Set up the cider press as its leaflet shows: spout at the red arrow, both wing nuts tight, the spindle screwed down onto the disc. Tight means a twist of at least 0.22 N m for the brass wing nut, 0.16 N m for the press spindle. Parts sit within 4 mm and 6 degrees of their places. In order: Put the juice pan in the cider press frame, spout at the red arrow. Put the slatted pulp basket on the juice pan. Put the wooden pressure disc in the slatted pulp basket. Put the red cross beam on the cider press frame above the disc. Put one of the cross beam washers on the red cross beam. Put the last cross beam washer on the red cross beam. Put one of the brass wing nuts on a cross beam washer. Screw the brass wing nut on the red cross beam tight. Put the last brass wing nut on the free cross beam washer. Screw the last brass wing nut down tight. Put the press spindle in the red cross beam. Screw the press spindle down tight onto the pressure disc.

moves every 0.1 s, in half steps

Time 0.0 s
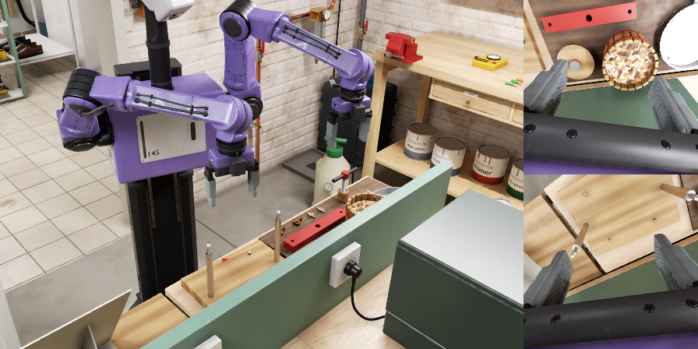C530 R486676514500600500591500541094e404615531 L563669577500600500591500541094e488593609

hold
R500496500 L500496500
R500486500e500486500 L500486500e500486500
R500470500e500470500 L500470500e500468500
R500452500e500452500 L500452500e500452500
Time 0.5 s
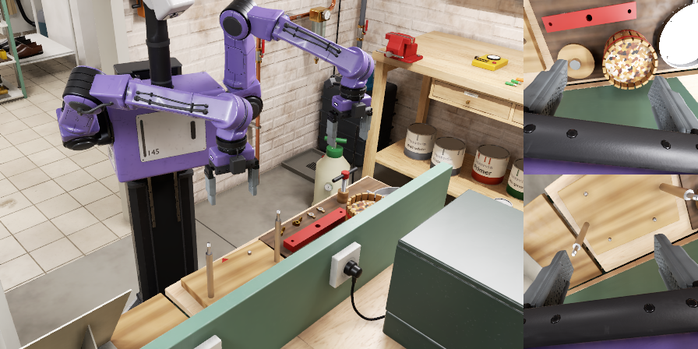C530 R486673514500600500591500541094e404613532 L563667577500600500591500541094e488591609

R498440501e500444503 L498440501e498446501
R498434501e500444503 L498434501e498446504
R498438501e500446503 L498438501e500448503
R500446500e500450500 L500446500e500450500
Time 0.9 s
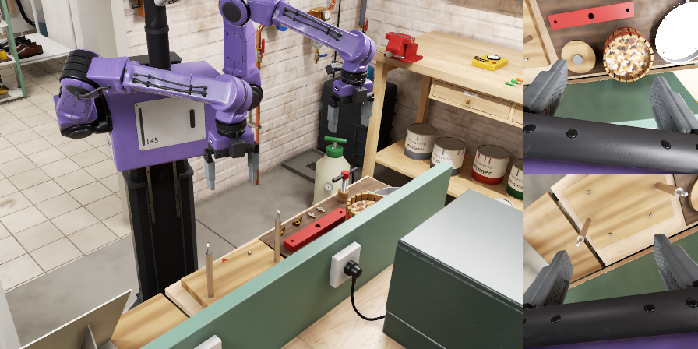C530 R486663514500600500591500541094e404604532 L563656577500600500591500541094e488582610

R500450500e500450500 L500450500e500450500
R502452499e500450500 L500452500e500450500
R500452500e500450500 L500452500e500450500
R500450500e500450500 L500452500e500450500
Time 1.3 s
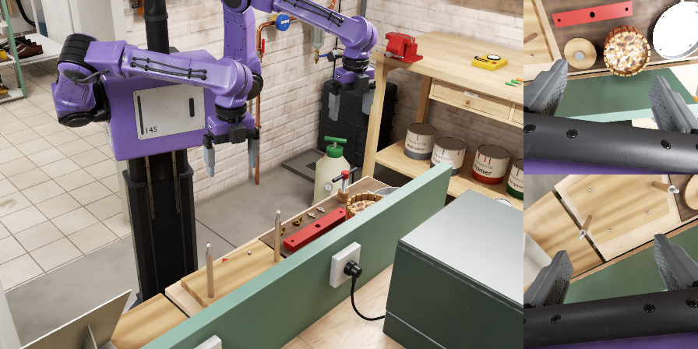C530 R486654514500600500591500541094e404595532 L563647577500600500591500541094e488573610

R498452501e499450498 L500452500e502450499
R500450500e500450500 L500450500e500448500
R500456500e500450497 L500454500e500448497
R500464500e500456497 L500464500e502452496
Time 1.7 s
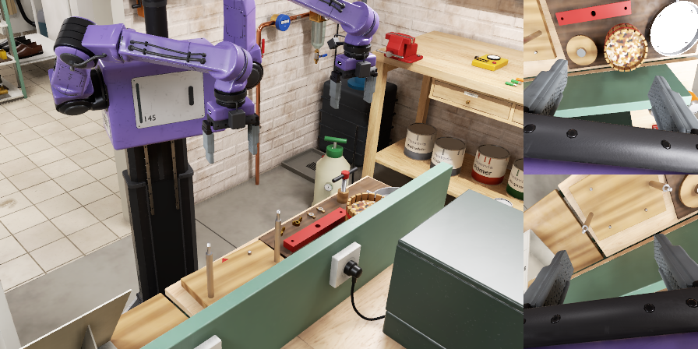C530 R486646514500600500591500541094e404586532 L563639577500600500591500541094e488564610

hold
hold
hold
hold
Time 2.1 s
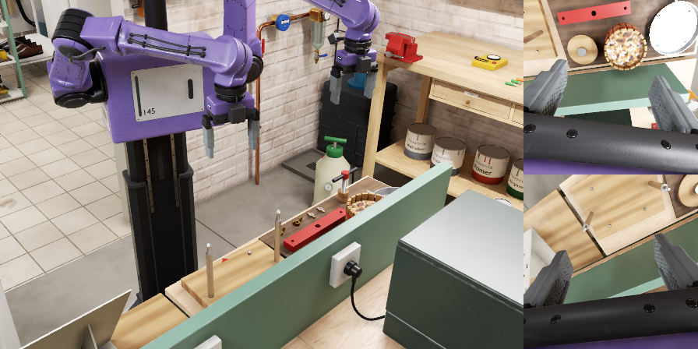C530 R486643514500600500591500541094e404583531 L563637577500600500591500541094e488561609

hold
hold
R481498489500504500500 L505518506500504500500
R463500476500510500500 L514540514500506500500
R437500456500516500500 L524574524500510500500
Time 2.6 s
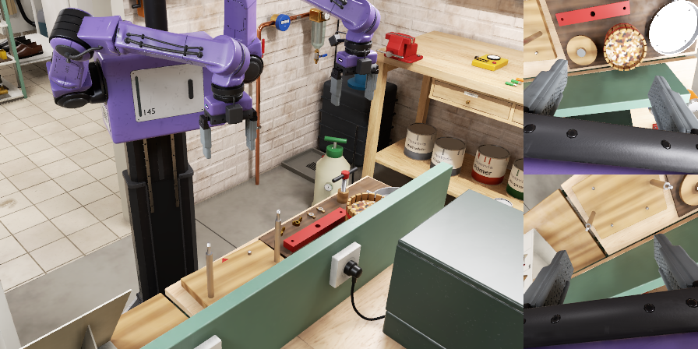C530 R483643513500600500592500539094e402582531 L564639578500600500592500540094e489561609

R417500444500520500500 L532594531500514500500e544508478
R404498434500524500500 L536610535500516500500e551516464
R397498431500526500500 L538614538500518500500e562520466
R394498431500526500500 L540616540500518497500
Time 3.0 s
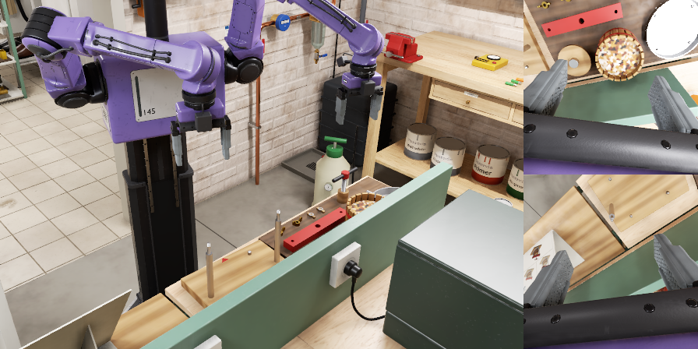C530 R468643502501600500596499527094e388581527 L570657583499600500595501532094e499563605

R394498431501526502500 L541618542500518497460
R394500431501526502500e426498497 L541618542500518497460
R394500431501526502500 L541618542499518498460
R394500431498526501500 L541620539499518498469
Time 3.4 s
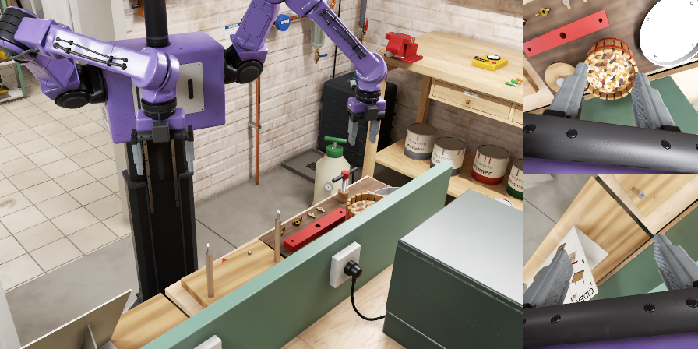C530 R450643490501600500599499511094e374581526 L577677590499600500598501521052e514568603

R394500431500528503500 L541620539499518498500
R394498431500528503500 L541618539500518497500
R395498430501526502500 L540618540500518497500e593568505
R400498432500526500500 L541618539500518497500
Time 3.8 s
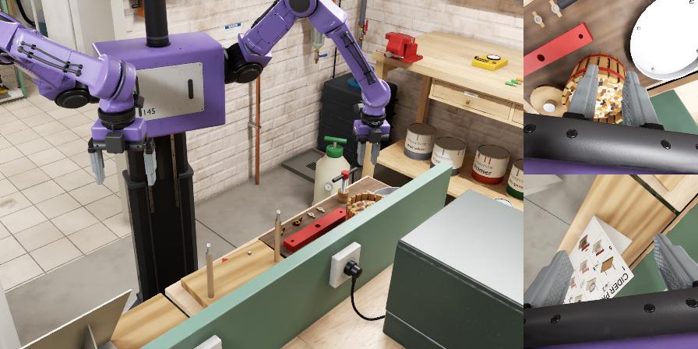C530 R432643479500600500600500495094e363583526 L584698597499600500599501510030e532577605

R406500437500524500500 L541618539500518497500
R423500449498520501500 L539618536500516497500
R443500464500514503500 L535616534499514498500
R468498479 L526604526499510498500
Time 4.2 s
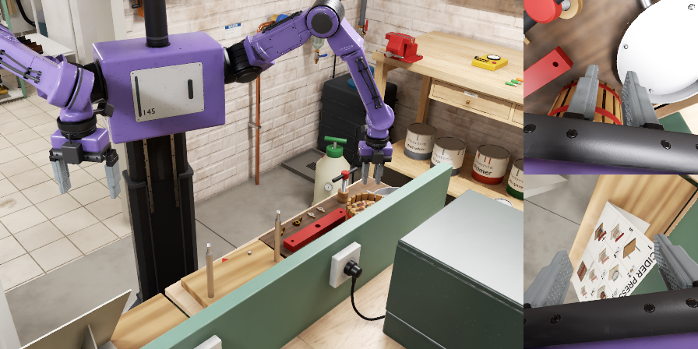C530 R417643469501600500598499483094e356585527 L590719603500600500600500500030e547592607

L518588516499508498500
L508564507
L504542502
L500522500
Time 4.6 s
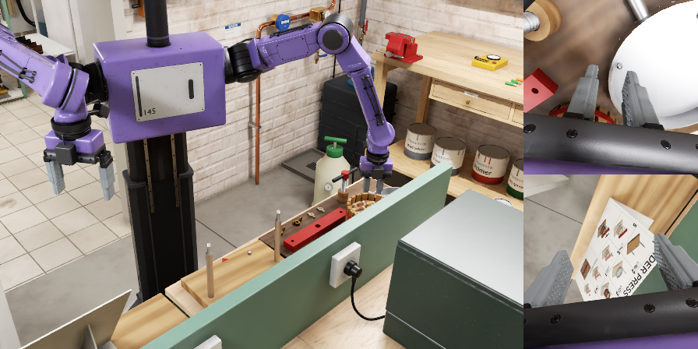C530 R416643468500600500598500482094e356585527 L592732606500600500600500497030e553602609

L500508500
hold
hold
L500500500
L500504500
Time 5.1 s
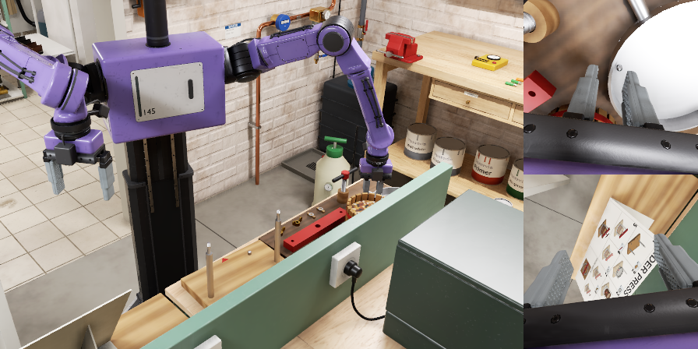C530 R416643468500600500598500482094e356585527 L592733606500600500600500497030e553603609

L500510497500498500500
L500514497
L500514497
L502514499
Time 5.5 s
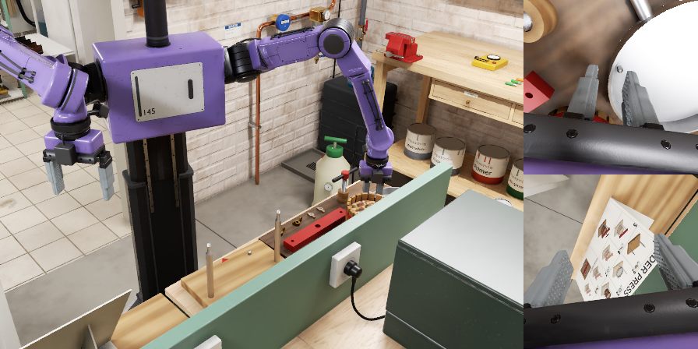C530 R416643468500600500598500482094e356585527 L592735605500600500600500498030e554605609

L502514499500498500500
L500514500
L500514500
L500512500
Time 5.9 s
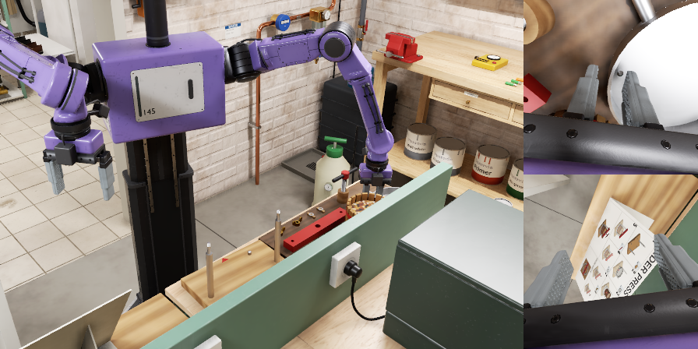C530 R416643468500600500598500482094e356585527 L592737605500600500600500499030e555607609

L500512500
L500512500
hold
hold
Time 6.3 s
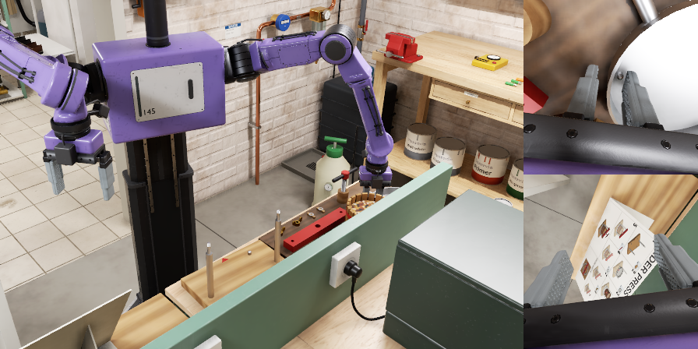C530 R416643468500600500598500482094e356585527 L593739605500600500600500498030e555609609

hold
L498500501500500500470
hold
hold
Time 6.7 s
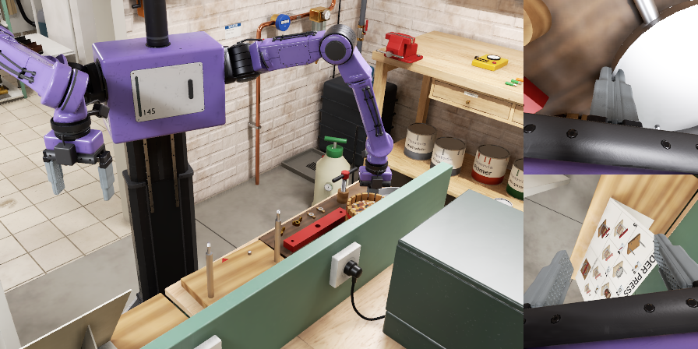C530 R416643468500600500598500482094e356585527 L592739605500600500600500498002e555609609

hold
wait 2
L500476500
L500450500
L500412497e469428494
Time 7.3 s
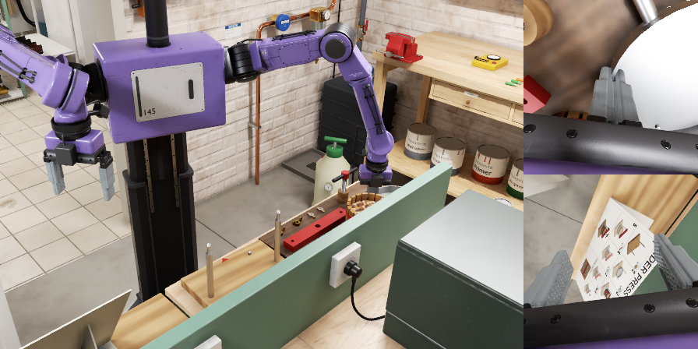C530 R416643468500600500598500482094e356585527 L592737605499600500600501499002e555607609

L498386497
L493368495
L488362492
L480366485
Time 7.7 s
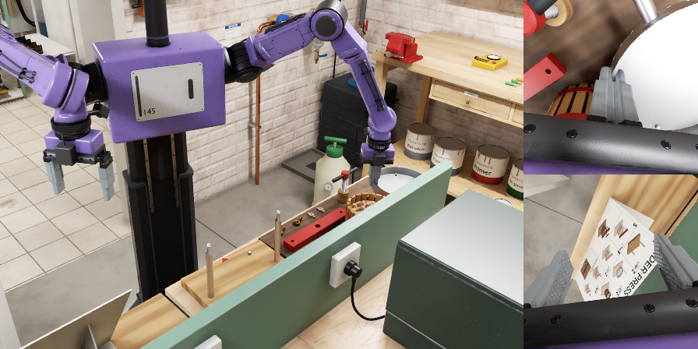C530 R416643468500600500598500482094e356585527 L591716604500600500600500499002e546590609

L471376480
L457402468500502500500
L439430456e426446477
L419458440
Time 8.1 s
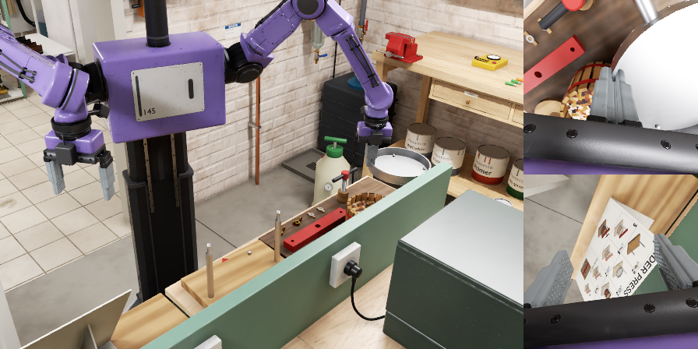C530 R416643468500600500598500482094e356585527 L585698600499600500600500498002e533577608

L403472429500502497500
L394478421500504497500
L391478421
L389480422
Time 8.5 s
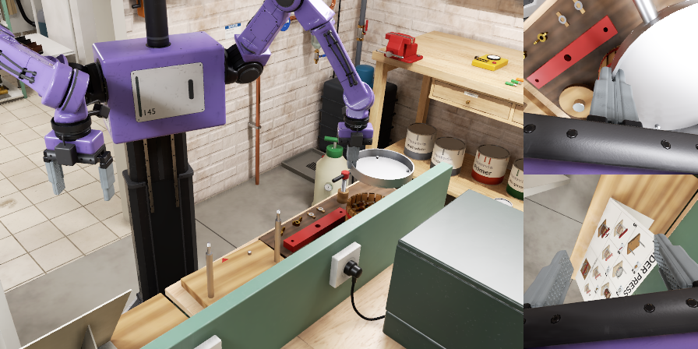C530 R416643468500600500598500482094e356585527 L568694587500600500600500497002e520571601

R498500501 L389480422e411480469
L390480419500502500500e409484470
L390480419e408488474
L390480419499504498500e408490481
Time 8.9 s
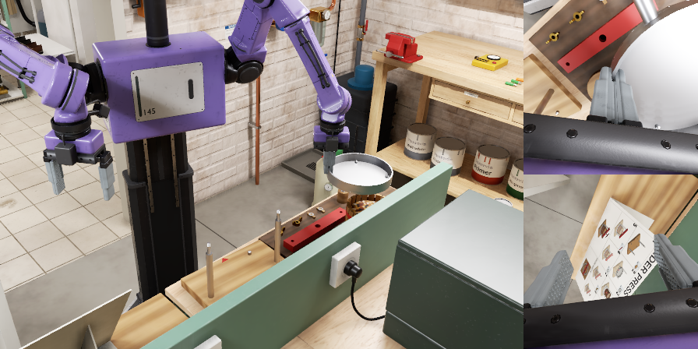C530 R416643468500600500598500482094e356585527 L549691573500600501600500496002e504568596

L390480419e408494487
L391480421
L389480422e432498501
L388480420498504501500e455494511
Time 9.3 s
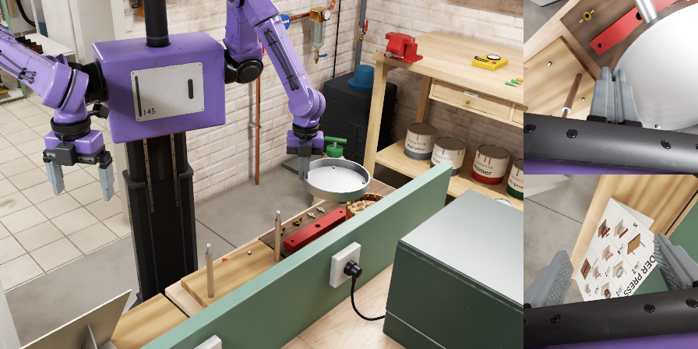C530 R416643468500600500598500482094e356585527 L530688560501600500600499495002e489567594

L390480419e473494514
L390480419499504498500e485496510
L391478418e491500505
L388478418499502498500e496502498
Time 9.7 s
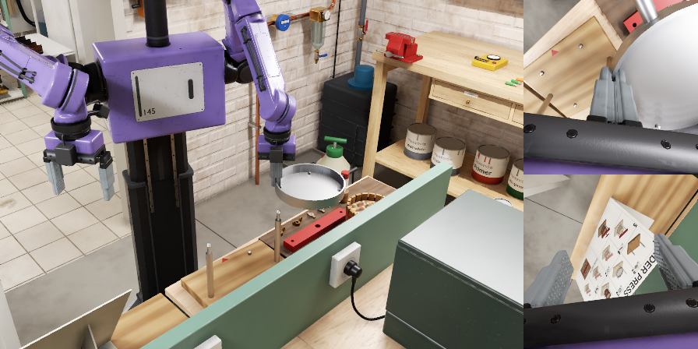C530 R416643468500600500598500482094e356585527 L511685546501600501600499493002e485567595

L388478418e501508489
L390480419497504500500e505512481
L390480419e507516474
L396482424497504500500e511520468
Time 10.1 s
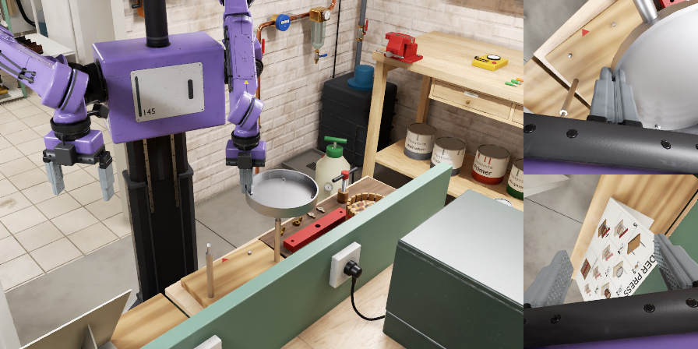C530 R416643468500600500598500482094e356585527 L492681532501600500600499492002e485568592

L403486429e513524462
L421506443e517532453
L437536456e519540447
L457574468e521556437
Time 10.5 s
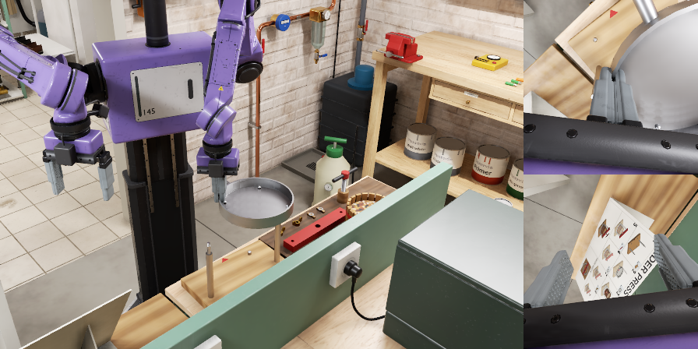C530 R416643468500600500598500482094e356585527 L477682521501600500600499491002e488574585

L468604477e525570429
L480624485e528582426
L485632491e522588429
L492634496499500498500e520592435
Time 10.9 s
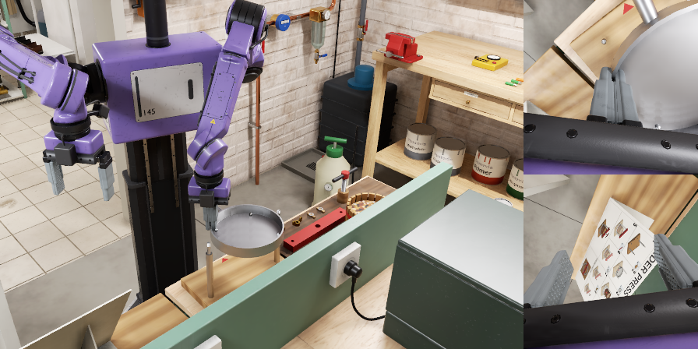C530 R416643468500600500598500482094e356585527 L472702517500600500600500491002e494587572

L493630498e516594443
L497614500e512588454
L498592501e512574467
L501564502e505554478
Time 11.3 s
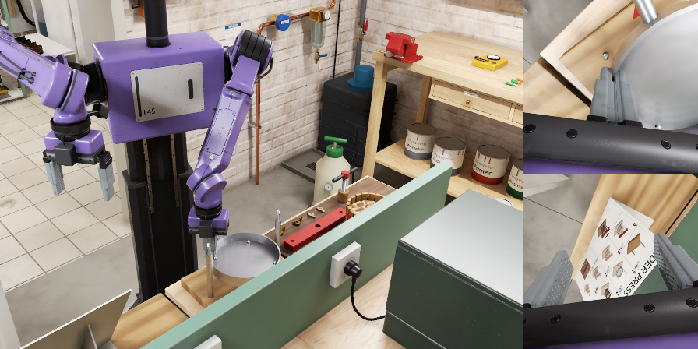C530 R416643468500600500598500482094e356585527 L471723517500600500600500491002e497603564

L501544504
L502522503
hold
hold
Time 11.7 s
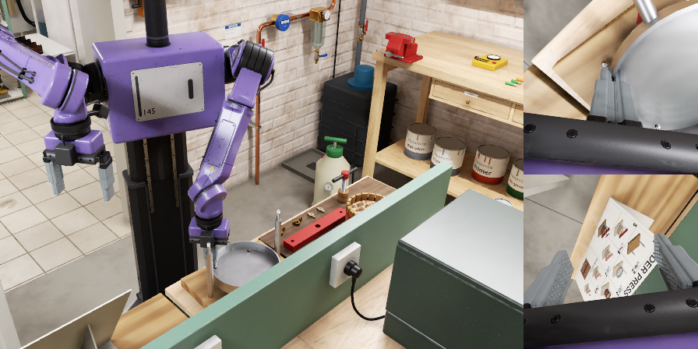C530 R416643468500600500598500482094e356585527 L471729517500600500600500491002e497607562

hold
L501500502500502497500
L500506500
L500510500e502514496
L500512500e505514496
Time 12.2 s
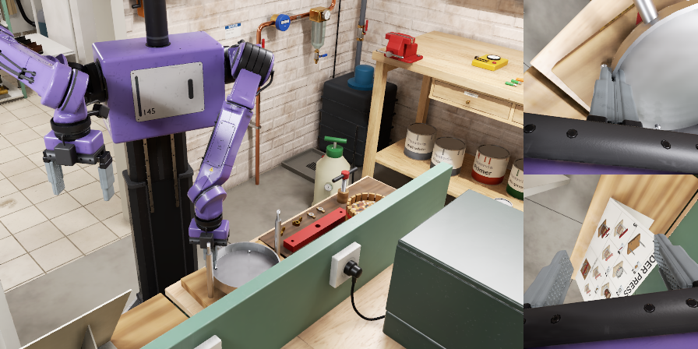C530 R416643468500600500598500482094e356585527 L471730517501600500599499490002e497608561

L500512500e508514497
L501510502499500496500e502512496
L501512502e498512497
L501512502e495510497
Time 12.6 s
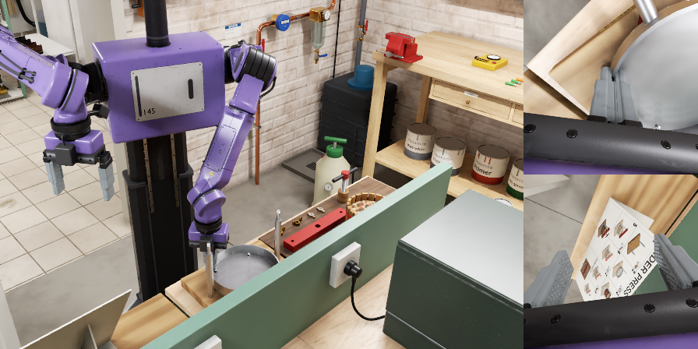C530 R416643468500600500598500482094e356585527 L471732517502600500599498490002e499611561

L500512500e492510496
L500510500e496506498
Le494502499
hold
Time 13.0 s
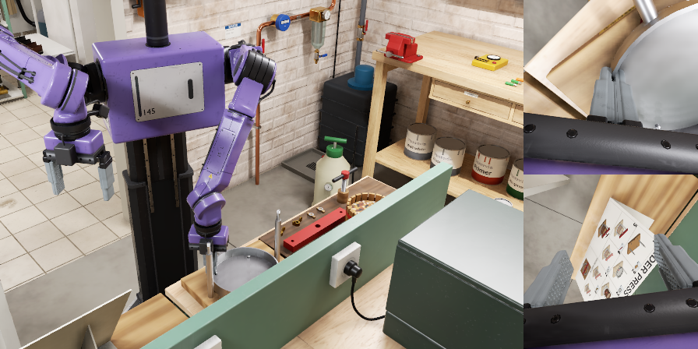C530 R416643468500600500598500482094e356585527 L471734517502600499599498490002e498613560

hold
L500498500
hold
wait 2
L500500500500500500518
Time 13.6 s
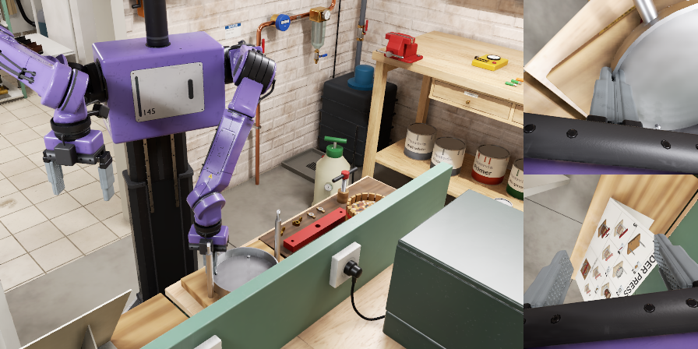C530 R416643468500600500598500482094e356585527 L471734517502600500599498490002e498613560

hold
hold
hold
hold
L501486502
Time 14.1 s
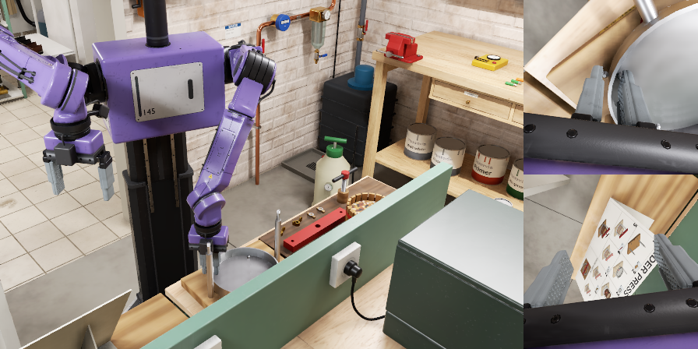C530 R416643468500600500598500482094e356585527 L471734517502600500599498490020e498613560

L501466502
L504432502
L507406505
L515386509
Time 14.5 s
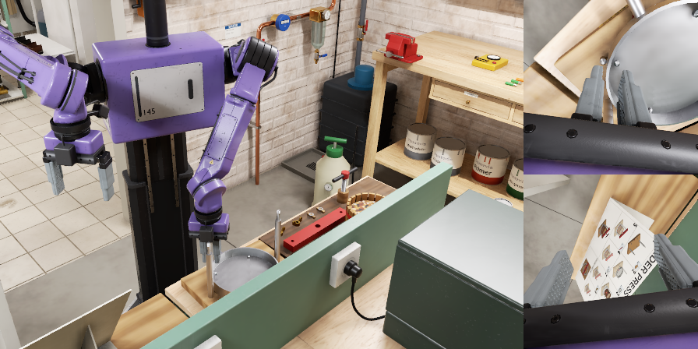C530 R416643468500600500598500482094e356585527 L472722517502600499599498490020e500605563

L524380514501500502512e543416548
L539384523e553420557
L553390532501502502500e561426564
L571406541e565432571
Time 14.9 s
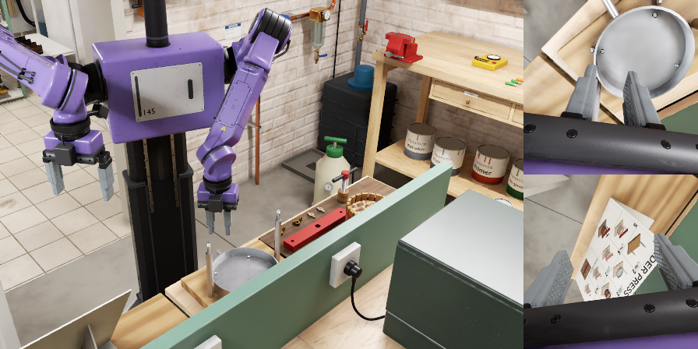C530 R416643468500600500598500482094e356585527 L479702521501600499599499489032e508591572

L581420548e568442576
L595440555503502500500e572454578
L603454559e575466581
L611470562502504499500e575476581
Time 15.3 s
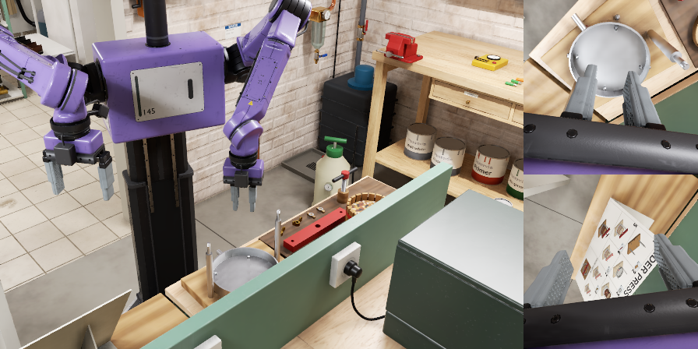C530 R416643468500600500598500482094e356585527 L495692530501600499599499488032e520581586

L612484564
L614496565500504500500
L614502565
L614508565503502500500e566512580
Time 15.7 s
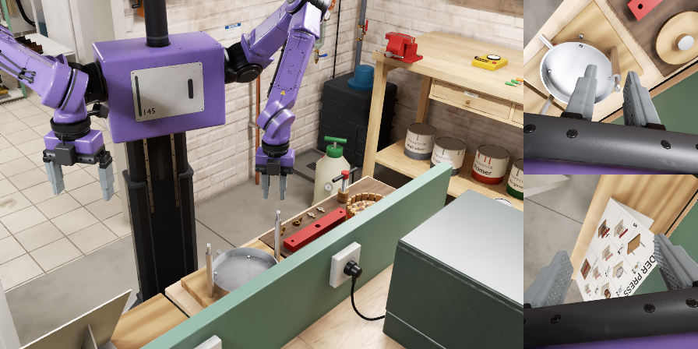C530 R416643468500600500598500482094e356585526 L514690541501600499599499486032e532580600

L614512565503502500500
L614516565
L615518564502504499500
L614520565e546530581
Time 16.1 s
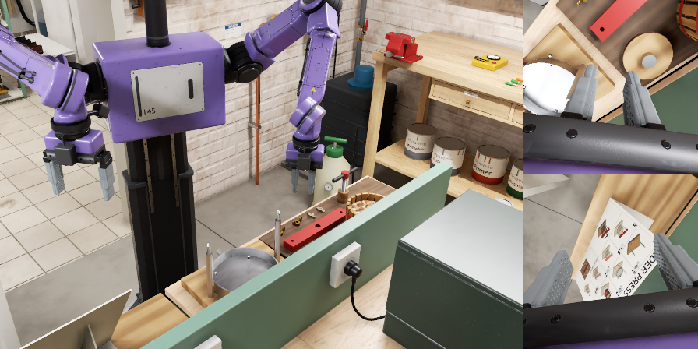C530 R416643468500600500598500482094e356585526 L534693552500600499599500484032e542583614

L612522564502504499500
L611528565
L611536562502502499500
L607548560502502499500e532546553
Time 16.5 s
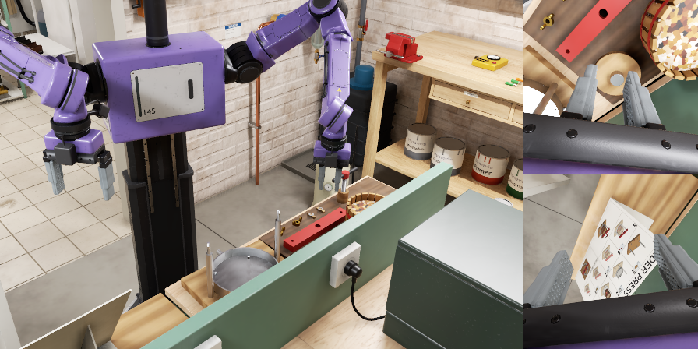C530 R416643468500600500598500482094e356585527 L553698563500600499598500483032e549589628

L599558557e533552545
L580564546502502499500
L559566535
L535556521
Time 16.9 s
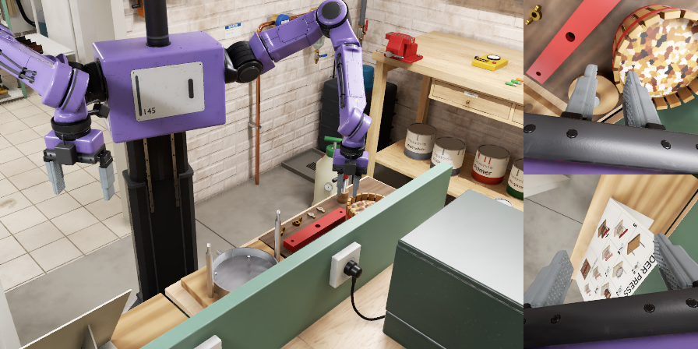C530 R416643468500600500598500482094e356585526 L566708571500600500598500482032e554598633

L519544511
L507526505
hold
hold
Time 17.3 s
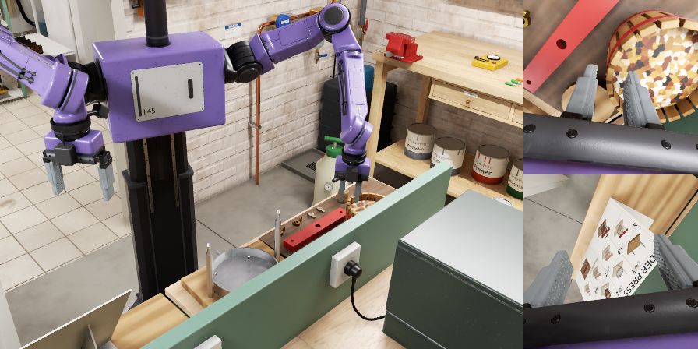C530 R416643468500600500598500482094e356585526 L567713571500600500598500482032e556601632

hold
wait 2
L500504500
L500508500
L500512500
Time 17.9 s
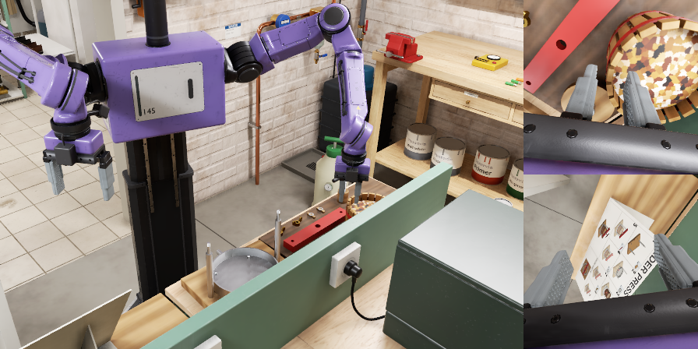C530 R416643468500600500598500482094e356585526 L567714572500600500598500482032e556601632

L500514500
L502514499
L502514499
L500514500
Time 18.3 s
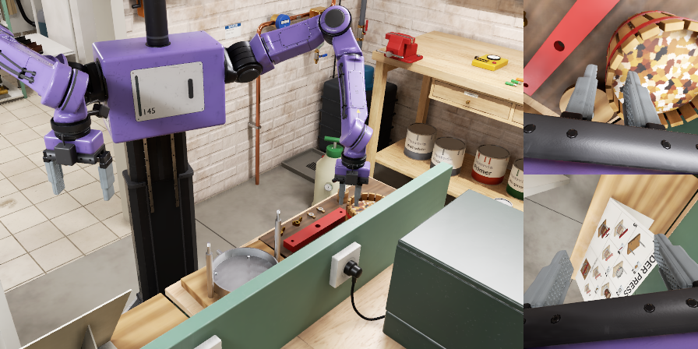C530 R416643468500600500598500482094e356585526 L568716571500600500598500482032e556602630

L500514500e505514503
L500514500e504512502
L500514500
L500514500
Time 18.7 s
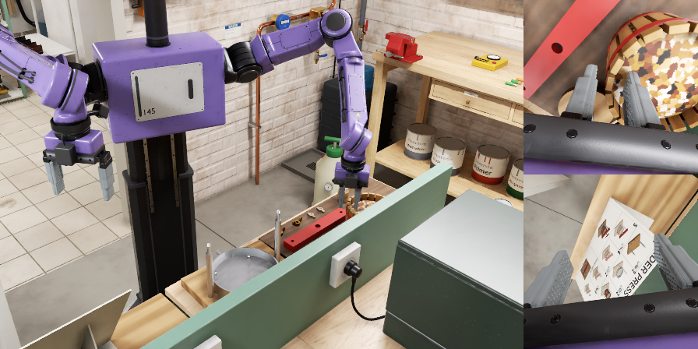C530 R416643468500600500598500482094e356585527 L568719571500600500598500482032e557604630

L500514500
L500514500
L500510500
L500506500
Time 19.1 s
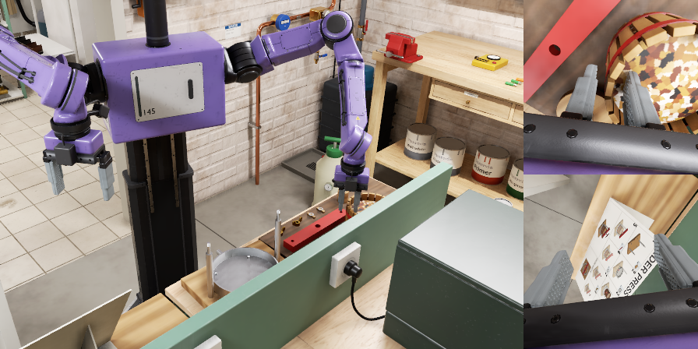C530 R416643468500600500598500482094e356585527 L568721571500600500598500482032e558605629

hold
hold
hold
L500500500500502500468
hold
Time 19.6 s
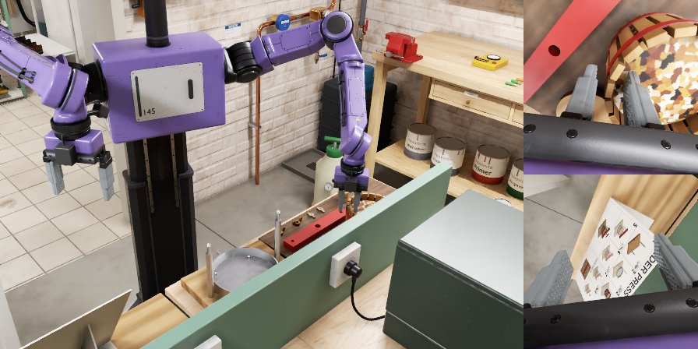C530 R416643468500600500598500482094e356585527 L568721571501600500598500482021e558605628

hold
L500500500
L500500500500500500500
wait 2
L503496500500500503500
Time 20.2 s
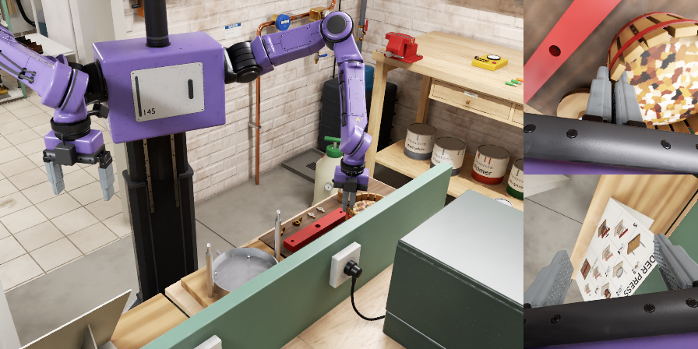C530 R416643468500600500598500482094e356585527 L567721571500600500598500481008e558606629

L507490499501500507500
L515480496502500516500
L522472495504500525500
L528466493505500529500
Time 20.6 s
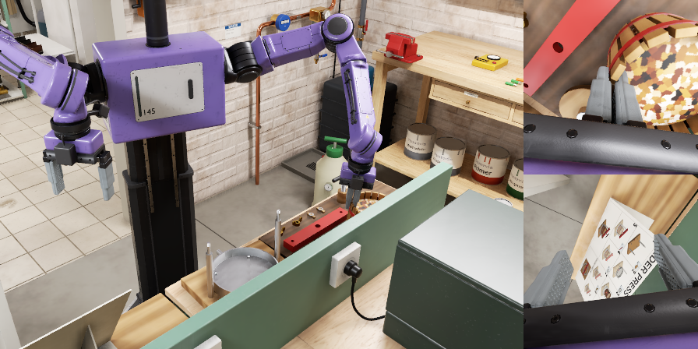C530 R416643468500600500598500482094e356585527 L570718571490599502598510482008e558608631

L533464494506500533500
L535464493506500533500
L535464493505500532500
L523456494502500522500
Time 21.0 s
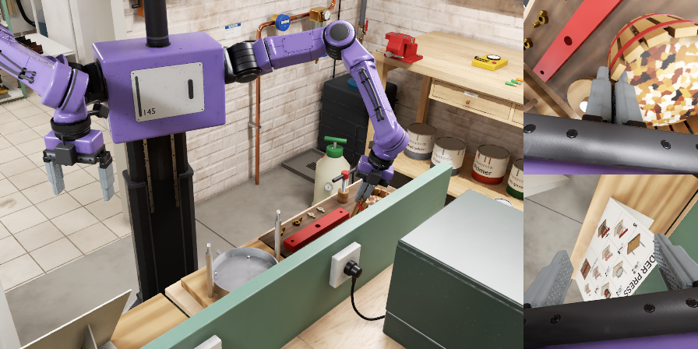C530 R416643468500600500598500482094e356585527 L576712570470595506594531483008e560612629

L512440496
L502408496e494474531
L500370497
L498350497
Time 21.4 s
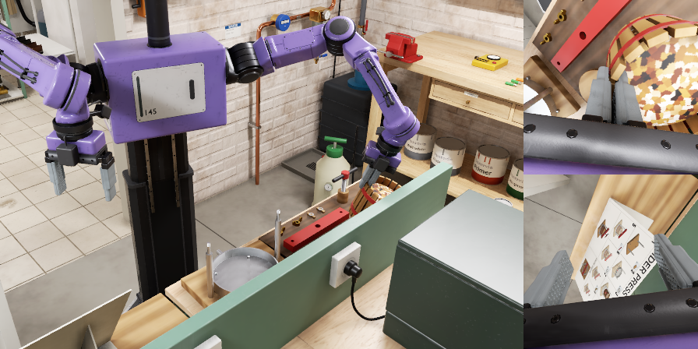C530 R416643468500600500598500482094e356585527 L577697570466594506592534483008e559609632

L499346498
L500352497
L499358496e478450520
L490372490
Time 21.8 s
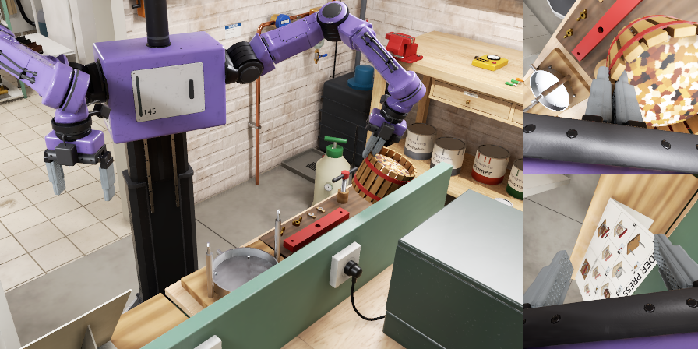C530 R416643468500600500598500482094e356585527 L576674570466594506592535483008e555600637

L469392481499502496500
L439424465
L412450447
L392470435496504495500e483468475
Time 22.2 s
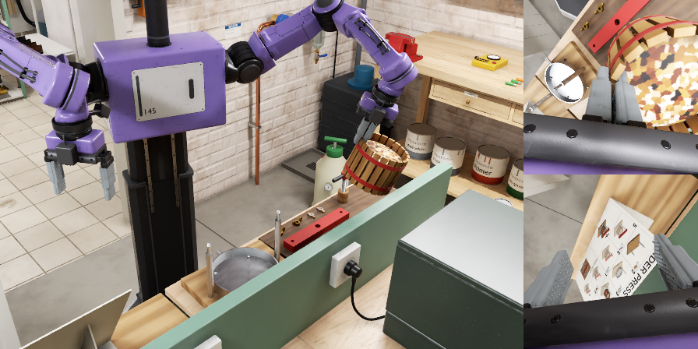C530 R416643468500600500598500482094e356585526 L566663564467594507592534482008e552593636

L384480431
L381484431
L381486431499502496500
L380486432
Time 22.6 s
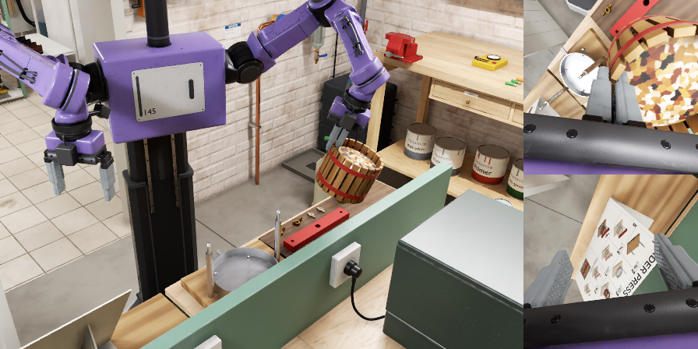C530 R416643468500600500598500482094e356585527 L546662552467594507592534480008e548588629

L378486431499502496500e470470437
L377484429498502497500
L380484430
L381484431498502497500
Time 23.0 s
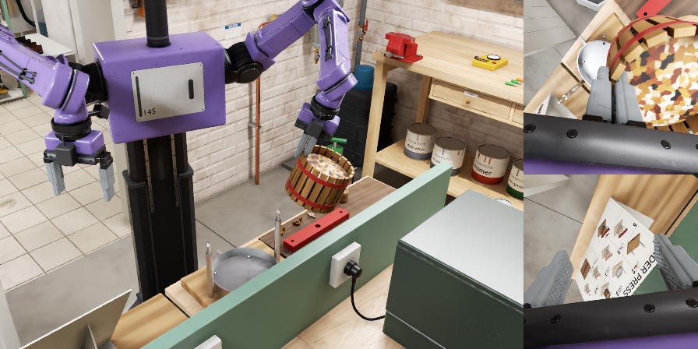C530 R416643468500600500598500482094e356585527 L525661540467594508592534479008e543583617

L381486431498502497500
L381486431
L381486431498502497500
L386486435498502497500e443492425
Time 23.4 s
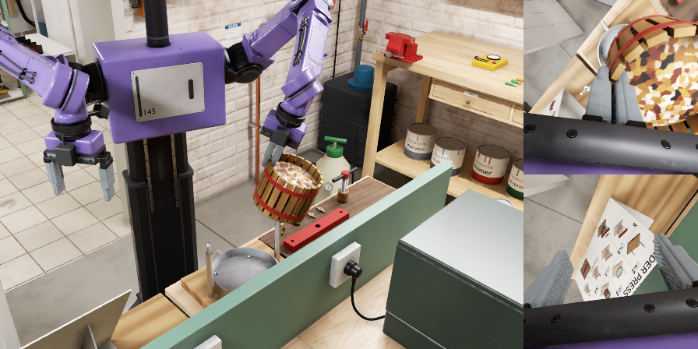C530 R416643468500600500598500482094e356585527 L505660528467594509591534478008e534580603

L395492438e445500428
L413514449496502495500
L433544461
L454580475
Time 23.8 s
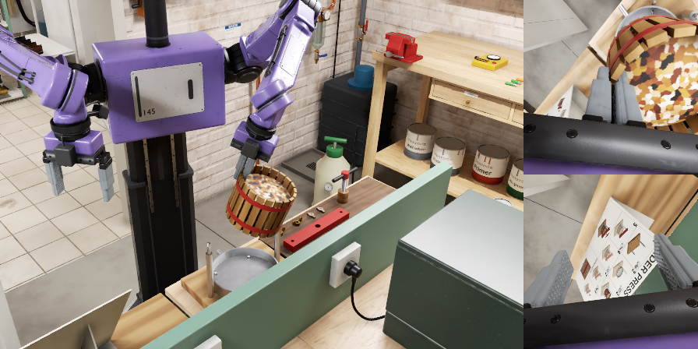C530 R416643467500600500598500482094e356585527 L489666519468594508591533476008e526581591

L471604482
L483620488
L491620492
L496606495499500496500
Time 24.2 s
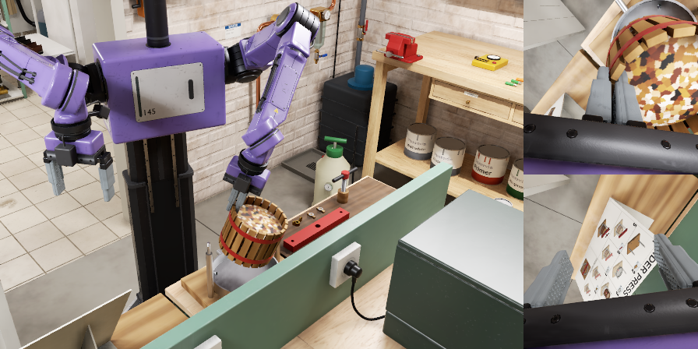C530 R416643467500600500598500482094e356585527 L486687517468594508591533476008e524589582

L499584498
L503558500
L503536500
L503514500
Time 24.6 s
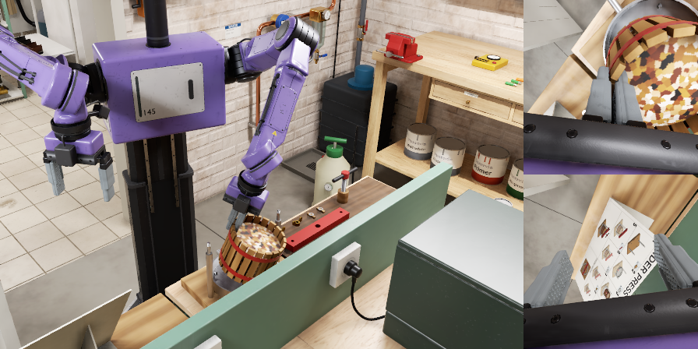C530 R416643467500600500598500482094e356585527 L486699517468594509591533476008e524596576

hold
hold
hold
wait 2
L501490502498500494500
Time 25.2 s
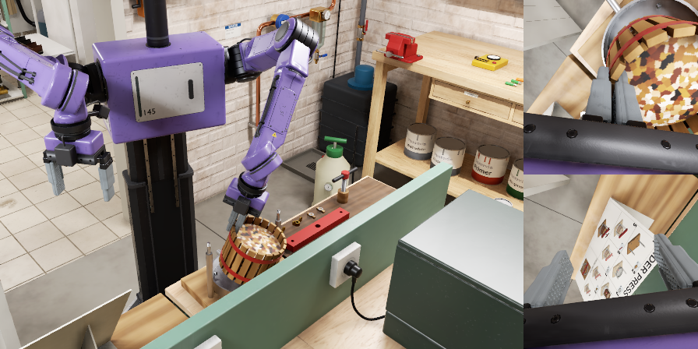C530 R416643467500600500598500482094e356585527 L486700517468594509591533476008e524597576

hold
hold
L500490503
hold
hold
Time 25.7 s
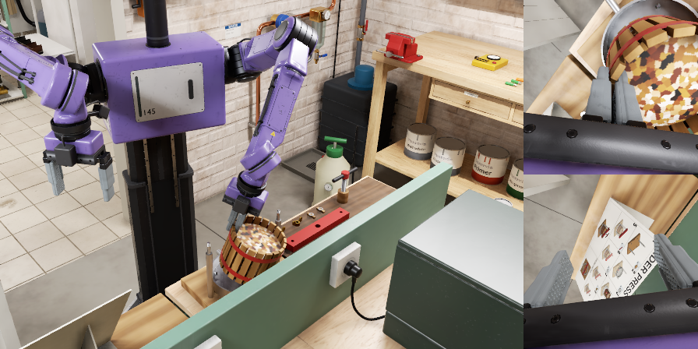C530 R416643467500600500598500482094e356585527 L486699517469595509592532476008e523596576

hold
L502496503502500496500
L501500504503500495500
L501508504
L500512503502502496500
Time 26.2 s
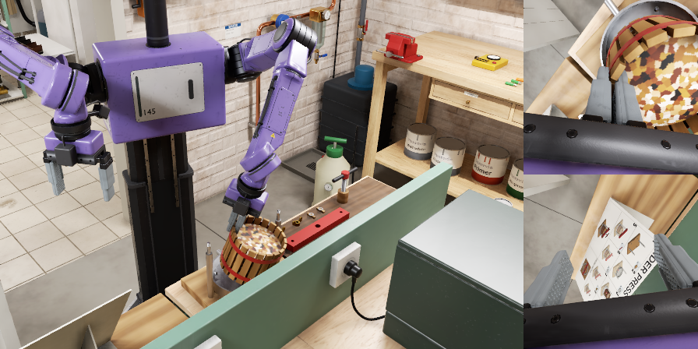C530 R416643468500600500598500482094e356585527 L486701517470595511592532477008e523597575

L501514502
L501512502
L497510502498500491500
L492506503496500488500e488500492
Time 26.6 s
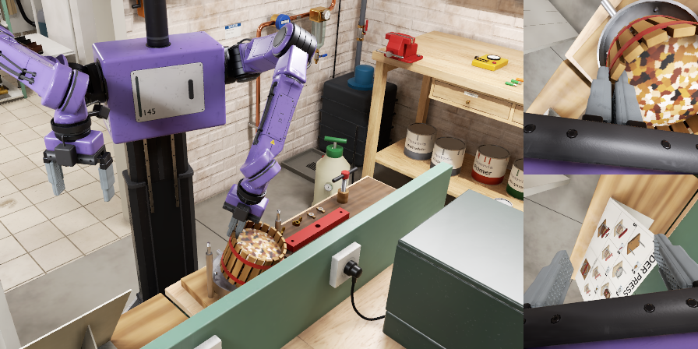C530 R416643467500600500598500482094e356585527 L486705517470595511592532476008e522599573

L484506505495500481500e471488490
L478512507494500477500e453482486
L472518510492500471500e424474479
L470524511492500468500e407476477
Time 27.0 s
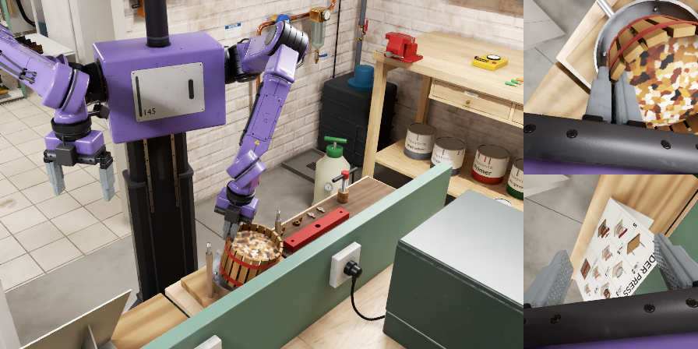C530 R416643468500600500598500482094e356585527 L482708518482598508595520476008e515597571

L472524510492500468500e403482478
L475524507492500471500e405488481
L482516507494500477500e423492487
L488510504493500482500e443496492
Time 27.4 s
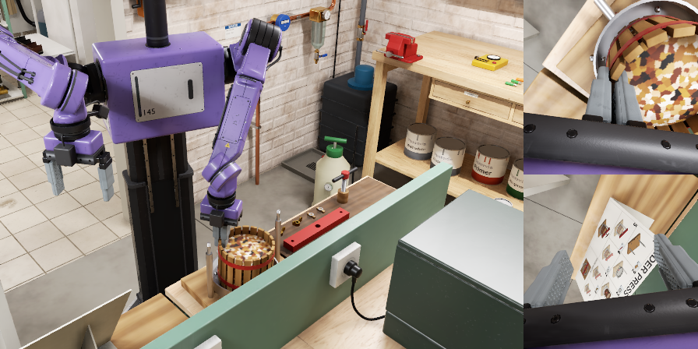C530 R416643468500600500598500482094e356585527 L478713519498600504597503475008e500595568

L494502505497500490500e466498496
Le482496499
hold
hold
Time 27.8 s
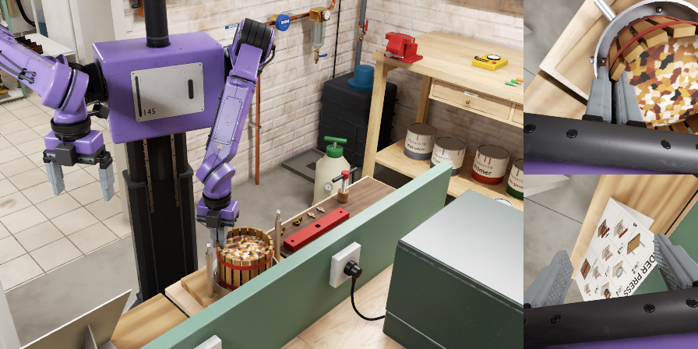C530 R416643468500600500598500482094e356585527 L477714519501600503597499475008e497595567

hold
L501500502500500500518
hold
hold
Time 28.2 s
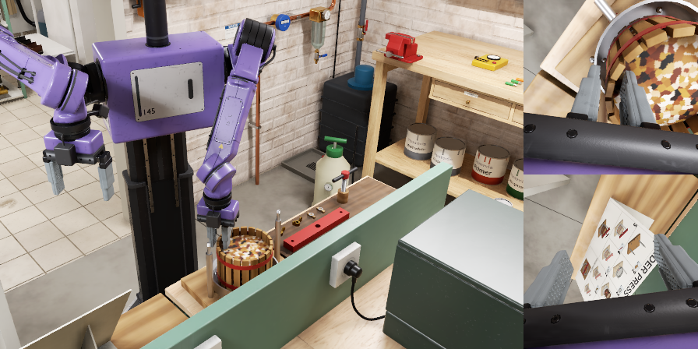C530 R416643468500600500598500482094e356585527 L477714519501600503597500475026e498595567

L501502502500500497500
L500498500
L500480500
L501456502
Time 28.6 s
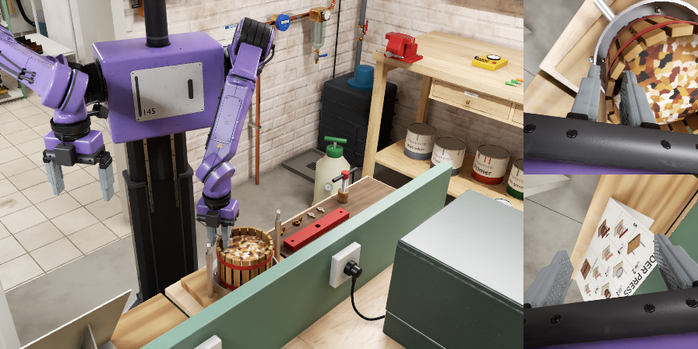C530 R416643468500600500598500482094e356585527 L477713519502600503597499475026e497595567

L508426504500496500500
L521410507500492500500
L547408514500484500500
L575418520500474500500
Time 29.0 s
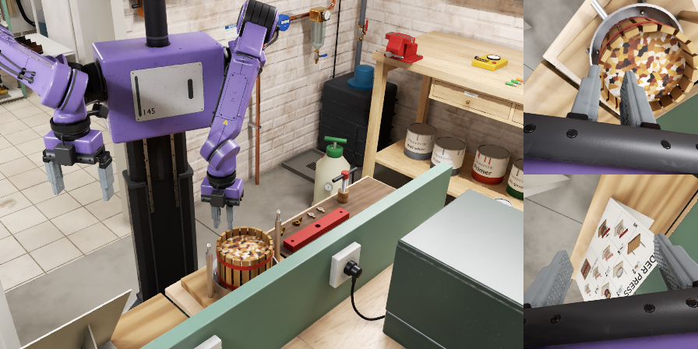C530 R416643468500600500598500482094e356585527 L482698521502600503598499481026e500585574

L600436525498466501500
L615452529497460500534
L622468531499458498500
L625476531499456498500
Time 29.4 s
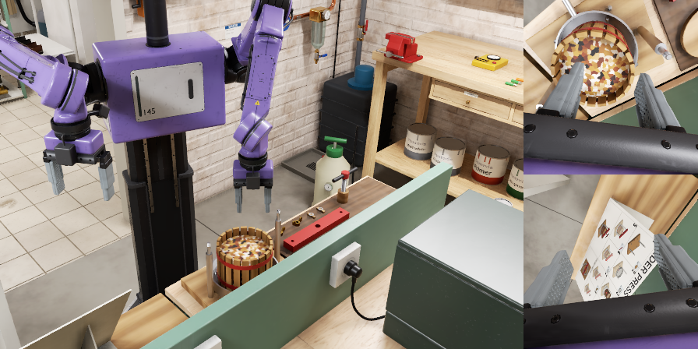C530 R416643468500600500598500482094e356585526 L501690526501600502600499504060e508577584

L625484531500456500500
L625490531500456500500
L625502531500458500500
L625512531499458498500
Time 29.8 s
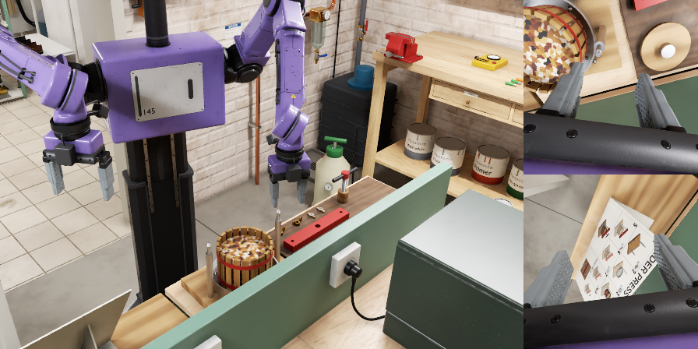C530 R416643468500600500598500482094e356585527 L523689531500600501595499530060e516576591

L619526530499460498500
L613540530499460498500
L602560526497464500500
L593578523497468500500
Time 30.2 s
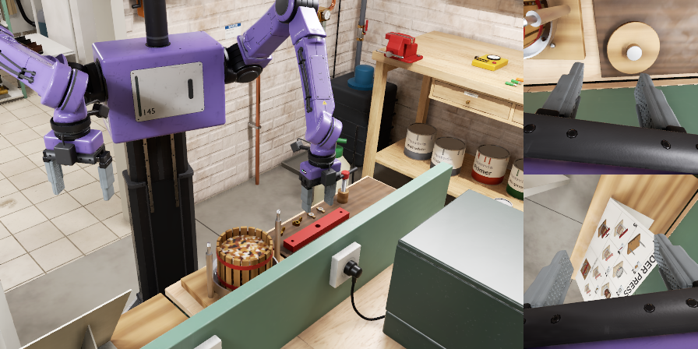C530 R416643468500600500598500482094e356585527 L542696536500600500586500551060e524580592

L578596517499474498500
L562608514500478500500
L544616511500484500500
L531616506499490498500e537584466
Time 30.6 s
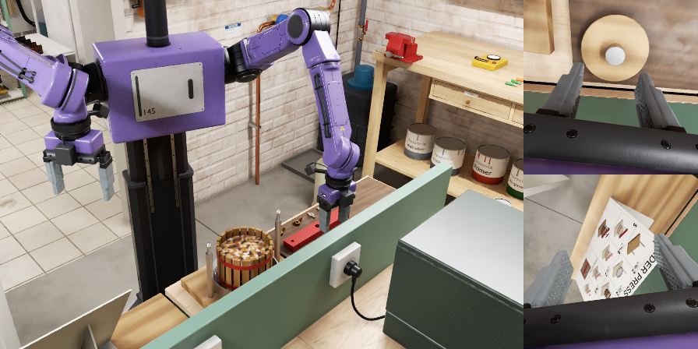C530 R416643468500600500598500482094e356585527 L553715539499600501578500562060e532591586

L518604503499494498500e526576469
L508586501
L502562499
L499542498
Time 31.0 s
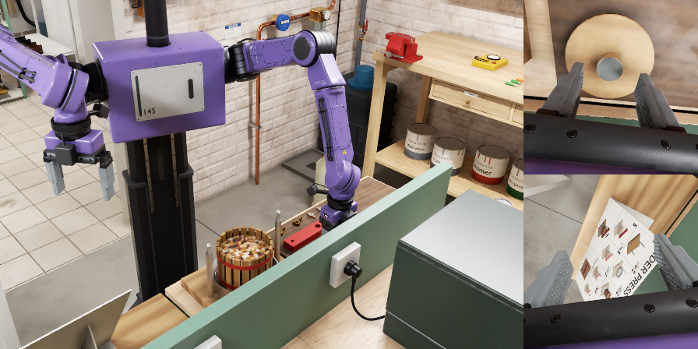C530 R416643468500600500598500482094e356585527 L555729539500600501577500564060e536604581

L499522498
hold
hold
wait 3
L499500498
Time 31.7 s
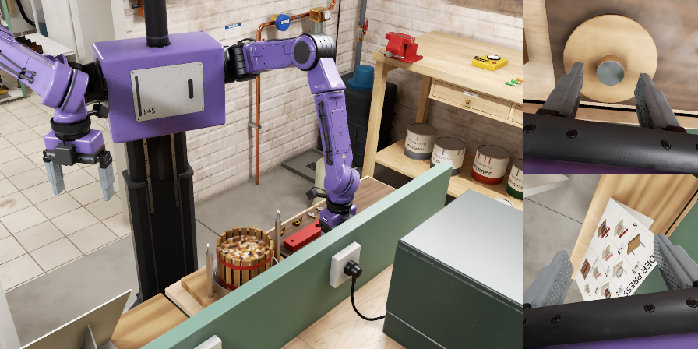C530 R416643468500600500598500482094e356585526 L555731539500600500577500564060e536606580

hold
hold
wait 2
L500504500
L500510500
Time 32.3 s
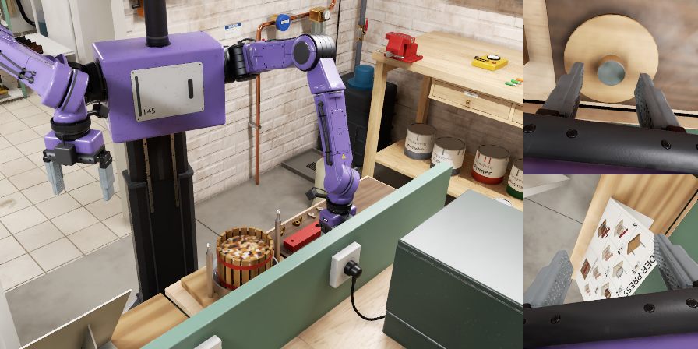C530 R416643468500600500598500482094e356585526 L555732539500600500577500564060e536606580

L500514500
L500514500
L501514502
L501514502
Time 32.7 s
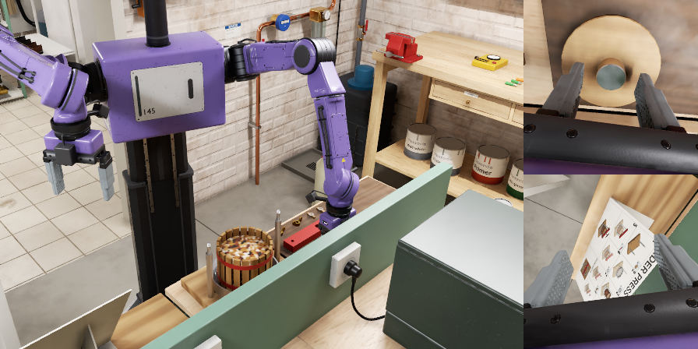C530 R416643468500600500598500482094e356585526 L555734539500600500577500564060e536608579

L500514500
L500514500
L500514500
L500514500
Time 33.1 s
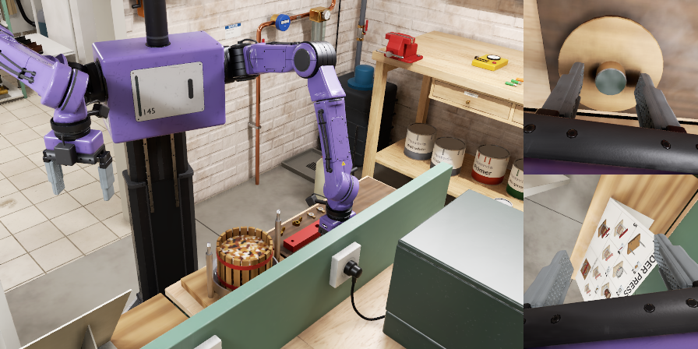C530 R416643468500600500598500482094e356585526 L555737539500600500577500564060e536610579

L500512500
hold
hold
hold
L500500500500500500460
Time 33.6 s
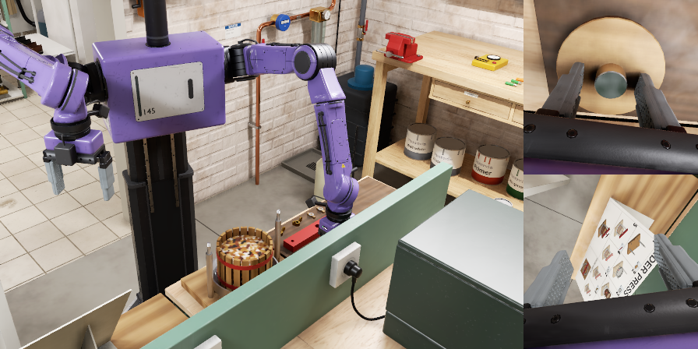C530 R416643468500600500598500482094e356585526 L555738539500600500577500564060e536611578

L500500500500500500460
L500500500500500500460
L500500500500500500490
L500500500500500500490
L500500500500500500490
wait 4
L498476501
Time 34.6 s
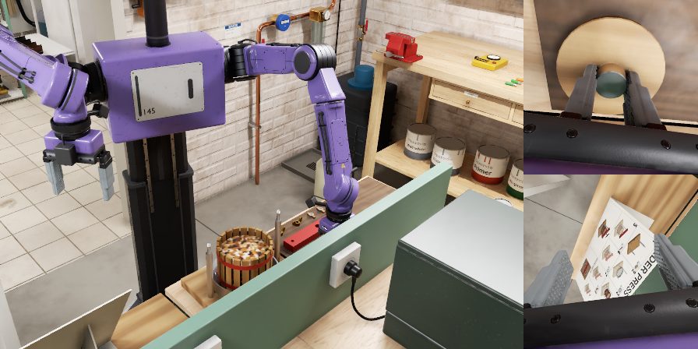C530 R416643468500600500598500482094e356585526 L555738539500600500577500564033e536611578

L498452501
L499414498
L494388499
L489370496
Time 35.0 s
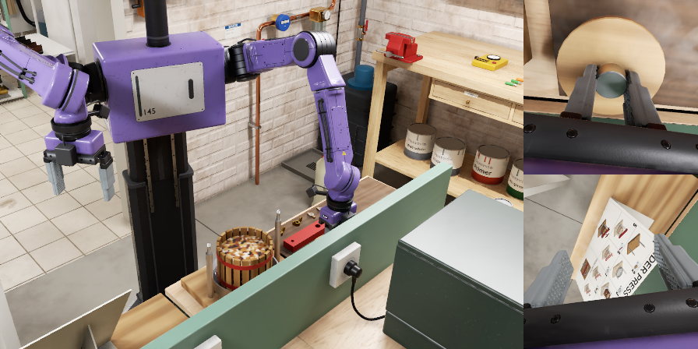C530 R416643468500600500598500482094e356585526 L555727538500600500577500564033e535602582

L483366495
L475366492
L467370488
L452374482500500500500e457426542
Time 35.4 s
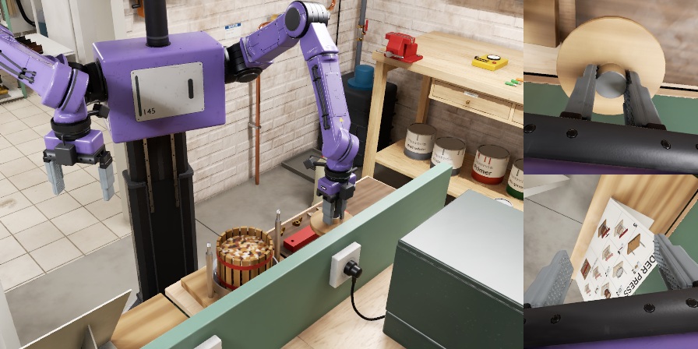C530 R416643468500600500598500482094e356585526 L551704537500600500577500564033e529586589

L439382477e455436536
L421398471
L409416465
L394440460
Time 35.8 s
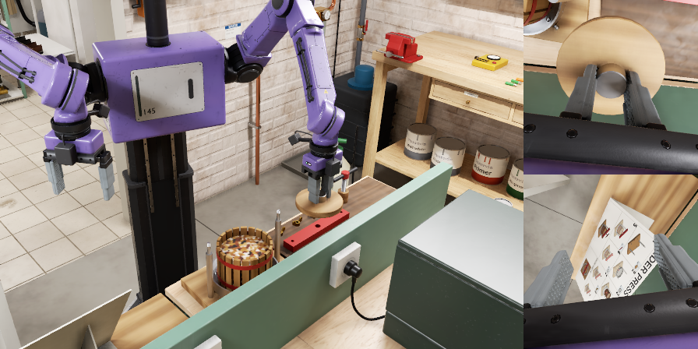C530 R416643468500600500598500482094e356585526 L539685533500600500577500564033e520575594

L384462454
L377484452
L375500452
L375516452
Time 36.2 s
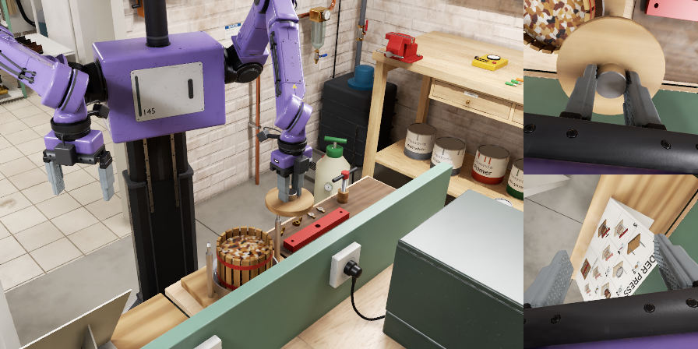C530 R416643468500600500598500482094e356585527 L518681525501600500577500564033e509573589

L379530454
L389552458
L404570464
L432580475
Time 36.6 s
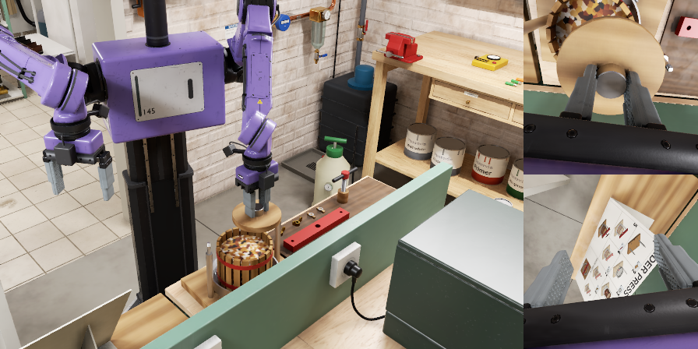C530 R416643468500600500598500482094e356585527 L499689517501600500577499564033e498578580

L459576484
L481560492
L493542498
L497522500
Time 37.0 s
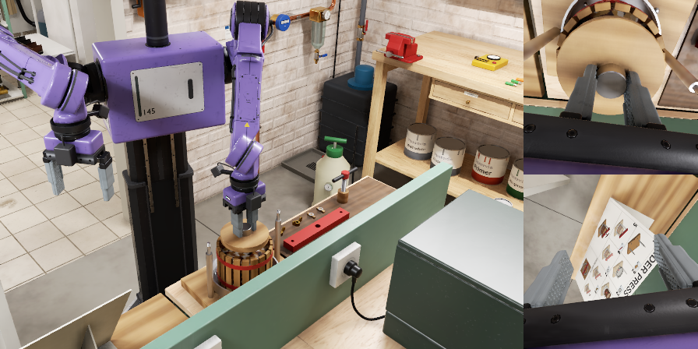C530 R416643468500600500598500482094e356585527 L493701515500600500577500564033e495585573

hold
hold
hold
hold
L503502500
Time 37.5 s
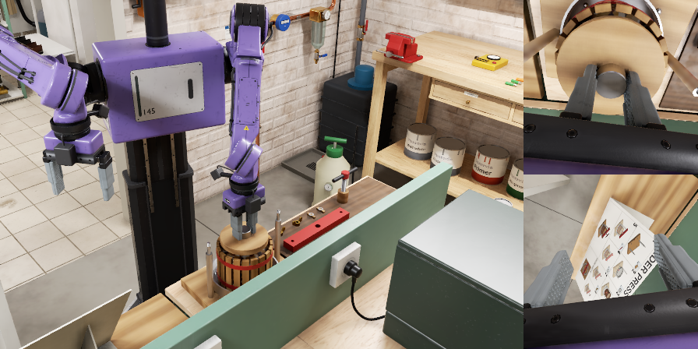C530 R416643468500600500598500482094e356585527 L493702515500600500577500564033e495586573

L503506500
L503510500
L501512502
L501512502
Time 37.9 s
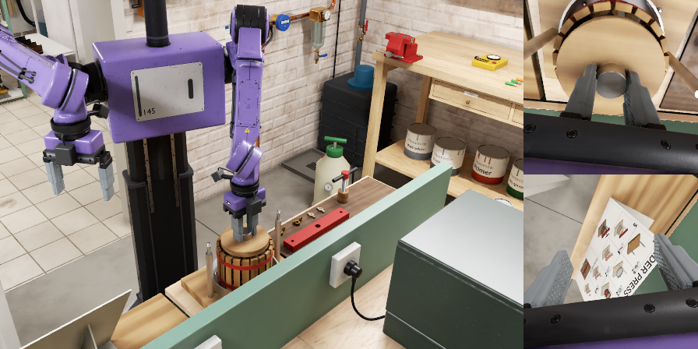C530 R416643468500600500598500482094e356585527 L493704515500600500577500564033e495587572

L498512501
L500512500
L500512500
L501512502
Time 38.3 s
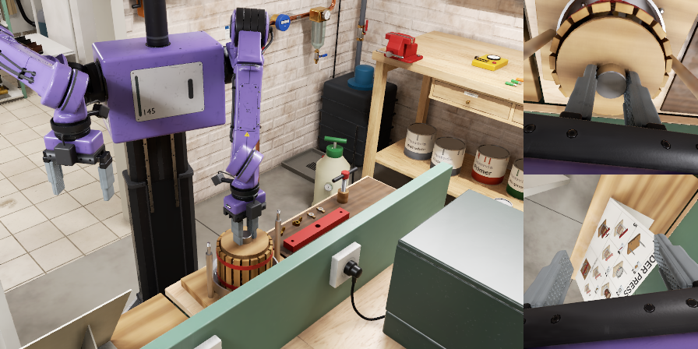C530 R416643468500600500598500482094e356585527 L493706515500600500577500564033e495589571

L498512501
L498512501
L498512501
L500512500
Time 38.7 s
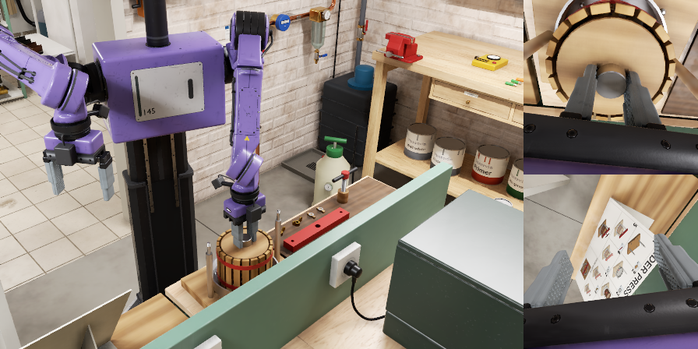C530 R416643468500600500598500482094e356585527 L493709515500600500577500564033e495590570

hold
hold
hold
L500502500500500500517
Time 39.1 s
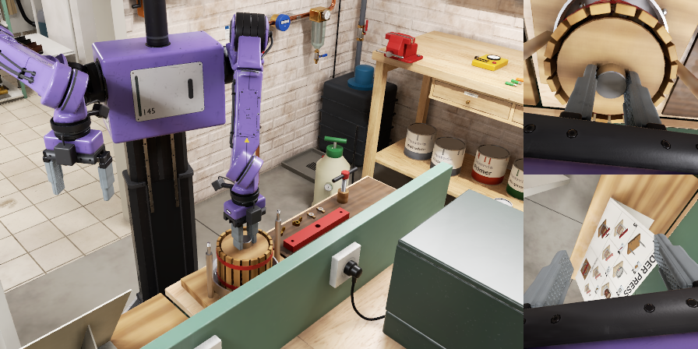C530 R416643468500600500598500482094e356585527 L493710515500600500577500564033e495591569

hold
hold
hold
L500488503
L500466503
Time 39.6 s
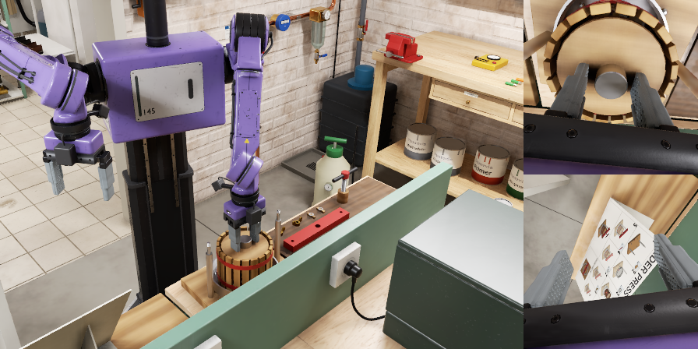C530 R416643468500600500598500482094e356585526 L493710515500600500577500564050e495591569

L504438505500504500500e511462530
L513416513500510500500
L525414528500520500500
L538424544500530500500
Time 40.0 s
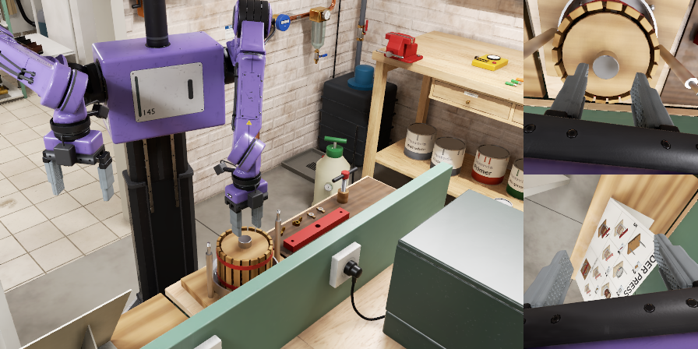C530 R416643468500600500598500482094e356585527 L495697517500600499580500560050e497583576

L549446555501538502516
L556464560503544500500
L558480564503546500500
L558490564502546499500
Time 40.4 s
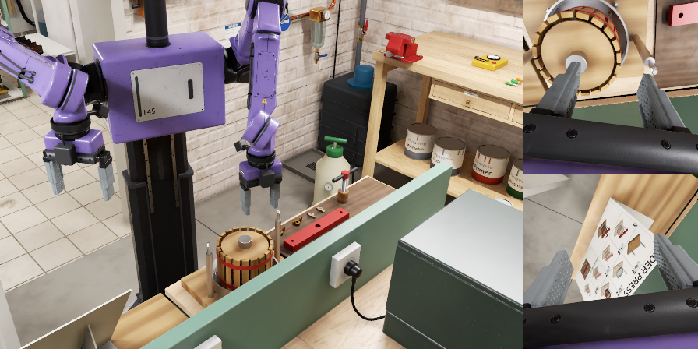C530 R416643468500600500598500482094e356585527 L504689526500600500592500538066e506575586

L557498565500546500500
L557502565500546500500
L557506565502546499500
L557510565502546499500
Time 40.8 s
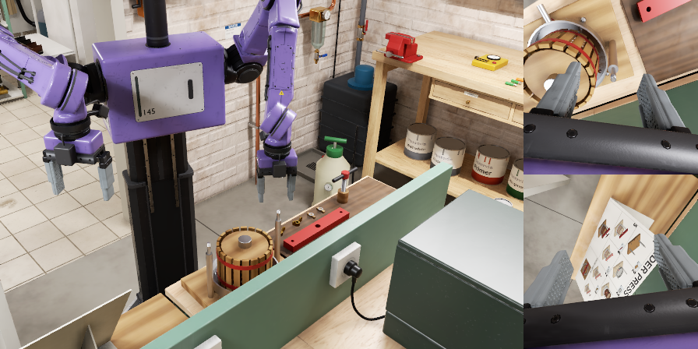C530 R416643468500600500598500482094e356585527 L514689538500600499599500511066e516573595

L558514564502546499500
L558516564500546500500e560506549
L558520564502546499500e560510549
L557524565500546500500
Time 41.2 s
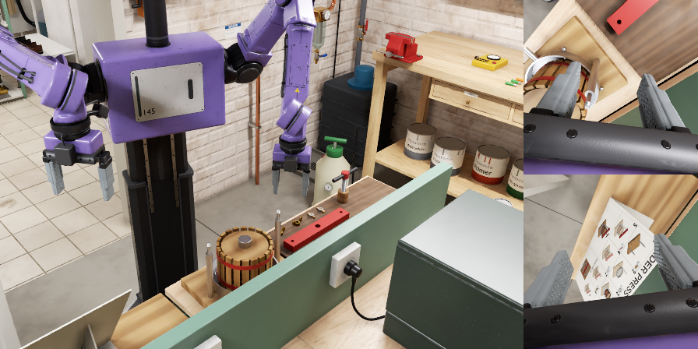C530 R416643468500600500598500482094e356585527 L524692549500600499599500483066e526573604

L557532565502546499500
L557538565502546499500
L557548562502546499500
L557558562500546500500
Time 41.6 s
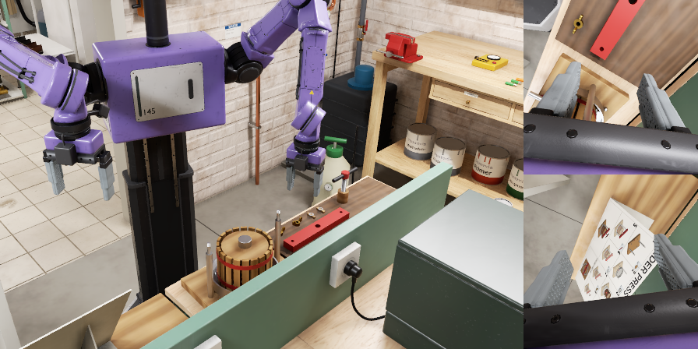C530 R416643468500600500598500482094e356585527 L535700561500600500588500453066e537579613

L556576560500546500500
L552592558500542500500
L546606551500536497500e545562477
L537614540500528497500e538570457
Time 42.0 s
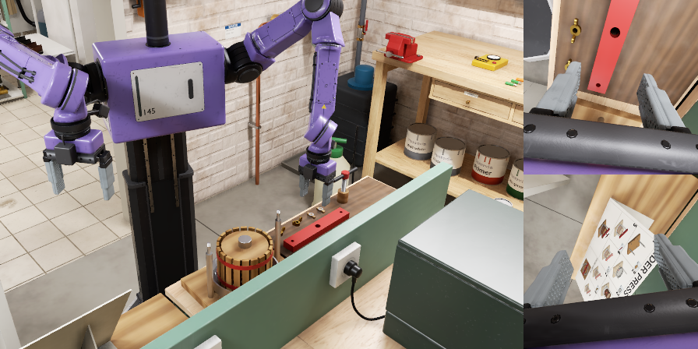C530 R416643468500600500598500482094e356585527 L543713570499600500575500434066e544586612

L524612527499520498500
L514598514
L507576505499504498500
L502552503499502498500
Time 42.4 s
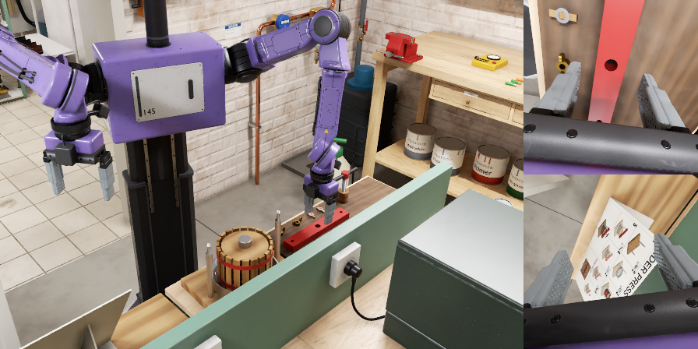C530 R416643468500600500598500482094e356585527 L547731574500600500569500428066e548597603

L501532502
L500514500
L500504500500500500500
hold
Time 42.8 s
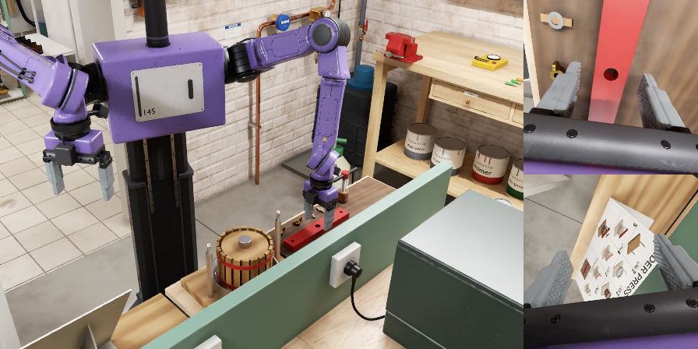C530 R416643468500600500598500482094e356585527 L547735574500600500568500427066e548600599

hold
hold
L499502498
L500508500
L500512500
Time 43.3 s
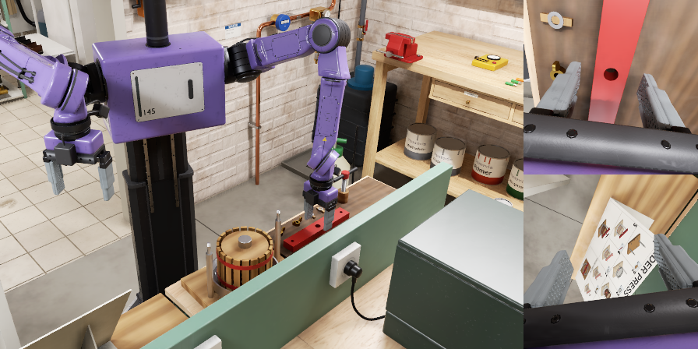C530 R416643468500600500598500482094e356585527 L547736574500600500568500427066e548601599

L500514500
L502514499
L500514500
L500514500
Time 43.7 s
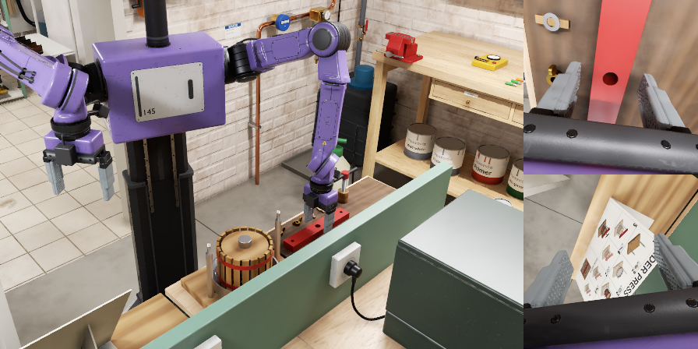C530 R416643468500600500598500482094e356585527 L547738574500600500568500427066e548603597

L500512500
L502512499
L500514500
L500514500
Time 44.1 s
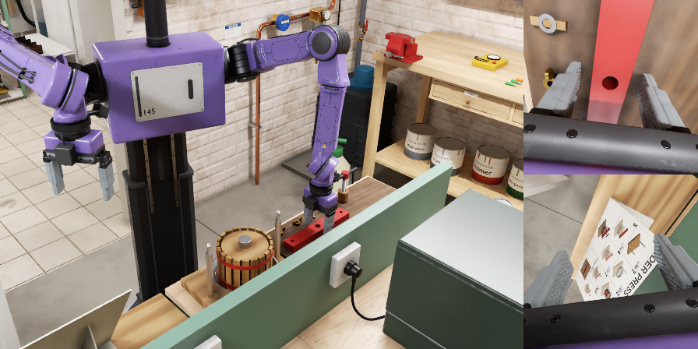C530 R416643468500600500598500482094e356585527 L547741574500600500568500427066e547604595

L500514500
L500510500
hold
hold
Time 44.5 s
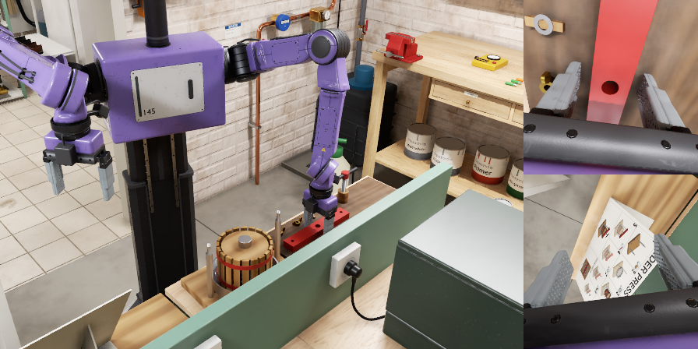C530 R416643468500600500598500482094e356585527 L547743574500600500568500427066e547606594

hold
L501500502500500500460
L500500500500500500460
L500500500500500500460
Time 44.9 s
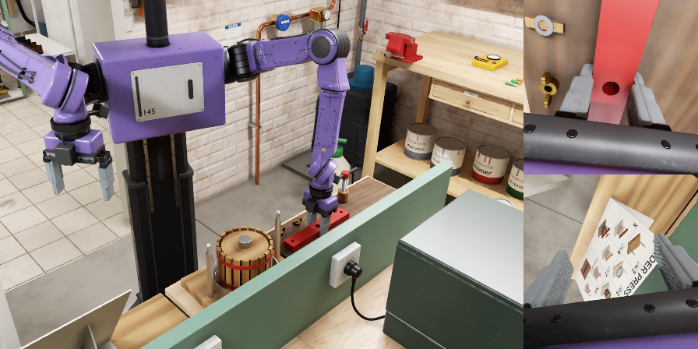C530 R416643468500600500598500482094e356585527 L547743574500600500568500427039e547606594

L500500500500500500461
hold
hold
L500478500
L500454500
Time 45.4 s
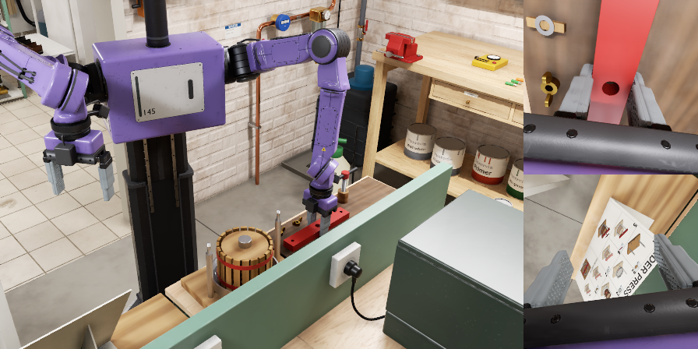C530 R416643468500600500598500482094e356585527 L547741574500600500568500427040e547606594

L499416498e506438565
L494388499e503424587
L491370495e495416599
L489366493e486422598
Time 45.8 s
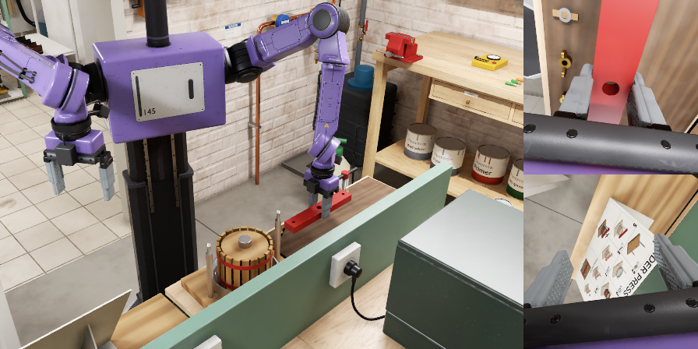C530 R416643468500600500598500482094e356585527 L546723573500600500568500427040e547593607

L486368486e478430591
L482372481e471438582
L473374470e466446566
L464380462500502500500e463454550
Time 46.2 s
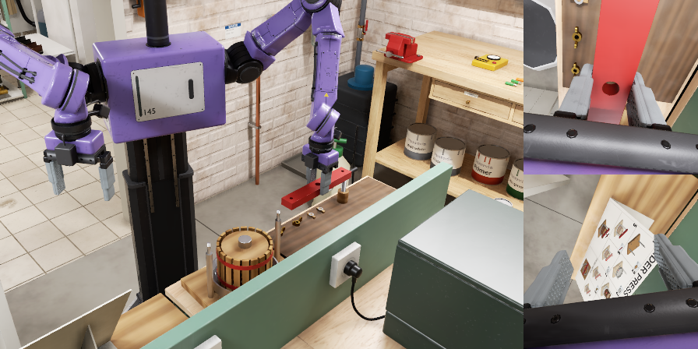C530 R416643468500600500598500482094e356585527 L543701570500600500568500427040e543582621

L454392449
L443412438
L432442424500502500500
L420466413
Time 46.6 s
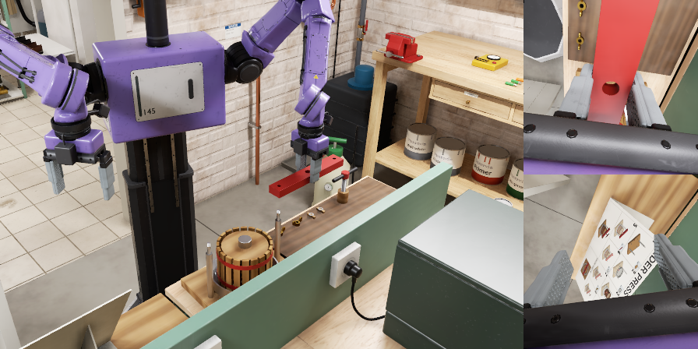C530 R416643468500600500598500482094e356585527 L534687559501600500568500426040e536575622

L414486405500504500500
L410494400498504501500
L407496400498504501500e465512405
L407496400
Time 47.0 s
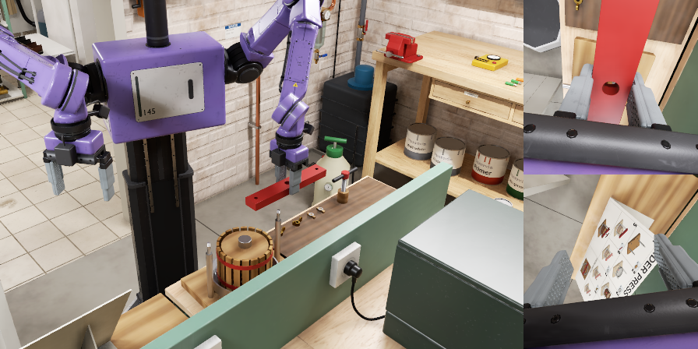C530 R416643468500600500598500482094e356585527 L517687540501600501566500425040e528576602

L407496403498504501500
L409498401
L410498403498504501500
L411500405
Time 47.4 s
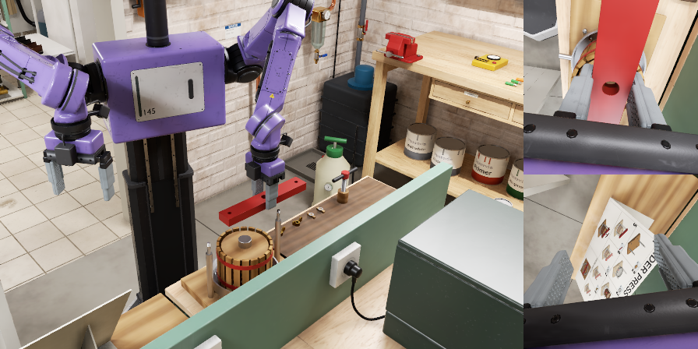C530 R416643468500600500598500482094e356585527 L504687526501600501565500424040e521579590

L424510420498502501500
L440520438498502501500
L464526462
L481524479
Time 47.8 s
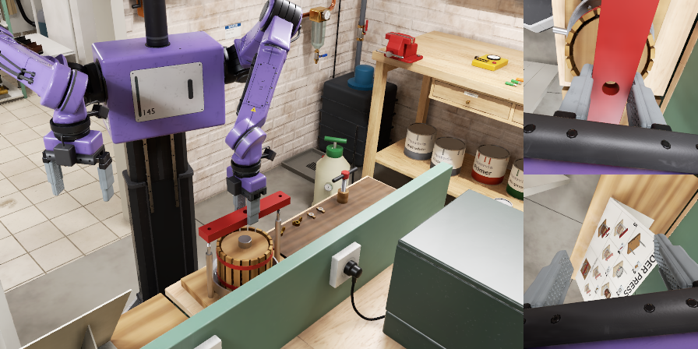C530 R416643468500600500598500482094e356585527 L494691515500600501564500423040e514584579

L492514493
hold
hold
hold
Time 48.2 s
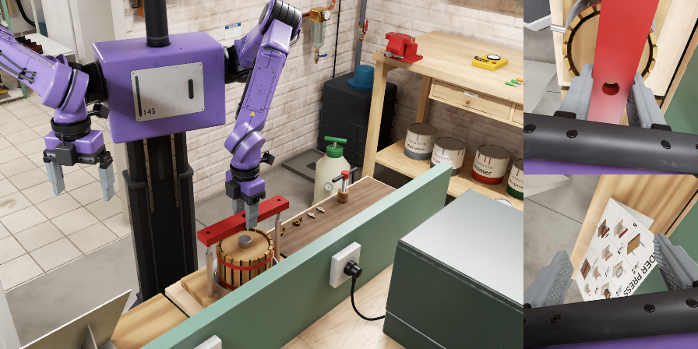C530 R416643468500600500598500482094e356585527 L494693515500600500564500423040e513586578

hold
L500498500
L500500500
L498504501
L498508501
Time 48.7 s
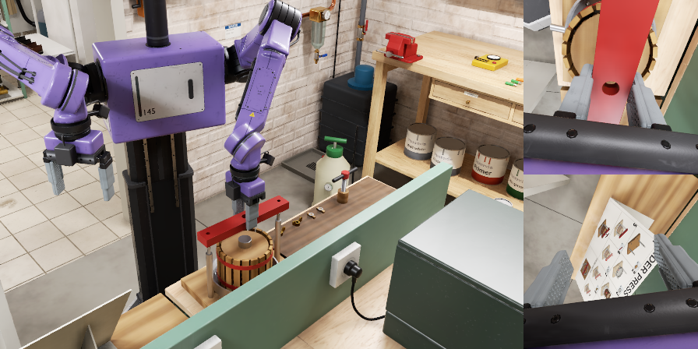C530 R416643468500600500598500482094e356585527 L493693515500600500564500423040e513586578

L500510503
L500510503
L500508503
L498508501
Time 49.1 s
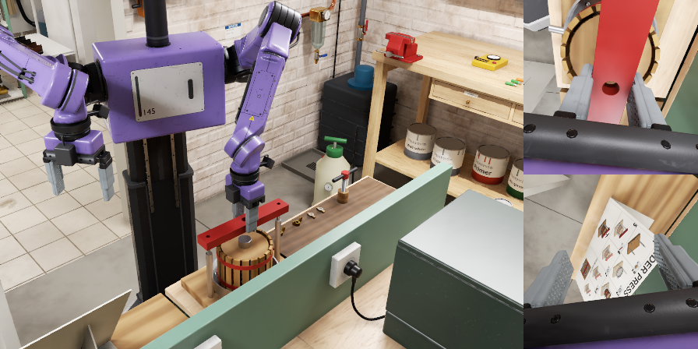C530 R416643468500600500598500482094e356585527 L493696515500600500564500423040e513587577

L500506500
L500504500
L500502500
L501500502
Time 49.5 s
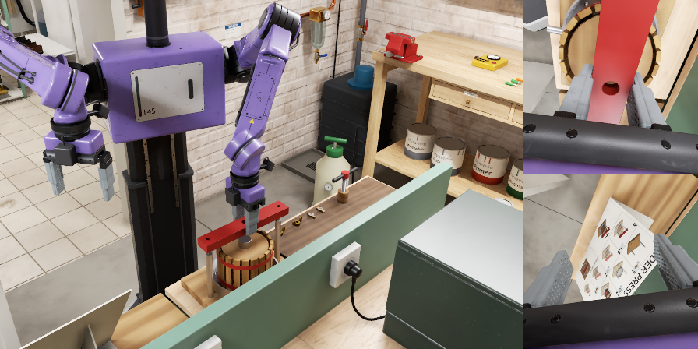C530 R416643468500600500598500482094e356585527 L493697515500600500564500423040e513588576

hold
L501496504
L498496504
L497496502
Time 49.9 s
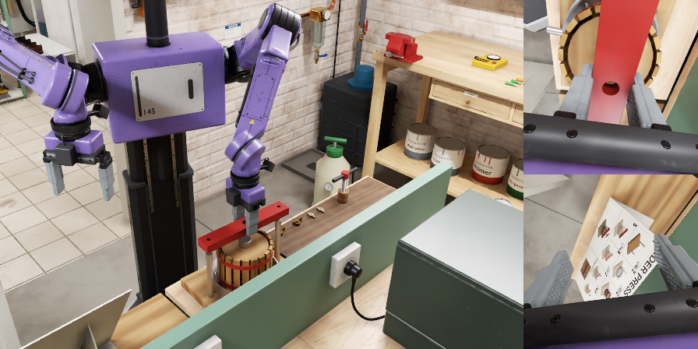C530 R416643468500600500598500482094e356585527 L494698515500600500564500423040e513588576

L494498499500502500500
L496498498
L500498497
hold
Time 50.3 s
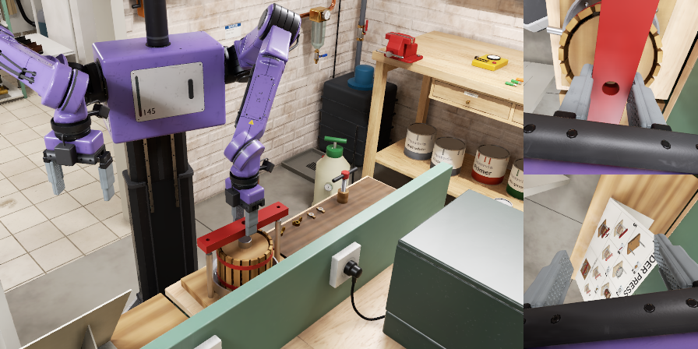C530 R416643468500600500598500482094e356585527 L493698515500600500563500423040e513589576

L503496500
L502496503
L501496504
L498498504500498500500
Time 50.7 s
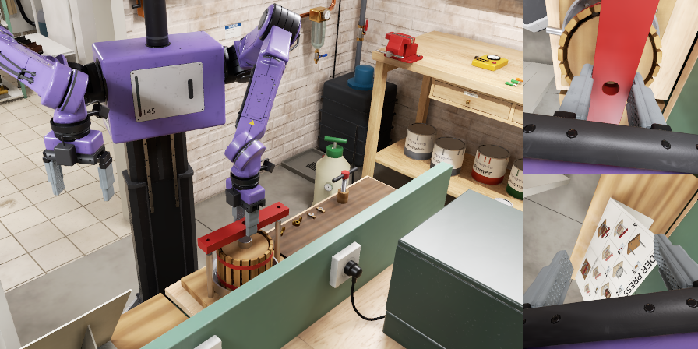C530 R416643468500600500598500482094e356585527 L494698515500600500563500423040e513589576

L497498502
hold
L499498498500500500500
hold
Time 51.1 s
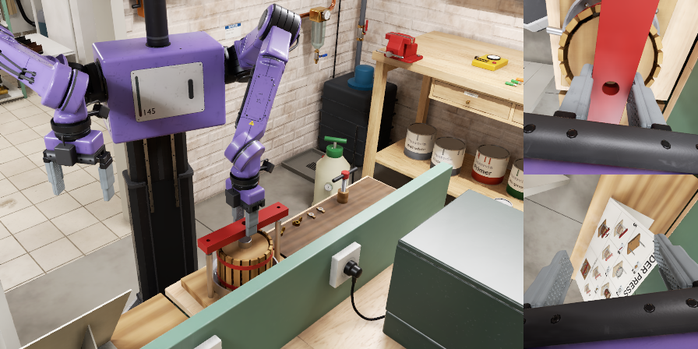C530 R416643468500600500598500482094e356585527 L493698515500600500564500423040e513589576

L500496500
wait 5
L500496503
hold
hold
L498494501
hold
L498496501
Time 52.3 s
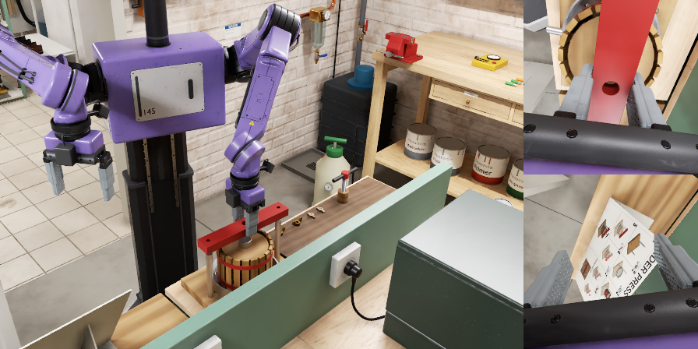C530 R416643468500600500598500482094e356585527 L493698515500600500564500423040e513589576

L500500500
L501504502
L503508500
L501508502
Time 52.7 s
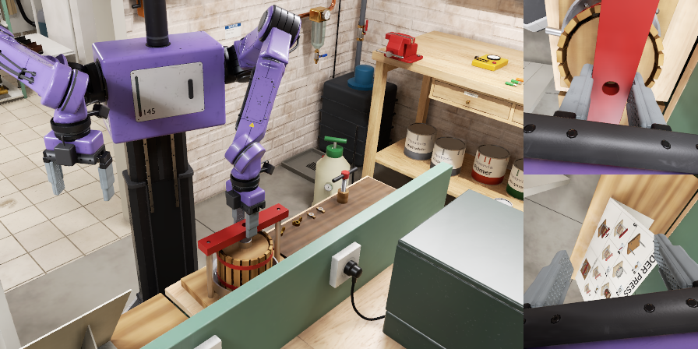C530 R416643468500600500598500482094e356585527 L494700515500600500564500423040e513589575

L500510500
L500508500
L500510500
L500508500e505508496
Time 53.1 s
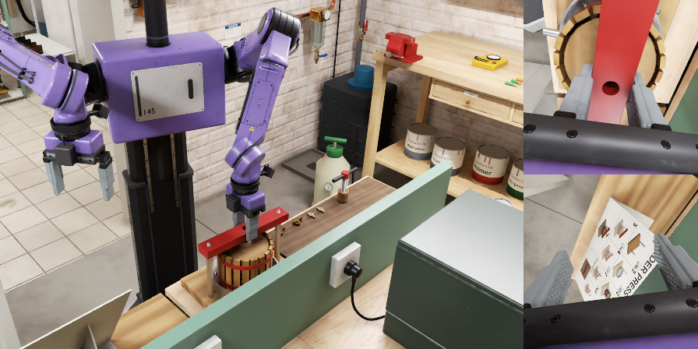C530 R416643468500600500598500482094e356585527 L494702515500600500564500423040e513591574

Le506508498
hold
hold
hold
L498502501500500500516
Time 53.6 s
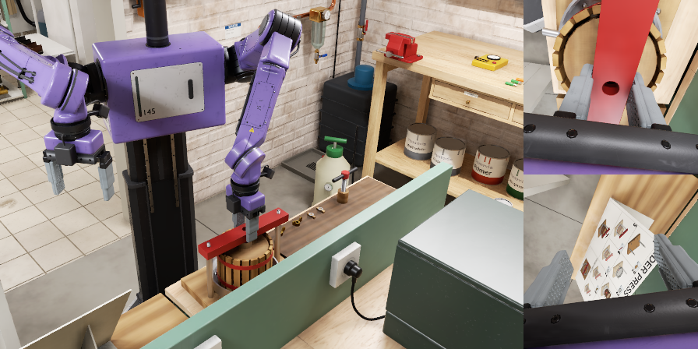C530 R416643468500600500598500482094e356585527 L494703515500600500564500423040e514592574

hold
hold
hold
L501496502
L501478502
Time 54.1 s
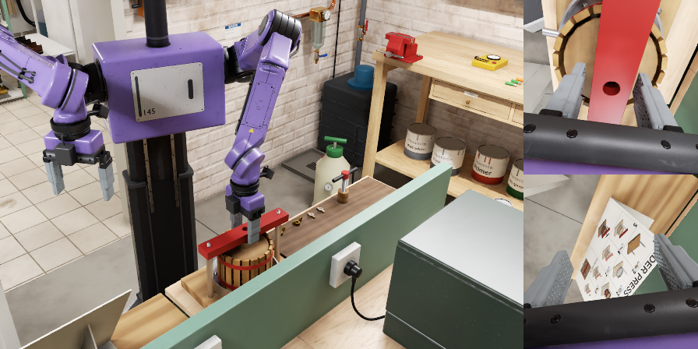C530 R416643468500600500598500482094e356585527 L493703515500600500564500423056e513592574

L502454503
L506430511500494500500
L514422524500486500500
L528432544500474500500
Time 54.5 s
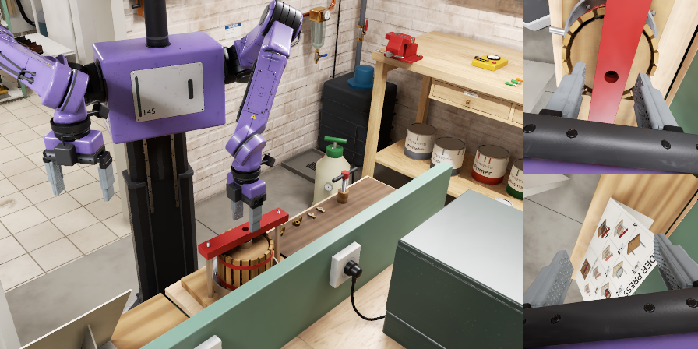C530 R416643468500600500598500482094e356585527 L495693516500600500566500425056e514585579

L539454561500464500500
L547478575500456500500
L551494580500452500472
L552508581503452500500
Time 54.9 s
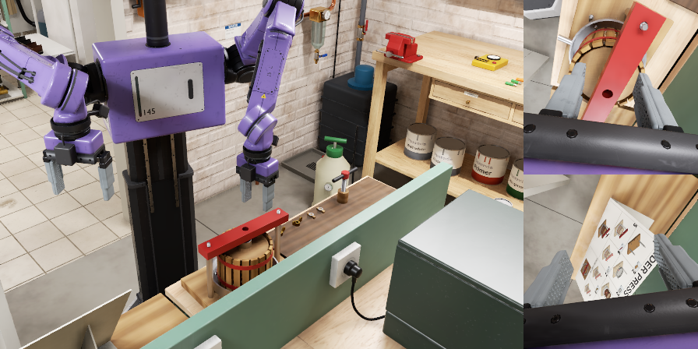C530 R416643468500600500598500482094e356585527 L502687528500600499582499443051e516576590

L551514580503452500500
L551522580503452500500
L551524580500452500500
L552528581500452500500
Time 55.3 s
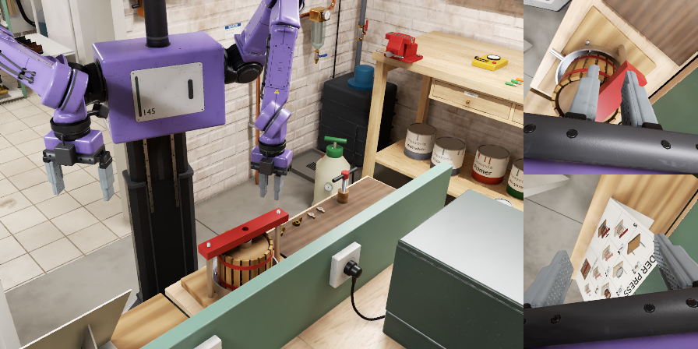C530 R416643468500600500598500482094e356585527 L511690542500600500595500469028e517572597

L552530581500452500500
L551532580502454499500
L551534580502454499500
L551536580502454499500
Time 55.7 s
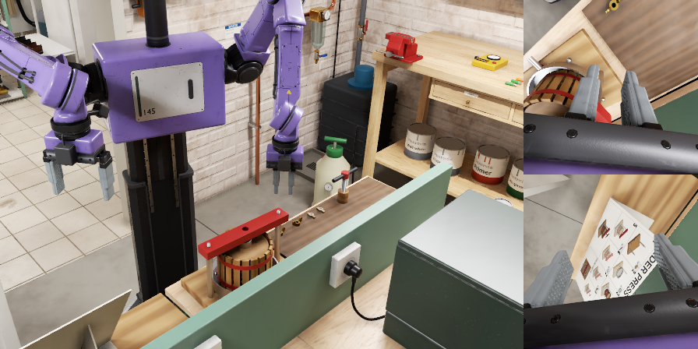C530 R416643468500600500598500482094e356585527 L520696556500600500600500497028e517570601

L549540581500452500500
L549542581500452500500
L549546581500452500500
L551552580502452499500
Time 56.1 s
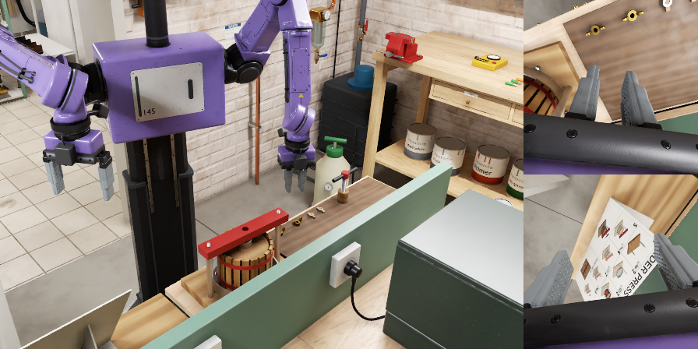C530 R416643468500600500598500482094e356585527 L528703570500600500597501526028e520571602

L551558580502452499500
L551566580502454499500
L550576578500454500500
L547590572499458498500
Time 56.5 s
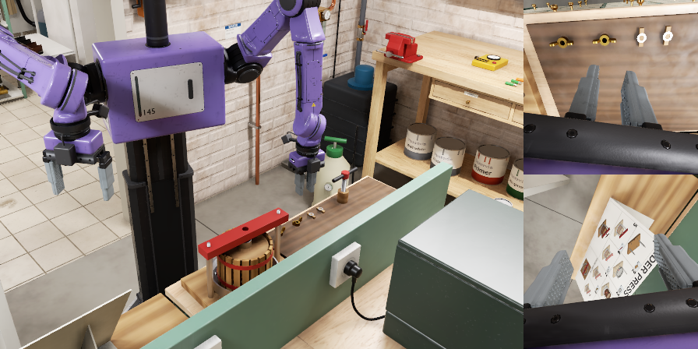C530 R416643468500600500598500482094e356585527 L537714583499600500586500552028e528577599

L542598566499462498500
L531596549500472497500
L519584531502482499500
L508562514
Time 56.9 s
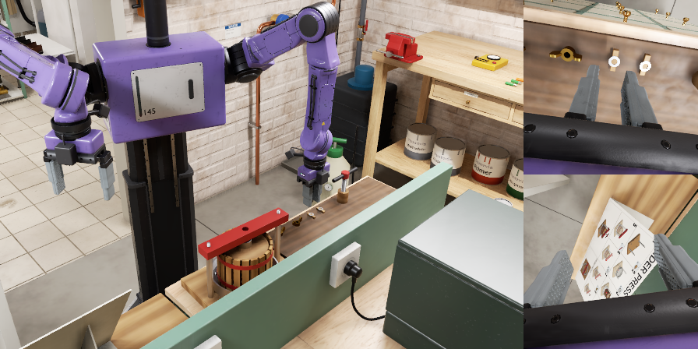C530 R416643468500600500598500482094e356585527 L543731593500600500574500567028e539592594

L502542506500496500500
L500522503
hold
L500502500
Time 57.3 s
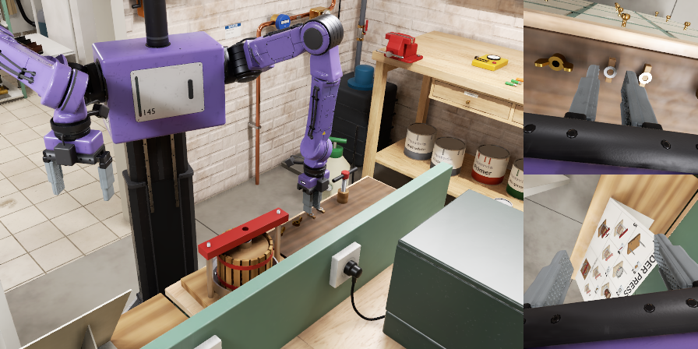C530 R416643468500600500598500482094e356585527 L544737594500600500573500569028e542598592

hold
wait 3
L502500499
hold
hold
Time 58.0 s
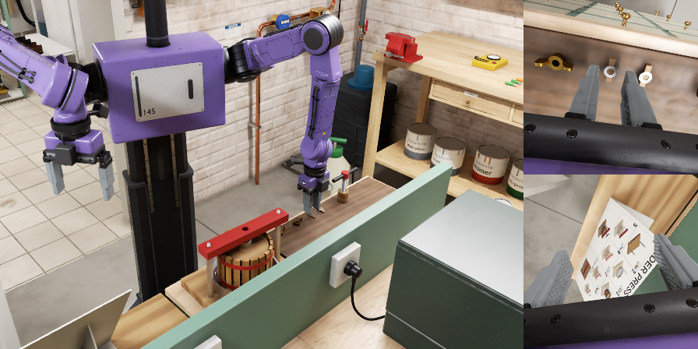C530 R416643468500600500598500482094e356585527 L544737594500600500573500568028e542598592

hold
L499500498500500500495
L500504500
L500510500
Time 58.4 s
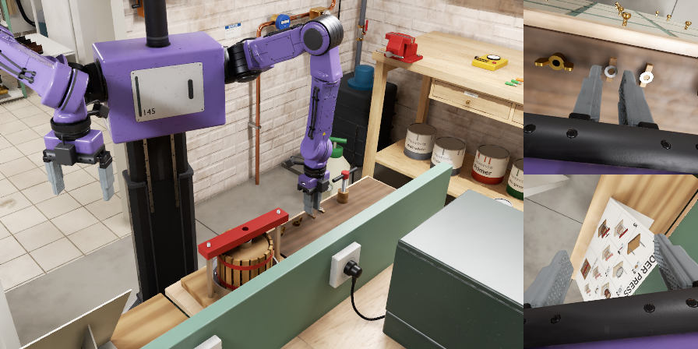C530 R416643468500600500598500482094e356585527 L544737593500600500573500568023e542598592

L500514500
L498514501
L498514501
L498514501
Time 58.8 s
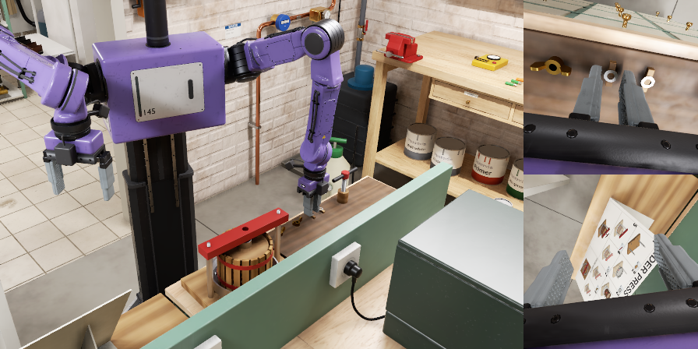C530 R416643468500600500598500482094e356585527 L544740594500600500573500568023e542600591

L500514500
L500514500
hold
hold
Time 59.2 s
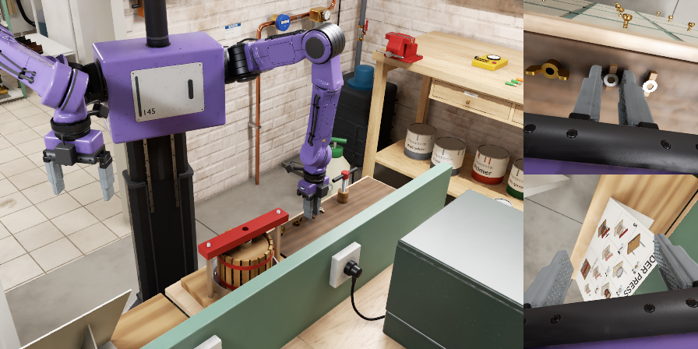C530 R416643468500600500598500482094e356585527 L544742593500600500573500568023e543603590

hold
L500500500500500500477
hold
hold
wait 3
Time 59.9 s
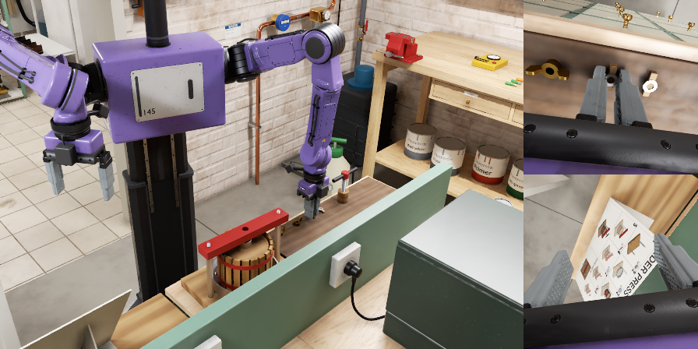C530 R416643468500600500598500482094e356585527 L544742593500600500573500568015e543603590

L500478500
L499454498
L493420491
L485402481
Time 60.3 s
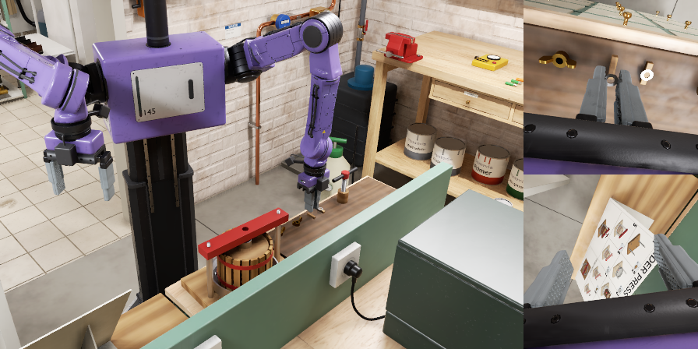C530 R416643468500600500598500482094e356585527 L543733593500600500573500568015e541596592

L473392466
L463392450
L450402435
L445412424
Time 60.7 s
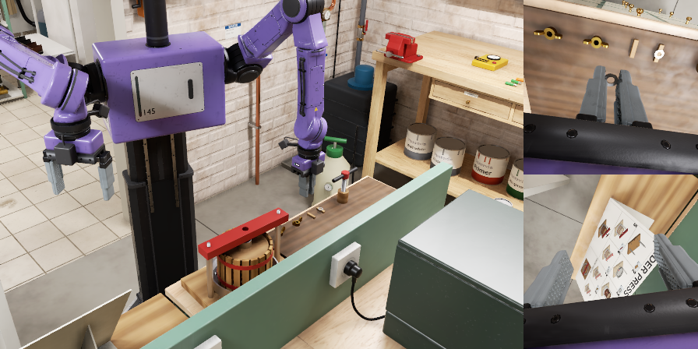C530 R416643468500600500598500482094e356585527 L537715584500600500573500569015e528579597

L435424416e421444507
L433430410e428456506
L430440405e433468500
L428446404e437478494
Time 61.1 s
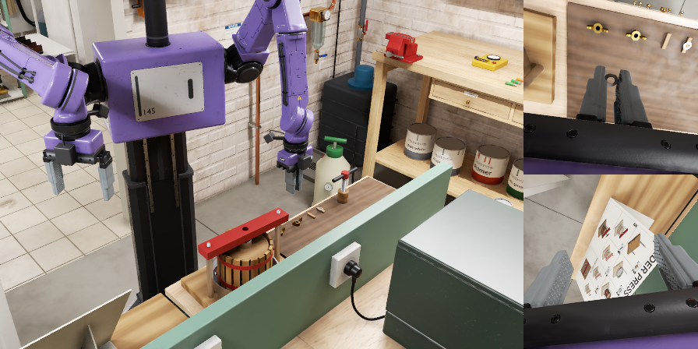C530 R416643468500600500598500482094e356585527 L525703568501600500573499568015e514570597

L426452401e442486488
L425454399
L425458399
L423460397
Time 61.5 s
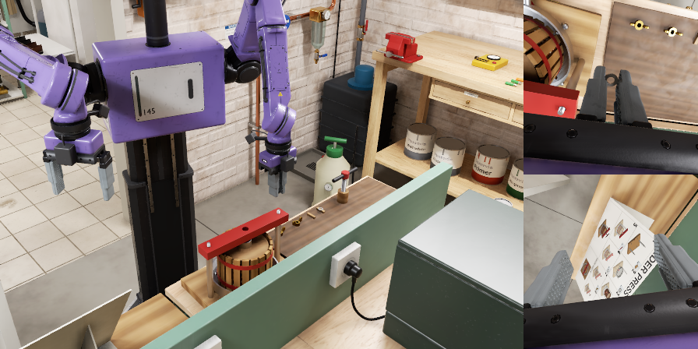C530 R416643468500600500598500482094e356585527 L513695551501600500573499569015e504568595

L423462397
L423462397
L425464399
L425464399
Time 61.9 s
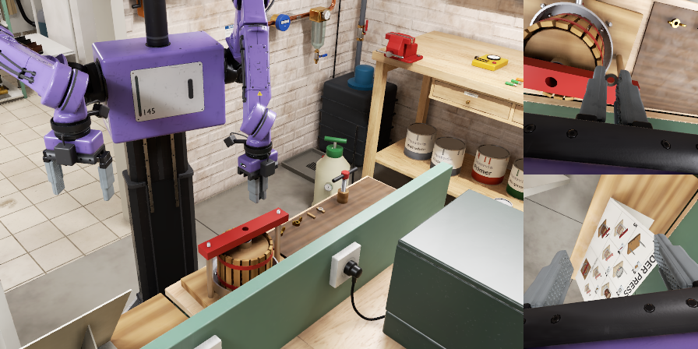C530 R416643468500600500598500482094e356585527 L499689534500600500573500568015e495570590

L425466399
L423470397e485532458
L422474396e503540452
L423482397e512550447
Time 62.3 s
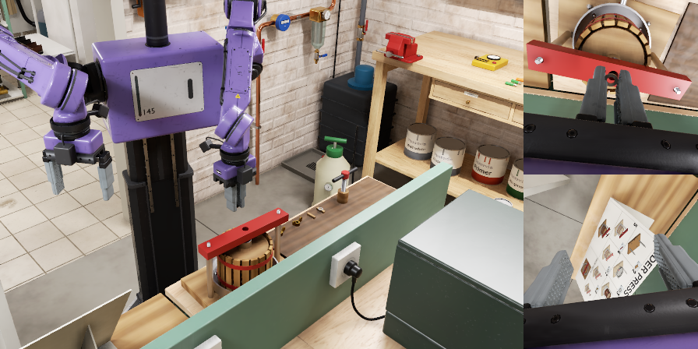C530 R416643468500600500598500482094e356585527 L486683516500600501573499568015e491575582

L426496398e511564440
L430512405e510576436
L443530422e511576440
L461542444e510568451
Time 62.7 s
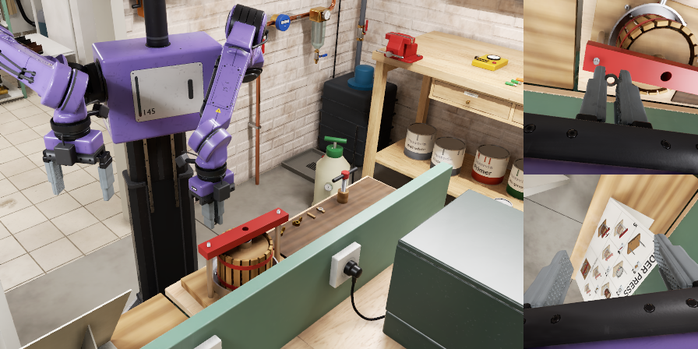C530 R416643468500600500598500482094e356585527 L474686500500600501573499569015e493588572

L478544469e509550467
L489536486e509534480
L498522497e507516492
Le503506498
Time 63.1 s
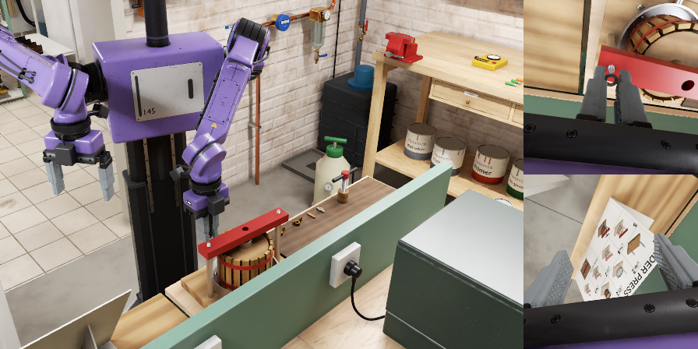C530 R416643468500600500598500482094e356585527 L473691497500600500573500569015e494595567

hold
hold
hold
L500504500
L500508500
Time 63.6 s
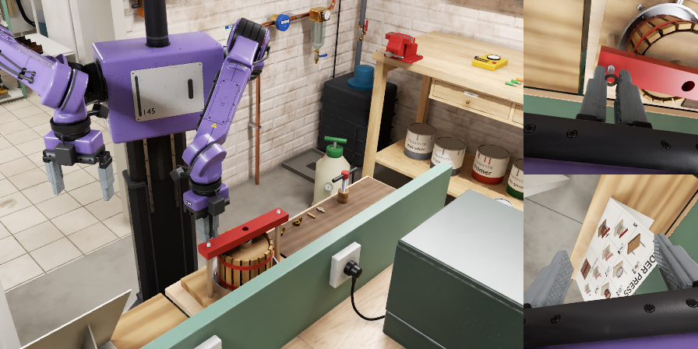C530 R416643468500600500598500482094e356585527 L473692497500600500573500568015e494595567

L500514500
L500514500
L501516502
L501514502
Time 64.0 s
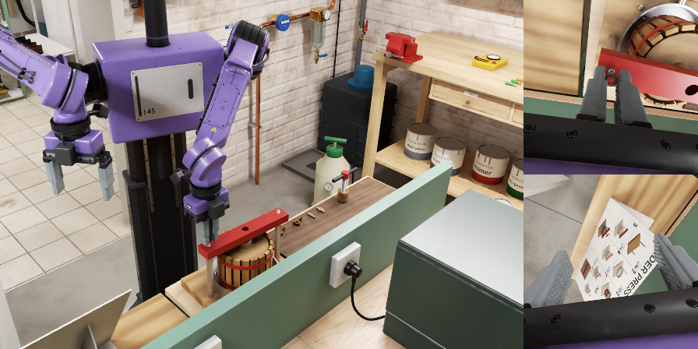C530 R416643468500600500598500482094e356585527 L472694497500600500573500569015e494596566

L501514502
L500514500
L500514500e506510495
L500512500e509510495
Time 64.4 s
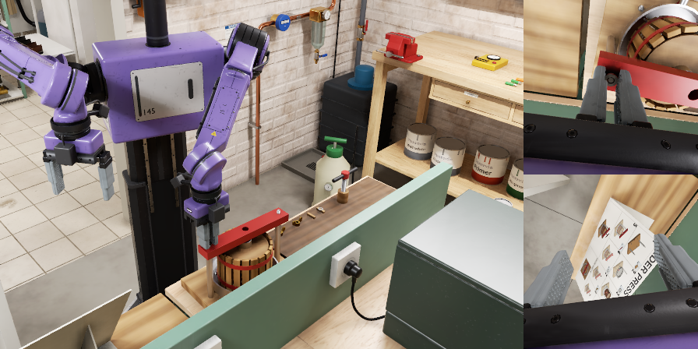C530 R416643468500600500598500482094e356585527 L472697497500600500573500568015e494598566

L500508500e510508497
hold
hold
hold
L500500500500500500514
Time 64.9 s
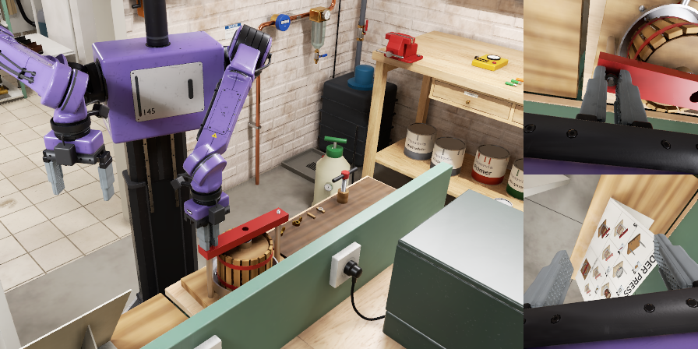C530 R416643468500600500598500482094e356585527 L473697497500600500573500568015e495599565

L500500500500500500511
hold
hold
L501488502
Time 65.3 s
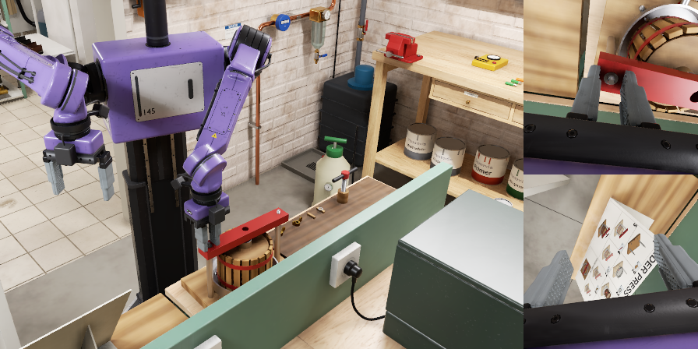C530 R416643468500600500598500482094e356585527 L473698497500600500573500569026e495599565

L501468502
L507446509
L518432526
L537434547502500499500
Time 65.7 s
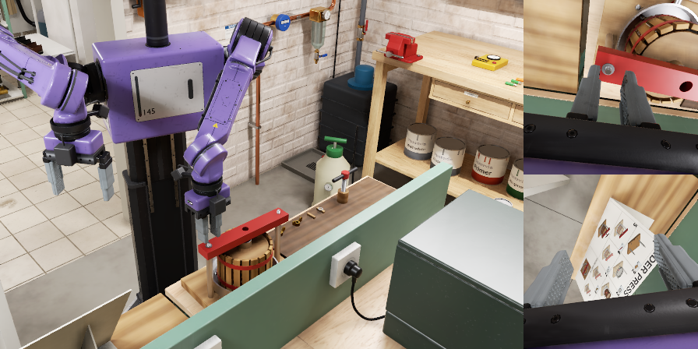C530 R416643468500600500598500482094e356585527 L474690499500600500573500568026e497593568

L555450572503500498500
L568474589505500496505e547436559
L577494600505500496500e550444563
L581508604505500496500e550452560
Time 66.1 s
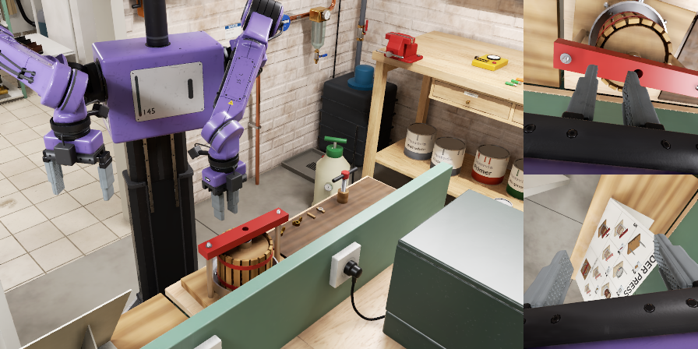C530 R416643468500600500598500482094e356585527 L484684512502600501573498568031e504582578

L581518604505500496497e545460559
L579524606506500495500e541466554
L578530604e538474551
L578532604506500495500e536478548
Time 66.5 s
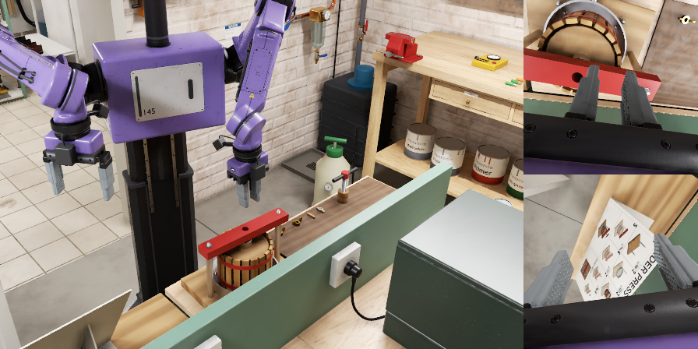C530 R416643468500600500598500482094e356585527 L499688532504600503573495568028e513574590

L579536603e533482545
L578536601505500496500e531486542
L577536603505498496500e530488540
L577536603503500495500e527490537
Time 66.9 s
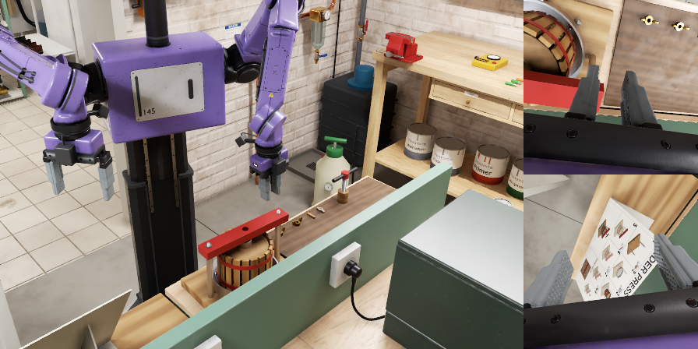C530 R416643468500600500598500482094e356585527 L511694548506600505573492568028e517573596

L577536603503500495500e525492534
L575536601505500496500e522496531
L575536601505500496500e520500525
L577540600505500496500e519504518
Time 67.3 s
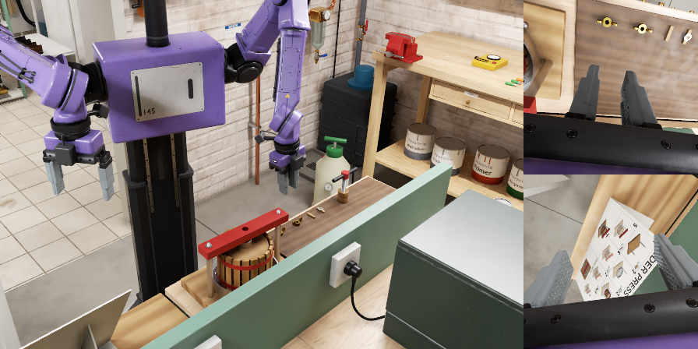C530 R416643468500600500598500482094e356585527 L524700565508599507572490568028e522572602

L576544598503500495500e518508506
L574550597503500495500e517514492
L573554595503500495500e517522476
L571562592506500495500e515534455
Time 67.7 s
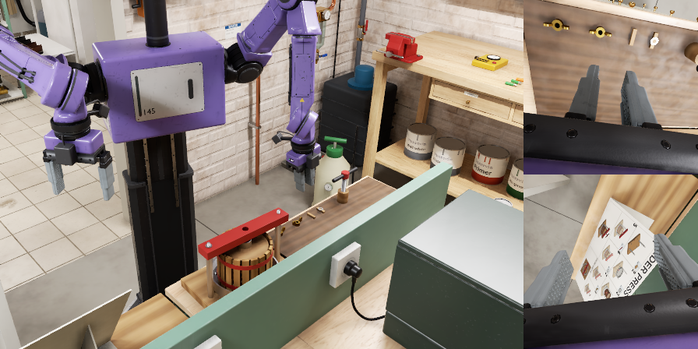C530 R416643468500600500598500482094e356585527 L537708582510599509572487568028e526574602

L567570587e509550428
L561582577503500495500e497574397
L554592567e482602371
L540594550502500496500
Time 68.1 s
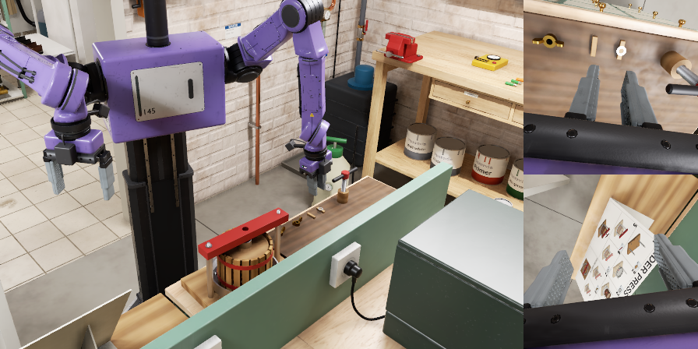C530 R416643468500600500598500482094e356585527 L548722596511599511572484568028e527585588

L527584534
L515568516
L506550508
L502532503
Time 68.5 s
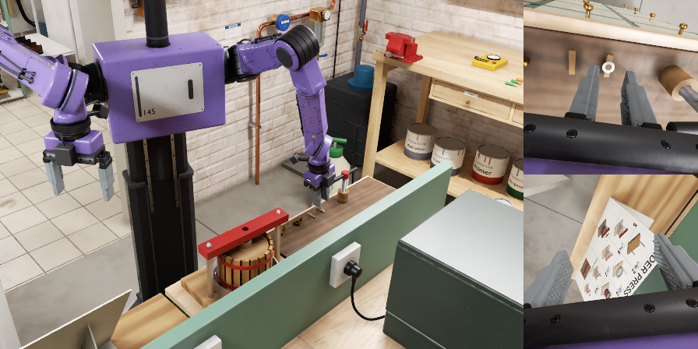C530 R416643468500600500598500482094e356585527 L552735601512599512572483568028e524602573

hold
hold
hold
L500500500500500500495
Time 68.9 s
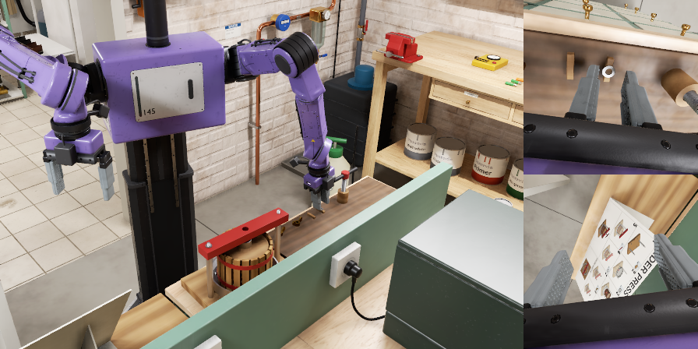C530 R416643468500600500598500482094e356585527 L552737601513598512572483568028e524605572

L500504500
L500510500
L500514500
L500514500
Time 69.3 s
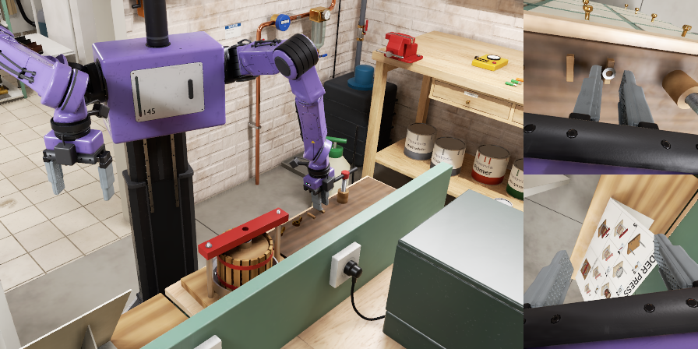C530 R416643468500600500598500482094e356585527 L552738601513599512572483568023e524606571

L500514500
L498514501
L498514501
L500512500
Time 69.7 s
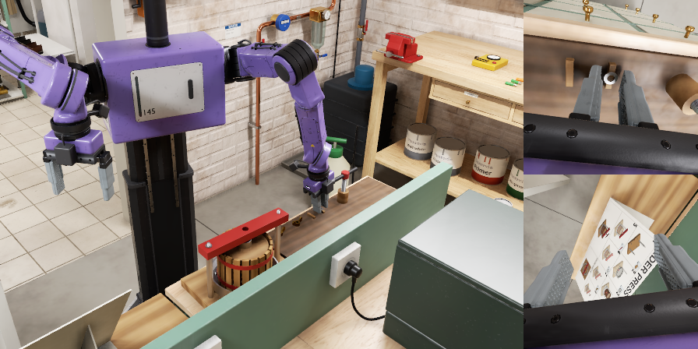C530 R416643468500600500598500482094e356585527 L552741601513598512572483568023e523609570

hold
hold
hold
L500500500500500500477
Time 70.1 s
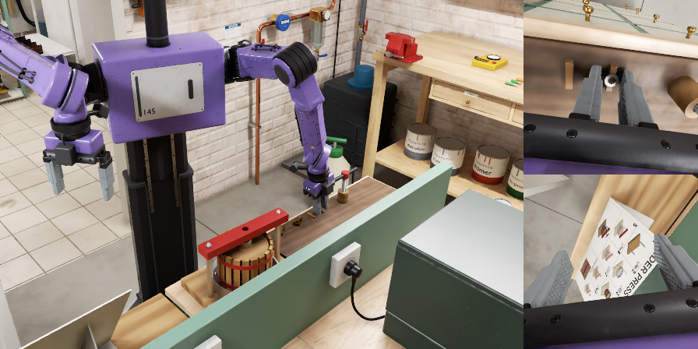C530 R416643468500600500598500482094e356585527 L552742601513599512572483568023e523611569

hold
hold
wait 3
L500480500
L498456497
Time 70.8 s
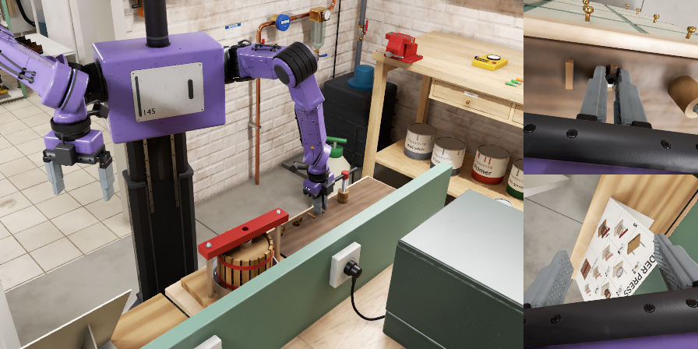C530 R416643468500600500598500482094e356585527 L552741601513599512572483568014e523610570

L492428483
L480416465
L467416439
L455424421
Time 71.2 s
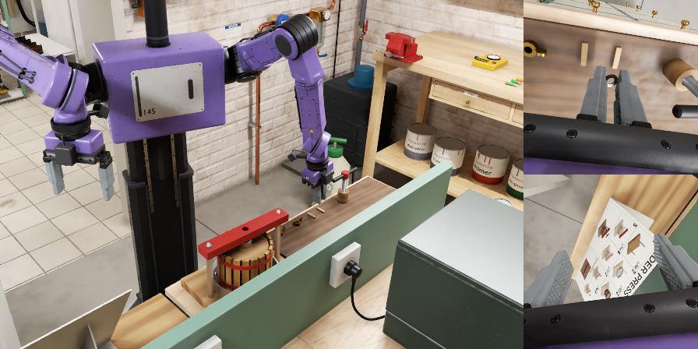C530 R416643468500600500598500482094e356585527 L549728596513598511571483568014e524593579

L450432409
L448436403
L447436402e508456558
L447436402e501466543
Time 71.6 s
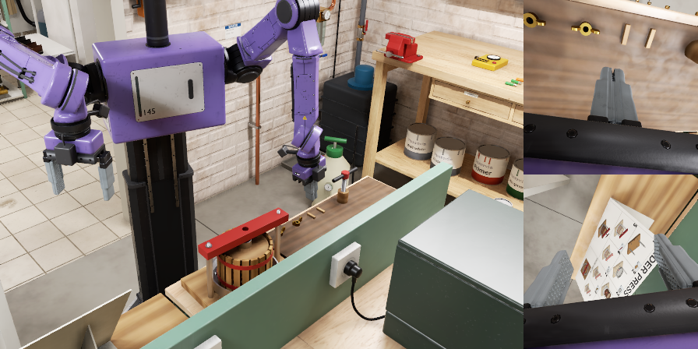C530 R416643468500600500598500482094e356585527 L540716580513598512572482568001e525581591

L447436402e497474531
L447436402e488480517
L447436402e483484508
L447436404e482488499
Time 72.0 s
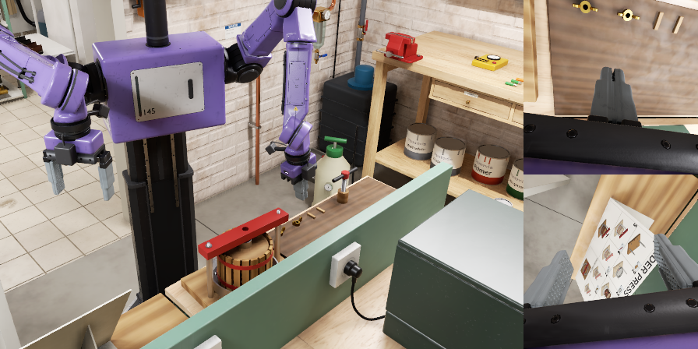C530 R416643468500600500598500482094e356585527 L531705563513598512572482568001e523576595

L448436403e479492493
L447436404e477496487
L448438403e475500482
L449442407e476504476
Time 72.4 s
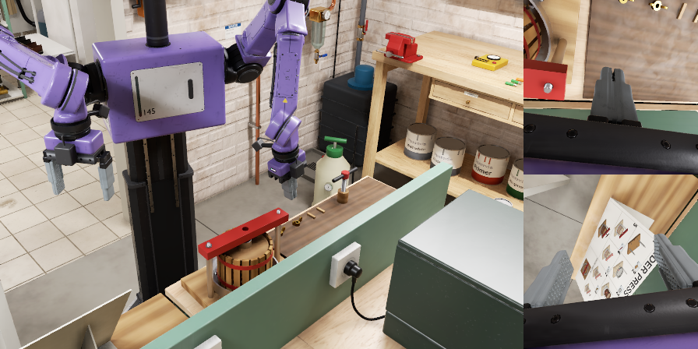C530 R416643468500600500598500482094e356585527 L522694546513598512572482568001e519575593

L456460420e478508472
L465480436e482514468
L478502459
L488514476
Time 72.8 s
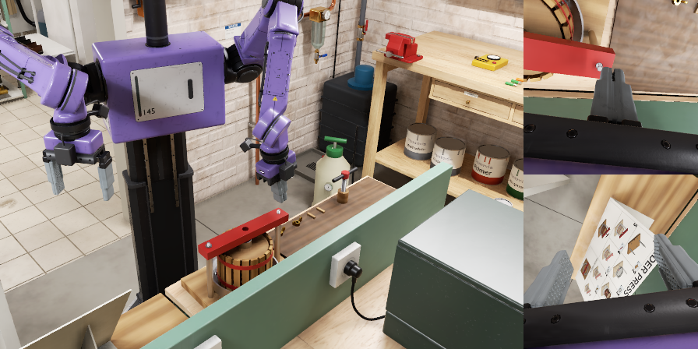C530 R416643468500600500598500482094e356585527 L515689534513598512572482568001e515577588

L495514491
hold
L500502500
hold
hold
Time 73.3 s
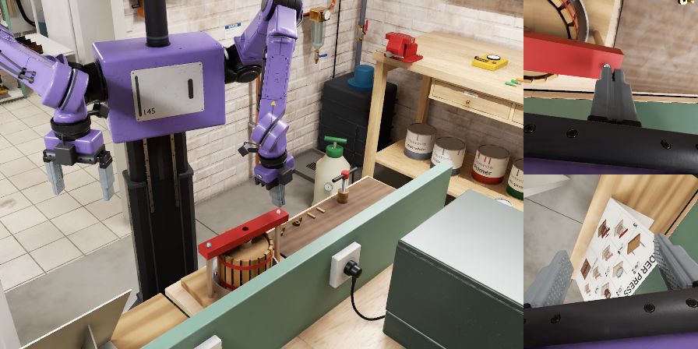C530 R416643468500600500598500482094e356585527 L515691532513598512572483568001e515578586

L505490503
L509482508
L522494518
L535518531502500499500
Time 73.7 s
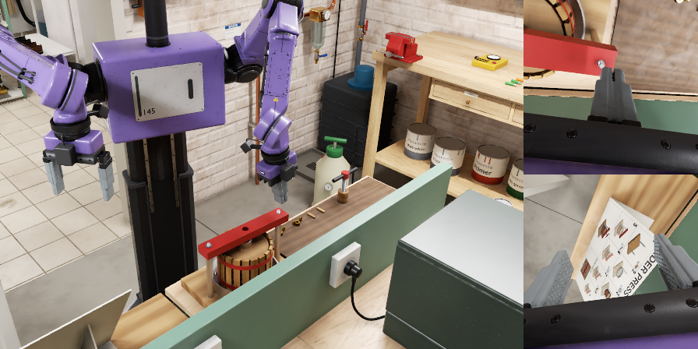C530 R416643468500600500598500482094e356585527 L517689534513599512572483568001e515577588

L551550544
L563568550e532522498
L566580554502500499500e537528491
L566586554e536534487
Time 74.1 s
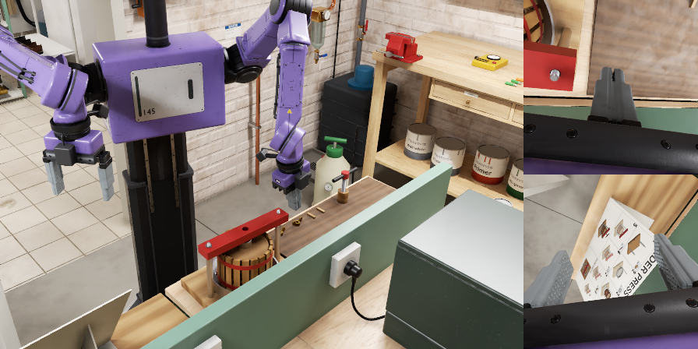C530 R416643468500600500598500482094e356585527 L527701543513598513572482567001e520580588

L564590554502500496500e532540479
L561594551e528548475
L555598546
L550602540
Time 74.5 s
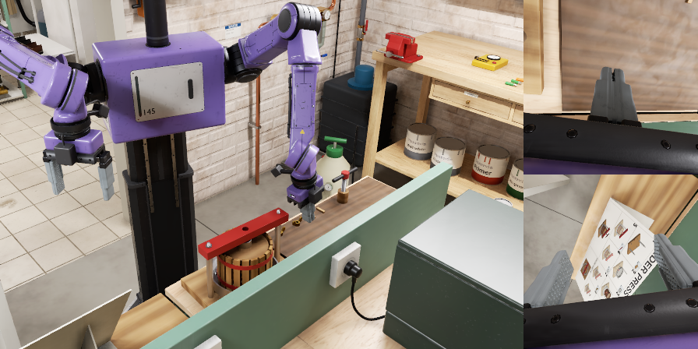C530 R416643468500600500598500482094e356585527 L538718551515598514571480567001e526588584

L542606533
L532606528502500499500
L522596518
L514578512
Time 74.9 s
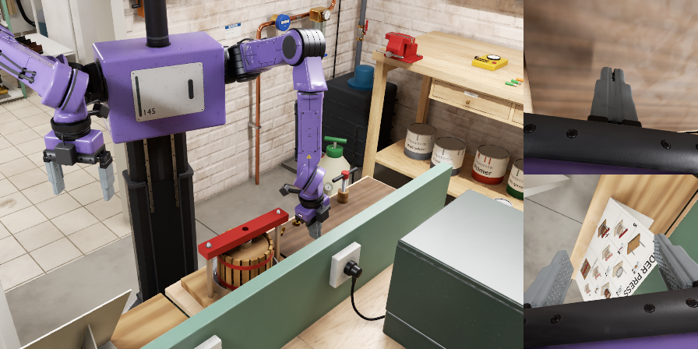C530 R416643468500600500598500482094e356585527 L543735556515598515571479567001e529601577

L507554505e502544480
L502534503e504532489
L500520500
hold
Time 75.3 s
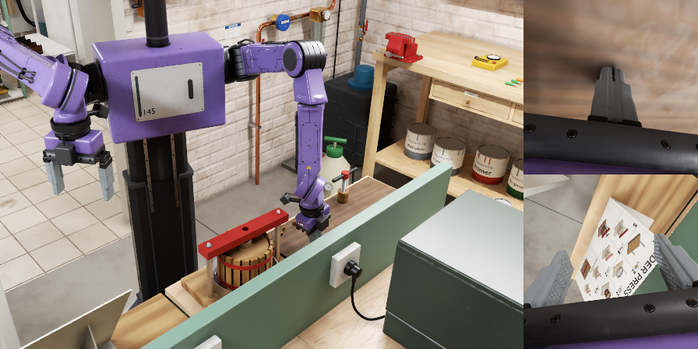C530 R416643468500600500598500482094e356585527 L544741557515598515571479567001e529608574

L500504500
L500504500500500500515
L500504500500500500513
hold
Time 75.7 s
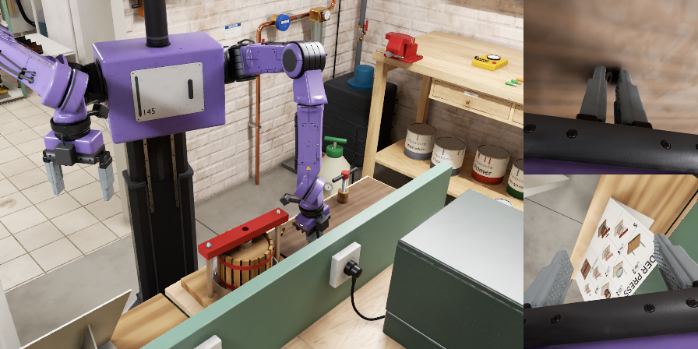C530 R416643468500600500598500482094e356585527 L544742556515598515571479567014e529608574

L500500500
L498498501498500501500
L497496500494500505500
L498492497490500510500
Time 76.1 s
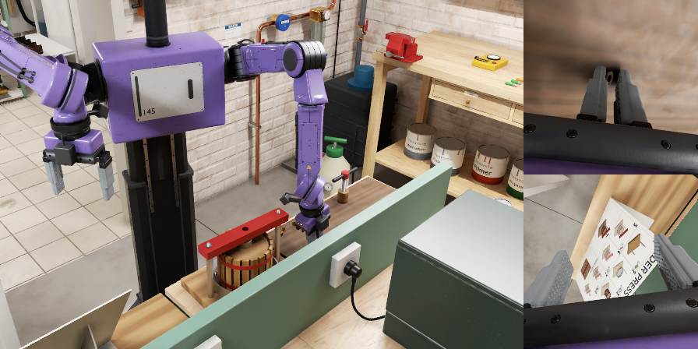C530 R416643468500600500598500482094e356585527 L544742557514598513571481568014e530608574

L496488495485500517500
L495484494481500521514
L493484495481500521500
L495488497484500515500
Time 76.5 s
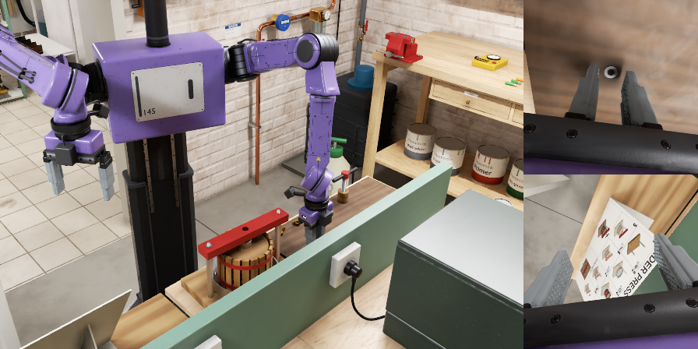C530 R416643468500600500598500482094e356585527 L543739555503600502573496569028e538606582

L498492497
hold
hold
hold
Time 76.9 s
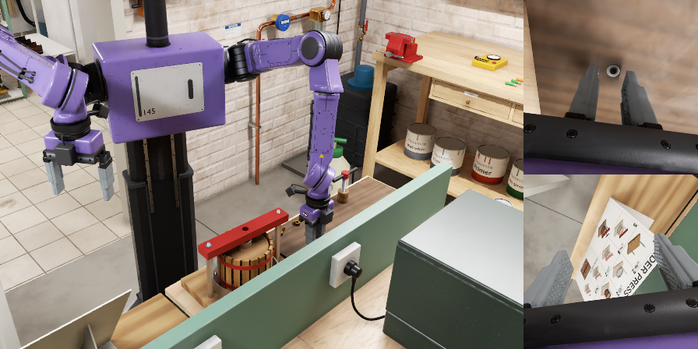C530 R416643468500600500598500482094e356585527 L543739555500600500573500569028e541605586

hold
hold
hold
L500500503
hold
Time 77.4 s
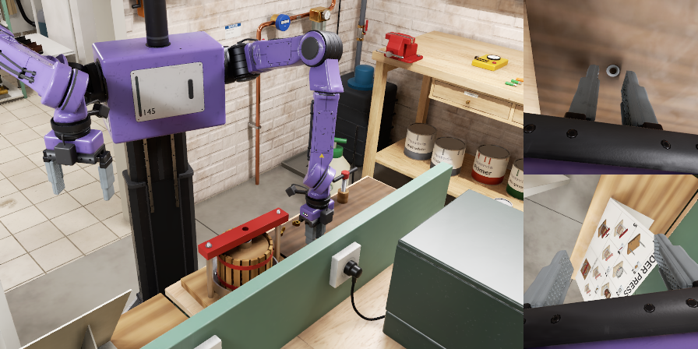C530 R416643468500600500598500482094e356585527 L543739555500600500573500569028e541605586

hold
hold
L501502502500500500494
L501506502
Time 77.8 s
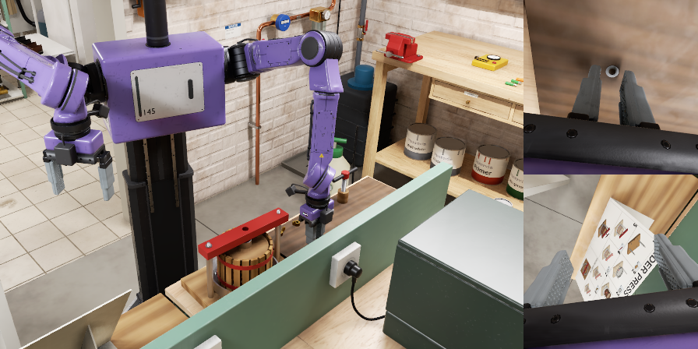C530 R416643468500600500598500482094e356585527 L543739556500600500573500569022e541605586

L501510502
L501512502
L501514502
L501514504
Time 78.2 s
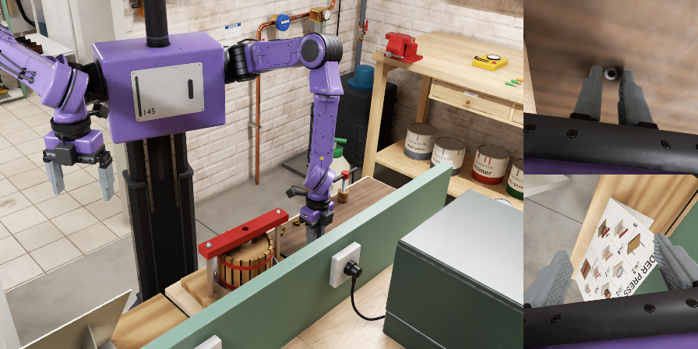C530 R416643468500600500598500482094e356585527 L543741556500600500573500569022e541607585

L500514503
L501514502
L500514500
hold
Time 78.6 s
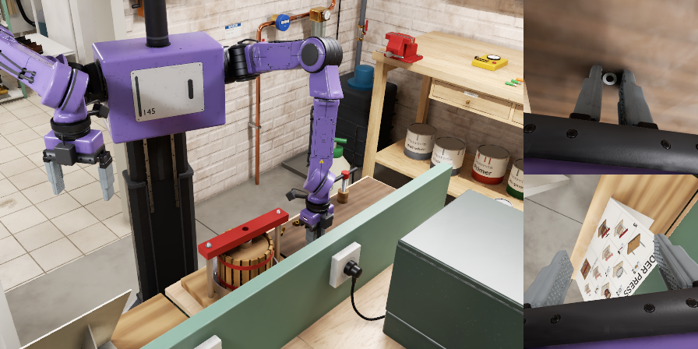C530 R416643468500600500598500482094e356585527 L543743556500600500573500569022e541609584

hold
L500504500
L500504500500500500478
hold
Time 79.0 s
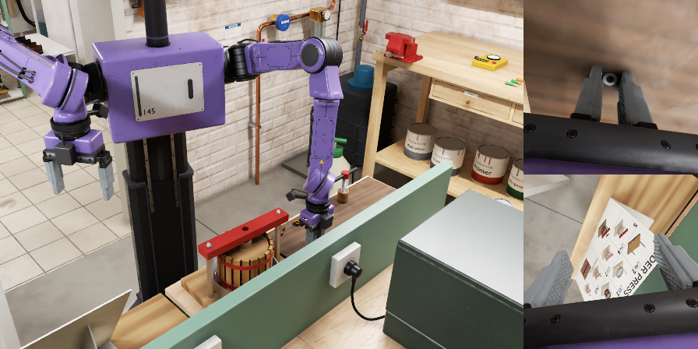C530 R416643468500600500598500482094e356585527 L543743556500600500573500569014e541609584

hold
hold
hold
hold
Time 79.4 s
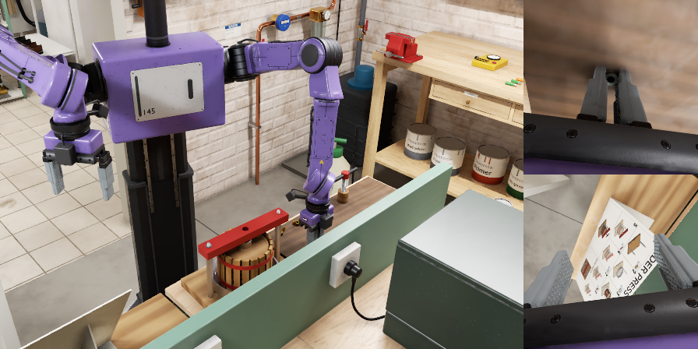C530 R416643468500600500598500482094e356585527 L543743556500600500573500569014e541609584

L501484502500500500500
L500462500
L498428497
L492404496e502430547
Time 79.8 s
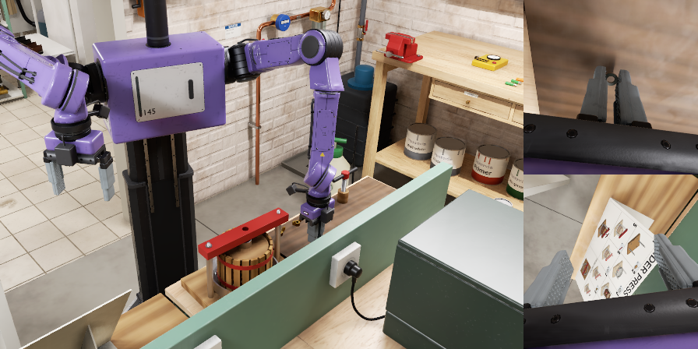C530 R416643468500600500598500482094e356585527 L543736556500600500573500569014e541604586

L484388490
L475384482
L466386473
L460390466
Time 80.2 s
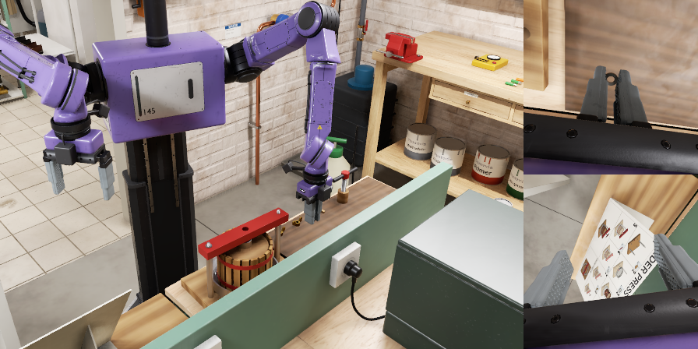C530 R416643468500600500598500482094e356585527 L539716553501600499573500569014e539590595

L450396460e472446532
L444400455
L436408449
L432414444
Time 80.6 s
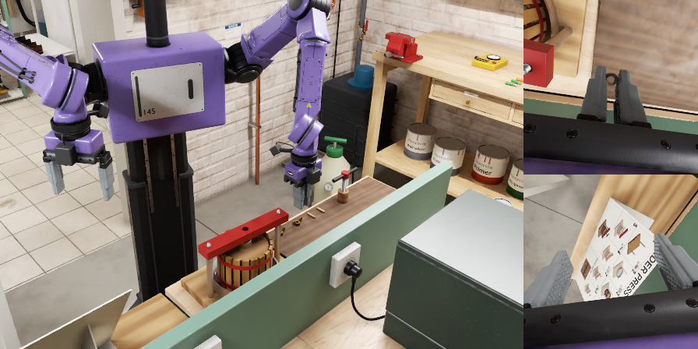C530 R416643468500600500598500482094e356585527 L529699545501600500573500569014e533581600

L430424441
L431436442
L440462451e473494478
L453486461
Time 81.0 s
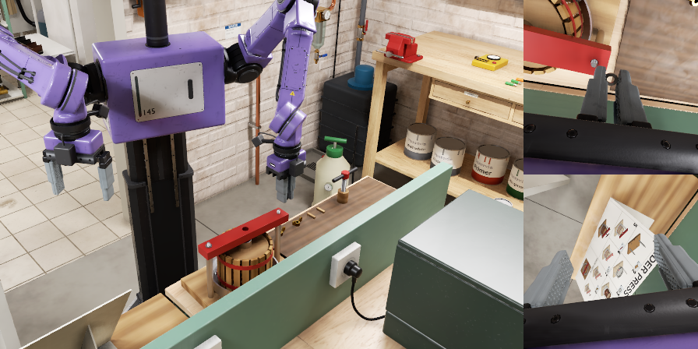C530 R416643468500600500598500482094e356585527 L518689535501600500573499569014e526577597

L471508477
L484518487
L493516495
hold
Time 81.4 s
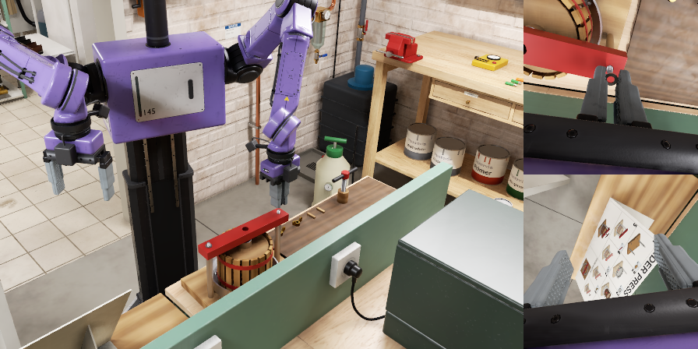C530 R416643468500600500598500482094e356585527 L515691533500600500573500569014e524578593

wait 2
L501500502
hold
L502506499
L502510499
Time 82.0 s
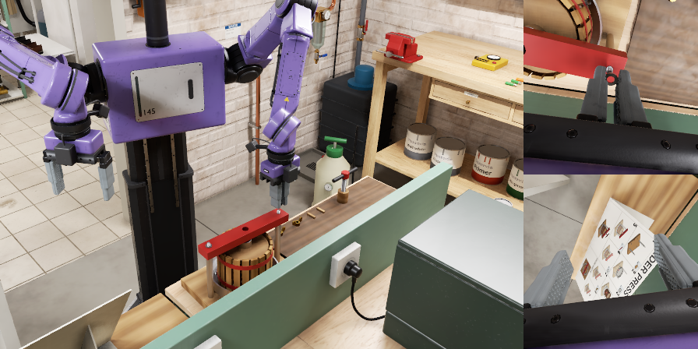C530 R416643468500600500598500482094e356585527 L515692533500600500573500569014e524579593

L500514500
L500514500
L500514500
L500514500
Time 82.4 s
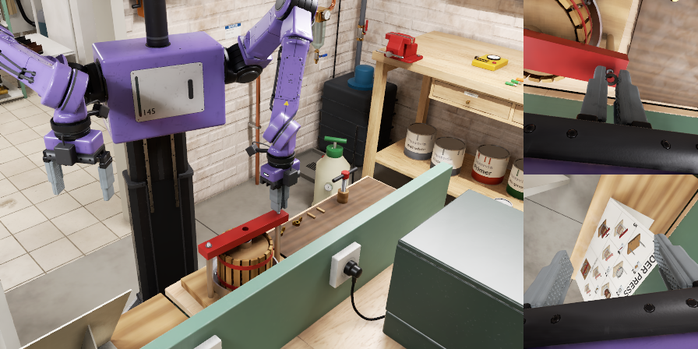C530 R416643468500600500598500482094e356585527 L515694533500600500573500569014e524580591

L500514500
L500514500
L500514500
L501514502
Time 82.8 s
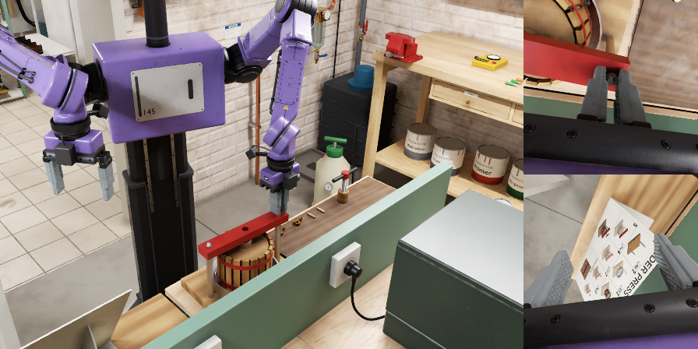C530 R416643468500600500598500482094e356585527 L515697533500600500573500569014e524581590

hold
hold
hold
L501500502500500500515
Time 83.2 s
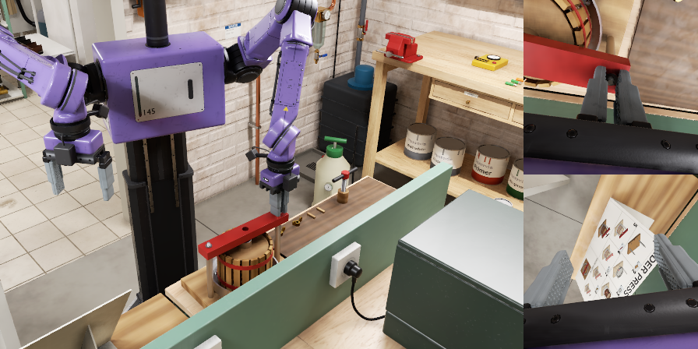C530 R416643468500600500598500482094e356585527 L515698533500600500573500569015e524581589

L501500502500500500512
L500500500
hold
L499496498
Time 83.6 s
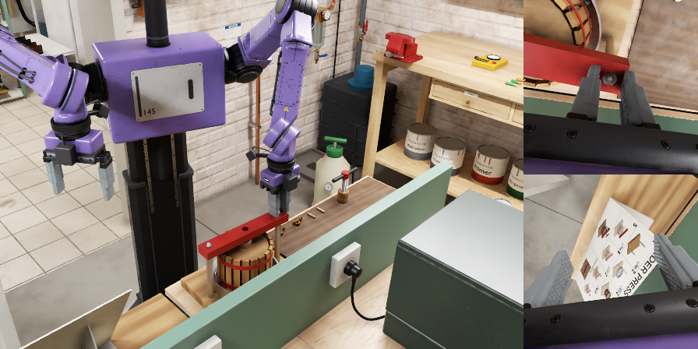C530 R416643468500600500598500482094e356585527 L515698533500600500573500569026e524581589

L498478501
L501458504500496500500
L502450516500486500500
L502456529500474500500
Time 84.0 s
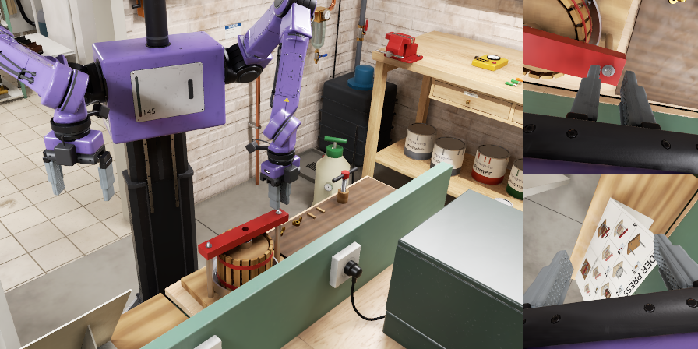C530 R416643468500600500598500482094e356585527 L515691534500600500570500572026e523578593

L504474540500464500500e490470536
L503490546500456500514
L504504550501454502500
L504512550501452502500
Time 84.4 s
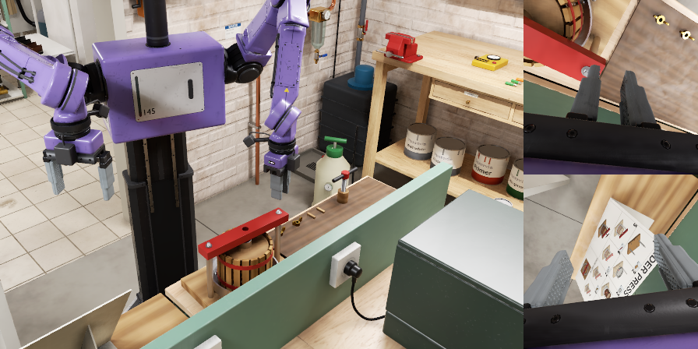C530 R416643468500600500598500482094e356585527 L516689542500600500549500587026e521573598

L504518550500452500500
L504522550500452500500
L504526550500452500500
L504528550500452500500
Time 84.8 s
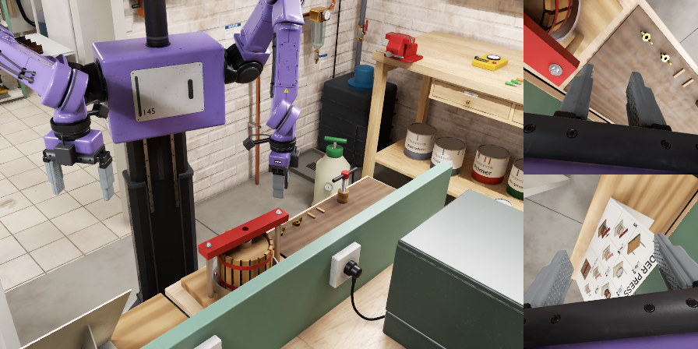C530 R416643468500600500598500482094e356585527 L517693551500600499522501598040e517570600

L506534552502454499500
L506540552502454499500
L503550552500454500500
L504560550500452500500
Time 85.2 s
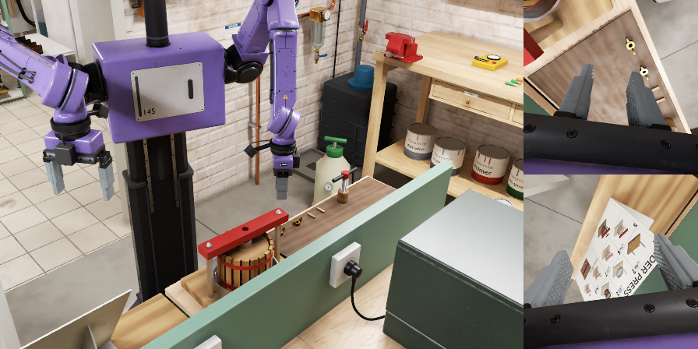C530 R416643468500600500598500482094e356585527 L517701559500600500493500600040e513570597

L504576550500452500500
L506594549500454500500
L504612543500462500500
L503622533500470500500
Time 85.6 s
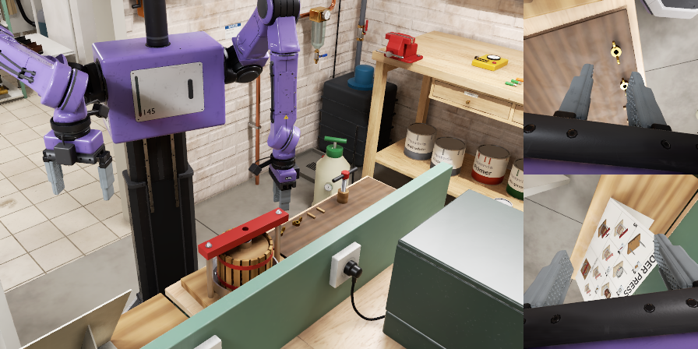C530 R416643468500600500598500482094e356585527 L518718568500600500467500595040e513578585

L502614522500480500500
L502596512
L499568506
L498546504
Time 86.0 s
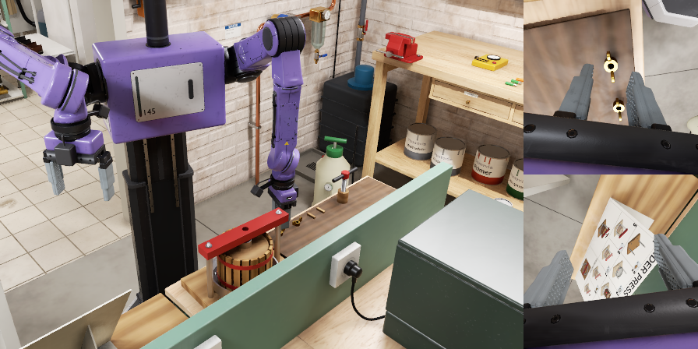C530 R416643468500600500598500482094e356585527 L518734570500600500461500592040e516594573

L498524501
L500510500500498500500
hold
hold
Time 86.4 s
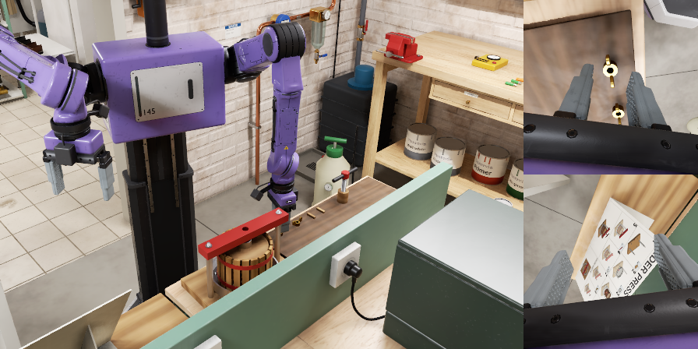C530 R416643468500600500598500482094e356585527 L518736570500600500460500592040e516597572

hold
hold
hold
L499498498
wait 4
L500506500
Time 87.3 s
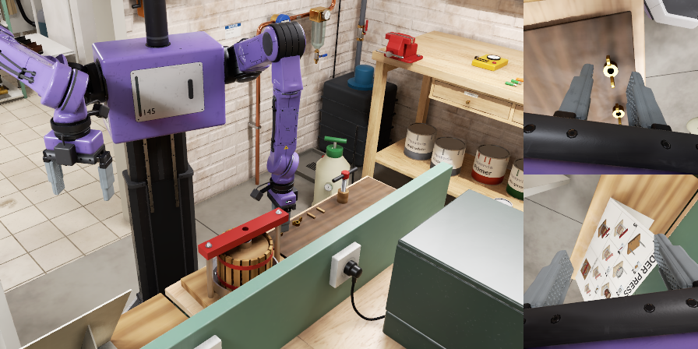C530 R416643468500600500598500482094e356585527 L518736570500600500460500592040e516597572

L500510500
L500514500
L500514500
L500514500
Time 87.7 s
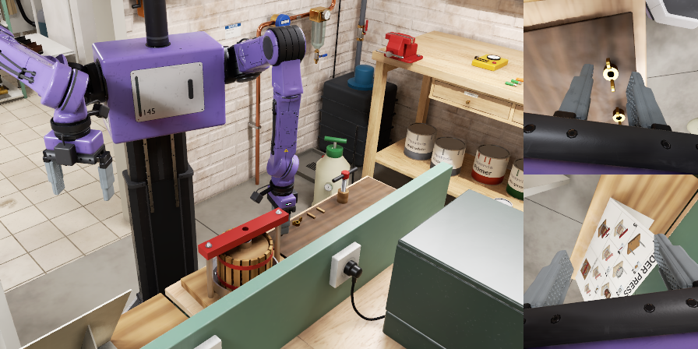C530 R416643468500600500598500482094e356585527 L518738569500600500460500592040e516599571

L498514501
L498514501
L500514500
L500514500
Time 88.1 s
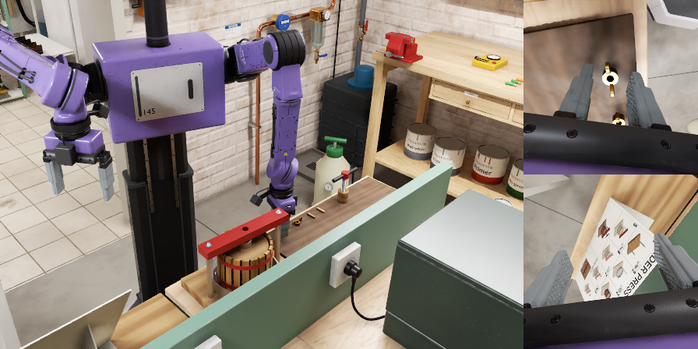C530 R416643468500600500598500482094e356585527 L518741570500600500460500592040e517601570

L500514500
L500514500
L500512500
hold
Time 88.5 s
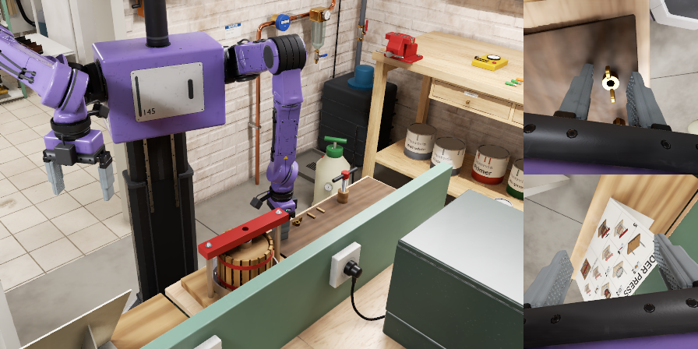C530 R416643468500600500598500482094e356585527 L518743570500600500460500592040e517604569

hold
hold
L500498500500500500460
hold
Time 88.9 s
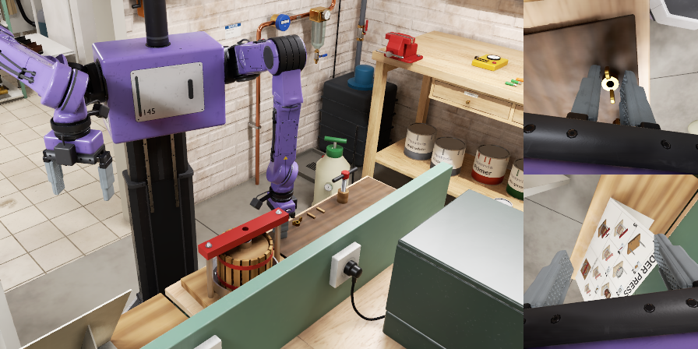C530 R416643468500600500598500482094e356585527 L518743570500600500460500592016e517604568

hold
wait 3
L500480500
L500456500
L499422496
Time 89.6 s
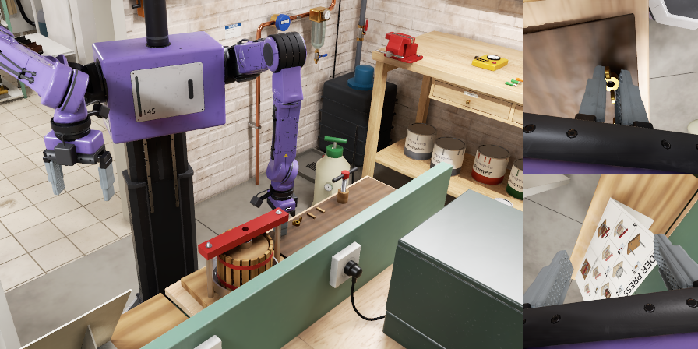C530 R416643468500600500598500482094e356585527 L518740570500600500460500592016e517601570

L497400492500502500500
L490384485500504500500
L484380477500506500500e470394575
L477382465500508500500e467404577
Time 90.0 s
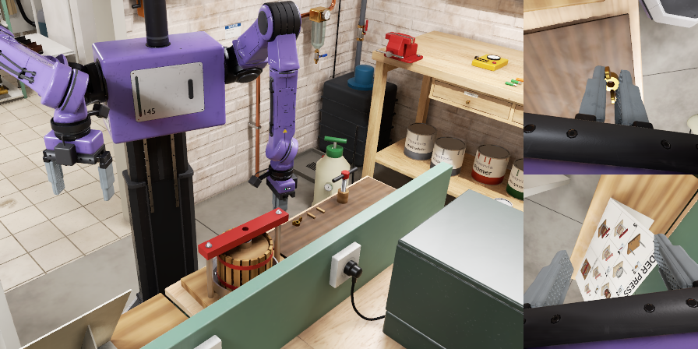C530 R416643468500600500598500482094e356585527 L517721567500600500462500592016e512584580

L470388452500510500500e469418576
L463396440500512500500
L455406431501514502500
L449418420501516502500
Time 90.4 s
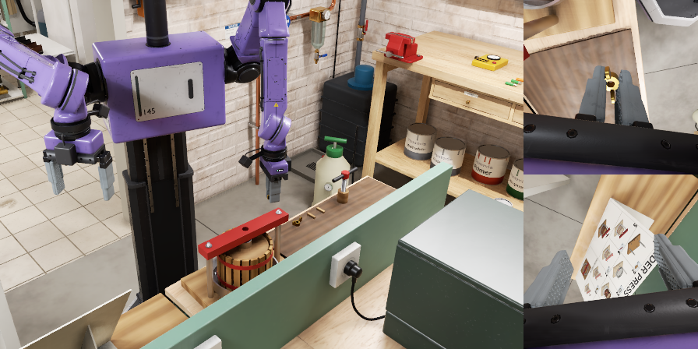C530 R416643468500600500598500482094e356585527 L511703558500600499468501595016e506571592

L443428410501518502500
L440440402500520500500
L437450399500522500500
L435462396500522500500
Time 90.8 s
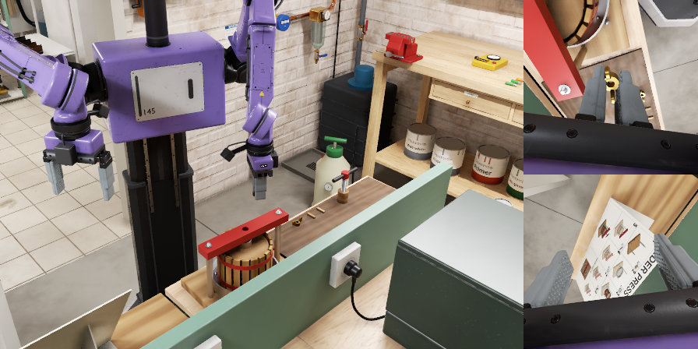C530 R416643468500600500598500482094e356585527 L501692542500600500480500598016e501569592

L434470394500522500500
L434476394498522501500e483534452
L432480393498522501500e483538450
L432482393498522501500e483544447
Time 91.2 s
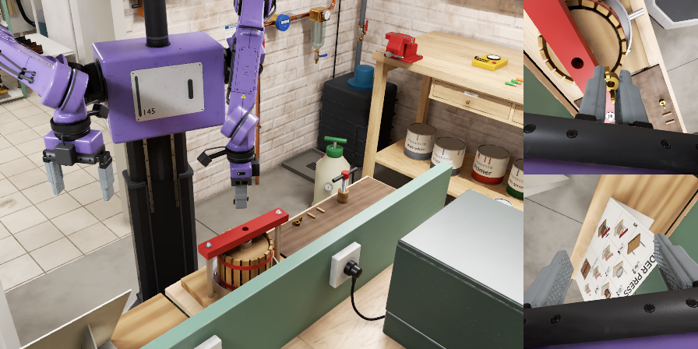C530 R416643468500600500598500482094e356585527 L489687524500600500493500600016e497575584

L432484393498522501500
L433488397498522501500
L437494405498520501500e488564443
L448510422498516501500e496564450
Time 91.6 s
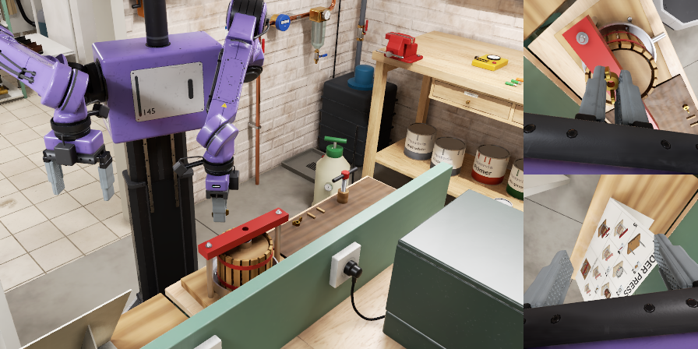C530 R416643468500600500598500482094e356585527 L477684505500600501506499600016e493584574

L465524443497512500500e505560458
L482532468e506546469
L493530485e509532480
L499520496
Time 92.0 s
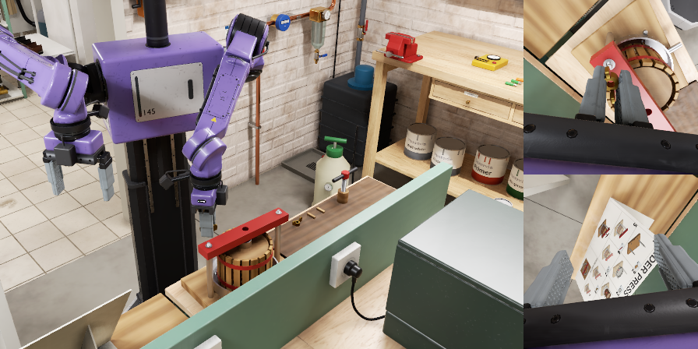C530 R416643468500600500598500482094e356585527 L473689498500600500512500599016e494593568

hold
hold
hold
hold
L500502500
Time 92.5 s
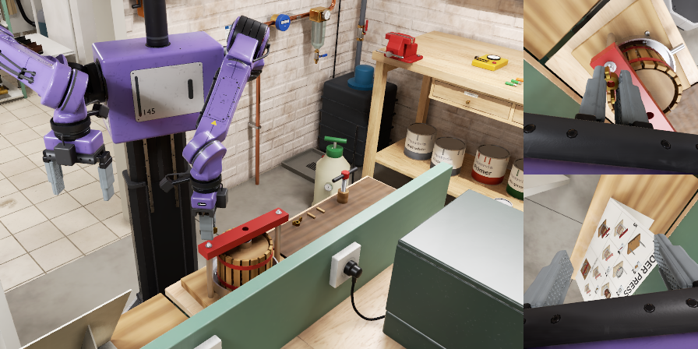C530 R416643468500600500598500482094e356585527 L473690498500600499511501599016e494594568

L500506500
L498512501
L498514501
L498514501
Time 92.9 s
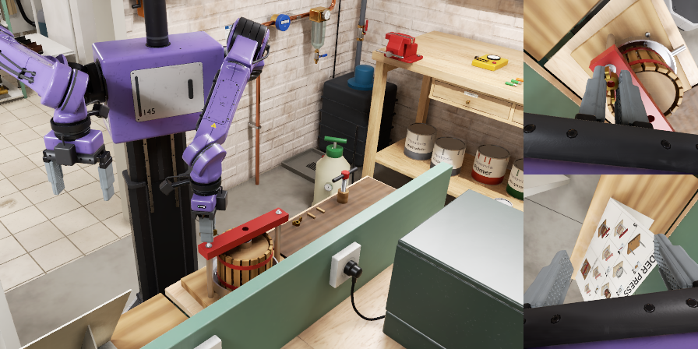C530 R416643468500600500598500482094e356585527 L472692498500600500511500599016e494595567

L500514500
L500514500
L500514500e506510495
L500512500e511512494
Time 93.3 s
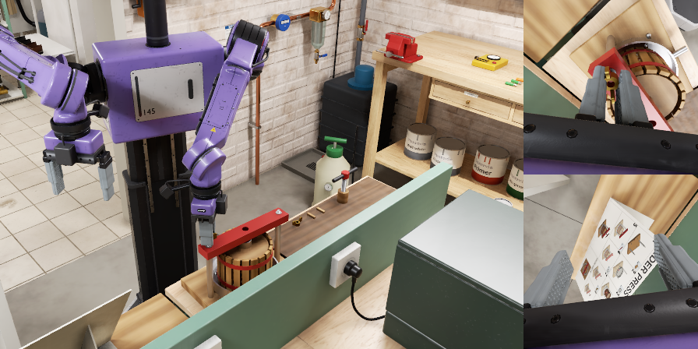C530 R416643468500600500598500482094e356585527 L472695498500600500511500599016e494596566

L500512500e515514493
L500510500
hold
hold
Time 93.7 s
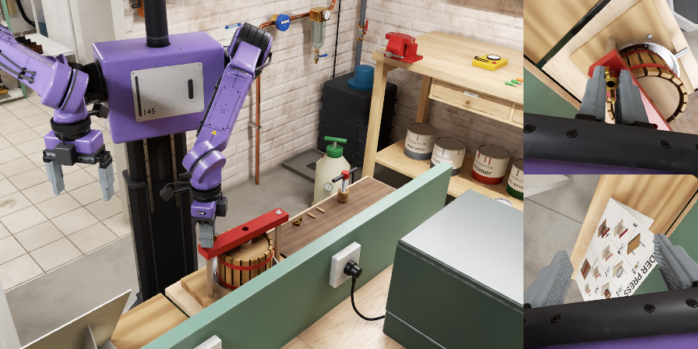C530 R416643468500600500598500482094e356585527 L472696497500600500511500599016e496598566

hold
hold
L501502502500548500500
L501502502500594500500
L501502502500630500500e545526492
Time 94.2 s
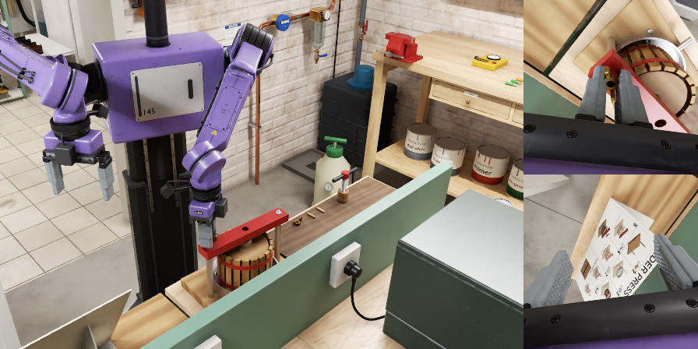C530 R416643468500600500598500482094e356585527 L472696497500600499533501594016e498598566

L500502500500638500500
L500502500500640500500
L500502500500640500500e542534495
L500502500502640499500
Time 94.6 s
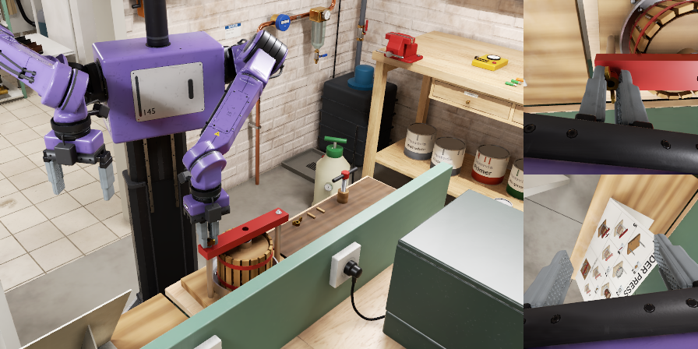C530 R416643468500600500598500482094e356585527 L472696498500600499592500539016e505603565

L500502500502640499500
L500502500500640500500e535538495
L500502500500640500500
L500502500500640500500e534542498
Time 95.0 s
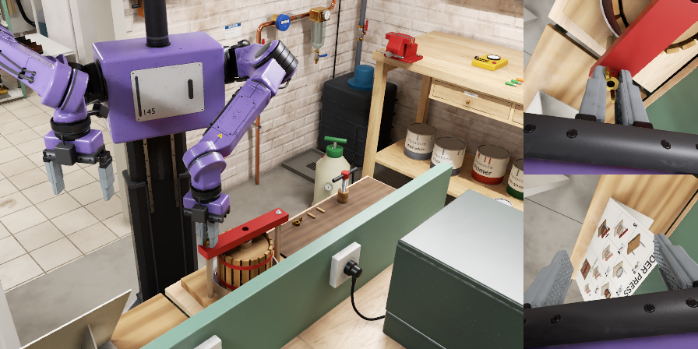C530 R416643468500600500598500482094e356585527 L472696498500600500591500458016e512609565

L500504500500632500528
L500502500500594500500
L500502500500548500500
hold
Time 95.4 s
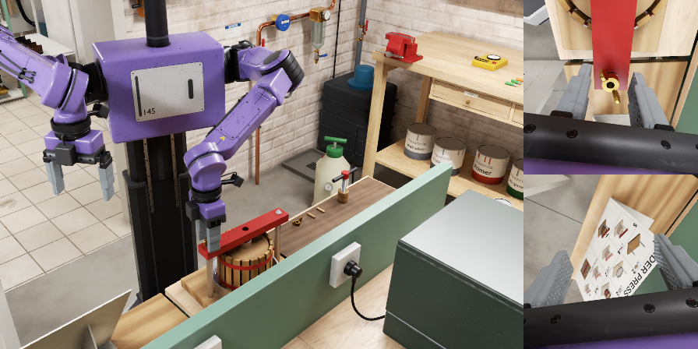C530 R416643468500600500598500482094e356585527 L473696497500600500549500413044e515614564

L499498498500502500500
L502488493
L508478491500498500500
L524478501500490500500
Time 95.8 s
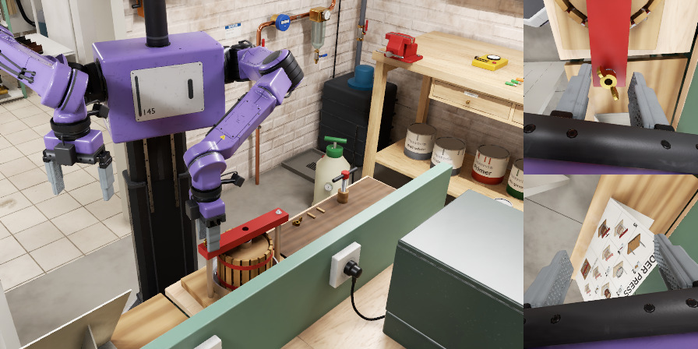C530 R416643468500600500598500482094e356585527 L473695497500600500549500413044e515613564

L538488513500480500500
L550496511500472500500e534492517
L550500496500468500500
L544500478500468500500
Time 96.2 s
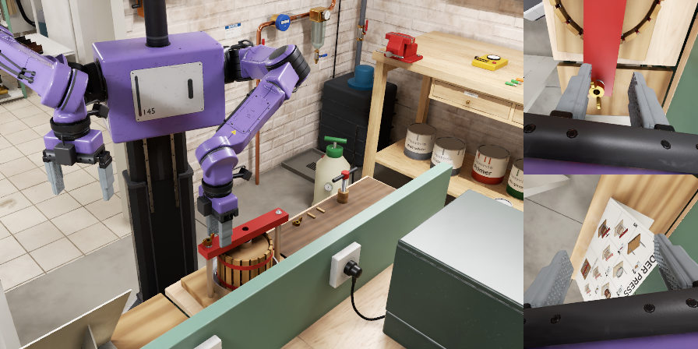C530 R416643468500600500598500482094e356585527 L480693498500600500561500420044e520612567

L531500465500468500500
L509500460500470500500
L488500459500470500500
L472502461500470500500
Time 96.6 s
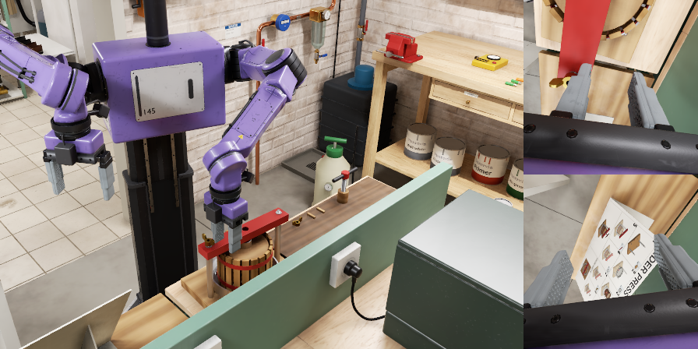C530 R416643468500600500598500482094e356585527 L483693492500600500574500433044e516614565

L467500465500468500500
L461500477500468500500
L459500497499468498500
L459500520499470498500
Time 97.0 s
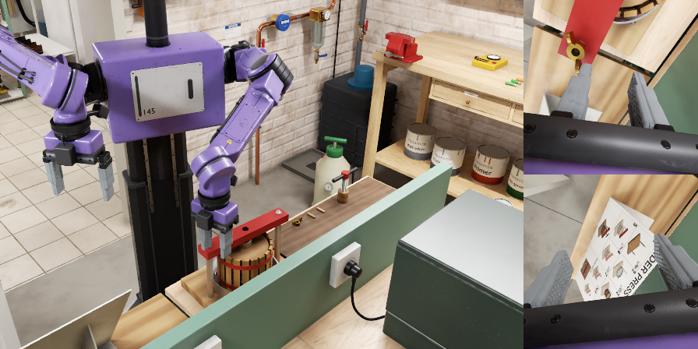C530 R416643468500600500598500482094e356585527 L477693487500600500586500448043e508615562

L467500536498470501500
L483500549498470501500e525466516
L501500556500470500500
L513500561500470500500
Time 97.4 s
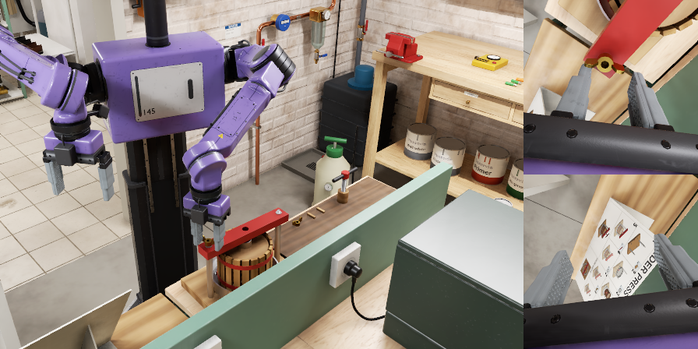C530 R416643468500600500598500482094e356585527 L473694494500600499594499465044e510609564

L522498559501470502500
L531498549501468502500
L541498532501468502500
L547500511502470499500
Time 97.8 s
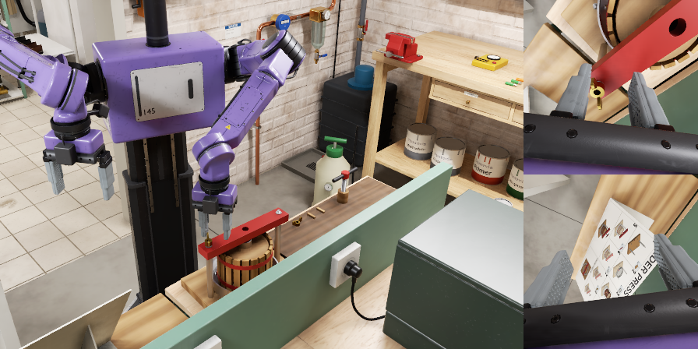C530 R416643468500600500598500482094e356585527 L478693503500600499599500483044e516603569

L546500494502470499500
L536500474502470499500
L523500461500468500500
L509500454500470500500
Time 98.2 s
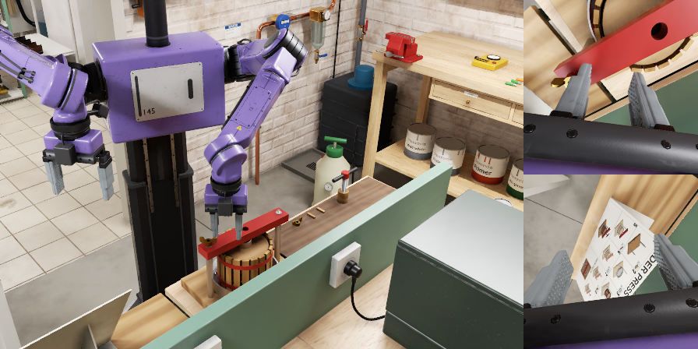C530 R416643468500600500598500482094e356585527 L484694500500600500600500501044e516603569

L503500452499470498500e473526478
L486500457500470500500
L469502468500468500500
L456500486500468500500
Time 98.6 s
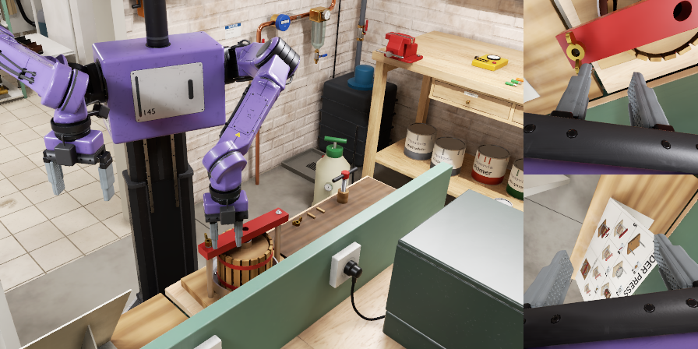C530 R416643468500600500598500482094e356585527 L482694493500600501598500520043e511607565

L451500503499468498500
L456498525497470500500
L462500543498470501500
L470500555500470500500
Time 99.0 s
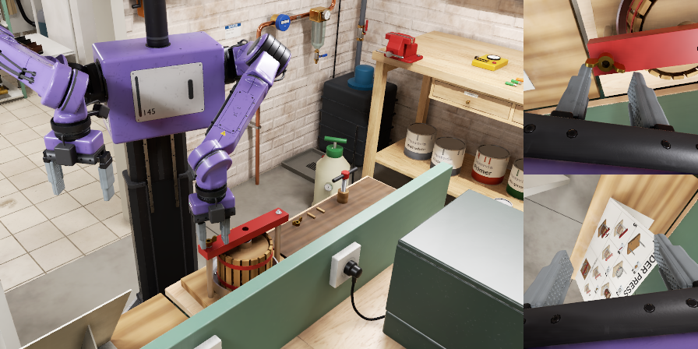C530 R416643468500600500598500482094e356585527 L475694495500600500593500538044e507603565

L475500558501470502500e502460519
L492500557500470500500e509462521
L510500551500470500500
L527500540500470500500
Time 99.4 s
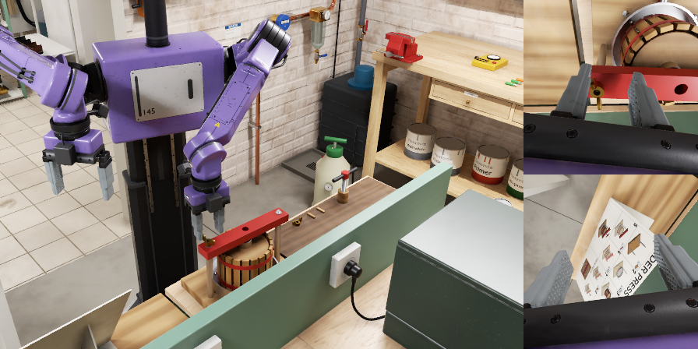C530 R415643468500600500598500482094e356585527 L473694505500600499584500554044e507596569

L537500527501470502500
L542500505503468500500
L543500486503468500500
L540500470502468499500
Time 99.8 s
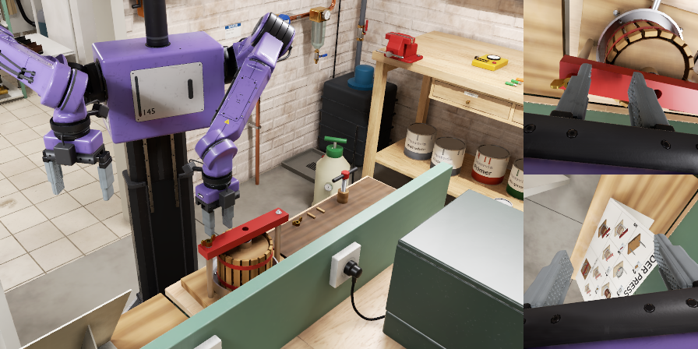C530 R416643468500600500598500482094e356585527 L479694507500600500572500569044e509593571

L535500464500470500500
L519500459499470498500
L502500460500472500500
L492500471499480498500
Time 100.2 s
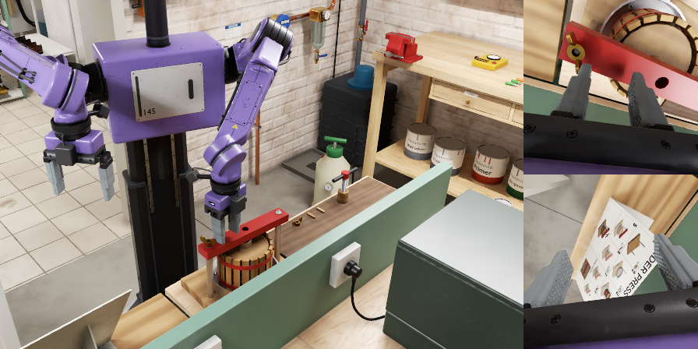C530 R416643468500600500598500482094e356585527 L483694501500600500559500581044e508596569

hold
hold
hold
hold
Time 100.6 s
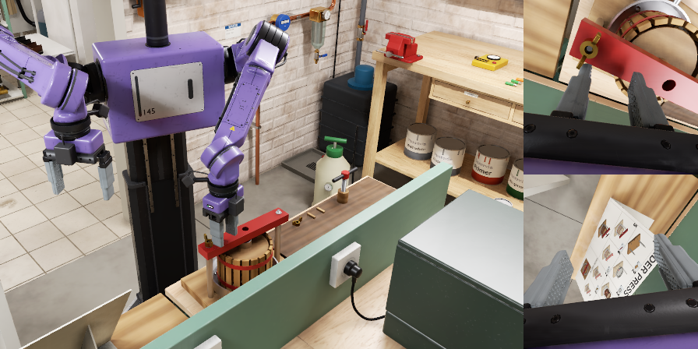C530 R416643468500600500598500482094e356585527 L482694499500600500555500584044e506597568

L484500490500490500500
L468500485500478500500
L450500491500470500500e467504491
L444500506498468501500
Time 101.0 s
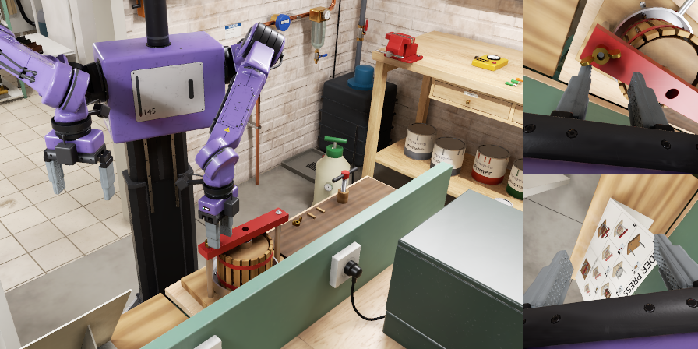C530 R416643468500600500598500482094e356585527 L478694498500600500546500589044e502598566

L441500519498470501500
L442500526498470501500
L453500535500470500500
L471500544500470500500
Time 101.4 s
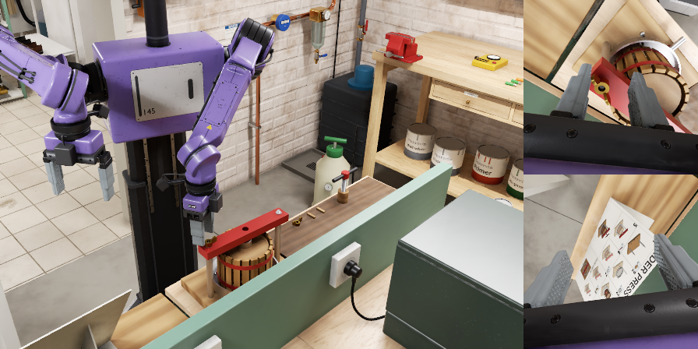C530 R416643468500600500598500482094e356585526 L468694501500600499529500596044e496595567

L492500547501470502500
L511500545501470502500
L528500532501470502500
L542498518500470500500
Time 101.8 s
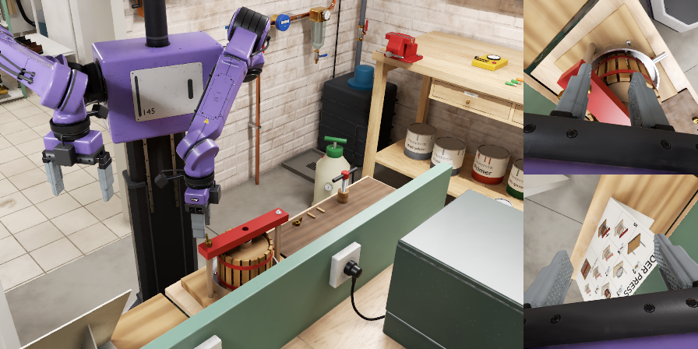C530 R416643468500600500598500482094e356585527 L468694508500600500511500599044e495589571

L548498505500468500500
L549500497500468500500e519498505
L543500484502468499500
L529502469502470499500
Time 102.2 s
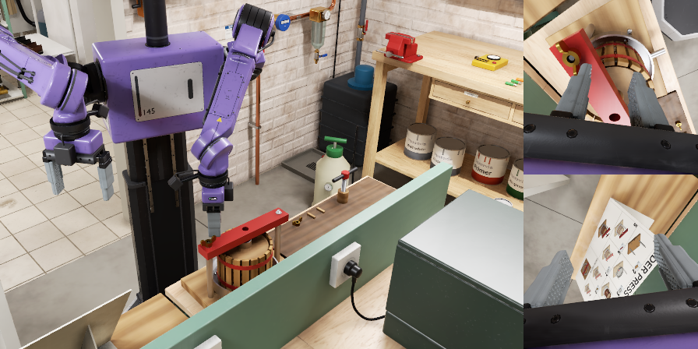C530 R416643468500600500598500482094e356585527 L476694509500600500492500600044e498588572

L511500456500470500500
L493500452500470500500
L471500457500468500500
L458502467499470498500
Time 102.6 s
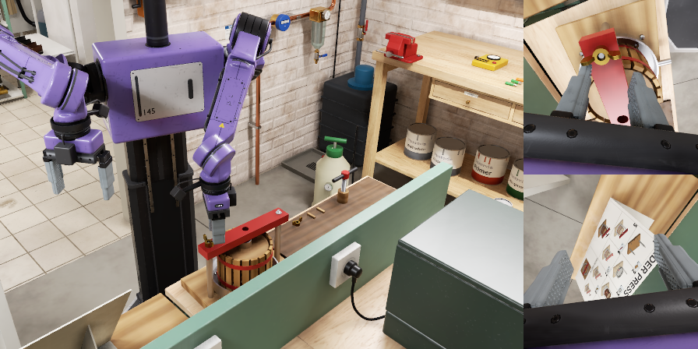C530 R416643468500600500598500482094e356585527 L476694501500600500474500597044e495593568

L466510476
L482516481498490501500
L496516488498498501500
hold
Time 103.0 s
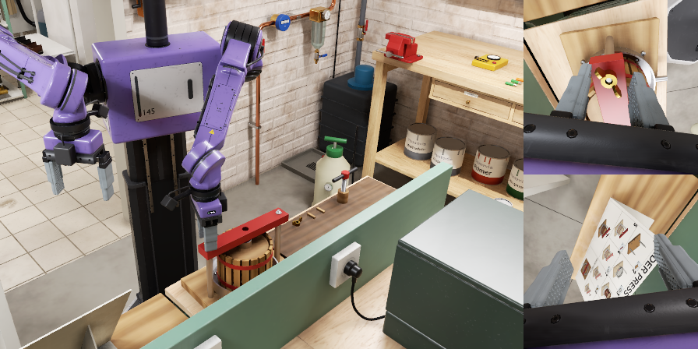C530 R415643468500600500598500482094e356585527 L472696498500600500465500594044e491596566

hold
hold
L500498500
L500498500500500500460
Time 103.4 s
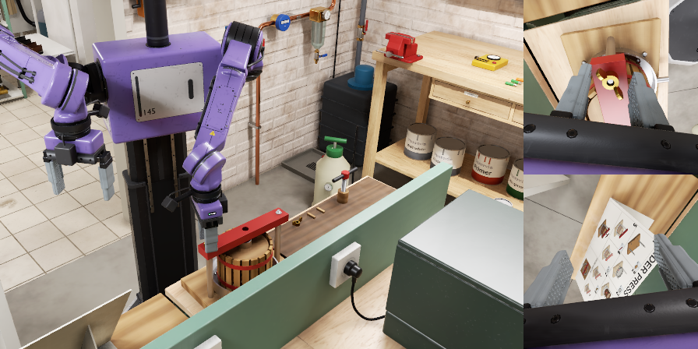C530 R416643468500600500598500482094e356585527 L472696497500600500466500594044e491596566

L500500500500500500460
L500500500500500500460
L500500500500500500483
L500500500500508500500
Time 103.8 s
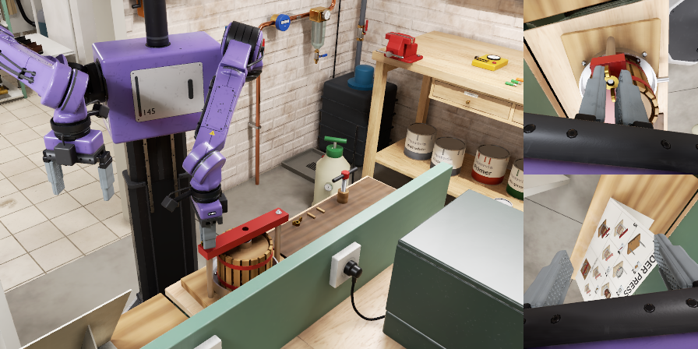C530 R416643468500600500598500482094e356585527 L472696497500600500466500594016e491596566

L500500500500546500500e535512495
L500500500500588500500
L500500500500598500500
L502500499501582502500e536516497
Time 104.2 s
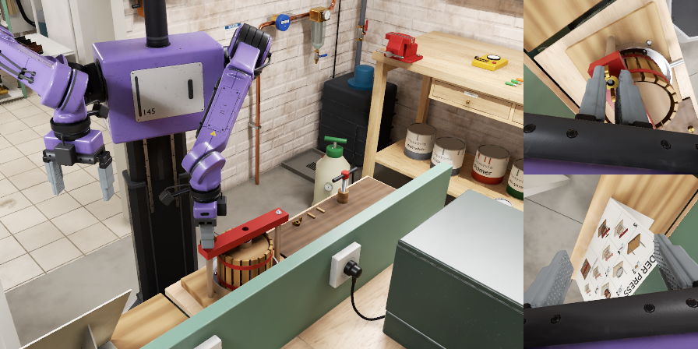C530 R416643468500600500598500482094e356585527 L472696497500600500504500600016e496598565

L502500499500562500500
L502500499500552500500
L502500499500546500500
L502500499500542500500
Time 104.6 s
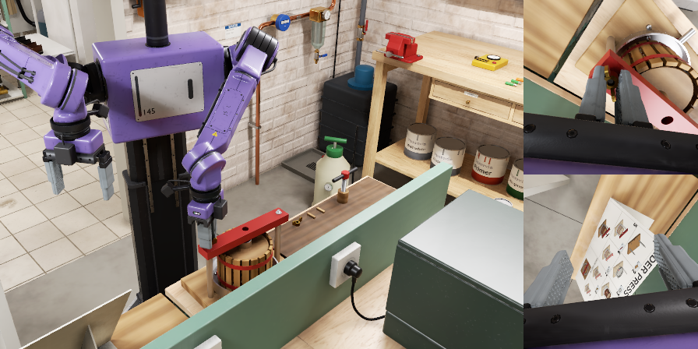C530 R416643468500600500598500482094e356585527 L472696497500600500537500593016e500600565

L502500499500540500500
L502500499500536500500
L502500499500526500500
hold
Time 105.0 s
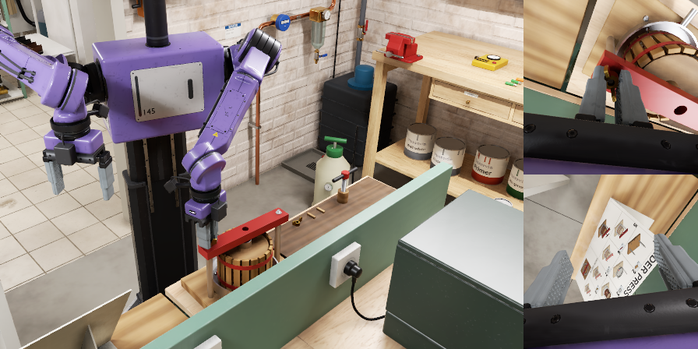C530 R416643468500600500598500482094e356585527 L472696497500600500555500584016e501601565

hold
hold
L502500499498504501524
hold
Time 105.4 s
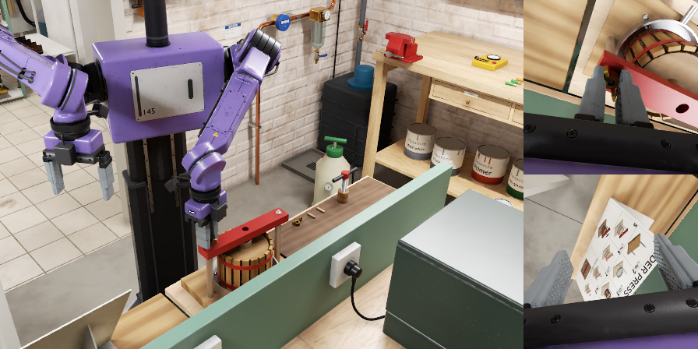C530 R416643468500600500598500482094e356585527 L472696497500600500556500583031e502601565

hold
L498500501500500500500
L498496501
L498478501e507492505
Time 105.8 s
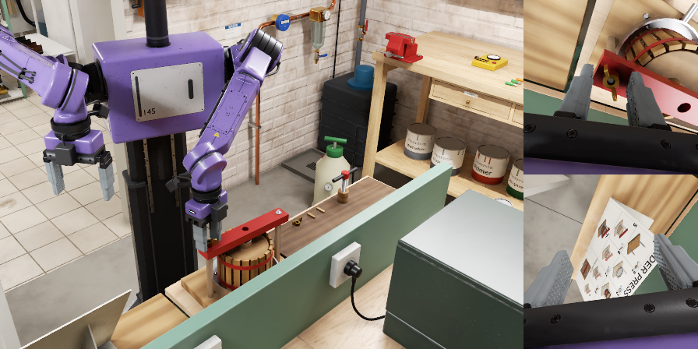C530 R416643468500600500598500482094e356585527 L472696497500600500557500582040e502601565

L501454502e510478513
L509434511500496500500e516460523
L520426528500490500500e521444537
L536436555500482500500e534432549
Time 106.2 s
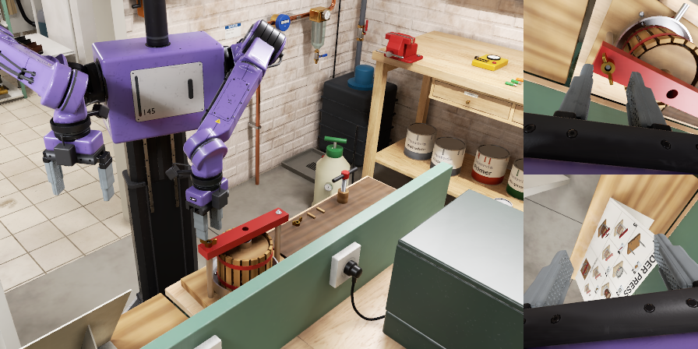C530 R416643468500600500598500482094e356585526 L474687499500600500555500583040e504595568

L554456577500474500500e545428563
L567482597501468502500e550430570
L575500607503464500500e549438574
L577514610503462500500e545448572
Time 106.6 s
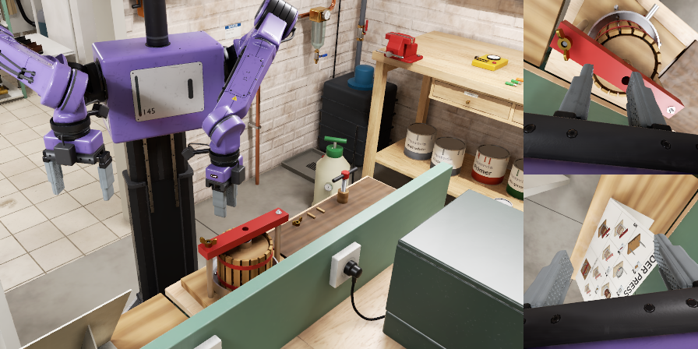C530 R416643468500600500598500482094e356585526 L484682514500600499540501591040e512583580

L577522610502462499500e539456571
L576530611502462499500
L576534611502462499500
L574536609503462500500
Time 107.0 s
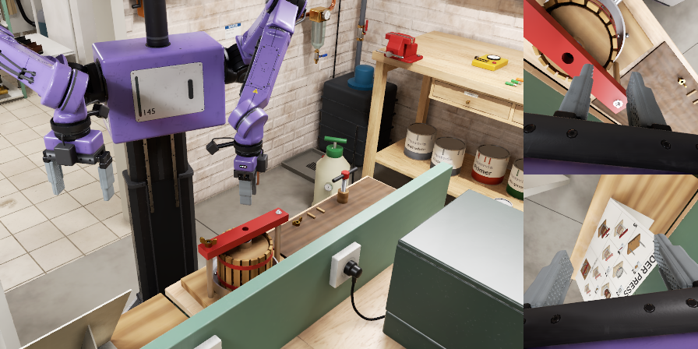C530 R416643468500600500598500482094e356585527 L497686533500600499519501598040e518576592

L575538607501464502500e525478557
L574540605501464502500e524484553
L574544605502464499500e521488545
L571550602502464499500
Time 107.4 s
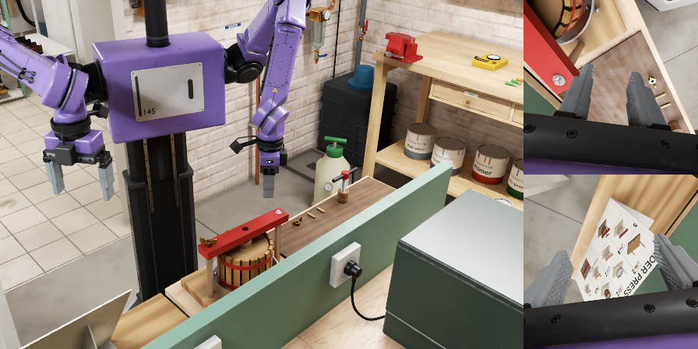C530 R416643468500600500598500482094e356585527 L510693551499600499497501600040e522572602

L568556602502466499500
L564564597502468499500
L564572593502470499500
L559584583502472499500
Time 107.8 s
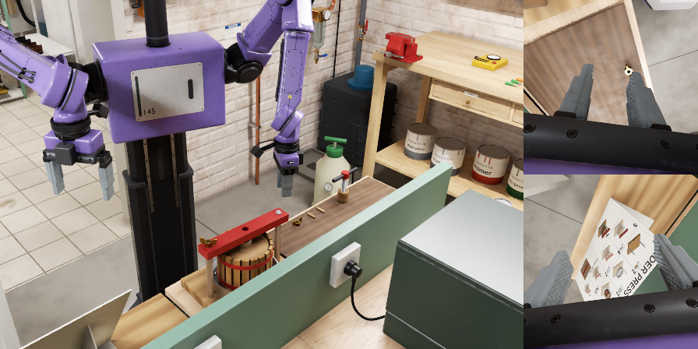C530 R416643468500600500598500482094e356585527 L521704568499600500477500597040e524573603

L553594576500474500500
L545604563499478498500
L536608551499482498500
L525602534
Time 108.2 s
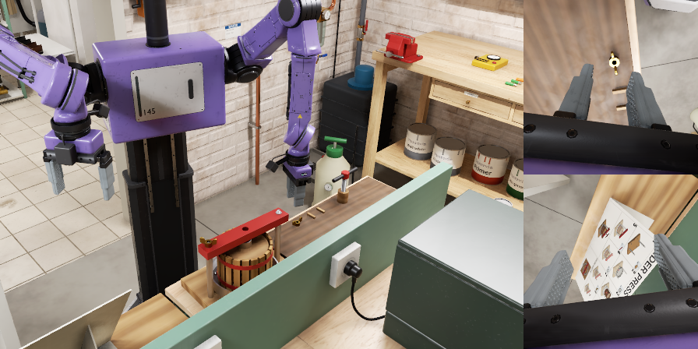C530 R416643468500600500598500482094e356585527 L530721580499600500463500593040e526583589

L513586520502494499500
L506564508e491566441
L502542503e488546459
L500522500e487526474
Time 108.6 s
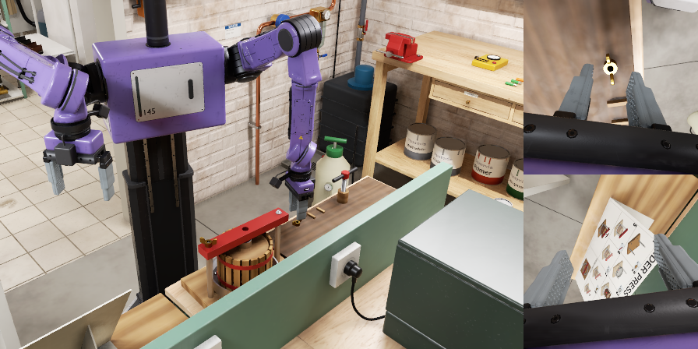C530 R416643468500600500598500482094e356585527 L531734582500600500461499592040e525596578

Le494510489
L500502500
hold
hold
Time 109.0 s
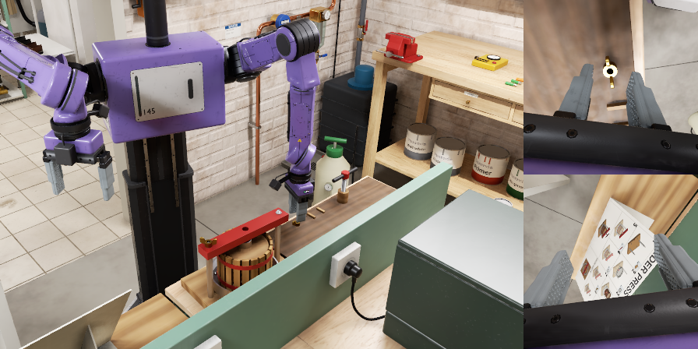C530 R416643468500600500598500482094e356585527 L531735582500600500461500592040e525597576

hold
L500504500
L500508500
L500514500
L500514500
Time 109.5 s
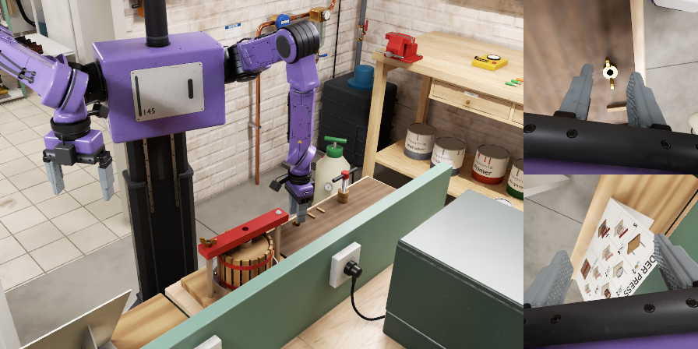C530 R416643468500600500598500482094e356585527 L531737582500600500461500592040e525598576

L500514500
L500514500
L500514500
L500514500
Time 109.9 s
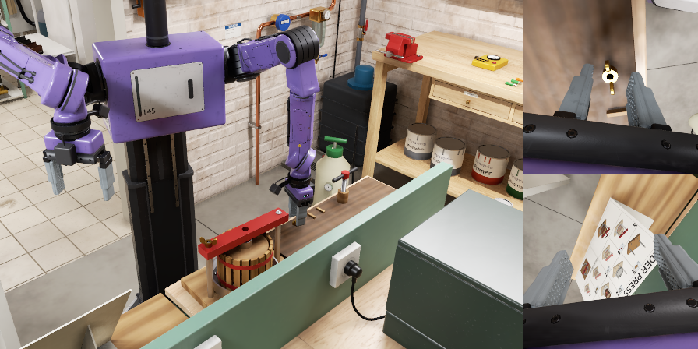C530 R416643468500600500598500482094e356585527 L532739582500600500461500592040e525601574

L500514500
L498514501
L500514500
L500512500
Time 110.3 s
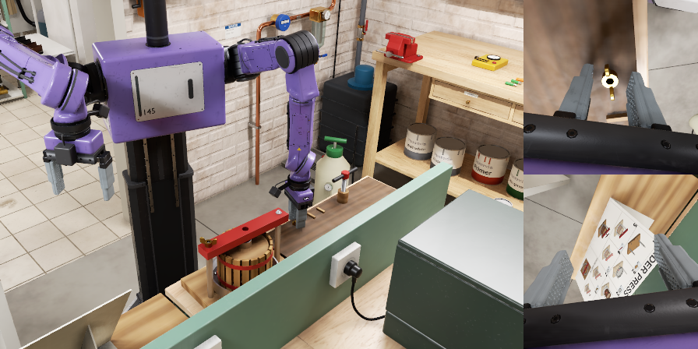C530 R416643468500600500598500482094e356585527 L531742582500600500461500592040e524604572

hold
hold
hold
L500500500500498500460
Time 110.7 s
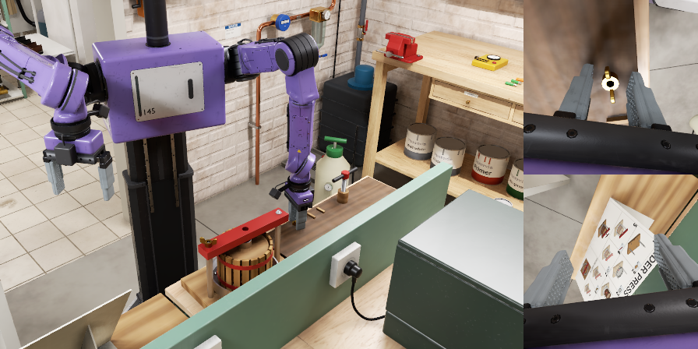C530 R416643468500600500598500482094e356585527 L531743582500600500461500592040e524605572

hold
hold
hold
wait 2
L500478500
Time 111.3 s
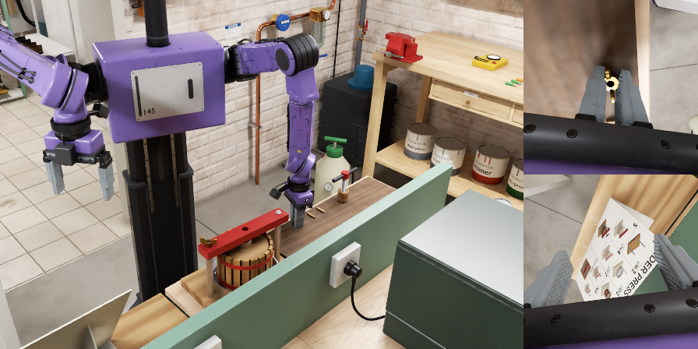C530 R416643468500600500598500482094e356585527 L531743582500600500460500592016e524605572

L499454498
L496420485
L490402472
L483390452
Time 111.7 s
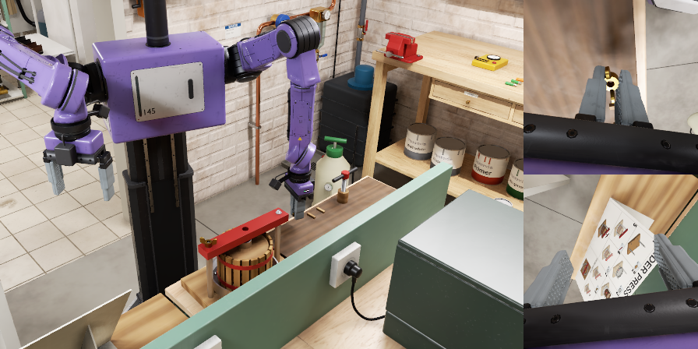C530 R416643468500600500598500482094e356585526 L531732580500600500460500592016e525593579

L477392439
L473396424e507426589
L471402416e507444579
L472406410e503460562
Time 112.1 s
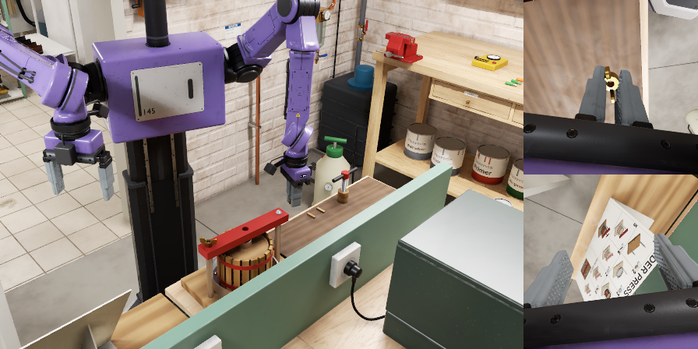C530 R416643468500600500598500482094e356585527 L527713569500600500460500592016e525578594

L469410407e496472544
L467414404e492480525
L465418402e489486512
L466422399e486492496
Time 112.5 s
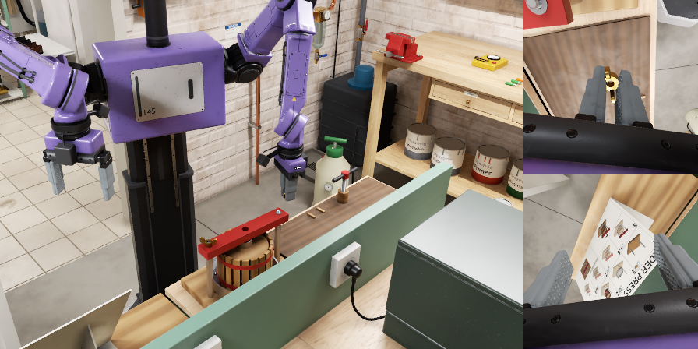C530 R416643468500600500598500482094e356585527 L521698552500600500460500592016e524574600

L466430399e483498485
L469450410498500501500e484506474
L473472424e487512467
L483496450
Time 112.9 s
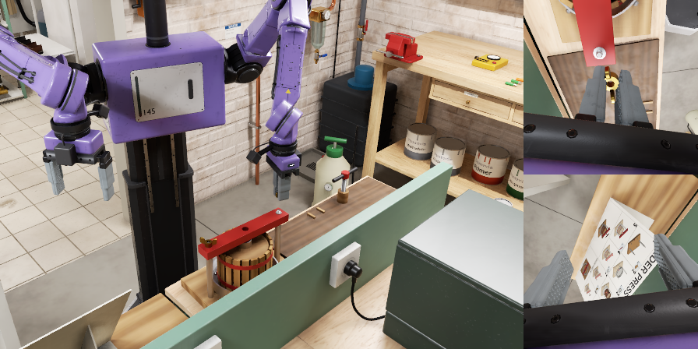C530 R416643468500600500598500482094e356585527 L516688536500600500460500592016e521575596

L489512470
hold
L499508496
hold
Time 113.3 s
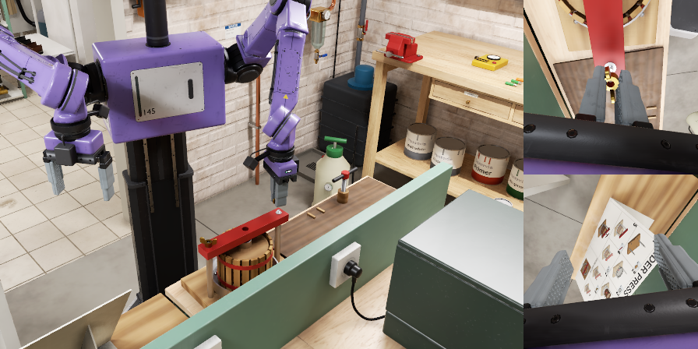C530 R416643468500600500598500482094e356585527 L514690532500600500460500592016e520576593

hold
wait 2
L501504502
L501508502
L501514502
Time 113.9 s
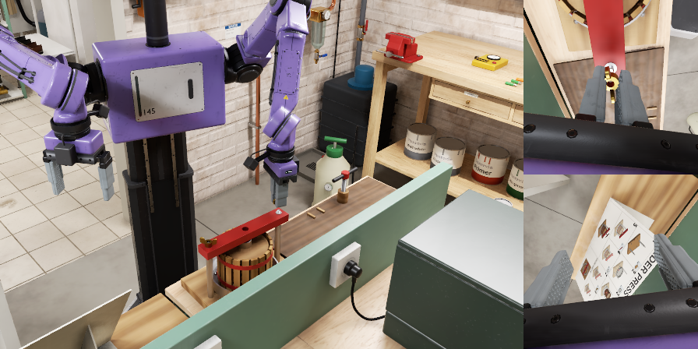C530 R416643468500600500598500482094e356585527 L515691533500600500460500592016e521577592

L500514500
L500514500
L500512500
L498514501
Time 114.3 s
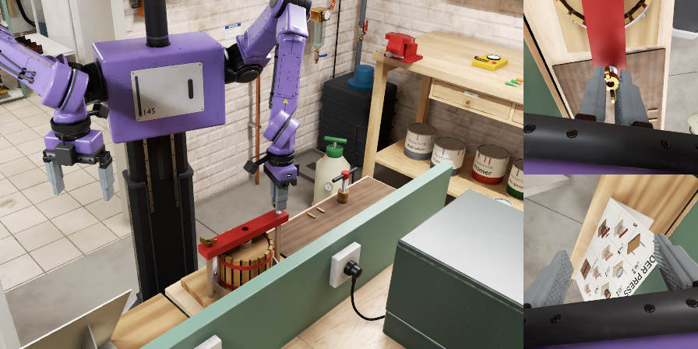C530 R416643468500600500598500482094e356585527 L515693532500600500460500592016e520578591

L498514501
L500514500
L500512500
hold
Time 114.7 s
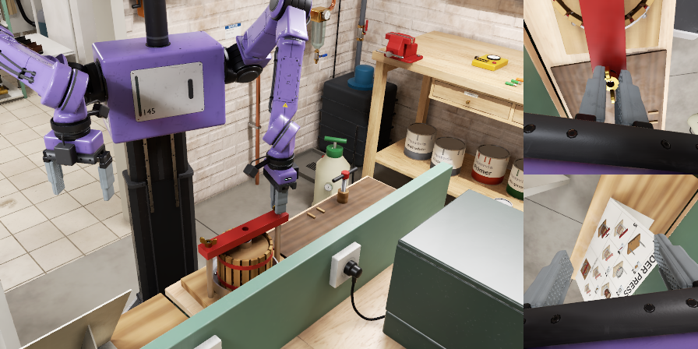C530 R416643468500600500598500482094e356585527 L515695532500600500460500592016e520579589

hold
L501502502
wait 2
L501502502500548500500e526512507
L501502502500594500500
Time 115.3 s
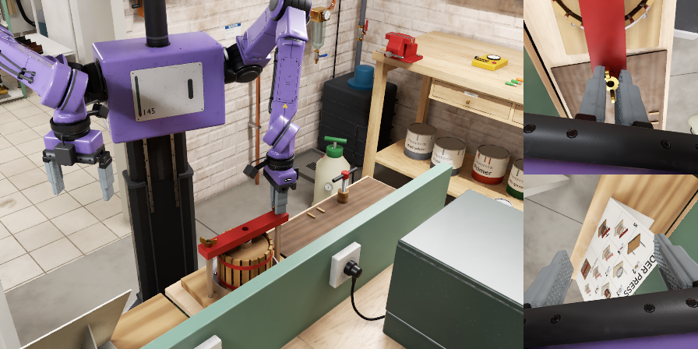C530 R416643468500600500598500482094e356585527 L514696532500600500464500593016e521579589

L501502502500630500500e566532519
L501502502500638500500
L500502500500640500500e567544520
L500502500500640500500
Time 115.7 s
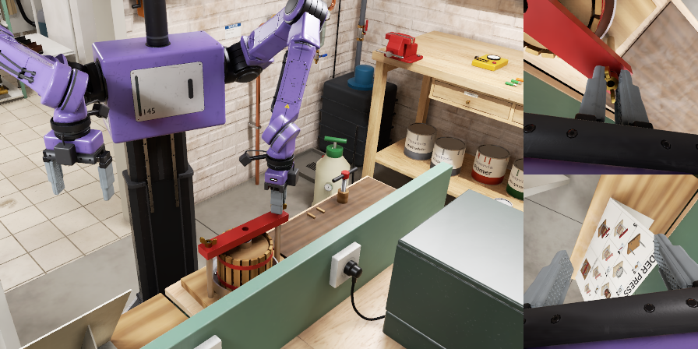C530 R416643468500600500598500482094e356585527 L514696533500600500542500591016e532585593

L500502500500640500500e560550521
L500502500500640500500
L500502500500640500500e551550516
L499502498500640500500
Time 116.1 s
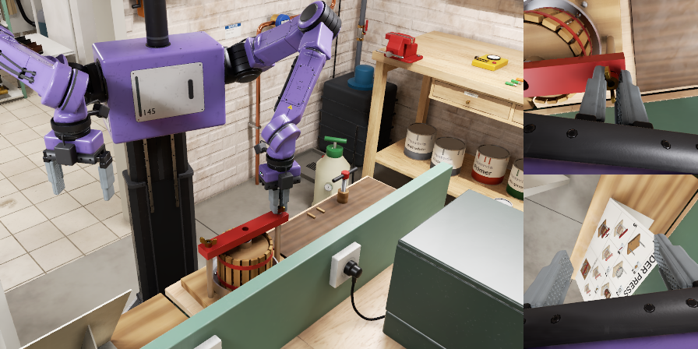C530 R416643468500600500598500482094e356585527 L515696533500600500596500530016e541592596

L499502498500640500500e541550513
L499504498500632500528
L499502498500594500500
hold
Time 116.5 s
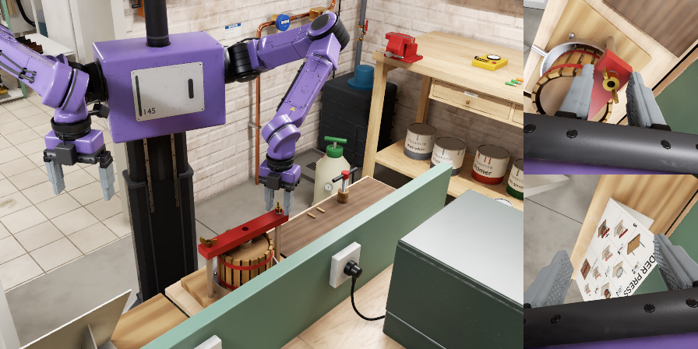C530 R416643468500600500598500482094e356585526 L515696533500600500587500451044e547600598

L500500500500514500500
L500498500
L506488498
L512476496500498500500
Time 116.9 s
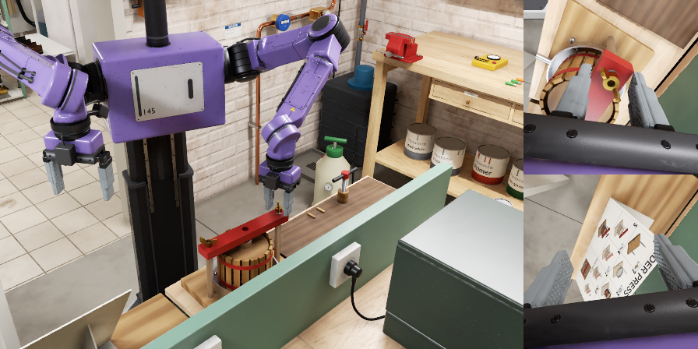C530 R416643468500600500598500482094e356585527 L515696532500600500586500449044e547600598

L520478512500490500500
L527488530500478500500e517496540
L537498534500472500500
L546500522500468500500
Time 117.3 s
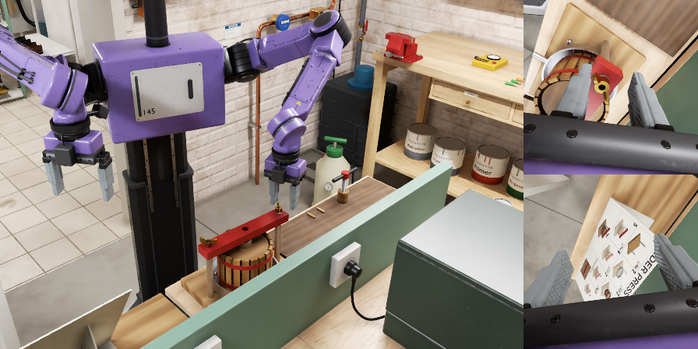C530 R416643468500600500598500482094e356585527 L519693536500600500591500458044e549599604

L547500501500470500500
L543500484500468500500
L528500468500470500500
L512500457500470500500
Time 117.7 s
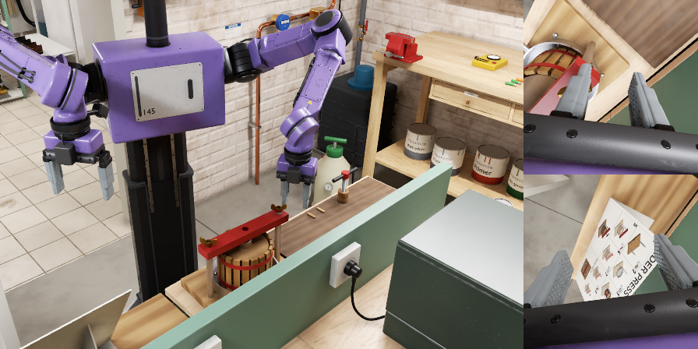C530 R416643468500600500598500482094e356585527 L526693535500600500597500475044e550599605

L498500453500470500500
L490500452500468500500
L477500462500468500500e477496462
L466500476500468500500e478492469
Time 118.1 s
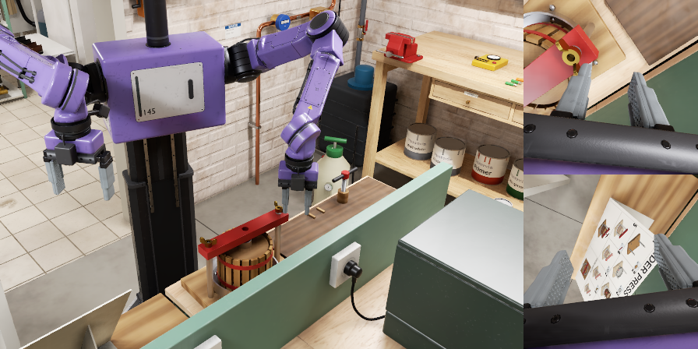C530 R416643468500600500598500482094e356585527 L525693527500600500600500493044e546598598

L455500498499470498500e481486482
L453500515499470498500e481478492
L461500534498470501500
L472500548498468501500
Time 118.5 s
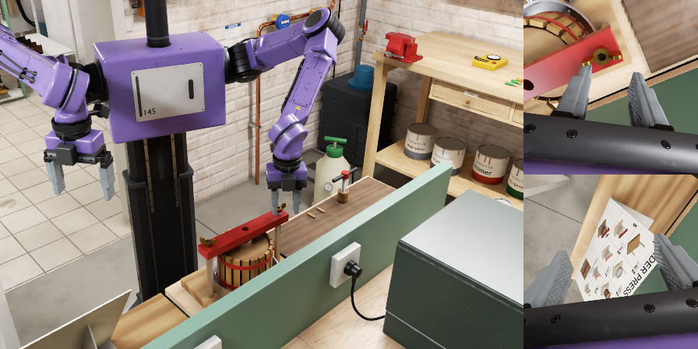C530 R416643468500600500598500482094e356585527 L518693528501600500599499512044e543595596

L483500559501468502500
L487500564501470502500
L502500560501470502500
L519500549500470500500e511486540
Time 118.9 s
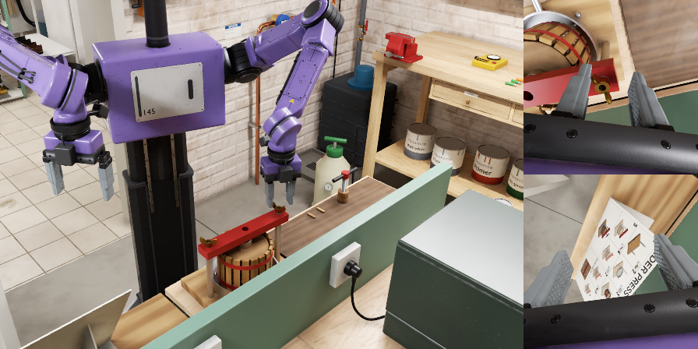C530 R416643468500600500598500482094e356585527 L515693538500600499595500530044e543590602

L535500531500470500500e515494534
L544500516503470500500e513500526
L542500495503470500500e505502506
L537500478502468499500
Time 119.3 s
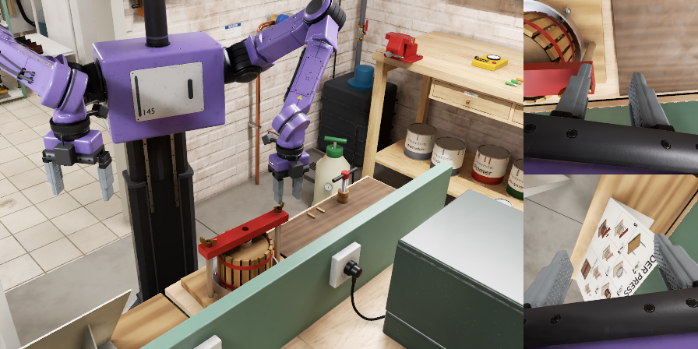C530 R416643468500600500598500482094e356585527 L522693542500600500588500547044e545590606

L530500463500470500500
L525500457500470500500
L511500456500470500500
L490500459500468500500
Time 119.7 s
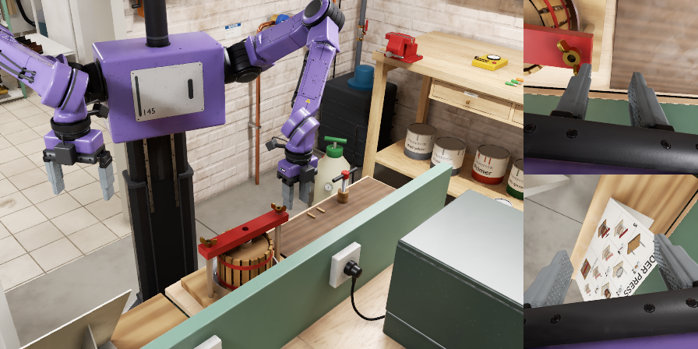C530 R416643468500600500598500482094e356585527 L526693535500600500578500563044e543590602

L469500468499468498500
L455500479499470498500
L449500500499470498500e472482481
L447500517498470501500
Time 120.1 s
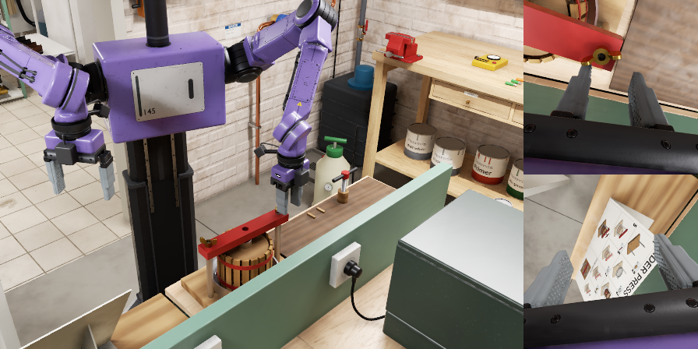C530 R416643468500600500598500482094e356585527 L520693531501600500565500576043e537588596

L447500532498468501500
L449500538498470501500
L462498546500470500500
L482498548501470502500
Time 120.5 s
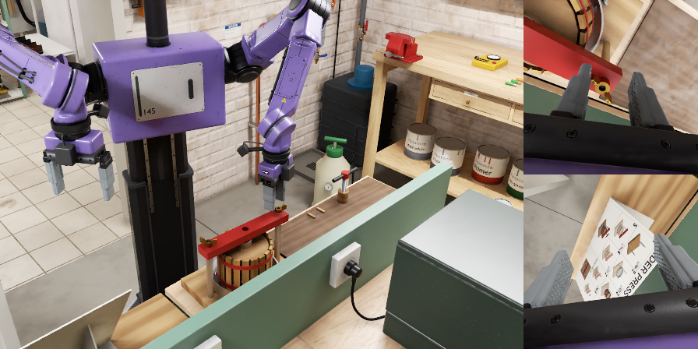C530 R416643468500600500598500482094e356585527 L511693537500600499550501587044e532582596

L505500547501470502500
L521502542501470502500
L536502525500470500500e507494522
L542500508500468500500
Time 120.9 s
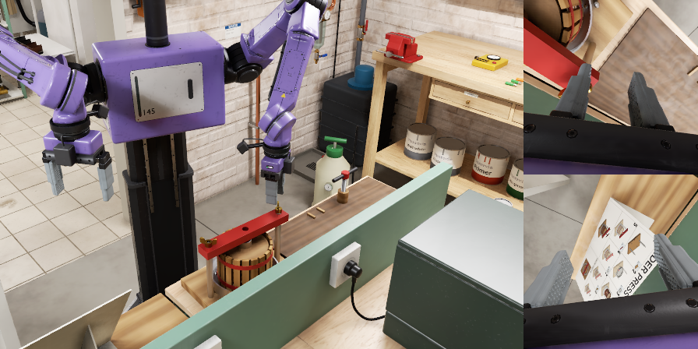C530 R416643468500600500598500482094e356585527 L513693544500600499533501594044e531579601

L546500494502468499500
L546500487502470499500
L537500476500470500500
L522500467500472500500
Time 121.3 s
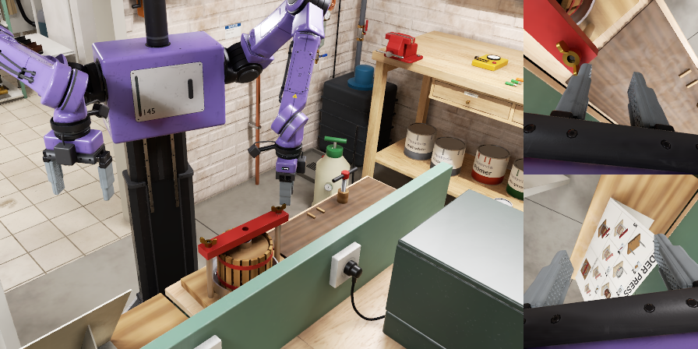C530 R416643468500600500598500482094e356585527 L521693542500600500515500599044e532579601

L510500471500480500500
hold
hold
hold
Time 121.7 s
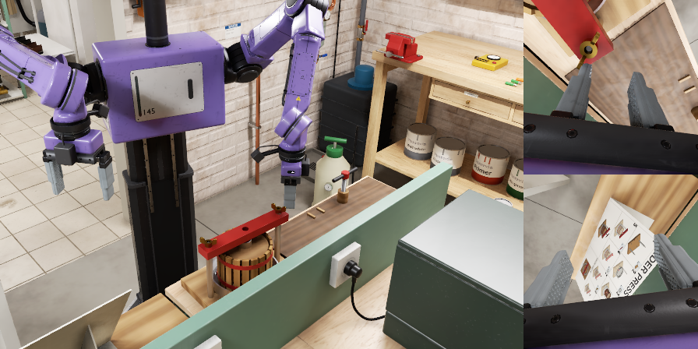C530 R416643468500600500598500482094e356585527 L522694539500600500506500600043e531580599

hold
L491500482499488498500
L478500469500478500500
L461500467500470500500e468498467
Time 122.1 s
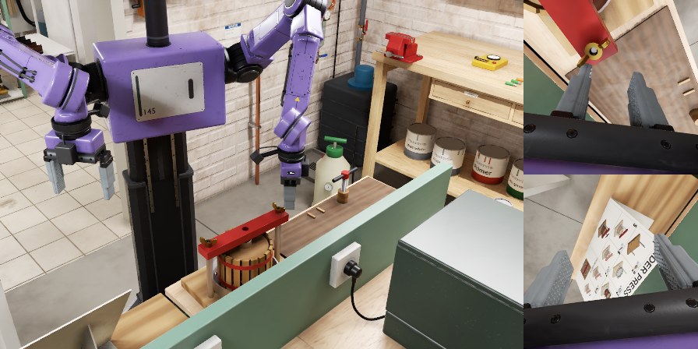C530 R416643468500600500598500482094e356585527 L521694537500600500500500600043e529580596

L447500476500470500500e465494472
L440500486500470500500
L438500493497470500500
L442498508498470501500
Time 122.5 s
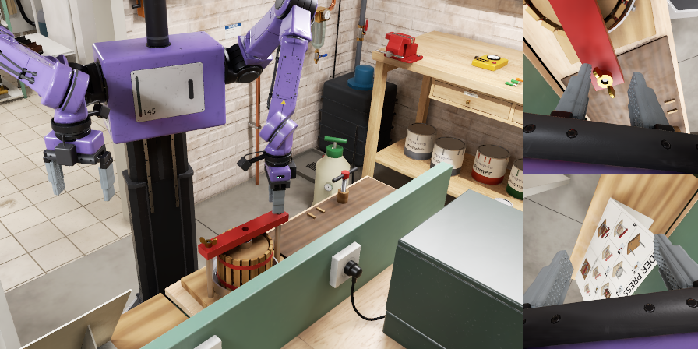C530 R416643468500600500598500482094e356585527 L512694533500600500482500598044e522579591

L455500523498470501500
L472500538500470500500
L488500546500468500500
L508500542500470500500
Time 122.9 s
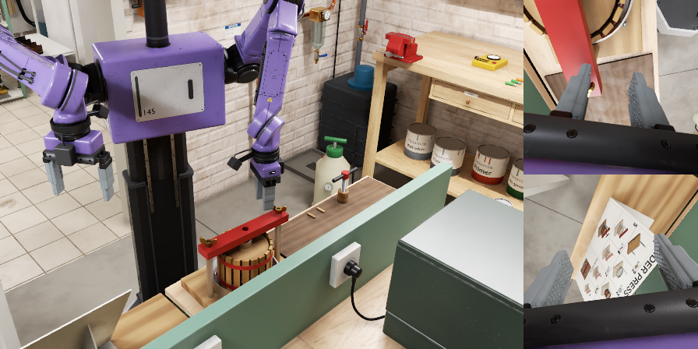C530 R416643468500600500598500482094e356585527 L505694539500600500462501592044e515573593

L525500534501470502500
L540500527501470502500e515494519
L543500522500468500500e515496516
L545500508500468500500e512500508
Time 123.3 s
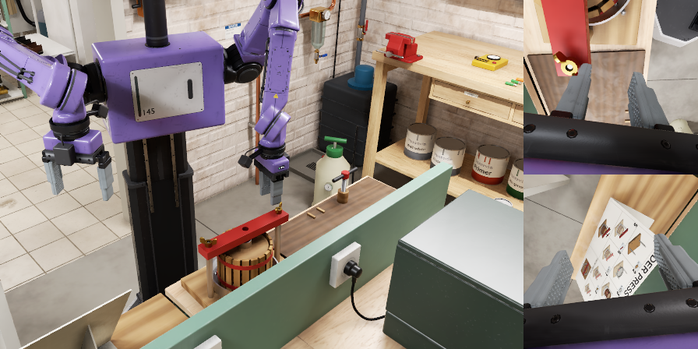C530 R415643468500600500598500482094e356585527 L510694544500600500448500585044e517573595

L540500489500470500500e506506495
L529500466500470500500e501512482
L517500453502470499500e493514472
L497500448500468500500
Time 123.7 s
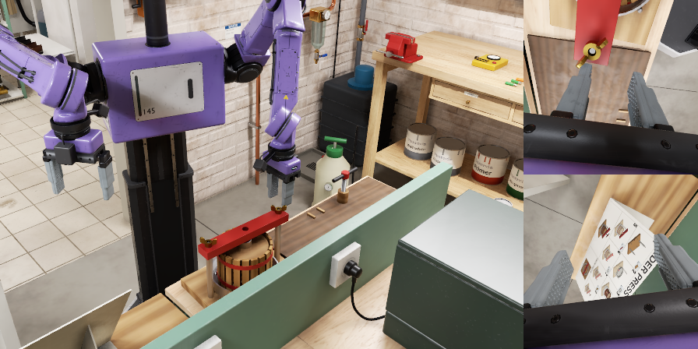C530 R415643468500600500598500482094e356585527 L516694540500600500433500574043e517574593

L483502450500470500500
L484510461e464510465
L494516474499490498500
L503516488
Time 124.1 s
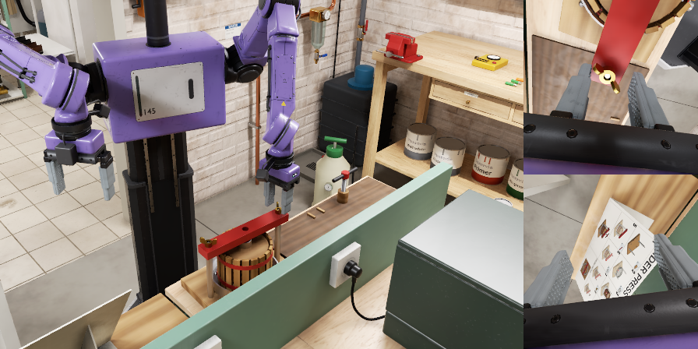C530 R416643468500600500598500482094e356585526 L514695533500600500423500564044e512576587

hold
hold
hold
L500500503500500500460
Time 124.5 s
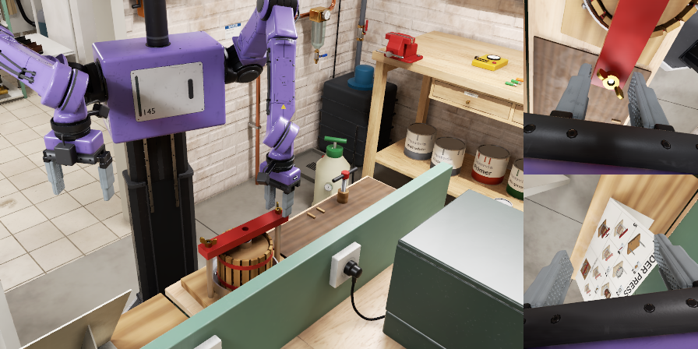C530 R416643468500600500598500482094e356585527 L515696532500600500423500564044e512577586

L498498501500500500460
L497500500500500500461
hold
L499500498500508500500
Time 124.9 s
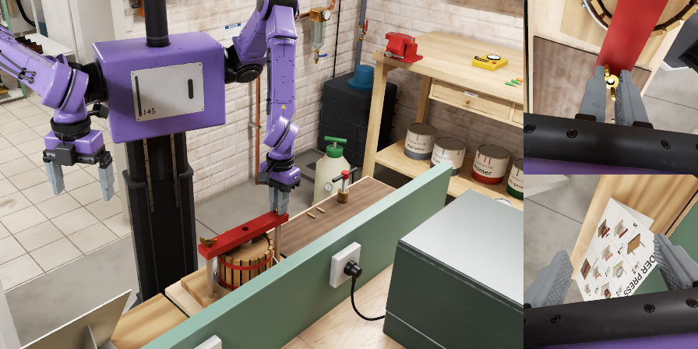C530 R416643468500600500598500482094e356585527 L515696532500600500423500564016e512577587

L499500498500548500500
L499500498500588500500
L499500498500598500500
L499500498500582500500e544514514
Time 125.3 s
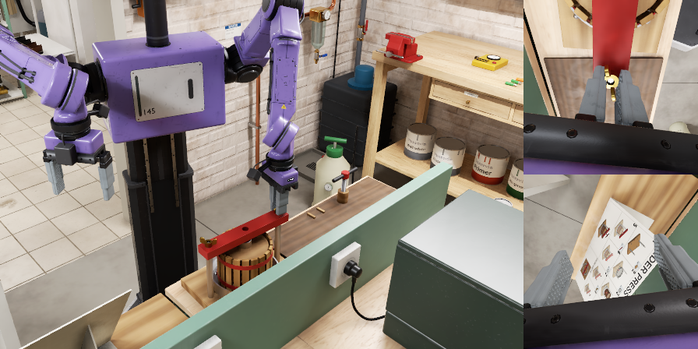C530 R416643468500600500598500482094e356585527 L515696532500600500453500588016e516578588

L499500498500562500500
L499500498500554500500
L499500498501548502500
L499500498501544502500
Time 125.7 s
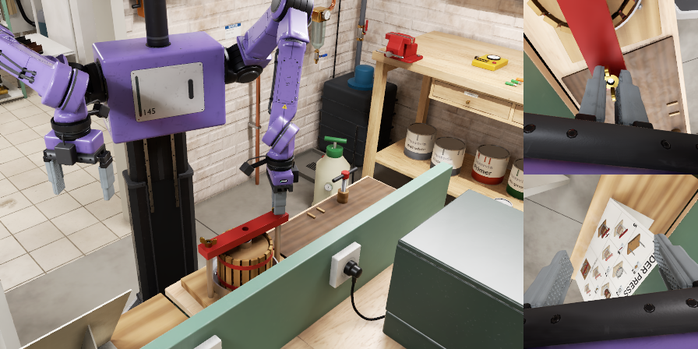C530 R416643468500600500598500482094e356585527 L515696532500600500485500599016e522580589

L499498498500540500500
L499498498500536500500
L499498498498526501500
hold
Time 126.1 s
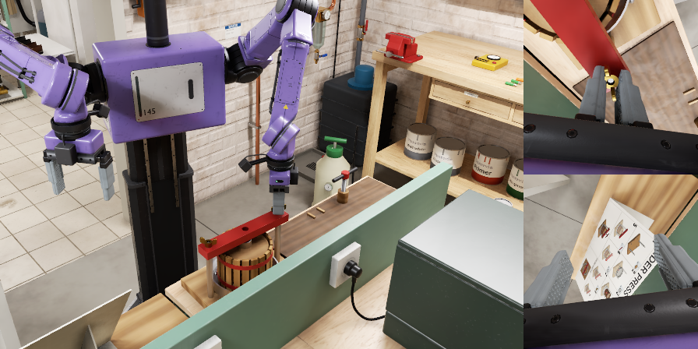C530 R416643468500600500598500482094e356585527 L515696532500600500505500600016e524581590

hold
hold
L499498498500504500524
hold
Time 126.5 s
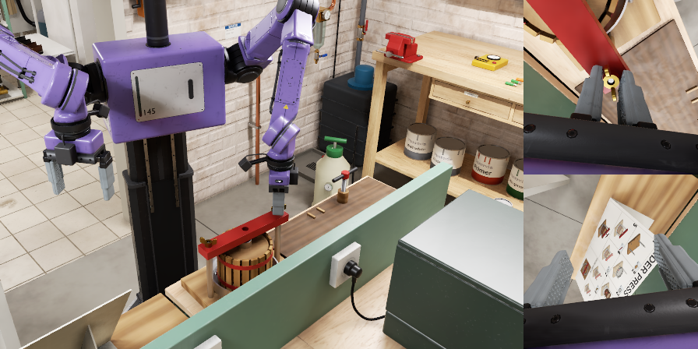C530 R416643468500600500598500482094e356585527 L515696532500600500507500600037e525581590

L500500500500502500500
hold
L501498502
L501480502
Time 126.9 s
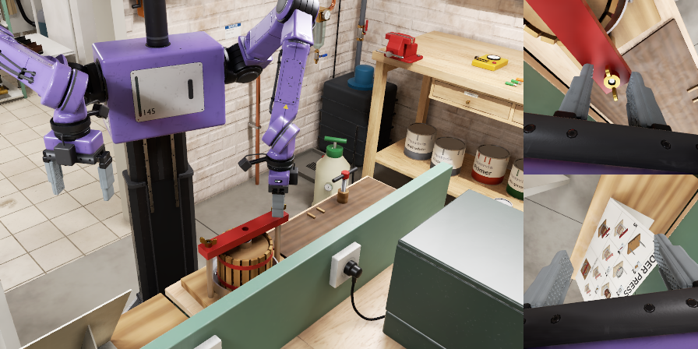C530 R416643468500600500598500482094e356585527 L515696532500600500508500600040e525581590

L500460503e506484526
L505442509500498500500
L513440523500496500500
L531456545500490500500
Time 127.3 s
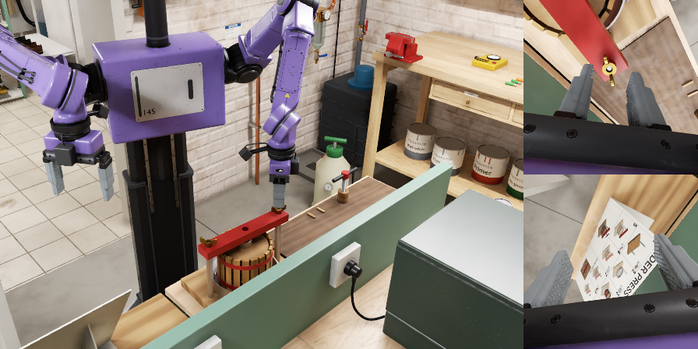C530 R416643468500600500598500482094e356585527 L515688534500600500507500600040e526577596

L546482568500486500500
L559506586500482500500e526484568
L564520597500480500510e530490570
L568526602500480500500
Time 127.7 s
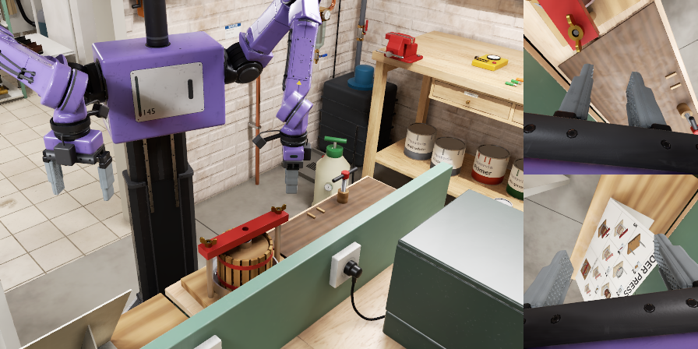C530 R416643468500600500598500482094e356585527 L524686547500600499498501600045e529574608

L571528605502480499500
L569526606503480500500
L568526604503478500500e515498567
L568526604502478499500e515502567
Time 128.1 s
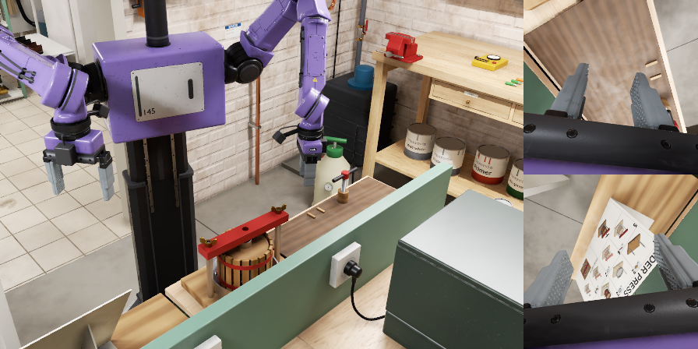C530 R416643468500600500598500482094e356585527 L536691565499600499486501599050e533573620

L571528605502478499500
L571528605502480499500e503498552
L571528605502480499500e491492530
L571528605502480499500e485488510
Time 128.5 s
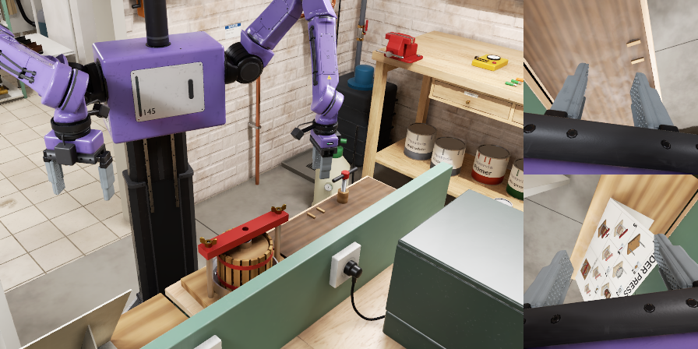C530 R416643468500600500598500482094e356585527 L548696583499600499473501596050e534573631

L571526605502478499500e487488500
L572526604502478499500e494496499
L572526604502478499500e503502500
L572530604502480499500e513510500
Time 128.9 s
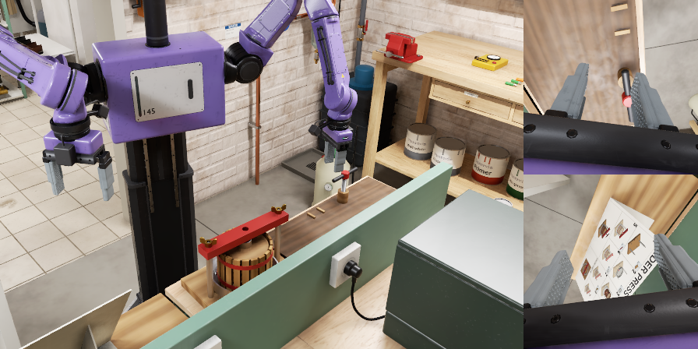C530 R416643468500600500598500482094e356585527 L560701601499600499461500592050e534573632

L567534597502482499500e523518500
L552542578502486499500e531526493
L535546554502490499500e535530493
L520542528500494497500e531528491
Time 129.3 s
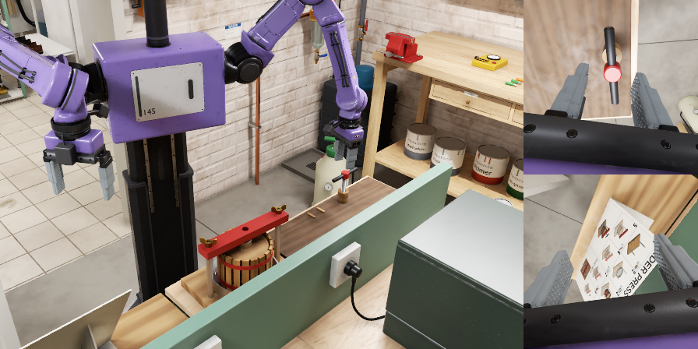C530 R416643468500600500598500482094e356585527 L570708615499600499452500588050e538577632

L510534513e525522493
L502522506e515514493
Le506506495
hold
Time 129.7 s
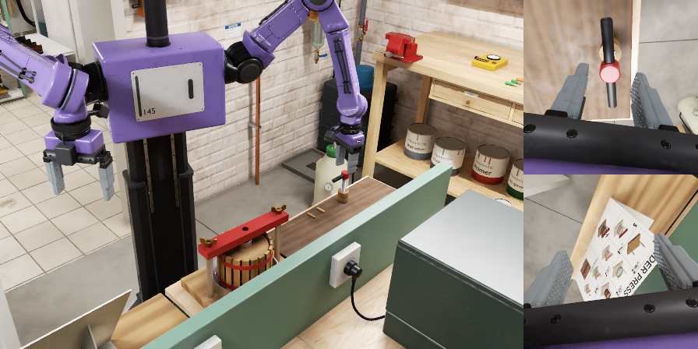C530 R416643468500600500598500482094e356585527 L571713617500600499451501587050e542580631

hold
hold
L502502499
L502506499
L502510499
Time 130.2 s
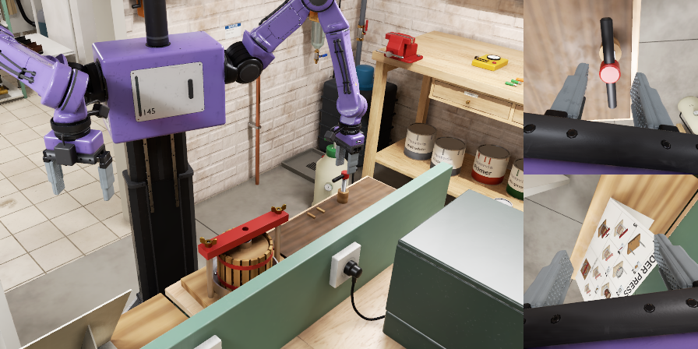C530 R416643468500600500598500482094e356585527 L571713617500600499451501587050e542580631

L500514500
L500514500500498500500
L500514500
L500514500
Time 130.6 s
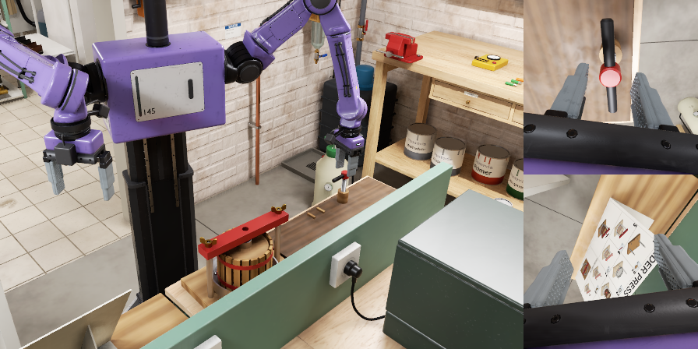C530 R416643468500600500598500482094e356585527 L571715617500600499451500587050e544582630

L500514500
L500514500
L500514500
L500514500
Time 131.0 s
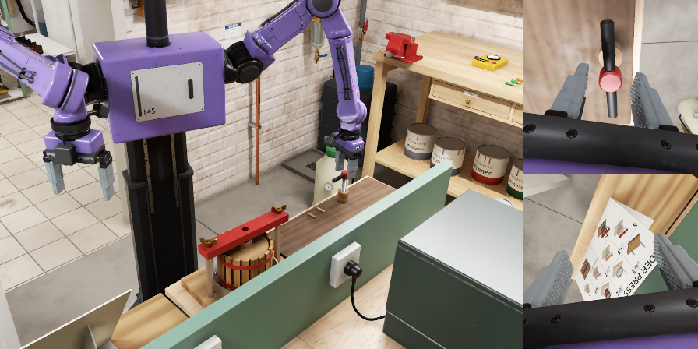C530 R416643468500600500598500482094e356585527 L571718617500600500451500587050e545584629

L500514500
L500514500
L499514498
hold
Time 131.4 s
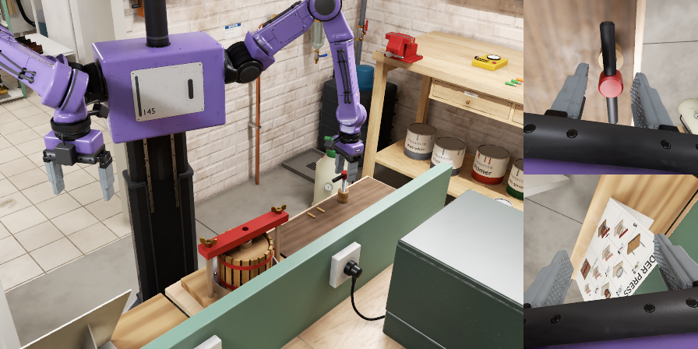C530 R416643468500600500598500482094e356585527 L571720617500600499451501587050e547586628

L500506500
hold
hold
hold
L498498501500500500460
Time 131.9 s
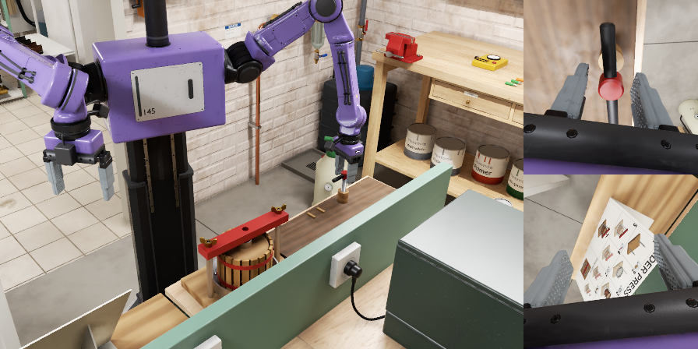C530 R416643468500600500598500482094e356585527 L571721617500600499451500587050e547586628

L500500500500500500460
L500500500500500500460
L500500500500500500490
L500500500500500500490
L500500500500500500490
hold
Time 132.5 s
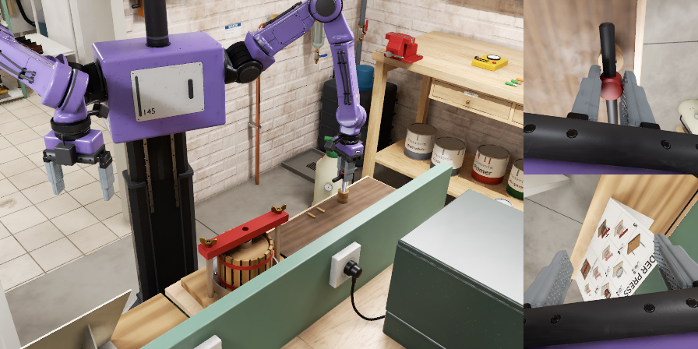C530 R416643468500600500598500482094e356585527 L571721617500600500451500587025e547586628

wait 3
L500478500
L500452500
L500414500
L499388498
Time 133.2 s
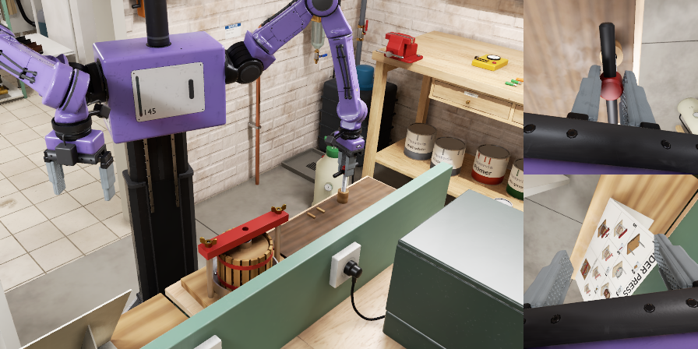C530 R416643468500600500598500482094e356585527 L571715617500600499451501587025e543581630

L493376488500502500500e411420504
L486378470500504500500e404426476
L475394440501508502500e405438442
L467412414501510502500e407454426
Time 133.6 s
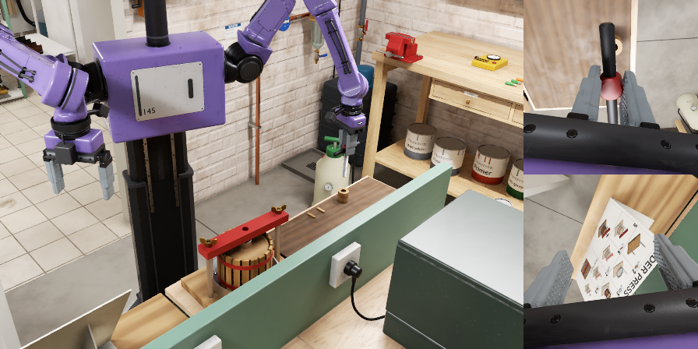C530 R416643468500600500598500482094e356585527 L569694613500600499452501588025e527568628

L456432394501514502500e413468416
L449446385500514500500e421478427
L443456384500516500500e432486444
L441460384498516501500
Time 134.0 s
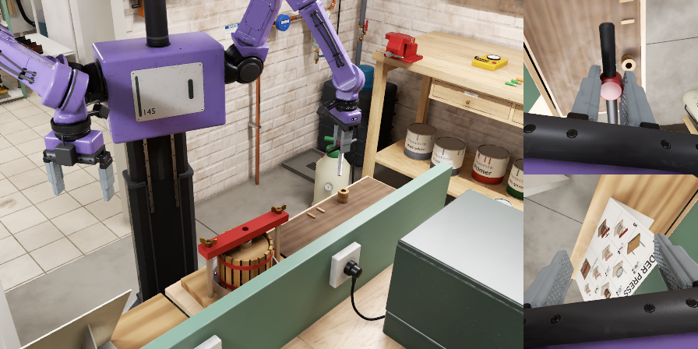C530 R416643468500600500598500482094e356585527 L562683594500600500459500591025e513563615

L437462386498516501500
L435460386498514501500
L430460387498514501500
L427460389498516501500
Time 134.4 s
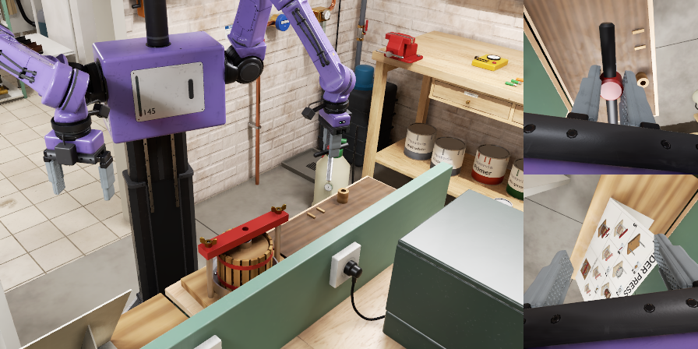C530 R416643468500600500598500482094e356585527 L551677574500600500468500595025e503562609

L424462392498516501500
L421462394500516500500
L419462396500516500500
L416460398498516501500e468504482
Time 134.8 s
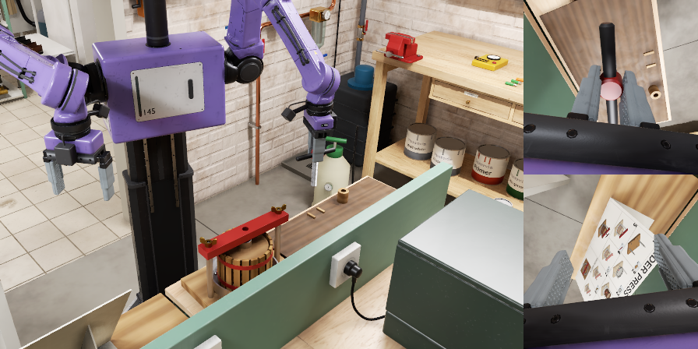C530 R416643468500600500598500482094e356585527 L538670556500600500477500597025e494562604

L412462399498516501500e475506484
L410462400498516501500
L407468403498516501500e481510477
L404470405498516501500e493510475
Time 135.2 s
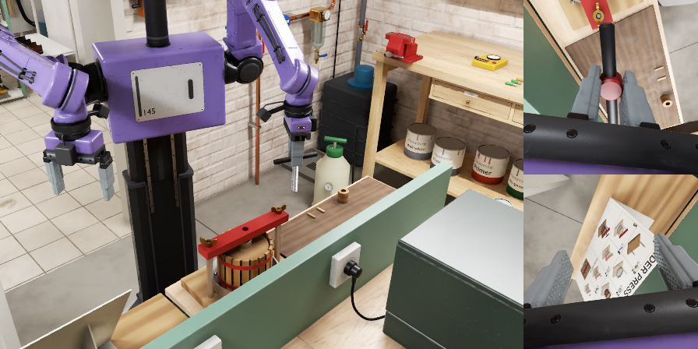C530 R416643468500600500598500482094e356585527 L523664539500600500486500599025e489564601

L399478409498514501500e507512474
L399486412498514501500e515516468
L399502415498514501500e515524458
L402518422498514501500e516530449
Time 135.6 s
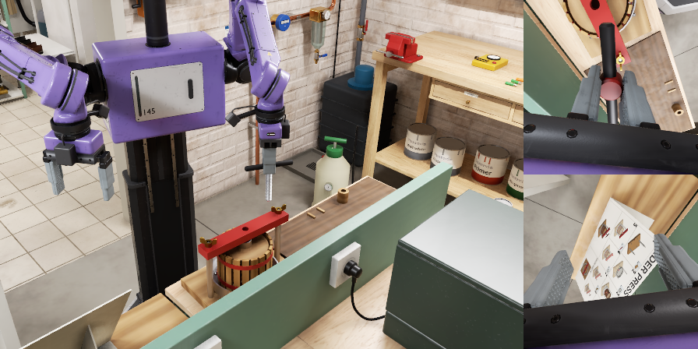C530 R416643468500600500598500482094e356585527 L505661524500600500495500600025e490566596

L421538440498512501500e510532448
L445548460498508501500e514530456
L470548478e515524468
L485538491e517516479
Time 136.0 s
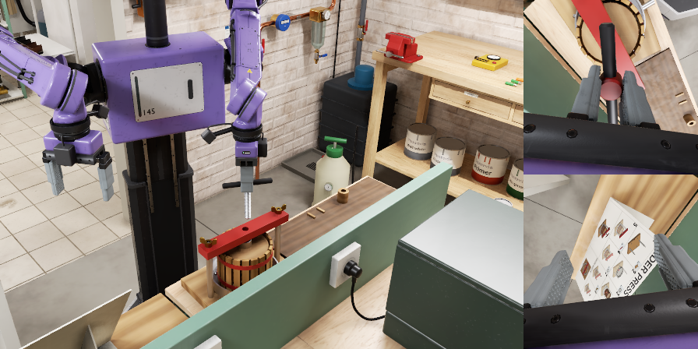C530 R416643468500600500598500482094e356585527 L494669515500600500501500600025e492571588

L496520498e511508488
hold
hold
hold
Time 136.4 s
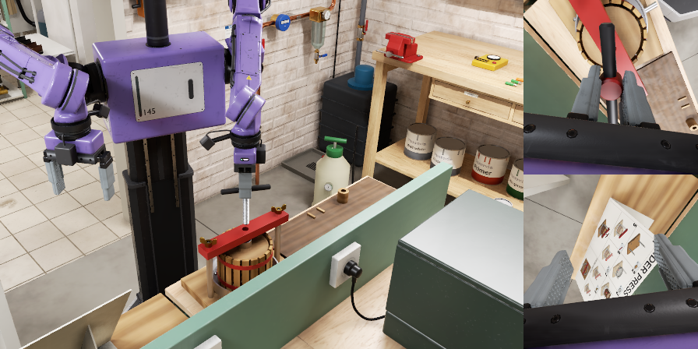C530 R416643468500600500598500482094e356585527 L494672515500600500501500600025e493572586

L500500500
L500504500
L500508500
L500510500
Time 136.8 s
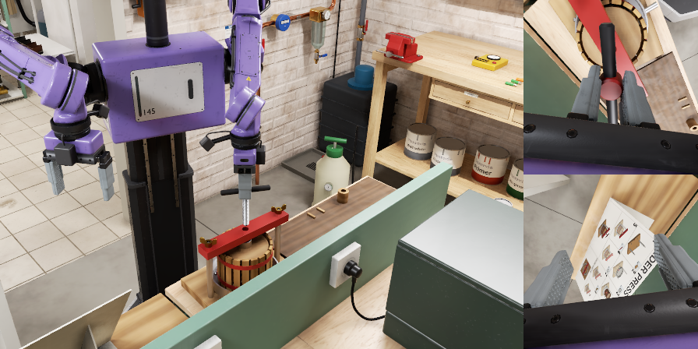C530 R416643468500600500598500482094e356585527 L494672515500600500501500600025e493573586

L500512500
L500512500
L498512501
L498512501
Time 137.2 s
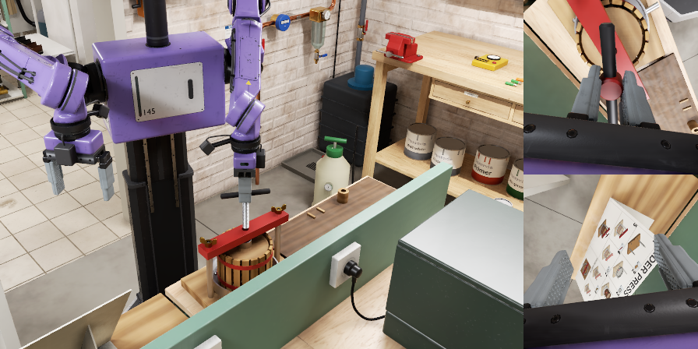C530 R416643468500600500598500482094e356585527 L494675514500600500501500600025e493574585

L498512501
hold
L500502500
L500498500
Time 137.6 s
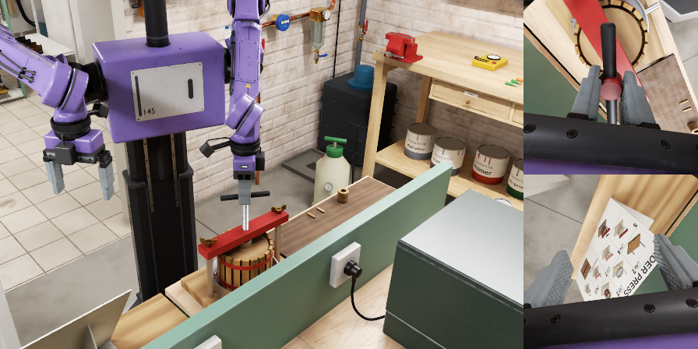C530 R416643468500600500598500482094e356585527 L493676515500600500501500600025e493574584

hold
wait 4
L502500499
L502502499
hold
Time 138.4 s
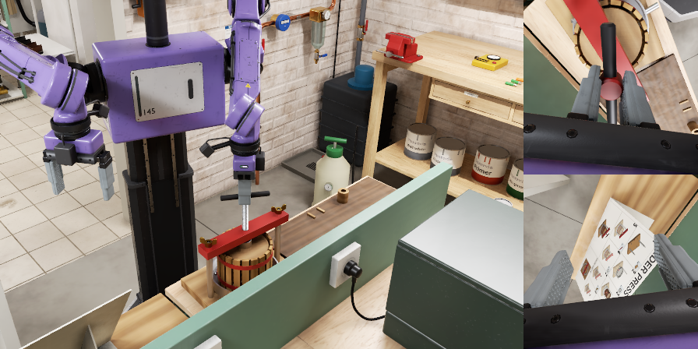C530 R416643468500600500598500482094e356585527 L493676515500600500501500600025e493574584

hold
hold
L500502497500548500500
L502502499500594500500
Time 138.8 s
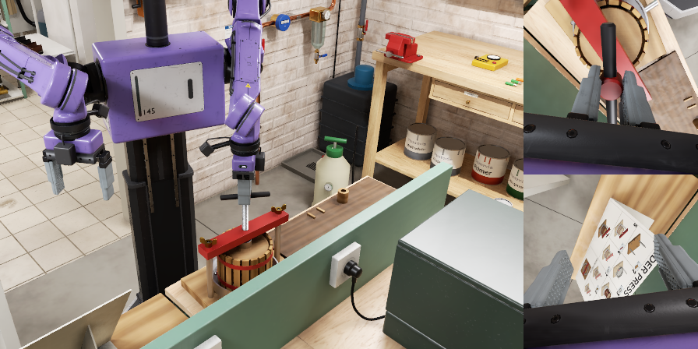C530 R416643468500600500598500482094e356585527 L493676515500600500514500599025e494574584

L502504499500630500500
L500504497500638500500
L500504497500638500500e574520500
L500504497500640500500
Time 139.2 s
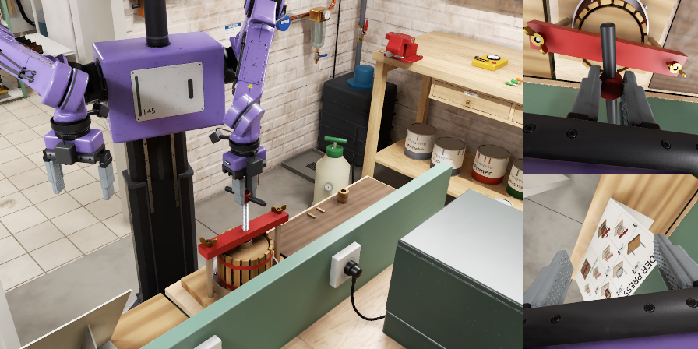C530 R416643468500600500598500482094e356585527 L494677515501600499582500558025e504576584

L500504497501640502500
L500504497501640502500
L500504497501640502500
L499504496500640500500e566540496
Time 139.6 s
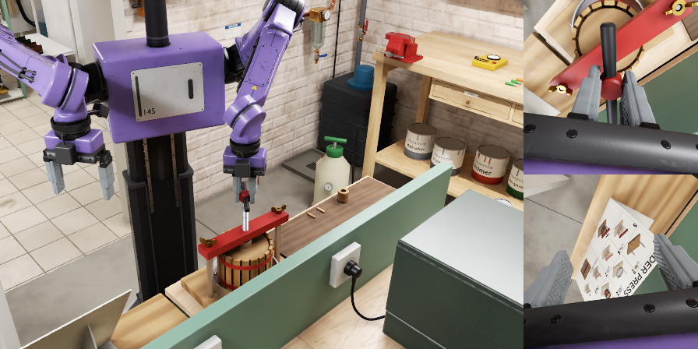C530 R416643468500600500598500482094e356585527 L494677515500600500597500478025e516581585

L499504496500640500500
L498504497500632500540
L498504497500592500540
L499504498500548500540
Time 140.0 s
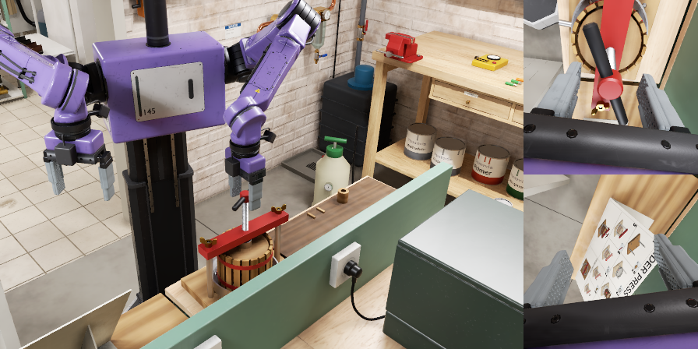C530 R416643468500600500598500482094e356585527 L494677514500600500560500420079e525587584

L500500500500514500529
hold
hold
L498500504
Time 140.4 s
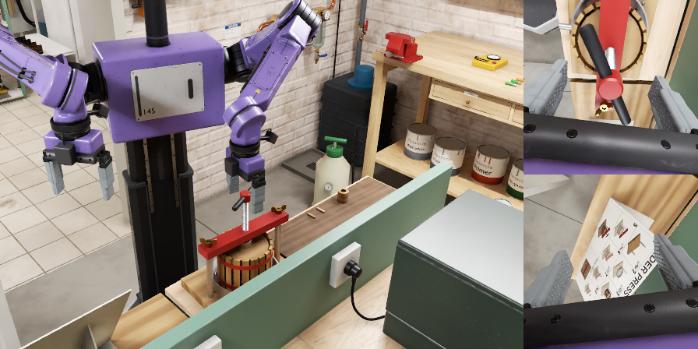C530 R416643468500600500598500482094e356585527 L494677515500600500558500418094e526588584

L485496520e505494509
L471492534
L452492523500498500500
L440496502
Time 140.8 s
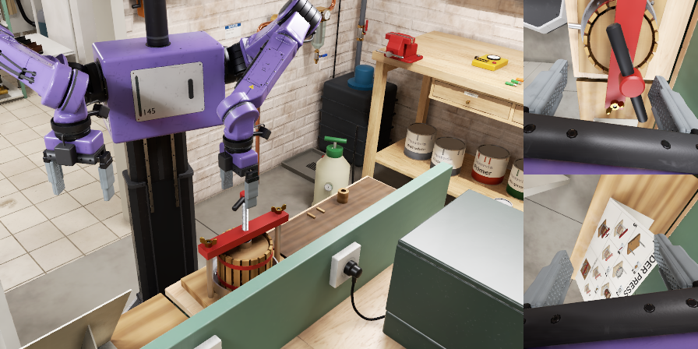C530 R416643468500600500598500482094e356585526 L488676518500600499558499419094e526586586

L433500497
L433502512501498502500
L449502538
L469502561500496500500
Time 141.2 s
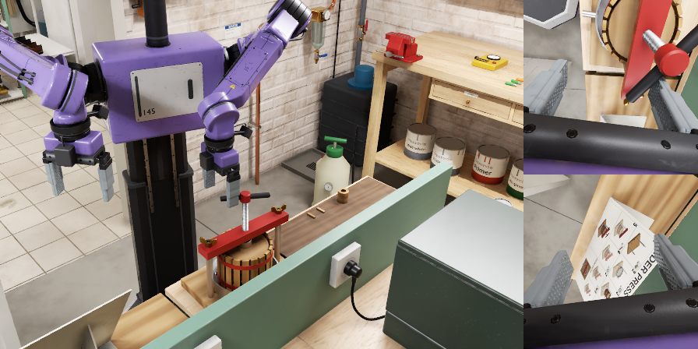C530 R416643467500600500598500482094e356585526 L478677521500600500559500419094e520584583

L502502567e519478536
L530500563500496500500e535484544
L552500553e547494547
L562502540
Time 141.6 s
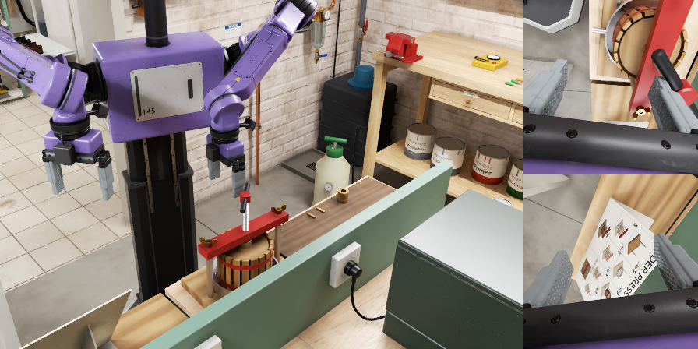C530 R416643468500600500598500482094e356585527 L483677531500600499561500420094e524580590

L567502513500498500500
L566502486502496499500
L550502457
L529502441502496499500
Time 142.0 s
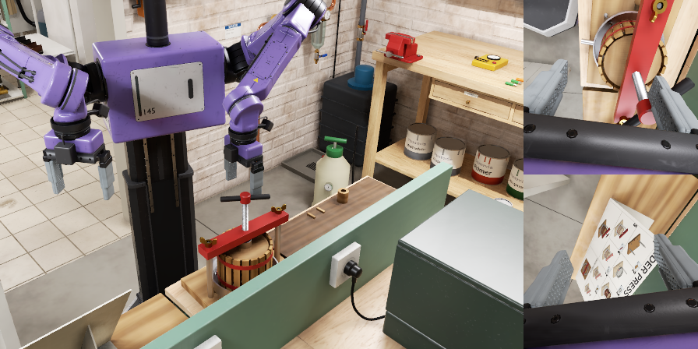C530 R416643468500600500598500482094e356585527 L493677529500600500562500421094e530582594

L500504433
L472502436500496500500
L446502446e460516450
L435502457
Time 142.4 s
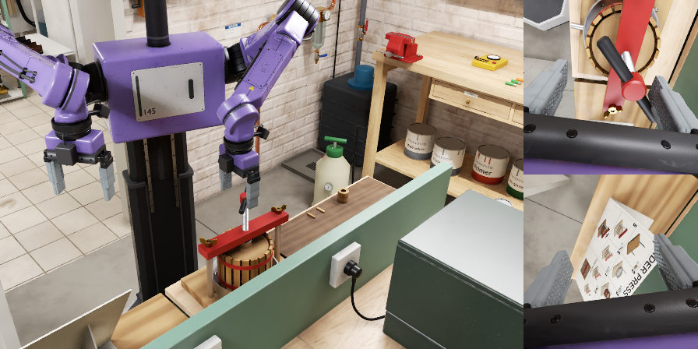C530 R416643468500600500598500482094e356585527 L488678519500600501564501423094e524585586

L432502482497498500500
L433502510
L446502541
L465500559498498501500
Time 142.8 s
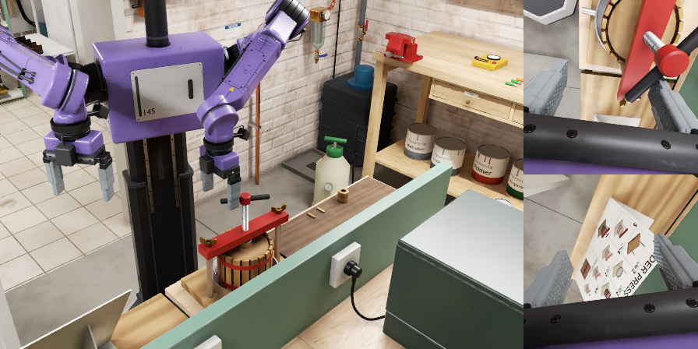C530 R416643468500600500598500482094e356585527 L478678520500600500564500423094e518584582

L497500567
L527500563500496500500e534482542
L549502555
L561502544
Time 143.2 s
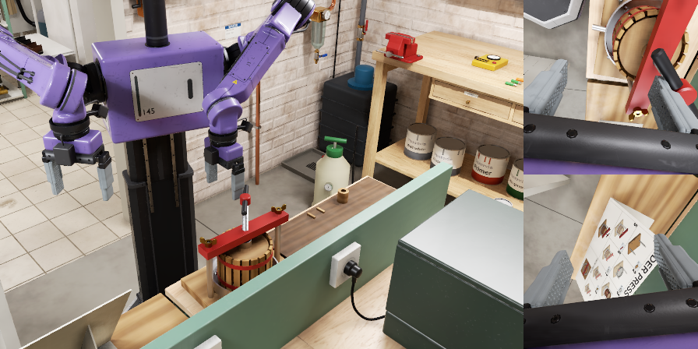C530 R415643468500600500598500482094e356585527 L482678531500600499566499424094e522580589

L566502519501496502500
L565502492
L553502460502496499500
L534502443
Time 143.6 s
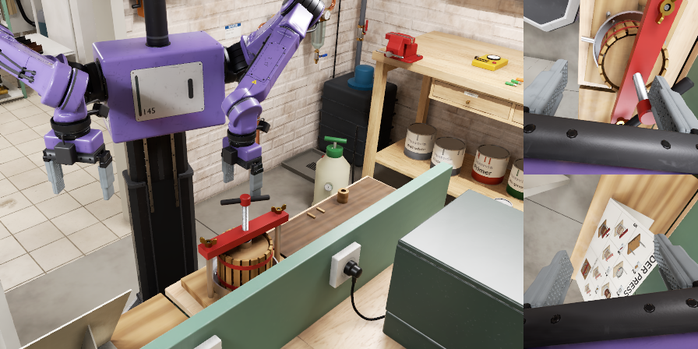C530 R416643468500600500598500482094e356585527 L492679529499600500567500426094e528581593

L505502432500496497500
L476502435
L451502442e460520450
L437502453498498501500
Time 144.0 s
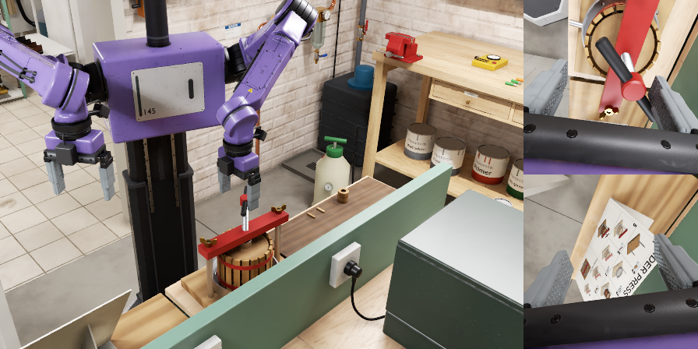C530 R416643468500600500598500482094e356585527 L488679518500600500568500427094e523585585

L431502478498498501500
L434502507
L445502536500498500500
L461502557500496500500
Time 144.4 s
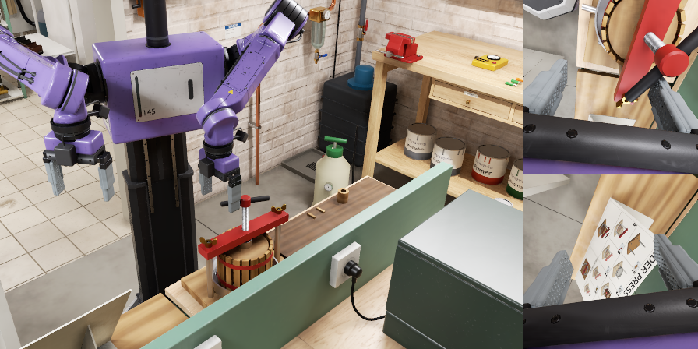C530 R416643468500600500598500482094e356585527 L477680519500600500569500428094e517585581

L493500565
L521500565
L546500558500498500500e545484546
L558502551
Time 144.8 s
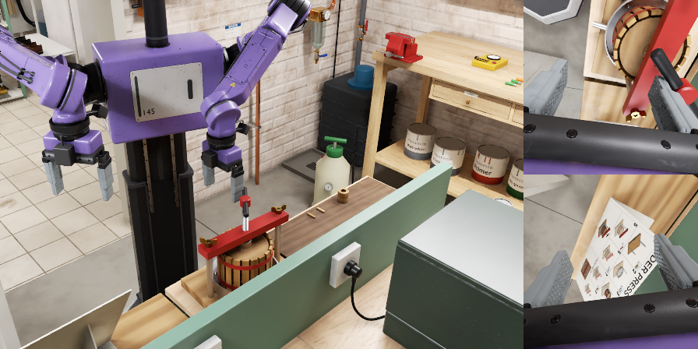C530 R415643468500600500598500482094e356585527 L480680530500600499570500429094e520580588

L566502524500496500500
L564504500
L546502487
hold
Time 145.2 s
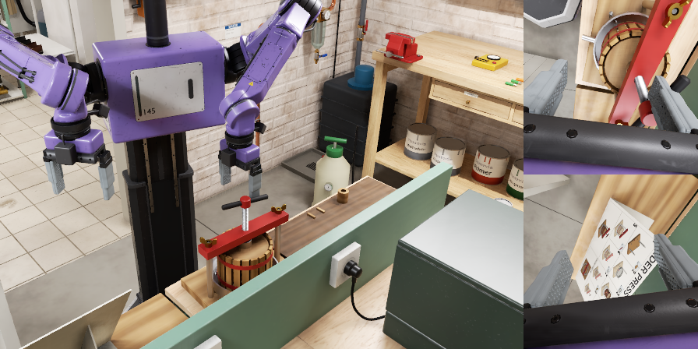C530 R416643468500600500598500482094e356585527 L490680531500600499571500430094e527581592

L506500495
hold
hold
L511500478500498500500
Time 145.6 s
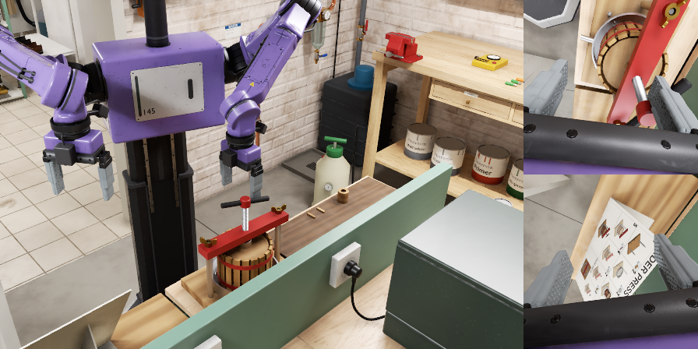C530 R416643468500600500598500482094e356585527 L491680530500600500571500430094e527581592

L517500453
L503502433500496500500
L478502431
L456502438
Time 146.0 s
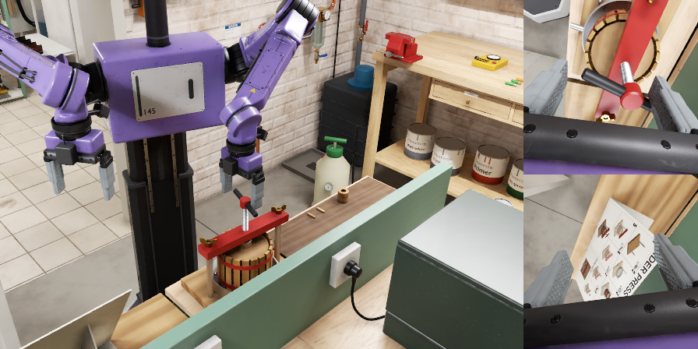C530 R416643468500600500598500482094e356585527 L490680520500600500573500431094e524584587

L442502449500498500500e458518454
L434502476e461510467
L433502502498498501500e466498483
L442502533497498500500e477482503
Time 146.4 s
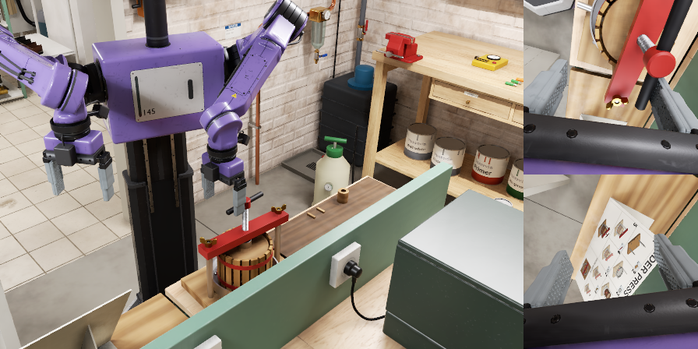C530 R416643468500600500598500482094e356585527 L480681516500600500574500432094e517586580

L458500554
L487500564500498500500
L517500566500496500500
L541502562
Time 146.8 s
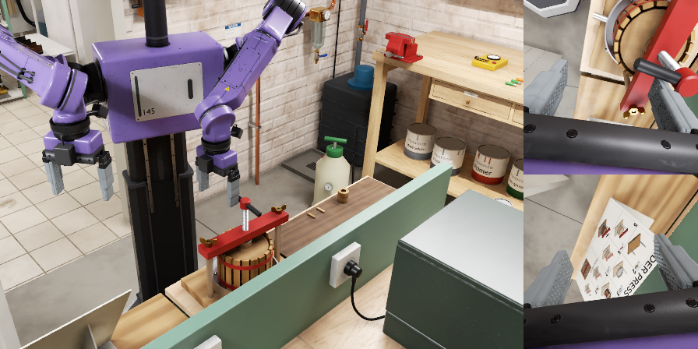C530 R415643468500600500598500482094e356585527 L477681526500600499574499433094e517581584

L555502553501496502500
L565502527
L566502499
L558502467502496499500
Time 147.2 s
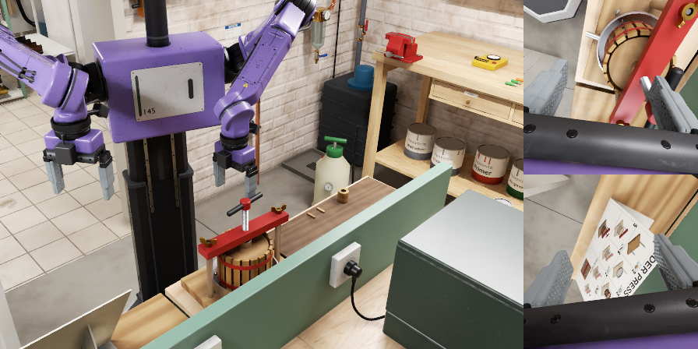C530 R416643468500600500598500482094e356585527 L488681531499600500575500434093e523580591

L542502446
L513502436e494528464
L489502432499498498500
L495506440
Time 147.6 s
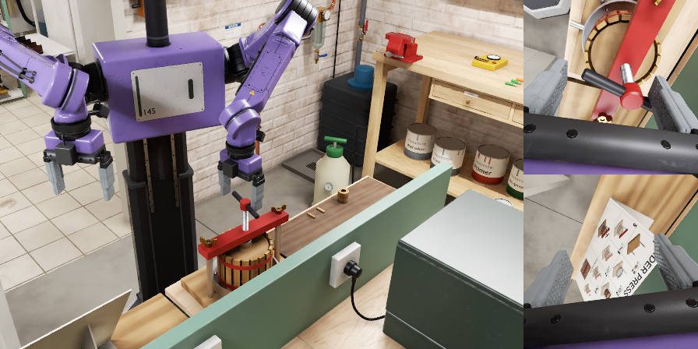C530 R416643468500600500598500482094e356585527 L490682520500600500577500436094e524584586

L519508449
L526506469
hold
L506500498
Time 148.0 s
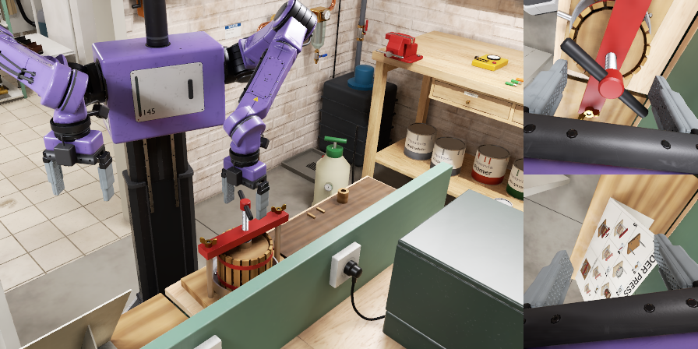C530 R416643468500600500598500482094e356585527 L494683515500600500577500436094e523587582

hold
L498500501500500500460
L499500498500500500460
L500500500500500500460
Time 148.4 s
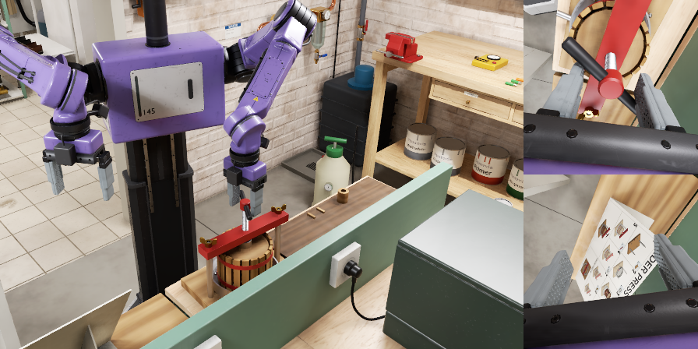C530 R416643468500600500598500482094e356585527 L494683515500600500577500436053e523587582

L500500500500500500460
L500500503500500500460
L498498501500500500474
hold
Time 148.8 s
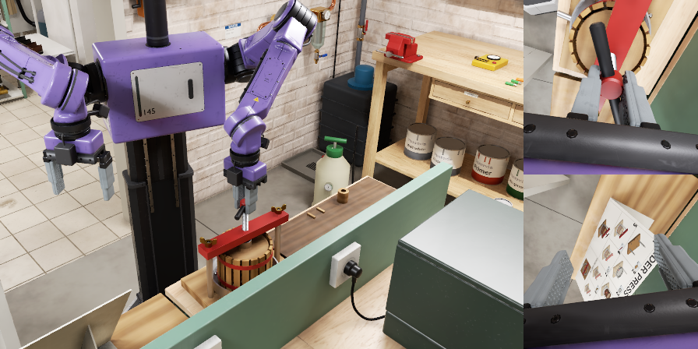C530 R416643468500600500598500482094e356585527 L494683515500600500577500436025e523588582

hold
L498498501500524500500
L498500501500568500500
L498500501500596500500
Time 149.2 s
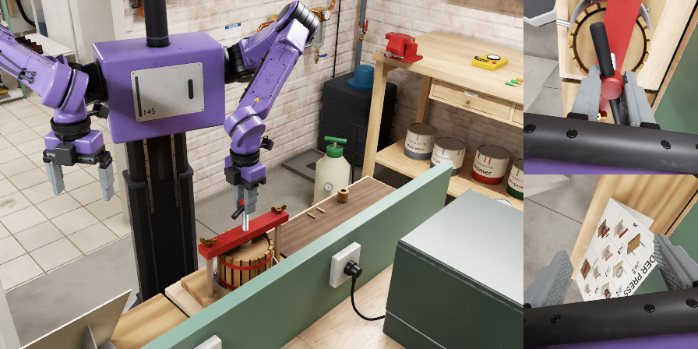C530 R416643468500600500598500482094e356585527 L494683515500600500561500420025e524588582

L500500500500592500500e537532501
L500500500500572500500
L500498500500556500500
L500498500500548500500
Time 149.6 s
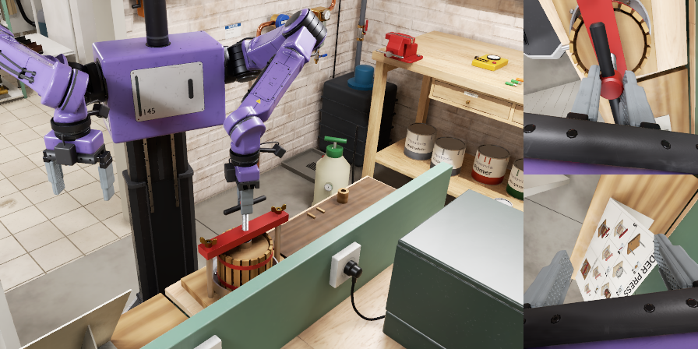C530 R416643468500600500598500482094e356585527 L494683515500600500521500402025e529593582

L500498500500542500500
L500498500500540500500
L500498500500538500500
L500498500500530500500
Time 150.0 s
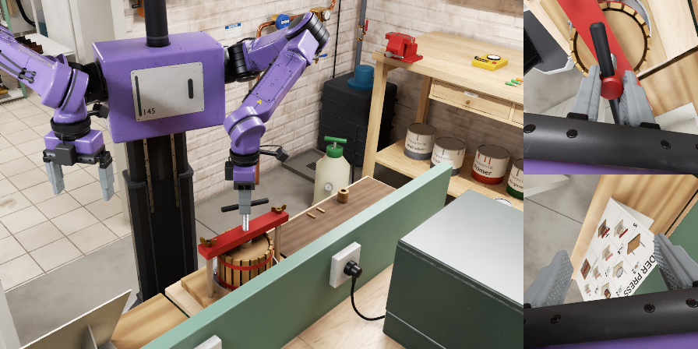C530 R416643468500600500598500482094e356585527 L494683515500600500497500400025e531595582

L500498500500518500500
hold
hold
hold
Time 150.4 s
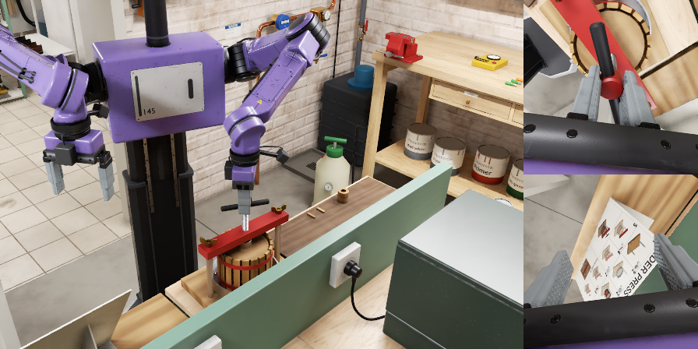C530 R416643468500600500598500482094e356585527 L494683515500600500493500400025e532596582

L500498500500502500535
hold
L498500501
hold
L498488501
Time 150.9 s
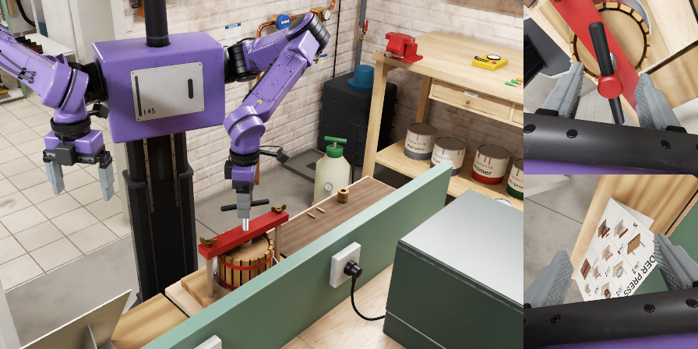C530 R416643468500600500598500482094e356585527 L493683515500600500492500400060e532596582

L500466500e503492510
L501440504
L500420513
L497418535
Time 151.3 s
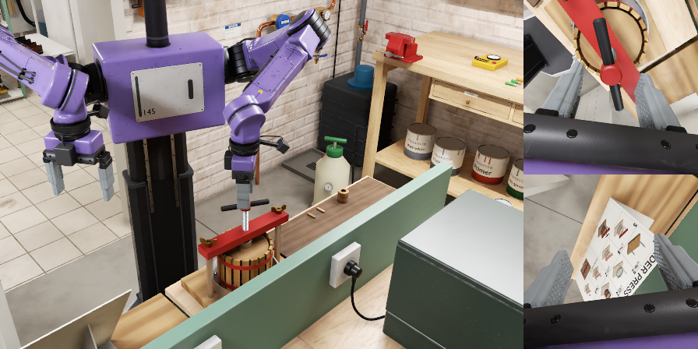C530 R416643468500600500598500482094e356585527 L494675515500600500492500400060e532593585

L496430565
L496446595e531462578
L497456615e540468591
L497462618
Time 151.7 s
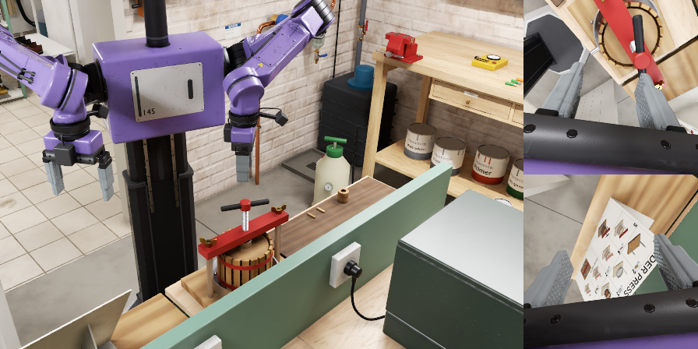C530 R416643468500600500598500482094e356585527 L493664529500600499492499400060e536586598

L496466608
L496474585
L497482561
L499490537
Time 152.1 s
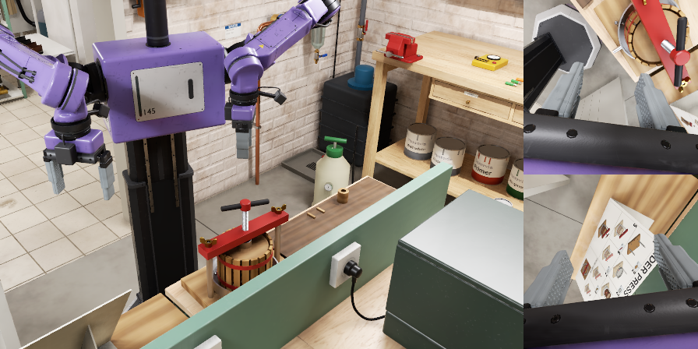C530 R416643468500600500598500482094e356585527 L492659545500600499492499400060e540583611

L499496518
hold
hold
hold
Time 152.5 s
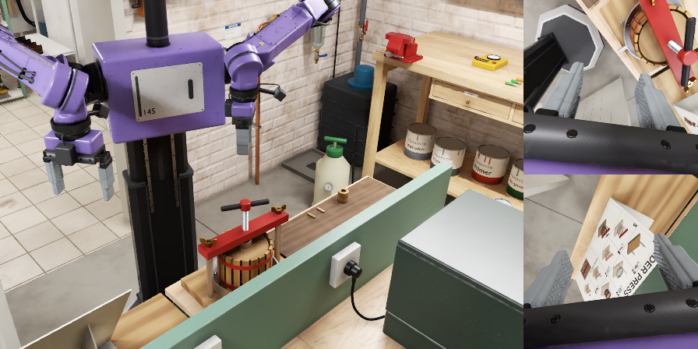C530 R416643468500600500598500482094e356585527 L492658547500600500492500400060e541582613

hold
hold
hold
hold
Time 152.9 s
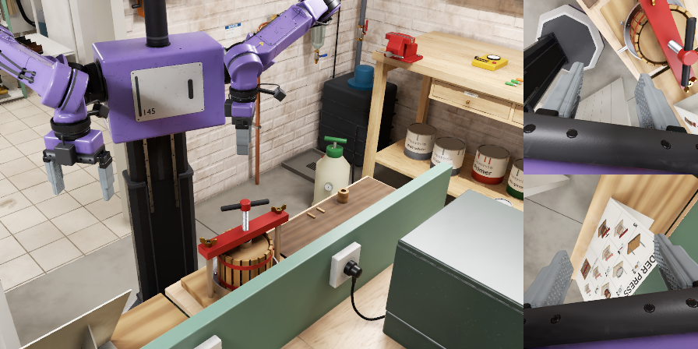C530 R416643468500600500598500482094e356585527 L492658547500600500492500400060e541582612

hold
hold
hold
hold
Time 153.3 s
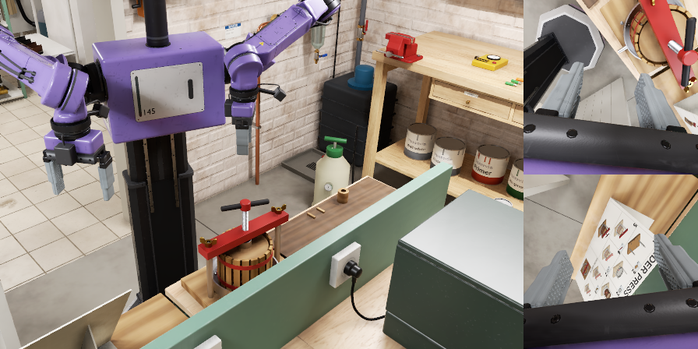C530 R416643468500600500598500482094e356585527 L492658547500600500492500400060e541582612

done
